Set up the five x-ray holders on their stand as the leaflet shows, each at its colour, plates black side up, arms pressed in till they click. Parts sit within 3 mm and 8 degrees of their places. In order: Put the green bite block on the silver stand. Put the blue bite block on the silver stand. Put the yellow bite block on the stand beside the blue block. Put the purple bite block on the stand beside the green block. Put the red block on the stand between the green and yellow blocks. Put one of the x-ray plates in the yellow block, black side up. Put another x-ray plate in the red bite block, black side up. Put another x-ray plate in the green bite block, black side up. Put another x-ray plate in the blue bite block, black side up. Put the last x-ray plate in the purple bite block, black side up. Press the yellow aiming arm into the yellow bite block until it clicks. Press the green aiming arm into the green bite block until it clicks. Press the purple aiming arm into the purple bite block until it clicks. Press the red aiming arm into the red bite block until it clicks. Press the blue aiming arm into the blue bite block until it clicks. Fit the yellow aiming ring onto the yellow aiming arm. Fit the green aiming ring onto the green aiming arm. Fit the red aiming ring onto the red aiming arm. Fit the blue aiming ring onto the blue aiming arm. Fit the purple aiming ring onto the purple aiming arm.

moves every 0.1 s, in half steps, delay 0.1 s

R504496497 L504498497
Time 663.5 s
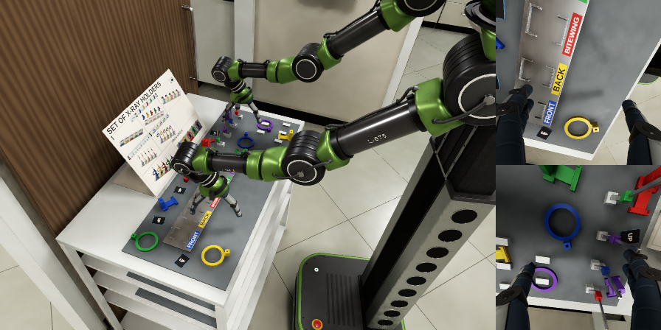C545 R496730547500600500401500512126t500425646i512574647m488574647e553646514 L477730425500600500599500488126t500575645i512426647m488426647e537645400

L498500499505500512500
L492504503512500530500
L490500502519500547500
L498480499523500558500
L509458495524500561500
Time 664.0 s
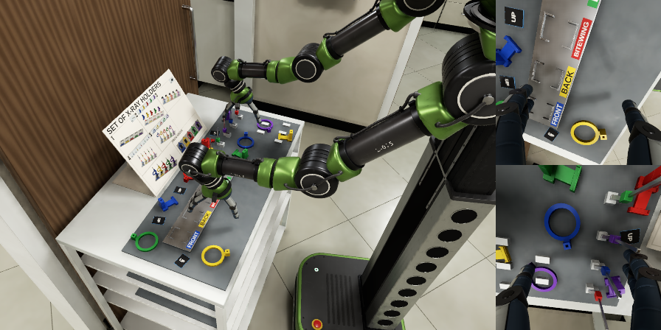C545 R496730547500600500401500512126t500425646i512574647m488574647e553646514 L475731426483598507598518488126t500575645i512426647m488426647e545653397

L517446493523500558500
L520440492520500550500
L520442492516500541500
L514460494510500525500
L509480495
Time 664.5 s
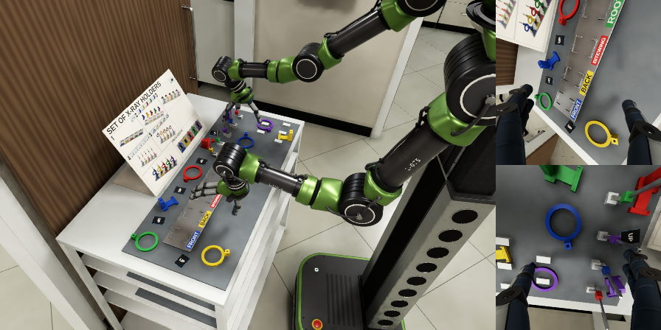C545 R496730547500600500401500512126t500425646i512574647m488574647e553646514 L477719425448583520584554494126t500575645i512426647m488426647e571667387

hold
hold
hold
hold
hold
L504498497
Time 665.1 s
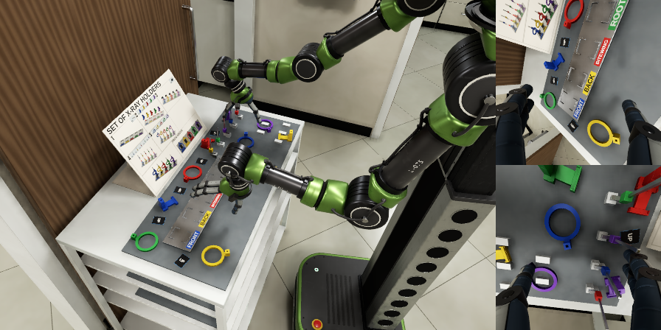C545 R496730547500600500401500512126t500425646i512574647m488574647e553646514 L477718425446581521582556495126t500575645i512426647m488426647e575668386

L505498498
L504498497
hold
hold
R501500498504498506500t500505500i500495500m500495500 L500458496501500507500t500495500i500505500m500505500
Rt500512500i500488500m500488500 L501424494501500512500t500488500i500512500m500512500
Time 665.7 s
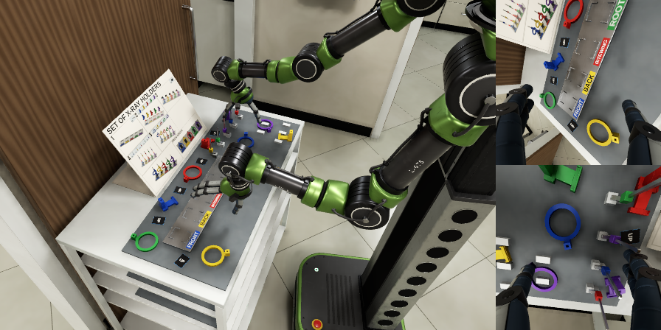C545 R496730547500600500401500512126t500425646i512574647m488574647e553646514 L478717425446581521582556494126t500575645i512426647m488426647e575668386

R502500496504498506500i500489500m500489500 L501424494t500488500i500512500m500512500
Rt500511499i500490499m500490499 L503456495t500489500i500511500m500511500
Rt500511499i500490499m500490499 Lt500489500i500511500m500511500
Rt500511500i500489500m500489500 Lt500489500i500511500m500511500
Rt500512500i500488500m500488500 Lt500489500i500511500m500511500
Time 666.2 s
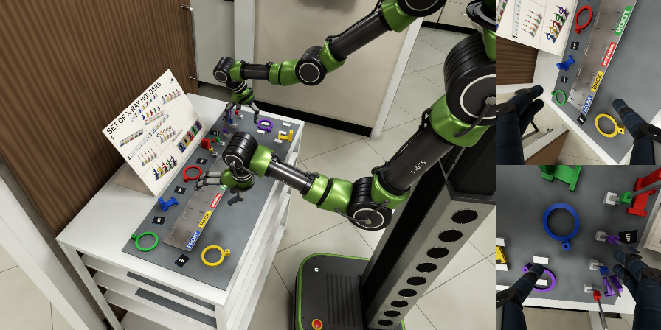C545 R496730546497600502401497511095t500443645i512556646m488556646e555648513 L477707424442578522579560495095t500557646i512445647m488445647e576669385

Rt500513500i500487500m500487500 Lt500489500i500511500m500511500
Rt500512500i500488500m500488500 Lt500489500i500511500m500511500
Rt500512500i500488500m500488500 Lt500489500i500511500m500511500
Rt500512500i500488500m500488500 Lt500489500i500512500m500512500
Rt500512500i500488500m500488500 Lt500488500i500512500m500512500
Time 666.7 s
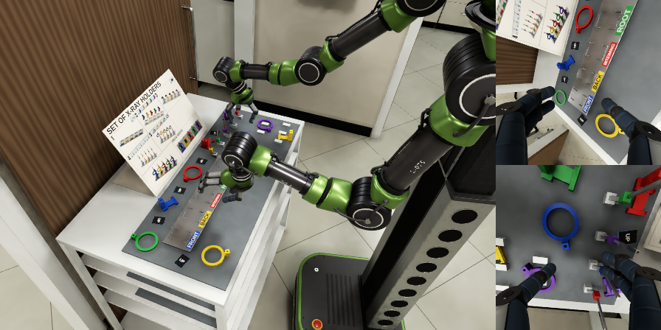C545 R496730546497600502401497511063t500460645i512540647m488540647e555648513 L477707424442578522579560495066t500542646i512459647m488459647e576669385

Rt500501500i500499500m500499500 Lt500488500i500512500m500512500
Rt500505499i500496499m500496499 Lt500495499i500503499m500503499
Rt500504500i500496500m500496500 Lt500497500i500503500m500503500
Lt500496499i500503499m500503499
Rt500503500i500496500m500496500 Lt500491498i500508499m500508499
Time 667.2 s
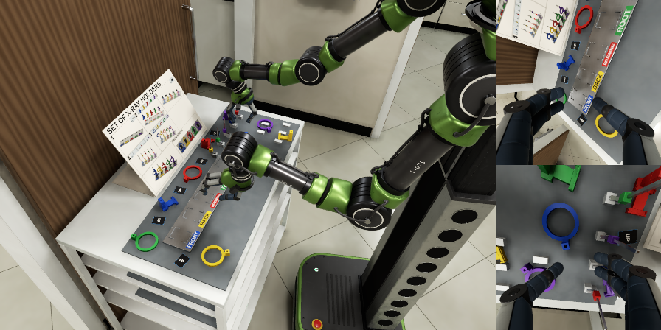C545 R496730547497600502401497511042t500470645i512530646m488530646e555648513 L477707424442578522580560495041t500529646i512471647m488471647e576669385

Rt500504499i500497499m500497499 Lt500498500i500502500m500502500
R503496495504496506500t500502500i500499500m500499500 L502486496500502504500t500501501
R506490487512488521500t500506498i500496499m500496499 L501460494503502512500
R510482476521480535500t500501500i500500501m500500501 L500434491506502521500t500502500
R517478460525464539500t500498501 L495412482504502529500
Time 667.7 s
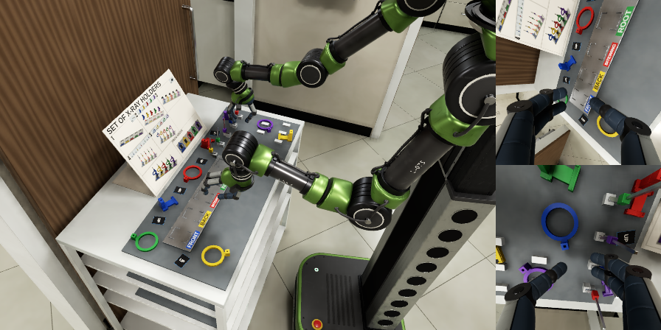C545 R495730546493600504401493509033t500475645i512526646m488526646e559651511 L477705424440577522578562494034t500526646i512475646m488475646e577669385

R519476434527438531500i500501501m500501501 L489388468498504537500
R521480412526414515500 L474374447490506544500
R516486399521398493500 L463372431480506546500
R515494396514394471500 L450384416469508541500
R512502399506394456500 L440398404459508533500
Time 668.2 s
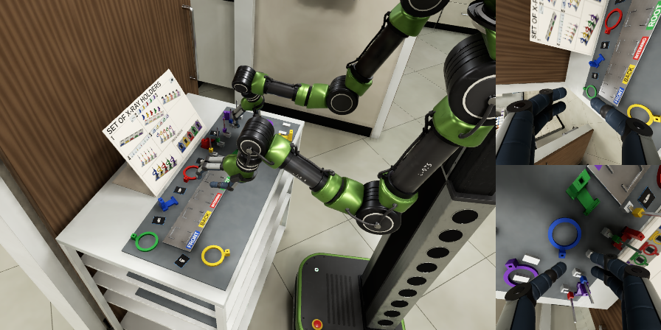C545 R498726533471595511411478461035t500474646i512526647m488526647e581666496 L473681416423559523559580489035t500527645i512475647m488475647e581670383

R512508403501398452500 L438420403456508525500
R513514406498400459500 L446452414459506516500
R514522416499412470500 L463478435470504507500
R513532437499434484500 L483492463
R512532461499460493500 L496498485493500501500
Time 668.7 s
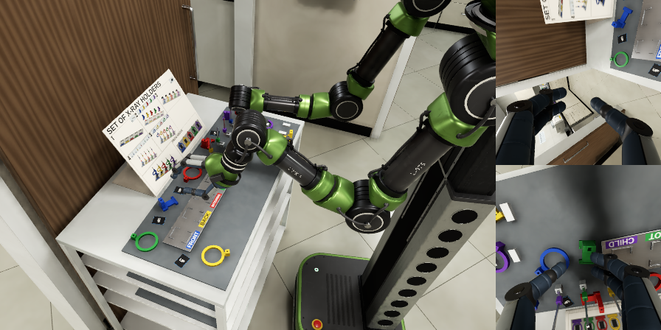C545 R501728512497600501460499408035t500474646i512526647m488526647e582667489 L460666397414550513543582463035t500527645i512475647m488475647e574668383

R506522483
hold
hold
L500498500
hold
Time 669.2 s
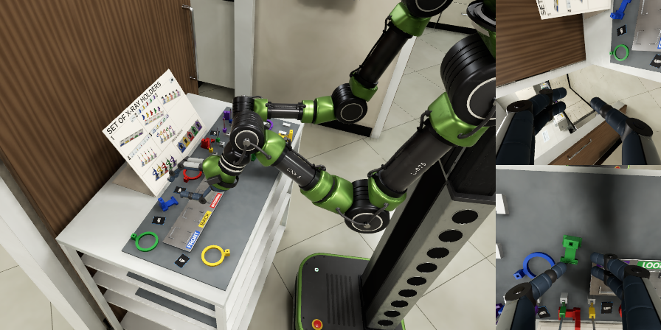C545 R502732507501600500477500403035t500474646i512526647m488526647e584667488 L460666396414550511542581460035t500527645i512475647m488475647e573668383

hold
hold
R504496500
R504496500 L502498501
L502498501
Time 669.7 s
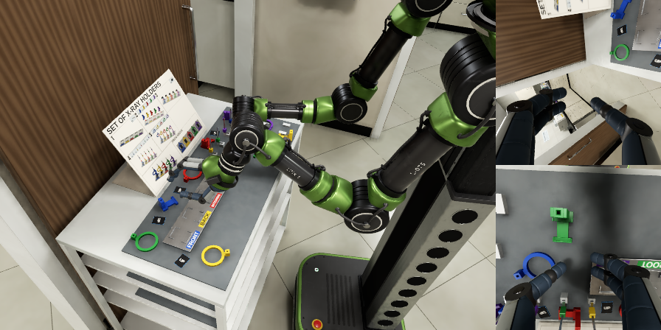C545 R502732507500600500476500403035t500474646i512526647m488526647e584667488 L459666395414550511542581460035t500527645i512475647m488475647e573668383

hold
hold
R531488500503492499500
R563478499505486498500
R599480497508478497500
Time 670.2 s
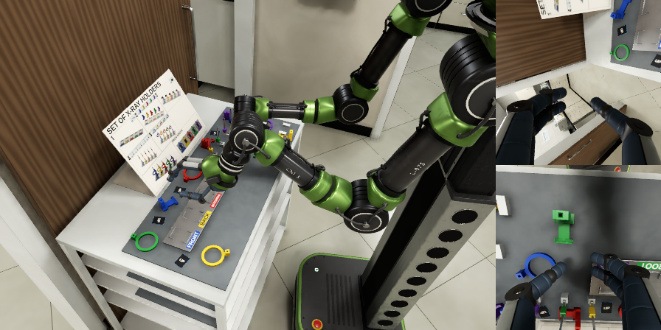C545 R504731507501600501479501402035t500474646i512526647m488526647e585668488 L459666396414550511543581460035t500527645i512475647m488475647e573668383

R612490499511476496500
R594508499508480497500
R563520499506488496500
R530520499
R511512501501498498500
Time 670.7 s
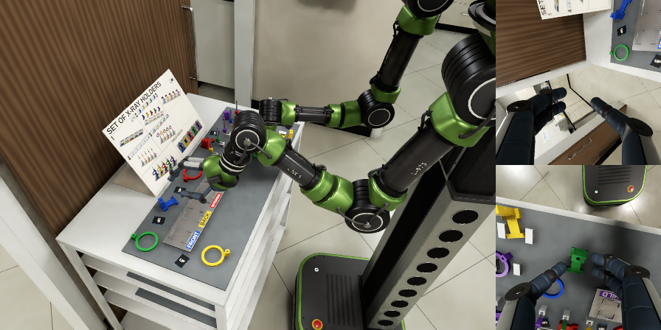C545 R523731507502600506492507401035t500474646i512526647m488526647e605671487 L460665395414550511542581460035t500527645i512475647m488475647e573668383

hold
hold
R503498499
R503500499499500502500
R504514502494500504500
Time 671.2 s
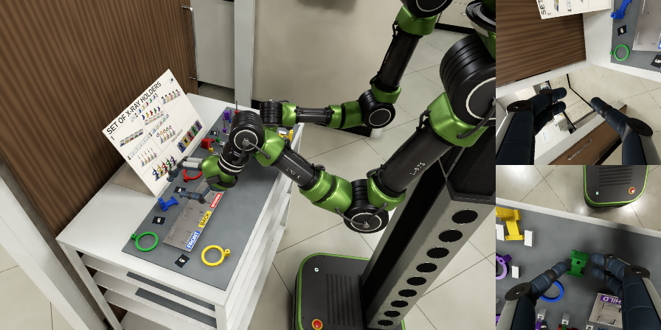C545 R523732507503600507493507401035t500474646i512526647m488526647e607671487 L459666396414550511542581460035t500527645i512475647m488475647e573668383

R505528504486500506500
R505538504
R505536504
R504526502
hold
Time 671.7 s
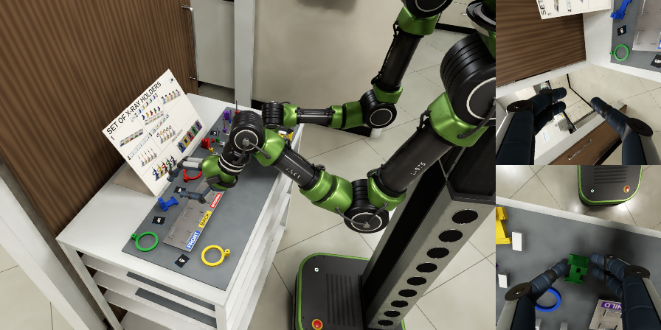C545 R523738507500600500493500400035t500474646i512526647m488526647e608671487 L459666396414550511542581460035t500527645i512475647m488475647e573668383

hold
hold
Rt500507500m500494500
Rm500491498
Rt500507500m500491498
Rt500508500m500491497
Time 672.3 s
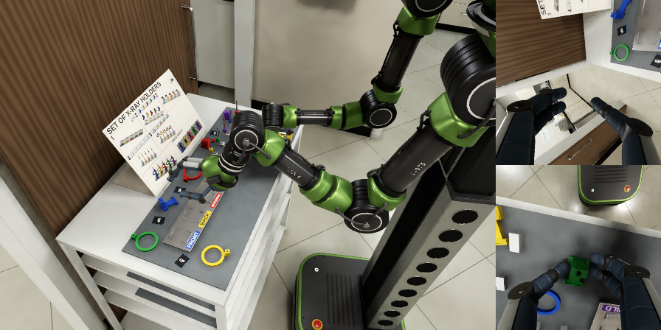C545 R523739507500600500492500400028t500478646i512526647m488521647e608671487 L459666395414550511542581460035t500527645i512475647m488475647e573668383

Rt500508499m500491497
Rt500508499m500491497
Rt500509498
hold
hold
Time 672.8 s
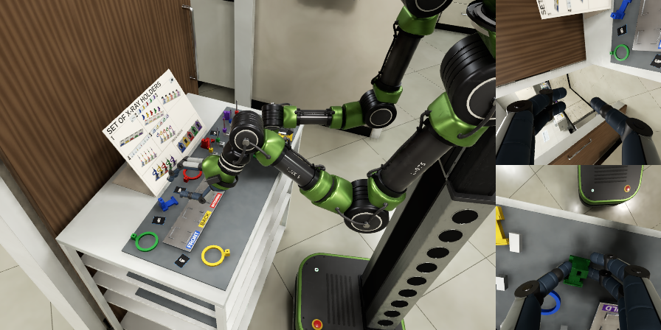C545 R524739507500600500492500400021t500483647i512526647m488518645e608671487 L459666396414550511542581460035t500527645i512475647m488475647e573668383

Rm500490496
hold
hold
R501462498501502507500
R499422497502504514500
R495380493504516529500
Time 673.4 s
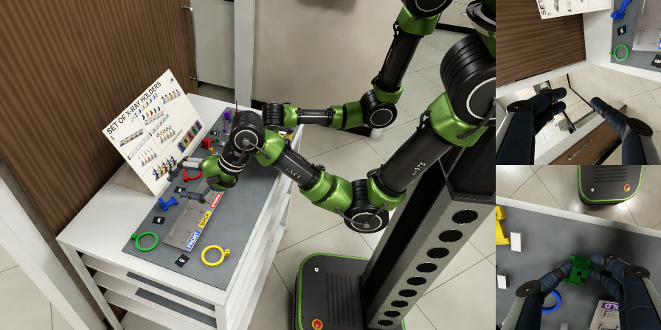C545 R523737507498600501492500400021t500484647i512526647m488518645e608671487 L459666396414550511542581460035t500527645i512475647m488475647e573668383

R487360489502528541500
R479354483499546557500
R468356478491558569500
R462370473480566577500
R456384472469570578500
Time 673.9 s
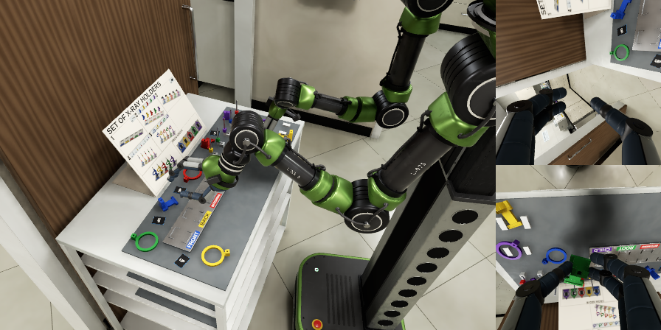C545 R517705504457590506462488408021t500484647i512526647m488518645e618671488 L460666395414550511542581460035t500527645i512475647m488475647e573668383

R452398470456570576500
R448406470443568570500
R442412467431566560500
R439416466421564548500
R435422464411560537500
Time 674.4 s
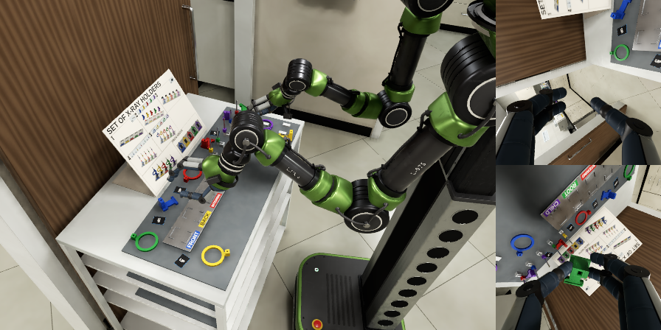C545 R506686498424564506443438446021t500484647i512526647m488518645e619671488 L459666396414550511542581460035t500527645i512475647m488475647e573668383

R433428465406556528500
R433432465403554522500
R433438465400554513500
R433444463399554506500
R431448464400554496500
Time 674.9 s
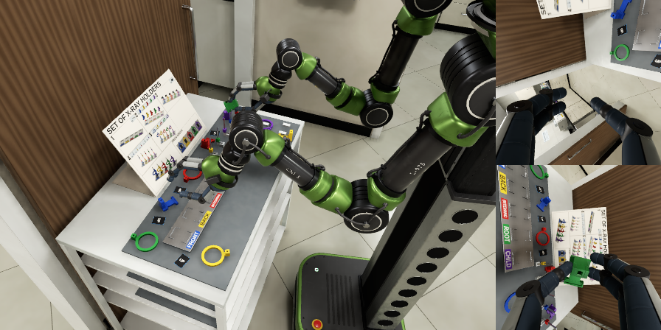C545 R491671490414552502450417525021t500484647i512526647m488518645e605671488 L459666396414550511542581460035t500527645i512475647m488475647e573668383

R433454465405556480500
R433458465413556464500
R434466466423558449500
R438470468431562437500
R442478469442566427500
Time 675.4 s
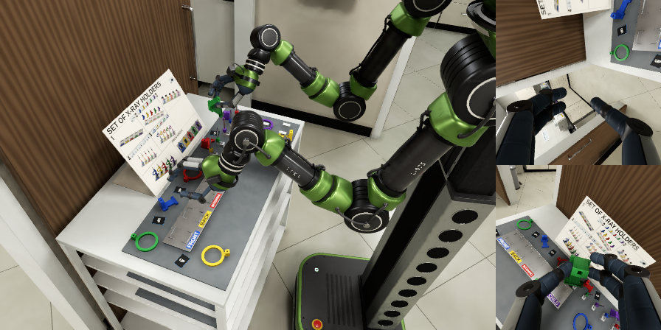C545 R476662482428569498464464586021t500484647i512526647m488518645e584667490 L459666396414550511542581460035t500527645i512475647m488475647e573668383

R445486471455566423500
R454498475472556422500
R467508482483544430500
R483508489492526452500
hold
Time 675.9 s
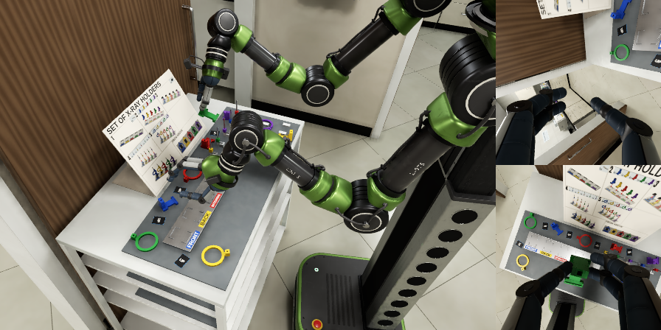C545 R466662477474597498496501600021t500484647i512526647m488518645e556653491 L459666395414550511543581460035t500527645i512475647m488475647e573668383

hold
hold
hold
hold
R502506501e497504501 L500506500e497506501
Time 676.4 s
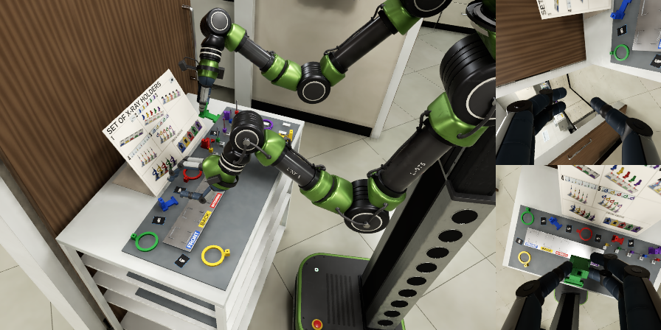C545 R466662477480598498499501600021t500484647i512526647m488518645e552650491 L460666396414550511542581460035t500527645i512475647m488475647e573668383

R502516501e497516501 L500516500e497516501
R502530501e497530501 L502530501e498532499
R503544499e498542499 L504544500e500544500
R503556499e500550500 L504556500e503552499
R503562499e503554499 L503562499e504554500
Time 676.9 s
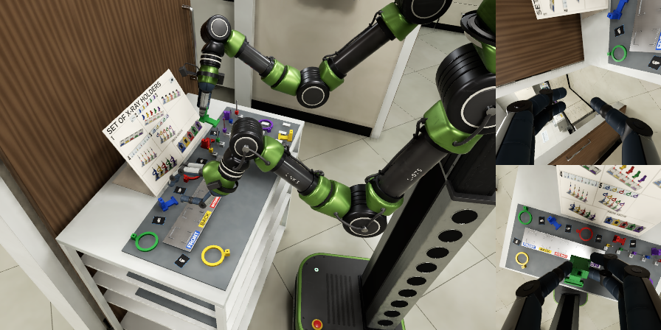C545 R466668477480598498499501600021t500484647i512526647m488518645e552655491 L459672396414550511542581460035t500527645i512475647m488475647e573672383

R502558501e500552500 L503558499e503552499
R502554501e500550500 L503554499e500552500
R502548501e497548501 L502548501e497550501
R503548499e498550499 L502548501e497550501
R503548499e498550499 L502548501e497550501
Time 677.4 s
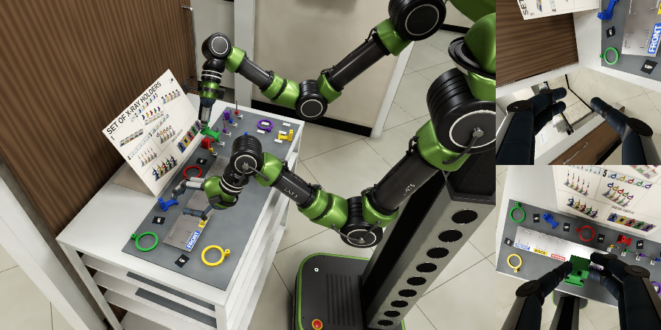C545 R466681477480598498499501600021t500484647i512526647m488518645e553666491 L459684395414550511542581460035t500527645i512475647m488475647e574684382

R503548499e498550499 L503548499e497550501
R504548500e497550501 L503548499e497550501
R504548500e497550501 L503548499e497550501
R503550499e497550501 L502550501e500552500
R502550501e497550501 L502550501e500552500
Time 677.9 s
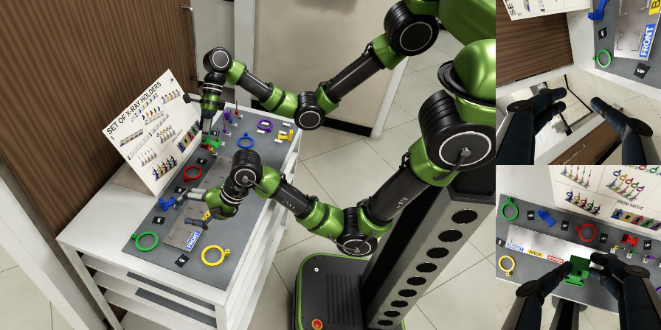C545 R466692477480598498499501600021t500484647i512526647m488518645e553677491 L459695395414550511542581460035t500527645i512475647m488475647e574694382

R502548501e496548500 L502550501e497552501
R502548501e496550500 L503548499e497552501
R503546499e496550500 L503546499e496552500
R503538499e494548499 L503538499e493550501
R503526499e494534499 L502526501e493538501
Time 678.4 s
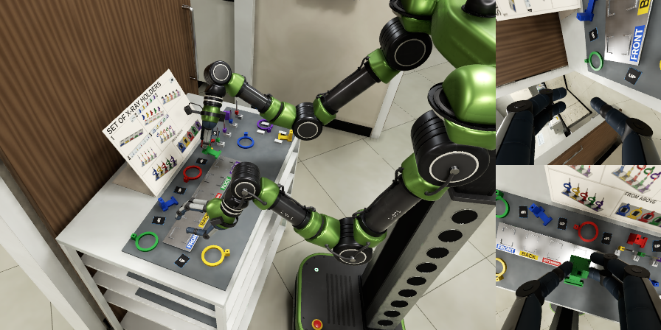C545 R466703477480598498499501600021t500484647i512526647m488518645e553688491 L459706395414550511542581460035t500527645i512475647m488475647e574706382

hold
L502502501
hold
hold
hold
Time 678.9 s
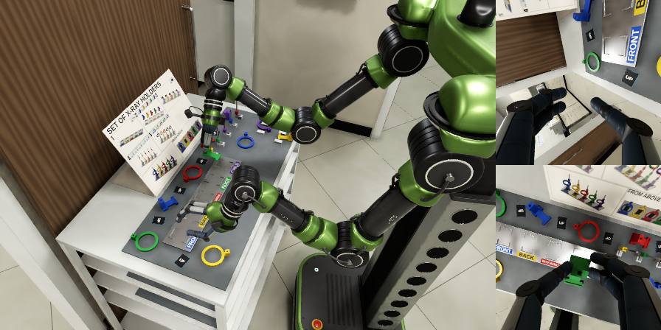C545 R466705477479598498499501600021t500484647i512526647m488518645e552693491 L459708396414550511542581460035t500527645i512475647m488475647e573710383

hold
R502514501494500495500
R499534502486500489500
R498570504482500473500
R496598505483500463500
R496614503486498464500
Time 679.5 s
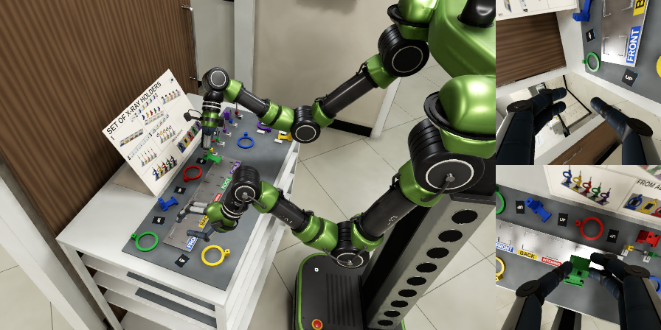C545 R466712477489599491499509600021t500484647i512526647m488518645e550691493 L460708396414550511542581460035t500527645i512475647m488475647e573710383

R499612502490500475500
R503592499495500488500
R504568500
R504538500
hold
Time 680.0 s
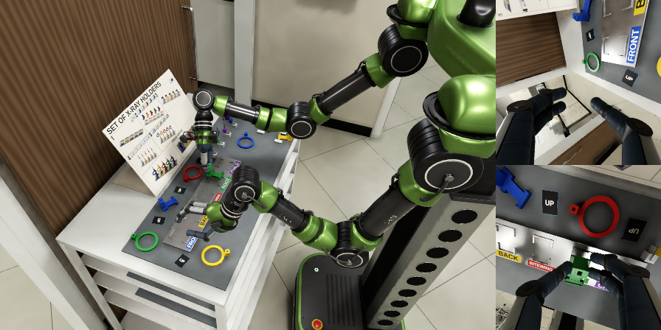C545 R465733477504599485501515599021t500484647i512526647m488518645e549690494 L459708396414550511542581460035t500527645i512475647m488475647e573710383

hold
hold
hold
R499496502498500499500
R497496501495500497500
R497500501494500499500
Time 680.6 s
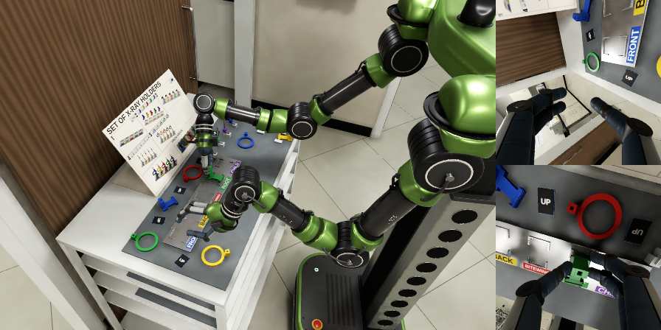C545 R465734477504599485501515599021t500484647i512526647m488518645e549690494 L459708396414550511542581460035t500527645i512475647m488475647e573710383

R500506500
R502508501
R502506501
R500504500
R499502502501500503500
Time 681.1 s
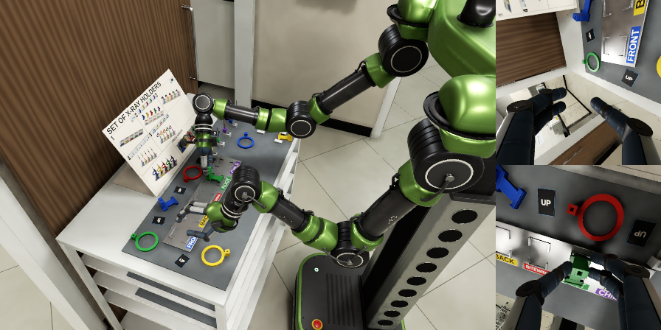C545 R465735477504598482501518598021t500484647i512526647m488518645e549689494 L459708396414550511542581460035t500527645i512475647m488475647e573710383

R500500500504500506500
R504498500505500512500
R508498497505502513500
R510498498505502513500
R509498500504500511500
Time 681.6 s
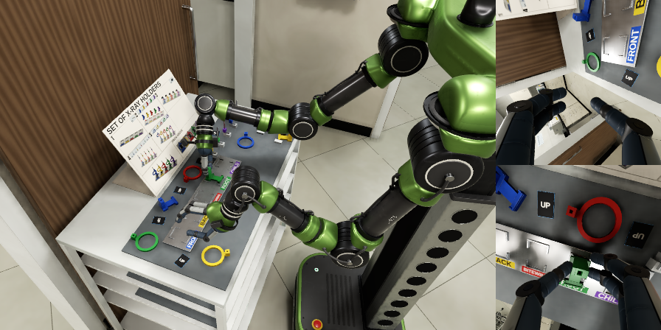C545 R465736477499599485500515599021t500484647i512526647m488518645e551692494 L459708396414550511542581460035t500527645i512475647m488475647e573710383

hold
R503500499505500498500
R499502497510500494500
R498502495513500491500
R499502493515500492500
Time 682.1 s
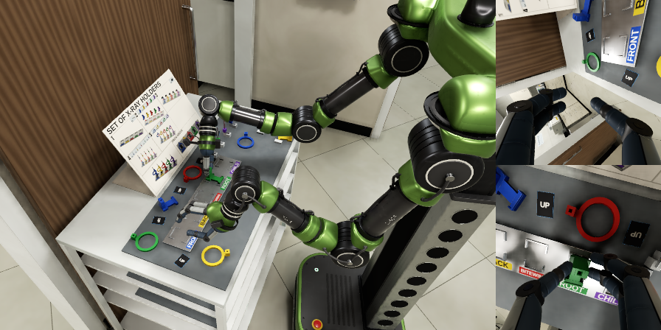C545 R465736477496599488500512599021t500484647i512526647m488518645e553693493 L459708396414550511542581460035t500527645i512475647m488475647e573710383

R501502494512500495500
R503502495509500495500
R502502496505500498500
hold
hold
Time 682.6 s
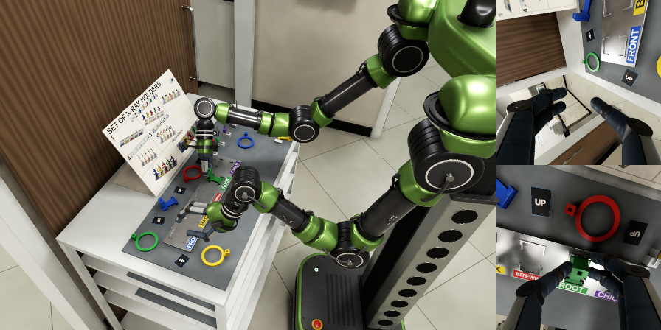C545 R465737476501600497500503600021t500484647i512526647m488518645e551691491 L459708396414550511542581460035t500527645i512475647m488475647e573710383

hold
Rt500504499m500495498
Rt500499500m500499500
Rt500498500i500502500m500501500
Rt500497500i500503500m500502500
Rt500496500i500505500m500504500
Rt500492499i500505500m500506500
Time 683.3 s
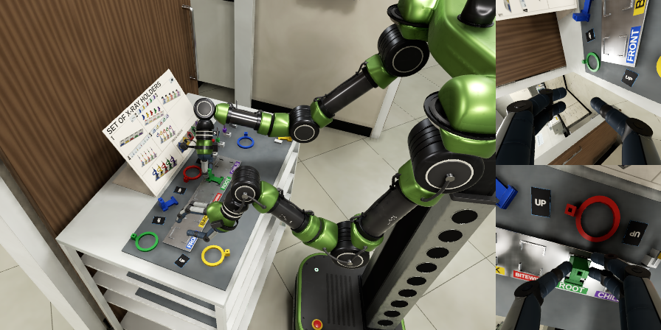C545 R465737476501600497500503600025t500482647i512527647m488520646e550691491 L459708396414550511542581460035t500527645i512475647m488475647e573710383

Rt500492499i500501500m500505501
Rt500495499i500497500m500502501
Ri500494500m500499501
Rm500499500
Rt500501500
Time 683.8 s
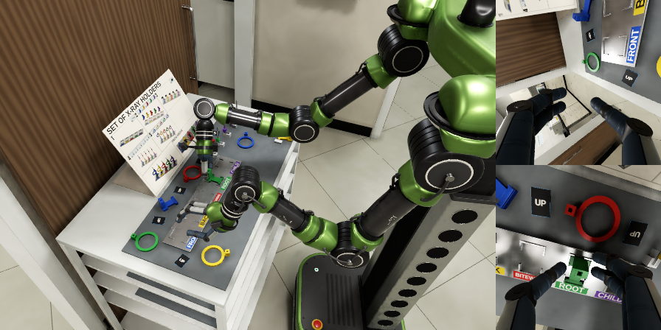C545 R465737476501600497500503600035t500474646i512527647m488525647e550691491 L459708396414550511542581460035t500527645i512475647m488475647e573710383

hold
hold
R502472501 L494488513522488500500
R505442504 L484478528546474496500
R506408519500506504500 L474478545571458490500
R513394537502512510500 L469488554584450483500
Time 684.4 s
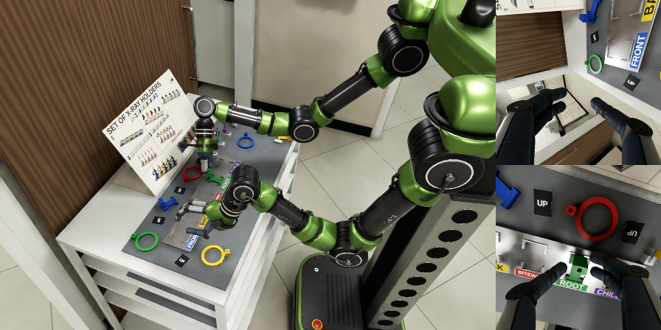C545 R465733476501600497500503600033t500475646i512525647m488525646e550691491 L458707397414549511545585472035t500527645i512475647m488475647e571710383

R520392563503520517500 L467496558588446474500
R529400586504526524500 L467500558590444466500
R537418603503530526500 L467504558584440456500
R536438609503532526500 L467508558578436449500
R530466597503528517500 L466508557568432442500
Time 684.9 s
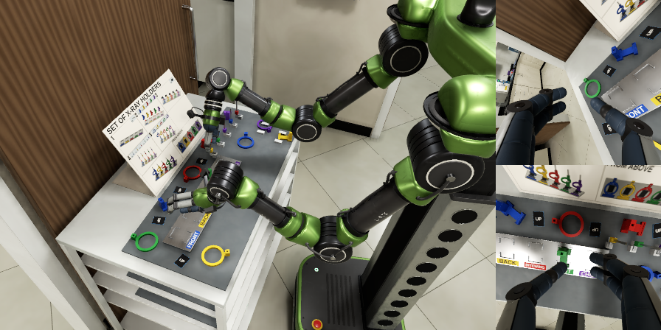C545 R469712490487599499514502599033t500475646i512525647m488525646e555695496 L451706409420559510557569545035t500527645i512475647m488475647e559705384

R525488577500524509500 L467510555560430436500
R516500545 L465512554550424433500
R507502521 L466516552545420435500
L467518555541414442500
L467522555539408452500
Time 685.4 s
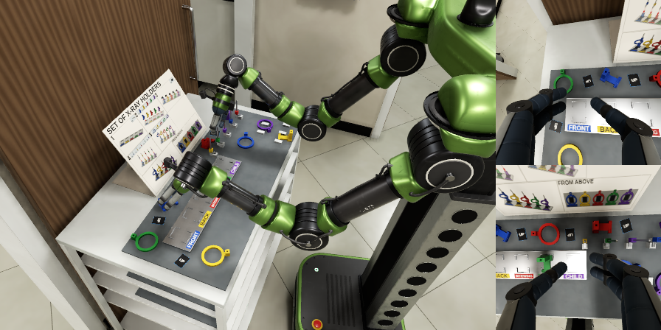C545 R473708505479598502529504596033t500475646i512525647m488525646e561698501 L444709421450586505537516592035t500527645i512475647m488475647e542695388

L466526557534402459500
L466532557527398462500
L465536558522394464500
L465546558518394464500
L463558558510396467500
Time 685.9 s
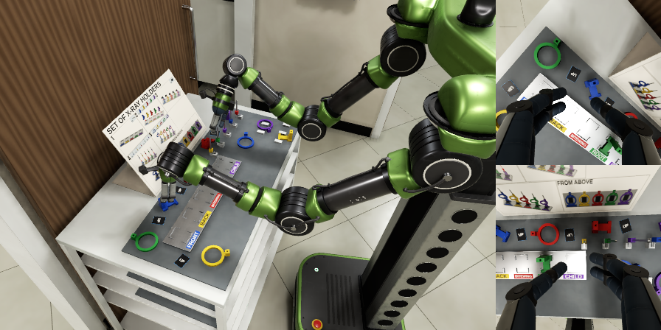C545 R473708505480598502529504596033t500475646i512525647m488525646e561698501 L436716433480598502466491594035t500527645i512475647m488475647e534687395

R503498499 L467570553504404469500
L477572538501430480500
L488564521498458490500
L497544505499482497500
hold
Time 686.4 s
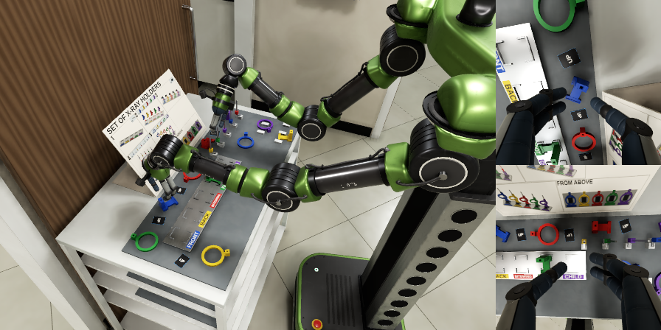C545 R473708505480598502529504596033t500475646i512525647m488525646e561698501 L430730444501600500417500556035t500527645i512475647m488475647e527675404

L503506495499498502500
L504500497
hold
L503498499
L503500499
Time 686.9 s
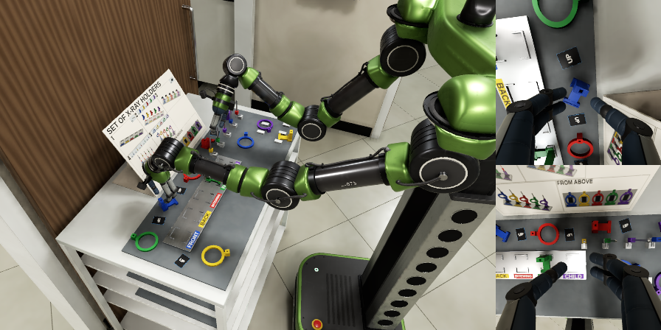C545 R473708505480598502529504596033t500475646i512525647m488525646e561698501 L430733444501600500415501553035t500527645i512475647m488475647e526675404

L498514499500502500500
L496530500502504501500
L496536498
L499532497
L501518498
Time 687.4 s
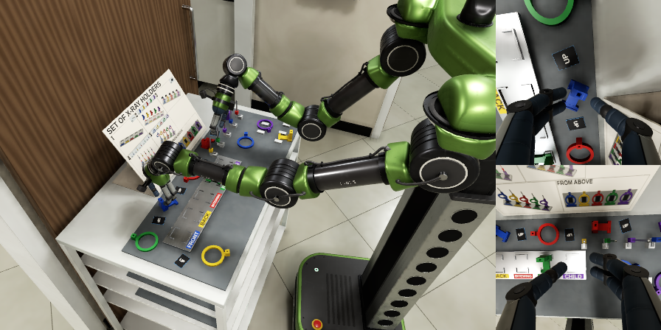C545 R473708505480598502529504596033t500475646i512525647m488525646e561698501 L429737444501600500416500555035t500527645i512475647m488475647e525673405

hold
hold
hold
Lt500493501i500505501
Lt500494501i500509498
Lt500493500i500509497
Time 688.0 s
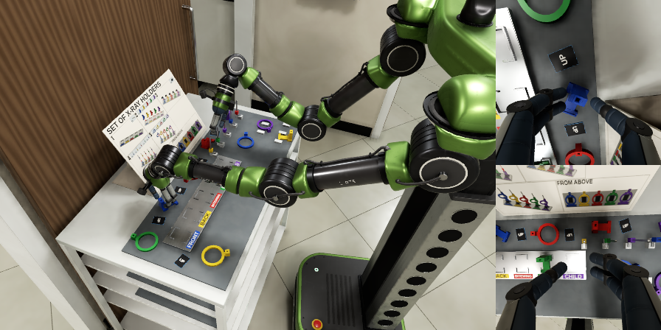C545 R473708505480598502529504596033t500475646i512525647m488525646e561698501 L429740444500600500416500555031t500524646i512476647m488475647e525672405

Lt500492499i500509497
Lt500491499i500508497
L504498497t500492499i500509497
Lt500491498
Lt500491498
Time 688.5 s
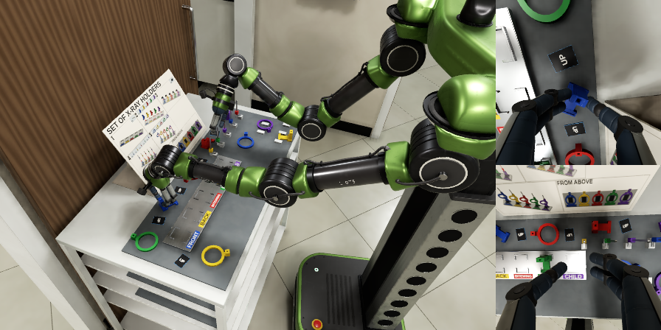C545 R473708505480598502529504596033t500475646i512525647m488525646e561698501 L429740444500600500416500555022t500517646i512482645m488475647e525672405

hold
hold
Li500510496
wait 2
L509478491497508501500
L515460478496520500500
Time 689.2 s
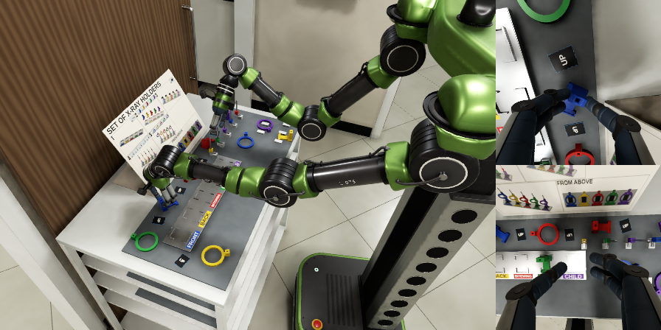C545 R473708505480598502529504596033t500475646i512525647m488525646e561698501 L429740444500600500417500555021t500516647i512481645m488475647e525673404

L527448453493546496500
L540454426490572493500
L552464407488592492500
L556476398487602489500
L555486402488600488500
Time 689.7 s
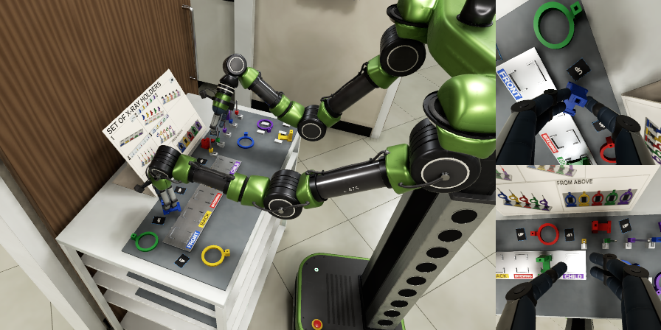C545 R473708505480598502529504596033t500475646i512525647m488525646e561698501 L436731431501600493448507585021t500516647i512481645m488475647e528680396

L550498411490592484500
L538514436493566488500
L524528460495540491500
L513526482498518495500
hold
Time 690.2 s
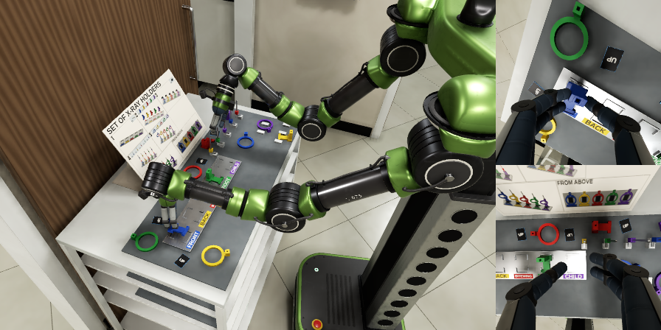C545 R473708505480598502529504596033t500475646i512525647m488525646e561698501 L444733417503599486498514599021t500516647i512481645m488475647e528681391

hold
hold
L502496501504498495500
L502496501508498493500
L501500498508498493500
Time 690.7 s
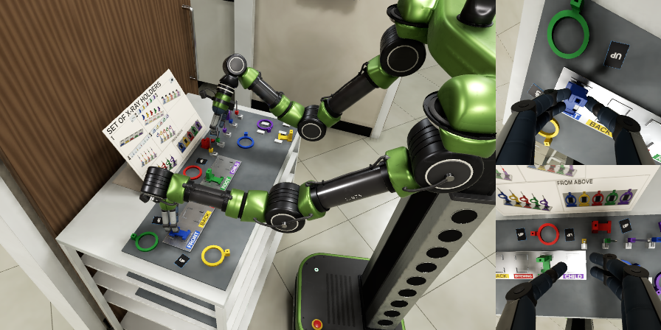C545 R473708505480598502529504596033t500475646i512525647m488525646e561698501 L444734416505599487500513599021t500516647i512481645m488475647e527681391

L503504499
L503508499
L503506499
L500504500502500501500
L500502500503500504500
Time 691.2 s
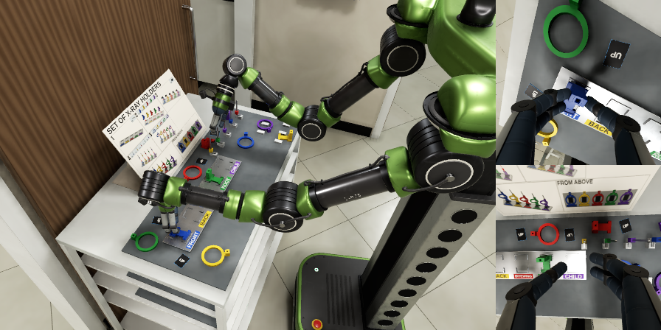C545 R473708505480598502529504596033t500475646i512525647m488525646e561698501 L444736416508599489499511599021t500516647i512481645m488475647e526679390

L503502499503500508500
L505500498505500513500
L508500497505502513500
L510498498505502513500
L509500500505500509500
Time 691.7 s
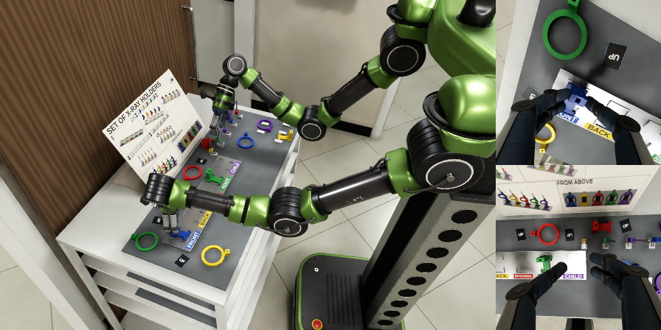C545 R473708505480598502529504596033t500475646i512525647m488525646e561698501 L444736416501600492499508600021t500516647i512481645m488475647e529683389

hold
L503500499505500498500
L500500496510500494500
L499500493515500492500
L499500493515500492500
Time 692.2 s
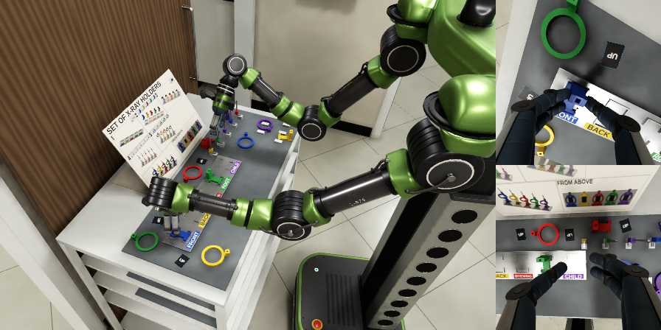C545 R473708505480598502529504596033t500475646i512525647m488525646e561698501 L445737416501600498499502600021t500516647i512481645m488475647e530685387

L499500493512500495500
L500502496509500495500
hold
L503500499
hold
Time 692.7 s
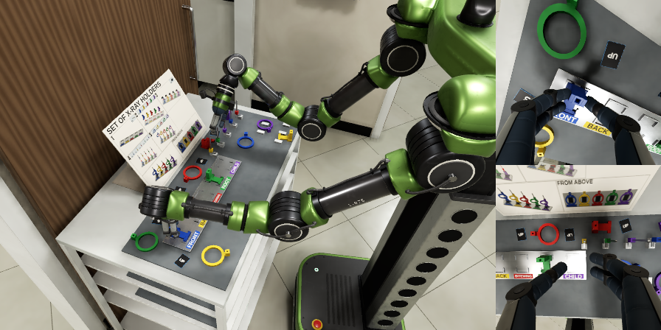C545 R473708505480598502529504596033t500475646i512525647m488525646e561698501 L444737415504600504499496600021t500516647i512481645m488475647e529683386

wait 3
L503500499
hold
hold
Lt500496499i500505498
Lt500500501i500500501
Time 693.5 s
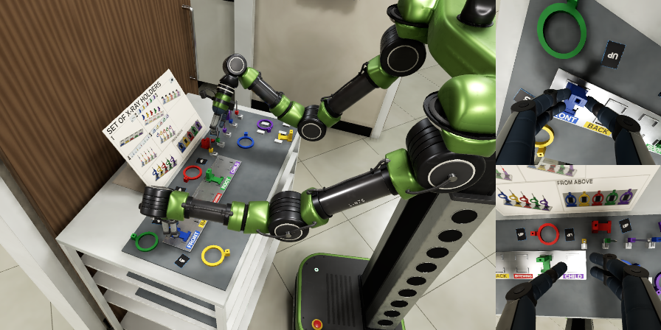C545 R473708505480598502529504596033t500475646i512525647m488525646e561698501 L444737415504600504499496600021t500516647i512481645m488475647e529683385

Lt500502500i500499500m500498500
Lt500503500i500498500m500497500
Lt500504499i500496500m500495500
Lt500509499i500494500m500495500
Lt500508499i500495501m500499500
Lt500505499i500498501m500502500
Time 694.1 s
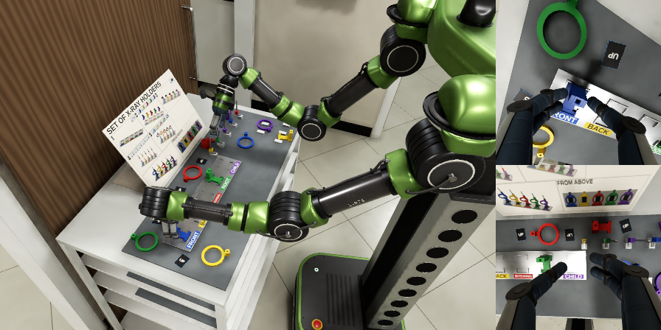C545 R473708505480598502529504596033t500475646i512525647m488525646e561698501 L444737415504600504499496600034t500523646i512476645m488470647e529683385

Li500501501m500505500
Lm500505500
hold
Lt500499500
hold
hold
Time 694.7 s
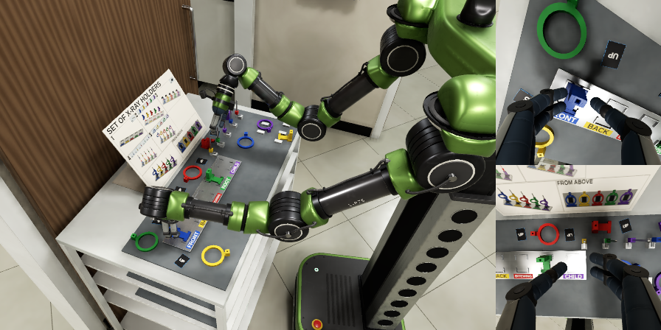C545 R473708505480598502529504596033t500475646i512525647m488525646e561698501 L444737415504600504499496600033t500526646i512476646m488475647e529683385

R526484524499512502500 L504472502t500501500i500499500m500499500
R551470550498526504500 L508450506
R582464578496540505500 L529438532499504502500
R602468592492548503500 L554446562499506502500
R615476601492552503500 L580458592499510502500
R619482603494554504500 L591468609500512500500
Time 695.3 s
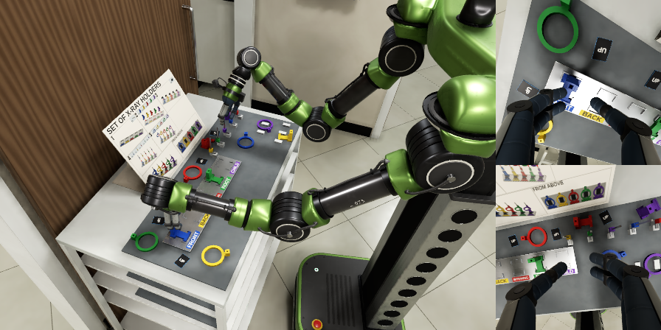C545 R484703516478597504547507588033t500475646i512525647m488525646e569702504 L448729420503600504501496600035t500526646i512475646m488474647e531686387

R623488600495554502500 L600478618500512500500
R623490595496556500500 L602484619500512500500
R626492593496556500500 L604488620499512502500
R628492589496556503500 L602490619500514500500
R631494586496554503500 L604492620500514500500
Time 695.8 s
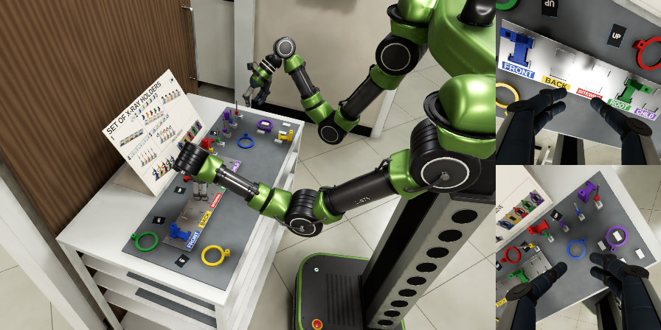C545 R510700538479597508578512562033t500475646i512525647m488525646e585708507 L468724444502600503509497600035t500527646i512475646m488474647e543694397

R632496585497554501500 L602494619500512500500
R634498581496554498500 L604496620499512502500
R635498579497554496500 L601496621500512500500
R637500576497554496500 L601498621500514500500
R639500575497554496500 L602500619500512500500
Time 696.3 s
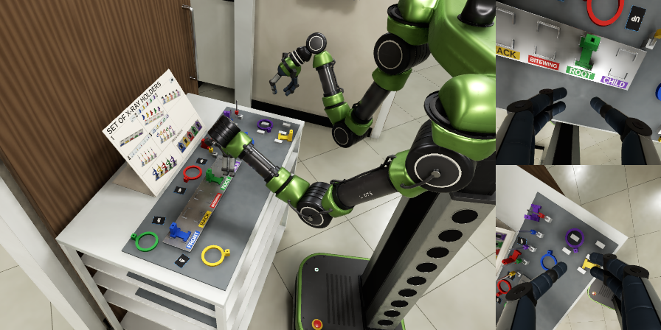C545 R538700556481597513595515526033t500475646i512525647m488525646e599711506 L490723471502600502519498598035t500527646i512475646m488474647e554697407

R642502569497554496500 L602500619499512502500
R643502567499554497500 L602500619499512502500
R643504563500554496500 L602502619500514500500
R644504561500554496500 L604504620502514501500
R645506559500552496500 L602506619502512501500
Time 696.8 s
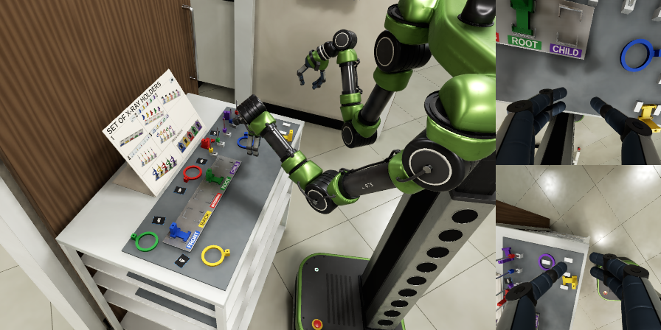C545 R568700571488598517598514487033t500475646i512525647m488525646e607712504 L512723497501600500528499596035t500527646i512475646m488474647e561696419

R647508558499552497500 L602508619501512503500
R649510555495552496500 L602510619499512502500
R650512553491552496500 L603514617499512502500
R649516550488550497500 L599520613500512500500
R646520547488548497500 L590526604502512501500
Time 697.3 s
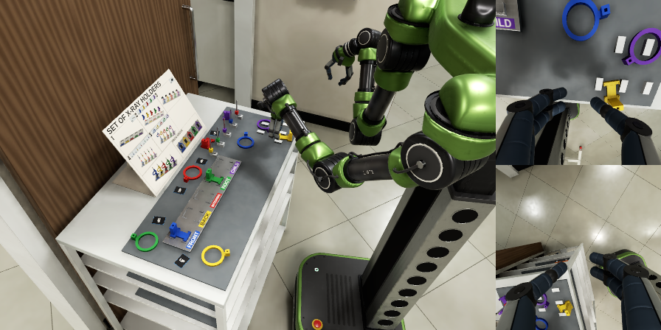C545 R599702584497599516586511450033t500475646i512525647m488525646e613712507 L533726523500600499537501593035t500527646i512475646m488474647e567689433

R626526539492540498500 L565532576
R600530529495532497500 L542534545502506501500
R559524516 L518526518
R529512505499510497500 L507512504
hold
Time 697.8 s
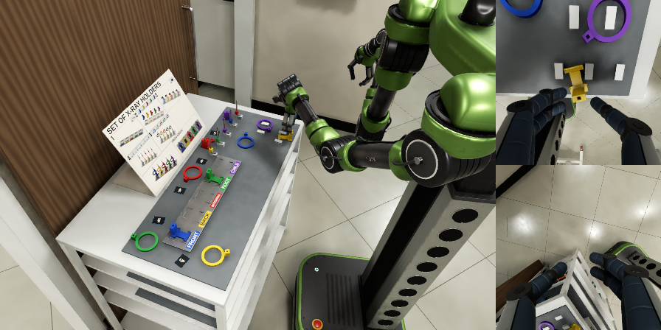C545 R624708592501599510569507428033t500475646i512525647m488525646e618711511 L547733539500600499543501590035t500527646i512475646m488474647e572682443

hold
hold
hold
hold
hold
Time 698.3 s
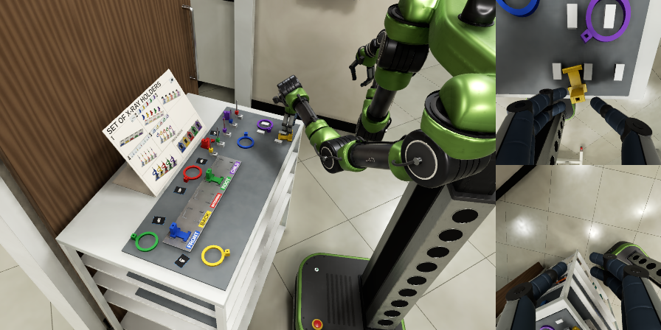C545 R625708592502599510568506427033t500475646i512525647m488525646e618711511 L547733539500600499543501590035t500527646i512475646m488474647e572682443

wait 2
L502514496
L502528496502502501500
L502536496
L501530498
L502518496
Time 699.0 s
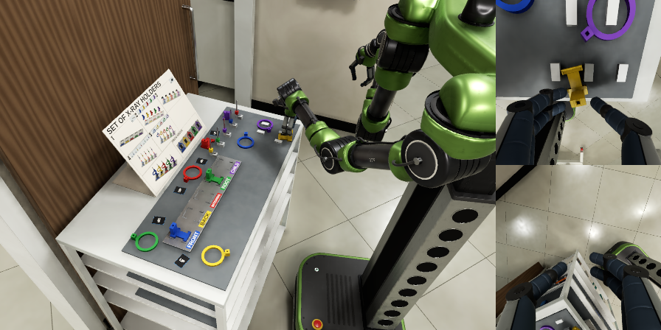C545 R625708592502599510568506427033t500475646i512525647m488525646e618711511 L547737539500600500543500590035t500527646i512475646m488474647e572683443

hold
hold
hold
L501500498t500493500m500505500
Lm500509497
Lt500493500m500509497
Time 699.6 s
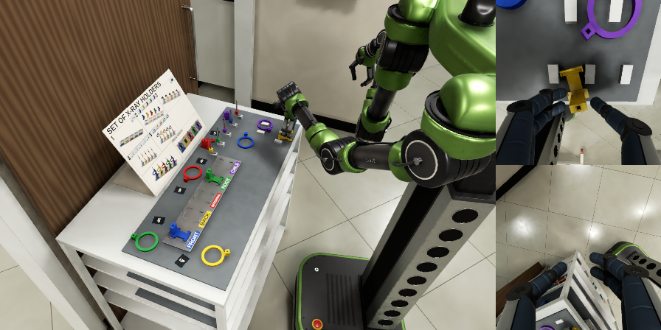C545 R625708592502599510568506427033t500475646i512525647m488525646e618711511 L547739539500600500544500590033t500525646i512475646m488475647e572683442

Lt500492499m500509497
Lt500492499m500507498
Lt500492499m500507498
Lt500492499
Lt500491498m500508498
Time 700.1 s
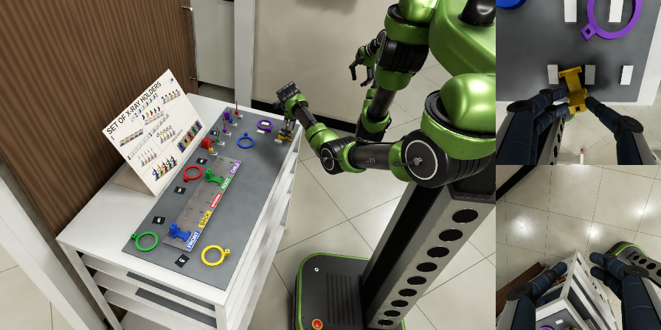C545 R625708592502599510568506427033t500475646i512525647m488525646e618711511 L547740539500600500544500590022t500517646i512475646m488482644e572683442

Lt500492498
hold
L502498496m500509497
hold
hold
L500474496503502499500
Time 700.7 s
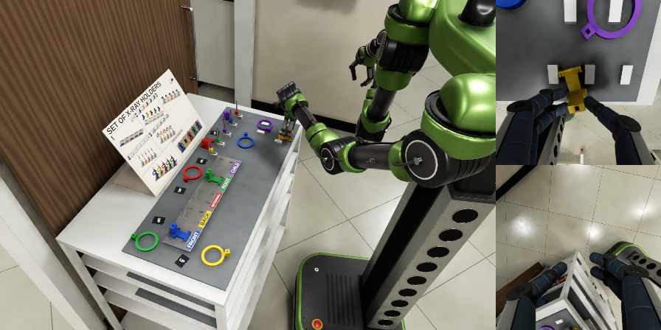C545 R625708592502599510568506427033t500475646i512525647m488525646e618711511 L547739539500600500544500590021t500516646i512475646m488481645e572683442

L495452488506508501500
L471438464518530509500
L448446433531556518500
L428460409544576533500
L422472400550584544500
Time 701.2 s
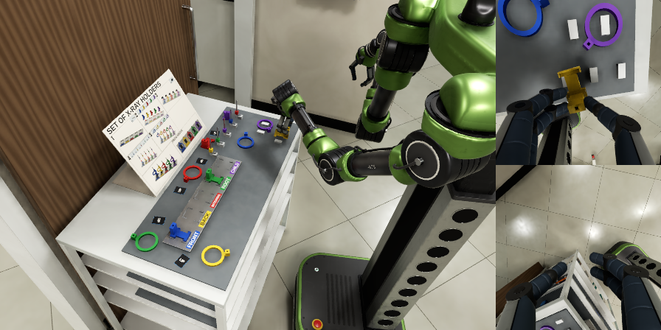C545 R625708592502599510568506427033t500475646i512525647m488525646e618711511 L541730532495599513561493579021t500516646i512475646m488481645e571688436

L420482399552582559500
L422486400547578568500
L422490400536576577500
L419490398521574584500
L411492394501572589500
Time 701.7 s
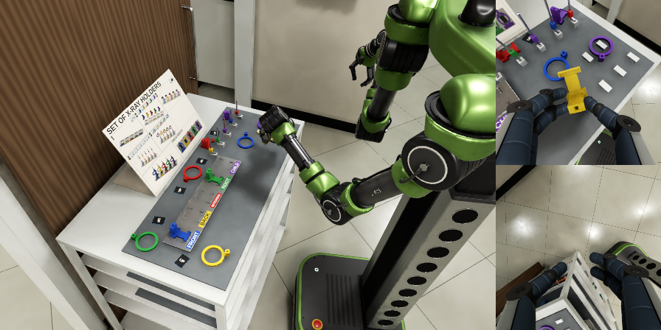C545 R625708592502599510568506427033t500475646i512525647m488525646e618711511 L523726512472579554595513530021t500516646i512475646m488481645e572703413

L407494390485568590500
L405496389470564592500
L403496388461562590500
L403496388449560586500
L401496387440558582500
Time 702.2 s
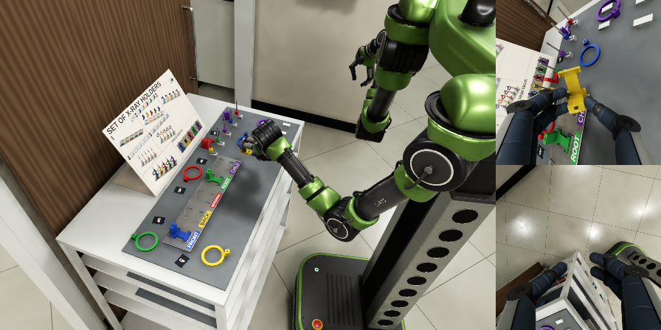C545 R625708592502599510568506427033t500475646i512525647m488525646e618711511 L503725490455563564568570479021t500516646i512475646m488481645e574707402

L401498387430558575500
L400498386423560567500
L399498388417562555500
L398500390415566541500
L401500394414570521500
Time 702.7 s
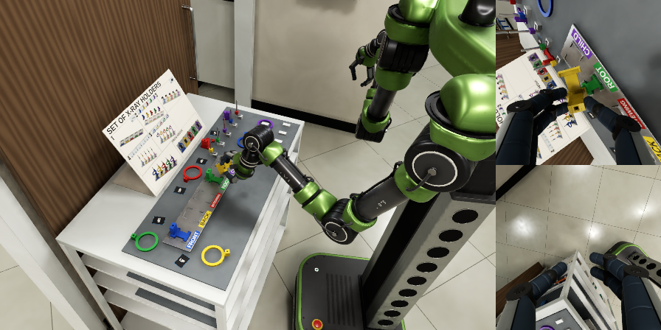C545 R625708592502599510568506427033t500475646i512525647m488525646e618711511 L481725466450569552508564423021t500516646i512475646m488481645e571707400

L401502396413572500500
L403504402418576480500
L402508403426580469500
L407516408441582458500
L415522414455578451500
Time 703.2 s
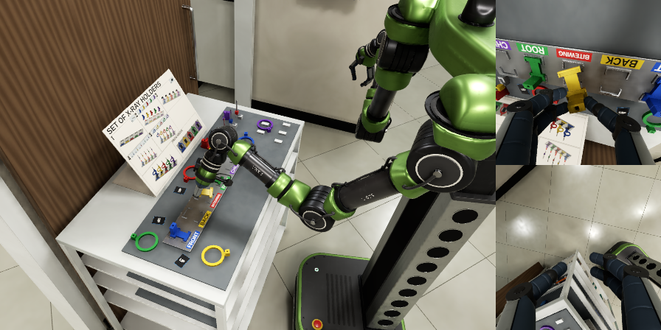C545 R625708592502599510568506427033t500475646i512525647m488525646e618711511 L461727444480595526458515410021t500516646i512475646m488481645e554699404

L438532436468558456500
L462536459481536466500
L486528482492516480500
L496514494
hold
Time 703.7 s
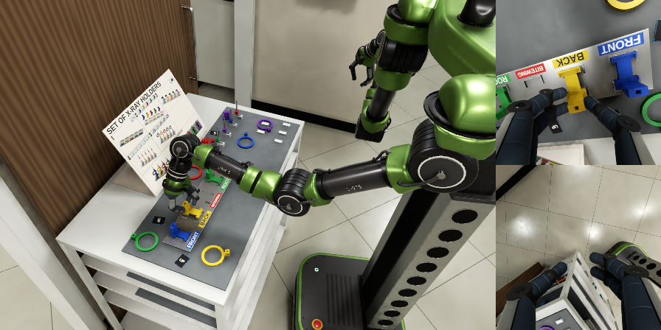C545 R625708592502599510568506427033t500475646i512525647m488525646e618711511 L451734433513599509434515426021t500516646i512475646m488481645e535684406

hold
hold
L502496496499498502500
hold
L502498496
L502504496
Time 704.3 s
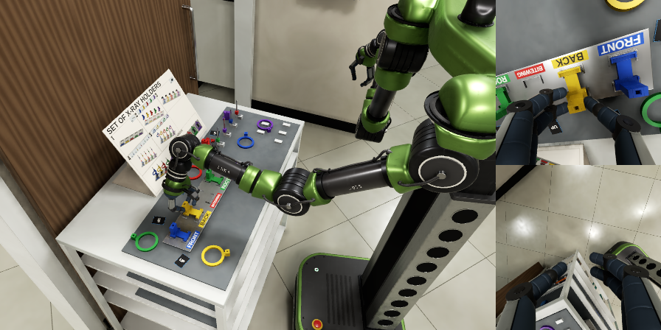C545 R625708592502599510568506427033t500475646i512525647m488525646e618711511 L451734433512599509434515426021t500516646i512475646m488481645e535683406

L502508496
L501508498
hold
L500502500501500503500
L501500498503500508500
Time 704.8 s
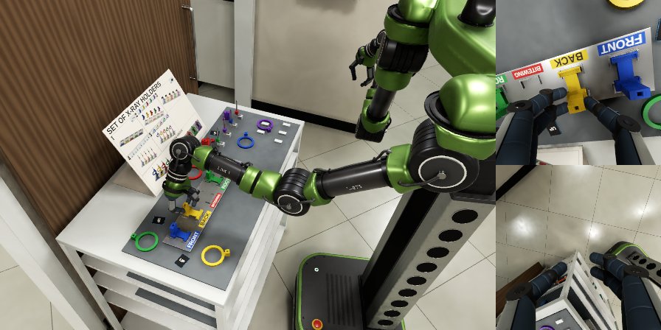C545 R625708592502599510568506427033t500475646i512525647m488525646e618711511 L451736433512599509434514426021t500516646i512475646m488481645e535683406

L506500496504498511500
L509500495505498513500
L507500495505498513500
L505500494504500511500
hold
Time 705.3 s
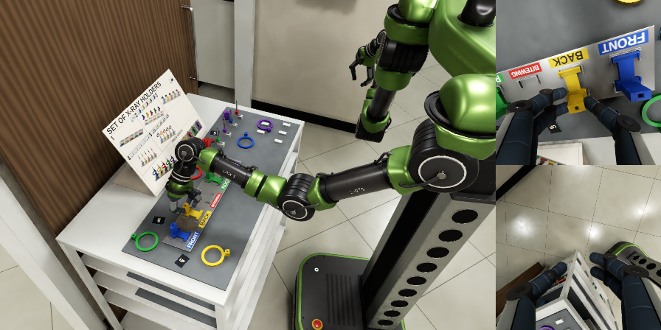C545 R625708592502599510568506427033t500475646i512525647m488525646e618711511 L451736433505599511434511426021t500516646i512475646m488481645e539688404

L502500496496500503500
L502500501490500502500
L502500505485500504500
L504502506483500503500
L505502504485500504500
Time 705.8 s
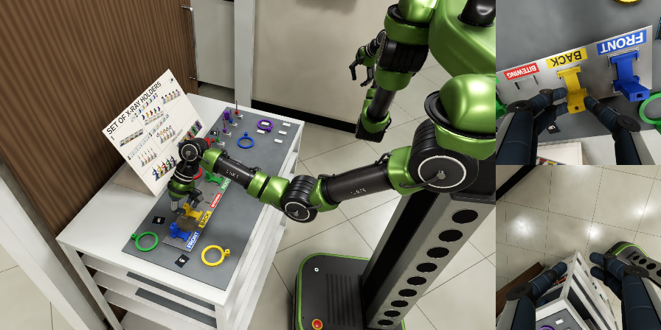C545 R625708592502599510568506427033t500475646i512525647m488525646e618711511 L451736433502600507434506425021t500515646i512475646m488481645e540689405

L504502502
L504502500495500502500
L503500499
hold
hold
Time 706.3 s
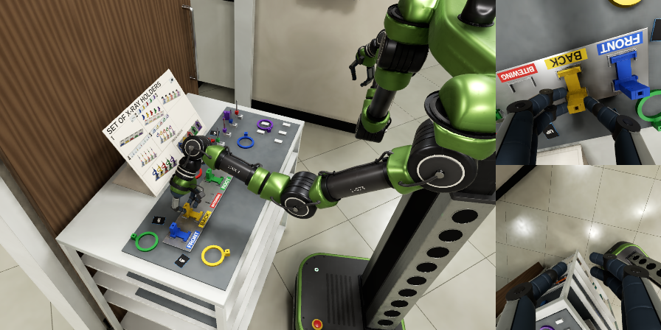C545 R625708592502599510568506427033t500475646i512525647m488525646e618711511 L452737434500600500434500425021t500515646i512475646m488481645e540688407

Lt500497499m500505499
Lt500500499m500501500
Lt500502500i500498500m500499500
Lt500503500i500497500m500497500
Lt500503500i500495500m500496500
Lt500508499i500495500m500494500
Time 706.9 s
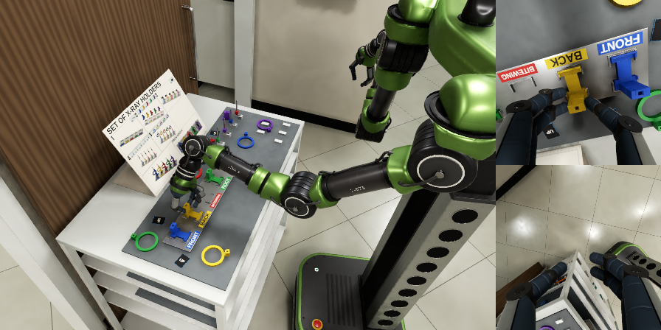C545 R625708592502599510568506427033t500475646i512525647m488525646e618711511 L452737434500600500434500425024t500518646i512474646m488479645e540688407

Lt500508499i500499500m500496501
Lt500506499i500502500m500499501
Lt500502500i500505500m500501501
Li500505500
hold
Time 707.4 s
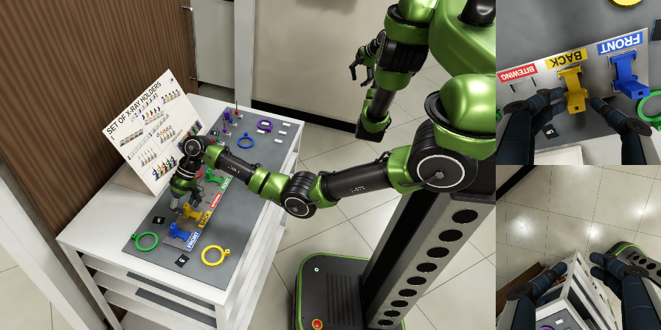C545 R625708592502599510568506427033t500475646i512525647m488525646e618711511 L452737434500600500434500425036t500526645i512472646m488475646e540688407

hold
hold
R466484492501486498500t500504500i500496500m500496500 L502468496
R429472485504472497500t500503499i500497499m500499500 L503434490
R385468480506456496500t500507498i500494498m500495499 L507398468500498500500
R363478475511448496500t500501500i500499500m500499500 L513386437500496500500
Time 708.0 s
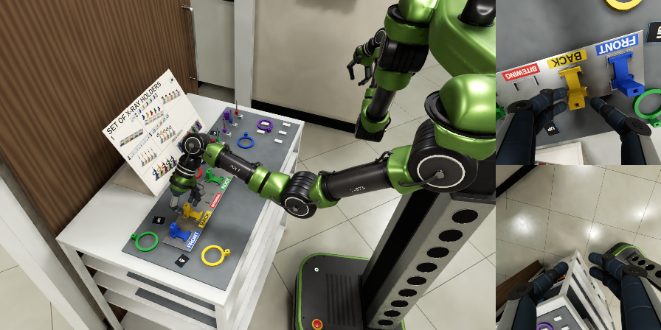C545 R620706591502599511572506431028t500477645i512522647m488523646e617711512 L452733434500600500434500425033t500526646i512476646m488476647e540688407

R349488471511442496500t500505499i500496499m500496499 L520390405500494500500
R345496471510440498500t500498501i500500501m500499501 L525402381501494498500
R343500470507440499500t500503500i500498500m500498500 L528424365501492498500
R342502472507440499500t500498501i500501501m500501501 L530444361501492498500
R342506472504440500500 L527472377500492500500
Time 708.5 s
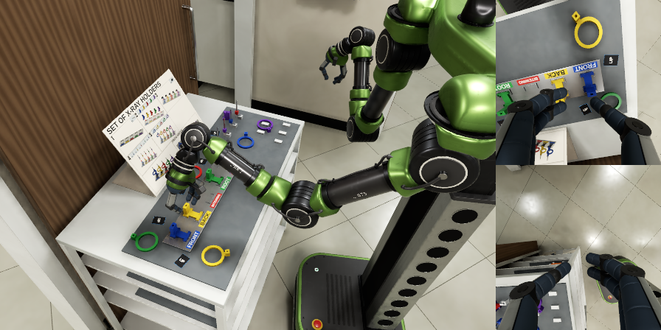C545 R588704586500598518594506467022t500480645i512519646m488520646e610711510 L455711415500600501437500423033t500526646i512476646m488476647e540691400

R343506475503440499500 L522494404
R343510475501440498500 L513506442498496499500
R343512475503440499500t500499500 L507506472
R343514475503440499500
R343516475500440500500
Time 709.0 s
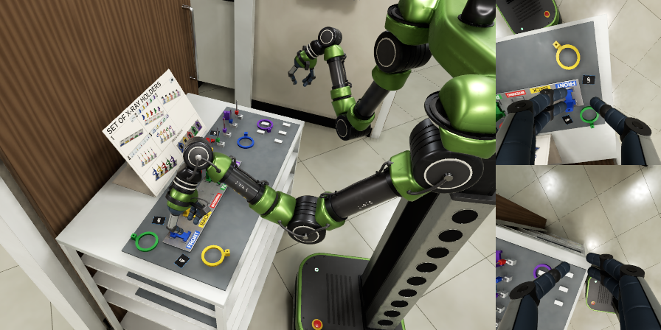C545 R554706581494598519599504510024t500479645i512520647m488521647e601710514 L459708396500600501440500420033t500526646i512476646m488476647e543695392

R343516475499440497500
R343518475499440497500
R343520475501440498500
R344524473499440497500
R343528475498440495500
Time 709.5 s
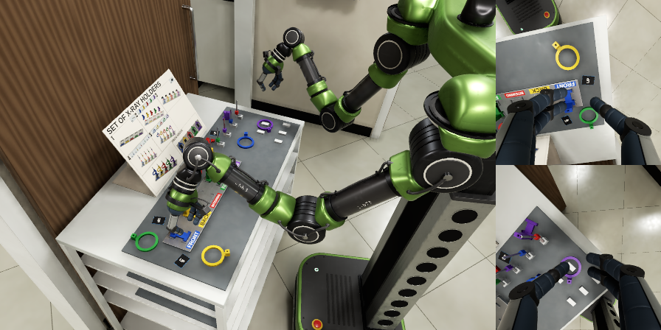C545 R520710576489598515585502552025t500478645i512520647m488521647e586704521 L459708396500600500440500420033t500526646i512476646m488476647e543695392

R345532476495442491500
R353540477491444487500
R367548480486450482500
R403560484486464482500
R443568490488478483500
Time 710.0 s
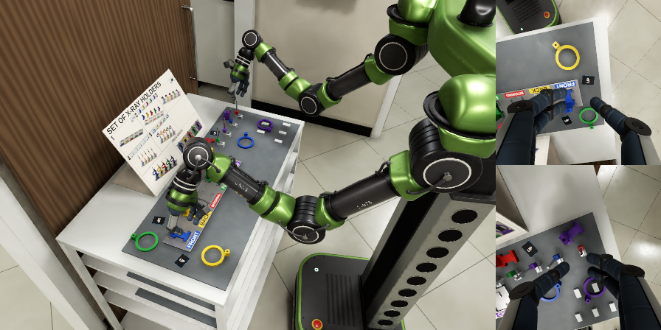C545 R488718571493600506556499583025t500478645i512520647m488521647e564690529 L459708396500600500440500420033t500526646i512476646m488476647e543695392

R476570495494490490500
R495562497
R501542498
hold
R503504499
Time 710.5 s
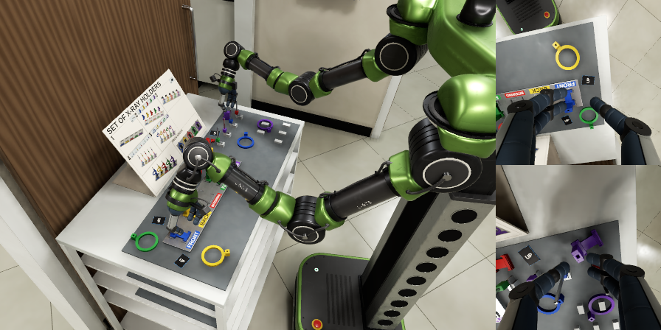C545 R480732570501600500548500588025t500478645i512520647m488521647e556682531 L459708396500600500440500420033t500526646i512476646m488476647e543695392

hold
hold
R504512497
R504528495500498500500
R504536495
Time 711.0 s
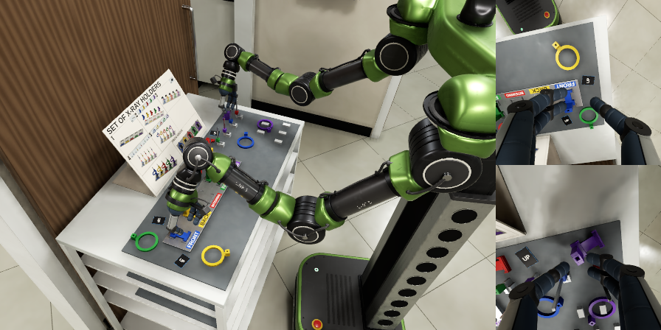C545 R480734570500600500548500588025t500478645i512520647m488521647e556682531 L459708396500600500440500420033t500526646i512476646m488476647e543695392

R502530496
R501518498
hold
hold
hold
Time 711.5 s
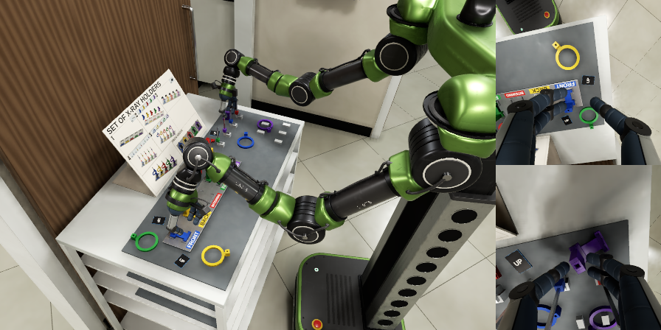C545 R480740570500600500547500588025t500478645i512520647m488521647e557682531 L459708396500600500440500420033t500526646i512476646m488476647e543695392

hold
hold
R502496496
R500496496
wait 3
Rt500506501i500496501
Rt500507500i500491497
Rt500508499i500491497
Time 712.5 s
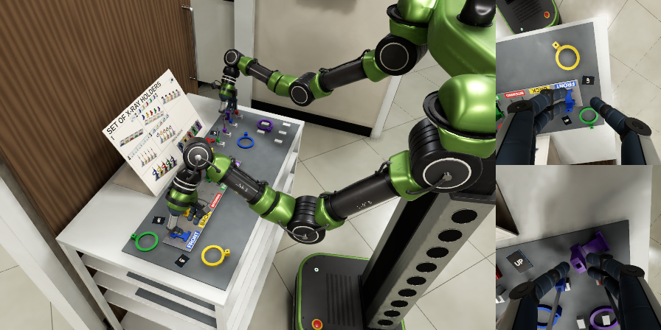C545 R480739569500600500547500588023t500479646i512520647m488521647e556682531 L459708396500600500440500420033t500526646i512476646m488476647e543695392

Rt500509498i500491497
Rt500509498i500491496
Rt500509498i500491496
Rt500509497
Rt500509497
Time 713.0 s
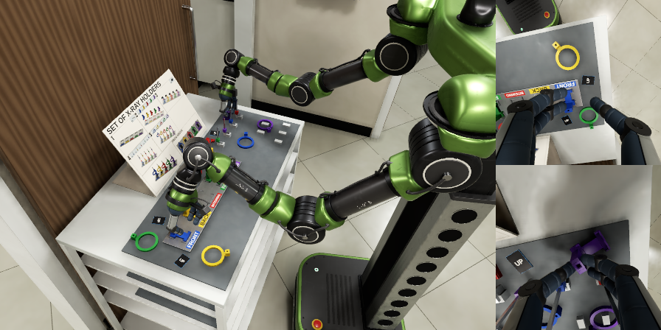C545 R480739569500600500547500588010t500489645i512511644m488521647e556682531 L459708396500600500440500420033t500526646i512476646m488476647e543695392

hold
hold
R504466497i500490496
R503436495502498505500
R503416488515486523500
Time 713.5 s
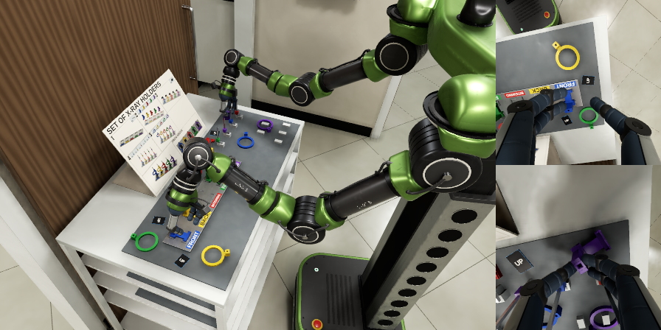C545 R480739569500600500547500588009t500490645i512513645m488521647e556682531 L459708396500600500440500420033t500526646i512476646m488476647e543695392

R506418478528472543500
R507430463543452554500
R508442453552436557500
R504456446561426552500
R503466444567422546500
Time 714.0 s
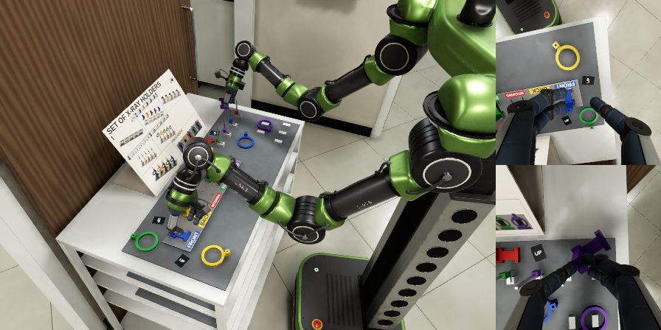C545 R480722564466592520521487597009t500490645i512513645m488521647e570698519 L459708396500600500440500420033t500526646i512476646m488476647e543695392

R501472443571422537500
R500476440575422530500
R499478437579424521500
R500480436582426514500
R498482435583426503500
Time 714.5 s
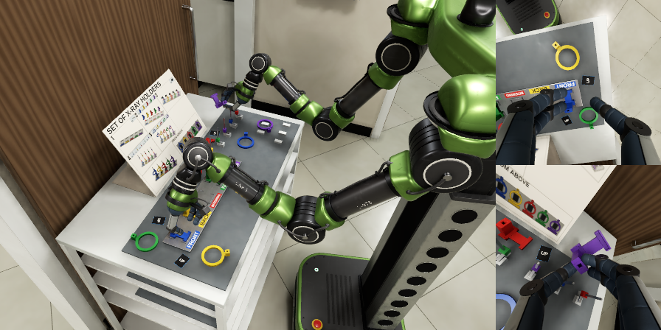C545 R479716554432566532481443580009t500490645i512513645m488521647e579706508 L459708396500600500440500420033t500526646i512476646m488476647e543695392

R497484434582426491500
R495484433583428480500
R496486431581428475500
R496488431581428471500
R496490431578426469500
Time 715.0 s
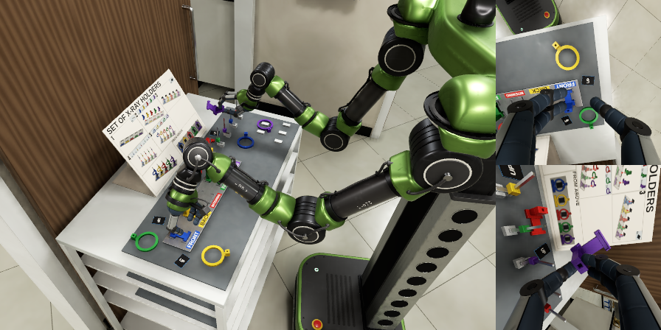C545 R478712540419553526449415513009t500490645i512513645m488521647e584709499 L459708396500600500440500420033t500526646i512476646m488476647e543695392

R495492433577426466500
R495494433575424465500
R495496433572422466500
R495500433570420465500
R494502435564416464500
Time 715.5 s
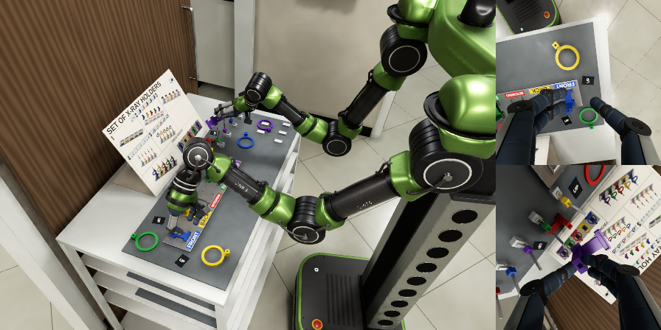C545 R476711525422562512445443439009t500490645i512513645m488521647e584710493 L459708396500600500440500420033t500526646i512476646m488476647e543695392

R495504437558416459500
R493504441549414450500
R492506443541414444500
R490510444532412440500
R491516446524410438500
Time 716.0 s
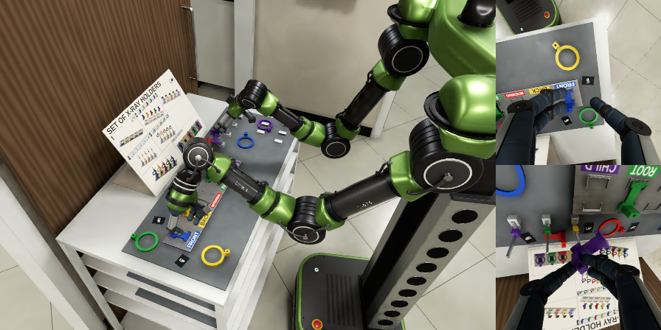C545 R475713511443582498488489401009t500490645i512513645m488521647e579708490 L459708396500600500440500420033t500526646i512476646m488476647e543695392

R491524445518408440500
R491536445512406444500
R492558452504418451500
R495578464500436460500
R499584479497460474500
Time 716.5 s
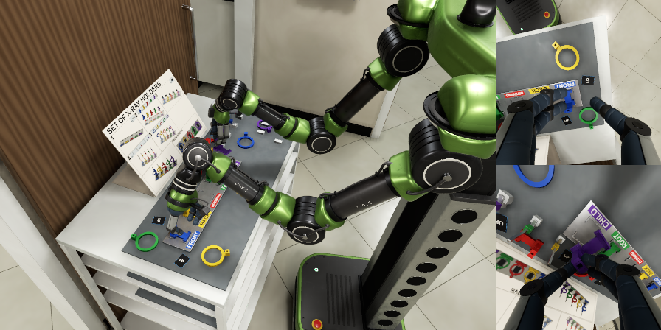C545 R473720499490599487550494414009t500490645i512513645m488521647e566702489 L459708396500600500440500420033t500526646i512476646m488476647e543695392

R501574489
R502548496499494497500
hold
hold
hold
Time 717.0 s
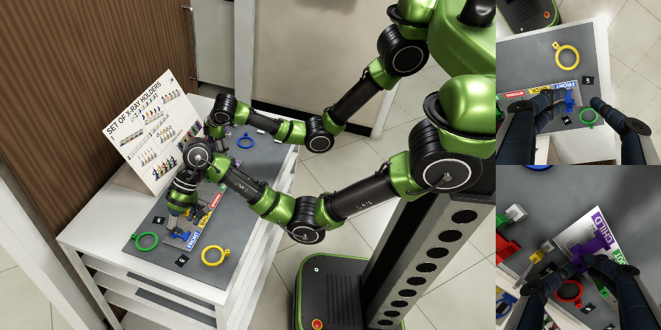C545 R473734497504599485563486424009t500490645i512513645m488521647e565702489 L459708396500600500440500420033t500526646i512476646m488476647e543695392

hold
hold
R504500502
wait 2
R502498501
hold
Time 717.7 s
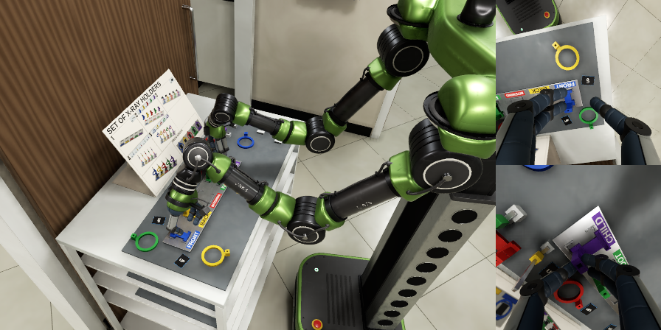C545 R473734497504599485563486424009t500490645i512513645m488521647e565702489 L459708396500600500440500420033t500526646i512476646m488476647e543695392

hold
R500496504500502500500
R500496509
R500500509
R502504505
R501508503
R502508501
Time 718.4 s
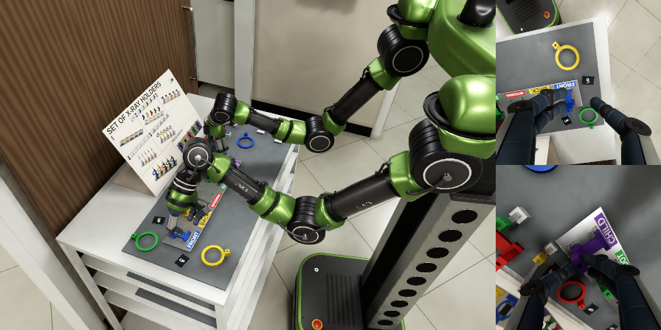C545 R473734498504599485562486423009t500490645i512513645m488521647e565702489 L459708396500600500440500420033t500526646i512476646m488476647e543695392

R500504500
R500502500501502503500
R502500501501502507500
R505500498504502511500
R508498497505500513500
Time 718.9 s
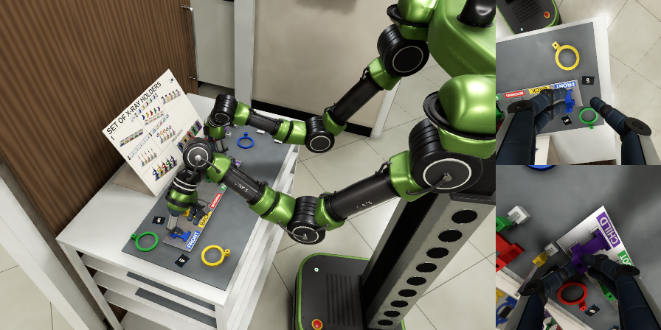C545 R473736498501599485562488422009t500490645i512513645m488521647e567703489 L459708396500600500440500420033t500526646i512476646m488476647e543695392

R508498497506500514500
R506498501
R505500503
R502500501505500498500
R502500496509500495500
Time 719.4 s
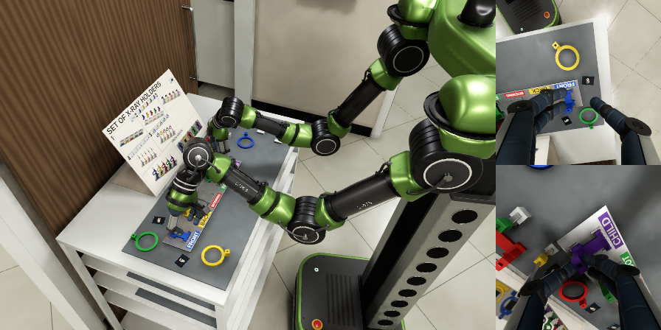C545 R473736498494599489562495422009t500490645i512513645m488521647e570704488 L459708396500600500440500420033t500526646i512476646m488476647e543695392

R499502493514500494500
R499502493515500492500
R499502493514500494500
R500502496509500495500
R502502496
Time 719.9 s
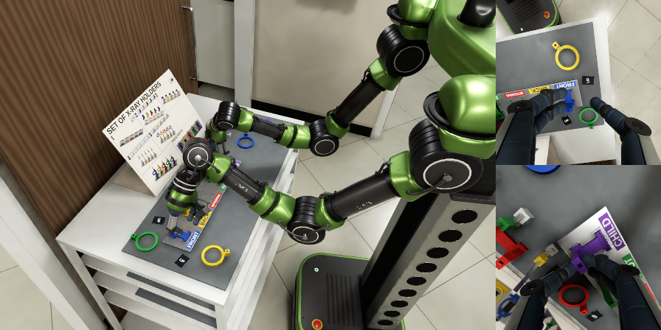C545 R473736498499600497562498422009t500490645i512513645m488521647e568703487 L459708396500600500440500420033t500526646i512476646m488476647e543695392

hold
hold
hold
Rt500504499i500495498
Rt500499500i500499500
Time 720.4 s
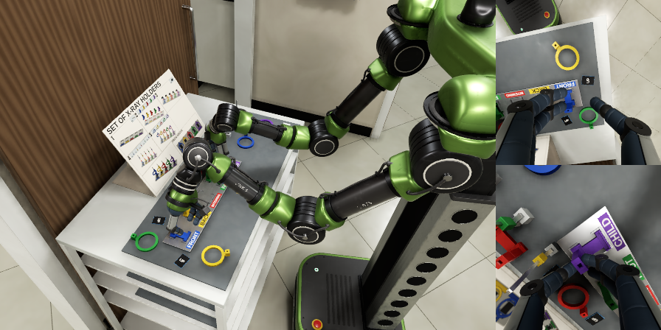C545 R473737497500600499562499422009t500490645i512513645m488521647e568703486 L459708396500600500440500420033t500526646i512476646m488476647e543695392

Rt500498500i500501500m500502500
Rt500497500i500502500m500503500
Rt500497500i500504500m500505500
Rt500488500i500509501m500508500
Rt500487500i500510501m500506500
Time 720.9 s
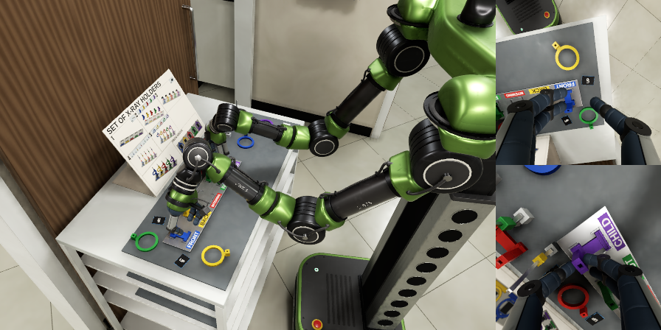C545 R473737497500600499562499422017t500486646i512516645m488524647e568703486 L459708396500600500440500420033t500526646i512476646m488476647e543695392

Ri500506501m500501500
Rm500497500
Ri500501501
hold
hold
Rm500499500
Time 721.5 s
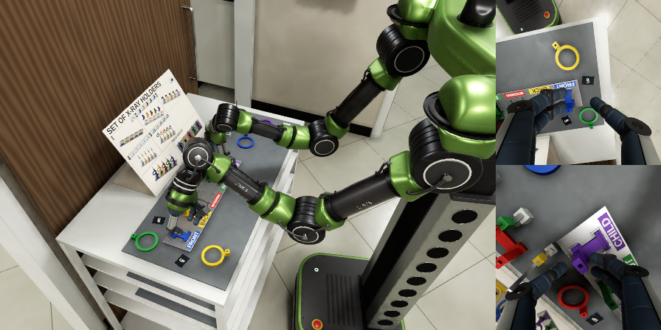C545 R473737497500600499562499422033t500474646i512524647m488525647e568703486 L459708396500600500440500420033t500526646i512476646m488476647e543695392

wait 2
R502472501t500502500i500498500m500499500
R502444501501506503500t500506499i500495499m500495499
R499428506500528513500t500502500i500498500m500498500
R497434512498554528500t500506499i500495499m500495499
R496450518494574544500t500501500i500499500m500499500
R495462520489584555500t500504499i500497499m500497499
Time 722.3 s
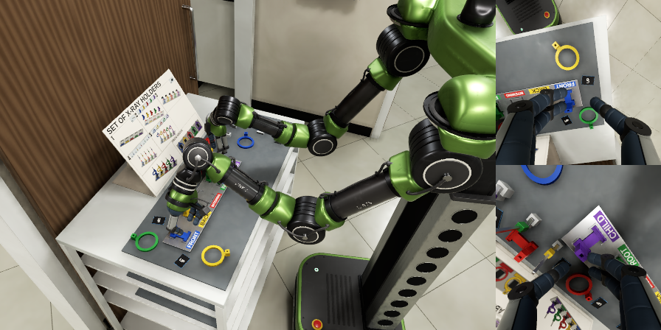C545 R473727498493600499551503414026t500478645i512521646m488521646e566702486 L459708396500600500440500420033t500526646i512476646m488476647e543695392

R495472520483586563500t500499500i500501500m500500501
R495478520476584568500t500498501
R495480520469580567500t500498501
R494482522461578566500
R491482522452580557500
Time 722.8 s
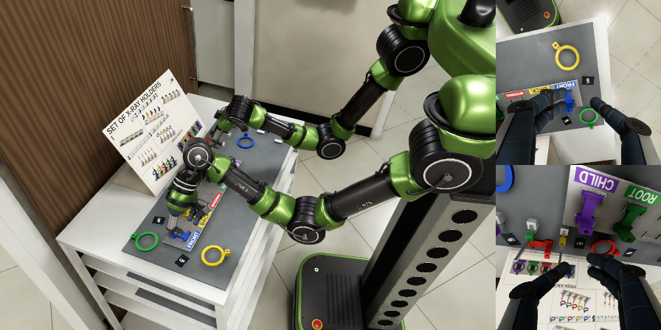C545 R470721502450587503490498401024t500479645i512520646m488520647e575707486 L459708396500600500440500420033t500526646i512476646m488476647e543695392

R489484523442580550500
R487484522435578542500
R488484525429576536500
R488486525424574532500
R487486527421572530500
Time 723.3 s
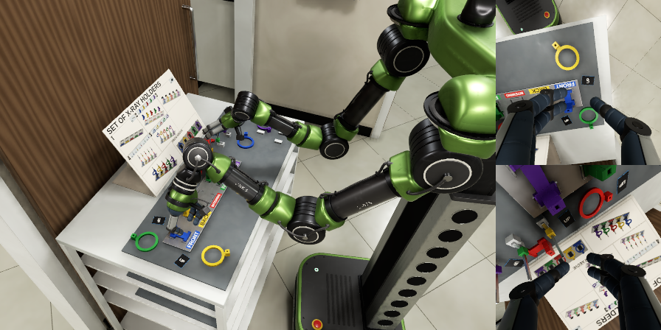C545 R467717507425566509447449432025t500479646i512520646m488520647e578708488 L459708396500600500440500420033t500526646i512476646m488476647e543695392

R486488524417570524500
R486490524415568519500
R485492526414568516500
R485494526413568513500
R485498526416568504500
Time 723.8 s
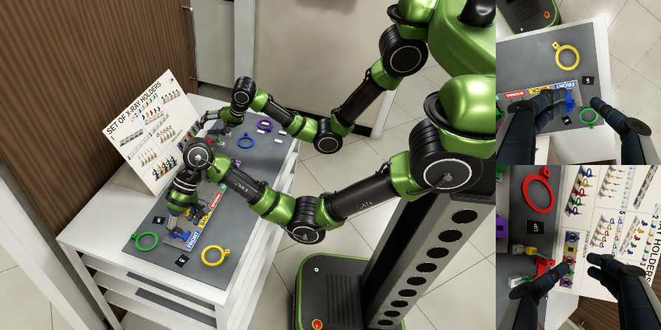C545 R463715513420558514442419505025t500479646i512520646m488520647e574706493 L459708396500600500440500420033t500526646i512476646m488476647e543695392

R486498524417568493500
R484502523420570481500
R484506523422572473500
R485514522429574463500
R486522520435572451500
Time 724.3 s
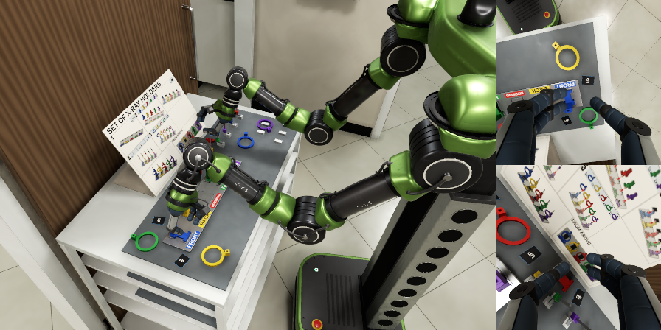C545 R459716519434574515464452580025t500479646i512520646m488520647e564700502 L459708396500600500440500420033t500526646i512476646m488476647e543695392

R485532517448562433500 L503498499
R485538513460550423500
R489540508473530422500
R494542504482516431500
R500544500488504452500
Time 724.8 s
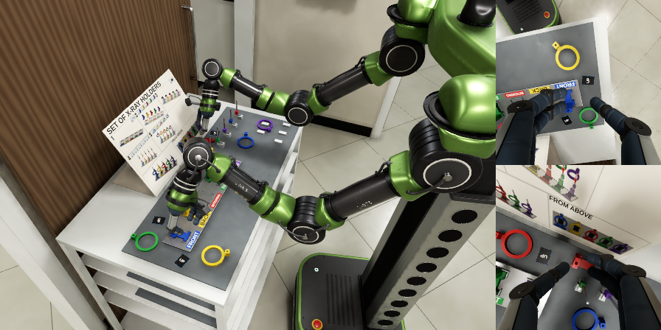C545 R457723522478597505488492599025t500479646i512520646m488520647e547685509 L459708396500600500440500420033t500526646i512476646m488476647e543695392

R505548498
R508540497498500490500
R505524498
hold
hold
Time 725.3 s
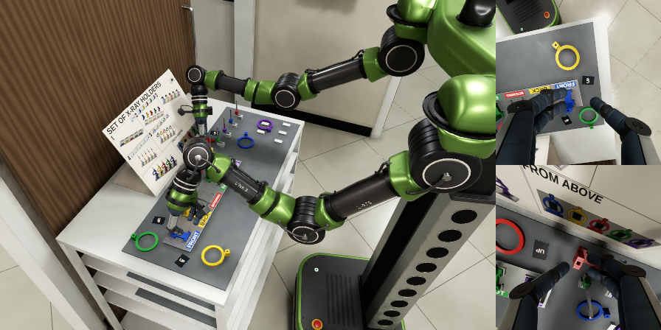C545 R457732522500600500489500599025t500479646i512520646m488520647e537672512 L459708396500600500440500420033t500526646i512476646m488476647e543695392

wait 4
R504496497
hold
hold
R504498497
hold
hold
R505514498500502500500
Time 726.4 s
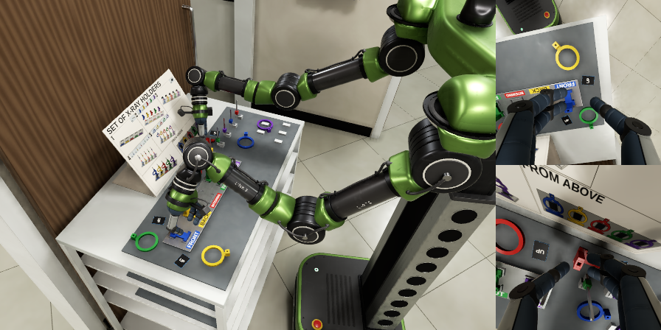C545 R457733522500600500489500599025t500479646i512520646m488520647e537673512 L459708396500600500440500420033t500526646i512476646m488476647e543695392

R505528498499504502500
R505538498
R504532500
R503518499502502501500
hold
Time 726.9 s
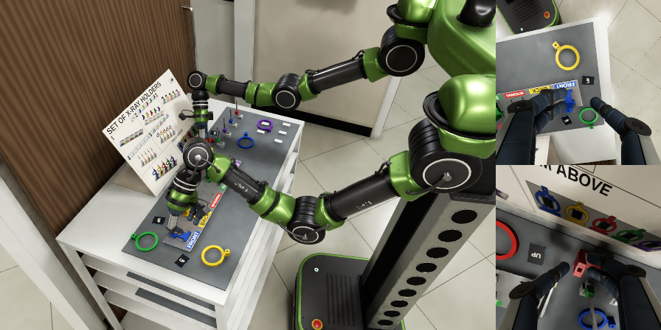C545 R457738522500600500491500600025t500479646i512520646m488520647e538673512 L459708396500600500440500420033t500526646i512476646m488476647e543695392

hold
R503498499500500500500
hold
hold
hold
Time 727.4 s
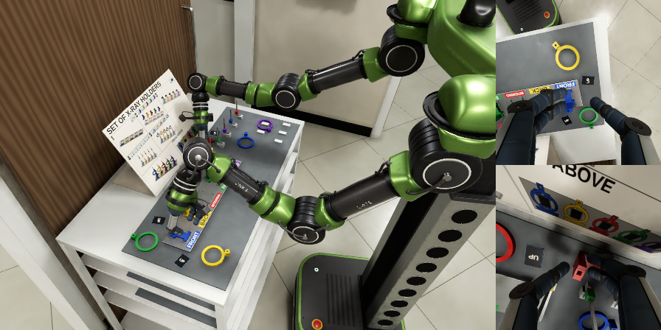C545 R457740522500600500491500600025t500479646i512520646m488520647e538673512 L459708396500600500440500420033t500526646i512476646m488476647e543695392

Rt500506501m500495500
Rt500507500m500491497
Rt500508499m500491497
Rt500510498m500491497
Rt500509498m500491497
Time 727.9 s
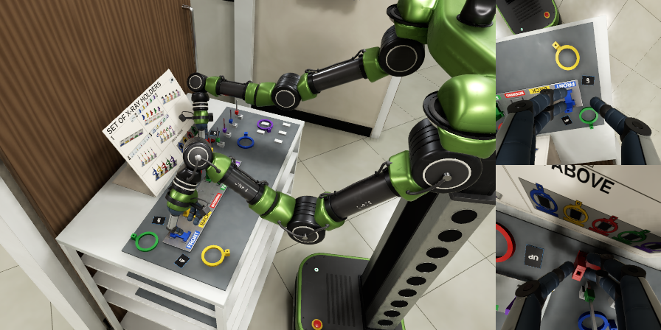C545 R457740522500600500491500600013t500486645i512520646m488512645e538673512 L459708396500600500440500420033t500526646i512476646m488476647e543695392

Rt500509497m500491496
Rt500510496
Rt500510496
hold
Rm500490496
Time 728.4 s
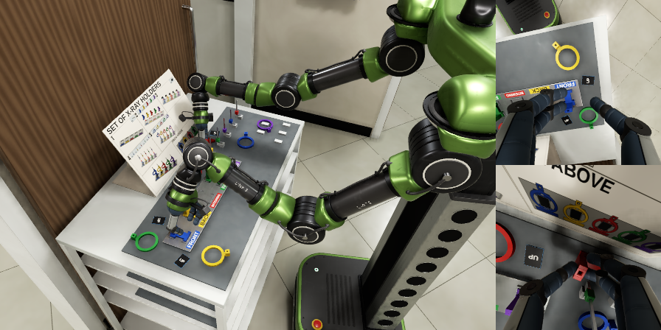C545 R457740522500600500491500600009t500491645i512520646m488513645e538673512 L459708396500600500440500420033t500526646i512476646m488476647e543695392

Rt500508497
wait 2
R504468497
R504440497501500503500
R504412497503500512500
R506404496505502527500
R511408492508506544500
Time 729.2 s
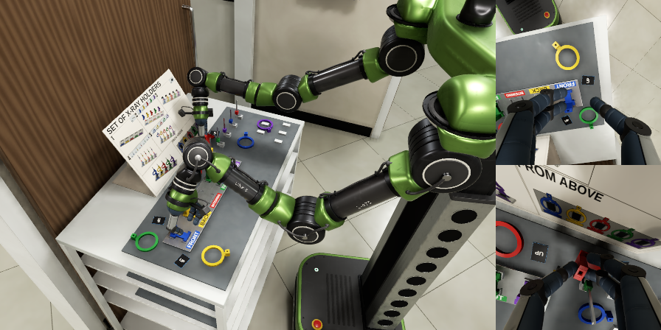C545 R457732522498600501491499600009t500491645i512520646m488513645e539675511 L459708396500600500440500420033t500526646i512476646m488476647e543695392

R514414480507514550500
R519412452499534530500
R522408424488554501500
R520416401479570470500
R520434390478580454500
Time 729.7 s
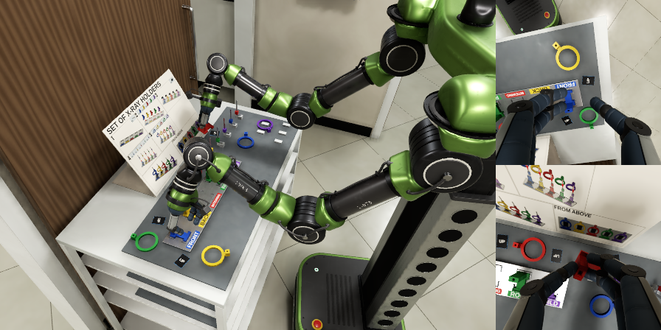C545 R459712515475597505509497600009t500491645i512520646m488513645e551690506 L459708396500600500440500420033t500526646i512476646m488476647e543695392

R524452378482590460500
R529464367490598475500
R536478362495602491500
R537490365498600499500
R530508388497584501500
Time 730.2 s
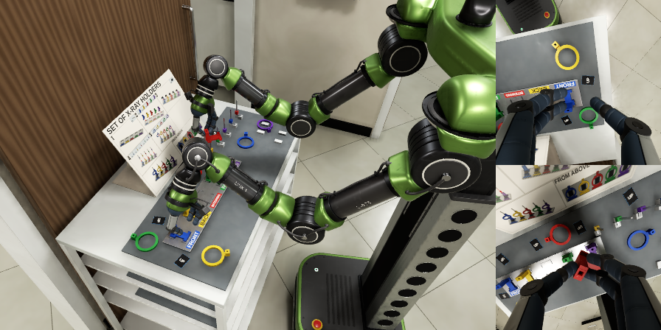C545 R464702489500600501568499573009t500491645i512520646m488513645e550691494 L459708396500600500440500420033t500526646i512476646m488476647e543695392

R521522417499562502500
R512522452500536500500
hold
hold
hold
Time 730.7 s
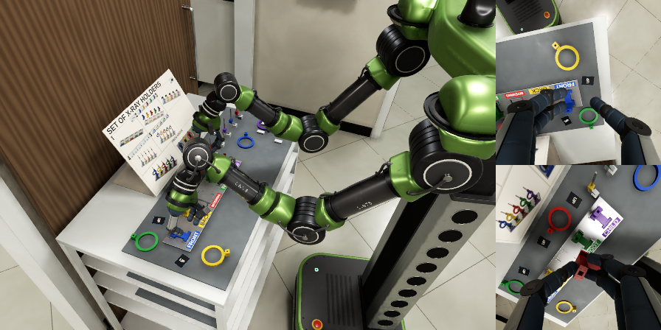C545 R469705472500600500593500537009t500491645i512520646m488513645e557697484 L459708396500600500440500420033t500526646i512476646m488476647e543695392

hold
hold
hold
R502500501
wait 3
B500501499
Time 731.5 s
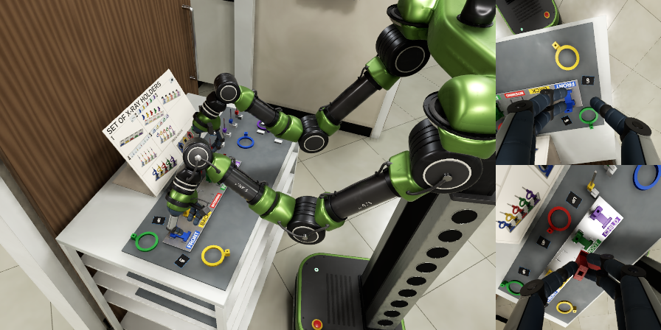C545 R469705473500600500593500537009t500491645i512520646m488513645e557697484 L459708396500600500440500420033t500526646i512476646m488476647e543695392

B502507496
B505519489
B508533480
B511546472
B514555467
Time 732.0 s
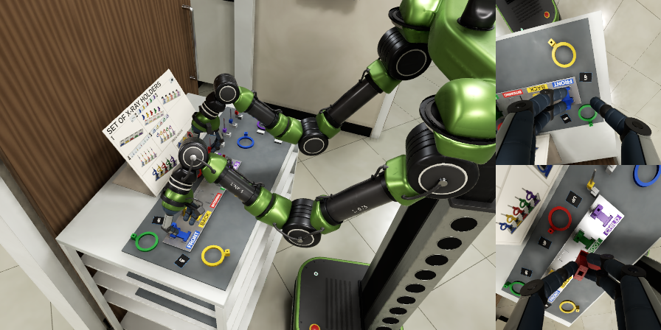C545 R468705471500600500594500533009t500491645i512520646m488513645e556697479 L455708395500600500437500422033t500526646i512476646m488476647e539695387

R499498493 B516561463
B517563461
B517561462
B515556466
B512547471
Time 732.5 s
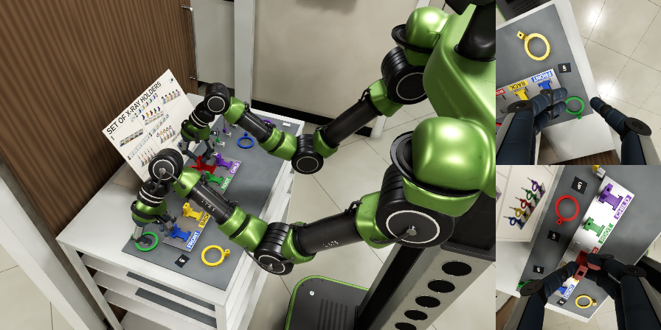C545 R460705461500600501598500521009t500491645i512520646m488513645e551697459 L438709386500600500427500431033t500526646i512476646m488476647e522695370

B509536477
B506523485
hold
hold
hold
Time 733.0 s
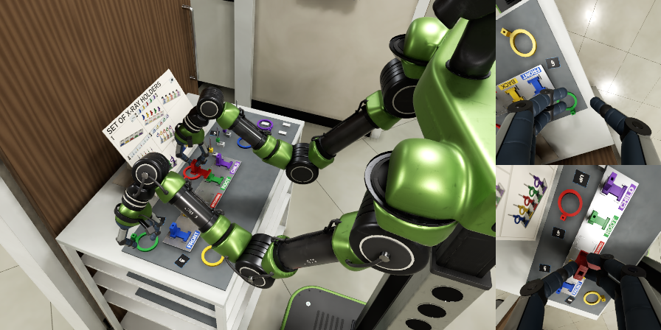C545 R457705457500600501599500515009t500491645i512520646m488513645e547697448 L431709385500600500423500436033t500526646i512476646m488476647e512695362

hold
hold
hold
hold
hold
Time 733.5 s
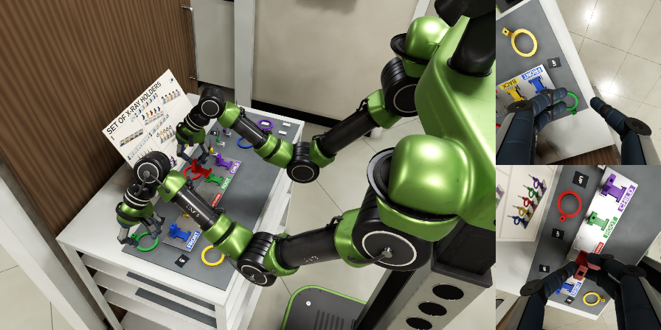C545 R458705458500600500599500515009t500491645i512520646m488513645e547697448 L431709385500600500423500436033t500526646i512476646m488476647e512695362

hold
hold
hold
hold
R503504499498500499500
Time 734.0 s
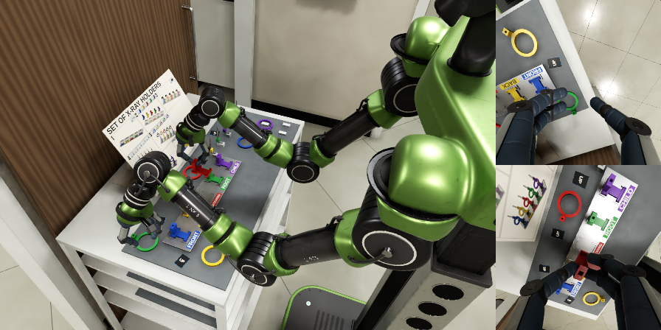C545 R458705458500600500599500515009t500491645i512520646m488513645e547697448 L431708385500600500423500436033t500526646i512476646m488476647e512695362

R504534502488500497500
R504572506478500496500
R503612508476502495500
R503632508479502497500
R504622502
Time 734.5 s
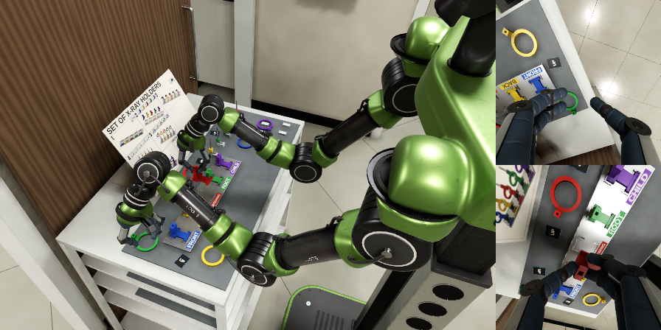C545 R458721458504599488599498515009t500491645i512520646m488513645e551699450 L431708385500600500423500436033t500526646i512476646m488476647e512695362

R503594499494500499500
R503554499
hold
hold
R501498498
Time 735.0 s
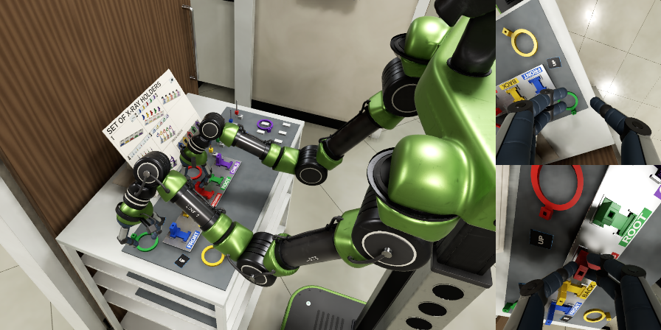C545 R458734459504599485599498515009t500491645i512520646m488513645e555701450 L431708385500600500423500436033t500526646i512476646m488476647e512695362

hold
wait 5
R500498500498498499500
R500500500495498497500
R500504500495498497500
R500508500
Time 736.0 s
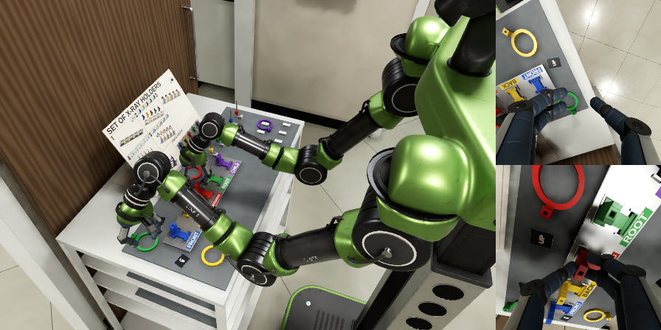C545 R458734458505599484599498516009t500491645i512520646m488513645e554701450 L431708385500600500423500436033t500526646i512476646m488476647e512695362

R501510498
R503508499
R502506501
R500502500501500503500
R502500501504500506500
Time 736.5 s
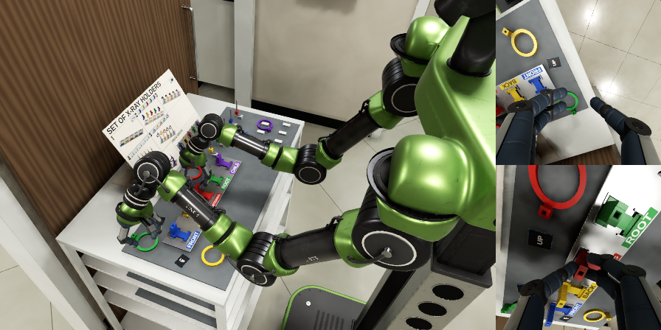C545 R458736458505598483599497516009t500491645i512520646m488513645e554701451 L431708385500600500423500436033t500526646i512476646m488476647e512695362

R505498498505500512500
R508498497506500514500
R508496497504500515500
R507498499504500511500
R504500502
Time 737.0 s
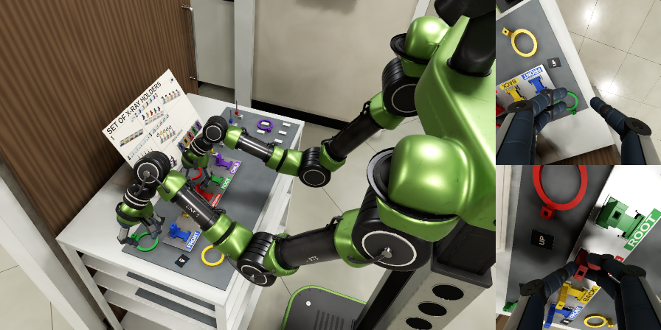C545 R458736458498599486599504516009t500491645i512520646m488513645e558703450 L431708385500600500423500436033t500526646i512476646m488476647e512695362

R502500501505500498500
R499500497510500494500
R499500493515500492500
R499502493515500492500
R499502493512502493500
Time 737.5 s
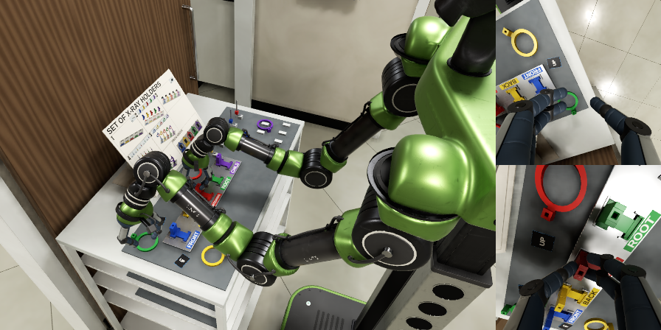C545 R458736458499600491599503516009t500491645i512520646m488513645e558703449 L431708385500600500423500436033t500526646i512476646m488476647e512695362

R500502496509500495500
R502502496
hold
hold
hold
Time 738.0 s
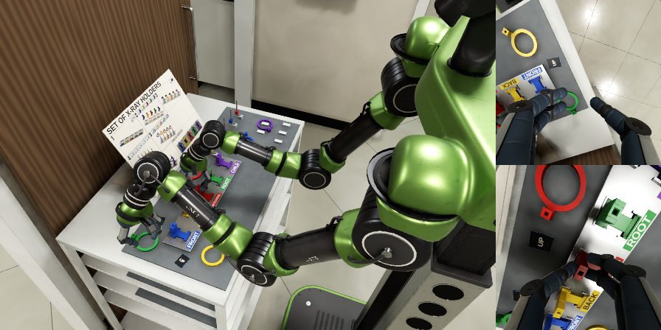C545 R458737457502600497599498516009t500491645i512520646m488513645e557703447 L431708385500600500423500436033t500526646i512476646m488476647e512695362

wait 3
R502500501
hold
hold
Rt500504498m500495498
Rt500499500m500499500
Rt500498500i500502500m500501500
Rt500497500i500503500m500503500
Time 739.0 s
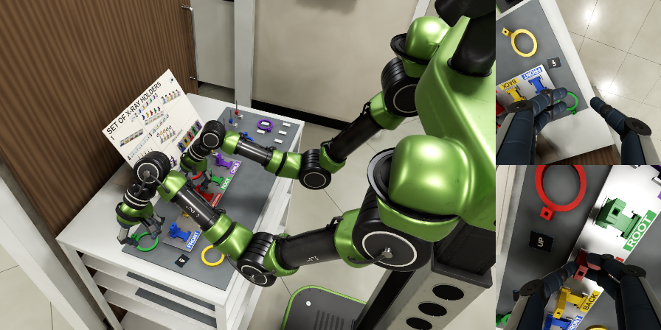C545 R458737458502600497599498516010t500490645i512521646m488514645e557703447 L431708385500600500423500436033t500526646i512476646m488476647e512695362

Rt500497500i500505500m500504500
Rt500488500i500508500m500509500
Rt500487500m500510501
Ri500502500m500506501
Ri500498500
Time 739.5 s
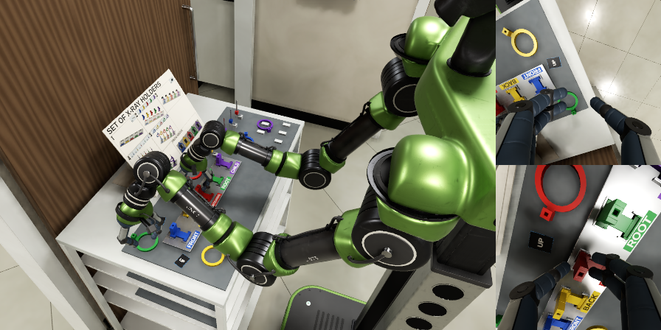C545 R458737458502600497599498516031t500477645i512529646m488523646e557703447 L431708385500600500423500436033t500526646i512476646m488476647e512695362

Ri500496500
hold
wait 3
Lt500502501i500497501m500497501
Lt500514504i500486504m500486504
Lt500530504i500471504m500468504
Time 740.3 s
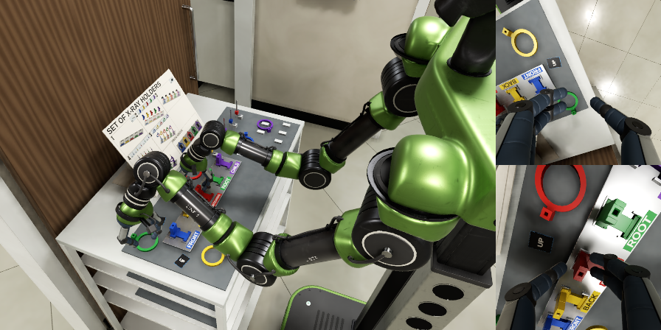C545 R458737458502600497599498516033t500475645i512525646m488524646e557703447 L431708385500600500423500436034t500526646i512475647m488475647e512695362

Lt500540500i500458500m500462500
Lt500535496i500468497m500465496
Li500478495
Lt500510497i500490497m500489497
hold
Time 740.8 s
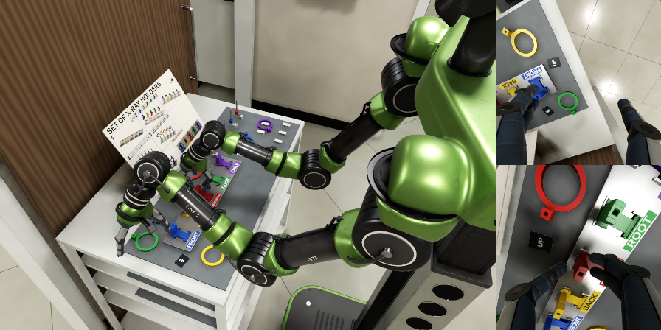C545 R458737458502600497599498516033t500475645i512525646m488524646e557703447 L431708385500600500423500436124t500572647i512432648m488430648e512695362

hold
R503470499 L498488521500492500500t500492500i500509500m500508500
R505440504 L492480547500484500500t500488500i500512500m500512500
R508404520502496501500 L485480582500474500500t500489500i500511500m500511500
R517390544502492501500 L480492604500468500500t500490499i500510499m500510499
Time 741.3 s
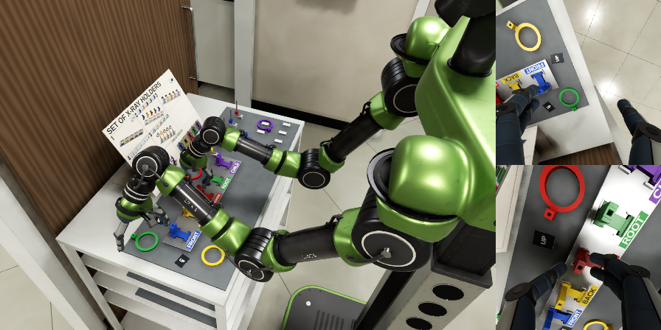C545 R458731458502600498599499516033t500475645i512525646m488524646e556702447 L430707389500600500427500431112t500566646i512436647m488436647e510693364

R528388569502484501500 L477504616503464504500t500490500i500511500m500511500
R536398591501480503500 L478514614504464506500t500489500i500511500m500511500
R541418607502476501500 L485520590501472503500t500489500i500512500m500512500
R543436612502474501500 L491524564499480497500t500489498i500511496m500511496
R540464600502476501500 L495518533t500489494i500512492m500512492
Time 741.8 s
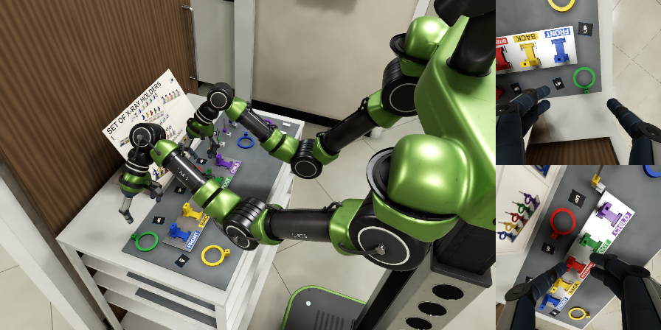C545 R464710475500600499596500529033t500475645i512525646m488524646e552699455 L425709412499600500446500416080t500550646i512453647m488453647e504680378

R531488578502482501500 Lt500488488i500513485m500513485
R520500545502488501500 L500502500500498500500t500487486i500512488m500511488
L502498496t500492492i500500498m500500498
R503498504500498500500 Lt500498499i500500499m500501500
Lt500499498i500501498m500502498
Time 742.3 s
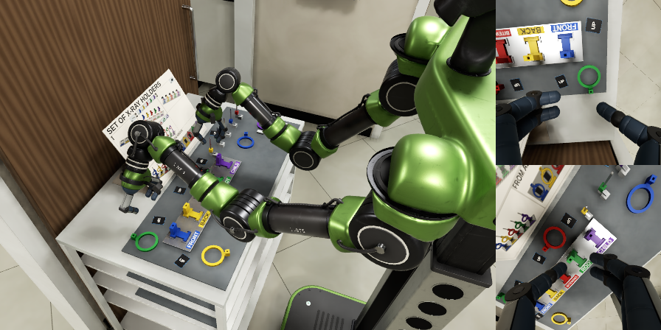C545 R469708488499600500592501539033t500475645i512525646m488524646e552697463 L425711415500600500449500414049t500533632i512467634m488467634e502676381

R501500498 Lt500497497
Lt500497497i500503498m500503497
Lt500500499i500500499m500499500
Lt500500499i500501499m500501499 B500499500
B501491500
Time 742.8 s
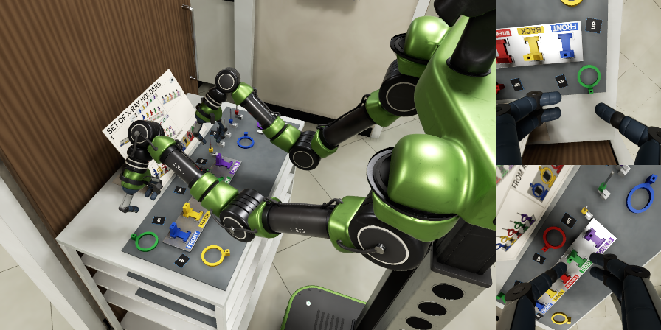C545 R469708488500600500592500539033t500475645i512525646m488524646e552697463 L425711415500600500449500414044t500531630i512470631m488470631e502676381

Lt500499500i500501500 B501477500
B502465500
B502464500
B502473500
hold
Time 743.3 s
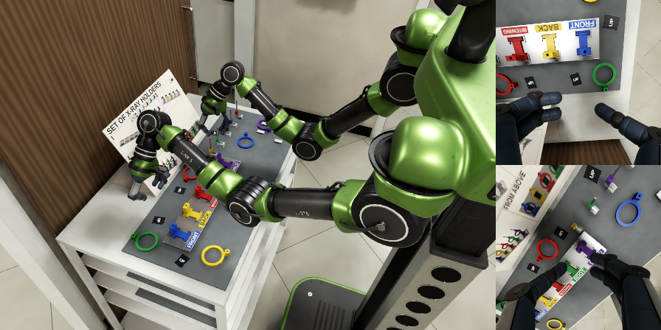C545 R473708502500600499592500539033t500475645i512525646m488524646e555697474 L429711429500600499449500414042t500530630i512471631m488471630e505676392

L497500483
hold
hold
hold
hold
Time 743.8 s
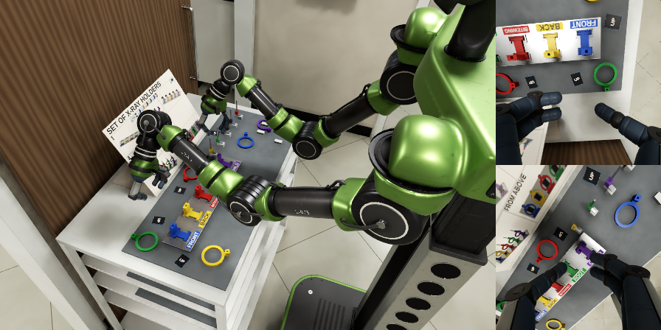C545 R472708500500600500592500539033t500475645i512525646m488524646e556697476 L428711427500600500449501414042t500530630i512471631m488471630e506676394

hold
hold
hold
hold
hold
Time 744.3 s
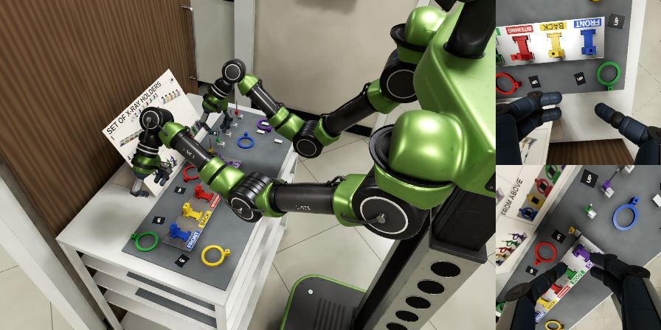C545 R473708502500600500592500539033t500475645i512525646m488524646e556697477 L429711429500600500449500414042t500530630i512471631m488471630e506676395

hold
L504526502
L504556500
L504594497
L502614496
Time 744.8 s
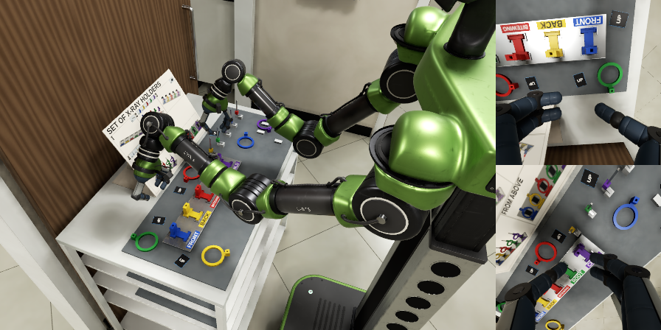C545 R473708502500600500592500539033t500475645i512525646m488524646e556697477 L429716429500600500449500414042t500530630i512471631m488471630e506677394

L501620498
L503614499
L504592500
L504568497
L504538497
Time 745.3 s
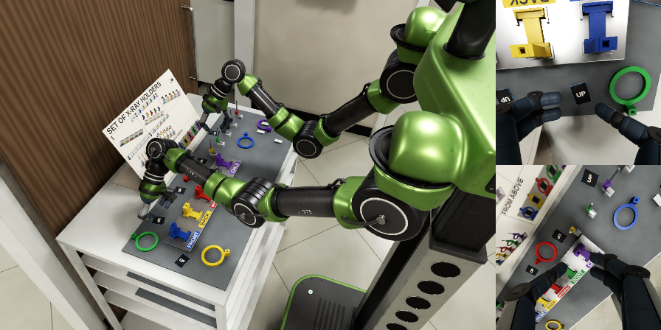C545 R473708502500600500592500539033t500475645i512525646m488524646e556697477 L429740429501600499449500414042t500530630i512471631m488471630e508679393

hold
hold
hold
hold
L497514496
L495528497502502501500
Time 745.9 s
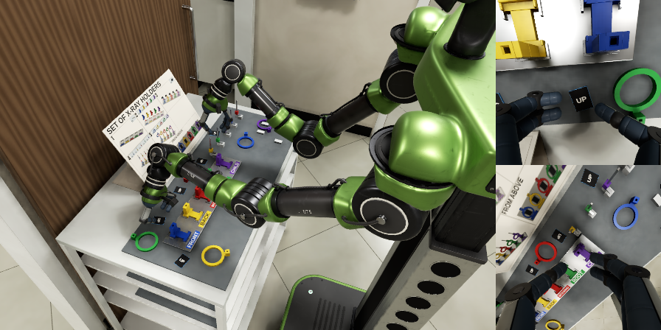C545 R473708502500600500592500539033t500475645i512525646m488524646e556697477 L429744429500600500449500414042t500530630i512471631m488471630e508679393

L495534497
L499528497
L501516498
hold
hold
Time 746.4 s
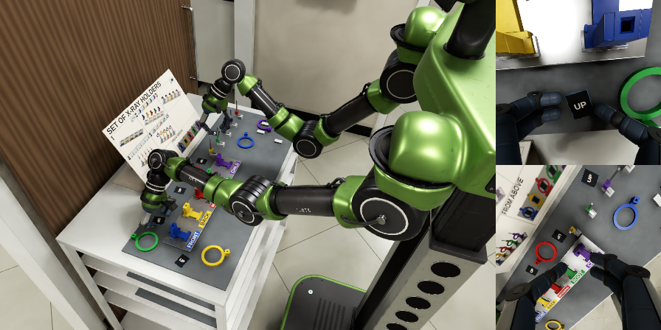C545 R473708502500600500592500539033t500475645i512525646m488524646e556697477 L428749429500600500448500415042t500530629i512471631m488471630e506678394

hold
hold
Lt500495500i500505500m500505500
hold
Li500505500
Lt500495500i500505500m500505500
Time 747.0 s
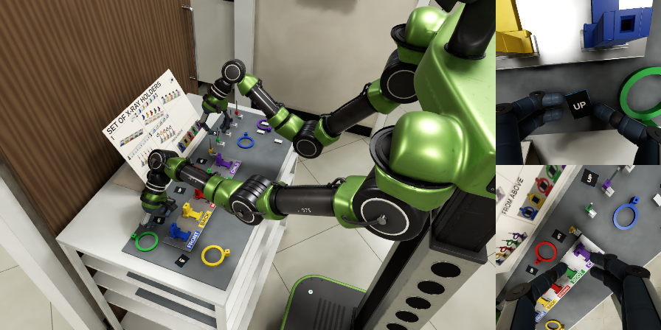C545 R473708502500600500592500539033t500475645i512525646m488524646e556697477 L428749429500600500448500415036t500527629i512474631m488474630e506677394

Li500505500
Lt500495500i500505500m500505500
Lt500496500i500502500m500505500
Lt500501500i500500499
Lm500504500
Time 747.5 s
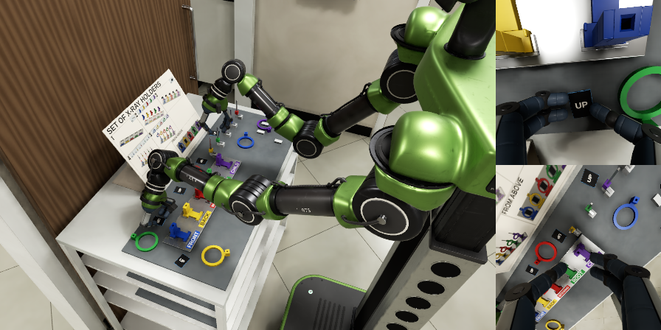C545 R473708502500600500592500539033t500475645i512525646m488524646e556697477 L428749429500600500448500415026t500523629i512479631m488481630e506677394

Lm500504500
Lm500504500
Li500500501m500504501
Lm500504501
Lt500499500i500501500m500500499
Lt500497499i500502499m500502498
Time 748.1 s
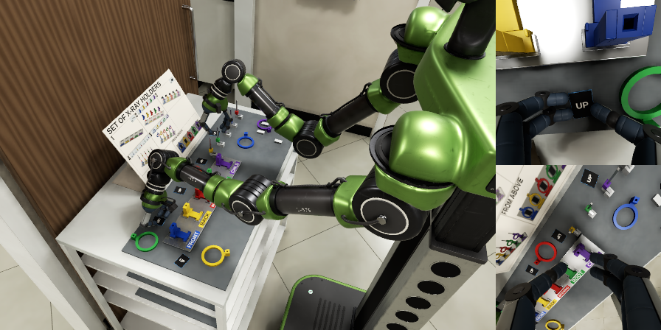C545 R473708502500600500592500539033t500475645i512525646m488524646e556697477 L428750429500600500448500415025t500524629i512479631m488486631e506677394

hold
Lt500497499i500502499
hold
hold
L504486497
L504470497
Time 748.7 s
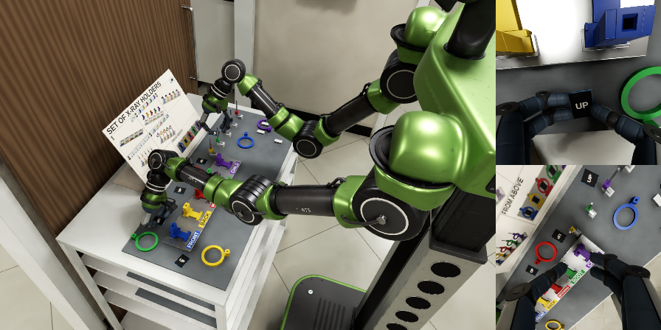C545 R473708502500600500592500539033t500475645i512525646m488524646e556697477 L428750429500600500448500415024t500524628i512480630m488486631e506677394

L504438497505496509500
L506416496510488516500
L518414495524466532500
L529426496539442543500
L536448495553426550500
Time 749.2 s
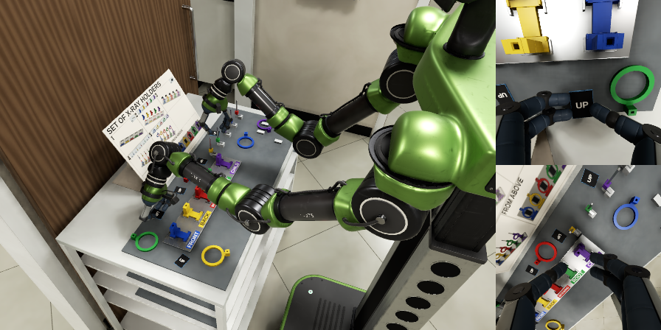C545 R473708502500600500592500539033t500475645i512525646m488524646e556697477 L428738429491599506454501411023t500523628i512481630m488486631e512685390

L538464496563420549500
L536476495573422542500
L535482497578424531500m500504498
L537486498580424514500
L538488499580422495500
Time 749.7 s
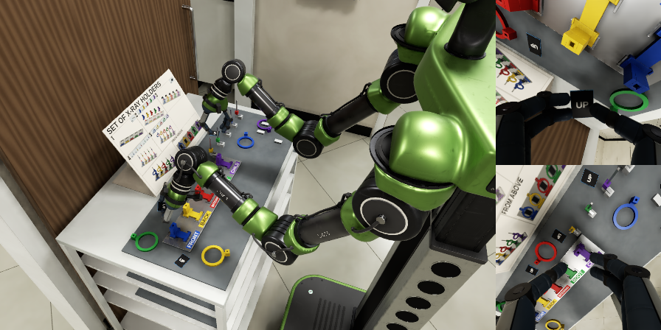C545 R473708502500600500592500539033t500475645i512525646m488524646e556697477 L435729430449580531502538407023t500523628i512481630m488486631e530702378

L538490499580422477500
L538492501579424465500
L537494502576426459500
L538496501574426454500
L538498501570426447500
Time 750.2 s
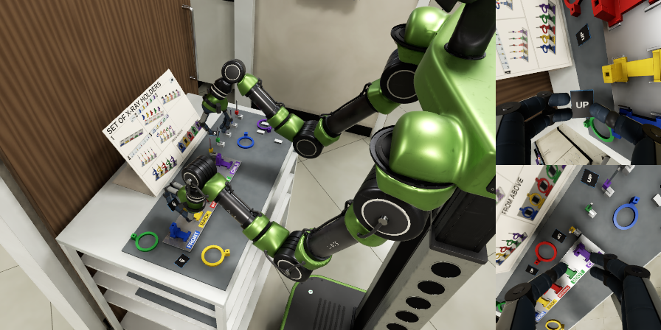C545 R473708502500600500592500539033t500475645i512525646m488524646e556697477 L442727430437567540552574458023t500523628i512481630m488486631e536707370

L538502501566424443500
L534504503554424435500
L531506504538424427500
L529508505521426421500
L527510504507424417500
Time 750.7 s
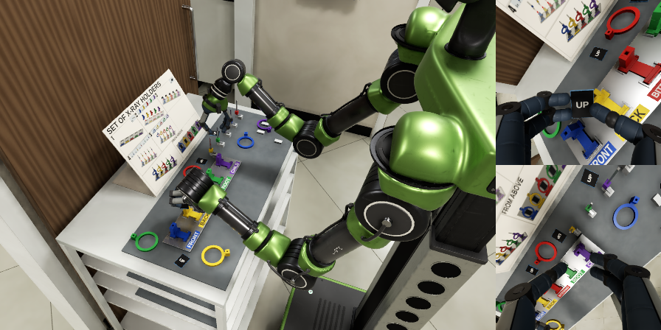C545 R473708502500600500592500539033t500475645i512525646m488524646e556697477 L450728431445575536583547529023t500523628i512481630m488486631e537708366

L526514506494424417500
L522520504483424421500
L518538504472436429500
L513556504469452440500
L510564503478472463500
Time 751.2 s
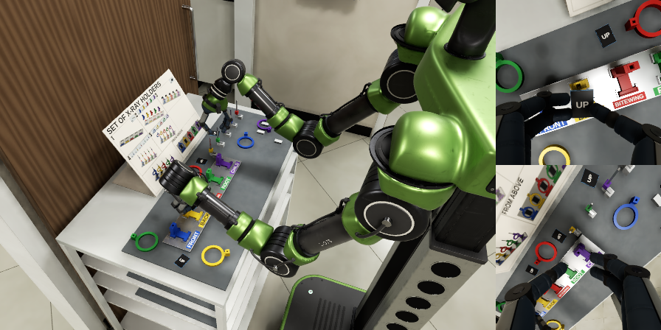C545 R473708502500600500592500539033t500475645i512525646m488524646e556697477 L456733432484598511568503573023t500523628i512481630m488486631e525701372

L504560500
L504540497497496496500
Lt500498500i500501500m500501500
Lt500499502i500502501m500501502
Lt500497502i500504501m500503502
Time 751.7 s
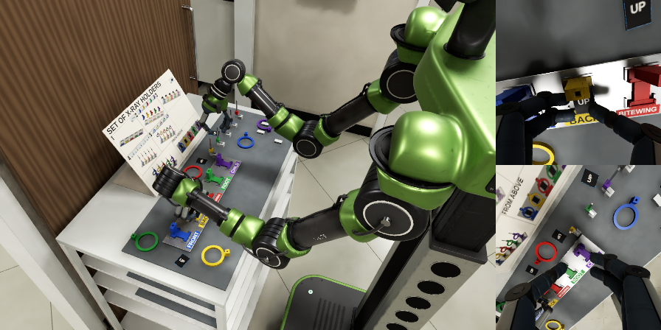C545 R473708502500600500592500539033t500475645i512525646m488524646e556697477 L457744432500600500559500581019t500521628i512481629m488489629e521698375

L501500498t500497501i500504501m500504501
Lt500495500i500505500m500505500
Lt500495500i500505500m500505500
Lt500495500i500505500
Lt500495500i500505500
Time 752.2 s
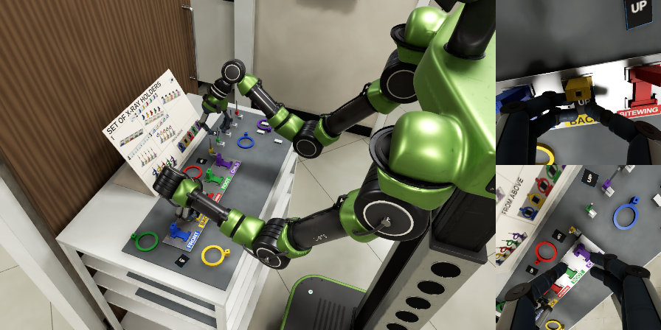C545 R473708502500600500592500539033t500475645i512525646m488524646e556697477 L457744432500600500559500581008t500516629i512487631m488494631e522699375

Lt500495500i500505500
Lt500504500i500494500m500488500
Lt500514500i500484500m500480500
Lt500519500i500481500
Lt500514500i500485500m500484500
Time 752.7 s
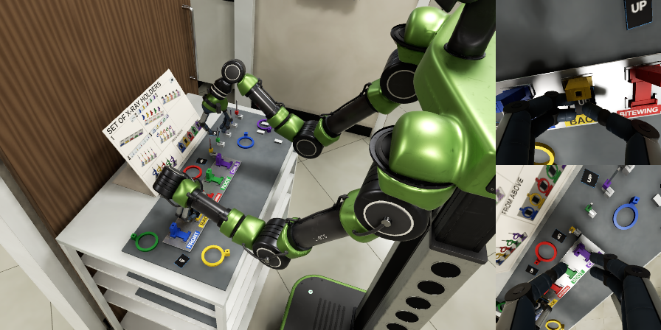C545 R473708502500600500592500539033t500475645i512525646m488524646e556697477 L457744432500600500559500581013t500516629i512486631m488487631e522699375

Li500492500
hold
hold
hold
hold
hold
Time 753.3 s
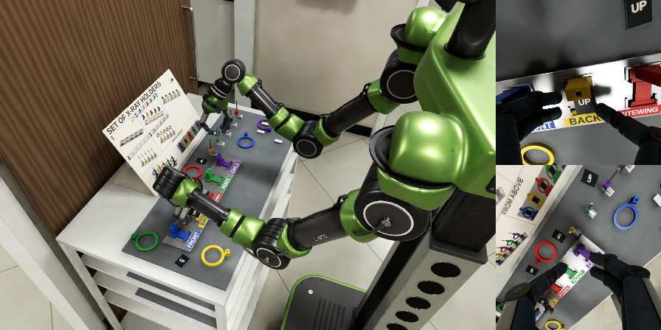C545 R473708502500600500592500539033t500475645i512525646m488524646e556697477 L457744432500600500559500581042t500530630i512471631m488471631e522699375

L502496501500484500500
L502494505500468500500
L503492508500456500500
L505494509500454500500
L504500506500468500500
L504508502
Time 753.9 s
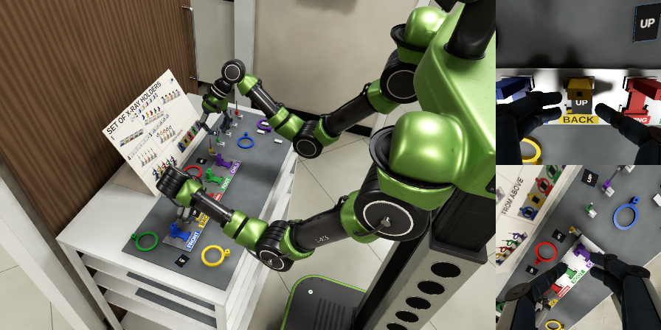C545 R473708502500600500592500539033t500475645i512525646m488524646e556697477 L457743433500600500541500591042t500530630i512471631m488471631e524700374

L503512499
L501510498
hold
hold
hold
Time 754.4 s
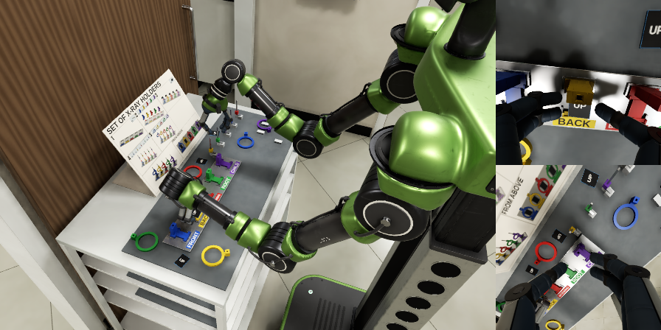C545 R473708502500600500592500539033t500475645i512525646m488524646e556697477 L457745433500600500534500594042t500530630i512471631m488471631e525701374

Lt500496500i500504500m500505500
Lt500495500i500505500
Lt500495500i500505500m500505500
Lt500495500i500505500m500505500
Lt500495500i500505500m500501500
Lt500495500i500500499m500500499
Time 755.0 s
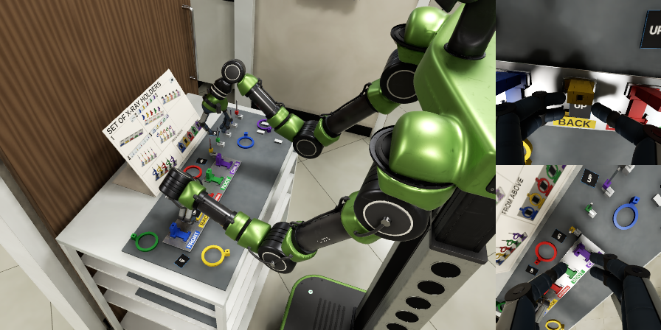C545 R473708502500600500592500539033t500475645i512525646m488524646e556697477 L457745433500600500534500594032t500525629i512476631m488475631e525701374

Lt500495500i500499499
Lt500495500
Lt500495500
Lt500495500
Lt500495500
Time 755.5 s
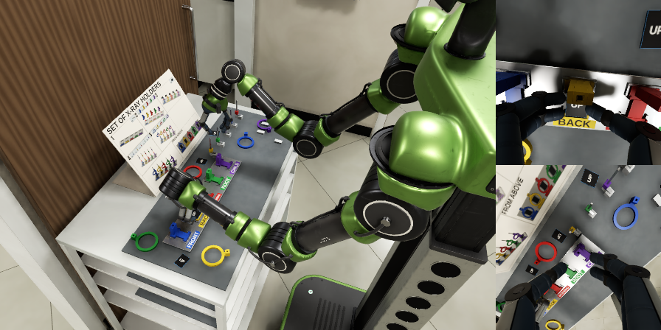C545 R473708502500600500592500539033t500475645i512525646m488524646e556697477 L457745433500600500534500594025t500517629i512475630m488475631e525701374

Lt500497500
Lt500498498i500502499m500502499
Lt500497497i500504499m500504499
hold
hold
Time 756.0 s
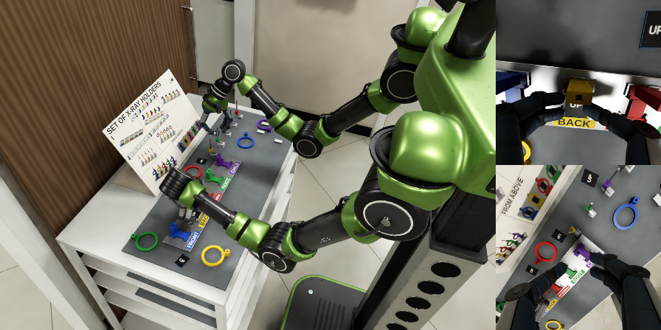C545 R473708502500600500592500539033t500475645i512525646m488524646e556697477 L457745434500600500534500594023t500515629i512475630m488474631e525701374

hold
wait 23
Lt500497499
hold
hold
hold
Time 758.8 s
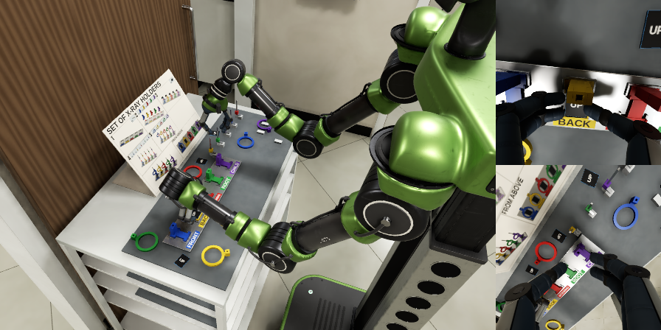C545 R473708502500600500592500539033t500475645i512525646m488524646e556697477 L457745433500600500534500594023t500515630i512475631m488475631e525701374

Lt500496498
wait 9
L502500501
hold
hold
hold
hold
L502494496500502500500
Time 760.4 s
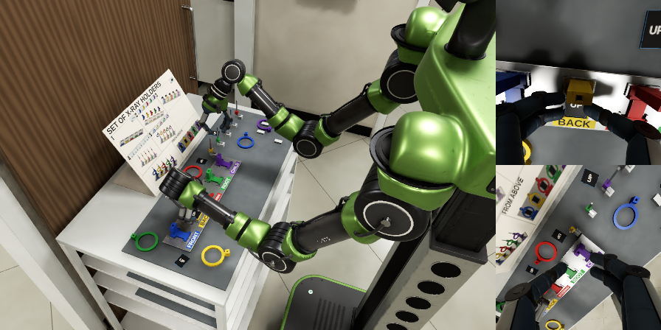C545 R473708502500600500592500539033t500475645i512525646m488524646e556697477 L457745434500600500534500594023t500515630i512475631m488475631e525701374

L502488492500506500500
hold
L501492494
Lt500496498
Li500502500m500501500
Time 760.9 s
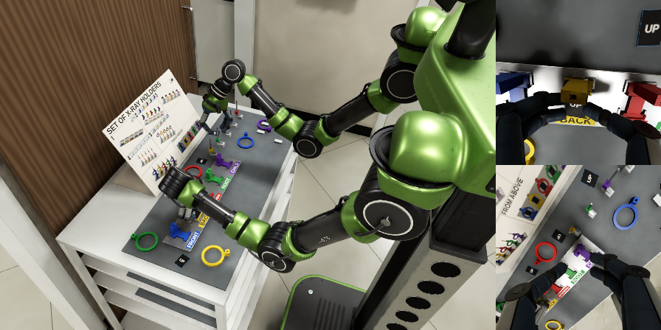C545 R473708502500600500592500539033t500475645i512525646m488524646e556697477 L457743433500600500537500593019t500514629i512478630m488478630e525701374

Lm500501500
Li500501500
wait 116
L502502496
L503504499
L503506499
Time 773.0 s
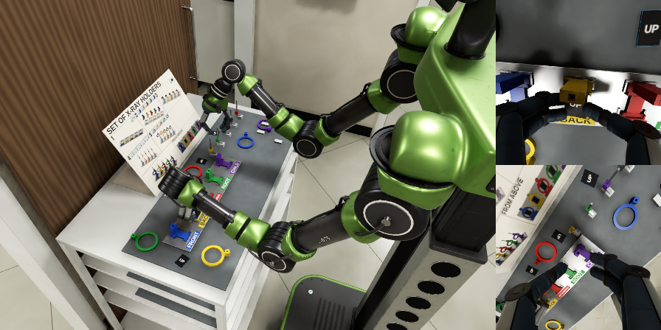C545 R473708502500600500592500539033t500475645i512525646m488524646e556697477 L457743433500600500537500593018t500514629i512479630m488479630e525701374

L503508499t500496499m500501500
L501508498i500501500
hold
hold
hold
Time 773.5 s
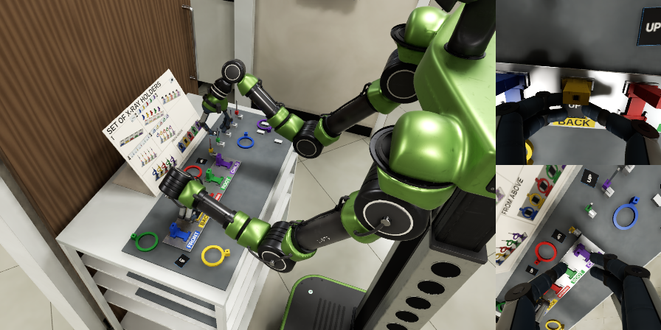C545 R473708502500600500592500539033t500475645i512525646m488524646e556697477 L457745434500600500537500593016t500513629i512480630m488479630e525701374

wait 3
Lt500500499i500499500m500499500
Lt500508500i500496501m500497501
Lt500513500i500494501m500495501
L502500496t500513501m500495501
hold
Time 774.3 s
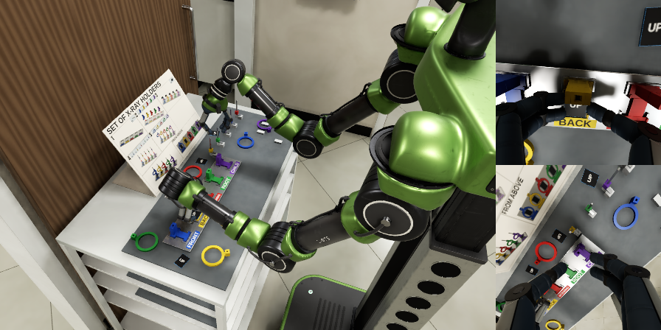C545 R473708502500600500592500539033t500475645i512525646m488524646e556697477 L457745433500600500537500593031t500524629i512476630m488476631e525701374

Li500497500
Lt500501500
Li500498501
Li500498501
hold
L503496499
L503490499
L501480498i500500501
L501474498i500501500
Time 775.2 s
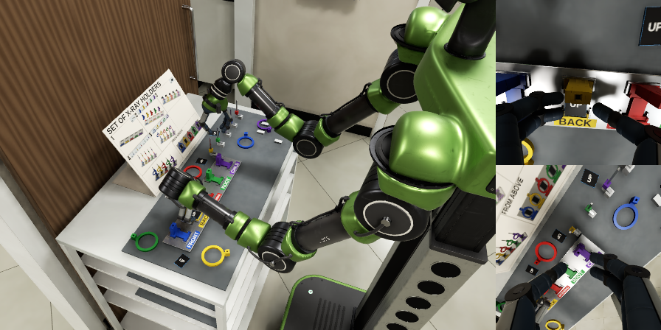C545 R473708502500600500592500539033t500475645i512525646m488524646e556697477 L457745433500600500537500593037t500527630i512473631m488474631e525701374

L501478498
hold
hold
hold
L502472501i500501500m500501500
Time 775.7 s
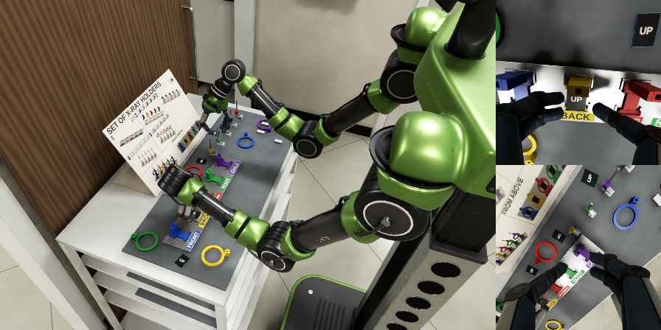C545 R473708502500600500592500539033t500475645i512525646m488524646e556697477 L457741433500600500537500593036t500527630i512474631m488474631e525701374

L498446504500498500500
L485438526502492501500
L469456554500482500500
L448484588500470500500
L435508611500462500500
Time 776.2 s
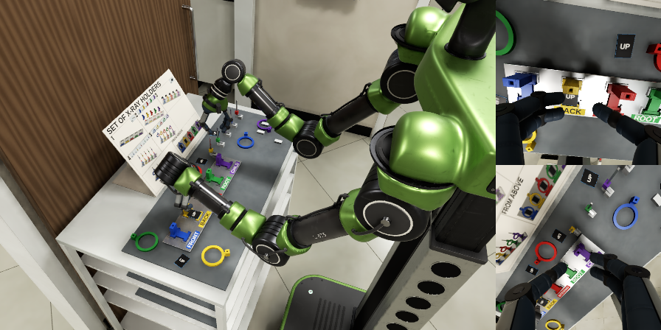C545 R473708502500600500592500539033t500475645i512525646m488524646e556697477 L454733439500600500531500595035t500527630i512474631m488475631e521698377

L431530618501460503500
L438544610501464503500
L455552578501474503500
L474548543501484503500
L490534515
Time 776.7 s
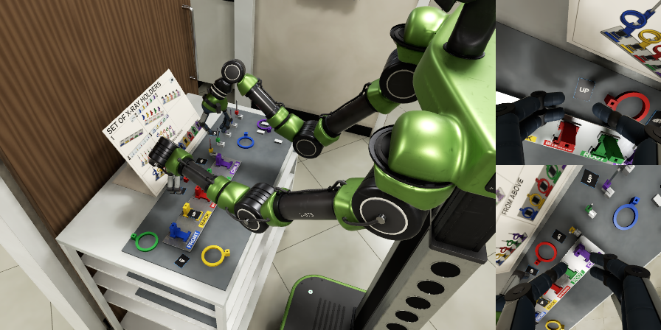C545 R473708502500600500592500539033t500475645i512525646m488524646e556697477 L441740461501600499506501600035t500527630i512474631m488475631e510683391

hold
hold
hold
hold
L501522498502500501500
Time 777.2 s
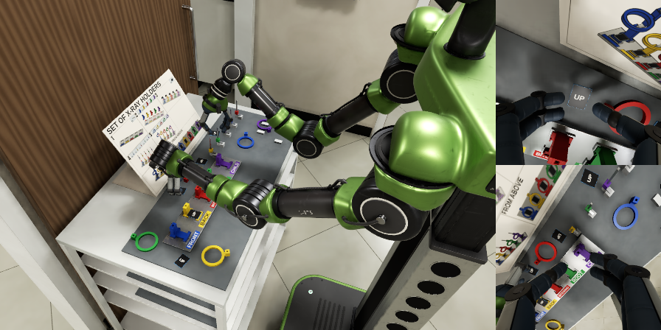C545 R473708502500600500592500539033t500475645i512525646m488524646e556697477 L440743462500600500504500600035t500527630i512474631m488475631e509680393

L501542498
L502542496
hold
hold
hold
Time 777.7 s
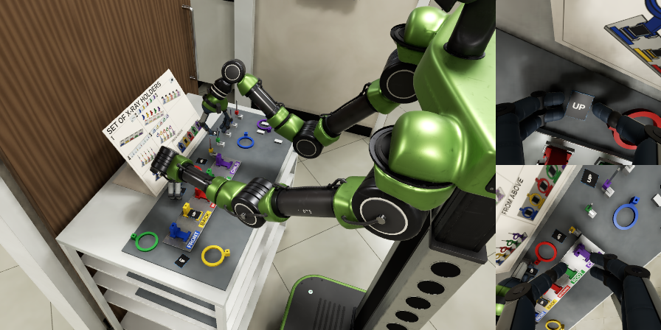C545 R473708502500600500592500539033t500475645i512525646m488524646e556697477 L440749462500600500504500600035t500527629i512474631m488475631e508680393

Lt500496500i500504500m500504500
L502500496t500495500i500505500m500505500
Lt500495500i500505500m500505500
Lt500495500i500505500m500505500
Lt500495500i500505500m500505500
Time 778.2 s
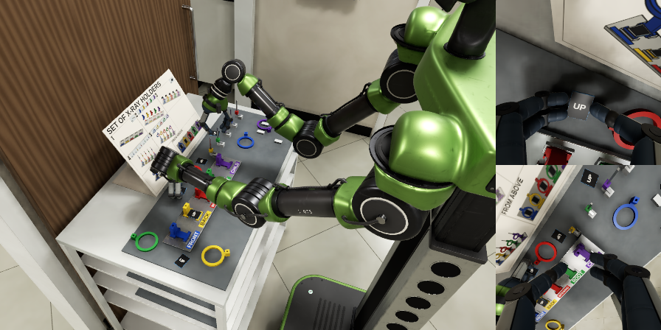C545 R473708502500600500592500539033t500475645i512525646m488524646e556697477 L440749462500600500504500600027t500523629i512479631m488480631e508680393

Lt500495500i500505500m500505500
Lt500495500i500505500m500500499
Lt500500499i500505500m500500499
Lt500498498i500502498m500503498
Lt500496497i500503497m500505498
Lt500495498m500504499
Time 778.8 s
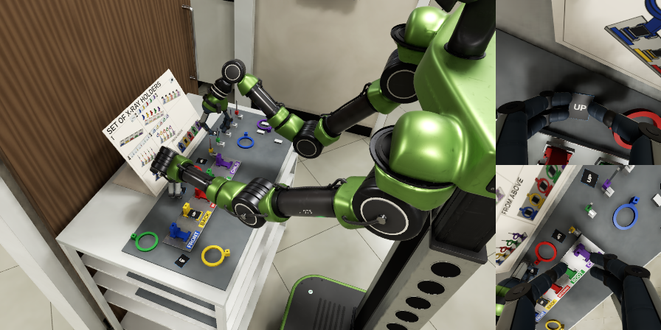C545 R473708502500600500592500539033t500475645i512525646m488524646e556697477 L440749462500600500504500600021t500521629i512483631m488481631e508680393

hold
Lt500496499i500503499
hold
hold
L504488497
L504472497
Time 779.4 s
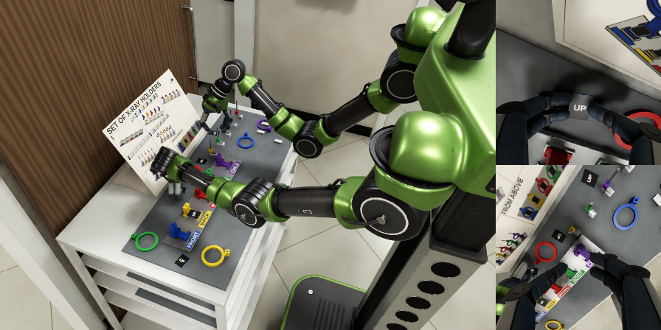C545 R473708502500600500592500539033t500475645i512525646m488524646e556697477 L440749462500600500504500600021t500520629i512483631m488482631e508680393

L504450497
L509430495500502500500
L533418487500510500500
L563412475500518500500
L594424463500528500500
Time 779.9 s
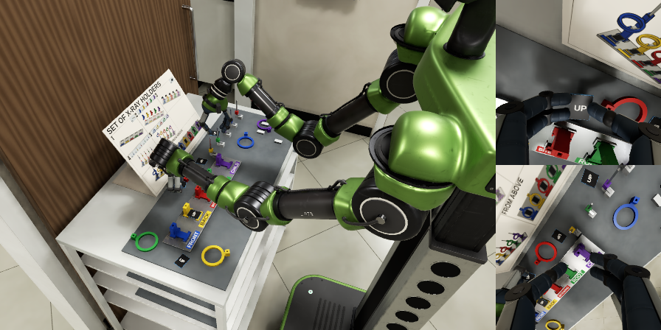C545 R473708502500600500592500539033t500475645i512525646m488524646e556697477 L441739462499600500506500600020t500520629i512483631m488483631e510683392

L610444456498532499500
L607478459498532499500
L587508467499526497500
L555544478499516497500
L528568489499508497500
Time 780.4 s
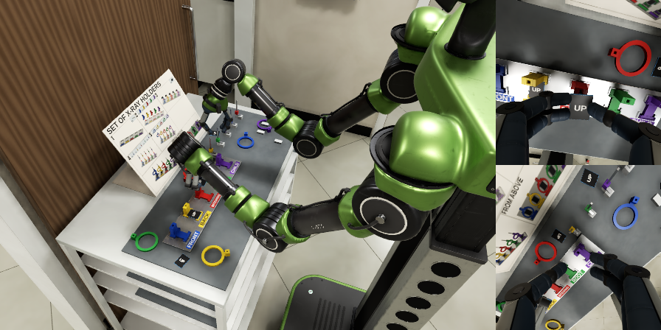C545 R473708502500600500592500539033t500475645i512525646m488524646e556697477 L463730454499600501528500596020t500520629i512483631m488483631e525697383

L512574495
L504564497
L503540499
hold
hold
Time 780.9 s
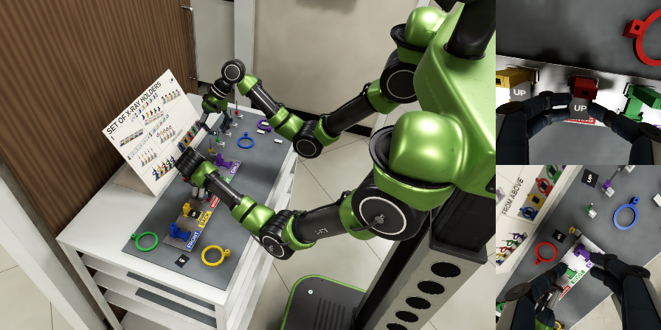C545 R473708502500600500592500539033t500475645i512525646m488524646e556697477 L465743453500600500530500596020t500520629i512483631m488483631e527699382

L502500496
hold
hold
hold
L498498499500506500500
L496496500500510500500
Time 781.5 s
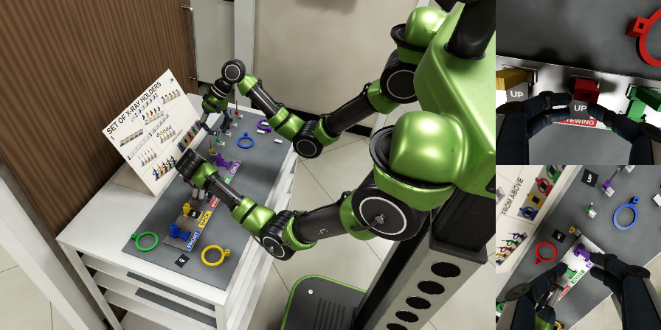C545 R473708502500600500592500539033t500475645i512525646m488524646e556697477 L465744453500600500530500595020t500520629i512483631m488483631e527699382

L494498499
L496500500
L497502501
L498502499
L500502500
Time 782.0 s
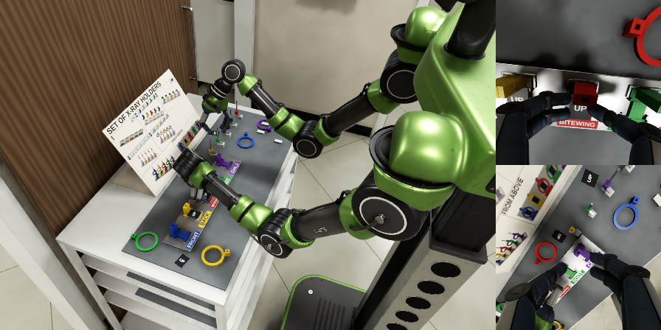C545 R473708502500600500592500539033t500475645i512525646m488524646e556697477 L464744453500600500534500594020t500520629i512483631m488483631e525698383

L501504498
hold
L501502498
hold
L502500496
hold
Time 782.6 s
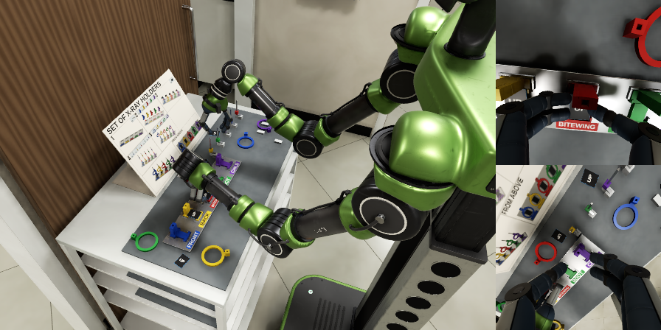C545 R473708502500600500592500539033t500475645i512525646m488524646e556697477 L463745453500600500534500594020t500520629i512483631m488483631e525698383

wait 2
Lt500498499i500502499m500501499
Lt500499500i500500501m500500501
Lt500502500i500498500m500498500
Lt500503500i500497500m500497500
Lt500505500i500495500m500495500
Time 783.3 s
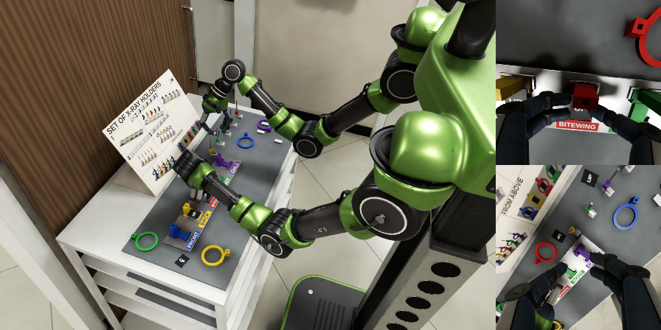C545 R473708502500600500592500539033t500475645i512525646m488524646e556697477 L463745453500600500534500594021t500521630i512483630m488483631e525698383

Lt500506500i500491501m500492500
Lt500504500i500490501m500494500
Li500493500
Li500498500
Li500501500
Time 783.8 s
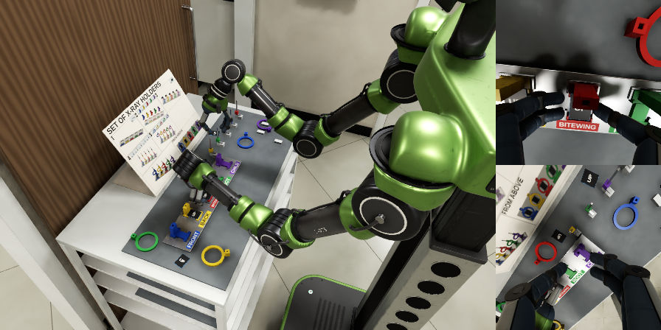C545 R473708502500600500592500539033t500475645i512525646m488524646e556697477 L463745453500600500534500594036t500527630i512473631m488475631e525698383

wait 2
L503496499
L503492499
L501484498
L501476498
L501474498
hold
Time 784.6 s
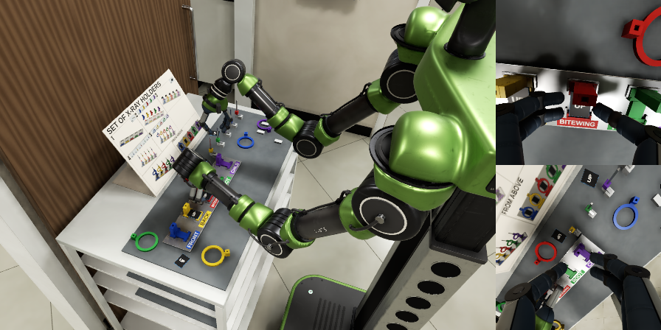C545 R473708502500600500592500539033t500475645i512525646m488524646e556697477 L463743453500600500534500594036t500527630i512474631m488474631e525698383

hold
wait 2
Rt500497501i500502501m500503501
Rt500485504i500514504m500515504
Rt500469504i500527504m500527504
Rt500460500i500540500m500541500
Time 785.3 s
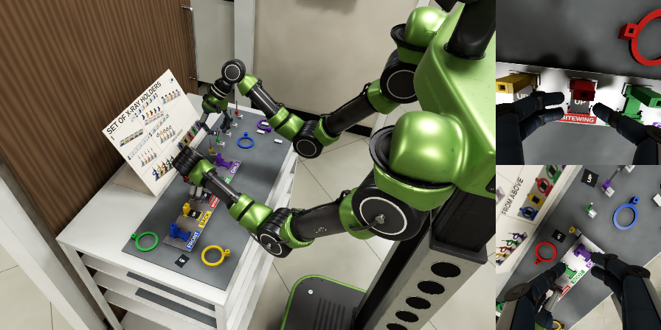C545 R473708502500600500592500539041t500470647i512529648m488528648e556697477 L463741453500600500534500594036t500527630i512474631m488474631e525698383

Rt500465497i500536497m500536497
hold
hold
Rt500497499
hold
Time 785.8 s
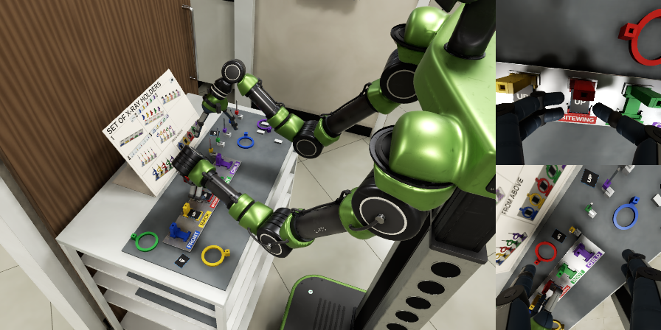C545 R473708502500600500592500539126t500425646i512573647m488573647e556697477 L463741453500600500534500594036t500527630i512474631m488474631e525698383

R499498497500496500500t500508499i500493499m500493499 L501482498
R496500498500492500500t500512500i500489500m500489500 L499454497
R494500499500486500500t500511499i500490499m500489499 L493418483500498500500
R492500498500484500500t500511499i500490499m500489499 L484394461500492500500
R492500498500482500500t500511500i500490500m500489500 L468386433500486500500
R491500496500482500500t500512500i500489500m500488500 L455392409500482500500
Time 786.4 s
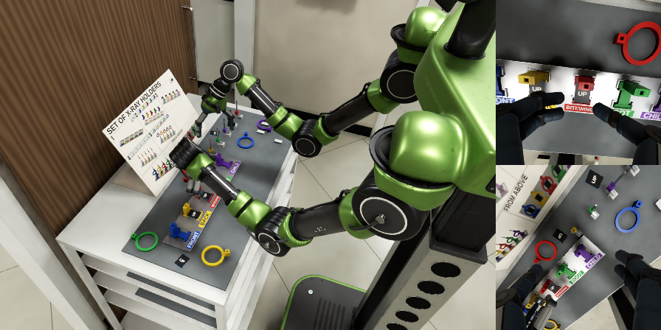C545 R472709502500600500589500545104t500439645i512560647m488560647e555696478 L462730451500600500532500595036t500527630i512474631m488474631e523697383

R491500496500482500500t500512500i500488500m500488500 L445408389500478500500
R491500496500482500500t500512497i500489498m500488496 L442422378498476499500
R492500498502482501500t500512491i500488492m500488490 L438438372498474499500
R492500498502482501500t500513485i500488487m500487485 L435448368498472499500
R491502500500482500500t500512487i500488486m500489488 L434460366498472499500
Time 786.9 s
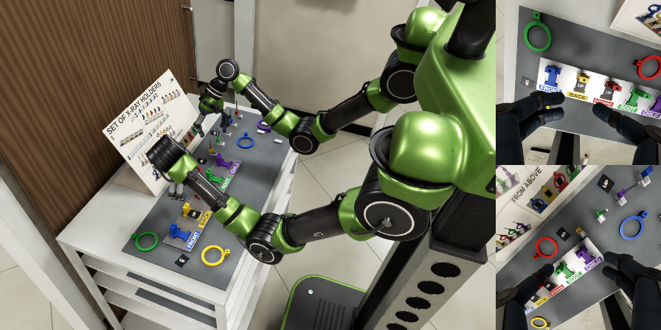C545 R470709502500600500582500557066t500458642i512542644m488540643e553694479 L451711429500600500517500599036t500527630i512474631m488474631e516695376

R489508499500480500500t500511492i500489491m500490493 L433470367500472500500
R487510498500476500500t500500499i500501500m500501500 L442490381500476500500
R487512498500476500500t500505497i500496498m500496498 L454510407500480500500
R487510498500474500500t500502499i500498499m500498499 L473520438498488499500
R489512499499476502500t500506497i500494497m500495498 L486516469
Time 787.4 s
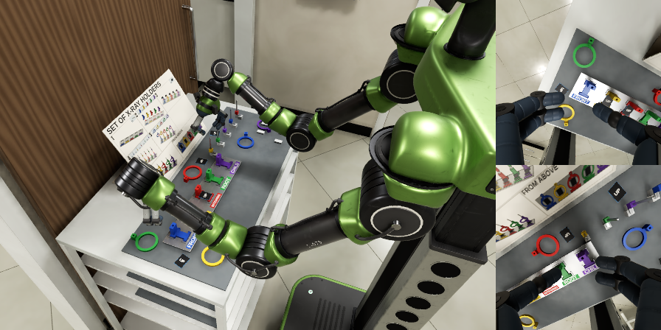C545 R467711502500600500572500569043t500470630i512531633m488529631e550692480 L437706402500600501498499600036t500527630i512474631m488474631e510694365

R489510499499476502500t500501501i500497500m500498501 L496506489499498502500
R489512499499476502500t500502500i500497500m500498500
R489512499500476500500t500499501i500500501m500500501
R489514499500476500500
R487516498500476500500
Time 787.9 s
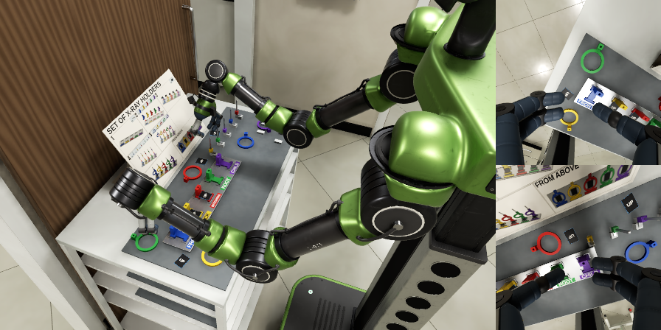C545 R464714502500600500557500582034t500474629i512525631m488525631e547689481 L435708398500600500495500600036t500527630i512474631m488474631e510694363

R487520498500476500500
R490524497500478500500
R489524499500478500500i500500499
R489524499500478500500
R489524499500478500500
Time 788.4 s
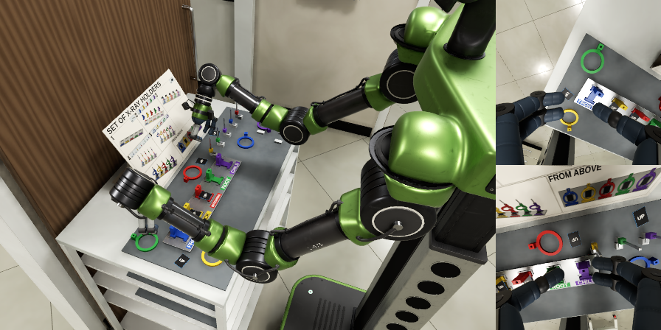C545 R461719502500600500542500591035t500473629i512526631m488526631e543685482 L435708398500600500495500600036t500527630i512474631m488474631e510694363

R491526500500478500500
R489524499502478501500
R491526500502480501500
R494526499499484502500
R496526498499488502500
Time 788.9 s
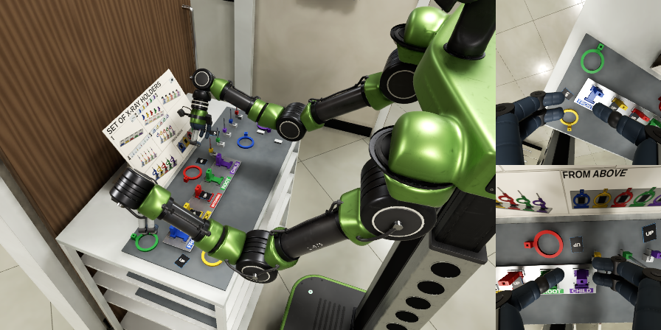C545 R458724502500600500528500596035t500473629i512526630m488526631e541683483 L435708398500600500495500600036t500527630i512474631m488474631e510694363

R498528499
R500528500500494500500
R500530500
R501528498500496500500
R501530498
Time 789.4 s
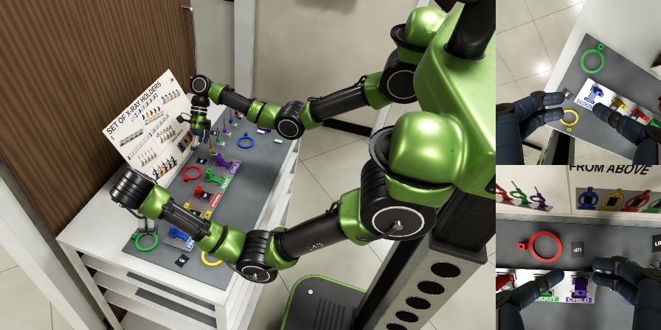C545 R457730502500600500522500598035t500473629i512526630m488526631e540682483 L435708398500600500495500600036t500527630i512474631m488474631e510694363

R501528498502496501500
R501528498502496501500
R501526498
R501522498500498500500
R503516499
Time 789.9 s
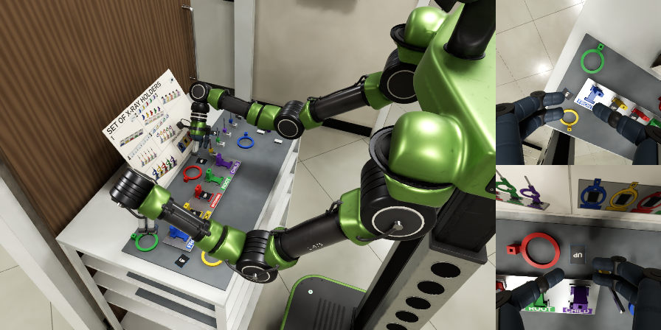C545 R457737502500600500519500598035t500473629i512526630m488526631e540681483 L435708398500600500495500600036t500527630i512474631m488474631e510694363

R502512501 L503498499
R502512501
R503512499
R503512499
R503510499
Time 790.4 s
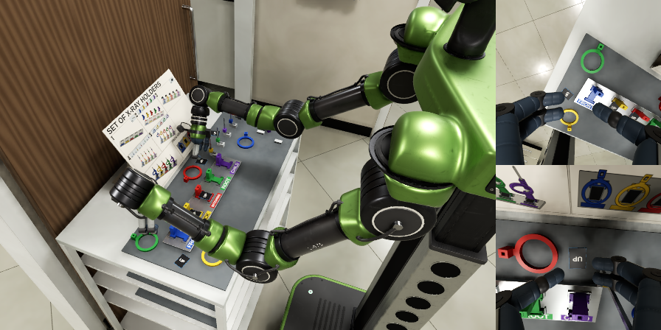C545 R457741502500600500519500598035t500473629i512526630m488526631e539681483 L435708398500600500495500600036t500527630i512474631m488474631e510694363

R503510499
R503510499
R503508499
hold
hold
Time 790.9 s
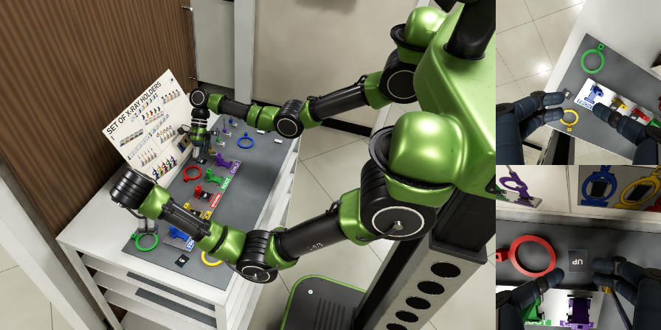C545 R457743502500600500519500598035t500473629i512526630m488526631e539681483 L435708398500600500495500600036t500527630i512474631m488474631e510694363

hold
R505506498500488500500
R505516498500480500500
R505528498500480500500
R504534500500486500500
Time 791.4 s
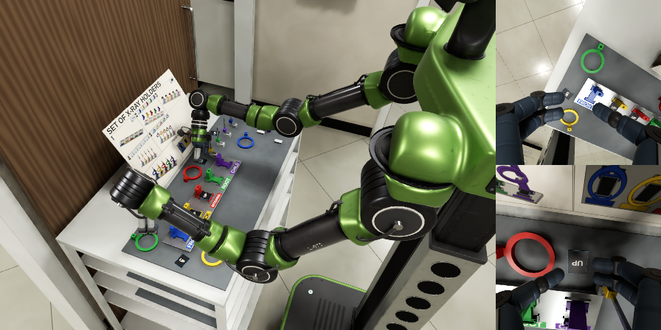C545 R457746502500600500511500599035t500473629i512526630m488526631e537679484 L435708398500600500495500600036t500527630i512474631m488474631e510694363

R504526500
R504512500
hold
hold
Rt500504501i500495501m500495500
hold
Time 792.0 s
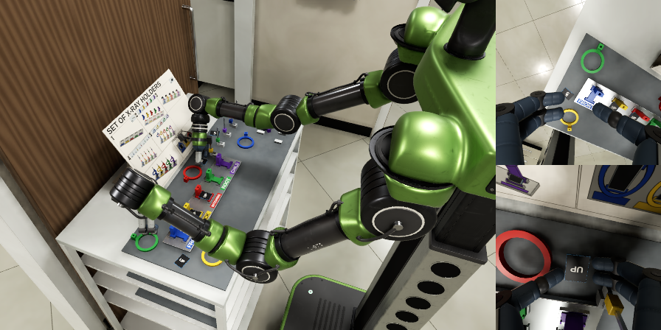C545 R457750502500600500508500600035t500473629i512526630m488526631e536677484 L435708398500600500495500600036t500527630i512474631m488474631e510694363

Rt500504500i500495500m500495499
Rt500505500i500495500m500495500
Rt500505500i500495500m500495500
Rt500505500i500495500m500495500
Rt500505500i500499500m500495500
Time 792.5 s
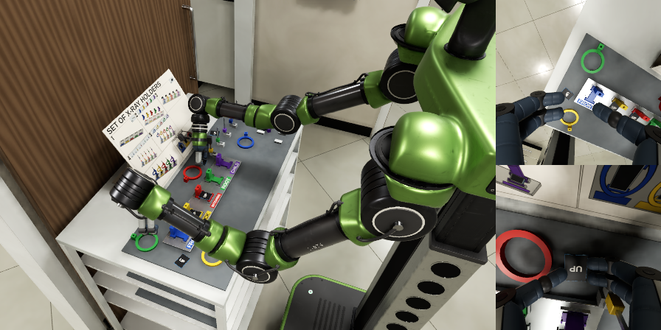C545 R457749502500600500508500600024t500478629i512519631m488518631e536677484 L435708398500600500495500600036t500527630i512474631m488474631e510694363

Rt500501500m500495500
Rt500502499i500498498m500499499
Rt500504498i500496498m500497498
hold
hold
R504488500
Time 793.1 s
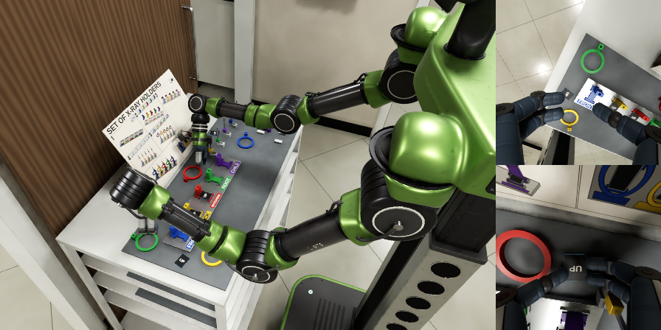C545 R457749502500600500508500600021t500479629i512518631m488516631e536677484 L435708398500600500495500600036t500527630i512474631m488474631e510694363

R504470500m500497498
R503440499
R503414499500500504500
R504408495506494519500
R510416494513486537500
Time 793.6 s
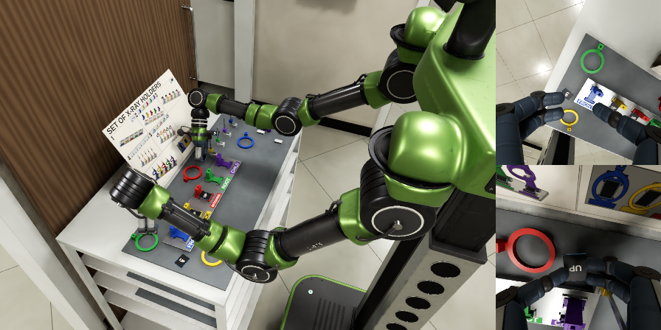C545 R457742502500600500508500600020t500479629i512517631m488516631e538679484 L435708398500600500495500600036t500527630i512474631m488474631e510694363

R515430487523474553500
R520440481532458567500
R523452476544442570500
R524460469554430567500
R523466467564424556500i500499500
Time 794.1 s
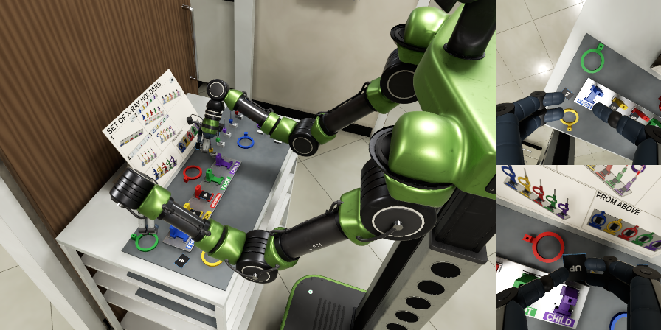C545 R459726500461591512489482598020t500479629i512517631m488516631e555697476 L435708398500600500495500600036t500527630i512474631m488474631e510694363

R524470465570424543500
R524474465575426532500
R526476461582426520500
R526476461587426509500
R525478459589428499500
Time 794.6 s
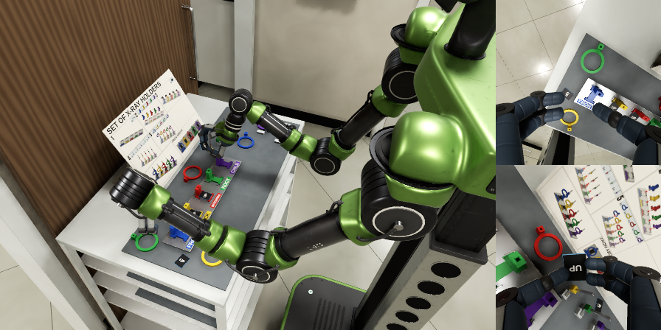C545 R463719493425564519456431558020t500479629i512517631m488517631e571707465 L435708398500600500495500600036t500527630i512474631m488474631e510694363

R524480460590428493500
R523482458589430486500
R524484460588430479500
R524484460587432473500
R522486464580430463500
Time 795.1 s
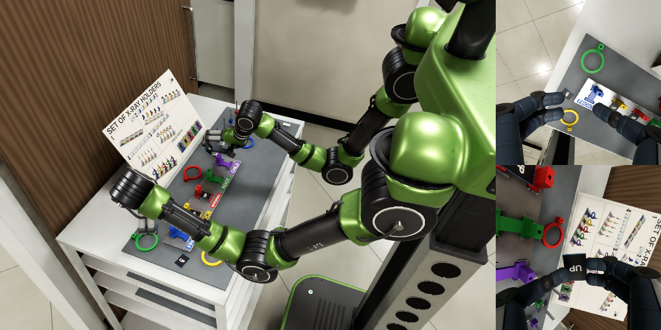C545 R467715484419556516442422477020t500479629i512517631m488517631e578710458 L435708398500600500495500600036t500527630i512474631m488474631e510694363

R519488465571430450500
R517490466561430439500
R516494468553428432500
R512500470542430432500
R511504477528438434500
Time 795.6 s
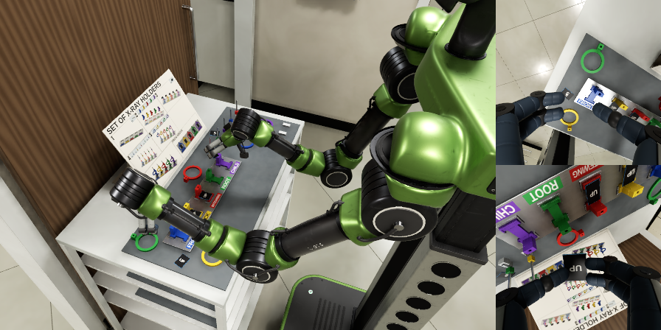C545 R471713476436577509452471417020t500479629i512517631m488517631e573709454 L435708398500600500495500600036t500527630i512474631m488474631e510694363

R508506484516456445500
R506504492508476466500
hold
Rt500504498m500496497
hold
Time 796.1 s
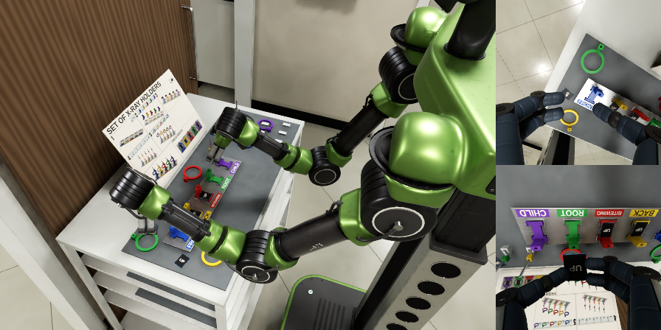C545 R473715473464593505475496403020t500479629i512517631m488517631e564705453 L435708398500600500495500600036t500527630i512474631m488474631e510694363

hold
R502496501 L502496501
R502486501e497484501 L502484501e497484501
R502468501e497468501 L502466501e497466501
R503448499e496452500 L503448499e496450503
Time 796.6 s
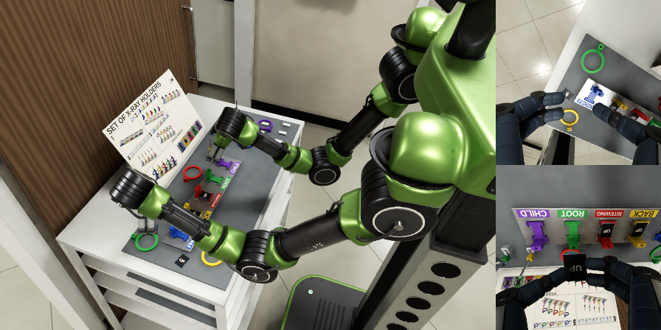C545 R473714473465593505475496403020t500479629i512517631m488517630e564704453 L435708398500600500495500600036t500527630i512474631m488474631e510694363

R503436499e493444501 L504436500e493442501
R503436499e493444501 L503436499e495442502
R502440501e493444501 L502440501e495442502
R502446501e497446501 L502446501e497444501
R502446501e497446501 L502446501e497444501
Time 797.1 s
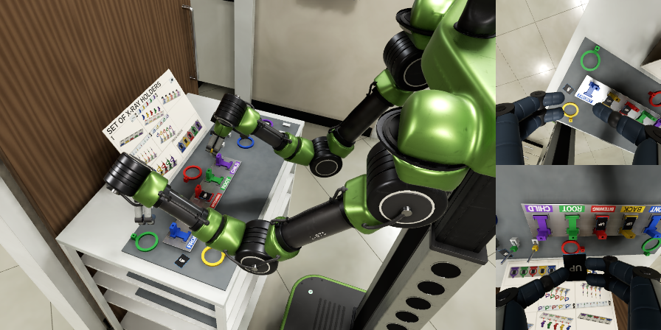C545 R473702473464593505475496403020t500479629i512517631m488517630e563693453 L435695398500600500495500600036t500527630i512474631m488474631e509683363

R502450501e499446502 L503448499e499446502
R504458500e504448502 L504458500e502450501
Re504464502 L504474500e503464499
hold
hold
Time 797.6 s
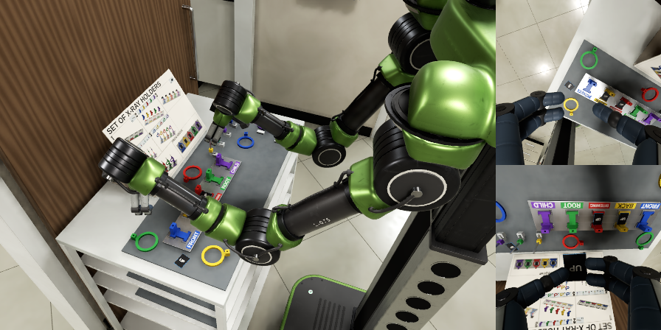C545 R473693473464593505475496403020t500479629i512517631m488517630e564683453 L435686398500600500495500600036t500527630i512474631m488474631e510672363

hold
R500496500
hold
R503500499
R504520500501498498500
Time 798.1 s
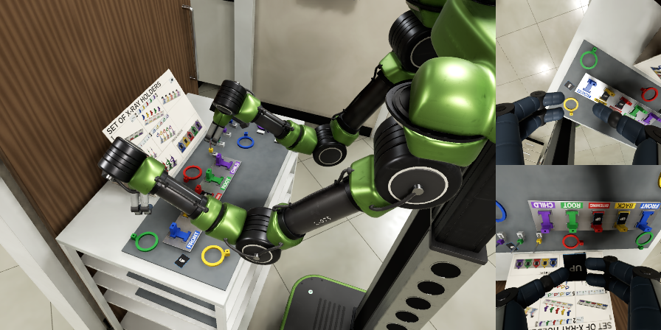C545 R473693473465593505475496403020t500479629i512517631m488517630e564682453 L435686398500600500495500600036t500527630i512474631m488474631e510672363

R504546502500498496500
R501586503498498481500
R497618501494500466500
R496640500491500454500
R496648500491500449500
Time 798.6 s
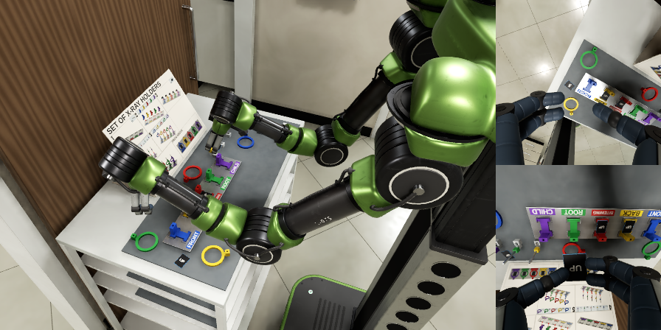C545 R473705473473596504475497403020t500479629i512517631m488517630e564682453 L435686398500600500495500600036t500527630i512474631m488474631e510672363

R499648502495500460500
R502642501497500474500
R504620500
R504590500
R504552500
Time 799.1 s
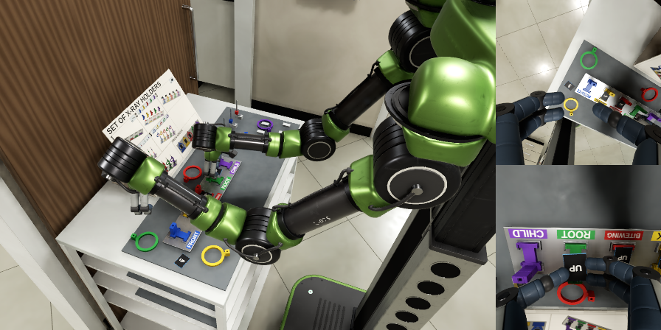C545 R473737473500600500475500403020t500479629i512517631m488517630e555678454 L435686398500600500495500600036t500527630i512474631m488474631e510672363

hold
hold
hold
hold
R499500502500506500500
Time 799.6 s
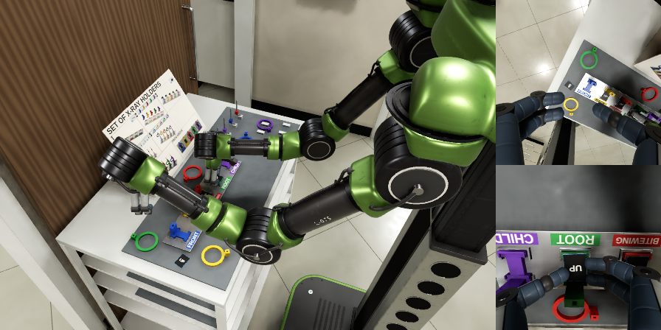C545 R473743473500600500475500403020t500479629i512517631m488517630e555677454 L435686398500600500495500600036t500527630i512474631m488474631e510672363

R498502504500512500500
R496502505
R496504505
R496504503500502500500
hold
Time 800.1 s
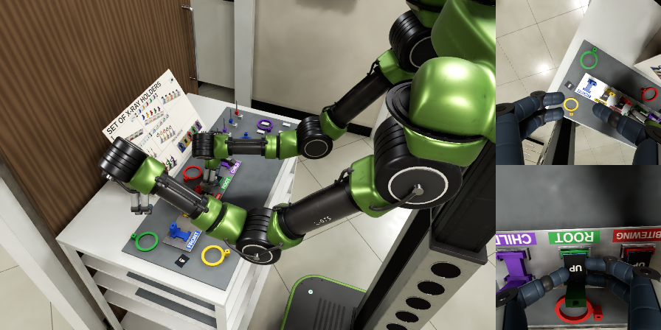C545 R472744473500600500470500405020t500479629i512517631m488517630e552676455 L435686398500600500495500600036t500527630i512474631m488474631e510672363

R500500500
R502502501
hold
R502504501
hold
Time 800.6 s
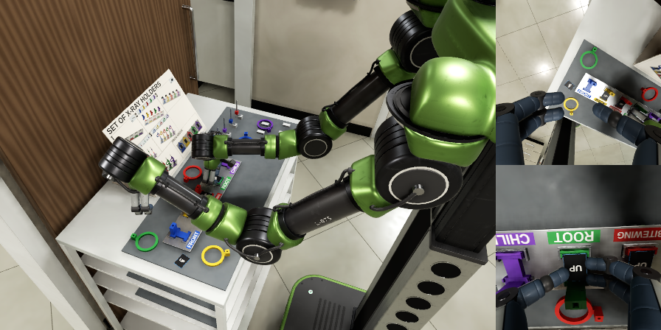C545 R472745473500600500469500405020t500479629i512517631m488517630e552676455 L435686398500600500495500600036t500527630i512474631m488474631e510672363

hold
hold
Rt500502499i500499500m500498500
Rt500501500i500500501m500499500
Rt500498500i500502500m500502500
Rt500497500i500503500m500503500
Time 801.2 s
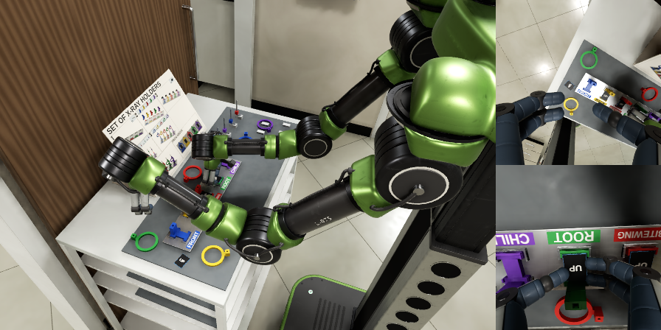C545 R472745473500600500469500405021t500479629i512517631m488517630e552675455 L435686398500600500495500600036t500527630i512474631m488474631e510672363

Rt500495500i500505500m500505500
Rt500493500i500508500m500509501
Rt500496500m500510501
Ri500504499m500509501
Rm500503501
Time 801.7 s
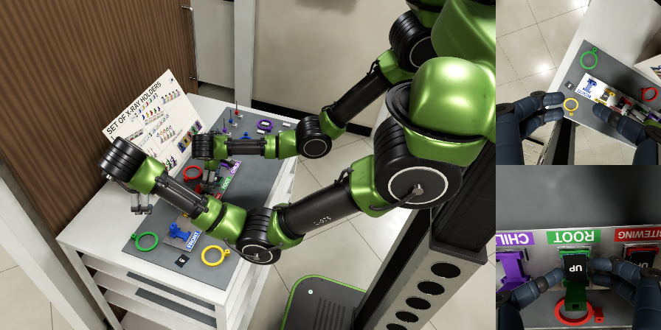C545 R472745473500600500469500405036t500472629i512525631m488526630e552676455 L435686398500600500495500600036t500527630i512474631m488474631e510672363

Rm500500501
R502498501m500498500
hold
R502496501m500499500
R502492501
R503484499
R503476499
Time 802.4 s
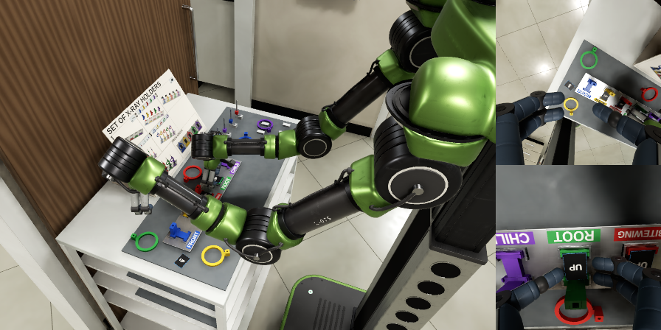C545 R472744473500600500469500405036t500473629i512526630m488526631e552676455 L435686398500600500495500600036t500527630i512474631m488474631e510672363

R503474499
hold
hold
hold
hold
R502468501 L520512492500474500500t500499500
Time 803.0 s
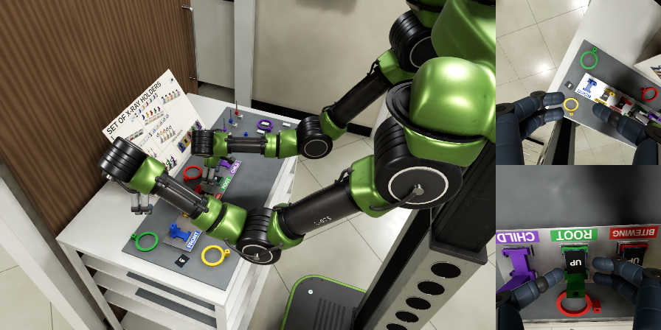C545 R472741473500600500469500405036t500473629i512526630m488526631e553676455 L435686398500600500495500600036t500527630i512474631m488474631e510672363

R503436504 L537530484498448499500
R504396515499500506500 L556564476498420499500
R507374528501500512500 L565594472500408500500
R508366553504500520500 L564620473500410500500
R509370573508498524500 L556634476499422502500
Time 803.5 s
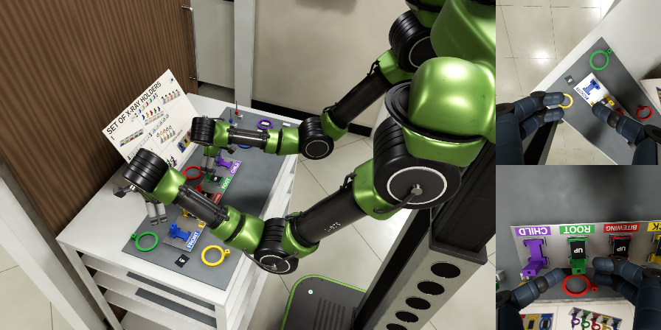C545 R472727475497600500469499405036t500473629i512526630m488526631e555677455 L442695395501600500457501591035t500526630i512474631m488474631e524680361

R508386597 L545642482499438502500
R506406610505498507500 L534648485499450502500
R504438606502498496500 L523648489499464502500
R504468589502498492500 L517642493499476502500
R504488555 L511618496
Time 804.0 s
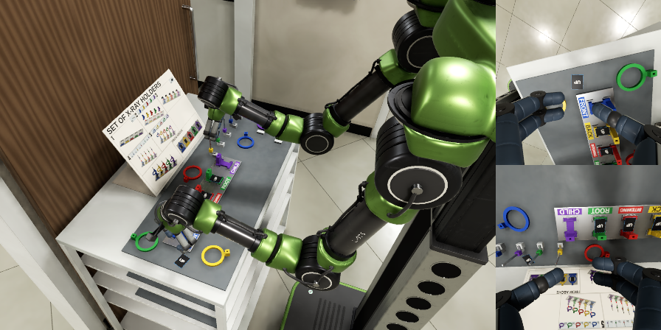C545 R473704495487599504471500404036t500473629i512526630m488526631e555677462 L451725391501600500421501561035t500526630i512474631m488474631e546689356

R503496526500500496500 L508590497500494500500
L505552498
R503498499
hold
hold
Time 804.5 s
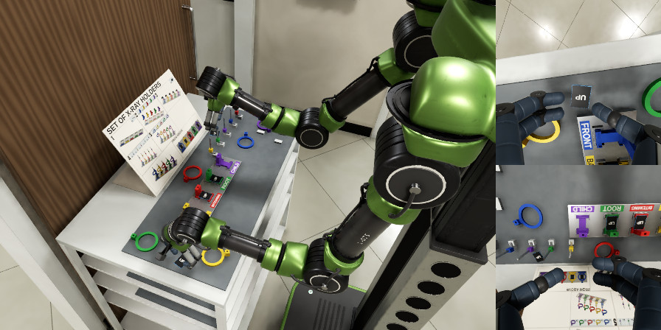C545 R473703502491600503471500404036t500473629i512526630m488526631e553675465 L453744390501600500417501556035t500526630i512474631m488474631e550690355

hold
L499522502501502503500
R503498499 L498542504
L498542504
L499522502
hold
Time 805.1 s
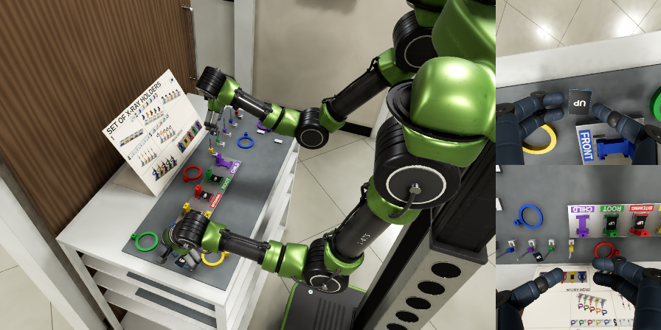C545 R473703502491600503471500404036t500473629i512526630m488526631e553675465 L452749391500600500418500557035t500526630i512474631m488474631e550690355

hold
Lt500496501i500504500m500504500
Lt500495500i500505500m500505500
Li500505500m500505500
Lt500495500i500505500m500505500
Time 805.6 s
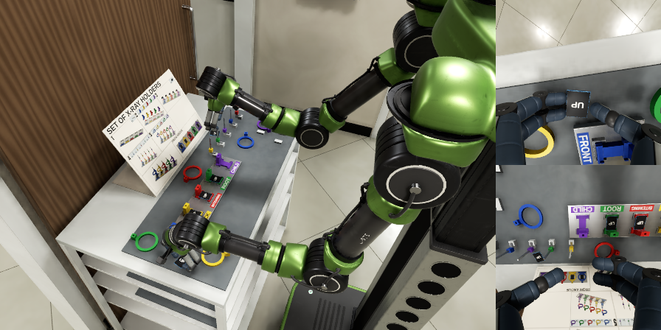C545 R473703502491600503471500404036t500473629i512526630m488526631e553675465 L452749391499600500418499557028t500523630i512478631m488478631e550690355

L505502498t500495500i500505500m500505500
Lt500495500i500505500m500505500
Lt500495500i500505500m500502500
Lt500498500i500500499m500500499
Lt500498498i500502498m500502498
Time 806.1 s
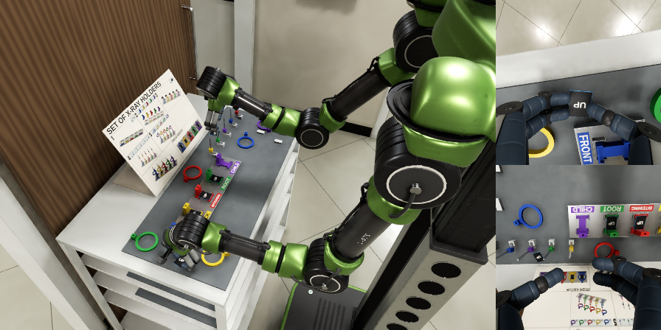C545 R473703502491600503471500404036t500473629i512526630m488526631e553675465 L452749391499600500418499557020t500519630i512482632m488482631e550690355

Lt500496498i500504498m500504498
hold
hold
L503488499
L503474499500504500500
L503458504500520500500
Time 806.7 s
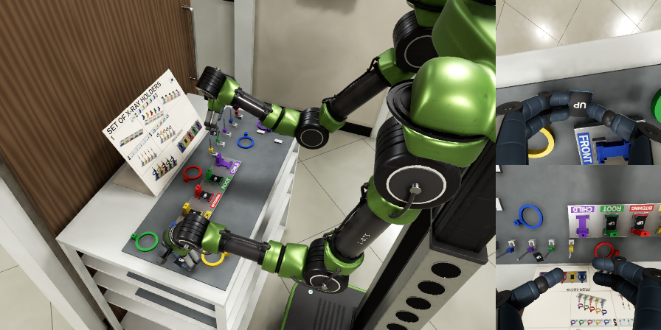C545 R473703502491600503471500404036t500473629i512526630m488526631e553675465 L452749391500600500418499557020t500519629i512482631m488482631e550690355

L502452505500542500500
L501454512498572499500
L501462516497594501500
L500470518500606504500
L500476518501610512500
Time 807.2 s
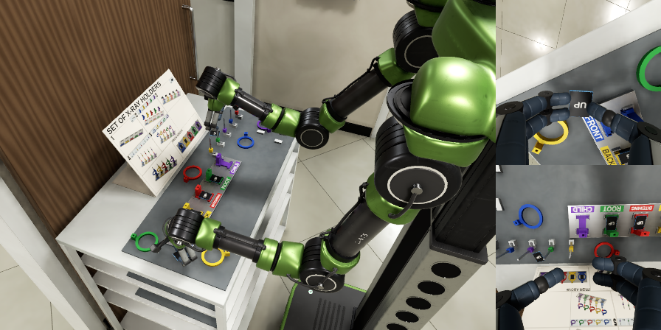C545 R473703502491600503471500404036t500473629i512526630m488526631e553675465 L452740393499600499450500587020t500519630i512482631m488482631e544689356

L501482516503606526500
L505484518503604539500
L506486516501600547500
L506486516498600550500
L504488515490598548500
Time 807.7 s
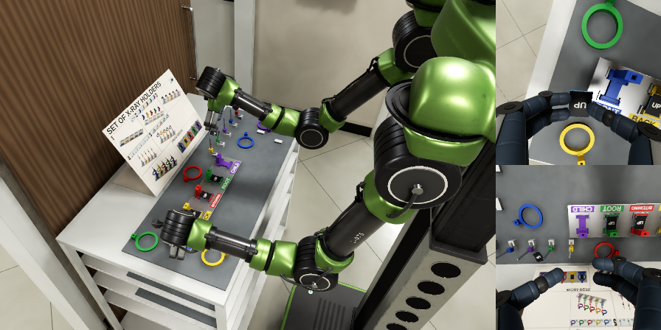C545 R473703502491600503471500404036t500473629i512526630m488526631e553675465 L452737396480598506519498598020t500519630i512482631m488482631e544689355

L503490517483600548500
L503492517474598545500
L502490519468600542500
L502490519463598540500
L502490519459596538500t500495497i500503498m500502499
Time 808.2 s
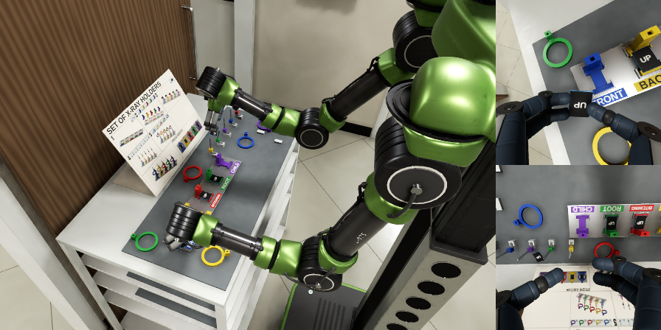C545 R473703502491600503471500404036t500473629i512526630m488526631e553675465 L452735400456588518576526559020t500519630i512482631m488482631e546689356

L502492519455594538500
L502490519452594539500
L501492521449594535500
L502492519447592532500
L499492520444592524500
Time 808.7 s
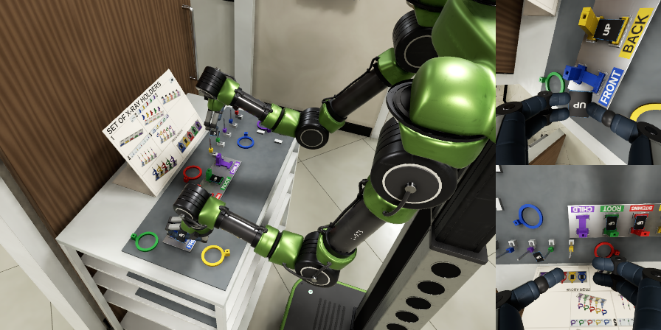C545 R473703502491600503471500404036t500473629i512526630m488526631e553675465 L451733404447581525581557485020t500519629i512481631m488481631e546689359

L499494520440592518500
L497494519440592509500
L499496520440592500500
L497496519441592489500
L497498519442592478500
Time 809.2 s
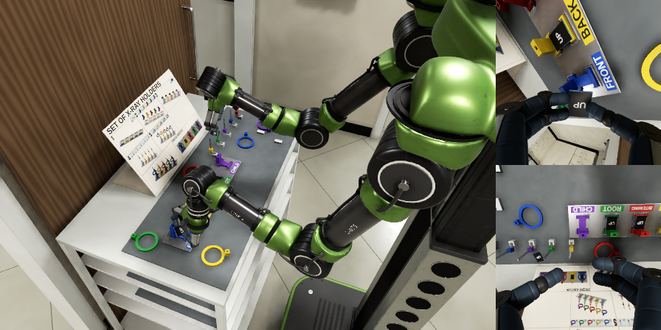C545 R473703502491600503471500404036t500473629i512526630m488526631e553675465 L451732409457587524533539414020t500519629i512481631m488481631e541686366

L496500518446592469500
L496504518450590465500
L497522516459578460500
L498540513467562462500
L499554506480536472500
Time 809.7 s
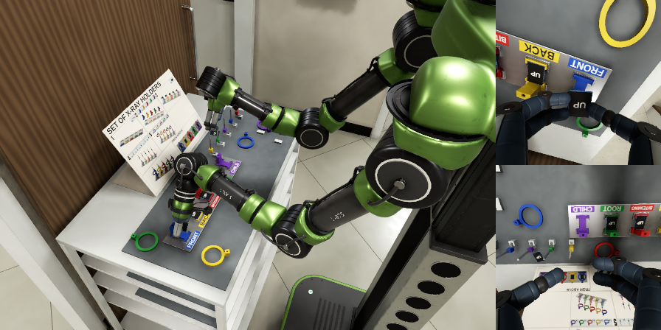C545 R473703502491600503471500404036t500473629i512526630m488526631e553675465 L450734412487599508480505402020t500519629i512481631m488481631e532681375

L502554501
L503538499
hold
L503504499502500501500
hold
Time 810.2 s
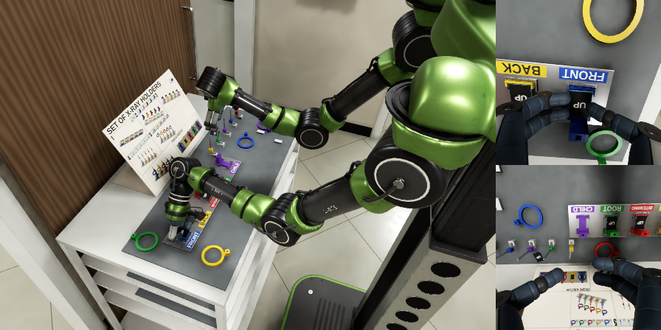C545 R473703502491600503471500404036t500473629i512526630m488526631e553675465 L450743413500600500465500406020t500519629i512481631m488481631e527677379

hold
L499500497
L497502496500502500500
L497502496
L496504498
hold
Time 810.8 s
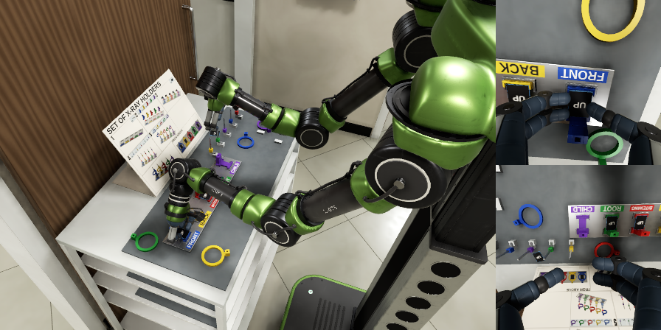C545 R473703502491600503471500404036t500473629i512526630m488526631e553675465 L450744413500600500464501407021t500519629i512481631m488481631e526677379

L497502501
L500502500
hold
L503502499
L503504499
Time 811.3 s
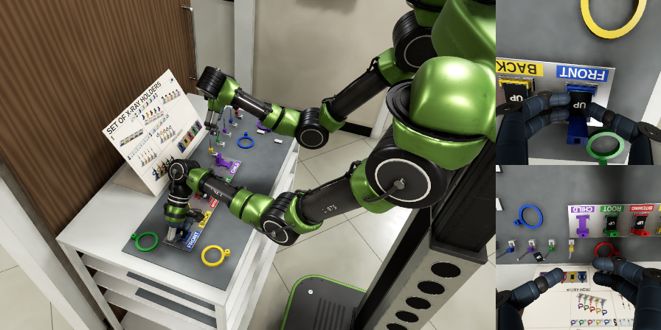C545 R473703502491600503471500404036t500473629i512526630m488526631e553675465 L449745413500600500464501407021t500519629i512481631m488481631e526677379

hold
hold
hold
Lt500498499i500502500m500501500
Lt500499500i500500501m500500501
Lt500502500i500498500m500498500
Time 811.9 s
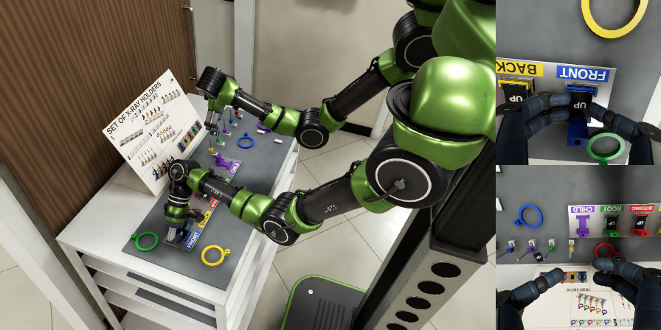C545 R473703502491600503471500404036t500473629i512526630m488526631e553675465 L449745413500600501464501407021t500519629i512482630m488482630e526677379

Lt500503500i500497500m500497500
Lt500505500i500495500m500495500
Lt500506500i500492501m500492501
Li500492501m500492501
Lt500503500i500492501m500492501
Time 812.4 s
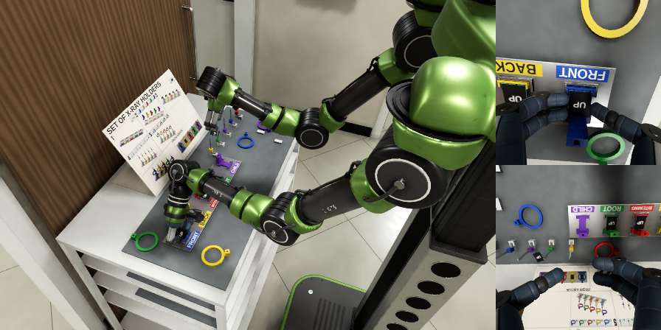C545 R473703502491600503471500404036t500473629i512526630m488526631e553675465 L449745413500600501464501407029t500524629i512478630m488478630e526677379

Li500497501m500497501
Li500500501m500500501
Li500502500m500502500
hold
L501494498
L501490498
L501484498
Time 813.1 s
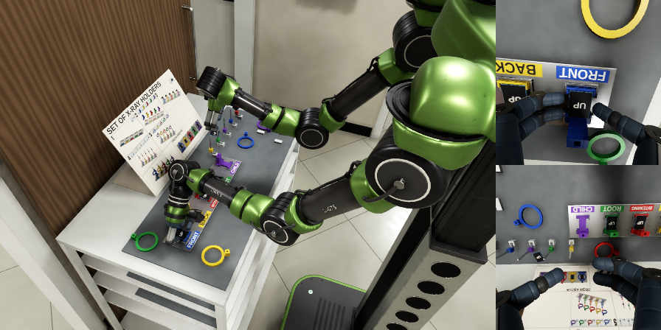C545 R473703502491600503471500404036t500473629i512526630m488526631e553675465 L449745413500600500464501407036t500527629i512474631m488474631e526677379

L503476499
L503476499
hold
hold
hold
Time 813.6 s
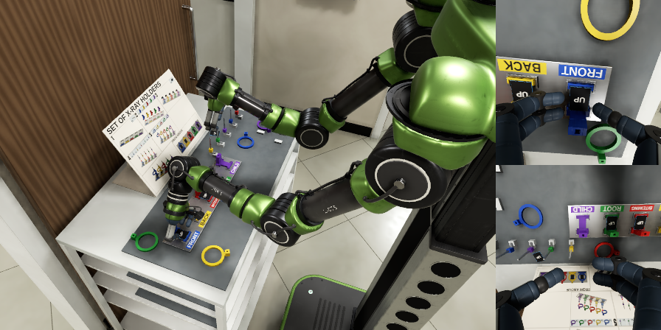C545 R473703502491600503471500404036t500473629i512526630m488526631e553675465 L449741413500600500464501407036t500527629i512474631m488474631e526677379

hold
R499486520501494498500t500501500 L503468499
R496472545501484498500 L501436498499500502500
R492468581500474496500 L496396494502498505500
R489476606501464494500 L493374488504498511500
R486486624500460491500 L484360474510496525500
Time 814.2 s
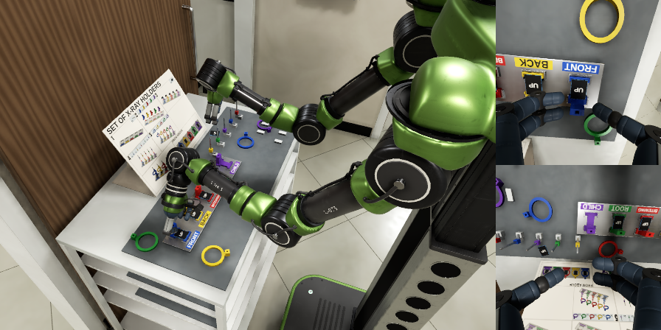C545 R472699510492600502481501402035t500473629i512526630m488526631e551674468 L449730412498600501464500407036t500527629i512474631m488474631e527678378

R485496631500456491500 L475358464514496536500
R486506629500458491500 L460366449516494537500
R488514621499460493500 L451380441512492530500
R489524599500468496500 L446410438507492521500
R492528572501476498500 L451442445506492514500
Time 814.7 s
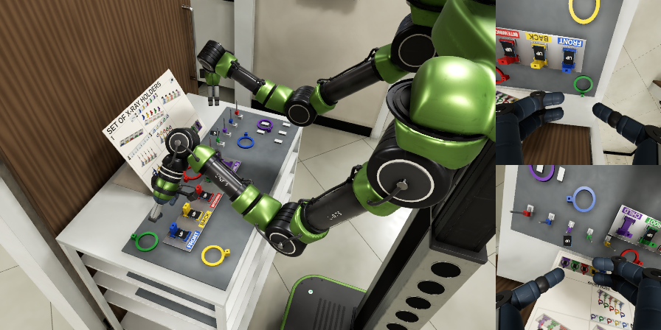C545 R469700537500600500511500401035t500473629i512526630m488526631e546666481 L441702404476597510468502405036t500527629i512474631m488474631e529680374

R496522540500486500500 L467472462
hold
R504502502502498501500
L504498497499500502500
hold
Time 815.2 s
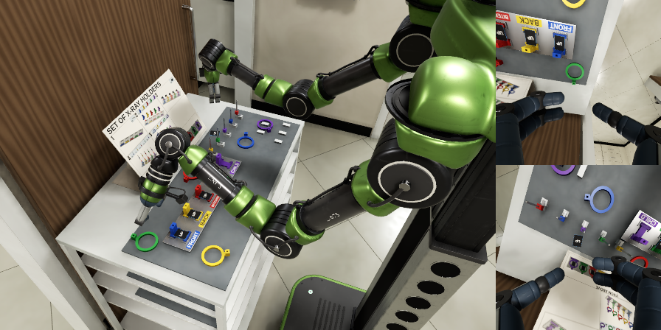C545 R468703545500600500520500402035t500473629i512526630m488526631e546663486 L435696398471595511471502404036t500527629i512474631m488474631e526679372

R501498498
R501500498 L501502498
R501508498e496506503 L501510498e496508503
R501524498e496524503 L501526498e495526502
R503542499e496542503 L503544499e496542503
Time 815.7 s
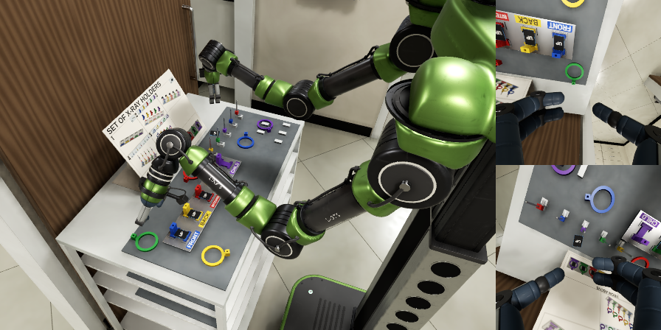C545 R468704545500600500520500402035t500473629i512526630m488526631e546664486 L435697398471595511471502404036t500527629i512474631m488474631e526680372

R503552499e496550503 L503552499e497552501
R503550499e496550503 L501550498e495552502
R501538498e496538503 L501538498e495540502
hold
R502504496
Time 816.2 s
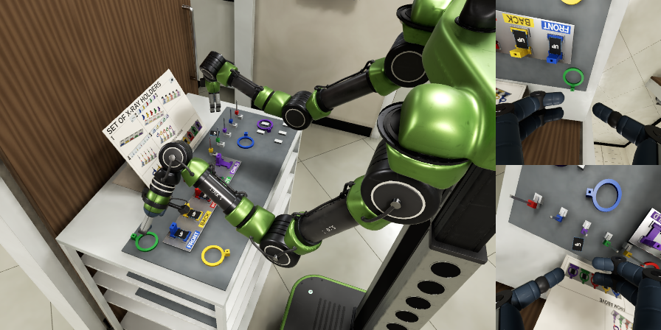C545 R468715545500600500520500402035t500473629i512526630m488526631e546674486 L435708398471595511471502404036t500527629i512474631m488474631e526690372

hold
hold
hold
hold
R501536498
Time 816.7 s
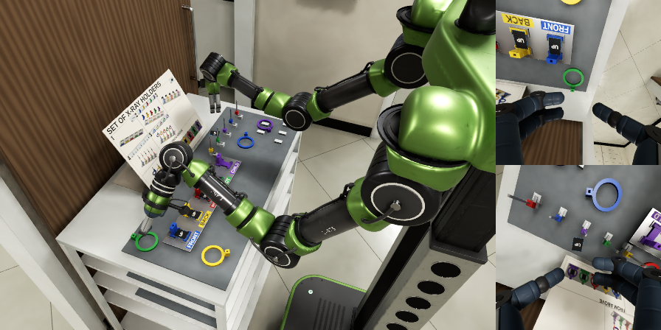C545 R468715545500600500520500402035t500473629i512526630m488526631e546675486 L435708398471595511471502404036t500527629i512474631m488474631e526691372

R501574498
R503618499
R503632499499500502500
R503620499
R504592497
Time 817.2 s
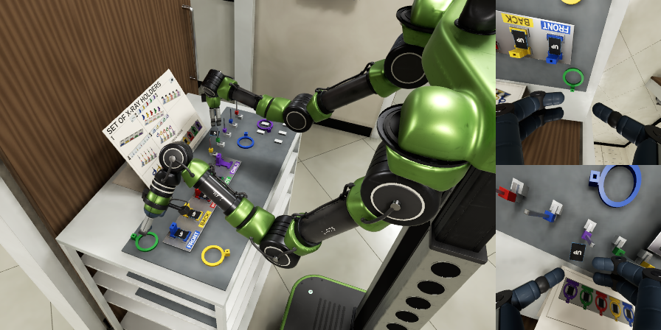C545 R468734545501600499520499402035t500473629i512526630m488526631e547676485 L435708398471595511471502404036t500527629i512474631m488474631e526691372

R501552498
hold
hold
R504498497
hold
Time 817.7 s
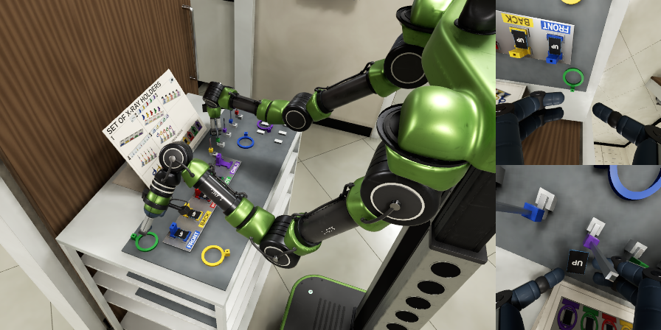C545 R467744545500600500520500402035t500473629i512526630m488526631e546675486 L435708398471595511471502404036t500527629i512474631m488474631e526691372

R504500497
R503510499500506500500
R504522497500510500500
R504528497502510501500
R504528497
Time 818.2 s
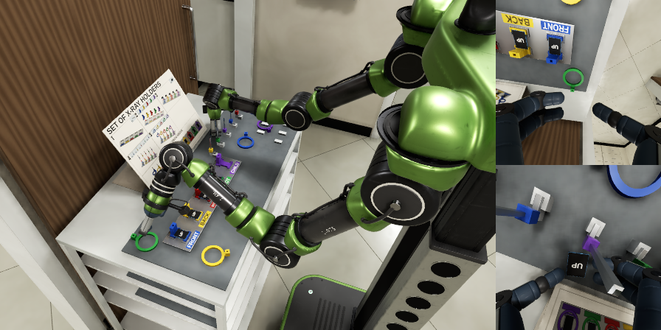C545 R468746545500600499516500401035t500473629i512526630m488526631e546675486 L435708398471595511471502404036t500527629i512474631m488474631e526691372

hold
R503506499
R503500499500500500500
hold
hold
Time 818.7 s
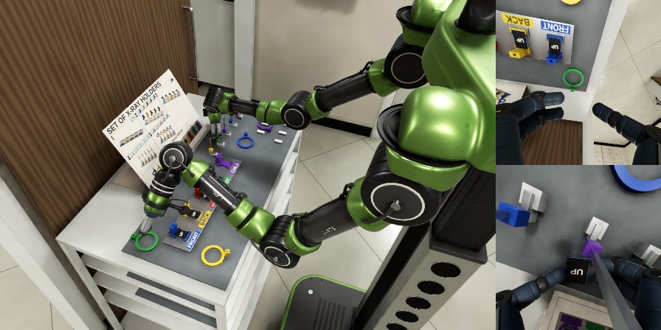C545 R468749545500600500515500401035t500474629i512526630m488526631e545674486 L435708398471595511471502404036t500527629i512474631m488474631e526691372

Rt500504501i500496500m500496500
Ri500495500m500495500
Rt500505500i500495500m500495500
Rt500505500i500495500m500495500
Rt500505500i500495500m500495500
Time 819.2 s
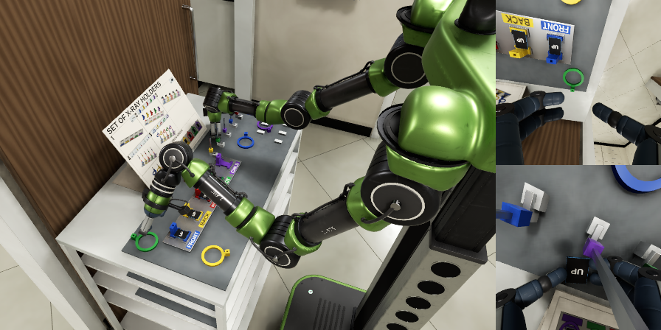C545 R468749545500600500515500401027t500477630i512521630m488521631e545674486 L435708398471595511471502404036t500527629i512474631m488474631e526691372

Rt500505500i500495500m500495500
Rt500505500i500500501m500495500
Rt500501500i500500499m500495500
Rt500502499i500498499m500498499
Rt500504497i500496498m500497497
Rm500497498
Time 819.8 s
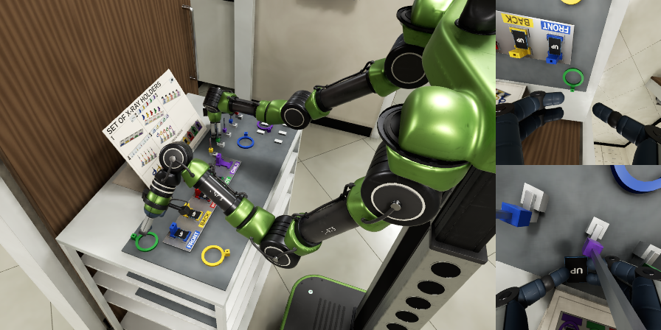C545 R468749545500600500515500401021t500480630i512519631m488517632e545674486 L435708398471595511471502404036t500527629i512474631m488474631e526691372

Rm500497498
hold
hold
R502486496
R502472496
R501444498
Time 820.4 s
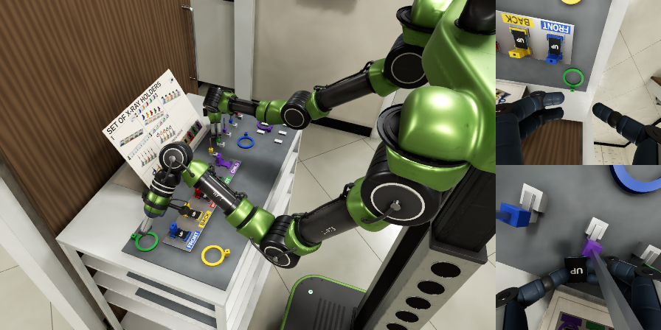C545 R468749545500600500515500401020t500480629i512518630m488517631e545674486 L435708398471595511471502404036t500527629i512474631m488474631e526691372

R503422499
R504396497
R505384494
R508388475500506500500
R514408449498512499500
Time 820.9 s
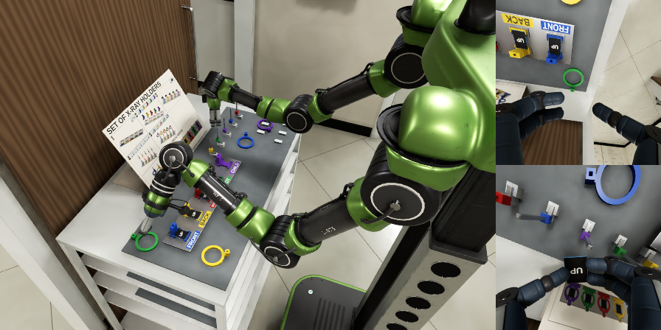C545 R468730544499600500515500401020t500480629i512518630m488517631e547676485 L435708398471595511471502404036t500527629i512474631m488474631e526691372

R526436410498522499500
R535462379498530499500
R540486359501534498500
R541506353501536498500
R541526353499536497500
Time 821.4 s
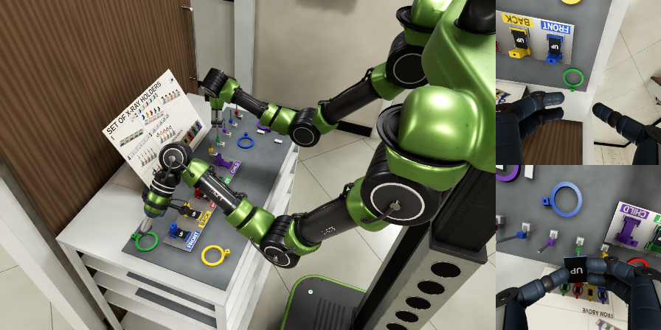C545 R474719523499600500497500400020t500480629i512518630m488517631e551683476 L435708398471595511471502404036t500527629i512474631m488474631e526691372

R541540357498536499500
R535554373498532499500
R529564394498526499500
R521578430498518499500
R513584464
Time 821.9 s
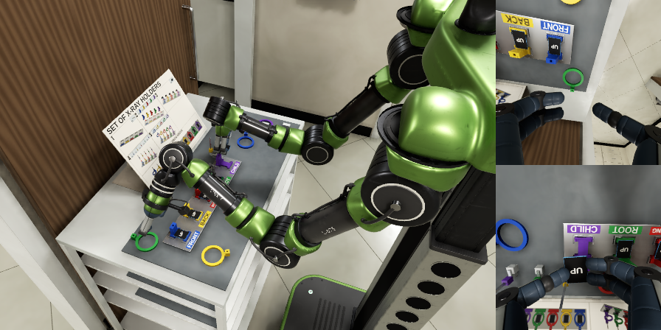C545 R481729496499600500473500404020t500480629i512518630m488517631e559691463 L435708398471595511471502404036t500527629i512474631m488474631e526691372

R506580487
R504566497
R503542499
R503520499500500500500
hold
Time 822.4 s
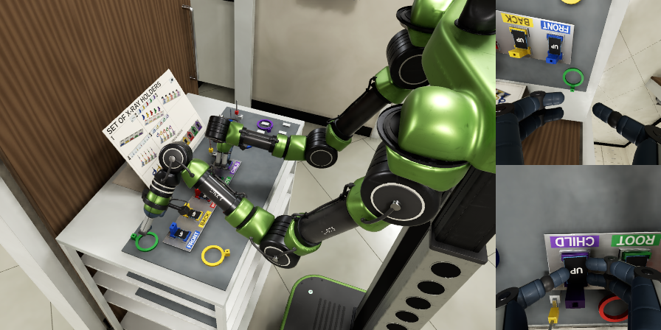C545 R482743493499600500471500404020t500480629i512518630m488517631e562692461 L435708398471595511471502404036t500527629i512474631m488474631e526691372

hold
Rt500504499i500498500m500496498
hold
R499498502500506500500
R497496505500510500500
R496498505500510500500
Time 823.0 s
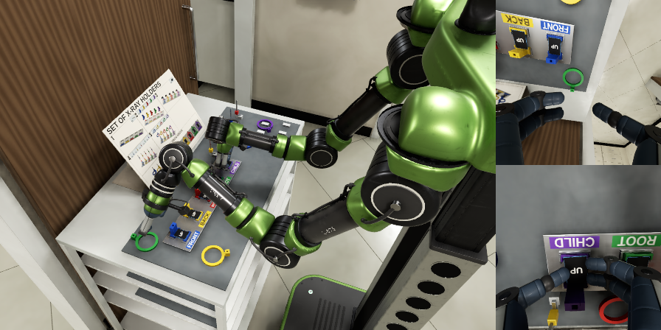C545 R482744493500600500470500404020t500480630i512518631m488517631e562692461 L435708398471595511471502404036t500527629i512474631m488474631e526691372

R496500505
R497502501
R499502502
R500502500
R500504500
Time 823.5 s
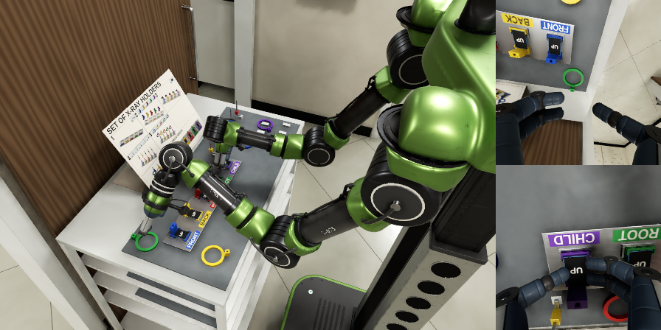C545 R481744494500600500466500406020t500480630i512518631m488517631e560691462 L435708398471595511471502404036t500527629i512474631m488474631e526691372

hold
R503504499
hold
hold
hold
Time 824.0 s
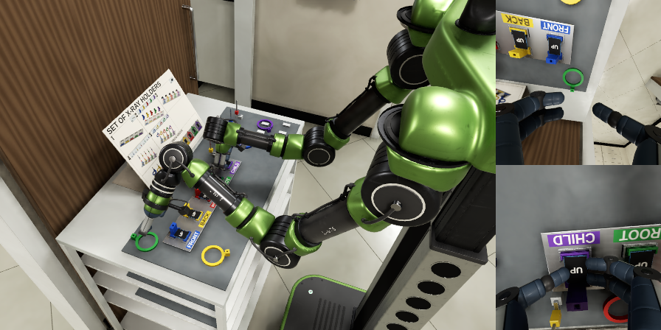C545 R481745494500600500466500406020t500480630i512518631m488517631e560691462 L435708398471595511471502404036t500527629i512474631m488474631e526691372

Rt500502500i500499500m500498499
Rt500501500i500499500m500499500
Rt500498500i500502500m500502500
Rt500497500i500503500m500503500
Rt500495500i500505500m500505500
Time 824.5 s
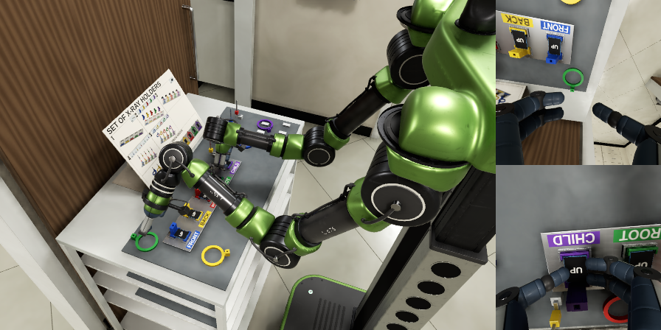C545 R481745494500600500466500406021t500479630i512518630m488518630e560691462 L435708398471595511471502404036t500527629i512474631m488474631e526691372

Rt500494500i500509501m500509501
Ri500509501m500509501
Ri500508501m500508501
Ri500503500m500503500
Ri500499500m500500499
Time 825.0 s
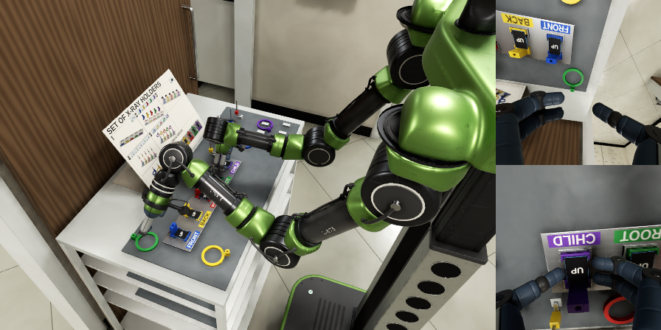C545 R481745494500600500466500406037t500473630i512527631m488527631e560691462 L435708398471595511471502404036t500527629i512474631m488474631e526691372

Rm500498500
hold
R502496501m500499500
R502492501
R500484500
R501474498
R501474498
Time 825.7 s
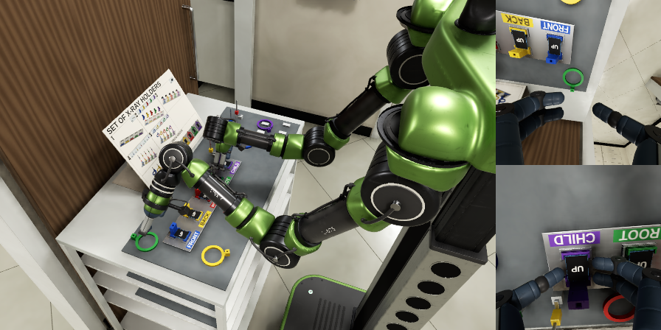C545 R481744494500600500466500406036t500473630i512526631m488526631e560691462 L435708398471595511471502404036t500527629i512474631m488474631e526691372

hold
hold
hold
hold
R503468499 L513482478501500503500
R503432499503500504500 L525464452500500504500
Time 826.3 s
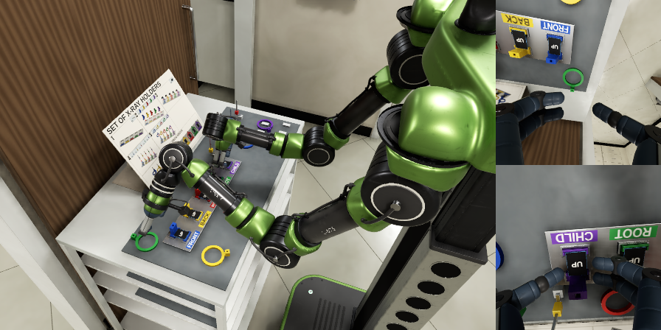C545 R481741494500600500466500406036t500473630i512526631m488526631e560691462 L435708398471595511471502404036t500527629i512474631m488474631e526691372

R503390499507500517500 L544458415496500507500
R506372496510500529500 L556464389495498506500
R508384497509500531500 L564478373492498503500
R507412499507500526500 L567486368490498497500
R503452499504500515500 L565496367489498490500
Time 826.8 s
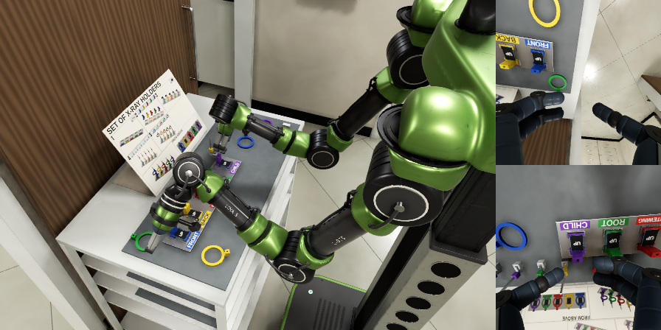C545 R481717494483598505466499406036t500473630i512526631m488526631e564693460 L446701375468594507471498404036t500527629i512474631m488474631e536697362

R500480500 L563506366489498486500
L561514370488498483500
L561522376488500483500
L552532398491500487500
L539538425
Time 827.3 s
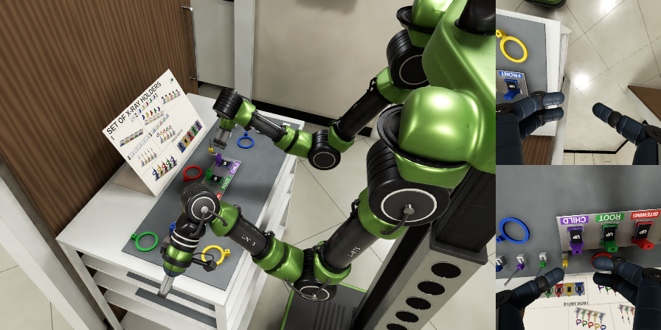C545 R480715494480598506466499406036t500473630i512526631m488526631e564694460 L458703350477597501471494404036t500527629i512474631m488474631e544700354

L523530458
L511516483
hold
hold
hold
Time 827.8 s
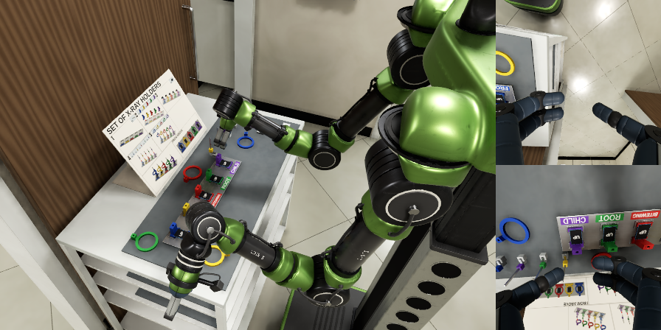C545 R481715494480598506466499406036t500473630i512526631m488526631e564694460 L462708343479598499471493404036t500527629i512474631m488474631e551702352

hold
Rt500494506i500506506m500506506
Rt500479514i500520514m500520514
Rt500463516i500537516m500537516
Rt500463510i500540509m500540509
Rm500527502
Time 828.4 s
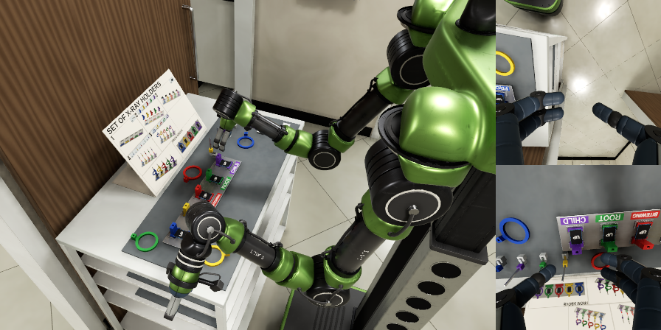C545 R481715494480598506466499406093t500445646i512555647m488554647e564694460 L462708342479598499471493404036t500527629i512474631m488474631e551702352

Rt500487499m500512499
Rt500494498
Rt500497499m500501500
Rt500503499i500496500m500496500
R500498504501498498500t500512500i500488500m500488500
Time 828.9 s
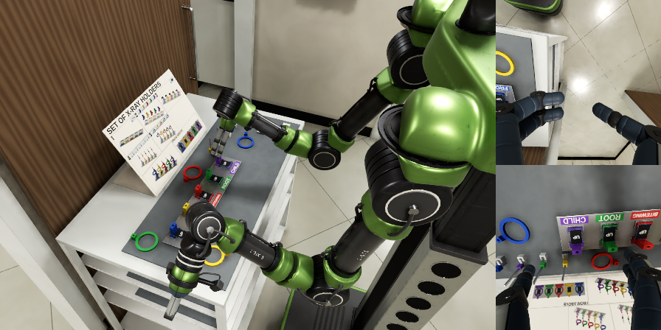C545 R481715494480598506466499406126t500425646i512574647m488574647e564694460 L462708342479598499471493404036t500527629i512474631m488474631e551702352

R496496509501494498500m500488500
R492496512500492496500t500511499i500490499m500489499
R491496514500490496500t500511500i500490500m500489500
R491496514500492496500t500511500i500489500m500489500
R494496513500492496500t500512500i500488500m500488500
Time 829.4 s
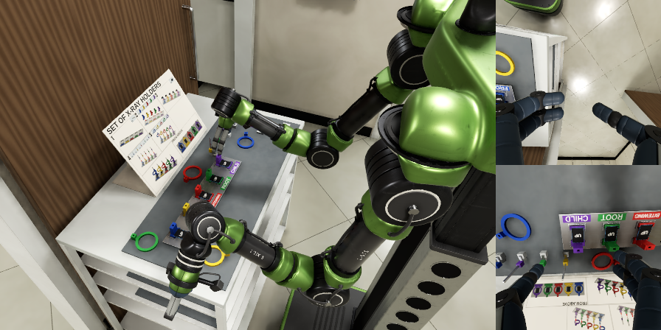C545 R479715495482598506470500405099t500441645i512558647m488557647e563693461 L462708343479598499471493404036t500527629i512474631m488474631e551702352

R494496513500492496500t500511500i500489500m500488500
R492496512500490496500t500511500i500489500m500488500
R492496512502490496500t500512500i500488500m500488500
R492496512502490496500t500512500i500488500m500488500
R491498514500490496500t500512500i500488500m500488500
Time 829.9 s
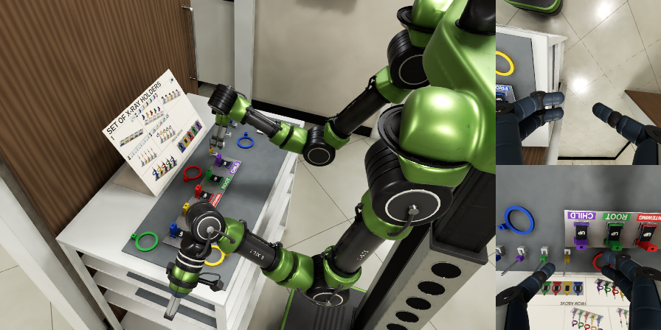C545 R477714498485599505477501403064t500459646i512541647m488539647e560691462 L462708343479598499471493404036t500527629i512474631m488474631e551702352

R489500517498488495500t500512500i500488500m500488500
R486502520498486495500t500512500i500488500m500488500
R485502522498486495500t500503499i500498499m500498499
R485504522499486493500t500507498i500494499m500495499
R486506520501486494500t500501500i500499500m500499500
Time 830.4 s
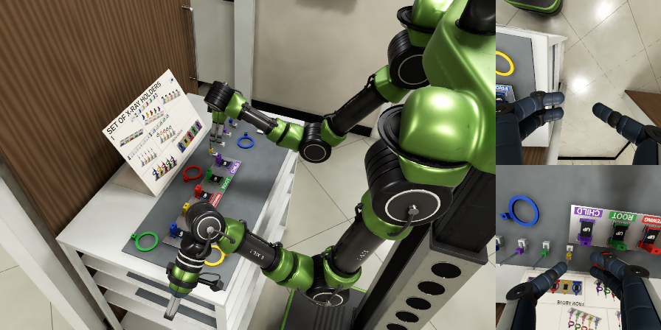C545 R474714502489599503486501401032t500475646i512525647m488524647e557689464 L462708343479598499471493404036t500527629i512474631m488474631e551702352

R486506520501484494500t500506499i500495499m500495499
R486506520499484493500t500509497i500493498m500493498
R485504522499484493500t500500501i500499500m500499500
R485504522498486495500t500502500i500497500m500498500
R488506521500486496500t500496502i500501501m500502501
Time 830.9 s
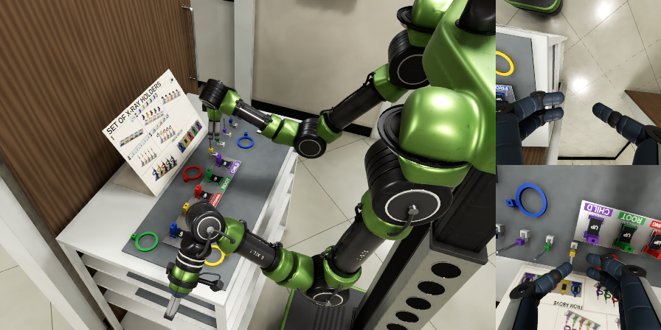C545 R471716506495600501497501400019t500483643i512519645m488518645e553687467 L462708342479598499471493404036t500527629i512474631m488474631e551702352

R489506517500488496500
R492506512500490496500i500501501m500502501
R495506506m500501501
R498508504498496499500
R500508504
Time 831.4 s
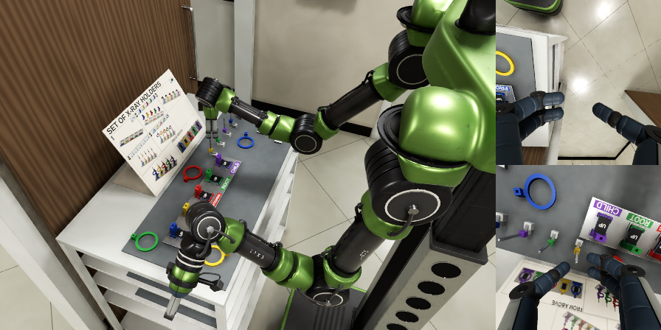C545 R468718510498600500505501400024t500479645i512520647m488520646e551684469 L462708343479598499471493404036t500527629i512474631m488474631e551702352

R499508506500496500500
R499508506
R498508504501496498500
R498508504
R498508504499496497500
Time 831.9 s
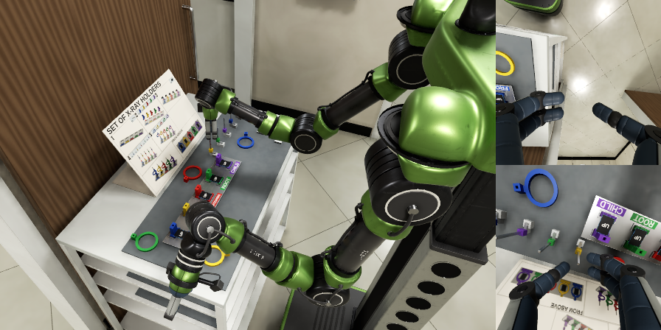C545 R468720511499600500508500400024t500479645i512521647m488521647e550684469 L462708343479598499471493404036t500527629i512474631m488474631e551702352

R498506504
R499504502
hold
hold
hold
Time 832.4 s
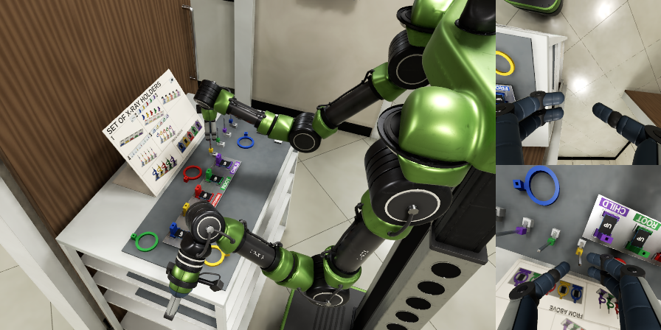C545 R467721511500600500509500400024t500479645i512521647m488521647e550684470 L462708343479598499471493404036t500527629i512474631m488474631e551702352

R502524501500498500500
R502550501502496501500
R504574502
R503580499
R503572499500500500500
R503556499
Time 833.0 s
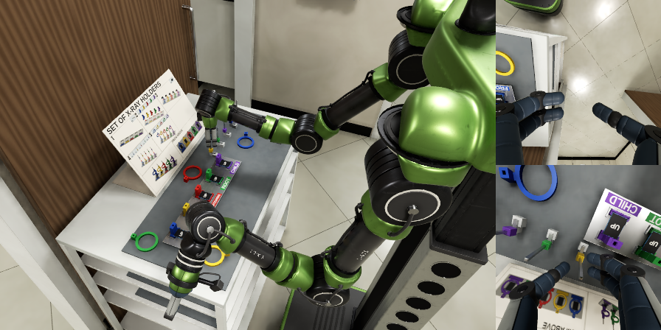C545 R467732511500600500511500401024t500479645i512521647m488521647e551685469 L462708343479598499471493404036t500527629i512474631m488474631e551702352

R503532499
hold
hold
hold
R502498501
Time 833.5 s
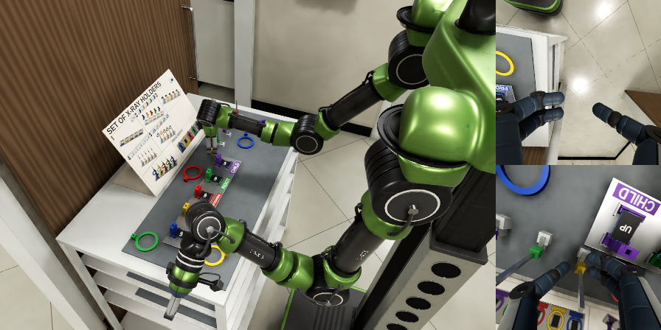C545 R467739511500600500511500401024t500479645i512521647m488521647e552685469 L462708343479598499471493404036t500527629i512474631m488474631e551702352

Rt500506501i500495501m500496501
Rt500507500i500495500m500491497
Rt500508499i500494500m500491497
Rt500509498i500495499m500491497
Rt500509498m500491496
Rt500509498m500491496
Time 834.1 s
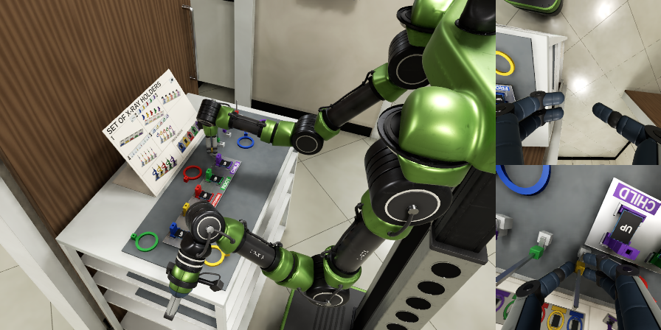C545 R467739511500600500511500401008t500488645i512514647m488512645e552685469 L462708343479598499471493404036t500527629i512474631m488474631e551702352

Rt500509497
Rt500509497
hold
hold
R503484499m500490496
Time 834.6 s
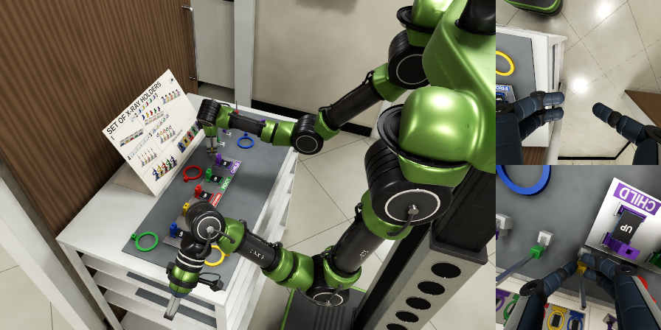C545 R467739511500600500511500401005t500490645i512513646m488513645e552685469 L462708343479598499471493404036t500527629i512474631m488474631e551702352

R502470496
R500450487
R494438471
R485434435
R477440402
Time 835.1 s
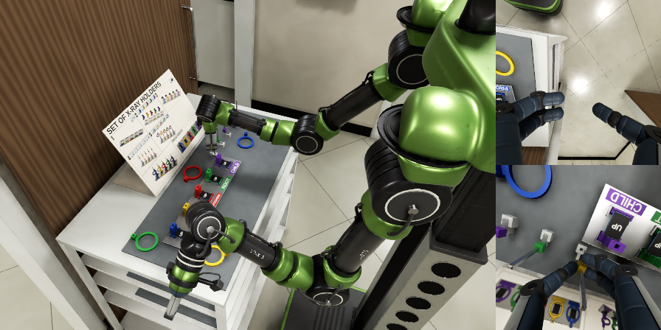C545 R467733510500600500511500401005t500491645i512513646m488513645e552685468 L462708343479598499471493404036t500527629i512474631m488474631e551702352

R470450374500498500500
R466458363
R465464358
R464470355
R465478354498498499500
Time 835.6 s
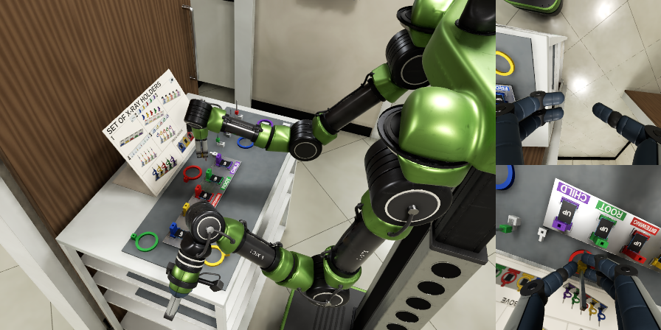C545 R460722485500600501512501401005t500491645i512513646m488513645e547683459 L462708342479598499471493404036t500527629i512474631m488474631e551702352

R466484356
R466488356
R465494358
R470506370
R474518389
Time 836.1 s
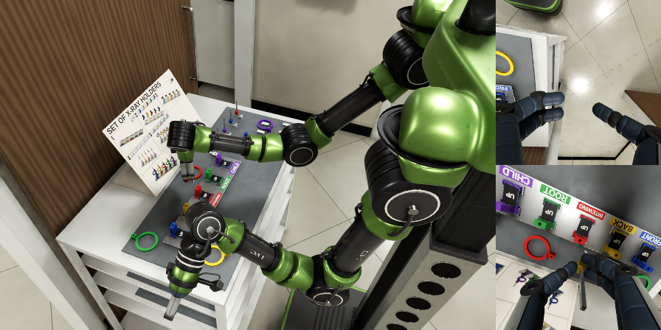C545 R452719453500600501513501401005t500491645i512513646m488513645e539676446 L462708342479598499471493404036t500527629i512474631m488474631e551702352

R485532426
R493540459497498501500
R500532487
hold
hold
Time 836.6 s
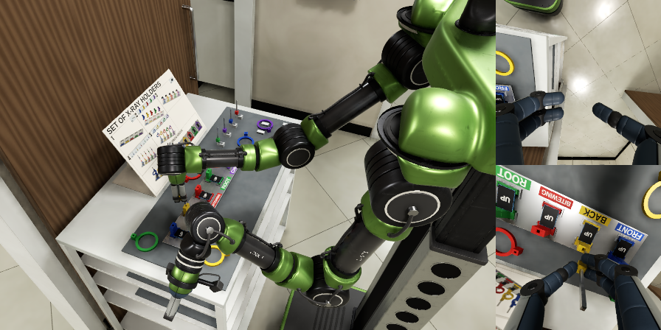C545 R448725438500600500513500401005t500491645i512513646m488513645e535670438 L462708342479598499471493404036t500527629i512474631m488474631e551702352

hold
hold
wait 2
R503498504
hold
hold
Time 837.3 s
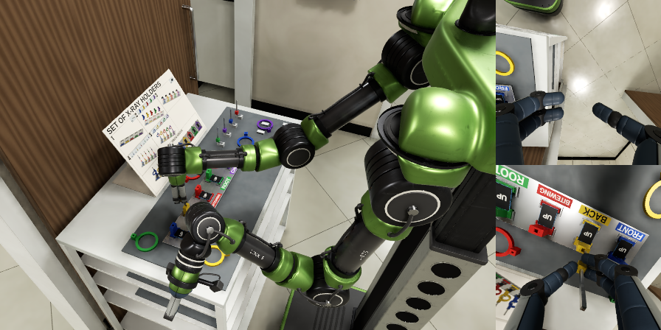C545 R448726438500600500513499401005t500491645i512513646m488513645e535670439 L462708342479598499471493404036t500527629i512474631m488474631e551702352

hold
R504496502
R503496504501498498500
R503498504
R503504504
R503506504
R502506501
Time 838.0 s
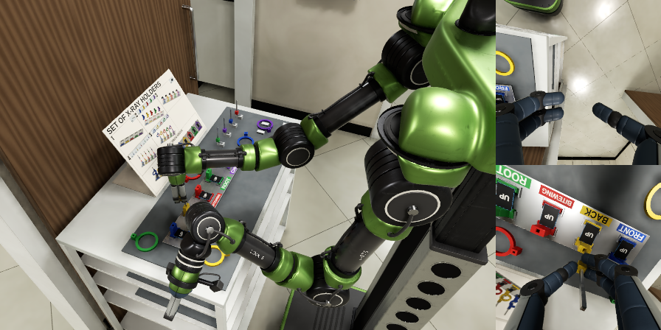C545 R448726438501600500514500401005t500491645i512513646m488513645e534670439 L462708342479598499471493404036t500527629i512474631m488474631e551702352

R502506501
hold
R504504502
R505502503
R504504502
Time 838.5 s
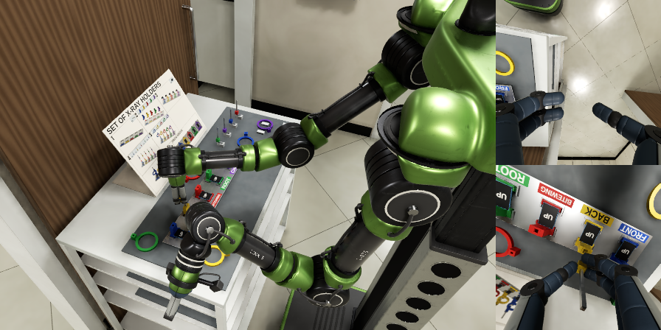C545 R447728438501600500514500401005t500491645i512513646m488513645e534670439 L462708342479598499471493404036t500527629i512474631m488474631e551702352

R502504501
R502506501
R504506502
R504506500
R504506500
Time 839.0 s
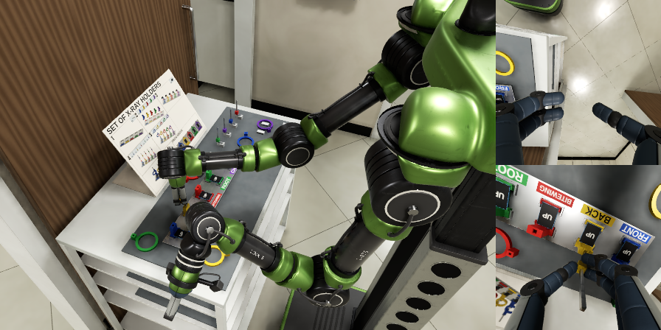C545 R447729438501600500514500401005t500491645i512513646m488513645e534670439 L462708342479598499471493404036t500527629i512474631m488474631e551702352

hold
hold
hold
R504504502
R504510502
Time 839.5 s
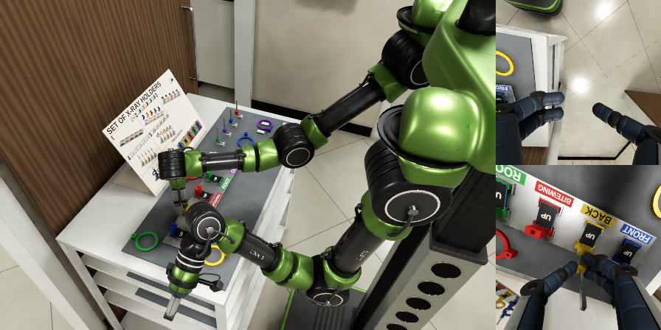C545 R448730438501600500514500401005t500491645i512513646m488513645e534670439 L462708342479598499471493404036t500527629i512474631m488474631e551702352

R505514503
R506516501
R508518502
R509520500
Ri500501501m500494498
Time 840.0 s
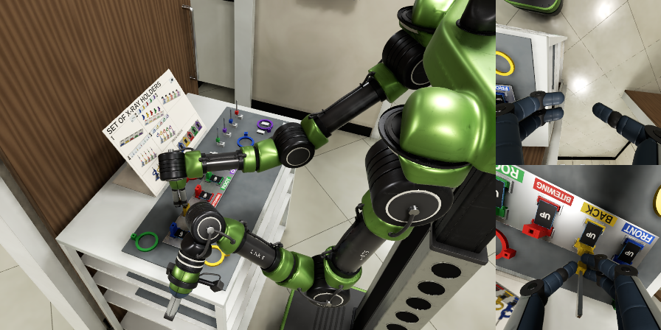C545 R447731438500600500514500401005t500491645i512512646m488513644e534670439 L462708342479598499471493404036t500527629i512474631m488474631e551701352

hold
R506512501
R506506501
R505502503
R505500503
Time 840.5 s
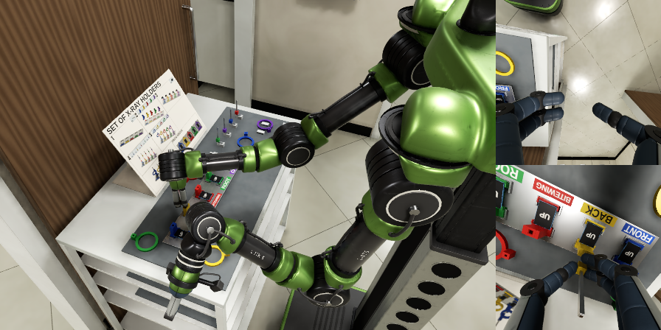C545 R447731438501600500514500401005t500491645i512512646m488513644e534669439 L462708342479598499471493404036t500527629i512474631m488474631e551702352

hold
R506500501
hold
hold
hold
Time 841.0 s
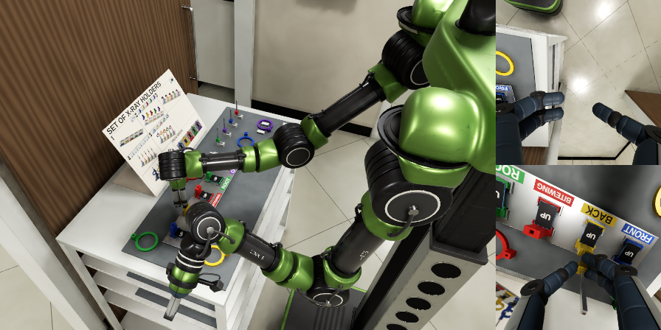C545 R448731438501600500514500401005t500491645i512513647m488514644e534670439 L462708342479598499471493404036t500527629i512474631m488474631e551702352

Rt500505498m500494498
Rt500502500m500498500
Rt500499500i500501500m500501500
Rt500498500i500503500m500502500
R504498502t500497500i500504500m500503500
R504490502t500496500i500505500m500504500
R504472502t500490500i500508500m500509501
R504456502t500491500i500505500m500507501
R502440501i500502500m500503501
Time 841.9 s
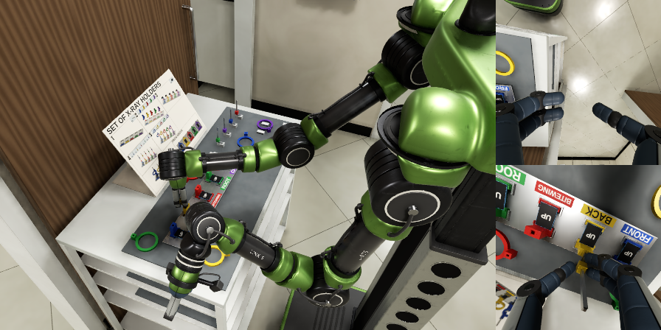C545 R448730438501600500514500401016t500485645i512519647m488520645e535670439 L462708342479598499471493404036t500527629i512474631m488474631e551702352

R503430499t500497500m500498501
R502428501m500497501
R504434502
R504456502
R504476502
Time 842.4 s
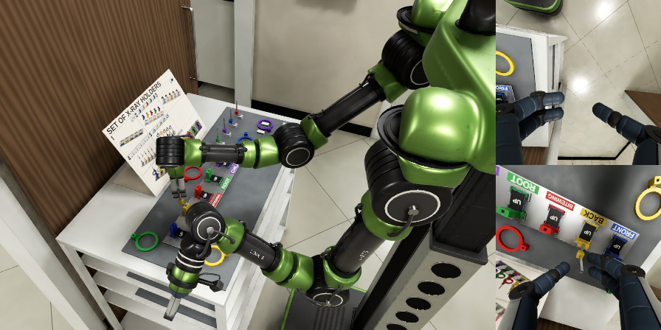C545 R448716438501600500514500401025t500479645i512521647m488521647e534670438 L462708342479598499471493404036t500527629i512474631m488474631e551702352

hold
hold
hold
R506480514
R511462532
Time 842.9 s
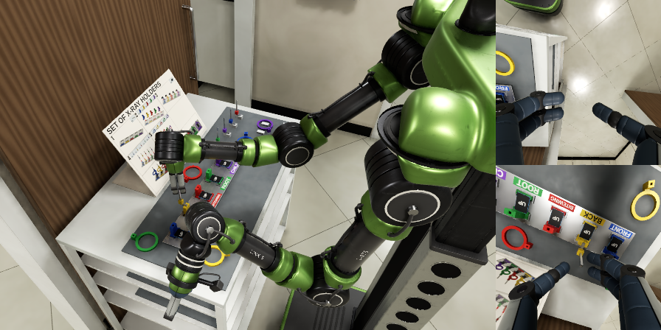C545 R448713438501600500514500401025t500479645i512521647m488521647e534669438 L462708342479598499471493404036t500527629i512474631m488474631e551702352

R522456569
R531464604499502502500
R542480634
R543490645
R545498649500502500500
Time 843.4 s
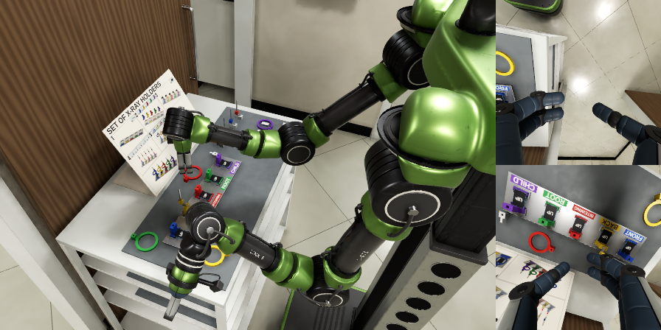C545 R453706457500600499513499401025t500479645i512521647m488521647e537674446 L462708342479598499471493404036t500527629i512474631m488474631e551702352

R544502646
R544508646
R544512646502502501500
R544516646
R544518646
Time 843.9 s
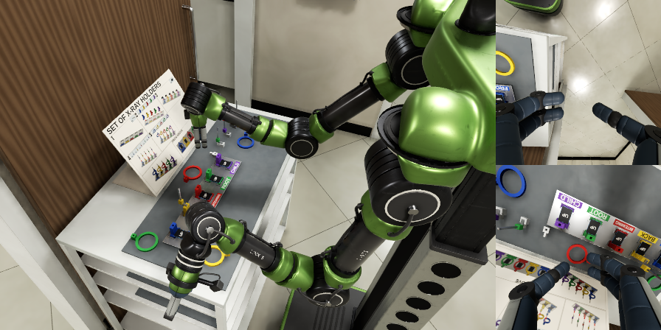C545 R462708488500600499512499401025t500479645i512521647m488521647e544681460 L462708342479598499471493404036t500527629i512474631m488474631e551702352

R544522646502502501500
R543528644
R542538634
R537544616500502500500
R527546582
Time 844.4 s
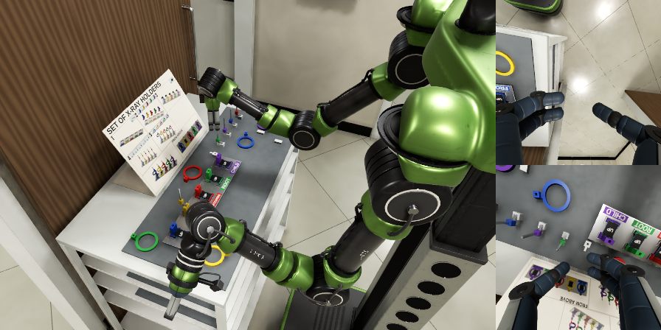C545 R471714519500600499511499401025t500479645i512521647m488521647e550683472 L462708343479598499471493404036t500527629i512474631m488474631e551702352

R517542548
R508530520
hold
hold
hold
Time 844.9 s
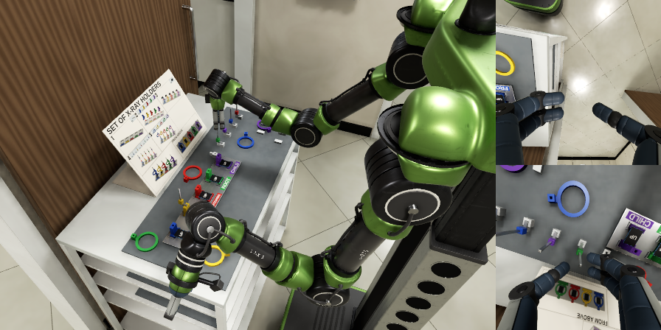C545 R473721527500600499511499401025t500479645i512521647m488521647e553684476 L462708343479598499471493404036t500527629i512474631m488474631e551702352

hold
hold
R501498498
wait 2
R499524497501498498500
R498552499
R499576497503498499500
R501580498
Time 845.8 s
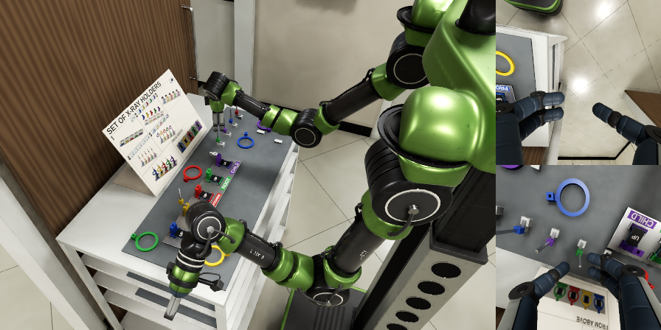C545 R473725527501600500511500401025t500479645i512521647m488521647e553684476 L462708343479598499471493404036t500527629i512474631m488474631e551702352

R503572499
R503558499
R504534500
hold
hold
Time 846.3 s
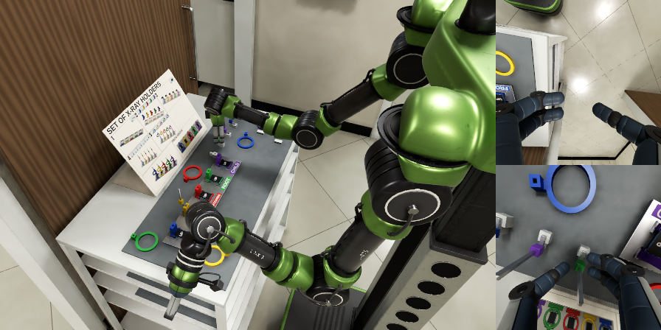C545 R473739527501600501512500401025t500479645i512521647m488521647e554685475 L462708343479598499471493404036t500527629i512474631m488474631e551702352

hold
Rt500506501i500495500m500496501
Rt500507500m500491497
Rt500507500i500495500m500491497
Rt500509498i500495500m500491497
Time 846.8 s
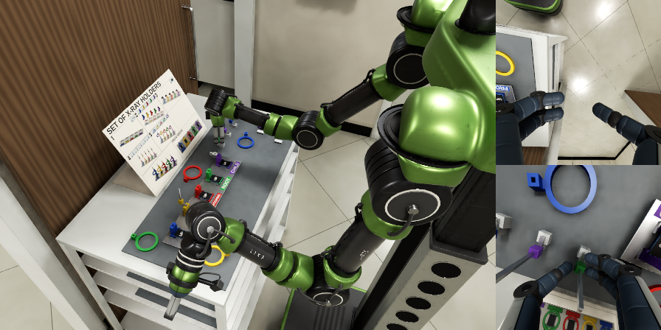C545 R473740527501600501512501401015t500484646i512517647m488515646e554685475 L462708343479598499471493404036t500527629i512474631m488474631e551702352

Rt500509498m500491497
Rt500509498m500491496
Rt500509497
Rt500510497
hold
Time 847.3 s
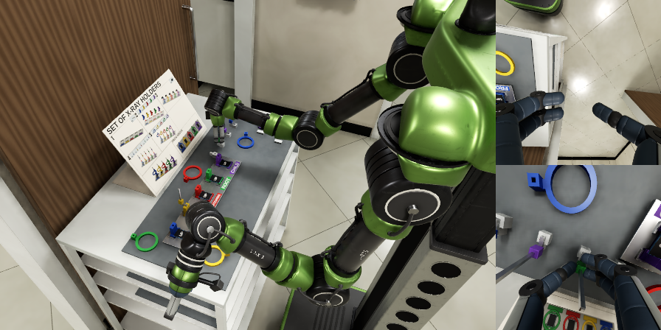C545 R473740527501600501512501401006t500489645i512513647m488512644e554685475 L462708343479598499471493404036t500527629i512474631m488474631e551702352

Rt500508497
Rm500490496
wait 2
R501486498
R501470498
R499450488
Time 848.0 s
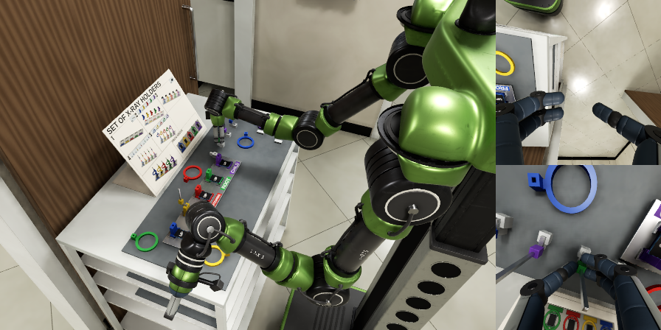C545 R473739527501600501512501401005t500490645i512513647m488513645e554685475 L462708343479598499471493404036t500527629i512474631m488474631e551702352

R497436474
R490432439
R483434407
R477444378498498499500
R475454363
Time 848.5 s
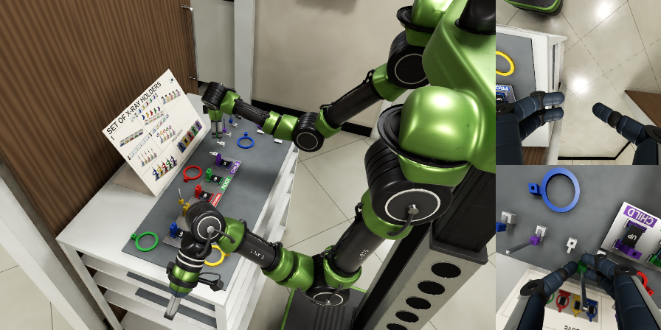C545 R471727519500600501512501401005t500491645i512513647m488513645e553686472 L462708343479598499471493404036t500527629i512474631m488474631e551702352

R472468357
R474478358
R475492370497500501500
R481504388
R488522425
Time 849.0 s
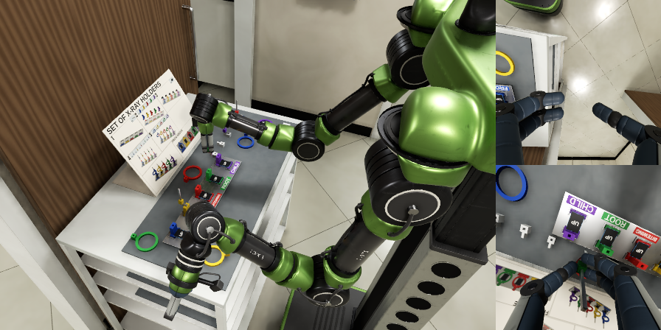C545 R465720489500600500513500401005t500491645i512513647m488513645e550685461 L462708342479598499471493404036t500527629i512474631m488474631e551702352

R494534457
R499530484
hold
hold
hold
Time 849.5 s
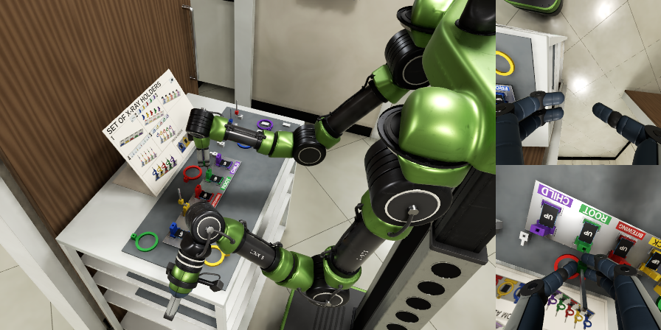C545 R463726479500600500512500401005t500491645i512513647m488513645e550685457 L462708342479598499471493404036t500527629i512474631m488474631e551702352

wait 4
R504498502
hold
hold
R504498502499496502500
R503498504498496504500
R503502504498496504500
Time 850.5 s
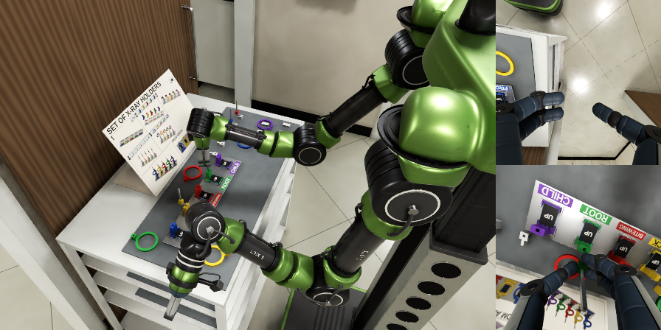C545 R463726479500600499513499401005t500491645i512513647m488513645e550686457 L462708342479598499471493404036t500527629i512474631m488474631e551702352

R503506504
R502508501
R503508499
R503506499
R503506499
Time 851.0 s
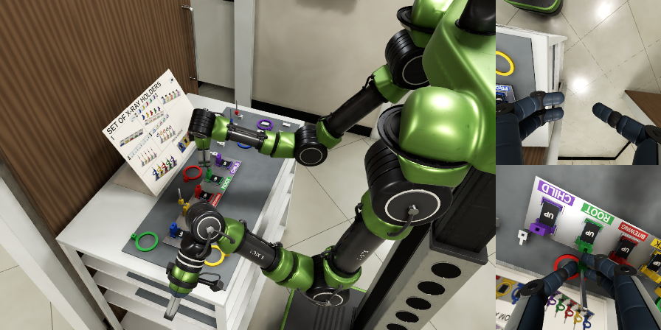C545 R463727480499600499515499401005t500491645i512513647m488513645e551686457 L462708342479598499471493404036t500527629i512474631m488474631e551702352

hold
R504504502
R504504502
R502506501
R503506499
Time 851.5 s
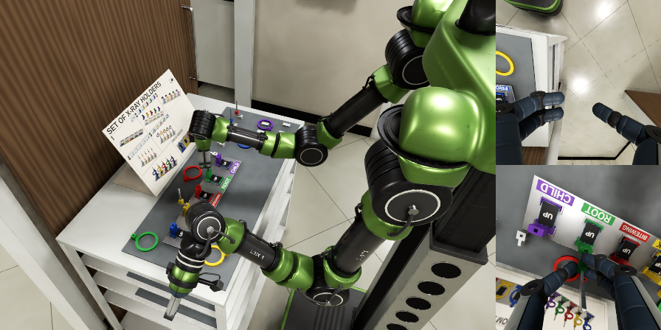C545 R463728480499600499515499401005t500491645i512513647m488513645e552687457 L462708342479598499471493404036t500527629i512474631m488474631e551702352

R503506499
R503506499
R502506501
hold
hold
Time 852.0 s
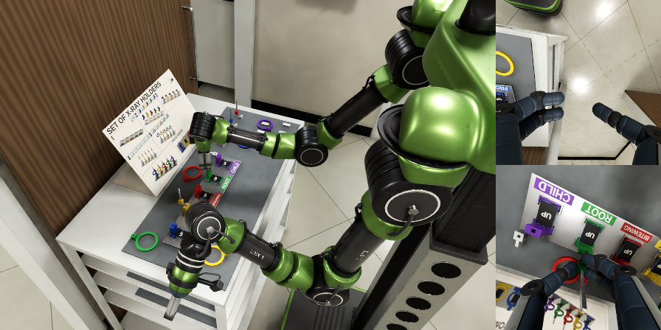C545 R463730479499600499515499401005t500491645i512513647m488513645e552687457 L462708342479598499471493404036t500527629i512474631m488474631e551702352

hold
R504504500
R504510500
R504514500
R504516500
R507518499m500493497
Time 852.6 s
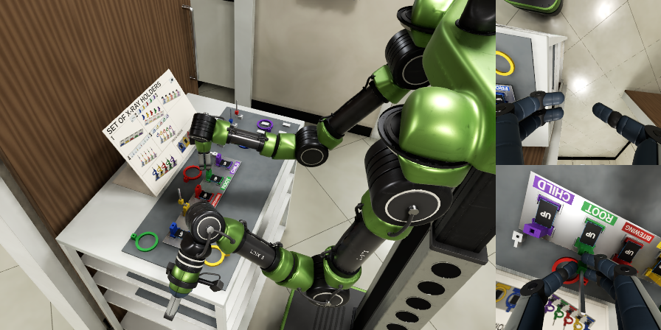C545 R463731479498600499515499401005t500491645i512512647m488513644e552687457 L462708342479598499471493404036t500527629i512474631m488474631e551702352

R507520499i500501500
R506520501i500502501
R506518501i500503501
R504512500i500503502
R504508500i500502502m500494498
R504504500
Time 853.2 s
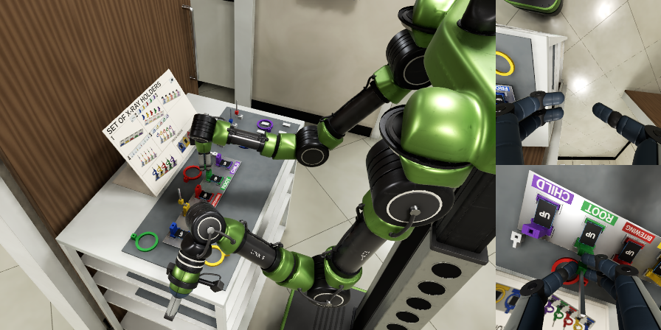C545 R463731479498600499514499401005t500491645i512513646m488513644e552687457 L462708342479598499471493404036t500527629i512474631m488474631e551702352

R504500500
hold
Ri500501500
R504502500
hold
hold
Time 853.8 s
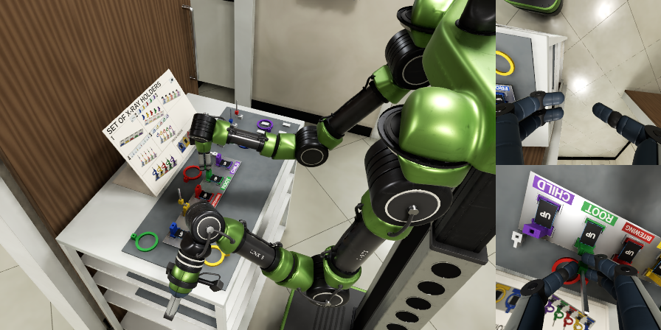C545 R463731479498600499515499401005t500492645i512513647m488514644e552687457 L462708342479598499471493404036t500527629i512474631m488474631e551702352

Rt500504498m500494498
Rt500501499m500498499
Rt500499500i500501500m500501500
Rt500498500i500502500m500502500
R503496499t500497500i500504500m500503500
R503490499t500496500i500506500m500504500
R502472501t500490500i500508500m500508501
R502456501t500491501i500504500m500507502
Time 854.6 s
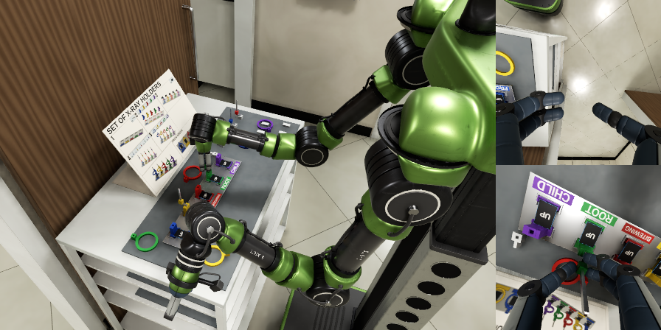C545 R463731479499600499515499401012t500488645i512517646m488518644e552687457 L462708342479598499471493404036t500527629i512474631m488474631e551702352

R502440501m500503502
R503430499m500498501
R502428501
R502434501t500499500
R502456501
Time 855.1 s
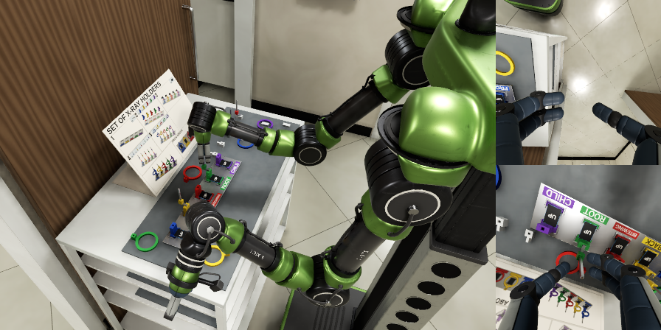C545 R463718479498600499515499401024t500479646i512521646m488521646e549685457 L462708342479598499471493404036t500527629i512474631m488474631e551702352

hold
R504494500m500500501
hold
hold
R505480513
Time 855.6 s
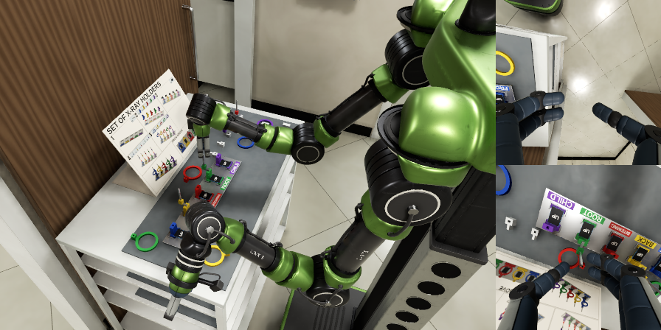C545 R463713479499600499515499401025t500479646i512521646m488521647e549685457 L462708342479598499471493404036t500527629i512474631m488474631e551702352

R509462531
R518456569
R528466603500502500500
R535484633
R538496645501504498500
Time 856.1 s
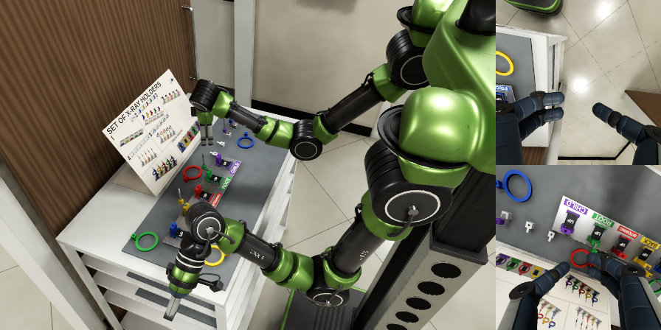C545 R467707495499600499514499401025t500479646i512521646m488521647e549684464 L462708342479598499471493404036t500527629i512474631m488474631e551702352

R539508648
R539516648503504499500
R538524645
R537530643
R535538633502502501500
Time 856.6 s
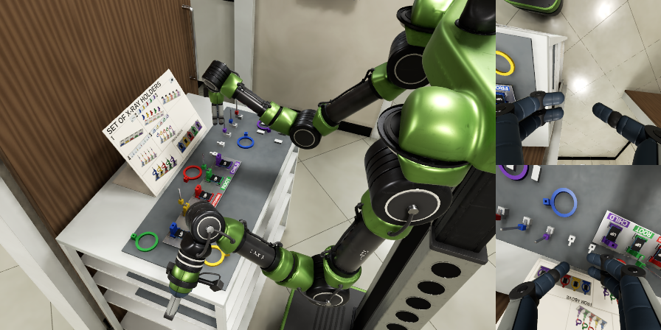C545 R474710523500600499512499401025t500479646i512521646m488521647e551684474 L462708343479598499471493404036t500527629i512474631m488474631e551702352

R532546616
R523550580
R516548545
R507532517
hold
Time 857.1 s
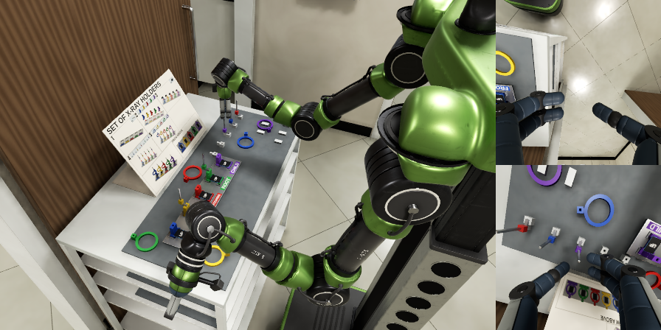C545 R479721543500600499511499401025t500479646i512521646m488521647e554683483 L462708343479598499471493404036t500527629i512474631m488474631e551702352

R501502498500502500500
R501498498
hold
hold
R503524499503498499500
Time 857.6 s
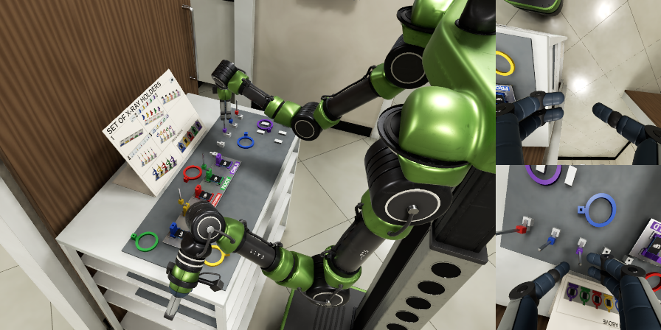C545 R479721543500600499510499401025t500479646i512521646m488521647e554683483 L462708343479598499471493404036t500527629i512474631m488474631e551702352

R503552499504498497500
R504576497
R503580499
R501570498
R501556498
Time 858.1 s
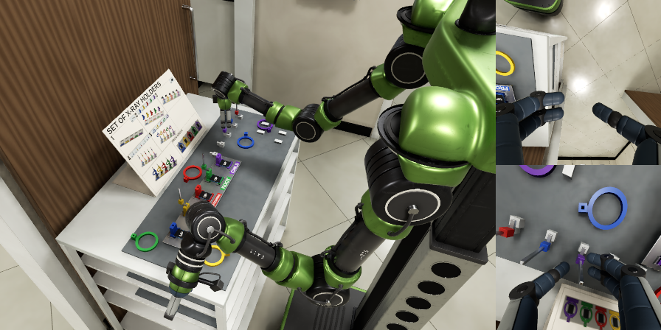C545 R479734543501600501511500401025t500479646i512521646m488521647e555684482 L462708343479598499471493404036t500527629i512474631m488474631e551702352

R503532499
R503514499
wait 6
R501498498
hold
hold
Rt500507500i500496501m500491498
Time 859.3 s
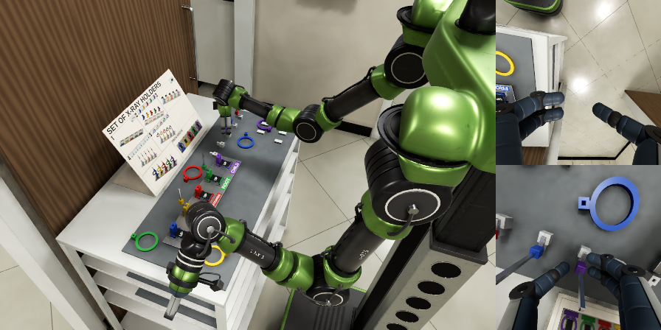C545 R479739543501600501511501401025t500479646i512521646m488521647e555684482 L462708343479598499471493404036t500527629i512474631m488474631e551702352

Rm500491497
R503498499t500508499i500495500m500491497
Rt500509498i500495499m500491496
Rt500509498m500492496
Rt500508498i500497500m500491496
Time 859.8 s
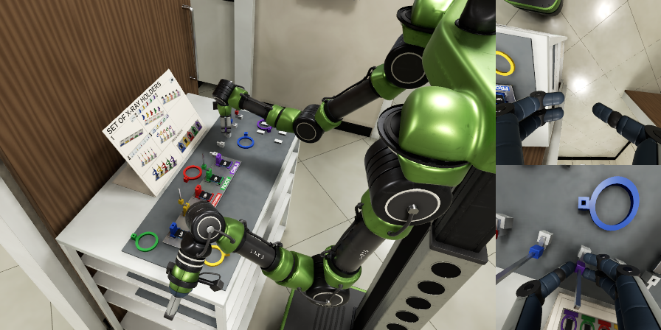C545 R479739543501600501511501401008t500488645i512515647m488512644e555684482 L462708343479598499471493404036t500527629i512474631m488474631e551702352

Rt500509498
hold
hold
hold
R503484499
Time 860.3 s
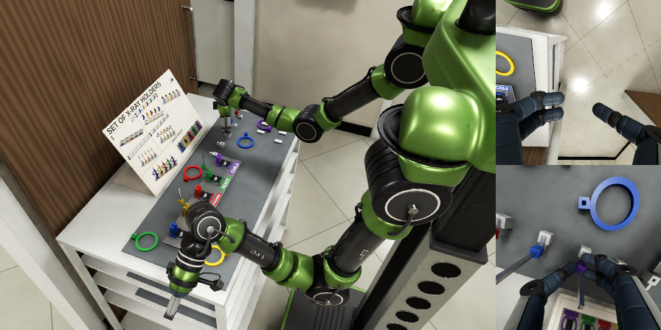C545 R479739543501600501511501401006t500490646i512513647m488512644e555684482 L462708343479598499471493404036t500527629i512474631m488474631e551702352

R502466496
R498442481
R495430460
R488428421
R480434386500498500500
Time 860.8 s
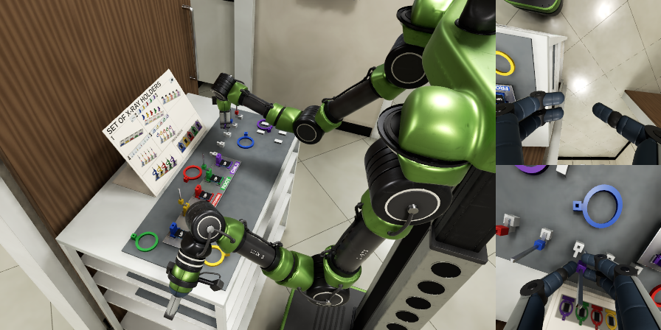C545 R478729537501600501511501401005t500490646i512513647m488512644e555685479 L462708343479598499471493404036t500527629i512474631m488474631e551702352

R476446357497498501500
R473460346
R475478350497498501500
R478496367
R485518404
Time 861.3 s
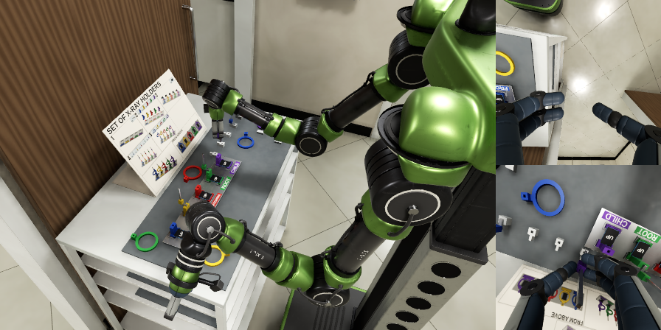C545 R473721510500600500513501401005t500490646i512513647m488513644e555687469 L462708342479598499471493404036t500527629i512474631m488474631e551702352

R492532443
R498530477
hold
hold
hold
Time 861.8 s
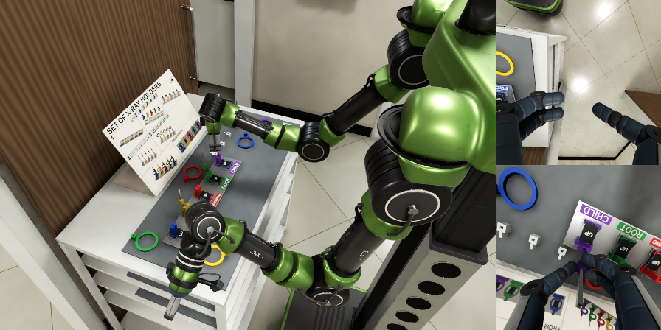C545 R471726500500600500513500401005t500490646i512513647m488513644e556689464 L462708343479598499471493404036t500527629i512474631m488474631e551702352

hold
R501496498504498495500
R501496498511496492500
R499500497511496492500
R501506498
R501508498
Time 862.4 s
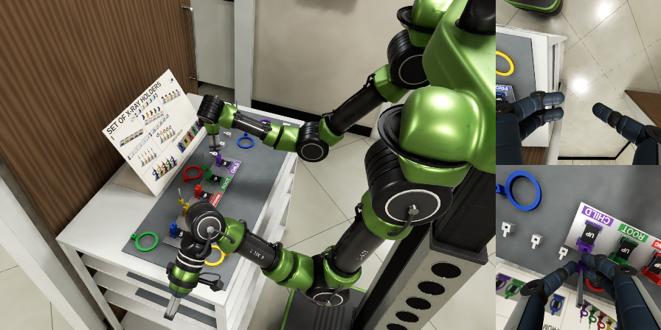C545 R471726500503600504514504401005t500490646i512513647m488513644e555688463 L462708343479598499471493404036t500527629i512474631m488474631e551702352

R502508501
R502506501
R502506501
R502504501
R504504500
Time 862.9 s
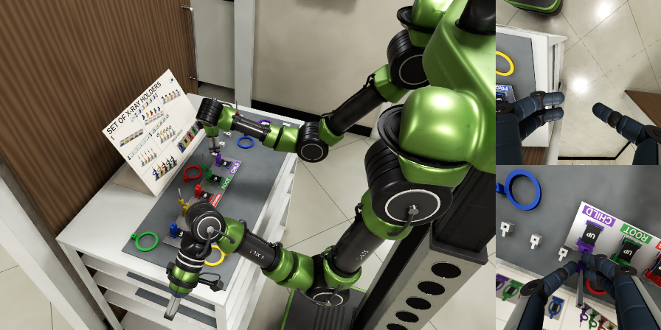C545 R470727500504600505515504401005t500490646i512513647m488513644e554688463 L462708343479598499471493404036t500527629i512474631m488474631e551702352

R504504500
R503504499
R502506501
R503506499
R503508499
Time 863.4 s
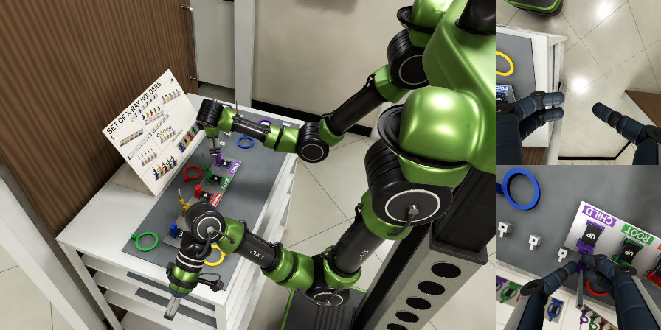C545 R471729500504600505515504401005t500490646i512513647m488513644e555688463 L462708343479598499471493404036t500527629i512474631m488474631e551702352

R503506499
hold
hold
hold
R504506500
R504510500
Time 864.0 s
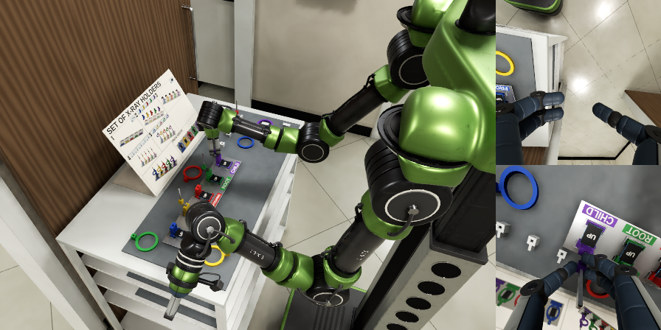C545 R471730499504600505515504401005t500490646i512513647m488513644e555688463 L462708343479598499471493404036t500527629i512474631m488474631e551702352

R504514500
R504516500
R505518498
R507520499m500493498
R506520501i500501500m500494498
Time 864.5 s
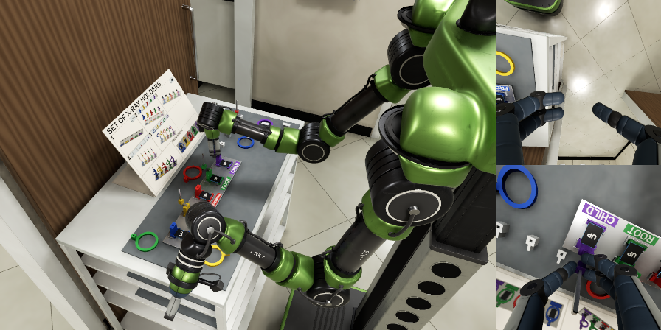C545 R471731499504600505515505401005t500490646i512512646m488512643e555688463 L462708342479598499471493404036t500527629i512474631m488474631e551701352

Ri500502501
R504512500i500503502
R504508500
R504504500i500502502m500495498
R504500500
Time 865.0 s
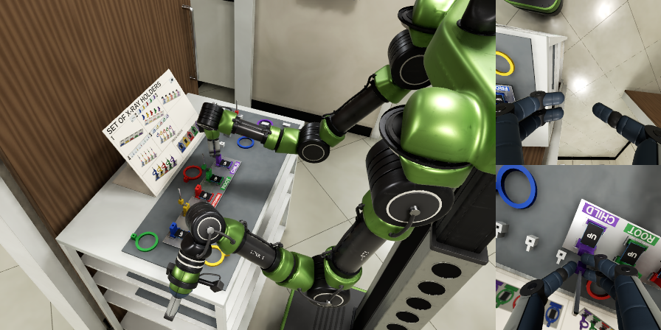C545 R471731499504600505515504401005t500490646i512512646m488512643e555688463 L462708342479598499471493404036t500527629i512474631m488474631e551702352

hold
Ri500501500
hold
hold
Rt500503499m500497499
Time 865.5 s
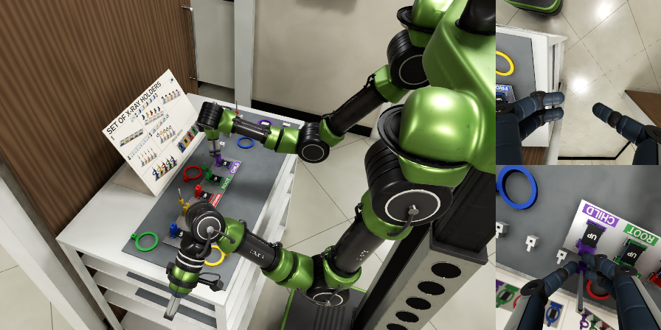C545 R471731500504600505515504401005t500491645i512513647m488513643e555689463 L462708343479598499471493404036t500527629i512474631m488474631e551702352

Rt500501500m500500501
Rt500498500i500501500m500501500
Rt500497500i500503500m500503500
R503498499t500496500i500504500m500504500
R503488499t500489500i500508501m500509501
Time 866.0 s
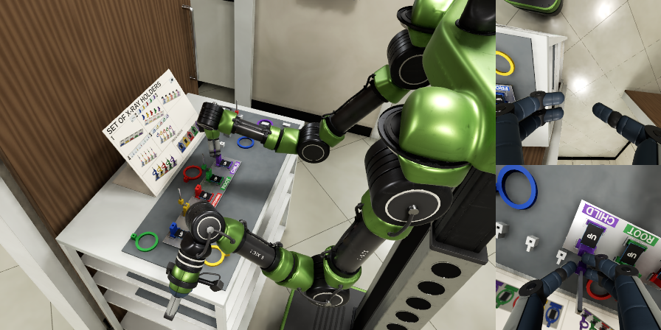C545 R471731499504600505515504401010t500487646i512514646m488516644e555689463 L462708342479598499471493404036t500527629i512474631m488474631e551702352

R502472501t500491500i500509501m500509502
R502456501i500505500m500506502
R502440501i500501500m500501502
R503432499m500497501
R503428499
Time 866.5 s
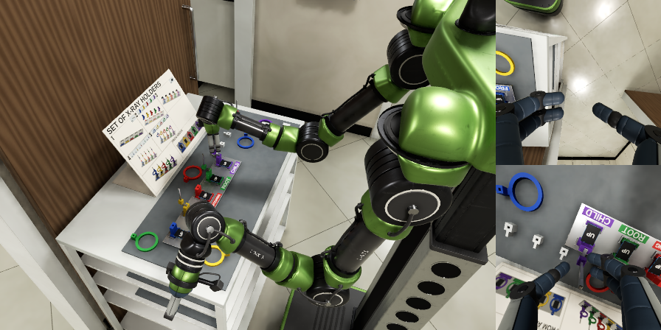C545 R471724500504600505515504401027t500479646i512521647m488524646e555688463 L462708343479598499471493404036t500527629i512474631m488474631e551702352

R503434499
R502454501
hold
hold
hold
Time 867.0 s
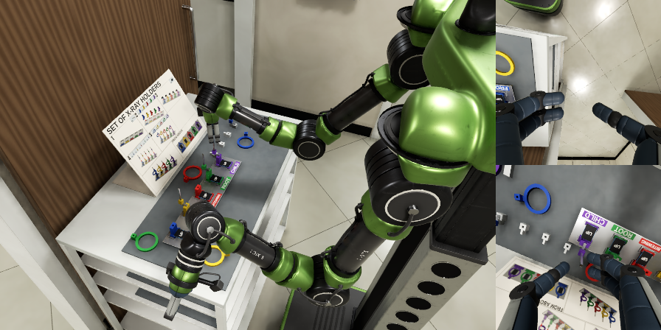C545 R471714500504600505515504401025t500478646i512521647m488521646e552686464 L462708343479598499471493404036t500527629i512474631m488474631e551702352

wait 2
R505478512
R510460529
R519454565499500502500
R530464599497502501500
R537480629496502503500
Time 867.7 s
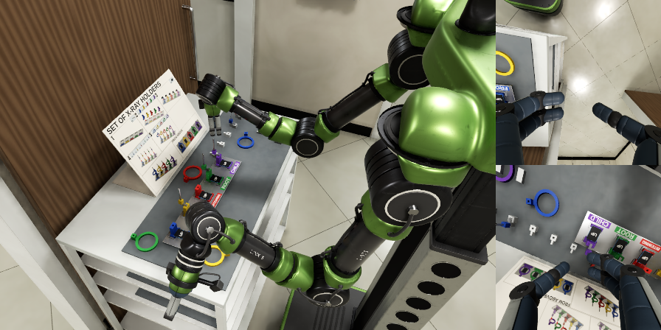C545 R473708506504600505515504401025t500478646i512521647m488521646e551685466 L462708342479598499471493404036t500527629i512474631m488474631e551702352

R542490643496502503500
R543502648496502503500
R544506646
R543512645498504504500
R541518645
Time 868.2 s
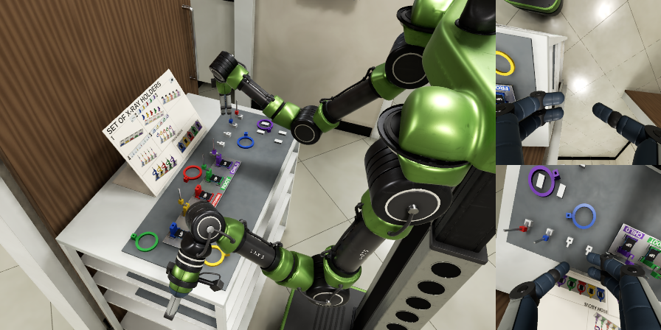C545 R482707539502600501513501401025t500478646i512521647m488521646e553683482 L462708343479598499471493404036t500527629i512474631m488474631e551702352

R542524643498504504500
R541530640
R539538630498502504500
R534544612
R524548578
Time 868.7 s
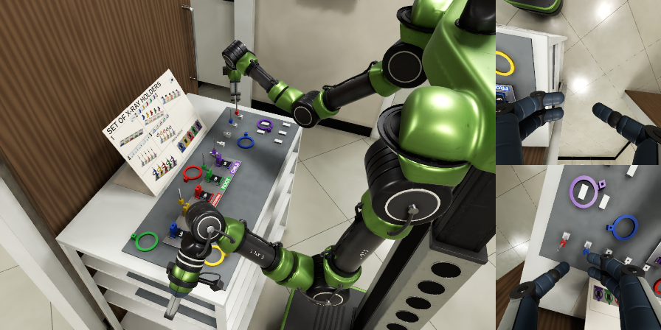C545 R489714566501600499511499401025t500478646i512521647m488521646e555678494 L462708343479598499471493404036t500527629i512474631m488474631e551702352

R515546543
R506530516
hold
hold
hold
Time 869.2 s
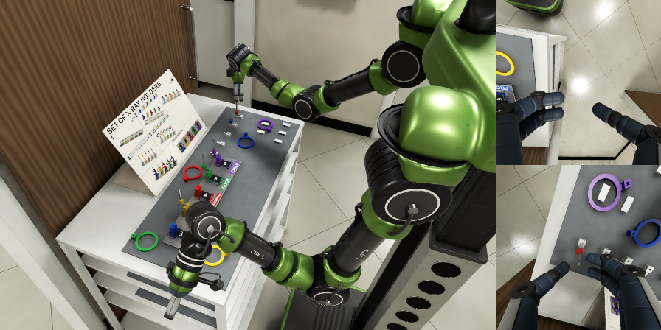C545 R491721575500600499511499401025t500478646i512521647m488521646e556676499 L462708343479598499471493404036t500527629i512474631m488474631e551702352

hold
R501524498
R501552498
R501576498501500498500
R501580498
R501570498
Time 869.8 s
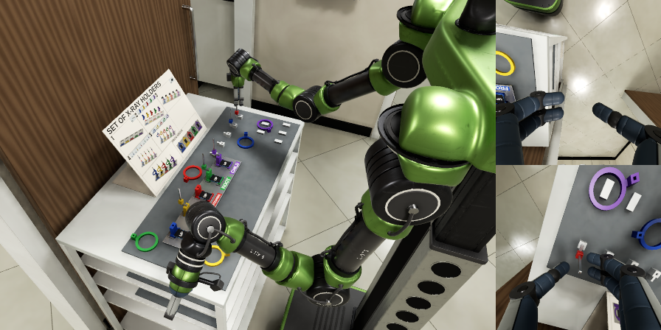C545 R491728575500600500511500401025t500478646i512521647m488521646e556676498 L462708343479598499471493404036t500527629i512474631m488474631e551702352

R501556498
R503532499
hold
hold
hold
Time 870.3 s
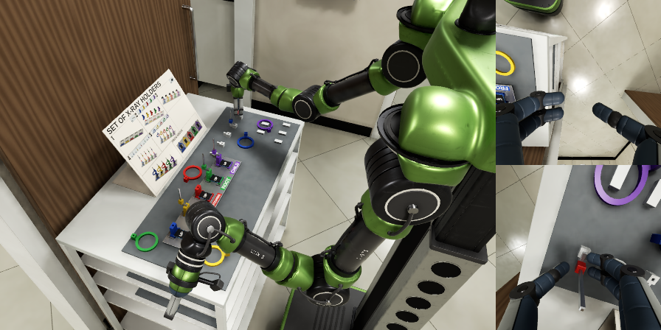C545 R491739575501600500511500401025t500478646i512521647m488521646e556676499 L462708343479598499471493404036t500527629i512474631m488474631e551702352

R501498498
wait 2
Rt500506501i500495500m500496501
Rt500508499m500491497
Rt500509499i500495500m500491497
Rt500510498i500495500m500491497
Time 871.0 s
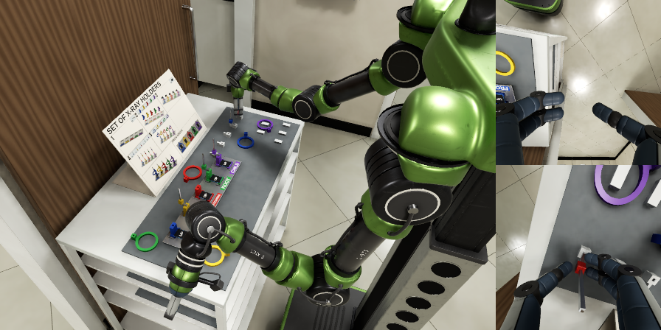C545 R491740575501600500511500401014t500484646i512517647m488515645e556676499 L462708343479598499471493404036t500527629i512474631m488474631e551702352

Rt500509498m500492497
Rt500509497m500491496
Rt500510496
hold
Rt500509497
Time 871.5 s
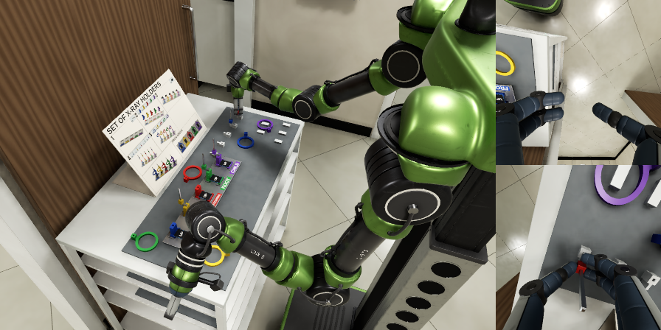C545 R491740575501600500511500401005t500490645i512513647m488513644e556676499 L462708343479598499471493404036t500527629i512474631m488474631e551702352

hold
hold
R502484496
R502466496
R502440496
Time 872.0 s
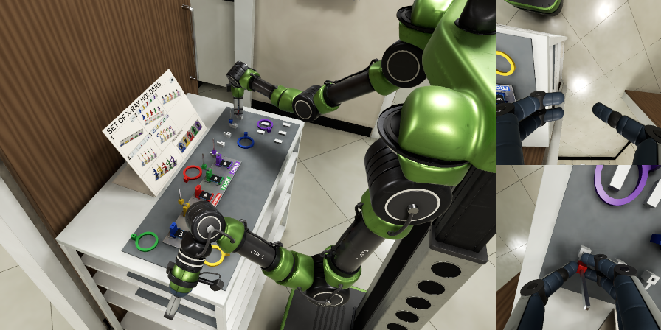C545 R491739575501600500511500401005t500491645i512513647m488514644e556676499 L462708343479598499471493404036t500527629i512474631m488474631e551702352

R499418488
R491406460
R479404425500498500500
R468414389
R461424365
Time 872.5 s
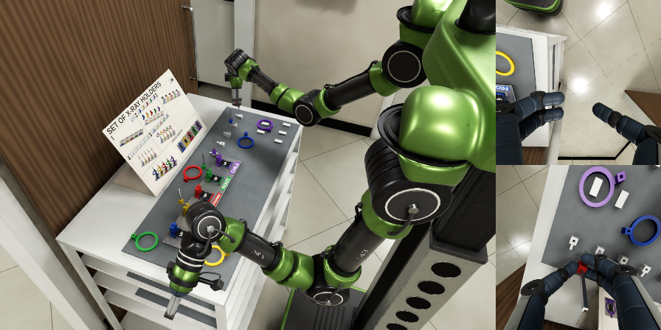C545 R489721567500600501511500401005t500491645i512513647m488514645e556678495 L462708343479598499471493404036t500527629i512474631m488474631e551702352

R457438352
R455448347
R456458345
R454464344
R455470342
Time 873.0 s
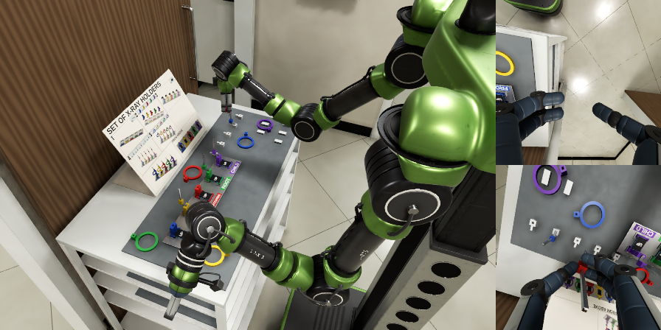C545 R479709536500600501512501401005t500491645i512513647m488514645e554683482 L462708343479598499471493404036t500527629i512474631m488474631e551702352

R455474342497498501500
R455480342
R455484342
R453490341
R455494342
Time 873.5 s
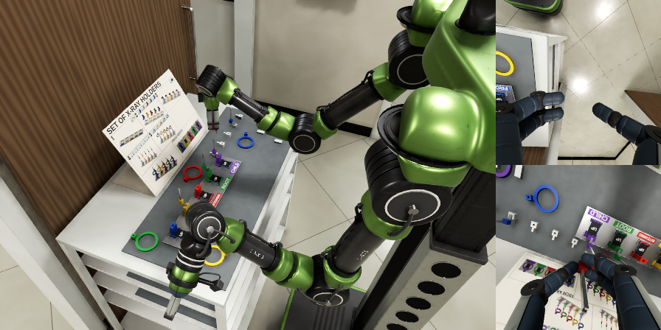C545 R469705503500600500512500401005t500491645i512513647m488514645e549684468 L462708343479598499471493404036t500527629i512474631m488474631e551702352

R454504344
R456514345
R458528353
R463546366498498499500
R472570402
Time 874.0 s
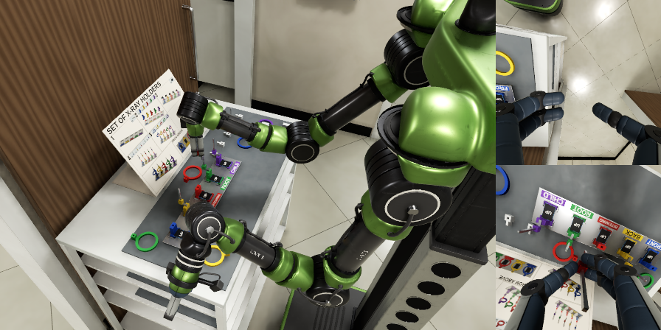C545 R459707469500600500512500401004t500491645i512513647m488514645e543680454 L462708342479598499471493404036t500527629i512474631m488474631e551702352

R483586438
R493588472499500502500
R500574491
R503546499
hold
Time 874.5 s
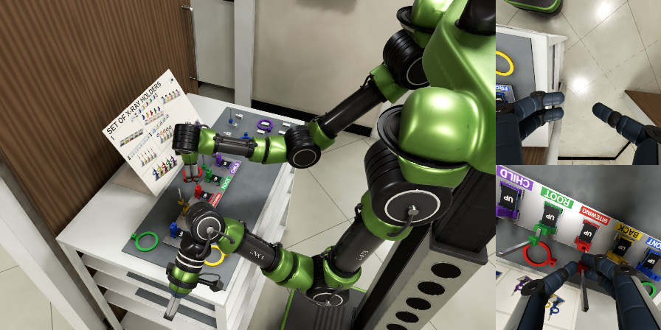C545 R455724458501600500513500401004t500491645i512513647m488514645e543680448 L462708342479598499471493404036t500527629i512474631m488474631e551702352

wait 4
R504498502
hold
R504498502
hold
hold
R502498505498496499500
R501500507497494501500
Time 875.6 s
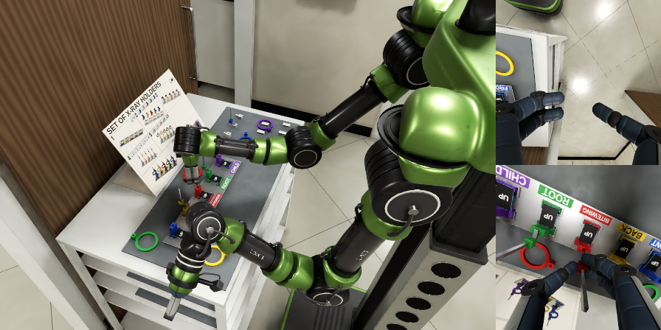C545 R455726459500600500513500401004t500491645i512513647m488514645e543680448 L462708342479598499471493404036t500527629i512474631m488474631e551702352

R502502505
R503506504
R504508502
R502508501
R502506501
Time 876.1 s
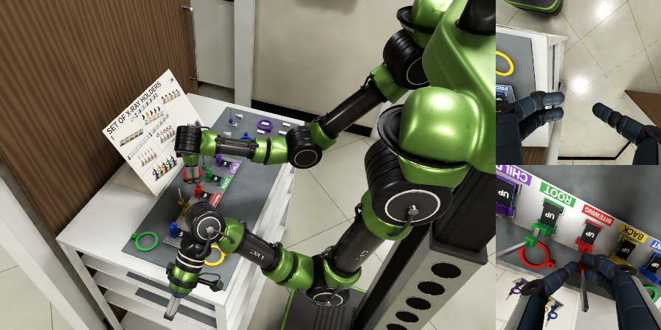C545 R455727459500600499516499401004t500491645i512513647m488514645e544681449 L462708342479598499471493404036t500527629i512474631m488474631e551702352

R500504500
R502504501
R504504502
R504504500
R504504500
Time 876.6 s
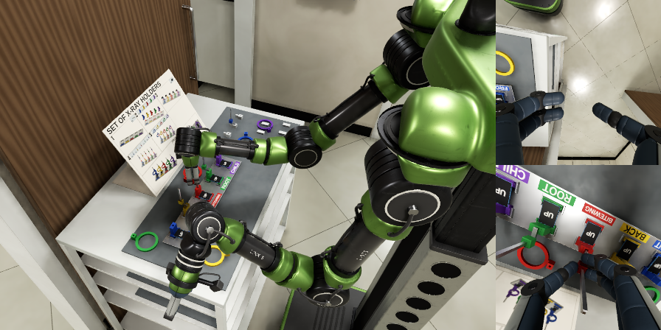C545 R455728459500600499516499401004t500492645i512513647m488514644e544681449 L462708342479598499471493404036t500527629i512474631m488474631e551702352

R503506499
R504508502
R504508502
R504506502
hold
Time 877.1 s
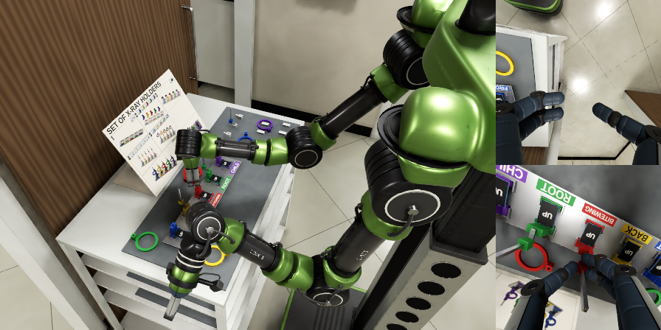C545 R455730459500600499516499401004t500492645i512513647m488514645e544681449 L462708342479598499471493404036t500527629i512474631m488474631e551702352

hold
hold
R504504500
R504508500
R504512500
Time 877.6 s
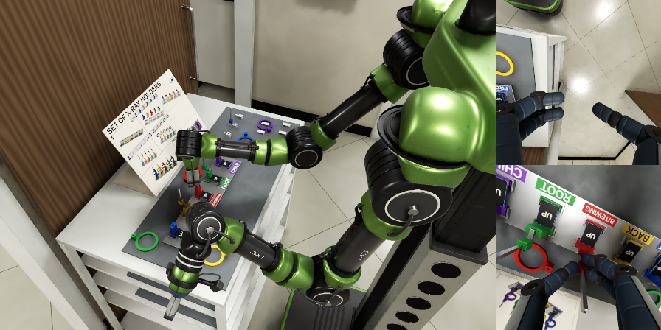C545 R455730459500600499516499401004t500492645i512513647m488514644e544681449 L462708342479598499471493404036t500527629i512474631m488474631e551702352

R504514500
R506518501
R506520501i500501500m500493498
Ri500502500
Ri500503501
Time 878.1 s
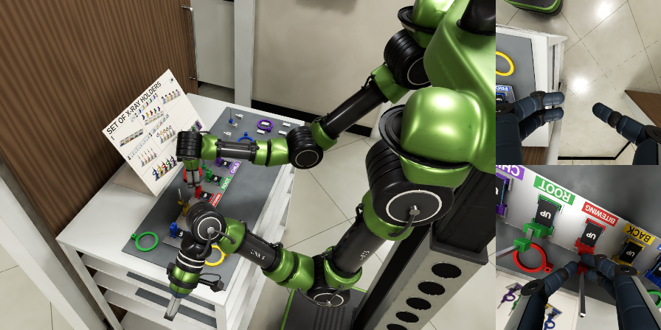C545 R455731459499600499516499401004t500492645i512512646m488514644e544681449 L462708342479598499471493404036t500527629i512474631m488474631e551701352

R506512501
R506506501i500502502
R506502501
R504500502i500500501
R504500502
hold
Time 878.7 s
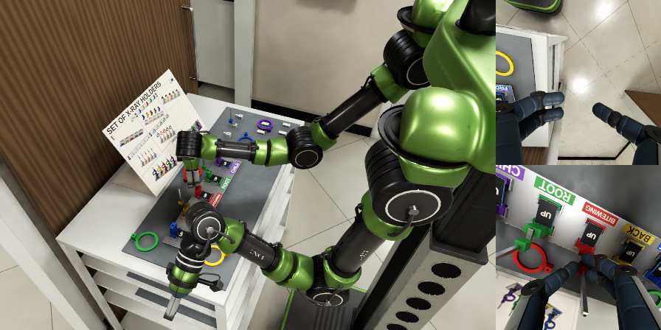C545 R455731459499600498516499401004t500492645i512513647m488515644e544681449 L462708342479598499471493404036t500527629i512474631m488474631e551702352

hold
Rt500505498m500494498
Rt500502499m500498499
Rt500499500i500501500m500501500
R504500500t500498500i500502500m500502500
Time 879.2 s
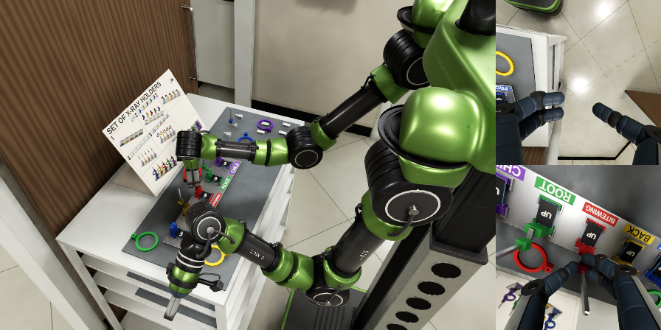C545 R455731459500600499516499401005t500492645i512513647m488515645e544681449 L462708342479598499471493404036t500527629i512474631m488474631e551702352

R504496500t500496500i500504500m500503500
R504488500t500495500i500506500m500504500
R504472502t500489500i500507500m500508501
R502456501t500491501m500506502
R502440501t500493501i500502500m500503502
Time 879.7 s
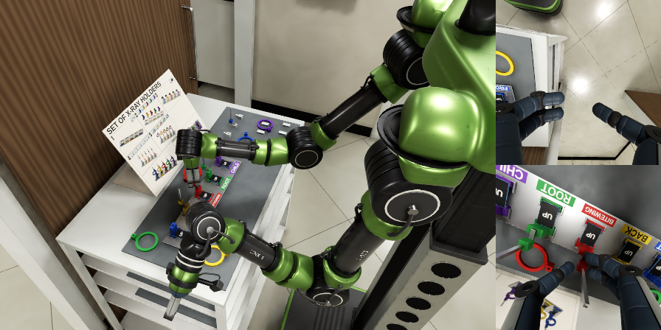C545 R456729459500600499516499401020t500483645i512519647m488522645e545681449 L462708342479598499471493404036t500527629i512474631m488474631e551702352

R502432501m500498501
R504430502m500496500
R502434501m500497500
R502454501
hold
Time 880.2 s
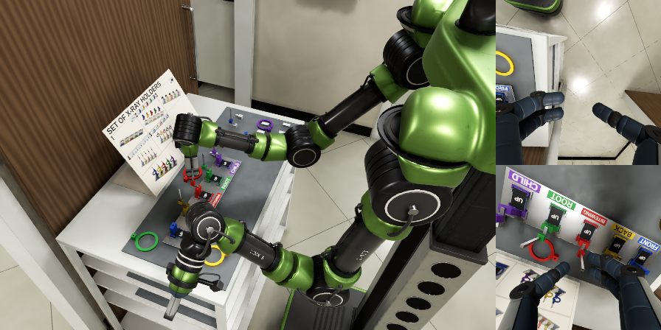C545 R455715459499600499516499401025t500479646i512520647m488521647e543680449 L462708342479598499471493404036t500527629i512474631m488474631e551702352

hold
hold
hold
R507480508499510515500
R512464517500522531500
R522460537497544552500
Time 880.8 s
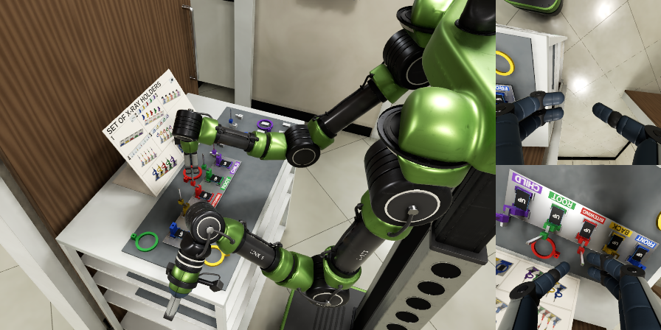C545 R455712460496600499513499401025t500479646i512520647m488521647e542679449 L462708342479598499471493404036t500527629i512474631m488474631e551702352

R526466555492564563500
R531478569485578568500
R530486575477584569500
R531494578471584568500
R531496578465584567500
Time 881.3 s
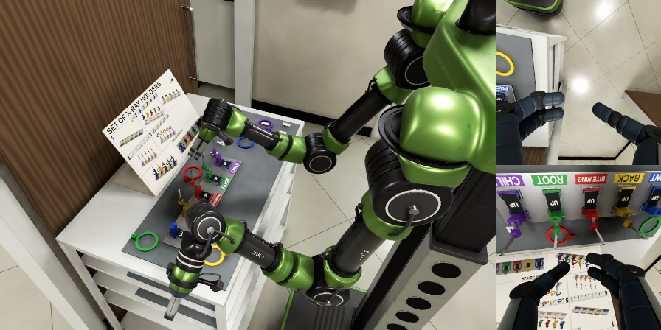C545 R460706472451587504466485407025t500479646i512520647m488521647e557690453 L462708342479598499471493404036t500527629i512474631m488474631e551702352

R531498582459584562500
R532500585450584556500
R532502589442584550500
R530502593437584543500
R530504595431582537500
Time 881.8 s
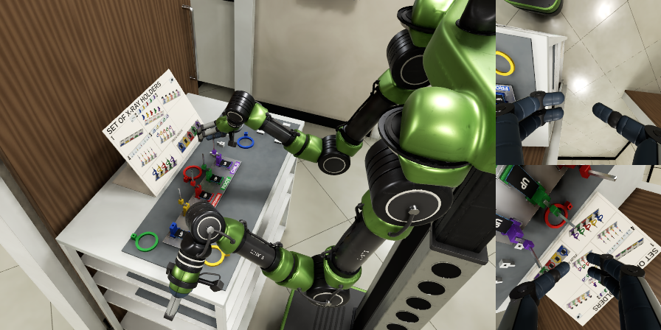C545 R465706490425563519437438454025t500479646i512520647m488521647e572697458 L462708342479598499471493404036t500527629i512474631m488474631e551702352

R530504597427580531500
R530506597425580530500
R530506597425580530500
R531510595426580528500
R531510595424580528500
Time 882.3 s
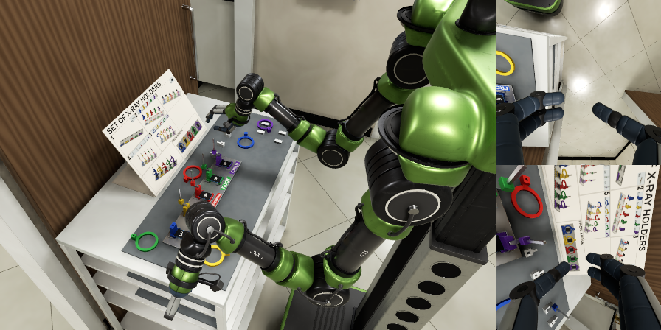C545 R471707511426559532450419531025t500479646i512520647m488521647e575697466 L462708343479598499471493404036t500527629i512474631m488474631e551702352

R531510595423580525500
R530510595423582520500
R527512591424582510500
R524512587425582499500
R522512582425580486500
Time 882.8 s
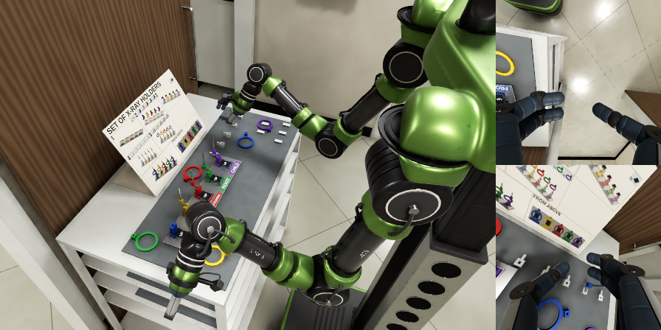C545 R477710532439569538499450587025t500479646i512520647m488521647e575696475 L462708343479598499471493404036t500527629i512474631m488474631e551702352

R521512579426580477500
R520514579429582472500
R520518577433584468500
R520524574438584463500
R517528566444580459500
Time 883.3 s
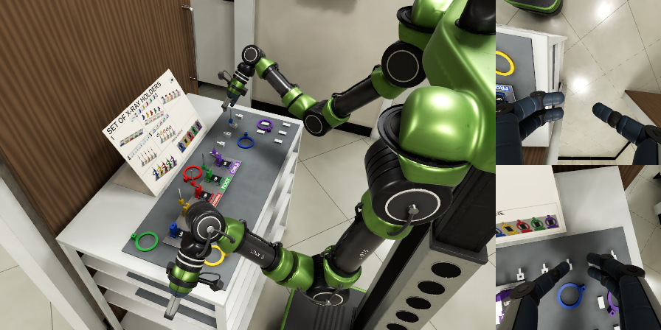C545 R482714549474594521550494586025t500479646i512520647m488521647e566686492 L462708343479598499471493404036t500527629i512474631m488474631e551702352

R511532550458560464500
R507532530472538471500
R505524512484516483500
R504510502495506493500
hold
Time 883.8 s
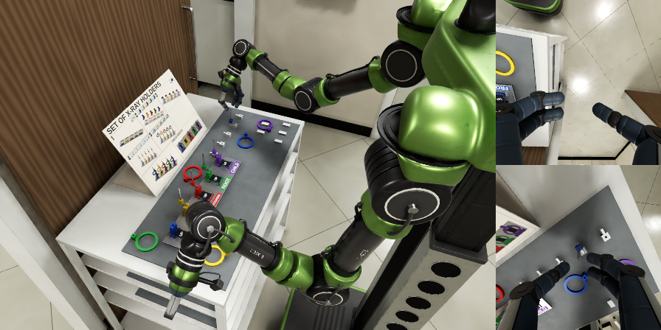C545 R484721557500600500577500564025t500479646i512520647m488521647e557672505 L462708343479598499471493404036t500527629i512474631m488474631e551702352

hold
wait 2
L501500498
R500498496
hold
R501498494
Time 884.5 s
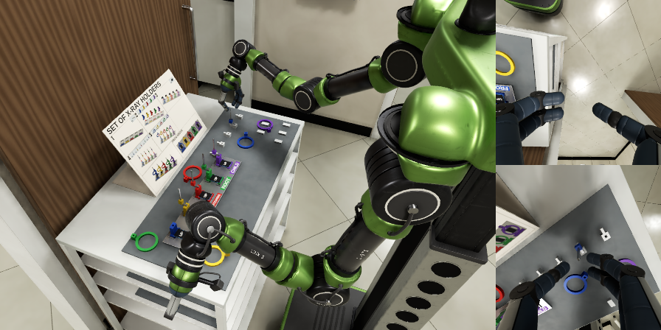C545 R484721557500600500577500564025t500479646i512520647m488521647e557672505 L462708343479598499471493404036t500527629i512474631m488474631e551702352

hold
hold
hold
R502524501500496500500
R501552503500490500500
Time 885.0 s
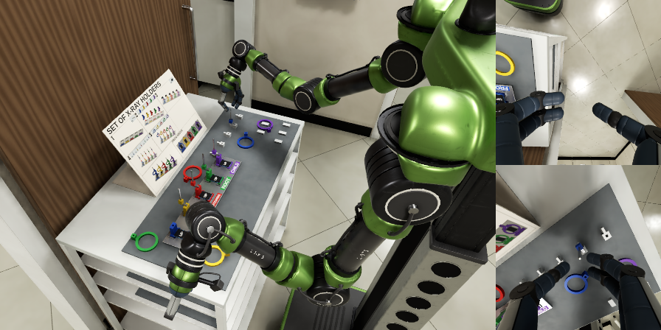C545 R484721557500600500577500564025t500479646i512520647m488521647e557672505 L462708343479598499471493404036t500527629i512474631m488474631e551702352

R501576503
R500580500501494503500
R503570499
R504556497
R504532497
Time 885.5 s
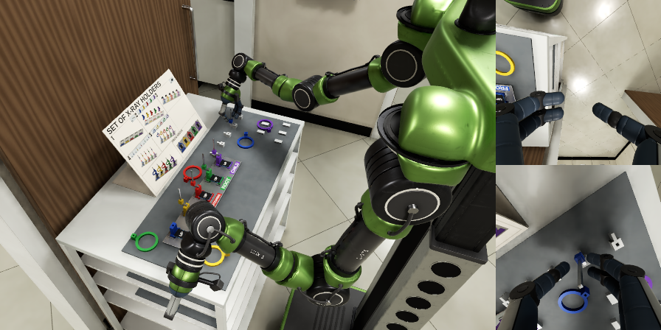C545 R484738557500600500573500568025t500479646i512520647m488521647e556670506 L462708343479598499471493404036t500527629i512474631m488474631e551702352

hold
hold
hold
Rt500506501i500496501m500495501
Rt500508499i500491497
Rt500509499i500491497m500495500
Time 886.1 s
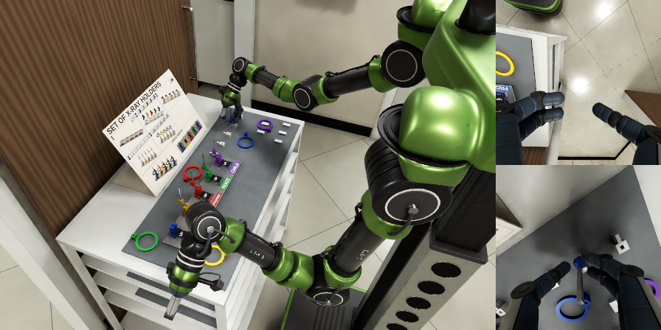C545 R484740557499600500573500568020t500481646i512519647m488519647e556670506 L462708343479598499471493404036t500527629i512474631m488474631e551702352

Rt500510498i500491497m500495499
Rt500509498i500491496
Rt500509497i500491496
Rt500510497
hold
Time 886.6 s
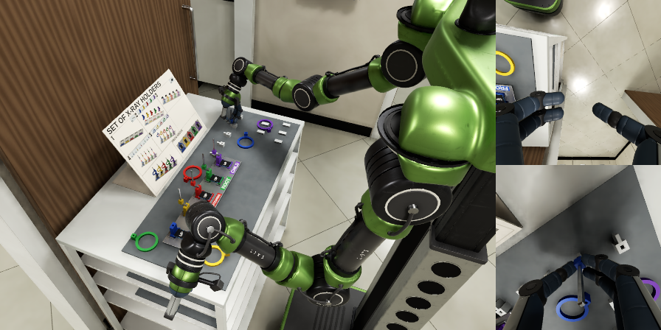C545 R484740557499600500573500568006t500490645i512513645m488513647e556670506 L462708343479598499471493404036t500527629i512474631m488474631e551702352

hold
R501484498t500508497
R503468499
R501442498
R501422494
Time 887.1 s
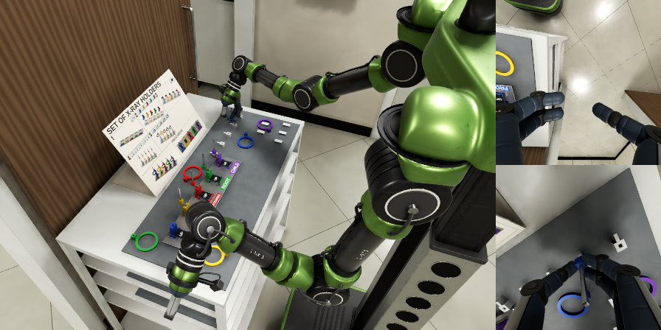C545 R484737557499600500573500568005t500491645i512513645m488513647e556670506 L462708343479598499471493404036t500527629i512474631m488474631e551702352

R493408470
R482406440
R470414405
R465426380499502497500
R459438364
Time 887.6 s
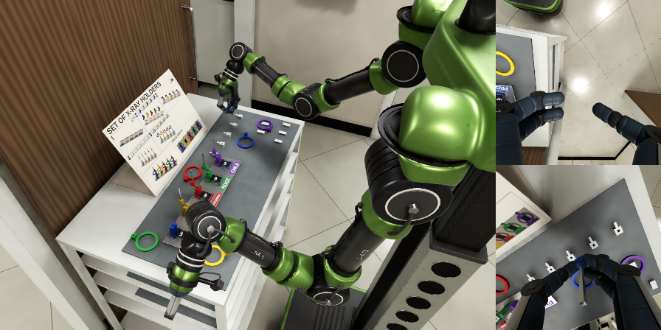C545 R481719547499600501574500568005t500491645i512514645m488513647e557675501 L462708343479598499471493404036t500527629i512474631m488474631e551702352

R457446359
R458454357
R457458356
R457464356
R456468354
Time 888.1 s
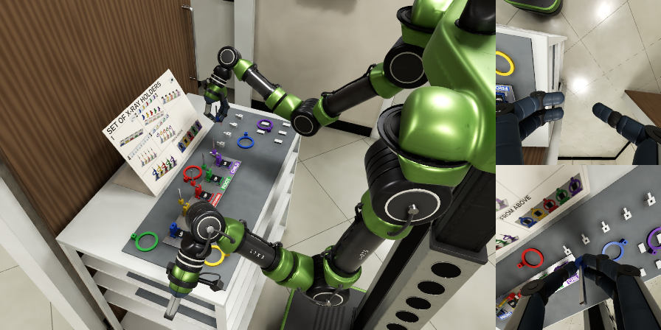C545 R471708517500600501574499567005t500491645i512514645m488513647e554681487 L462708343479598499471493404036t500527629i512474631m488474631e551702352

R456472354
R454474353499502502500
R456478354
R457482352
R457486352
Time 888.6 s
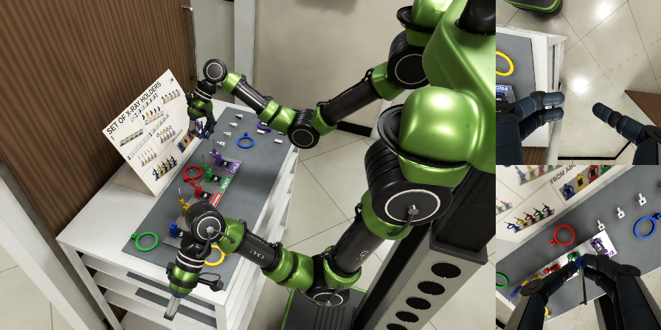C545 R461703485500600501575500567005t500491645i512514645m488513647e550683473 L462708342479598499471493404036t500527629i512474631m488474631e551702352

R456488354498502499500
R454492353
R454494353
R457502352
R457506352
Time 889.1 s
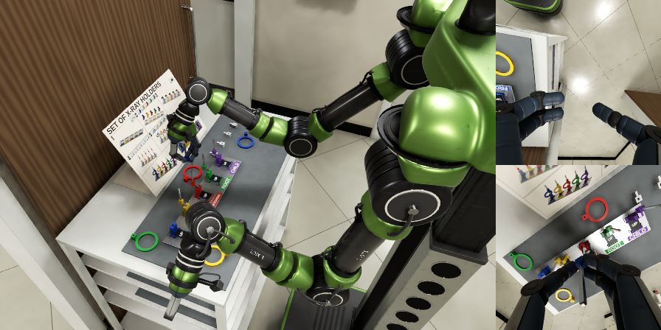C545 R451701454501600500575499566005t500491645i512514645m488513647e543680460 L462708342479598499471493404036t500527629i512474631m488474631e551702352

R457516355
R457524359
R463542371
R468558389499502502500
R479580425
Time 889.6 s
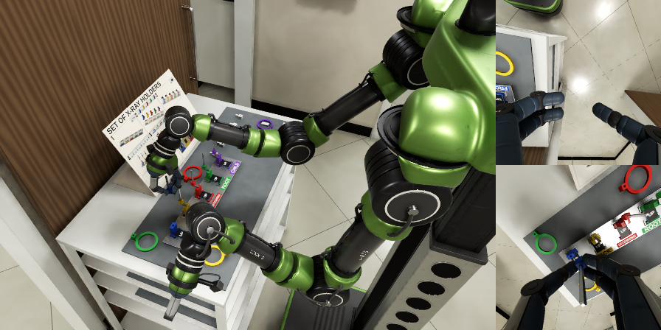C545 R441707423501600500575499566005t500491645i512514645m488513647e537674446 L462708342479598499471493404036t500527629i512474631m488474631e551702352

R489592459
R498590486
R503574499
R504546502
hold
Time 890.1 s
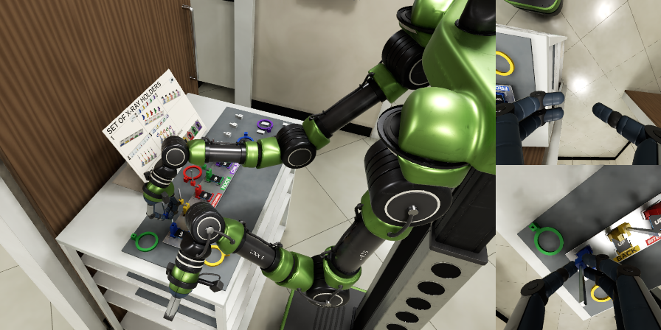C545 R439724415501600500576499565005t500491645i512514645m488513647e537673441 L462708342479598499471493404036t500527629i512474631m488474631e551702352

hold
hold
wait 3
R503496504
R504496506
hold
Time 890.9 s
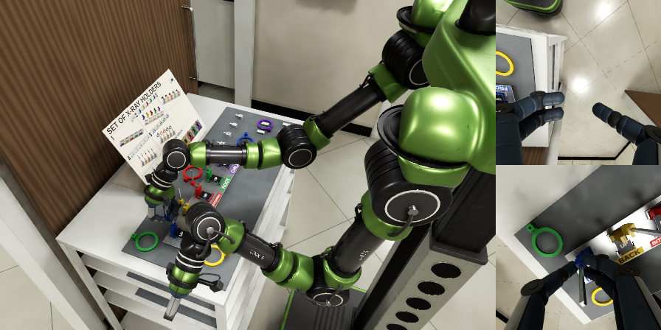C545 R439726415500600500576500565005t500491645i512514645m488513647e537674442 L462708342479598499471493404036t500527629i512474631m488474631e551702352

hold
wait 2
R503500499
R501502498502500501500
R501504498
R500506500
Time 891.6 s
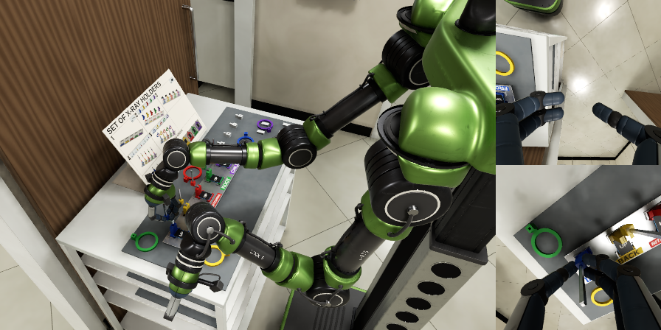C545 R439726416500600500576500565005t500491645i512514645m488513647e537674442 L462708342479598499471493404036t500527629i512474631m488474631e551702352

R502506501
R502506501
R502506501
R502506501
R504504502
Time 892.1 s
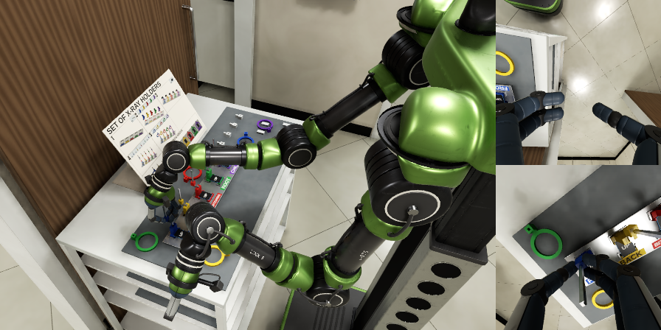C545 R438728415500600501576499565005t500491645i512514645m488513647e537673442 L462708342479598499471493404036t500527629i512474631m488474631e551702352

R505502503
R505502503
R504504502
R503508499
R503508499
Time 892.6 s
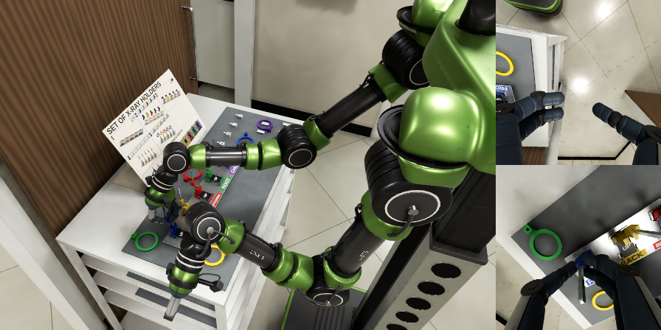C545 R438729416500600501576499565005t500491645i512514645m488513647e537674442 L462708342479598499471493404036t500527629i512474631m488474631e551702352

R503506499
R504504502
R504504502
hold
hold
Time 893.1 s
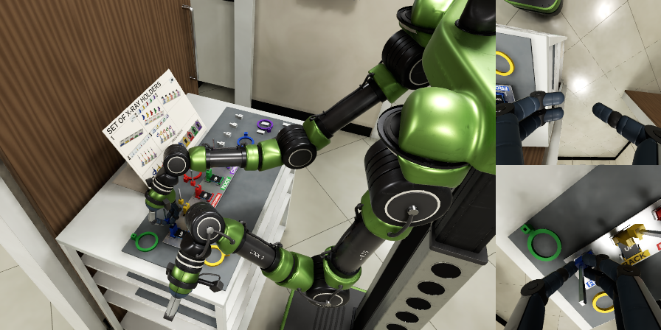C545 R438731415500600501576499565005t500491645i512514645m488513647e537674442 L462708342479598499471493404036t500527629i512474631m488474631e551702352

hold
R504502502
R504508500
R506512501
R506514501
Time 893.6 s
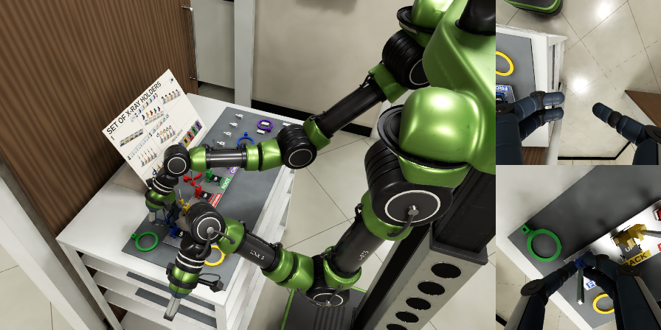C545 R438731415500600501576500565005t500491645i512513645m488513646e537674442 L462708342479598499471493404036t500527629i512474631m488474631e551702352

R506518501i500492497
R506520501m500501501
R506520501
Rm500500501
R506514501m500499501
R506508501
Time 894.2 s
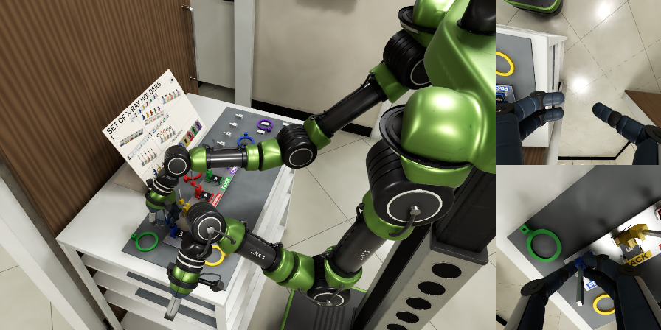C545 R438731415500600501576500565005t500491645i512514644m488513646e537673441 L462708342479598499471493404036t500527629i512474631m488474631e551702352

R505504503
R505502503
Rm500501500
R506502501
Rm500502500
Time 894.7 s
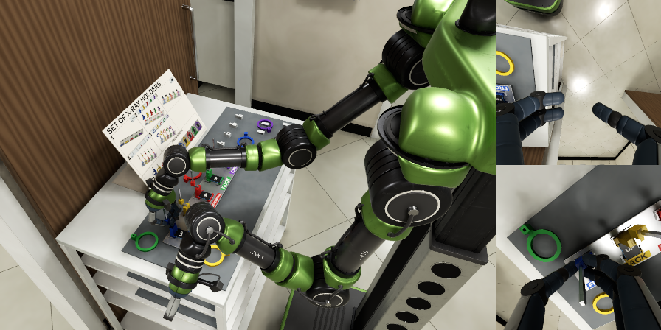C545 R438731415500600501576499565004t500491645i512514645m488512646e537673442 L462708342479598499471493404036t500527629i512474631m488474631e551702352

hold
R504502502m500500501
Rt500505498i500494498m500499500
R504502502t500502500i500498500
Rt500499500i500501500m500501500
Rt500498500i500502500m500503500
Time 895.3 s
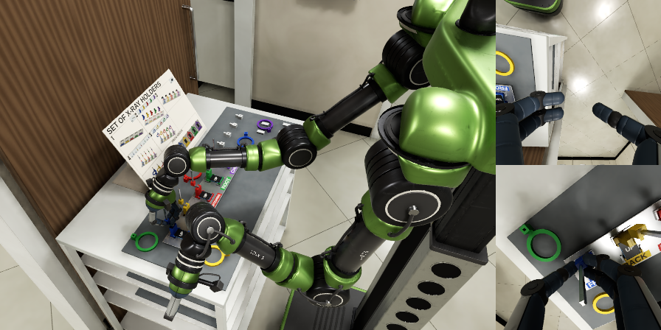C545 R438731415500600501576500565006t500491645i512514645m488513647e537674442 L462708342479598499471493404036t500527629i512474631m488474631e551702352

Rt500497500i500503500m500504500
R504496502t500496500i500504500m500506500
R504488502t500489500i500508501m500510501
R504472502i500506501m500510501
R504456502i500502501m500503500
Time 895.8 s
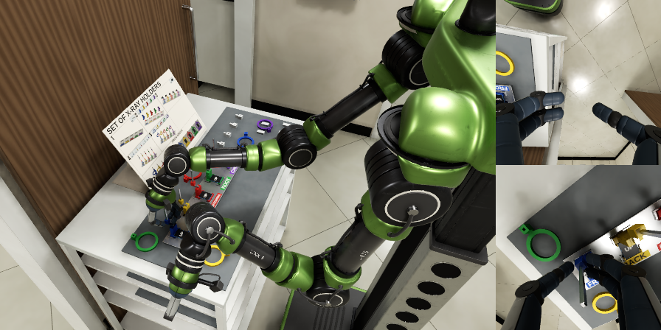C545 R439731415500600501576499565021t500483646i512521645m488520647e537674442 L462708342479598499471493404036t500527629i512474631m488474631e551702352

R502440501t500498500i500498501m500499500
R502430501
R502428501
R504434502
R504454502
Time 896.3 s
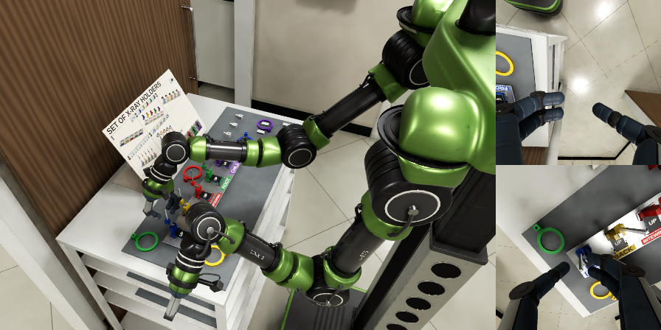C545 R439718415500600501576500565025t500479645i512520647m488521647e537673441 L462708342479598499471493404036t500527629i512474631m488474631e551702352

hold
hold
hold
hold
R512488497498476504500 L508484479499500497500
R523478494498450508500 L515470456499500493500
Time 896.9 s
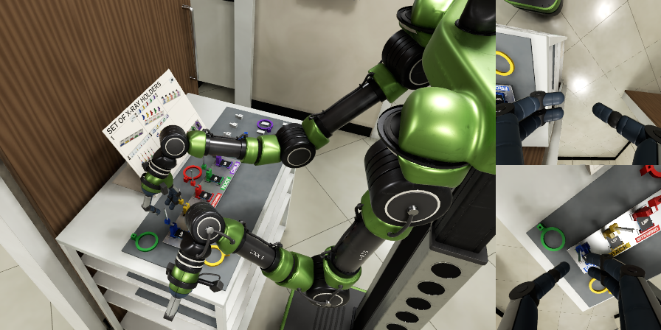C545 R439714416500600501576499565024t500479645i512520647m488521647e536672441 L462708342479598499471493404036t500527629i512474631m488474631e551702352

R533478492500424522500 L523466420501500489500
R540486491500410536500 L530472397500500487500
R545494491504404546500 L536484380502500483500
R546498489507402554500 L537492374500500482500
R546502489514404558500 L537504374500500482500
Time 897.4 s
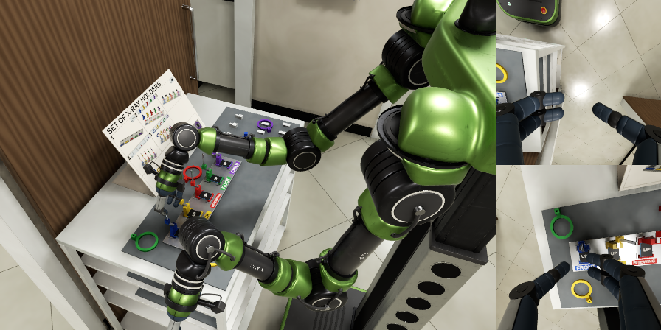C545 R445710413479598497526509596024t500479645i512520647m488521647e546682445 L467703323489599500471497404036t500527629i512474631m488474631e547701347

R543504490519408561500 L534512381499500484500
R543506490527410560500 L529524403498500486500
R544508488533410556500 L523528429498500490500
R545510486543410552500 L515522460
R545510486551412551500
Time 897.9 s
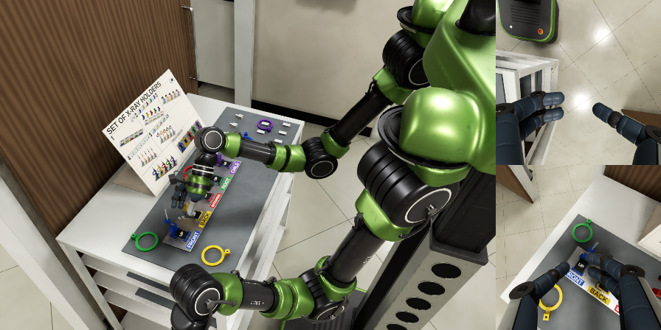C545 R453712410444582486458487590024t500479645i512520647m488521647e559691446 L473707301500600501470500405036t500527629i512474631m488474631e546700342

R546510489557414548500
R546512489560418545500
R545514486567420541500
R545516484569420540500
R545514484574422536500
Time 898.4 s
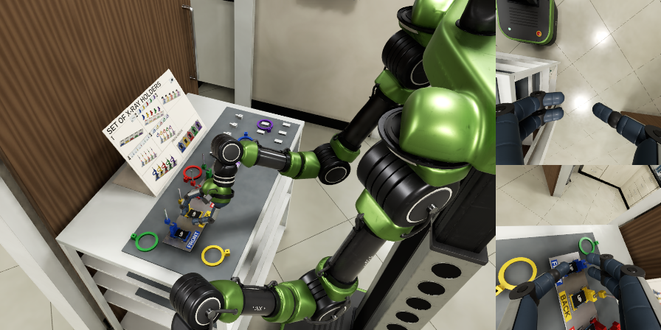C545 R461714408430568479430442542024t500479645i512520647m488521647e567695445 L474708300500600500470500404036t500527629i512474631m488474631e546700342

R546514487575422532500
R546516487578424527500
R545518486579424525500
R545520486580422519500
R543520485581422513500
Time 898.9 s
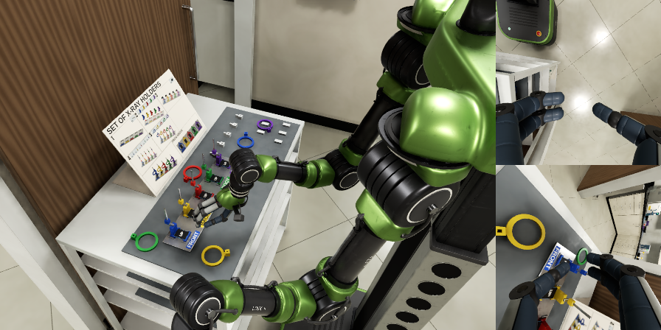C545 R471717404428565474445425464024t500479645i512520647m488521647e576698442 L474708300500600500470500404036t500527629i512474631m488474631e546700342

R540520486580420501500
R538520485579420489500
R536522486573420478500
R536526486570418470500
R533530487564416464500
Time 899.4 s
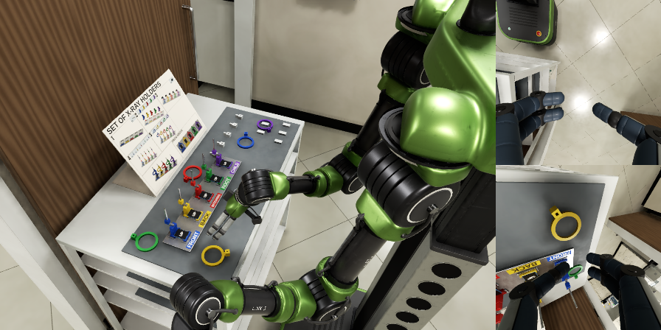C545 R479722401445580476487463408024t500479645i512520647m488521647e579698439 L474708300500600500470500404036t500527629i512474631m488474631e546700342

R533534487560412460500
R531542486551412456500
R530550488543418452500
R522556491532438458500
R513552495521462466500
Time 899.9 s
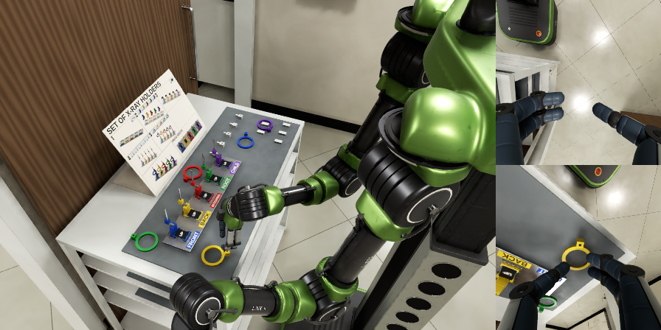C545 R486731398484598491543499410024t500479645i512520647m488521647e574695433 L474708300500600500470500404036t500527629i512474631m488474631e546700342

R507536499511482481500
R504516500504494491500
hold
L504498502
hold
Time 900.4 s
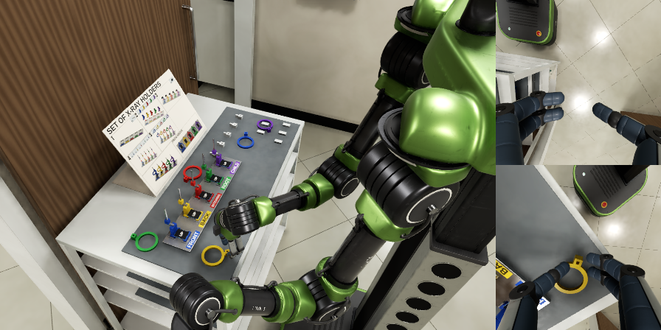C545 R488738398500600500558500419024t500479645i512520647m488521647e570693431 L474708300500600500470500404036t500527629i512474631m488474631e546700342

hold
hold
R502500501
R500502500 L503498504
hold
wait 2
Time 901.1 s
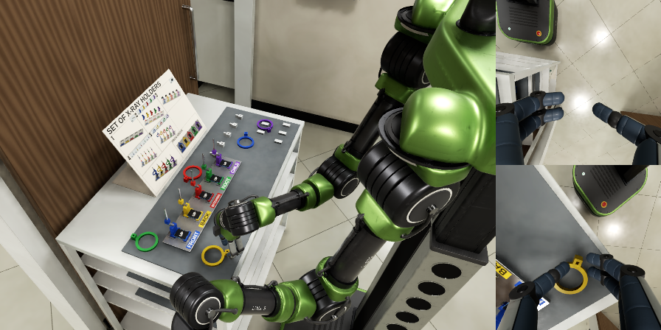C545 R488739398500600500558500419024t500479645i512520647m488521647e570693431 L474708300500600500470500404036t500527629i512474631m488474631e546700342

R503520504
R504540506
R504542506500502500500
hold
hold
hold
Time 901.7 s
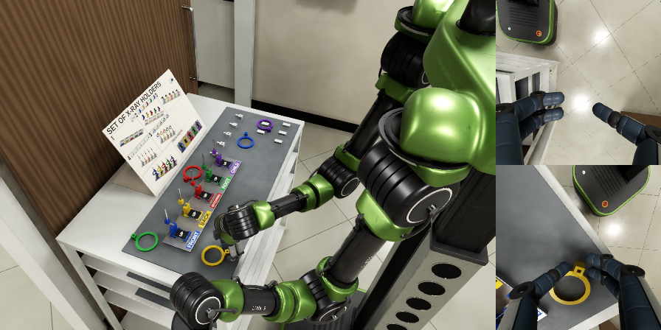C545 R488745398500600500558500418024t500479645i512520647m488521647e570694431 L474708300500600500470500404036t500527629i512474631m488474631e546700342

hold
Rt500507500m500492498
Rm500491497
Rt500508499m500491497
Rt500509498m500491496
Rt500509498m500492497
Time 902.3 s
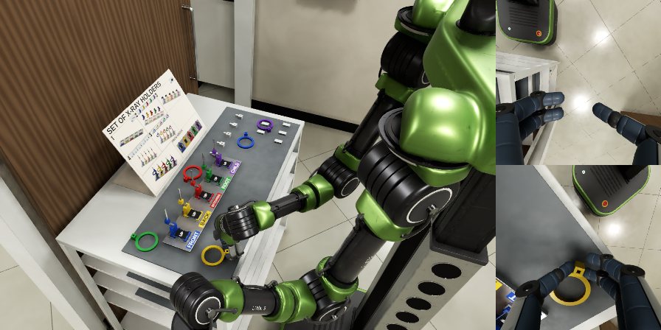C545 R488745398500600500557500418013t500486645i512520647m488513644e570694431 L474708300500600500470500404036t500527629i512474631m488474631e546700342

Rt500508498m500491496
Rt500509498
hold
hold
hold
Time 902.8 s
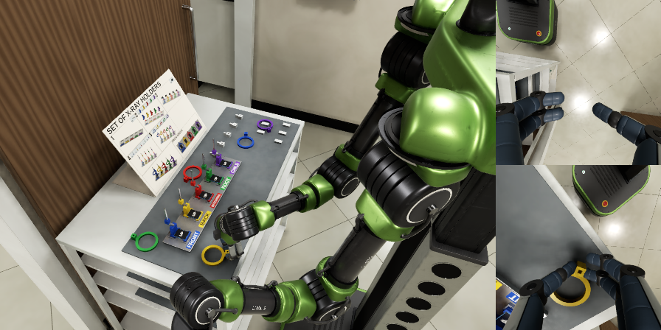C545 R488745398500600500557500418010t500489646i512520647m488513644e570694431 L474708300500600500470500404036t500527629i512474631m488474631e546700342

R502466505495506511500m500490496
R498434508489516522500
R491410518477540538500
R482406527467562549500
R477420533457578552500
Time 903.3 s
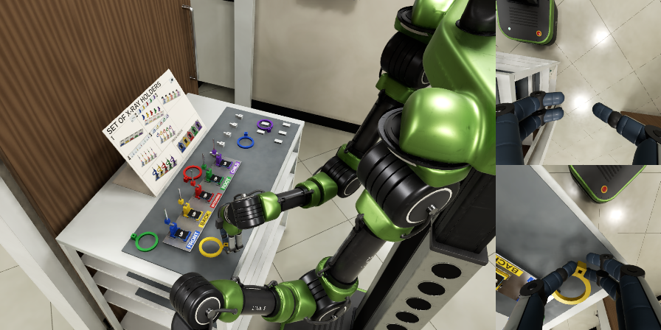C545 R487734400485599493546500411010t500490646i512520647m488513644e573695433 L474708300500600500470500404036t500527629i512474631m488474631e546700342

R474432536448582552500
R471448537441582549500
R469454536436580544500
R465458539432580534500
R463460540430582521500
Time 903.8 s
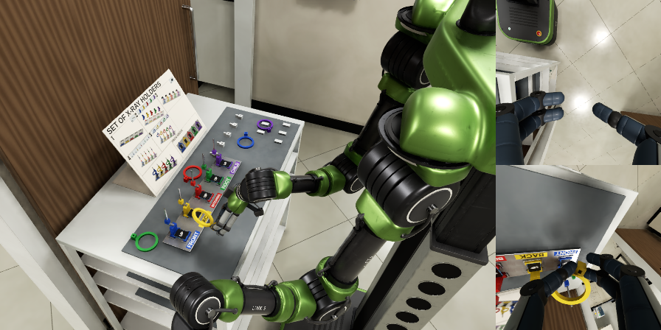C545 R478720407439576477488463408010t500490646i512520647m488513644e582700442 L474708300500600500470500404036t500527629i512474631m488474631e546700342

R459462542424582510500
R457464542421580502500
R457466543420578495500
R457466543421578488500
R457470543418578485500
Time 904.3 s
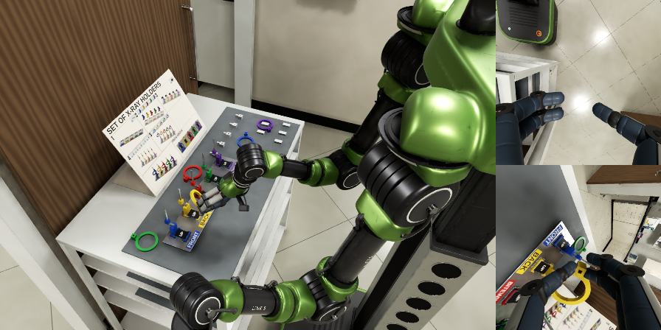C545 R469713415425563479450425456010t500490646i512520647m488513644e579699444 L473708300500600500470500404036t500527629i512474631m488474631e546700342

R455472542419576483500
R455476542418576480500
R455476542420576477500
R457480543427576467500
R458482540435576455500
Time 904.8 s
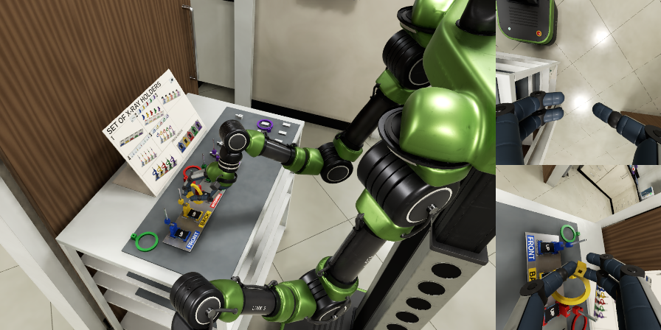C545 R459708424424563486437431536010t500490646i512520647m488513644e570696448 L474708300500600500470500404036t500527629i512474631m488474631e546700342

R457484537446574442500
R459486533455574433500
R460488532464576427500
R463492531473576422500
R464500529482576422500
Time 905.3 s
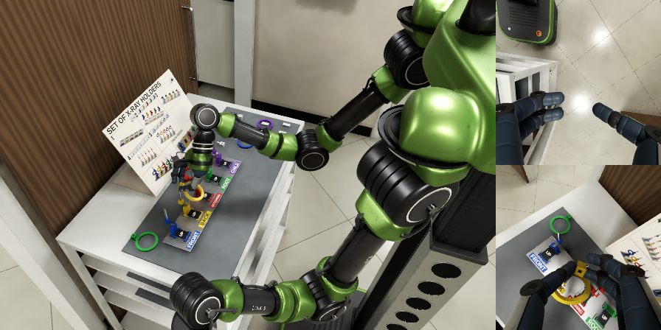C545 R450706432454588495453480586010t500490646i512520647m488513644e551686452 L473708300500600500470500404036t500527629i512474631m488474631e546700342

R469508527490570424500
R477520520497550438500
R489526513501530456500
R497522505
R504510502502504492500
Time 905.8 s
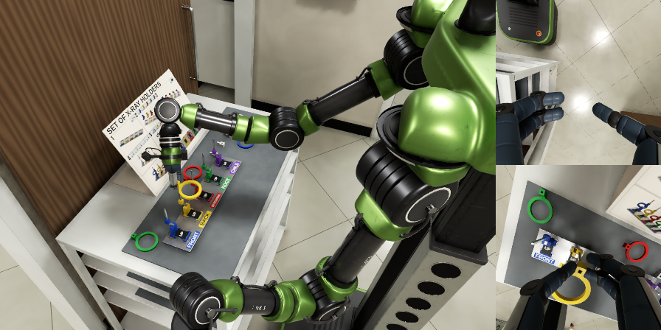C545 R445710436499600500487500599010t500490646i512520647m488513644e530667454 L473708300500600500470500404036t500527629i512474631m488474631e546700342

hold
hold
hold
R504498502493498501500
R504498502487496500500
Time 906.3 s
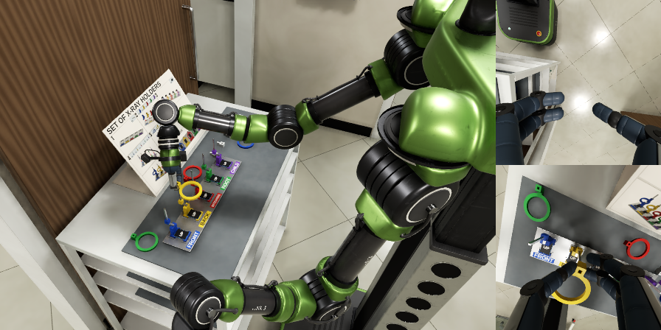C545 R445710436500600501488499599010t500490646i512520647m488513644e529665453 L474708300500600500470500404036t500527629i512474631m488474631e547700342

R504502502
R504506502
R504508502
R504508502498500499500
R504506502
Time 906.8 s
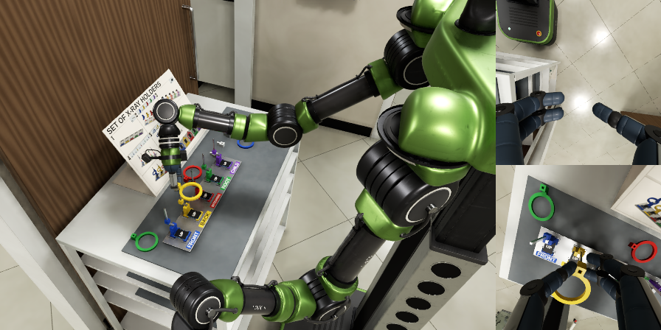C545 R445712436501600495486505599010t500490646i512520647m488513644e529665455 L474708300500600500470500404036t500527629i512474631m488474631e546700342

R504506502
R504510502
R504516502
R504524502
R504532502
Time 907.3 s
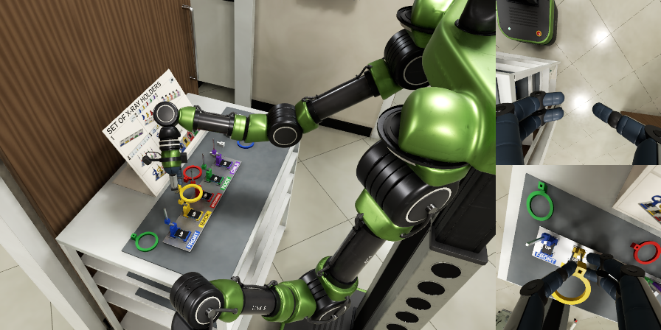C545 R445715436501600494486506599010t500490646i512520647m488513644e529665455 L474708300500600500470500404036t500527629i512474631m488474631e546700342

R502538501499502502500
R502542501
R504540502499504502500
R504536502502504501500
R504526502502504501500
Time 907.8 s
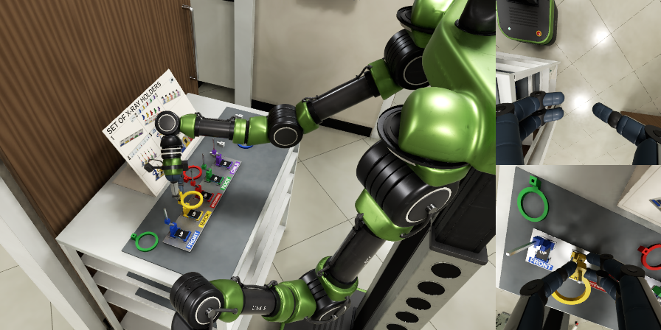C545 R445723436501600494488506599010t500490646i512520647m488513644e529666455 L474708300500600500470500404036t500527629i512474631m488474631e546700342

R504518500500504500500
R504510500
hold
hold
hold
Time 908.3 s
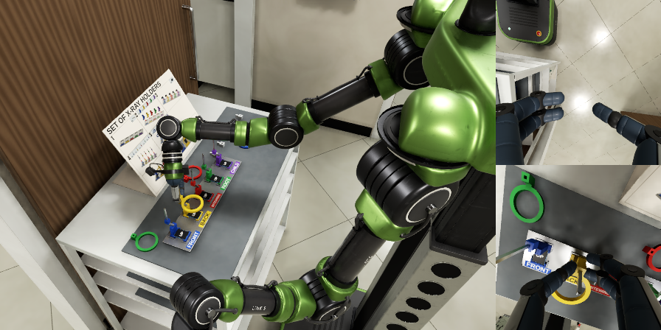C545 R445726436501600494490506599010t500490646i512520647m488513644e530666455 L474708300500600500470500404036t500527629i512474631m488474631e546700342

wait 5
Rt500504499m500495498
Rt500501500m500499500
Rt500499500i500502500m500501500
Rt500497500i500503500m500503500
Rt500496500i500505500m500504500
Rt500491499m500506501
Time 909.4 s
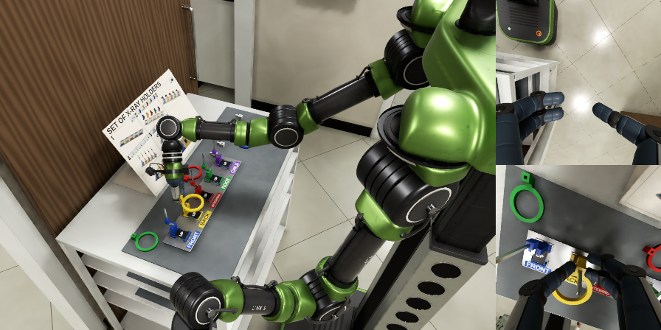C545 R445726436501600494490506599014t500487646i512522647m488516644e530666455 L474708300500600500470500404036t500527629i512474631m488474631e546700342

Rt500491499i500501500m500506501
R505498503i500498500m500503502
Rt500498500i500496500m500500501
Rm500499501
hold
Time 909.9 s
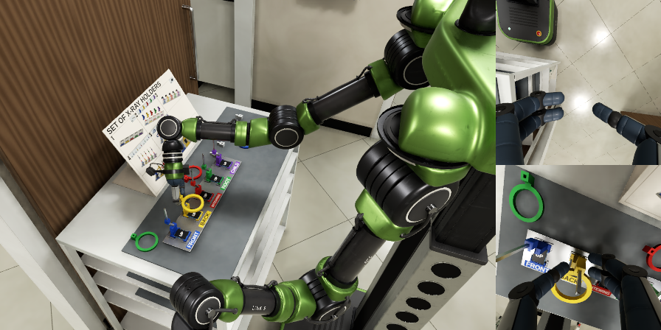C545 R446726436501600494490506599025t500478645i512521647m488520646e530667455 L474708300500600500470500404036t500527629i512474631m488474631e546700342

Lt500506506i500495505m500495505
Lt500521515i500480514m500480514
Lt500537516i500463516m500463516
R503498499 Lt500537510i500460510m500460510
Li500473502m500473502
Lt500513499i500488499m500488499
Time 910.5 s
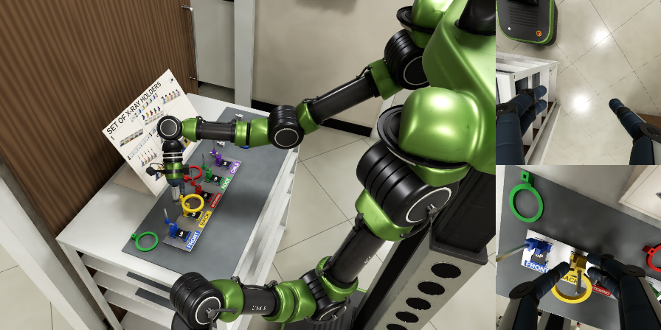C545 R446726436501600494490506599024t500479646i512521647m488520646e530667455 L474708300500600500470500404106t500561647i512438648m488438648e546700342

Lt500506499i500496499m500496499
R504498502
R504492502 L500494504t500496500i500504500m500504500
R504466502 L486482524500504500500t500488500i500512500m500512500
R504436502 L468468551500512500500i500512500m500512500
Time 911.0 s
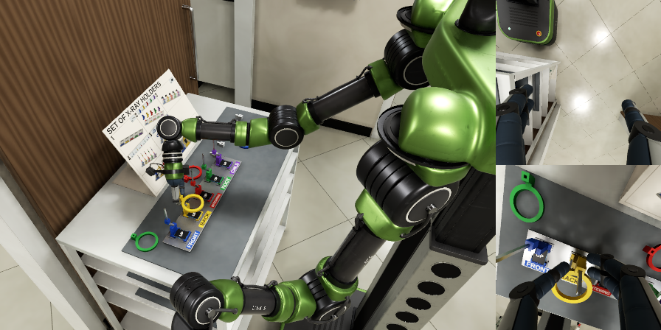C545 R446726436501600494490506599024t500479646i512521647m488520646e530667455 L474708300500600500470500404126t500574646i512427647m488427647e546700342

R505414504 L447462585500520500500t500490499i500511499m500511499
R509408513502500505500 L431468609500526500500t500490499i500511499m500511499
R523420545506500516500 L422478624500528500500t500489500i500511500m500511500
R541436580512502530500 L417484629500530500500t500488500i500512500m500512500
R559454616516504545500 L417488629502530501500t500488500i500513500m500513500
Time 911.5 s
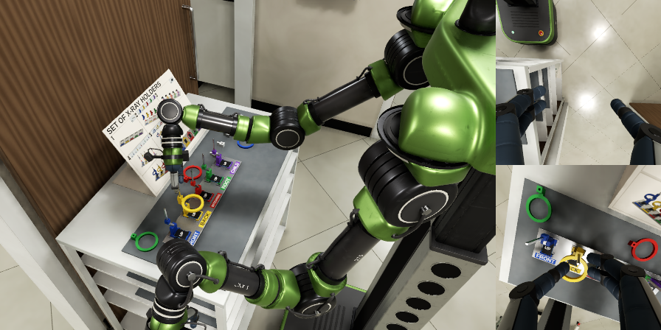C545 R446710438497600495489504599024t500479646i512521647m488520646e532669456 L462703317500600499457500409092t500555645i512447646m488447646e538698345

R571466633520506554500 L419492630502530501500t500488500i500512500m500512500
R576476641523506553500 L419496630502530501500t500488500i500512500m500512500
R574482645526506546500 L417498629502530501500t500488500i500512500m500512500
R571486646528506538500 L415502628502530501500t500488500i500512500m500512500
R569492647527506531500 L415504628502530501500t500488500i500512500m500512500
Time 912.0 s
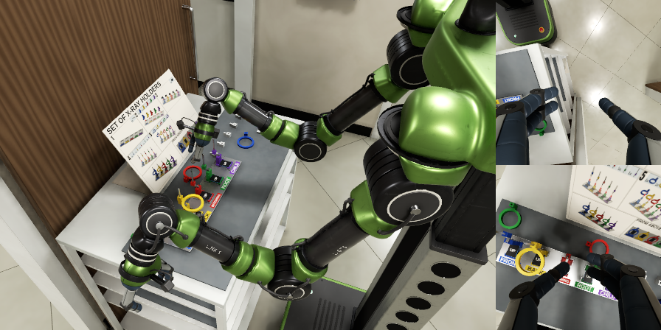C545 R460702469460591512495485599024t500479646i512521647m488520646e559690464 L442701348501600499437500423052t500535646i512466647m488466646e523692355

R569496647525506526500 L415506628501530503500t500488500i500511500m500511500
R569498647523506520500 L418508627501530503500t500496499i500503500m500503500
R569502645522506515500 L418512627501530503500t500497500i500502500m500502500
R569506645521506512500 L418514627502530501500t500497499i500502499m500502499
R568512644516506508500 L417520624502530501500t500492498i500506499m500506499
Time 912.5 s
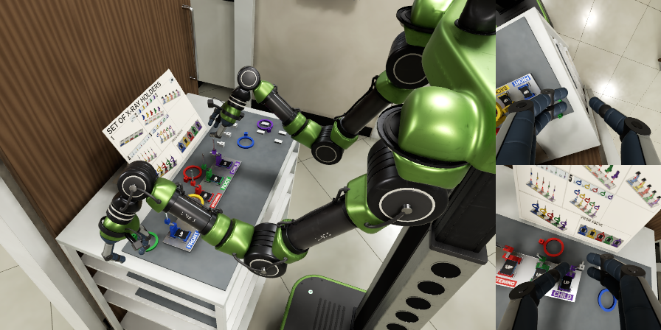C545 R473701498446580527502470595024t500479646i512521647m488520646e571696469 L425703372501600499423500437032t500525645i512476647m488476647e514685364

R564520638513504506500 L421526617502528501500t500499500i500501500m500501500
R553528615507504504500 L434534599501524503500t500495499i500504499m500504499
R541536585 L451538574501518503500t500501500i500500501m500500501
R524526547504502502500 L474528541t500495499i500504499m500504499
L489516514t500503501i500499501m500499501
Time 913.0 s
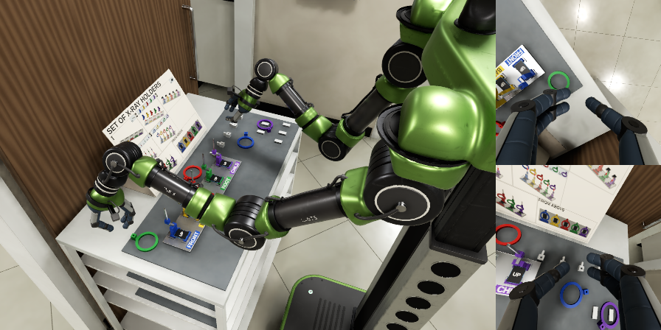C545 R486707526443575535507462592024t500479646i512521647m488520646e579697474 L409710398501600499411500454022t500519644i512480646m488480646e502673375

hold
hold
R502500496 L502498496502500501500
R503500499
hold
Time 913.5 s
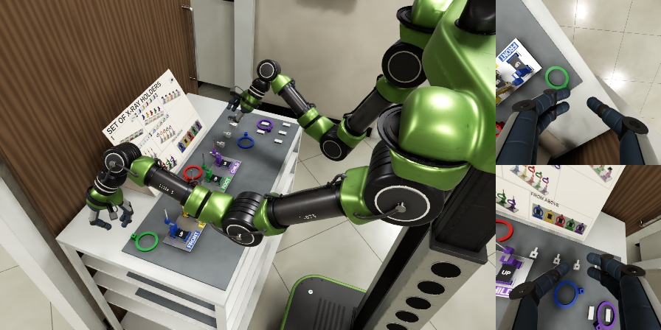C545 R486708528443574536507461592024t500479646i512521647m488520646e580697474 L408711399500600500411500455025t500521645i512480647m488480647e502673375

hold
hold
R502498496 L502498496
R500498496 L501498494
hold
hold
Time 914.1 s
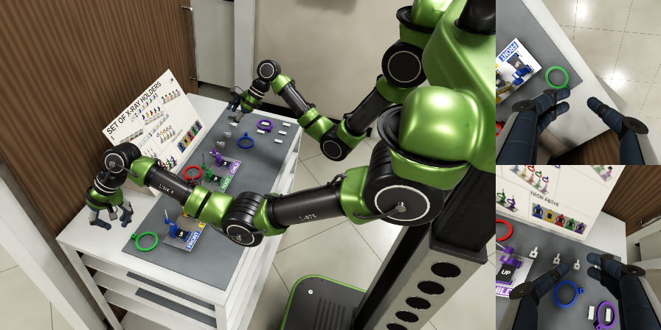C545 R486708528443574536507461592024t500479646i512521647m488520646e580697474 L408711398500600500411500455025t500521645i512480647m488480647e502673375

hold
B500499500
B500490500
B500476500
L505498504 B500464501
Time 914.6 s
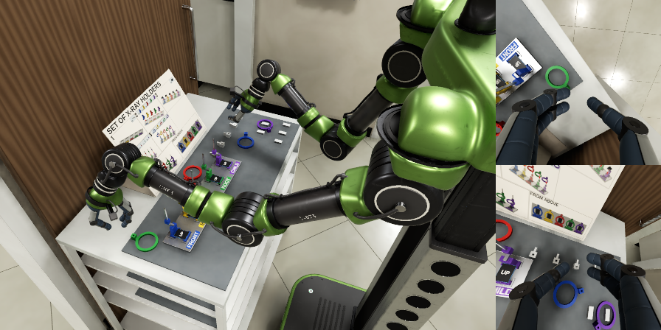C545 R487708530443574536507461592024t500479646i512521647m488520646e581697478 L408712400500600501411501455025t500521645i512480647m488480647e504673379

B499462501
B499470500
hold
hold
hold
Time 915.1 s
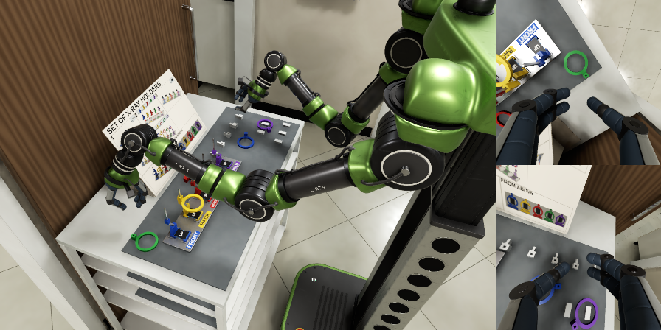C545 R493709545443574535507462592024t500479646i512521647m488520646e585697489 L414711416500600499411499455025t500521645i512480647m488480647e508673390

hold
hold
hold
hold
hold
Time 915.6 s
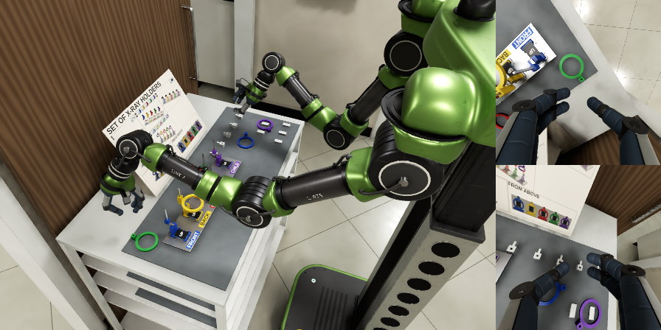C545 R491708542443574536507461592024t500479646i512521647m488520646e585697488 L413711412500600500411500454025t500521645i512480647m488480647e508673389

hold
hold
hold
hold
L504504502
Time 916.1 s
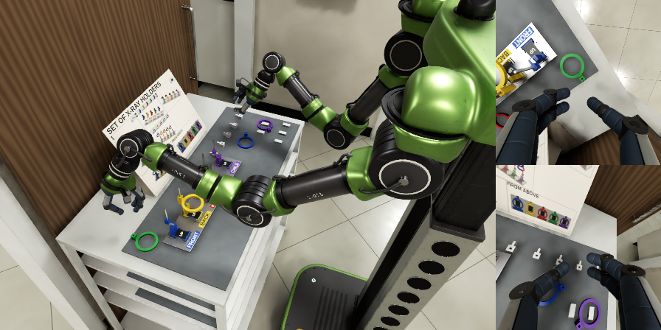C545 R491708541443574536507461592024t500479646i512521647m488520646e585697489 L413711412500600500411500454025t500521645i512480647m488480647e508673389

L504532502
L503568504
L502604501
L502620501
L503610499
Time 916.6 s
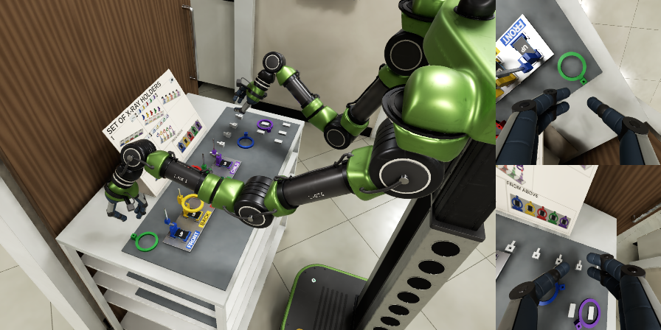C545 R492708542443574536507461592024t500479646i512521647m488520646e585697489 L413724413501600500411500454025t500522645i512480647m488480647e509674389

L504586500
L503548499
L503520499
hold
hold
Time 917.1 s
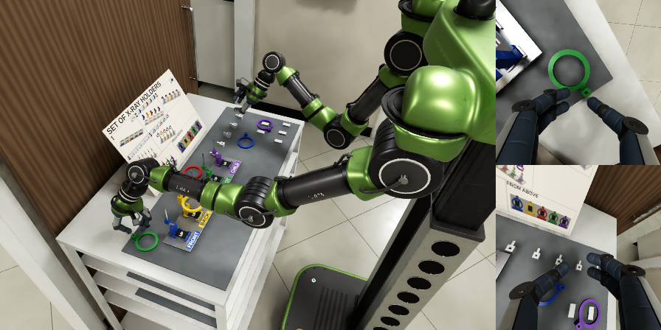C545 R492708542443574536507461592024t500479646i512521647m488520646e585697489 L413738413500600500411500454025t500522645i512480647m488480647e509674389

L504516497500502500500
L504530497500504500500
L504538497
L501532498
L505526498t500501501
hold
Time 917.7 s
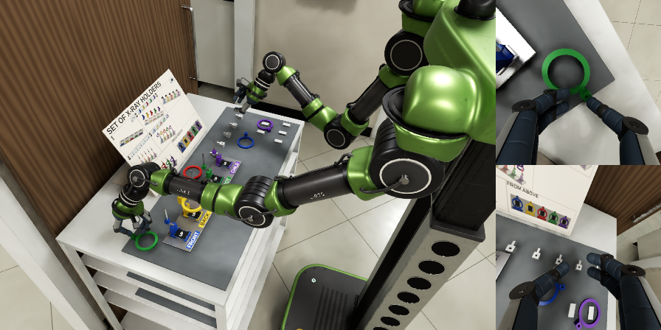C545 R492708542443574536507461592024t500479646i512521647m488520646e585697489 L413741413499600500410499456023t500520644i512480647m488480647e509674389

Lt500502502
L508524497502500496500
Lt500503503
hold
hold
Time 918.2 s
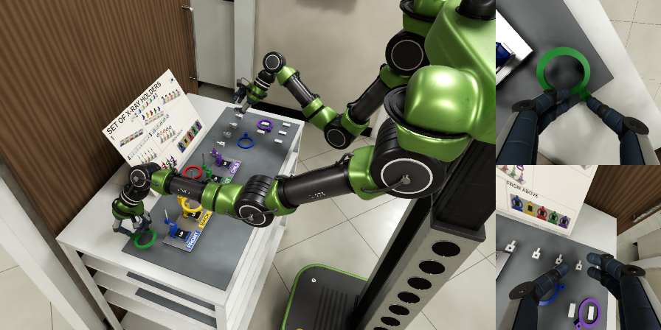C545 R492708542443574536507461592024t500479646i512521647m488520646e585697489 L412742413497600499410497456024t500521644i512480646m488480647e509674390

L506514496
Lt500499499
L504502497
L500488500i500498501
L496472500i500498502
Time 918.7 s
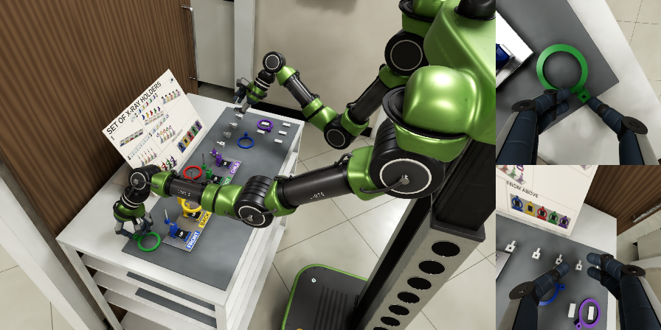C545 R492708542443574536507461592024t500479646i512521647m488520646e585697489 L413744413500600500410500456025t500522646i512481646m488480647e509674389

L495458502
L497456501i500499500
L503468499i500501499
hold
hold
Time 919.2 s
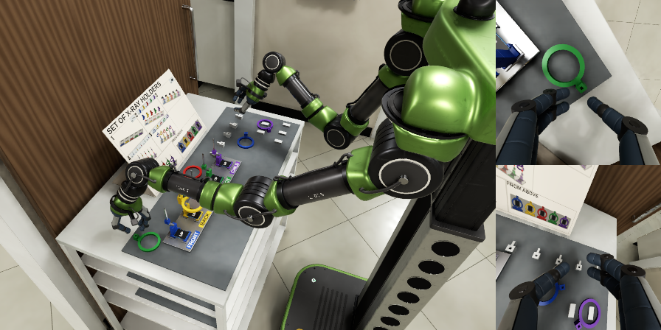C545 R492708542443574536507461592024t500479646i512521647m488520646e585697489 L412737414500600500410500456025t500522646i512479647m488480647e509674389

L501498498
hold
L501498498500498500500
L504492491500484500500
L508486484500466500500
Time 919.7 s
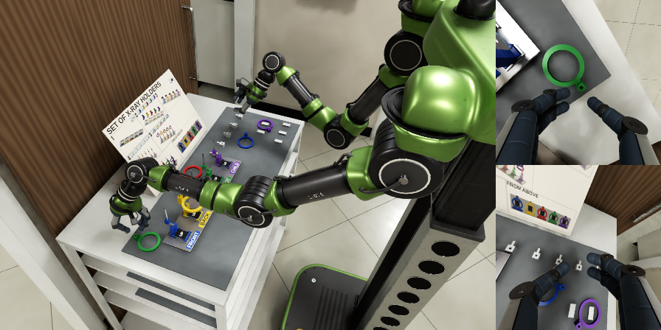C545 R492708542443574536507461592024t500479646i512521647m488520646e585697489 L412737413500600500410500455025t500522646i512480646m488480647e509674389

L509488478500450500500
L510494476500444500500
L507508481500454500500
L507516486500470500500
L504514493498486499500
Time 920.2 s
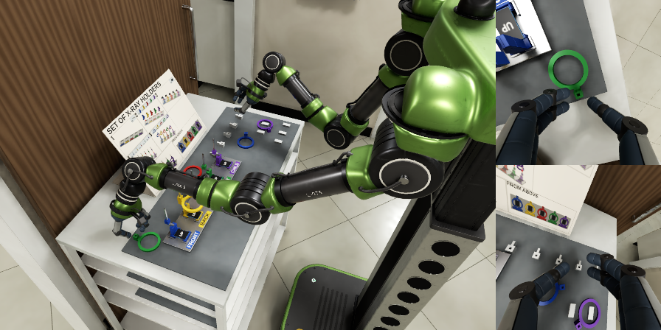C545 R492708542443574536507461592024t500479646i512521647m488520646e585697489 L414737410500600500430500429025t500522646i512480646m488480647e507671390

hold
hold
hold
L504514500
L504530500502500501500
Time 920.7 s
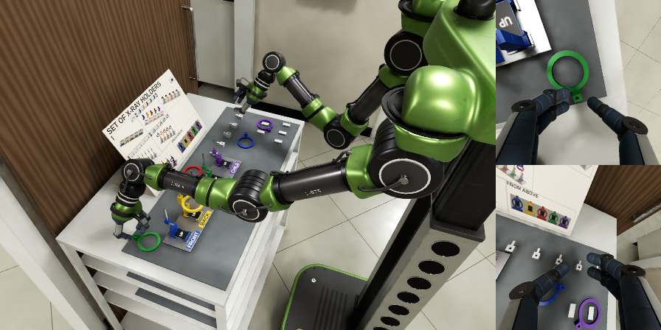C545 R492708542443574536507461592024t500479646i512521647m488520646e585697489 L414738409500600500433500426025t500522646i512480646m488480647e505670391

L504538500
L503530499
L503518499
hold
hold
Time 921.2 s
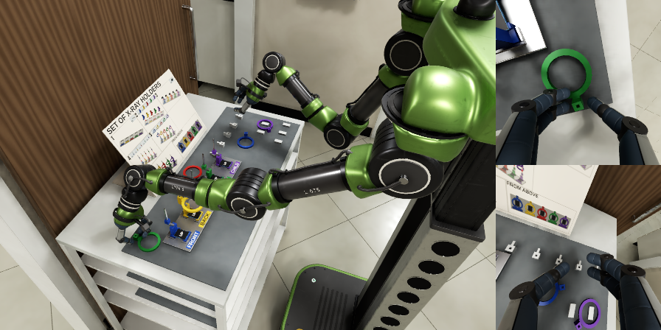C545 R492708542443574536507461592024t500479646i512521647m488520646e585697489 L414745409500600500433500426025t500522646i512480646m488480647e504668391

L503498499
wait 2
Lt500494501m500504501
Lt500492500m500509497
Lt500492499m500509497
Lt500490498m500509497
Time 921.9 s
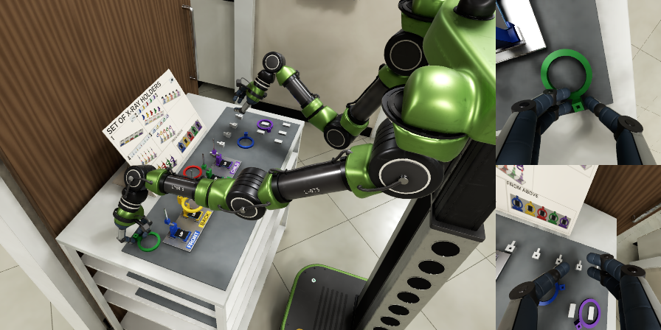C545 R492708542443574536507461592024t500479646i512521647m488520646e585697489 L414745409500600500433500426017t500516646i512480646m488485646e504668391

Lt500491497m500509496
Lt500490497m500509496
Lt500489496
hold
hold
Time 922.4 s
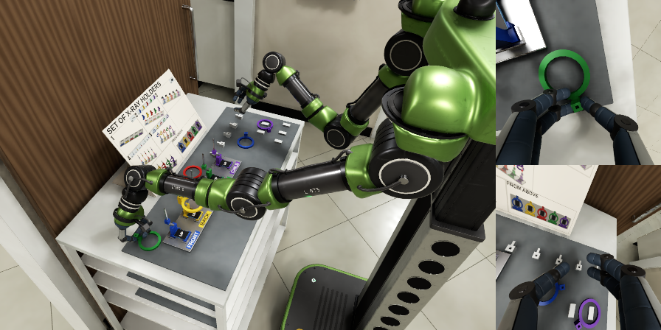C545 R492708542443574536507461592024t500479646i512521647m488520646e585697489 L414745409500600500433500426010t500510645i512480646m488487645e504668391

L504466497t500492497m500511496
L503430499m500509497
L503386499
L505360503
L515348514500502500500
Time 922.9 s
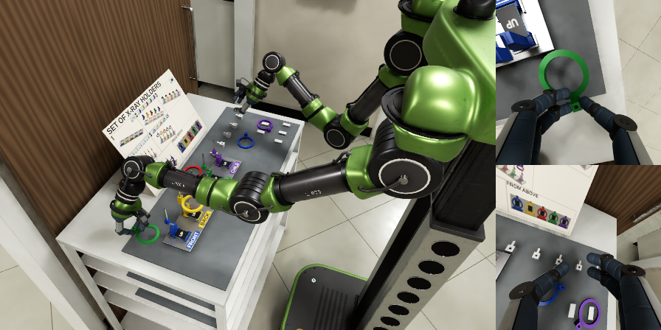C545 R492708542443574536507461592024t500479646i512521647m488520646e585697489 L414732409500600500433500426010t500510645i512480646m488486645e506671390

L528350534
L550368562499504497500
L566390588499504497500
L582416609499506497500
L590438622500506500500
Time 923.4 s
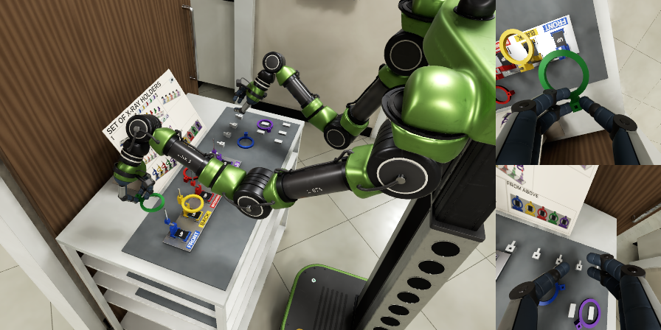C545 R492708542443574536507461592024t500479646i512521647m488520646e585697489 L422704421500600500431500427010t500509645i512480646m488486645e509672395

L594460626500506500500
L595476629501506498500
L596490627499506497500
L598500628499506497500
L598510628501506498500
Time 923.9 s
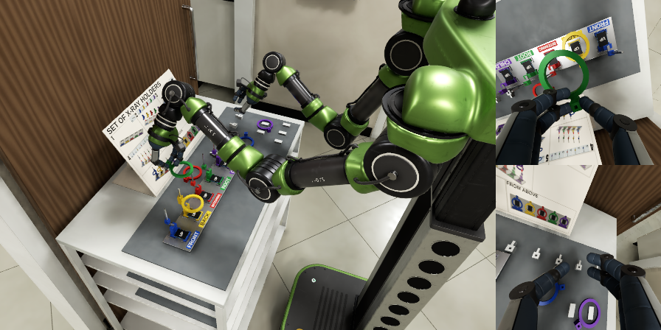C545 R492708542443574536507461592024t500479646i512521647m488520646e585697489 L442697448500600500428500430010t500509645i512480646m488486645e517672407

L594520626501506498500
L588534616501506498500
L576544599
L553552568502504501500
L531550537
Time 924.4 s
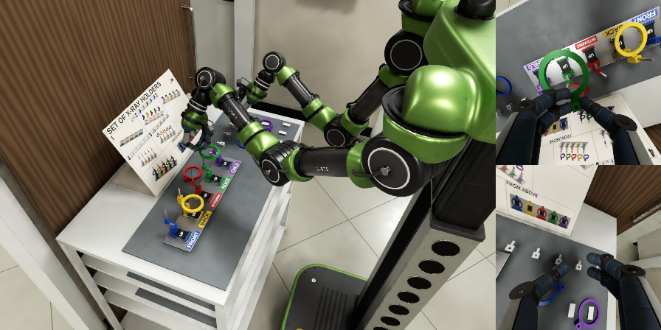C545 R492708542443574536507461592024t500479646i512521647m488520646e585697489 L461704474501600499425500433010t500509645i512480646m488486645e526670420

L512536512
L504518500
hold
L502500496501500498500
hold
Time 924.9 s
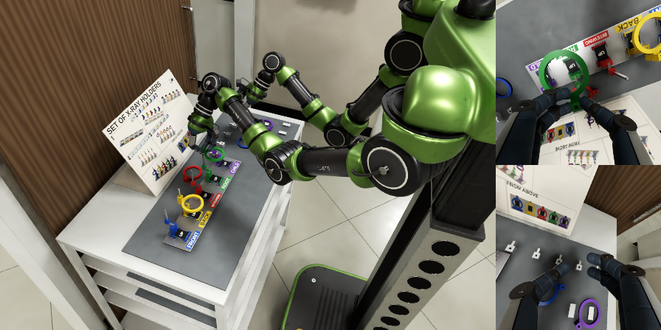C545 R492708542443574536507461592024t500479646i512521647m488520646e585697489 L463710477500600500425500434010t500509645i512480646m488486645e529670421

hold
L502498492506502496500
L501498489512502495500
L502502487512502495500
L502504492
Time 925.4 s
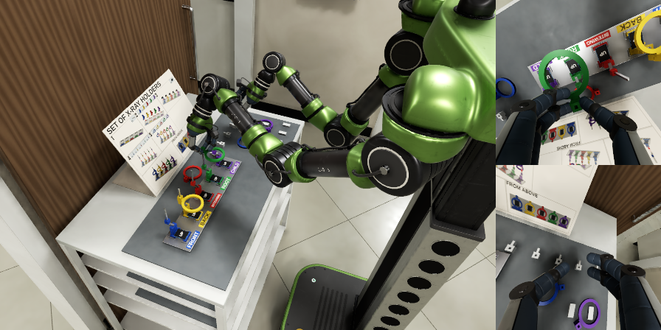C545 R492708542443574536507461592024t500479646i512521647m488520646e585697489 L463710476503600504424505435010t500509645i512480646m488486645e528671420

L502506496
L501508498
L501508498
L502508496
L502510496
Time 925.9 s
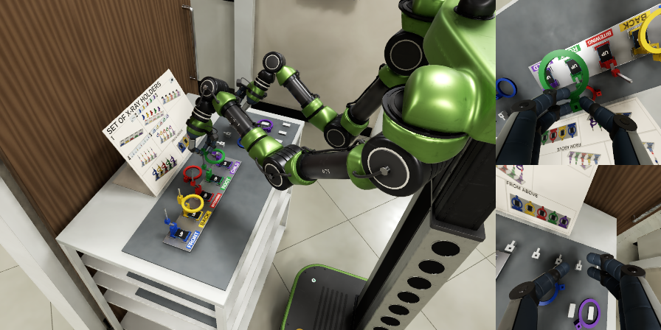C545 R492708542443574536507461592024t500479646i512521647m488520646e585697489 L463712476504600506424506435010t500509645i512480646m488486645e528672418

L502516496
L502524496
L502532496
L502540496
L501542498502498501500
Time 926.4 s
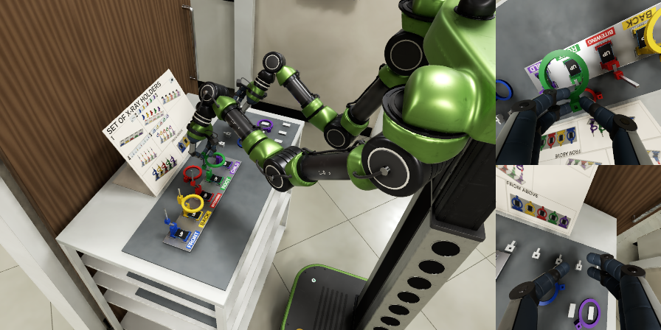C545 R492708542443574536507461592024t500479646i512521647m488520646e585697489 L463717476504600506424506435010t500509645i512480646m488486645e529673418

L502540496502496501500
L502534496502494501500
L502526496
L502520496
hold
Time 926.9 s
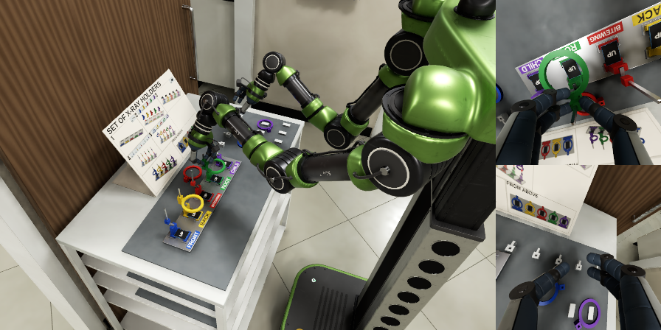C545 R492708542443574536507461592024t500479646i512521647m488520646e585697489 L463725476503600507426507433010t500509645i512480646m488486645e529674417

L501504498
L501500498
hold
hold
Lt500496498m500505498
Lt500500499m500501500
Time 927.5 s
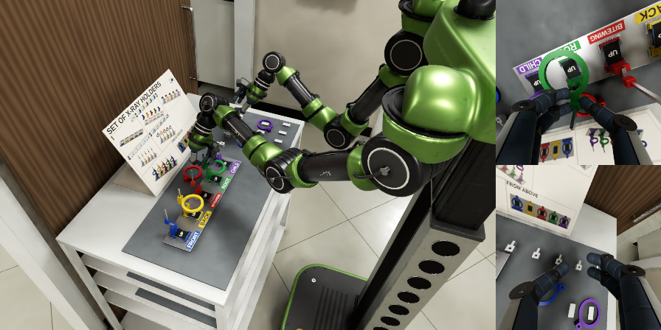C545 R492708542443574536507461592024t500479646i512521647m488520646e585697489 L463726476503600507426507433010t500509645i512480646m488486645e529674417

Lt500502500i500498500m500499500
Lt500503500i500497500m500498500
Lt500503500i500495500m500496500
Lt500509500m500495500
Li500499500
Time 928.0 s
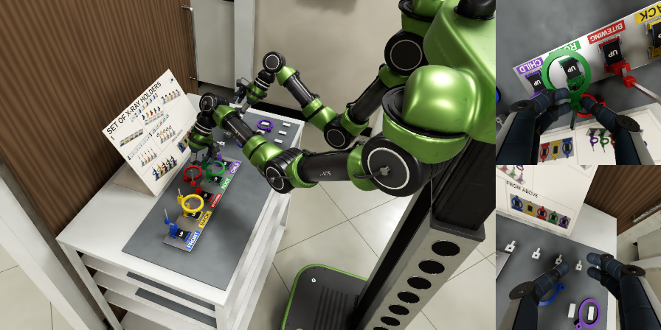C545 R492708542443574536507461592024t500479646i512521647m488520646e585697489 L463726476503600507426507433016t500513645i512477646m488483645e529674417

Li500503500m500499501
Li500504500m500500501
L502494496t500502501m500500501
L502466496
L502436496501498503500
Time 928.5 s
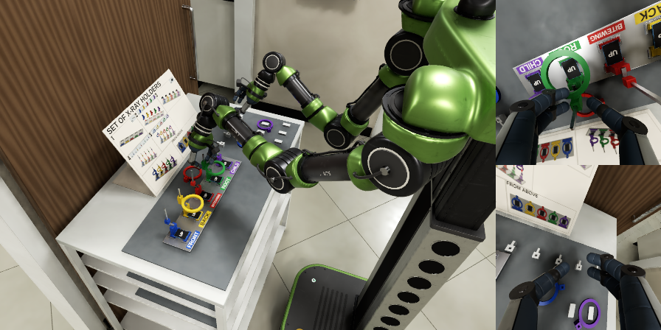C545 R492708542443574536507461592024t500479646i512521647m488520646e585697489 L463726476503600507426507433025t500521645i512479646m488480646e529674417

L502414496507496508500
L502414496515488514500
L501436494532464522500
L498462490549438528500
L495484488560420527500
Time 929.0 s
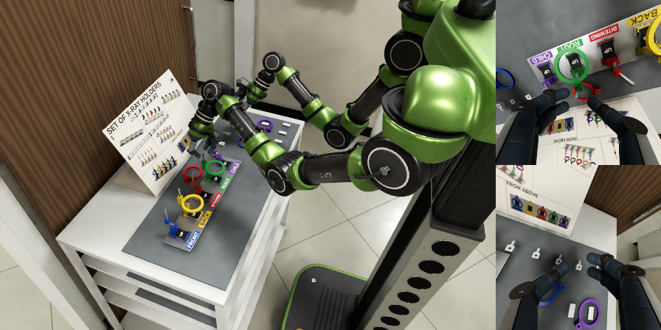C545 R492708542443574536507461592024t500479646i512521647m488520646e585697489 L463711476495599515431507428026t500522646i512479646m488479647e531676415

L492492489568412520500
L491496491572412508500
L490498493574412498500
L488500492576414490500
L488500492577416480500
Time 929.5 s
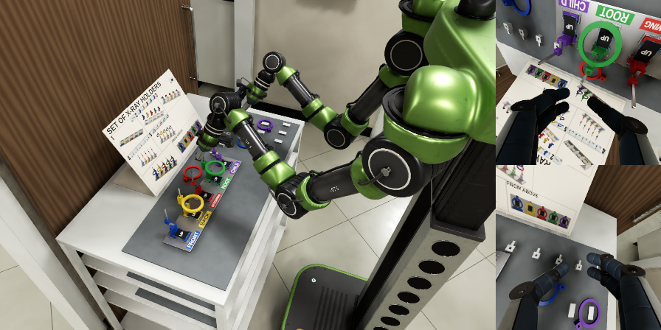C545 R492708542443574536507461592024t500479646i512521647m488520646e585697489 L460708476463581546481542411026t500522646i512479646m488480647e538687404

L487500494572418466500
L485498495566420452500
L483498494559420442500
L483500494558422437500
L483502494554420435500
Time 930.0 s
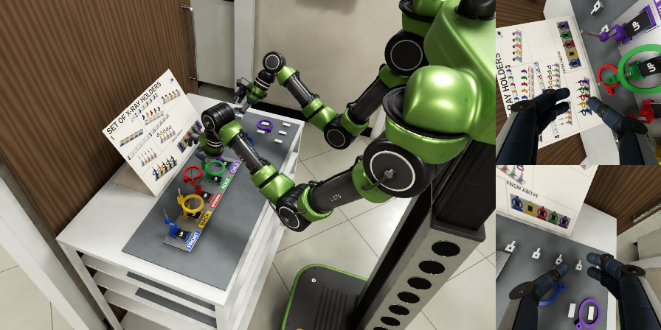C545 R492708542443574536507461592024t500479646i512521647m488520646e585697489 L457708475448566555544576451026t500522646i512479646m488480647e537689398

L485502495550420433500
L484502497545420431500
L486502497541418429500
L484504497537416429500
L486506497531414428500
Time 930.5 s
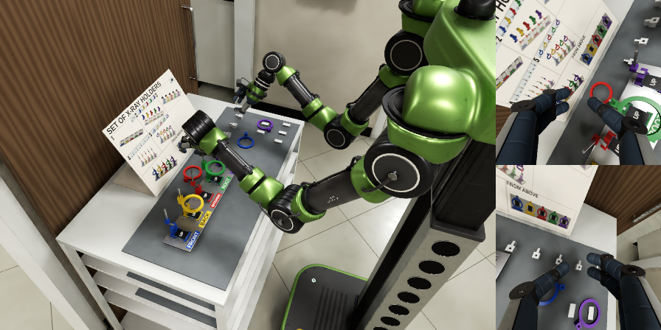C545 R492708542443574536507461592024t500479646i512521647m488520646e585697489 L453709475451572548586548517026t500522646i512479646m488480647e531688395

L484508497525412430500
L486508497520410432500
L484510497512406435500
L485512499505404436500
L485512499495404437500
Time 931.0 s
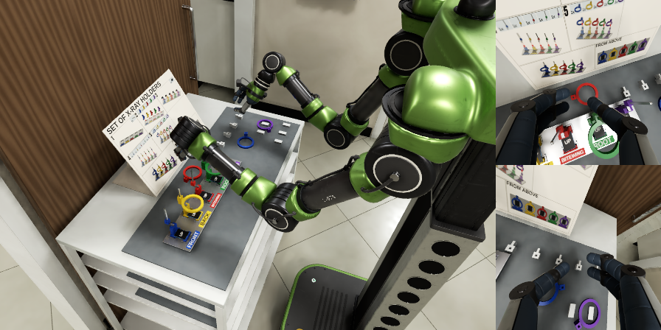C545 R492708542443574536507461592024t500479646i512521647m488520646e585697489 L449712474467589531560494580026t500522646i512479646m488480647e526685396

L484514501488404438500
L484518501481402444500
L484524501478400449500
L485532499482394464500
L487546498488394479500
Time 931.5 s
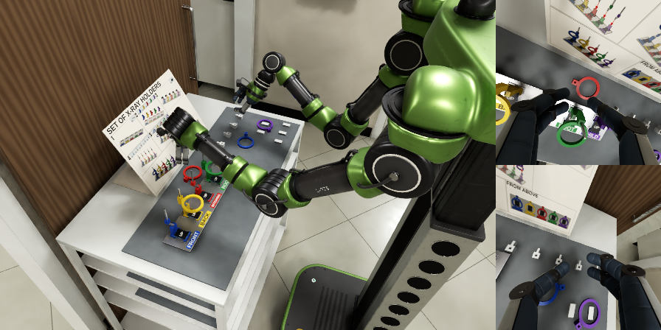C545 R492708542443574536507461592024t500479646i512521647m488520646e585697489 L446716474492599507495492600026t500522646i512479646m488480647e520678402

L490576497495410493500
L495600497498434499500
L497602496499462502500
L500584496
L502550496
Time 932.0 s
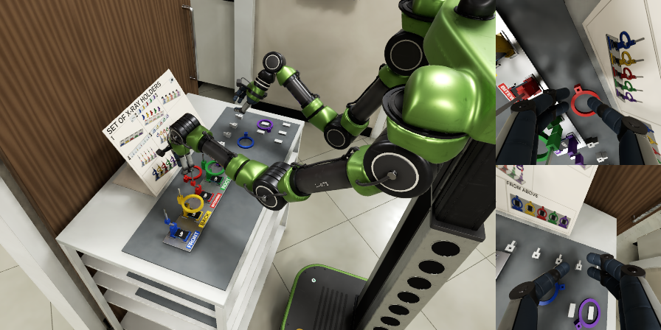C545 R492708542443574536507461592024t500479646i512521647m488520646e585697489 L444732474501600500439501579026t500522646i512479646m488480647e522677405

hold
hold
hold
hold
L501514498
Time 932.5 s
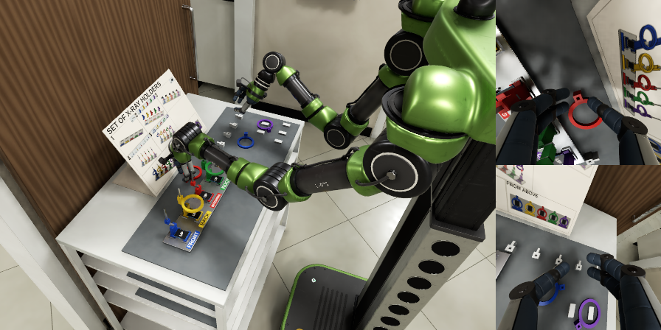C545 R492708542443574536507461592024t500479646i512521647m488520646e585697489 L444739474500600500437500578026t500522646i512479646m488480647e522677405

L501530498502498501500
L501538498
L502532496
L502518496
hold
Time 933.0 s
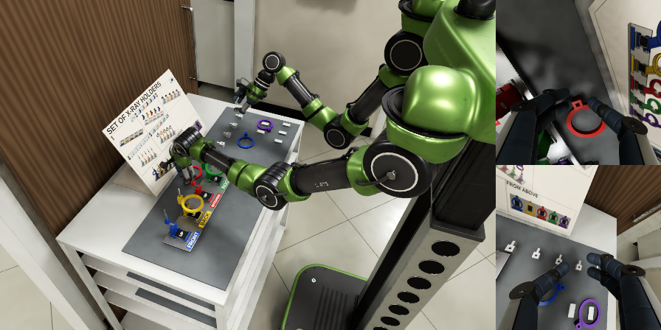C545 R492708542443574536507461592024t500479646i512521647m488520646e585697489 L444745474500600500436500577026t500522646i512479646m488480647e522677406

hold
hold
Lt500492499m500508498
Lm500509497
Lt500492499m500509497
Lt500492499m500509496
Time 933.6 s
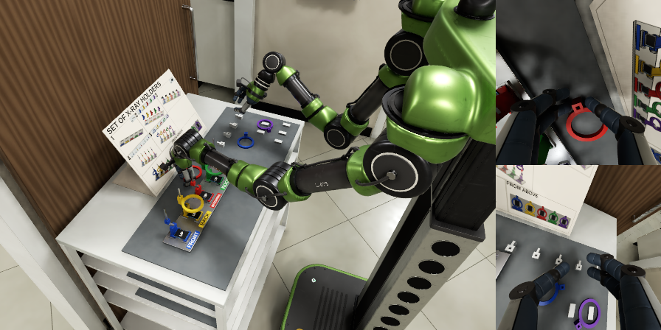C545 R492708542443574536507461592024t500479646i512521647m488520646e585697489 L444745474500600500436499577016t500515645i512479646m488486645e522677405

Lt500492499m500508497
Lt500492498m500509496
Lt500491497
hold
Lt500492498
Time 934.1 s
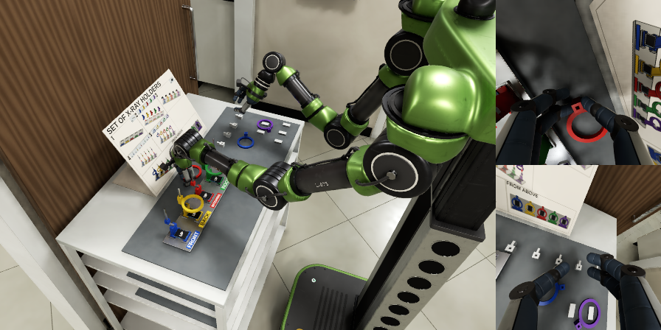C545 R492708542443574536507461592024t500479646i512521647m488520646e585697489 L444745474500600500436499577011t500512645i512479646m488488644e522677405

hold
Lm500510496
hold
hold
L501472498
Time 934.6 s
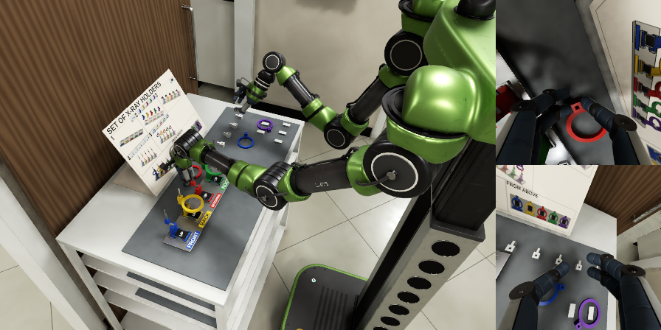C545 R492708542443574536507461592024t500479646i512521647m488520646e585697489 L444745474500600500436499577011t500511646i512479646m488487644e522677405

L503442499
L501404498504500502500
L504384497505500504500
L503370495510500512500
L504372495513500515500
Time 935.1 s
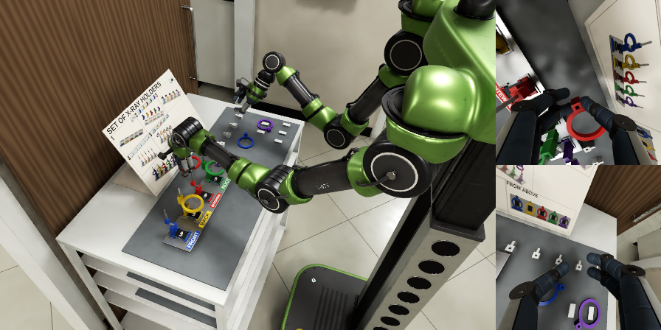C545 R492708542443574536507461592024t500479646i512521647m488520646e585697489 L444729474498600502436497577011t500511646i512479646m488487644e523679404

L504392495517500520500
L504418495516500521500
L503454495513500515500
L502478496
L501492498
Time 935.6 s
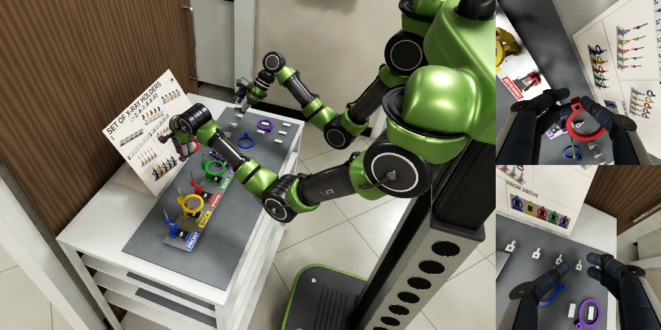C545 R492708542443574536507461592024t500479646i512521647m488520646e585697489 L444711474485598513438480576011t500511646i512479646m488487644e528684401

hold
hold
B500504500
B500516500
B501533500
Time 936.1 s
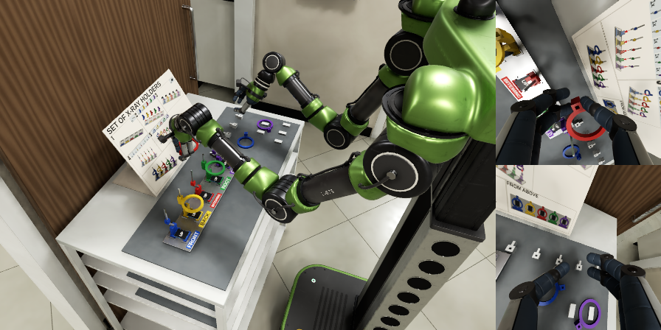C545 R491708542443574535507462592024t500479646i512521647m488520646e585697488 L444710473484598513438480576011t500511646i512479646m488487644e528684400

B501547500
B501554501
B500553501
B501545501
B500530500
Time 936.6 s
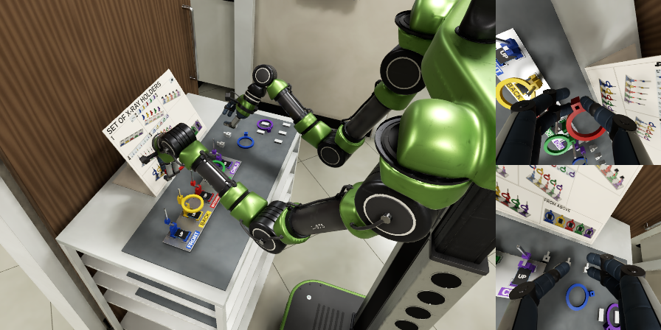C545 R482708516443574536507461592024t500479646i512521647m488520646e577697467 L434710448485598514438479575011t500511646i512479646m488487644e520684379

hold
hold
hold
hold
hold
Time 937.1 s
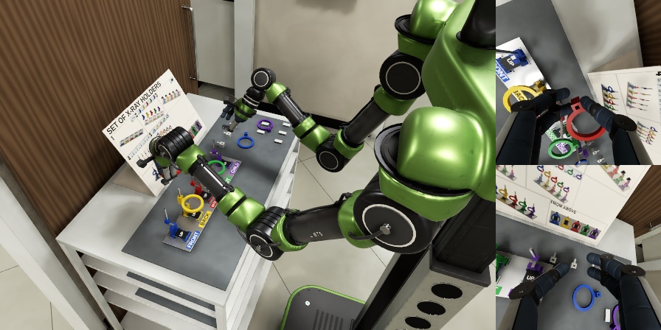C545 R481709515443574535507462592024t500479646i512521647m488520646e574697461 L434710447484598513438480576011t500511646i512479646m488487644e517684372

hold
hold
hold
hold
hold
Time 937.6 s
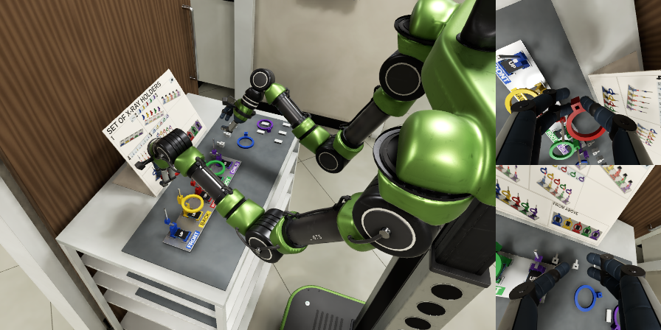C545 R481708513443574536507461592024t500479646i512521647m488520646e574697460 L433710445485598514438480576011t500511646i512479646m488487644e517684372

hold
hold
L504496497500504500500
L513488504496524500500
L525480512488550501500
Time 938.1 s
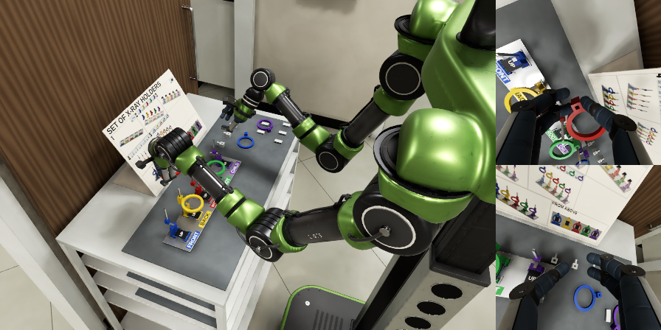C545 R481708513443574536507461592024t500479646i512521647m488520646e574697460 L433710445485598513439480576011t500511646i512479646m488487644e517684372

L537476520484578501500
L545480526480594499500
L549484528480604499500
L550488529481608497500
L550490529485610495500
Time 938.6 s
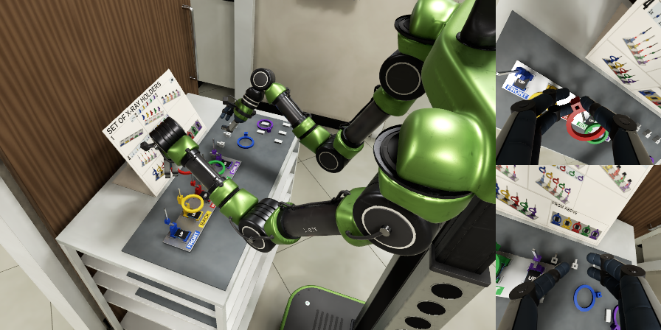C545 R481708514443574536507461592024t500479646i512521647m488520646e574697460 L442707450490599508494492599011t500511646i512479646m488487644e513679376

L550494529486608493500
L550498529488606492500
L547504527489598490500
L535516519493574492500
L524526510496546494500
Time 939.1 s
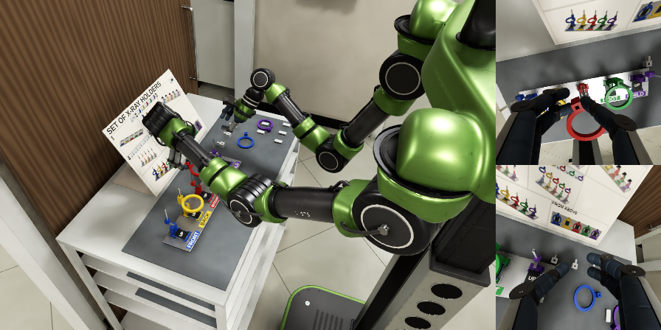C545 R481708514443574536507461592024t500479646i512521647m488520646e574697460 L452707457499600501565500576011t500511646i512479646m488487644e506667385

L513524502499522497500
hold
hold
hold
hold
L500496500505500498500
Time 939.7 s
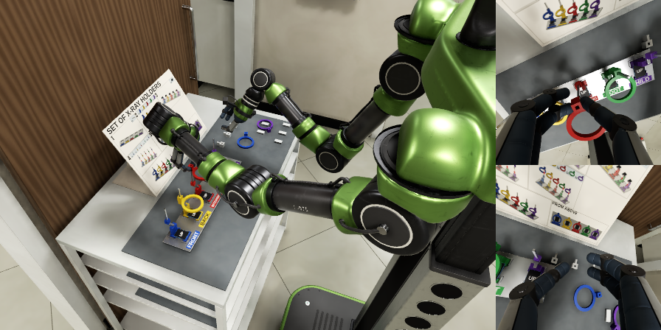C545 R481708513443574536507461592024t500479646i512521647m488520646e574697460 L454710458501600500576499565011t500511646i512479646m488487644e504663388

L498496504511502496500
L498500504
L500506500
L501508498503500499500
L502508496
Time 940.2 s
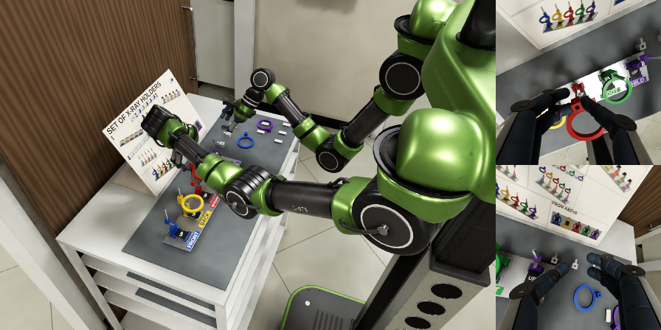C545 R481708513443574536507461592024t500479646i512521647m488520646e574697460 L453711459502600505576495564011t500511646i512479646m488487644e504662387

L502506496
L502508496
L502510496
L502514496
L504522497
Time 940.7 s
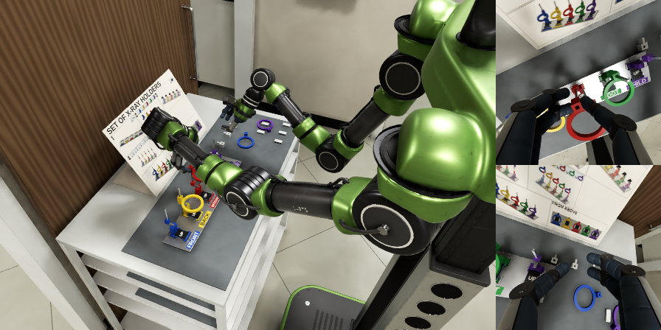C545 R481708514443574536507461592024t500479646i512521647m488520646e574697460 L453713459503600506576494564011t500511646i512479646m488487644e504663387

L504532497
L504540497500498500500
L501542498500496500500
L502540496
L502534496500496500500
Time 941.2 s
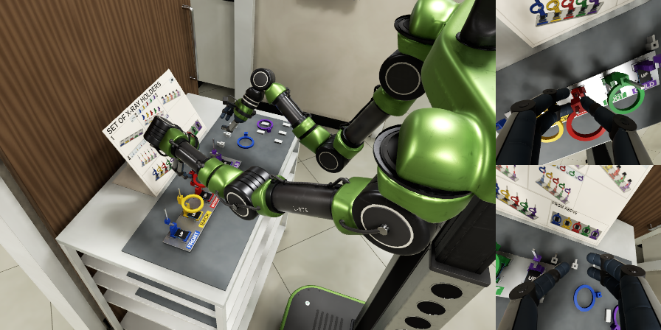C545 R481708514443574536507461592024t500479646i512521647m488520646e574697460 L454721459503600505575495566011t500511646i512479646m488487644e504663387

L502526496
L502518496500496500500
L501510498
hold
hold
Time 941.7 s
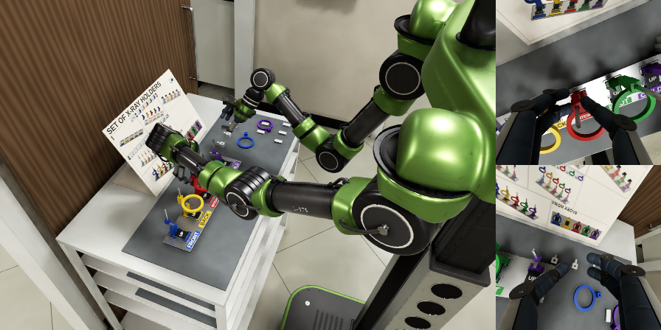C545 R481708514443574536507461592024t500479646i512521647m488520646e574697460 L453726459503600505574495567011t500511646i512479646m488487644e504663387

L502498496
hold
hold
Lt500496499m500505498
Lt500501500m500501500
Lt500501500i500498500m500499500
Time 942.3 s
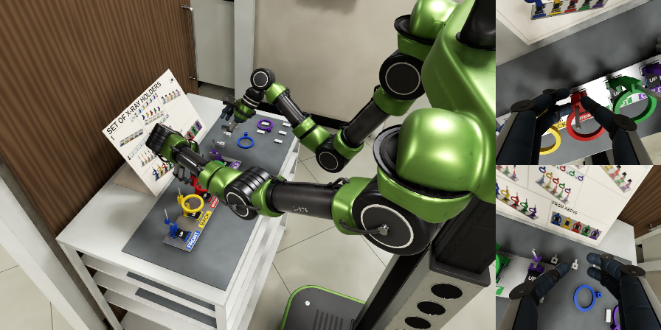C545 R481708514443574536507461592024t500479646i512521647m488520646e574697460 L453726459503600505574495567012t500512646i512479646m488487644e504663387

Lt500503500i500497500m500497500
Lt500503500i500495500m500496500
Lt500509499m500494501
Li500499500
Li500502500m500497501
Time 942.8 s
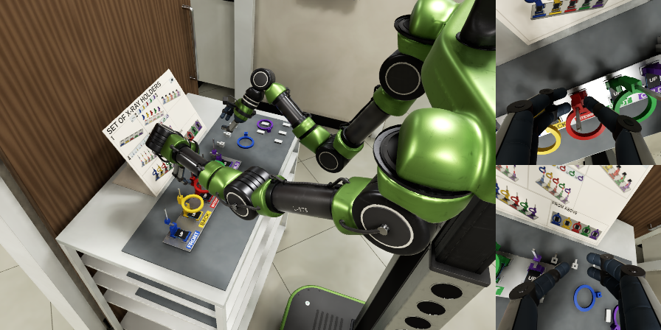C545 R481708514443574536507461592024t500479646i512521647m488520646e574697460 L453726459503600505574495567023t500518646i512475646m488482645e504663387

Li500505500m500499501
R504496500498502499500 L502492496
R513492515482516496500 L502466496m500500501
R523490536464534491500 L502434496
R535498557446554487500 L504412493502500501500
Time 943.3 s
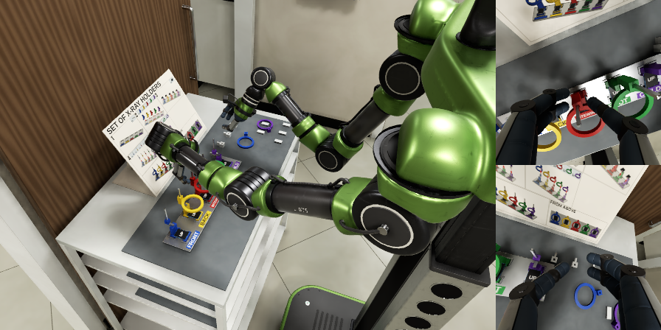C545 R482708515446577534511466593024t500479646i512521647m488520646e574697461 L453723459503600505574495567025t500522646i512479646m488480646e504663387

R544512570438568481500 L505406485503500504500
R545526571440574477500 L509422455505500513500
R543534568447574476500 L512438426509500522500
R543544563452574475500 L517458392513498533500
R543556563458576473500 L518466371517498542500
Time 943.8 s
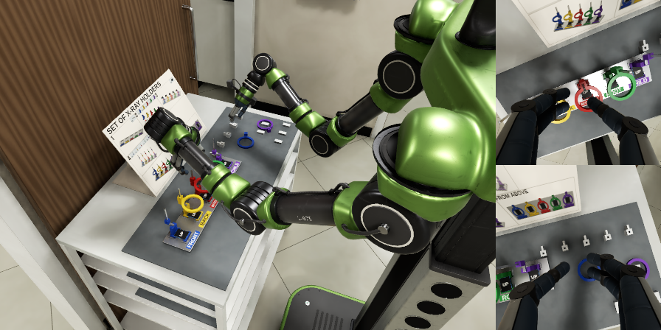C545 R491713529472594518555500584024t500479646i512521647m488520646e570692472 L454707452494599509574498567025t500522646i512480646m488480647e508671382

R543572563461576470500 L522476355519496547500
R538592559470570470500 L524482345518496549500
R530604548479556474500 L525486339515496547500
R519594529488536483500 L523492335509496545500
R510572512495518491500 L522496333507496541500
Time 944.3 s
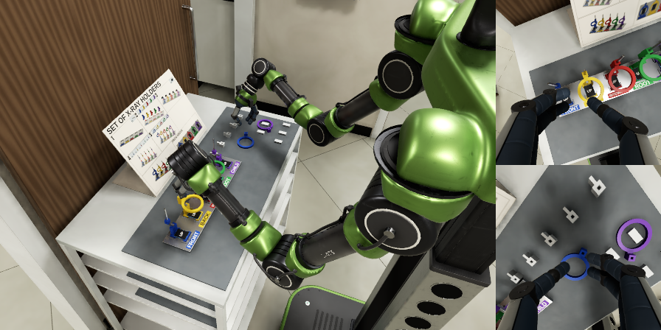C545 R499731542498600501589502546024t500479646i512521647m488520646e568688481 L458702421460589522570514570025t500522646i512480646m488480647e527693359

R504540502 L522502333505498536500
L522506333502498532500
L521514334503498530500
L519524347503496530500
L515536374505496527500
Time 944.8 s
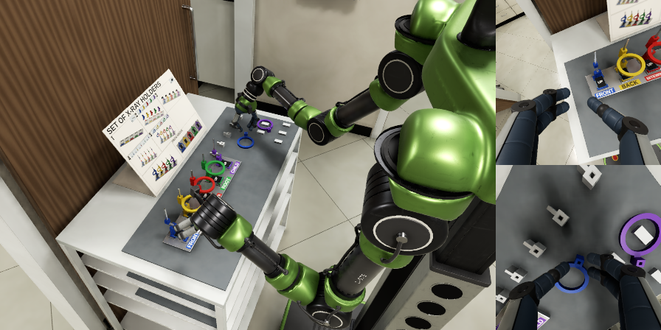C545 R500738543500600500591500542024t500479646i512521647m488520646e568687481 L462702386439575525564528572025t500522646i512480646m488480647e551702340

L513540410503498521500
L508530448
hold
hold
hold
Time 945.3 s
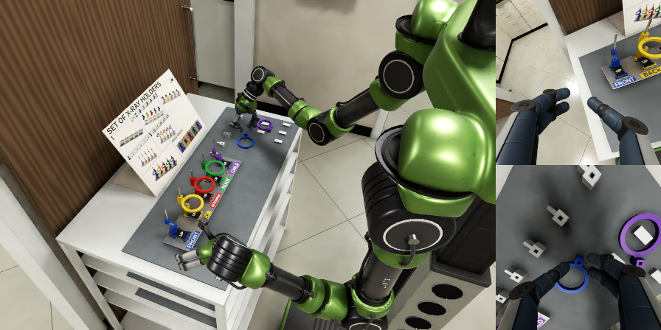C545 R500738543500600500591500542024t500479646i512521647m488520646e568687481 L463708371430567526559534573025t500522646i512480646m488480647e569703335

hold
hold
R503512499
R503528499 L501500498
R503536499
R503532499502502501500
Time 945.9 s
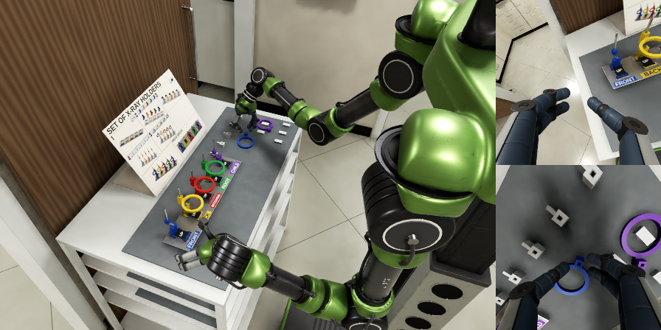C545 R500741543500600500591500542024t500479646i512521647m488520646e568687481 L463708371430567525559534573025t500522646i512480646m488480647e569703335

hold
hold
R501500498
hold
hold
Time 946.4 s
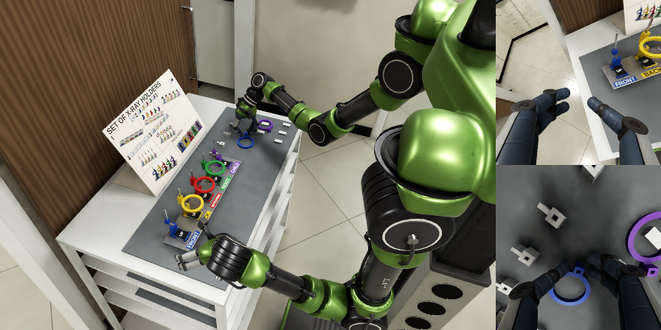C545 R500745543500600500591500541024t500479646i512521647m488520646e568688481 L463708371430567525559534573025t500522646i512480646m488480647e569703335

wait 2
Rt500507500m500492498
Rm500491497
Rt500508499m500491497
Rt500509499m500491497
Rt500509498m500492497
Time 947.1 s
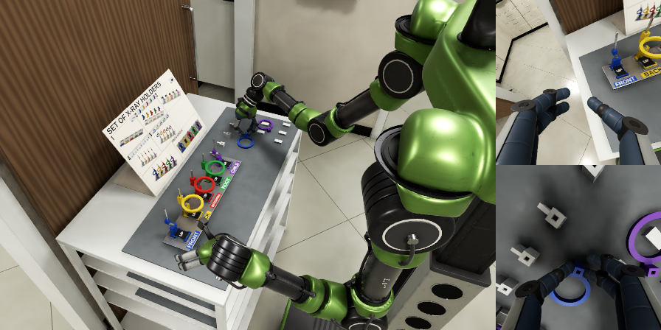C545 R500745543500600500591500541013t500486645i512521647m488512644e568688481 L463708371430567525559534573025t500522646i512480646m488480647e569703335

Rt500509498m500491496
Rt500509497
hold
hold
R502474496
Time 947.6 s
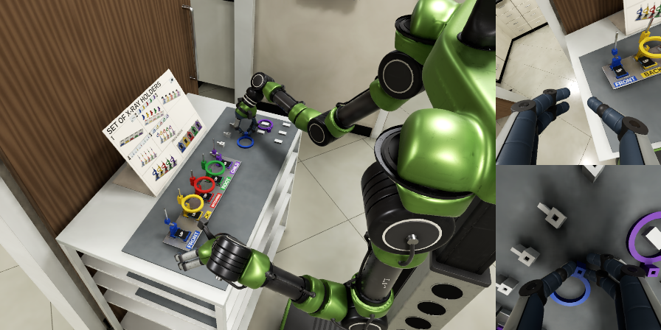C545 R500745543500600500591500541010t500489646i512521647m488513644e568688481 L463708371430567525559534573025t500522646i512480646m488480647e569703335

R498448490500498500500
R485416466500490500500
R471402437500482500500
R455402405500474500500
R447412385498468499500
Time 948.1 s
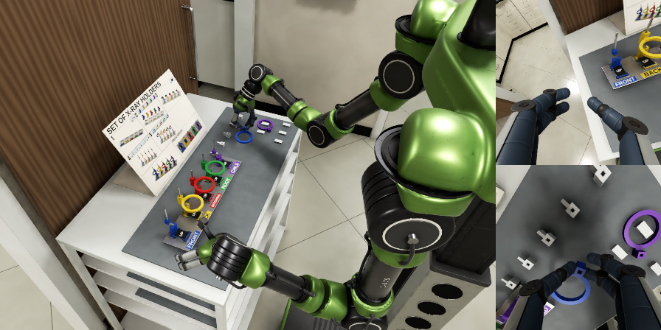C545 R497731537500600501588500547010t500489646i512521647m488513644e568688479 L463708372430567525559534573025t500522646i512480646m488480647e569703335

R441426371498464499500
R436438366498462499500
R434446361500462500500
R434452361500462500500
R433456358498460499500
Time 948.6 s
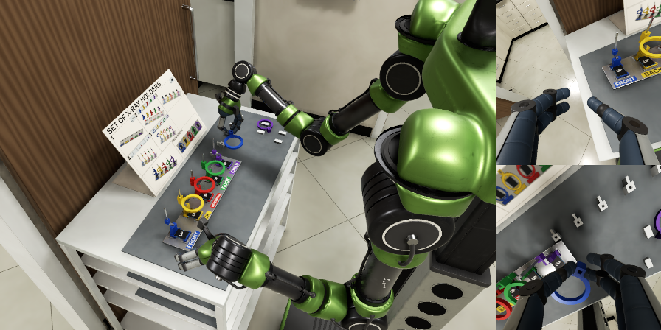C545 R483717509500600501573499568010t500489646i512521647m488513644e561689471 L463708371430567525559534573025t500522646i512480646m488480647e569703335

R433462358498460499500
R432466358498460499500
R432468358499460502500
R432470356497460501500
R432472356497460501500
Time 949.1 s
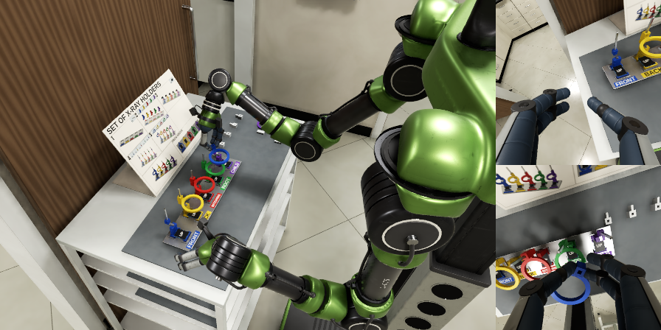C545 R469709479500600501550499587010t500489646i512521647m488513644e552687462 L463708371430567525559534573025t500522646i512480646m488480647e569703335

R434476357498460499500
R434480357500460500500
R432482356499460502500
R432486356499460502500
R432490356499460502500
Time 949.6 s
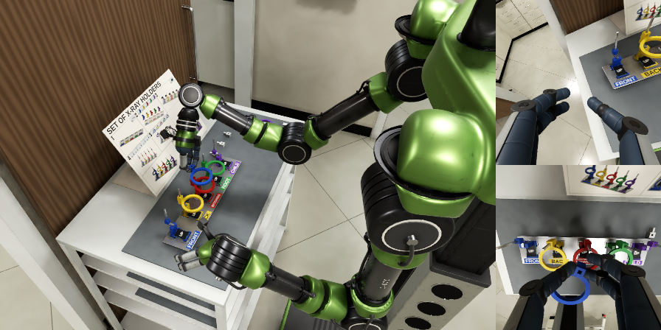C545 R454705448500600501522499598010t500489646i512521647m488513644e539680452 L463708371430567525559534573025t500522646i512480646m488480647e569703335

R433494358499460502500
R438502367499462502500
R446512382499466502500
R462526415499476502500
R480534450499486502500
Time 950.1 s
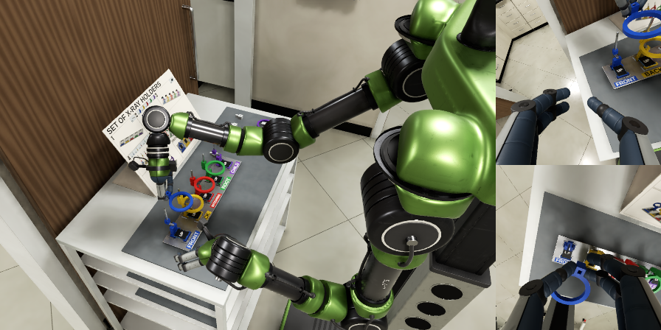C545 R440706420500600501494499600010t500489646i512521647m488513644e525666439 L463708371430567525559534573025t500522646i512480646m488480647e569703335

R494528481
hold
R502502501
hold
hold
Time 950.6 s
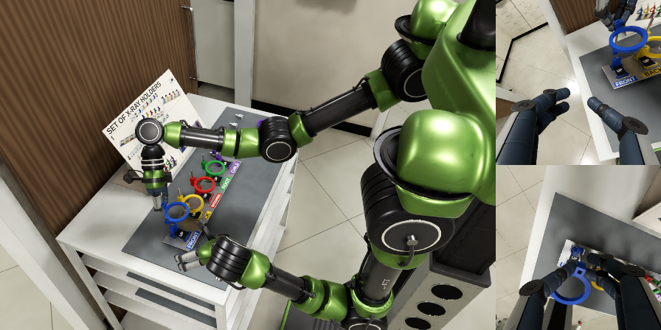C545 R437710415499600500490499599010t500489646i512521647m488513644e522663436 L463708371430567525559534573025t500522646i512480646m488480647e569703335

hold
hold
R503498504
R505498504
hold
hold
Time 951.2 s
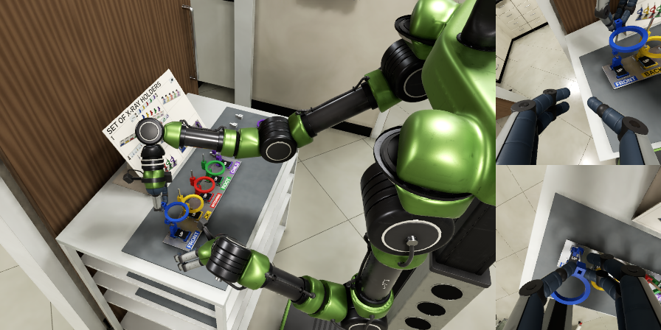C545 R437710416499600500490499599010t500489646i512521647m488513644e522663436 L463708371430567525559534573025t500522646i512480646m488480647e569703335

hold
R501498503497498496500
R501498507494498495500
R499502506
R503506504
R504508502
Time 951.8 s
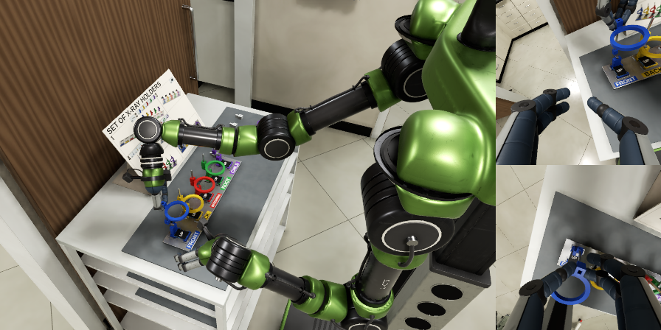C545 R437710416502600498489502599010t500489646i512521647m488513644e521661437 L463708371430567525559534573025t500522646i512480646m488480647e569703335

R504508500
R503508499
R503508499
R502510501
R504514502
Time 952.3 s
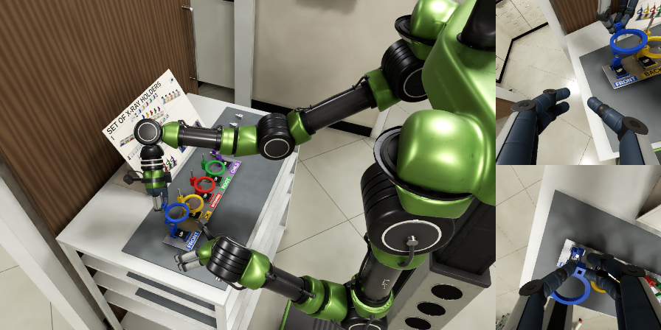C545 R437713416502600498489502599010t500489646i512521647m488513644e521661437 L463708371430567525559534573025t500522646i512480646m488480647e569703335

R504524502
R504532502
R504538502500502500500
R504540502500504500500
R504540500
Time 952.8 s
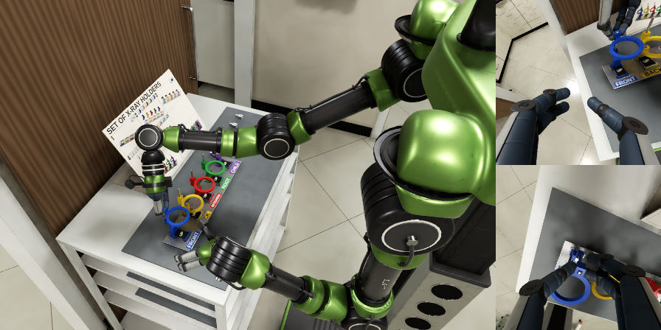C545 R437718416502600498489502599010t500489646i512521647m488513644e521661438 L463708371430567525559534573025t500522646i512480646m488480647e569703335

R504536500499504502500
R503528499499504502500
R502518501
R502510501
hold
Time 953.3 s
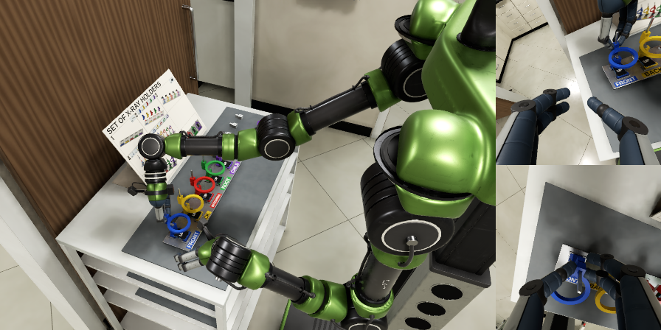C545 R437726416502600497492503600010t500489646i512521647m488513644e521661438 L463708371430567525559534573025t500522646i512480646m488480647e569703335

hold
hold
hold
Rt500504499m500495498
Rt500501500m500499500
Rt500498500i500502500m500501500
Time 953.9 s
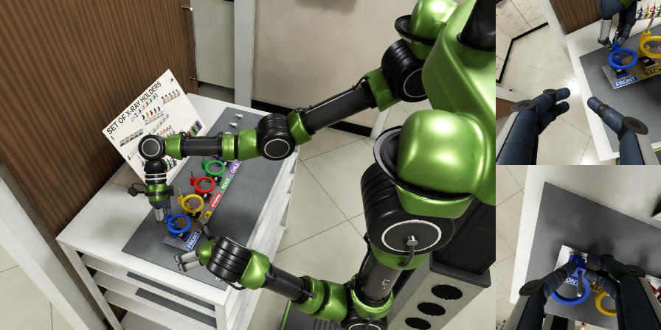C545 R437727416501600497492503600011t500489646i512521647m488513644e521661438 L463708371430567525559534573025t500522646i512480646m488480647e569703335

Rt500497500i500503500m500503500
Rt500496500i500505500m500504500
Rt500496500m500504500
Rt500493500i500501500m500503501
Ri500497500
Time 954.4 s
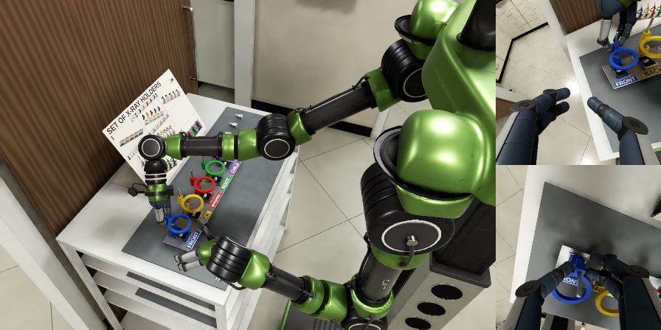C545 R437727416501600497492503600020t500484646i512525647m488517644e521661438 L463708371430567525559534573025t500522646i512480646m488480647e569703335

Ri500495500m500501502
R504492502t500499500i500496500
R504466502t500503499i500499500m500501501
R504436502t500501499i500498500
R504412502
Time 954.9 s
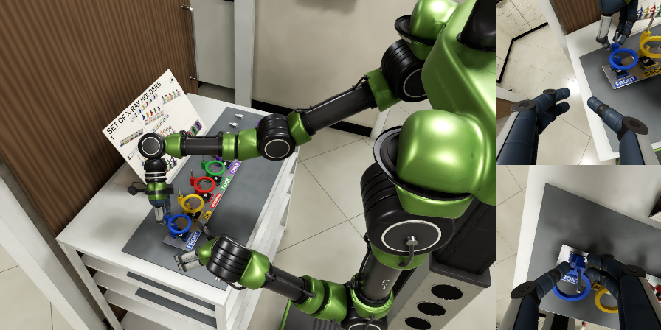C545 R437722416501600497492503600022t500481645i512521647m488519646e522662438 L463708371430567525559534573025t500522646i512480646m488480647e569703335

R509406509500502500500t500499500
R528422538501508503500
R553446575500514504500
R575472610501520512500
R588486630500522518500
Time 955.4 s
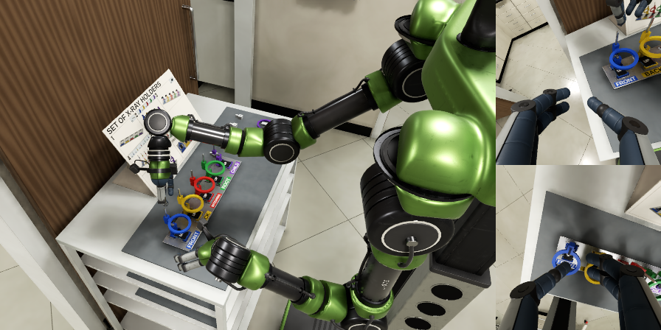C545 R442708424499600498497502600022t500480645i512519647m488520646e526667440 L463708371431567525559534573025t500522646i512480646m488480647e569703335

R595496638501524525500
R595502638500526527500
R595508638502526523500
R593510637505526518500
R594512635506524514500
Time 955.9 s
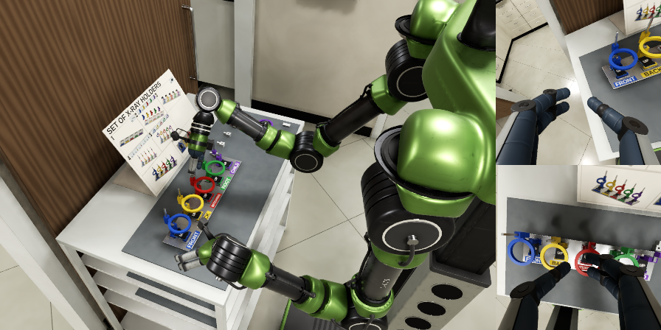C545 R461707452481598500515503599022t500480645i512519647m488520646e548687451 L463708371430567525559534573025t500522646i512480646m488480647e569703335

R593514634507526512500
R593516634506526510500
R590518635506526510500
R590520635508526506500
R589522632507526504500
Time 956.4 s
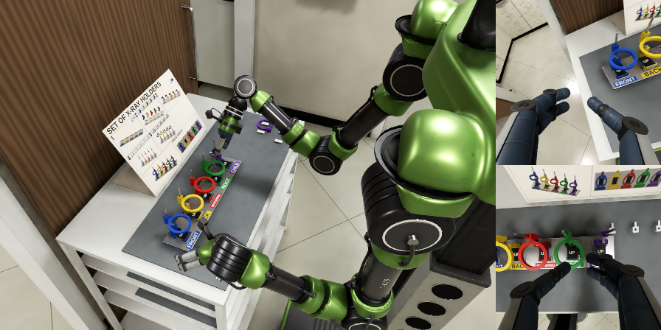C545 R480710482473596508533502594022t500480645i512519647m488520646e567696456 L463708371430567525559534573025t500522646i512480646m488480647e569703335

R589524632507526499500
R589524632505526498500
R589528632506526496500
R587530632504524495500
R588534630504524495500
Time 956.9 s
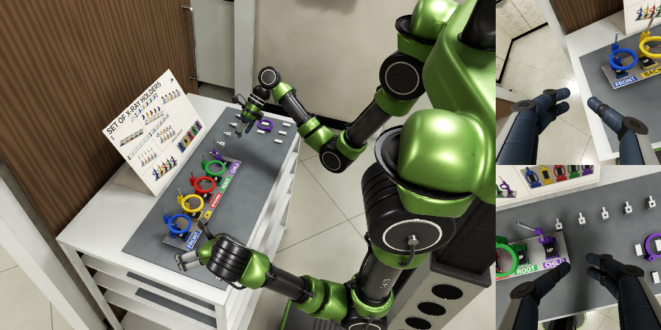C545 R499716511475595517550498586022t500480645i512519647m488520646e577698461 L463708371430567525559534573025t500522646i512480646m488480647e569703335

R586536629504524497500
R586542629499526493500
R583548627493524488500
R575560619482522478500
R563566604473518473500
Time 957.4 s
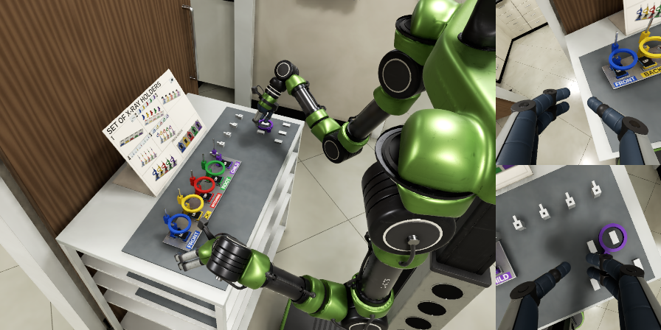C545 R517725539483597519565496576022t500480645i512519647m488520646e581696469 L463708371430567525559534573025t500522646i512480646m488480647e569703335

R543566572468514473500
R525556541473508478500
R511536514482504487500
hold
hold
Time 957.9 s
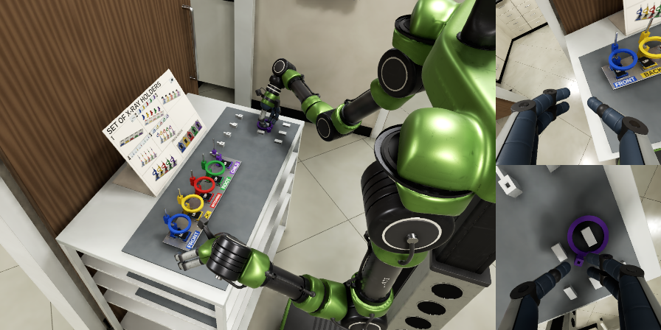C545 R525738551500600500570500571022t500480645i512519647m488520646e576688486 L463708372430567525559534573025t500522646i512480646m488480647e569703335

hold
hold
hold
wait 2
R500498496
hold
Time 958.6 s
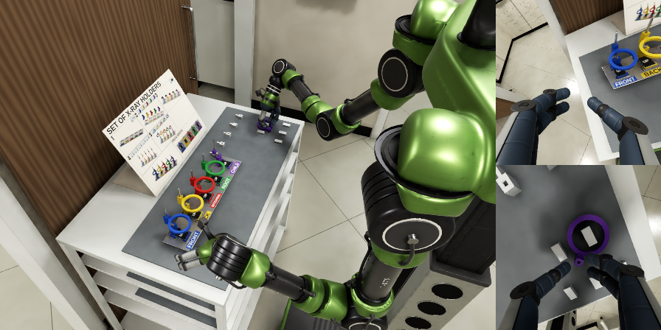C545 R525738551500600500570500571022t500480645i512519647m488520646e576687486 L463708372430567525559534573025t500522646i512480646m488480647e569703335

R500498496
hold
hold
R501514498
R502528501
R502534501
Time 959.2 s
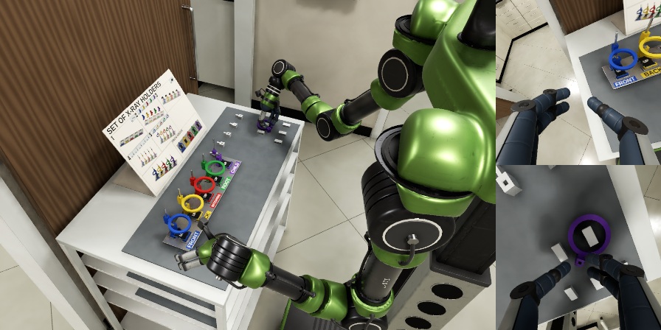C545 R525739551500600500570500571022t500480645i512519647m488520646e576687486 L463708372430567525559534573025t500522646i512480646m488480647e569703335

R502530501
R501518498
hold
hold
hold
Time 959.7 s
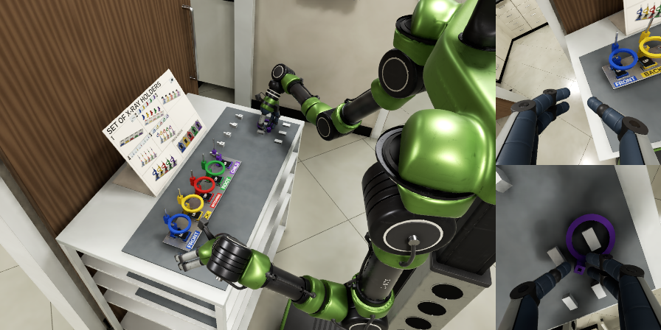C545 R524743551500600500570500571021t500481645i512519647m488520646e576687487 L463708371430567525559534573025t500522646i512480646m488480647e569703335

Rt500498501
Rm500496501
Rt500505501m500491497
Rm500491497
Rm500491497
Rt500504500m500491496
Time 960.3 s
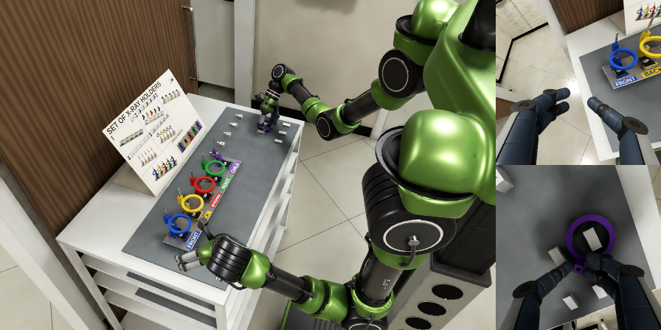C545 R524743551499600500570501571015t500483646i512519647m488512644e576687487 L463708371430567525559534573025t500522646i512480646m488480647e568703335

Rm500491496
Rm500491496
Rm500491496
hold
Rm500492496
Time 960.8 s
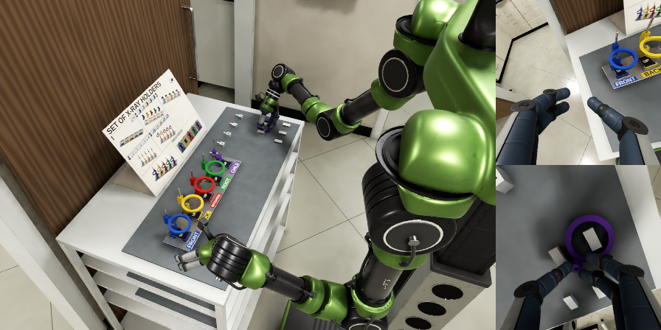C545 R524743551499600500570501571013t500483646i512519647m488506642e576687487 L463708371430567525559534573025t500522646i512480646m488480647e568703335

hold
Rm500493496
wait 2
Rt500503499
Rt500501500m500496498
Rt500501500m500500501
Rt500499500i500502500m500502500
Rt500497500i500503500m500503500
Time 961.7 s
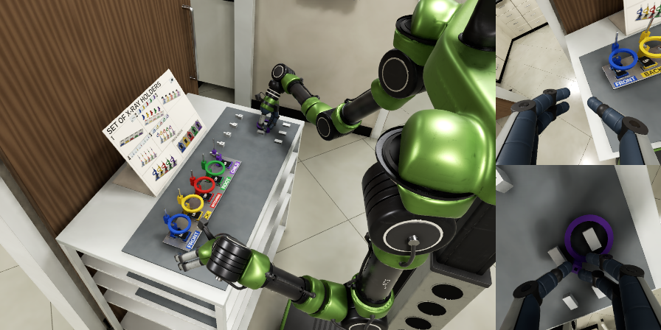C545 R524743551499600500570501571013t500482646i512519647m488506642e576687487 L463708371430567525559534573025t500522646i512480646m488480647e568703335

Ri500501500
Ri500498500
Ri500498500
Rt500497501
R502494496t500497502
R502472496
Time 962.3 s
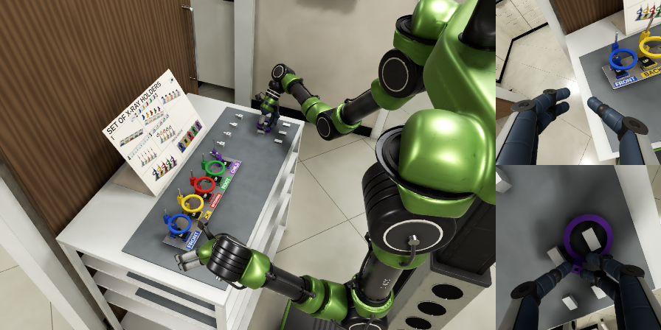C545 R524743551500600500570500571015t500481645i512519647m488509642e576687487 L463708371430567525559534573025t500522646i512480646m488480647e568703335

R502460496504500500500t500496502
R503458499509502504500t500498500m500504502
R504478497507502504500t500500499m500507503
R504498497498502499500t500502499m500508503
R501508498494500495500m500506502
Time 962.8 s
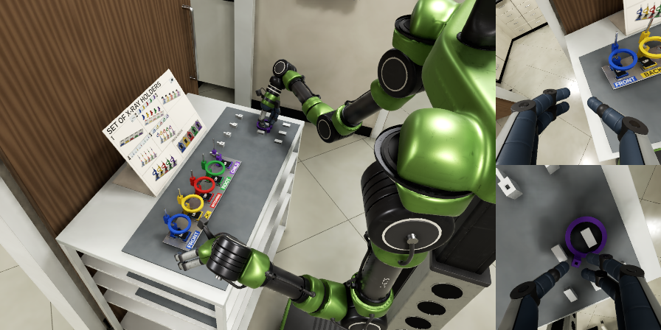C545 R525738551498600503571499571021t500478646i512519647m488512644e577688485 L463708372430567525559534573025t500522646i512480646m488480647e569703335

Rm500504502
hold
hold
Rm500501500
hold
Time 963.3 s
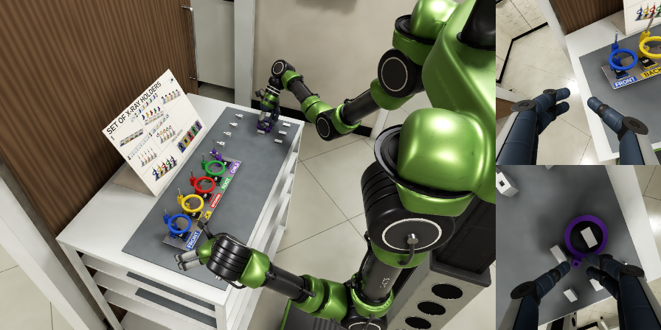C545 R525739551501600500571499571022t500479646i512519647m488519647e576687486 L463708372430567525559534573025t500522646i512480646m488480647e569703335

hold
R497506496500504500500
R494514495499506502500
R494520495
R497518496
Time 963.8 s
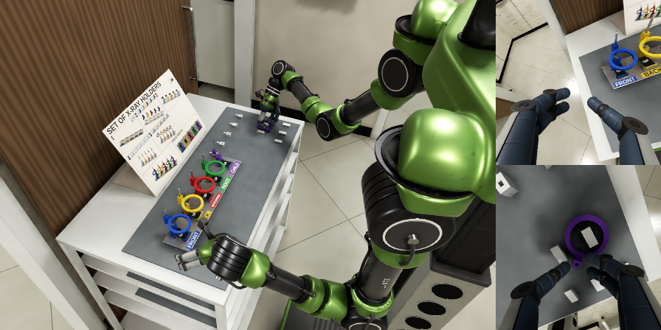C545 R524740551501600500572500570023t500480646i512519647m488519646e576687486 L463708372430567525559534573025t500522646i512480646m488480647e569703335

R503512499
R506506501
R510504503
R513502502
R513502502
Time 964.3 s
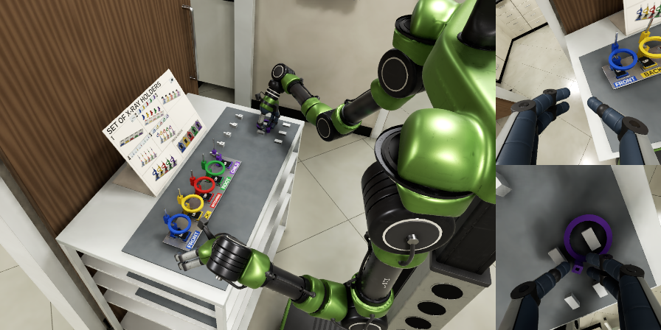C545 R524743551500600500573500569023t500480646i512519647m488519646e576687486 L463708372430567525559534573025t500522646i512480646m488480647e569703335

R514504503
R516504503
R513502504
R508500502
R501500498
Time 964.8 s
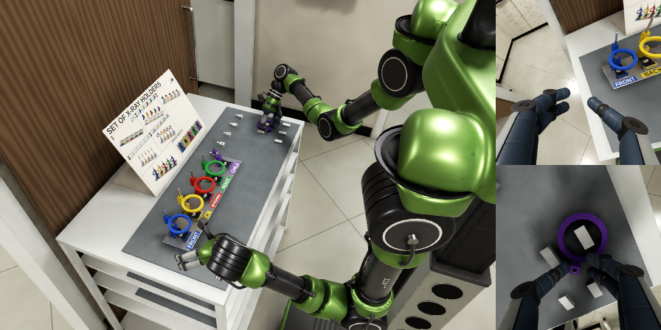C545 R527744552500600500572500569022t500479646i512518646m488519646e577688486 L463708371430567525559534573025t500522646i512480646m488480647e569703335

hold
Rt500501499
hold
Ri500501501
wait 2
R497502496500492500500
R495502493500486500500
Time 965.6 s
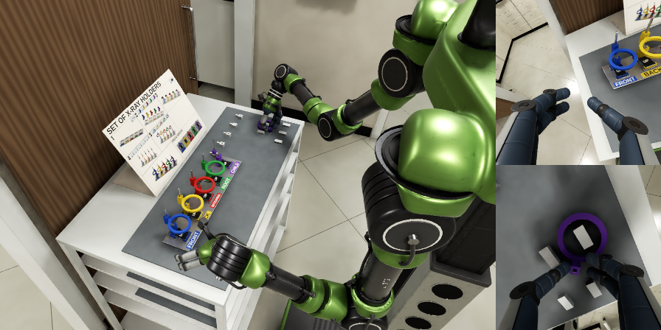C545 R527744552500600500573500569022t500480645i512519646m488519646e577688486 L463708371430567525559534573025t500522646i512480646m488480647e569703335

R493504492500480500500
R494506490500482500500
hold
R498504495
Rt500497501
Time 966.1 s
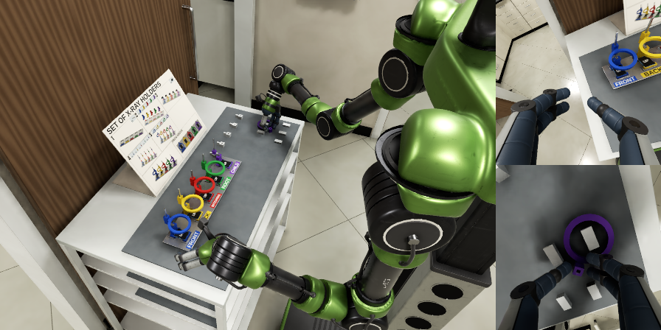C545 R526744551500600500565500576020t500482644i512520647m488519646e576687487 L463708371430567525559534573025t500522646i512480646m488480647e569703335

Rt500496502
Rt500495502
Rt500498501m500496501
Rt500505501m500491497
Rt500506501m500491497
Ri500499499m500491496
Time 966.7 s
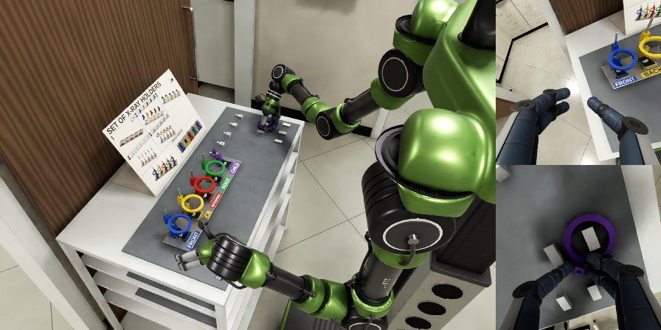C545 R526745551500600500564500576015t500485645i512520647m488514645e576687487 L463708372430567525559534573025t500522646i512480646m488480647e569703335

Rt500503500m500491497
Rt500503499m500491496
Rt500504499
Rt500505499m500493497
Rm500494497
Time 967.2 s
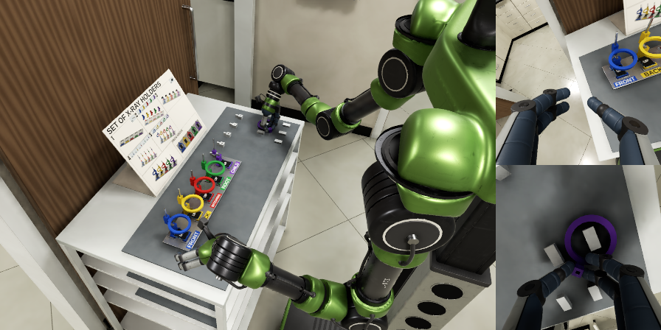C545 R526745551500600500564500577011t500487646i512519646m488511644e576687487 L463708371430567525559534573025t500522646i512480646m488480647e569703335

hold
Rt500505499
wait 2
R501480498505498503500
R500458496514498509500
R495426488526500519500
R487402476537500529500
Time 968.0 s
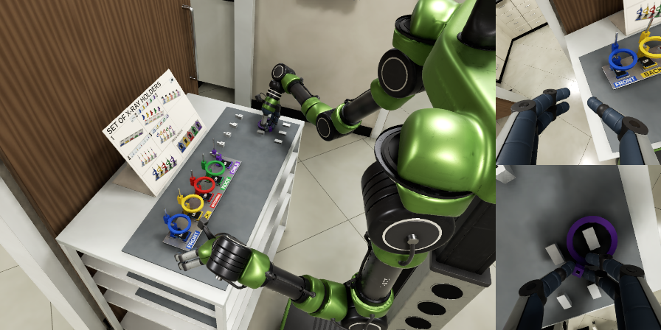C545 R525742551499600503564499577011t500487647i512519646m488511644e576688486 L463708372430567525559534573025t500522646i512480646m488480647e569703335

R469386458536500531500
R451382441529498527500
R433392427516498521500
R420406418504498515500
R411426412494500508500
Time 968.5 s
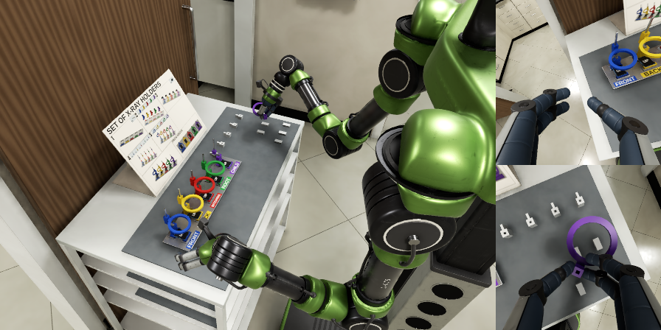C545 R518720543480595525564494576011t500487647i512519646m488511644e581695472 L463708371430567525559534573025t500522646i512480646m488480647e569703335

R411442414487500500500
R424468427483500489500
R444490446481498484500
R468502469486498487500
R487504485492500494500
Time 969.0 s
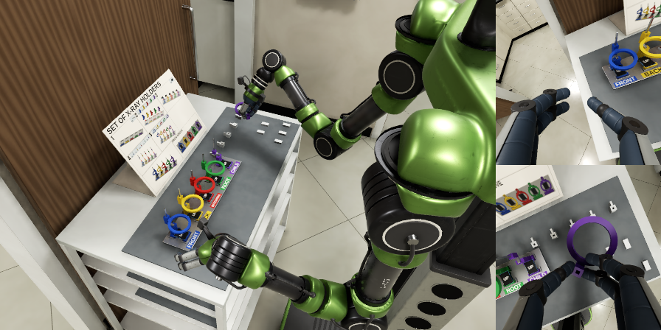C545 R500709526481597517564499577011t500487647i512519646m488511644e572693472 L463708371430567525559534573025t500522646i512480646m488480647e569703335

hold
hold
hold
hold
hold
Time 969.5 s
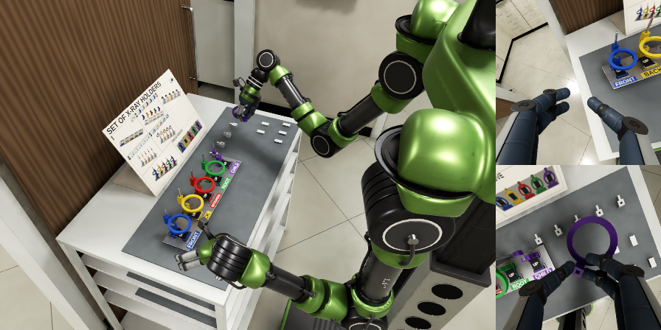C545 R499710525484598513564500577011t500487647i512519646m488511644e571692472 L463708371430567525559534573025t500522646i512480646m488480647e569703335

R501494498 L501494498
R503480499e499480502 L501482498e500482500
R503460499e499462502 L503462499e500464500
R503446499e499448502 L503448499e500448500
R502444496e497446501 L504444497e500446500
R502452496e498450499 L502452496e500450500
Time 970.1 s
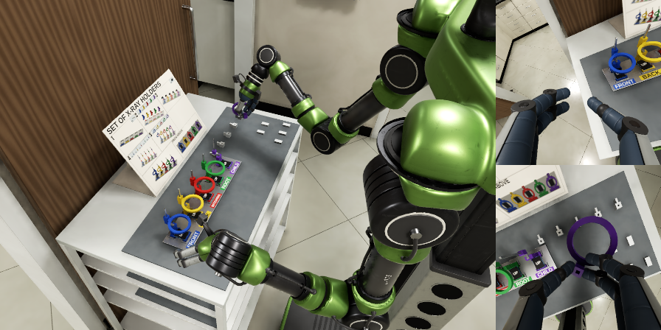C545 R499705525484598514564500577011t500487647i512519646m488511644e570688473 L463703372430567525559534573025t500522646i512480646m488480647e569698335

R501468498e498466499 L501468498e500466500
hold
hold
hold
R499490493518482513500
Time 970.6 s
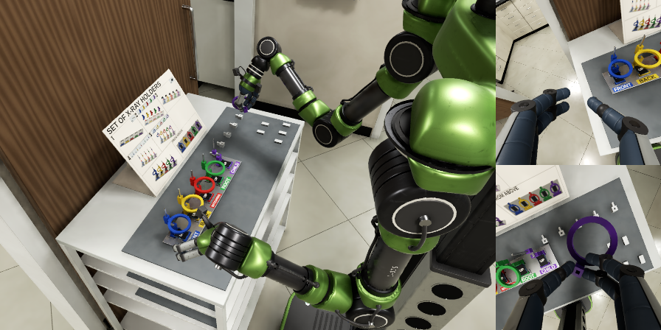C545 R499699525484598513564500577011t500487647i512519646m488511644e571681472 L463697371430567525559534573025t500522646i512480646m488480647e569691335

R496486485538464527500
R494486477559442533500
R490490475569430532500
R485494472576422522500
R482498473579420512500
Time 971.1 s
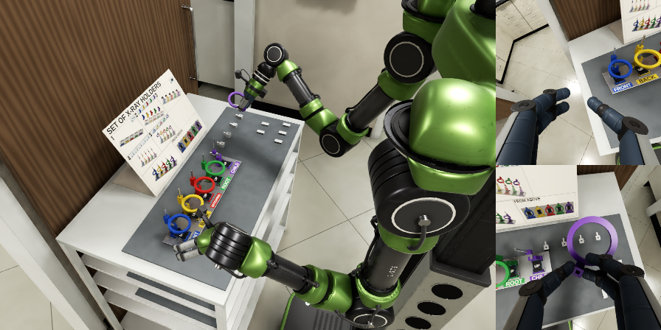C545 R497697523462587532542485590011t500487647i512519646m488511644e577686464 L463697371430567525559534573025t500522646i512480646m488480647e569691335

R478502472584422501500
R480504472586424493500
R478502472583426480500
R476502471579426470500
R474502472577428457500
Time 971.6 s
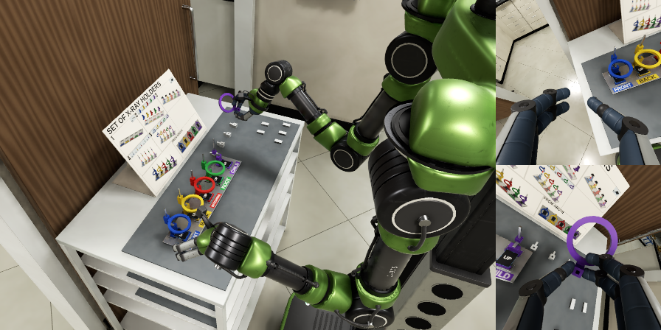C545 R492697518437561548491433573011t500487647i512519646m488511644e584689453 L463697371430567525559534573025t500522646i512480646m488480647e569691335

R474504472573428451500
R474504472571428446500
R474506472569428445500
R476504473567428444500
R475504474564426442500
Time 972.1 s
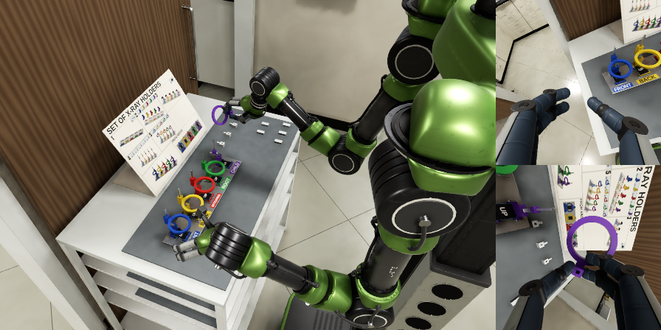C545 R486698512432559544439422511011t500487647i512519646m488511644e580689451 L463697371430567525559534573025t500522646i512480646m488480647e569691335

R475504474561424439500
R475506474556422436500
R475508474547422432500
R476508477537420429500
R475508479527418426500
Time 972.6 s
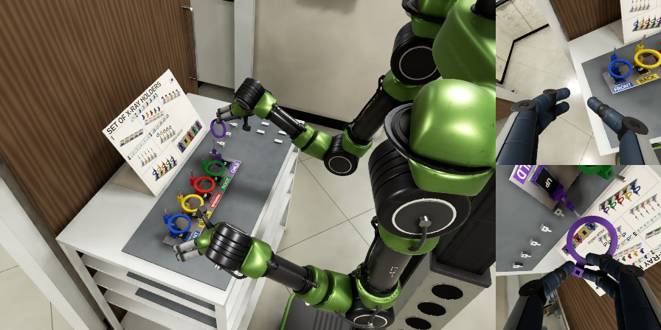C545 R480700506439571535426465443011t500487647i512519646m488511644e575688449 L463697371430567525559534573025t500522646i512480646m488480647e569691335

R476508481516418426500
R476510481507416426500
R476512481500414427500
R476516481494412430500
R477522482488416438500
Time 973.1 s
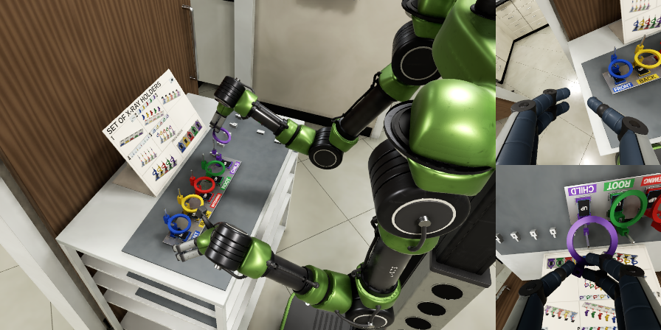C545 R474703501474596513474506404011t500487647i512519646m488511644e559681453 L463697371430567525559534573025t500522646i512480646m488480647e569691335

R484530488487434454500
R493536492490456471500
R498528495494478486500
hold
hold
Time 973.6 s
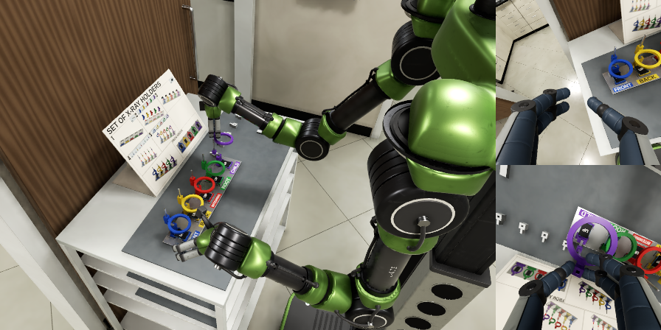C545 R472709499500600501514501401011t500487647i512519646m488511644e553678455 L463697371430567525559534573025t500522646i512480646m488480647e569691335

hold
hold
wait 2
R504498502
hold
hold
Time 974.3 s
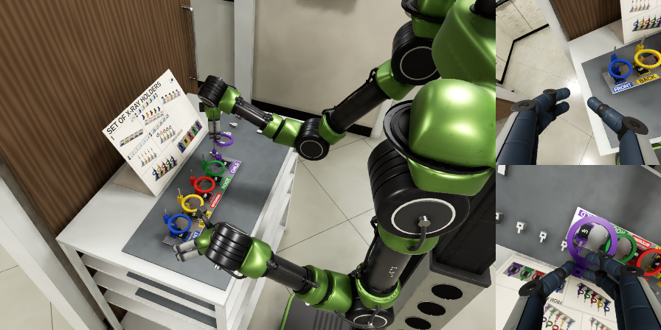C545 R471710499500600500514500401011t500487647i512519646m488511644e553678455 L463697371430567525559534573025t500522646i512480646m488480647e569691335

hold
R504498497512498493500
R507498495523498489500
R505502494522498491500
R504508495
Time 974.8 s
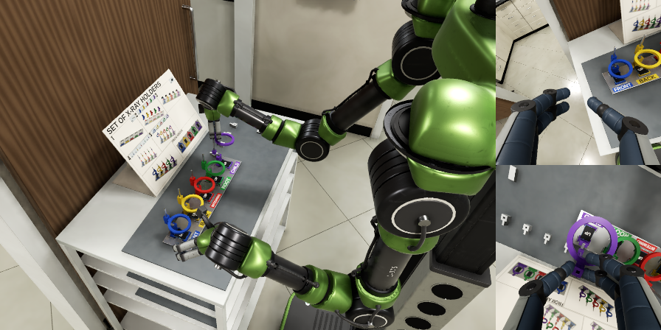C545 R472710499504600508515507401011t500487647i512519646m488511644e553678454 L463697371430567525559534573025t500522646i512480646m488480647e569691335

R503510499
R504508500501500498500
R504508502
R502508501
R500510500
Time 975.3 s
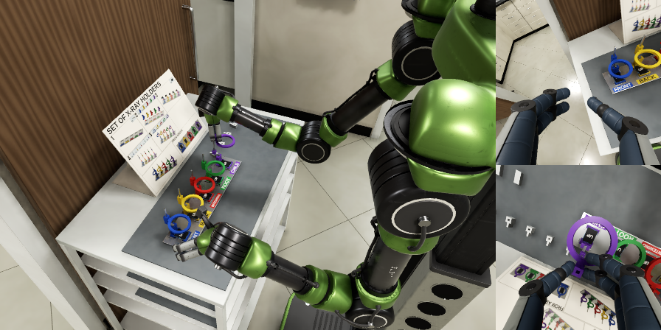C545 R473712498505599511516510402011t500487647i512519646m488511644e553679452 L463697371430567525559534573025t500522646i512480646m488480647e569691335

R501514498
R503522499
R503534499
R503542499
R503542499500502500500
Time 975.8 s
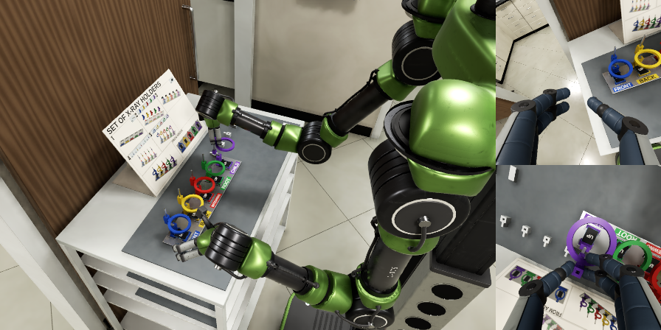C545 R472716498506599511516510402011t500487647i512519646m488511643e554679452 L463697371430567525559534573025t500522646i512480646m488480647e569691335

R503540499499504502500
R503536499
R503528499499504502500
R503520499500504500500
R503510499
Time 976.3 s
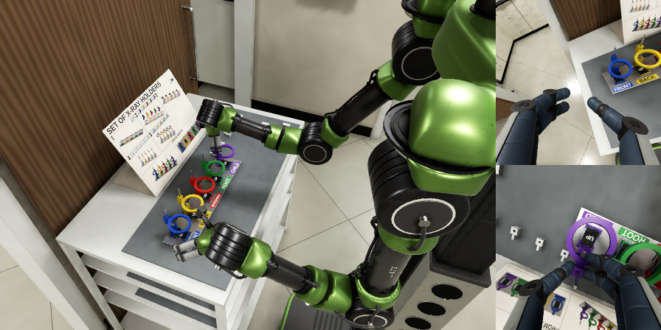C545 R472725498505599511513510401011t500487647i512519646m488511643e555680452 L463697371430567525559534573025t500522646i512480646m488480647e569691335

R503504499
R503502499
R503500499
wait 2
Rt500502499m500497499
Rt500499500m500499500
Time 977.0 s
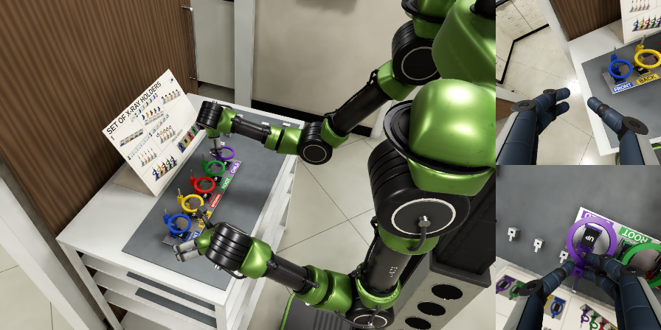C545 R472726498506599511512510401011t500487647i512519646m488511643e555679452 L463697371430567525559534573025t500522646i512480646m488480647e569691335

Rt500498500i500502500m500501500
Rt500498500i500503500m500503500
Rt500497500i500505500m500504500
Rt500492499i500505500m500508501
Rt500493499i500502500m500507502
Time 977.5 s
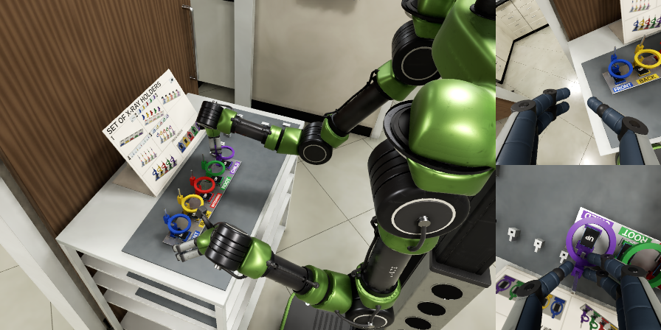C545 R472726498506599511512510401018t500483647i512522646m488514644e555679452 L463697371430567525559534573025t500522646i512480646m488480647e569691335

Rt500496499i500498500m500504502
Ri500496500m500502502
Rt500501499
hold
hold
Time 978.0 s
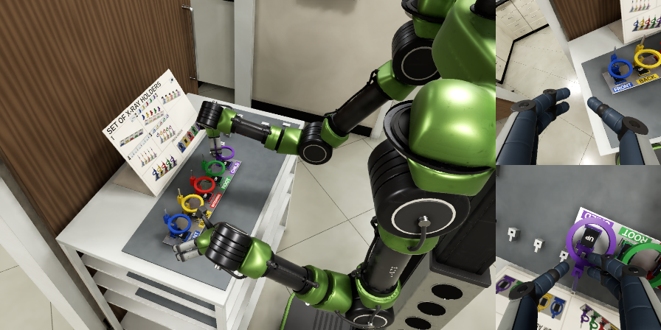C545 R472726498506599511512510401025t500478646i512521646m488520646e555679452 L463697371430567525559534573025t500522646i512480646m488480647e569691335

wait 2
R503468499t500491500i500509500m500509500 Lt500508500i500491500m500491500
R503434499t500483500i500517500m500518500 Lt500517500i500483500m500483500
R505394498t500476500i500524500m500525500 Lt500524500i500476500m500476500
R514376494t500474500i500527500m500527500 Lt500526500i500473500m500473500
R543374485t500478500i500523500m500523500 Lt500522500i500477500m500477500
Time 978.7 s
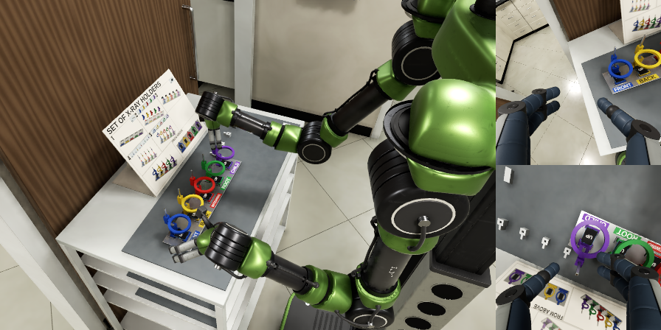C545 R473711498505599511512510401071t500455646i512543647m488544647e553679452 L463697371430567525559534573072t500545646i512457647m488457647e569691335

R570388474
R587422467
R585454468
R558482477t500499500
R529494490
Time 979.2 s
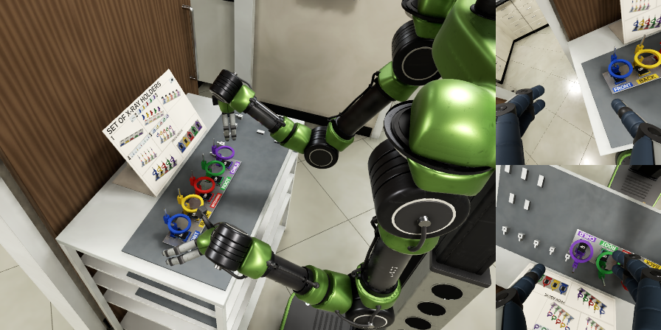C545 R487695493505599511512510401099t500442646i512557647m488558647e559682450 L463697371430567525559534573099t500559646i512443647m488443647e569691335

hold
hold
hold
hold
hold
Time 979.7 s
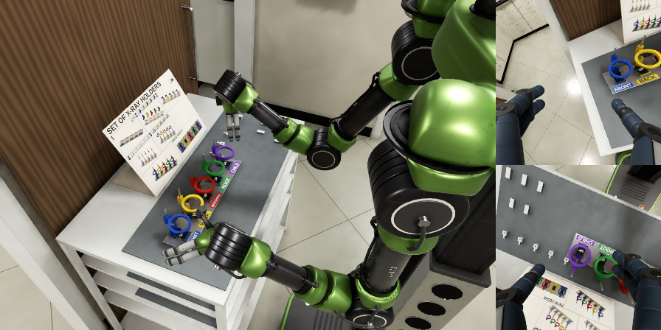C545 R489695492506599511512510401099t500441646i512557647m488558647e561683450 L463697371430567525559534573099t500559646i512442647m488443647e569691335

hold
L504500500
R503500499
hold
hold
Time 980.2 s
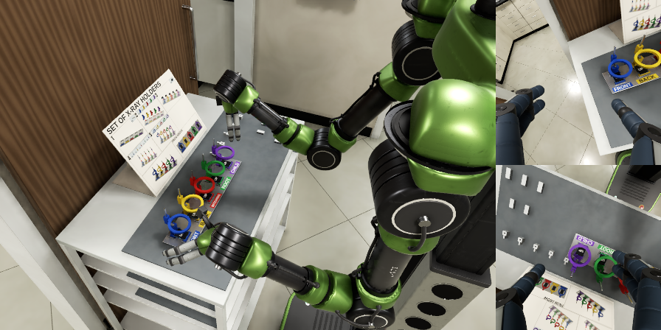C545 R489695492506599511512510401099t500441646i512557647m488558647e561683450 L463697371430567525559534573099t500559646i512442647m488443647e569691335

hold
R503498499
hold
hold
hold
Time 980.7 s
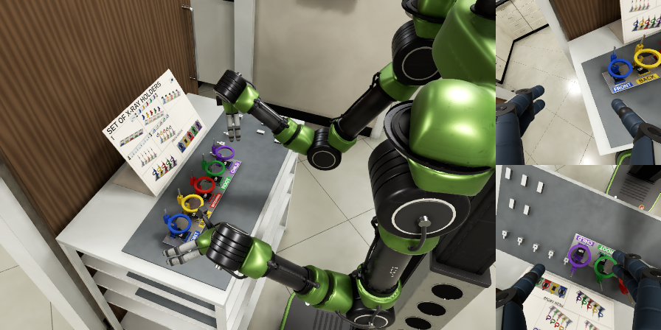C545 R489695492506599511512510401099t500441646i512557647m488558647e561683450 L463697371430567525559534573099t500559646i512442647m488443647e569691335

hold
hold
hold
hold
hold
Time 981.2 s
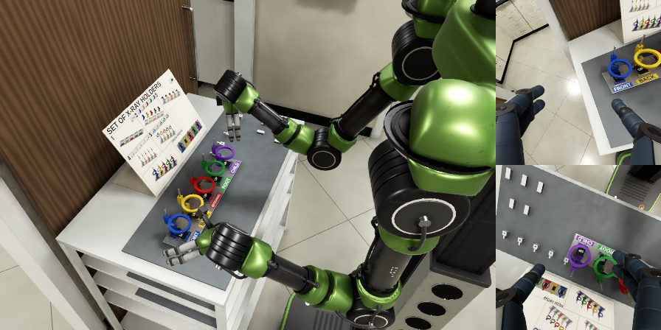C545 R489695492506599511512510401099t500441646i512557647m488558647e561683450 L463697371430567525559534573099t500559646i512442647m488443647e569691335

done
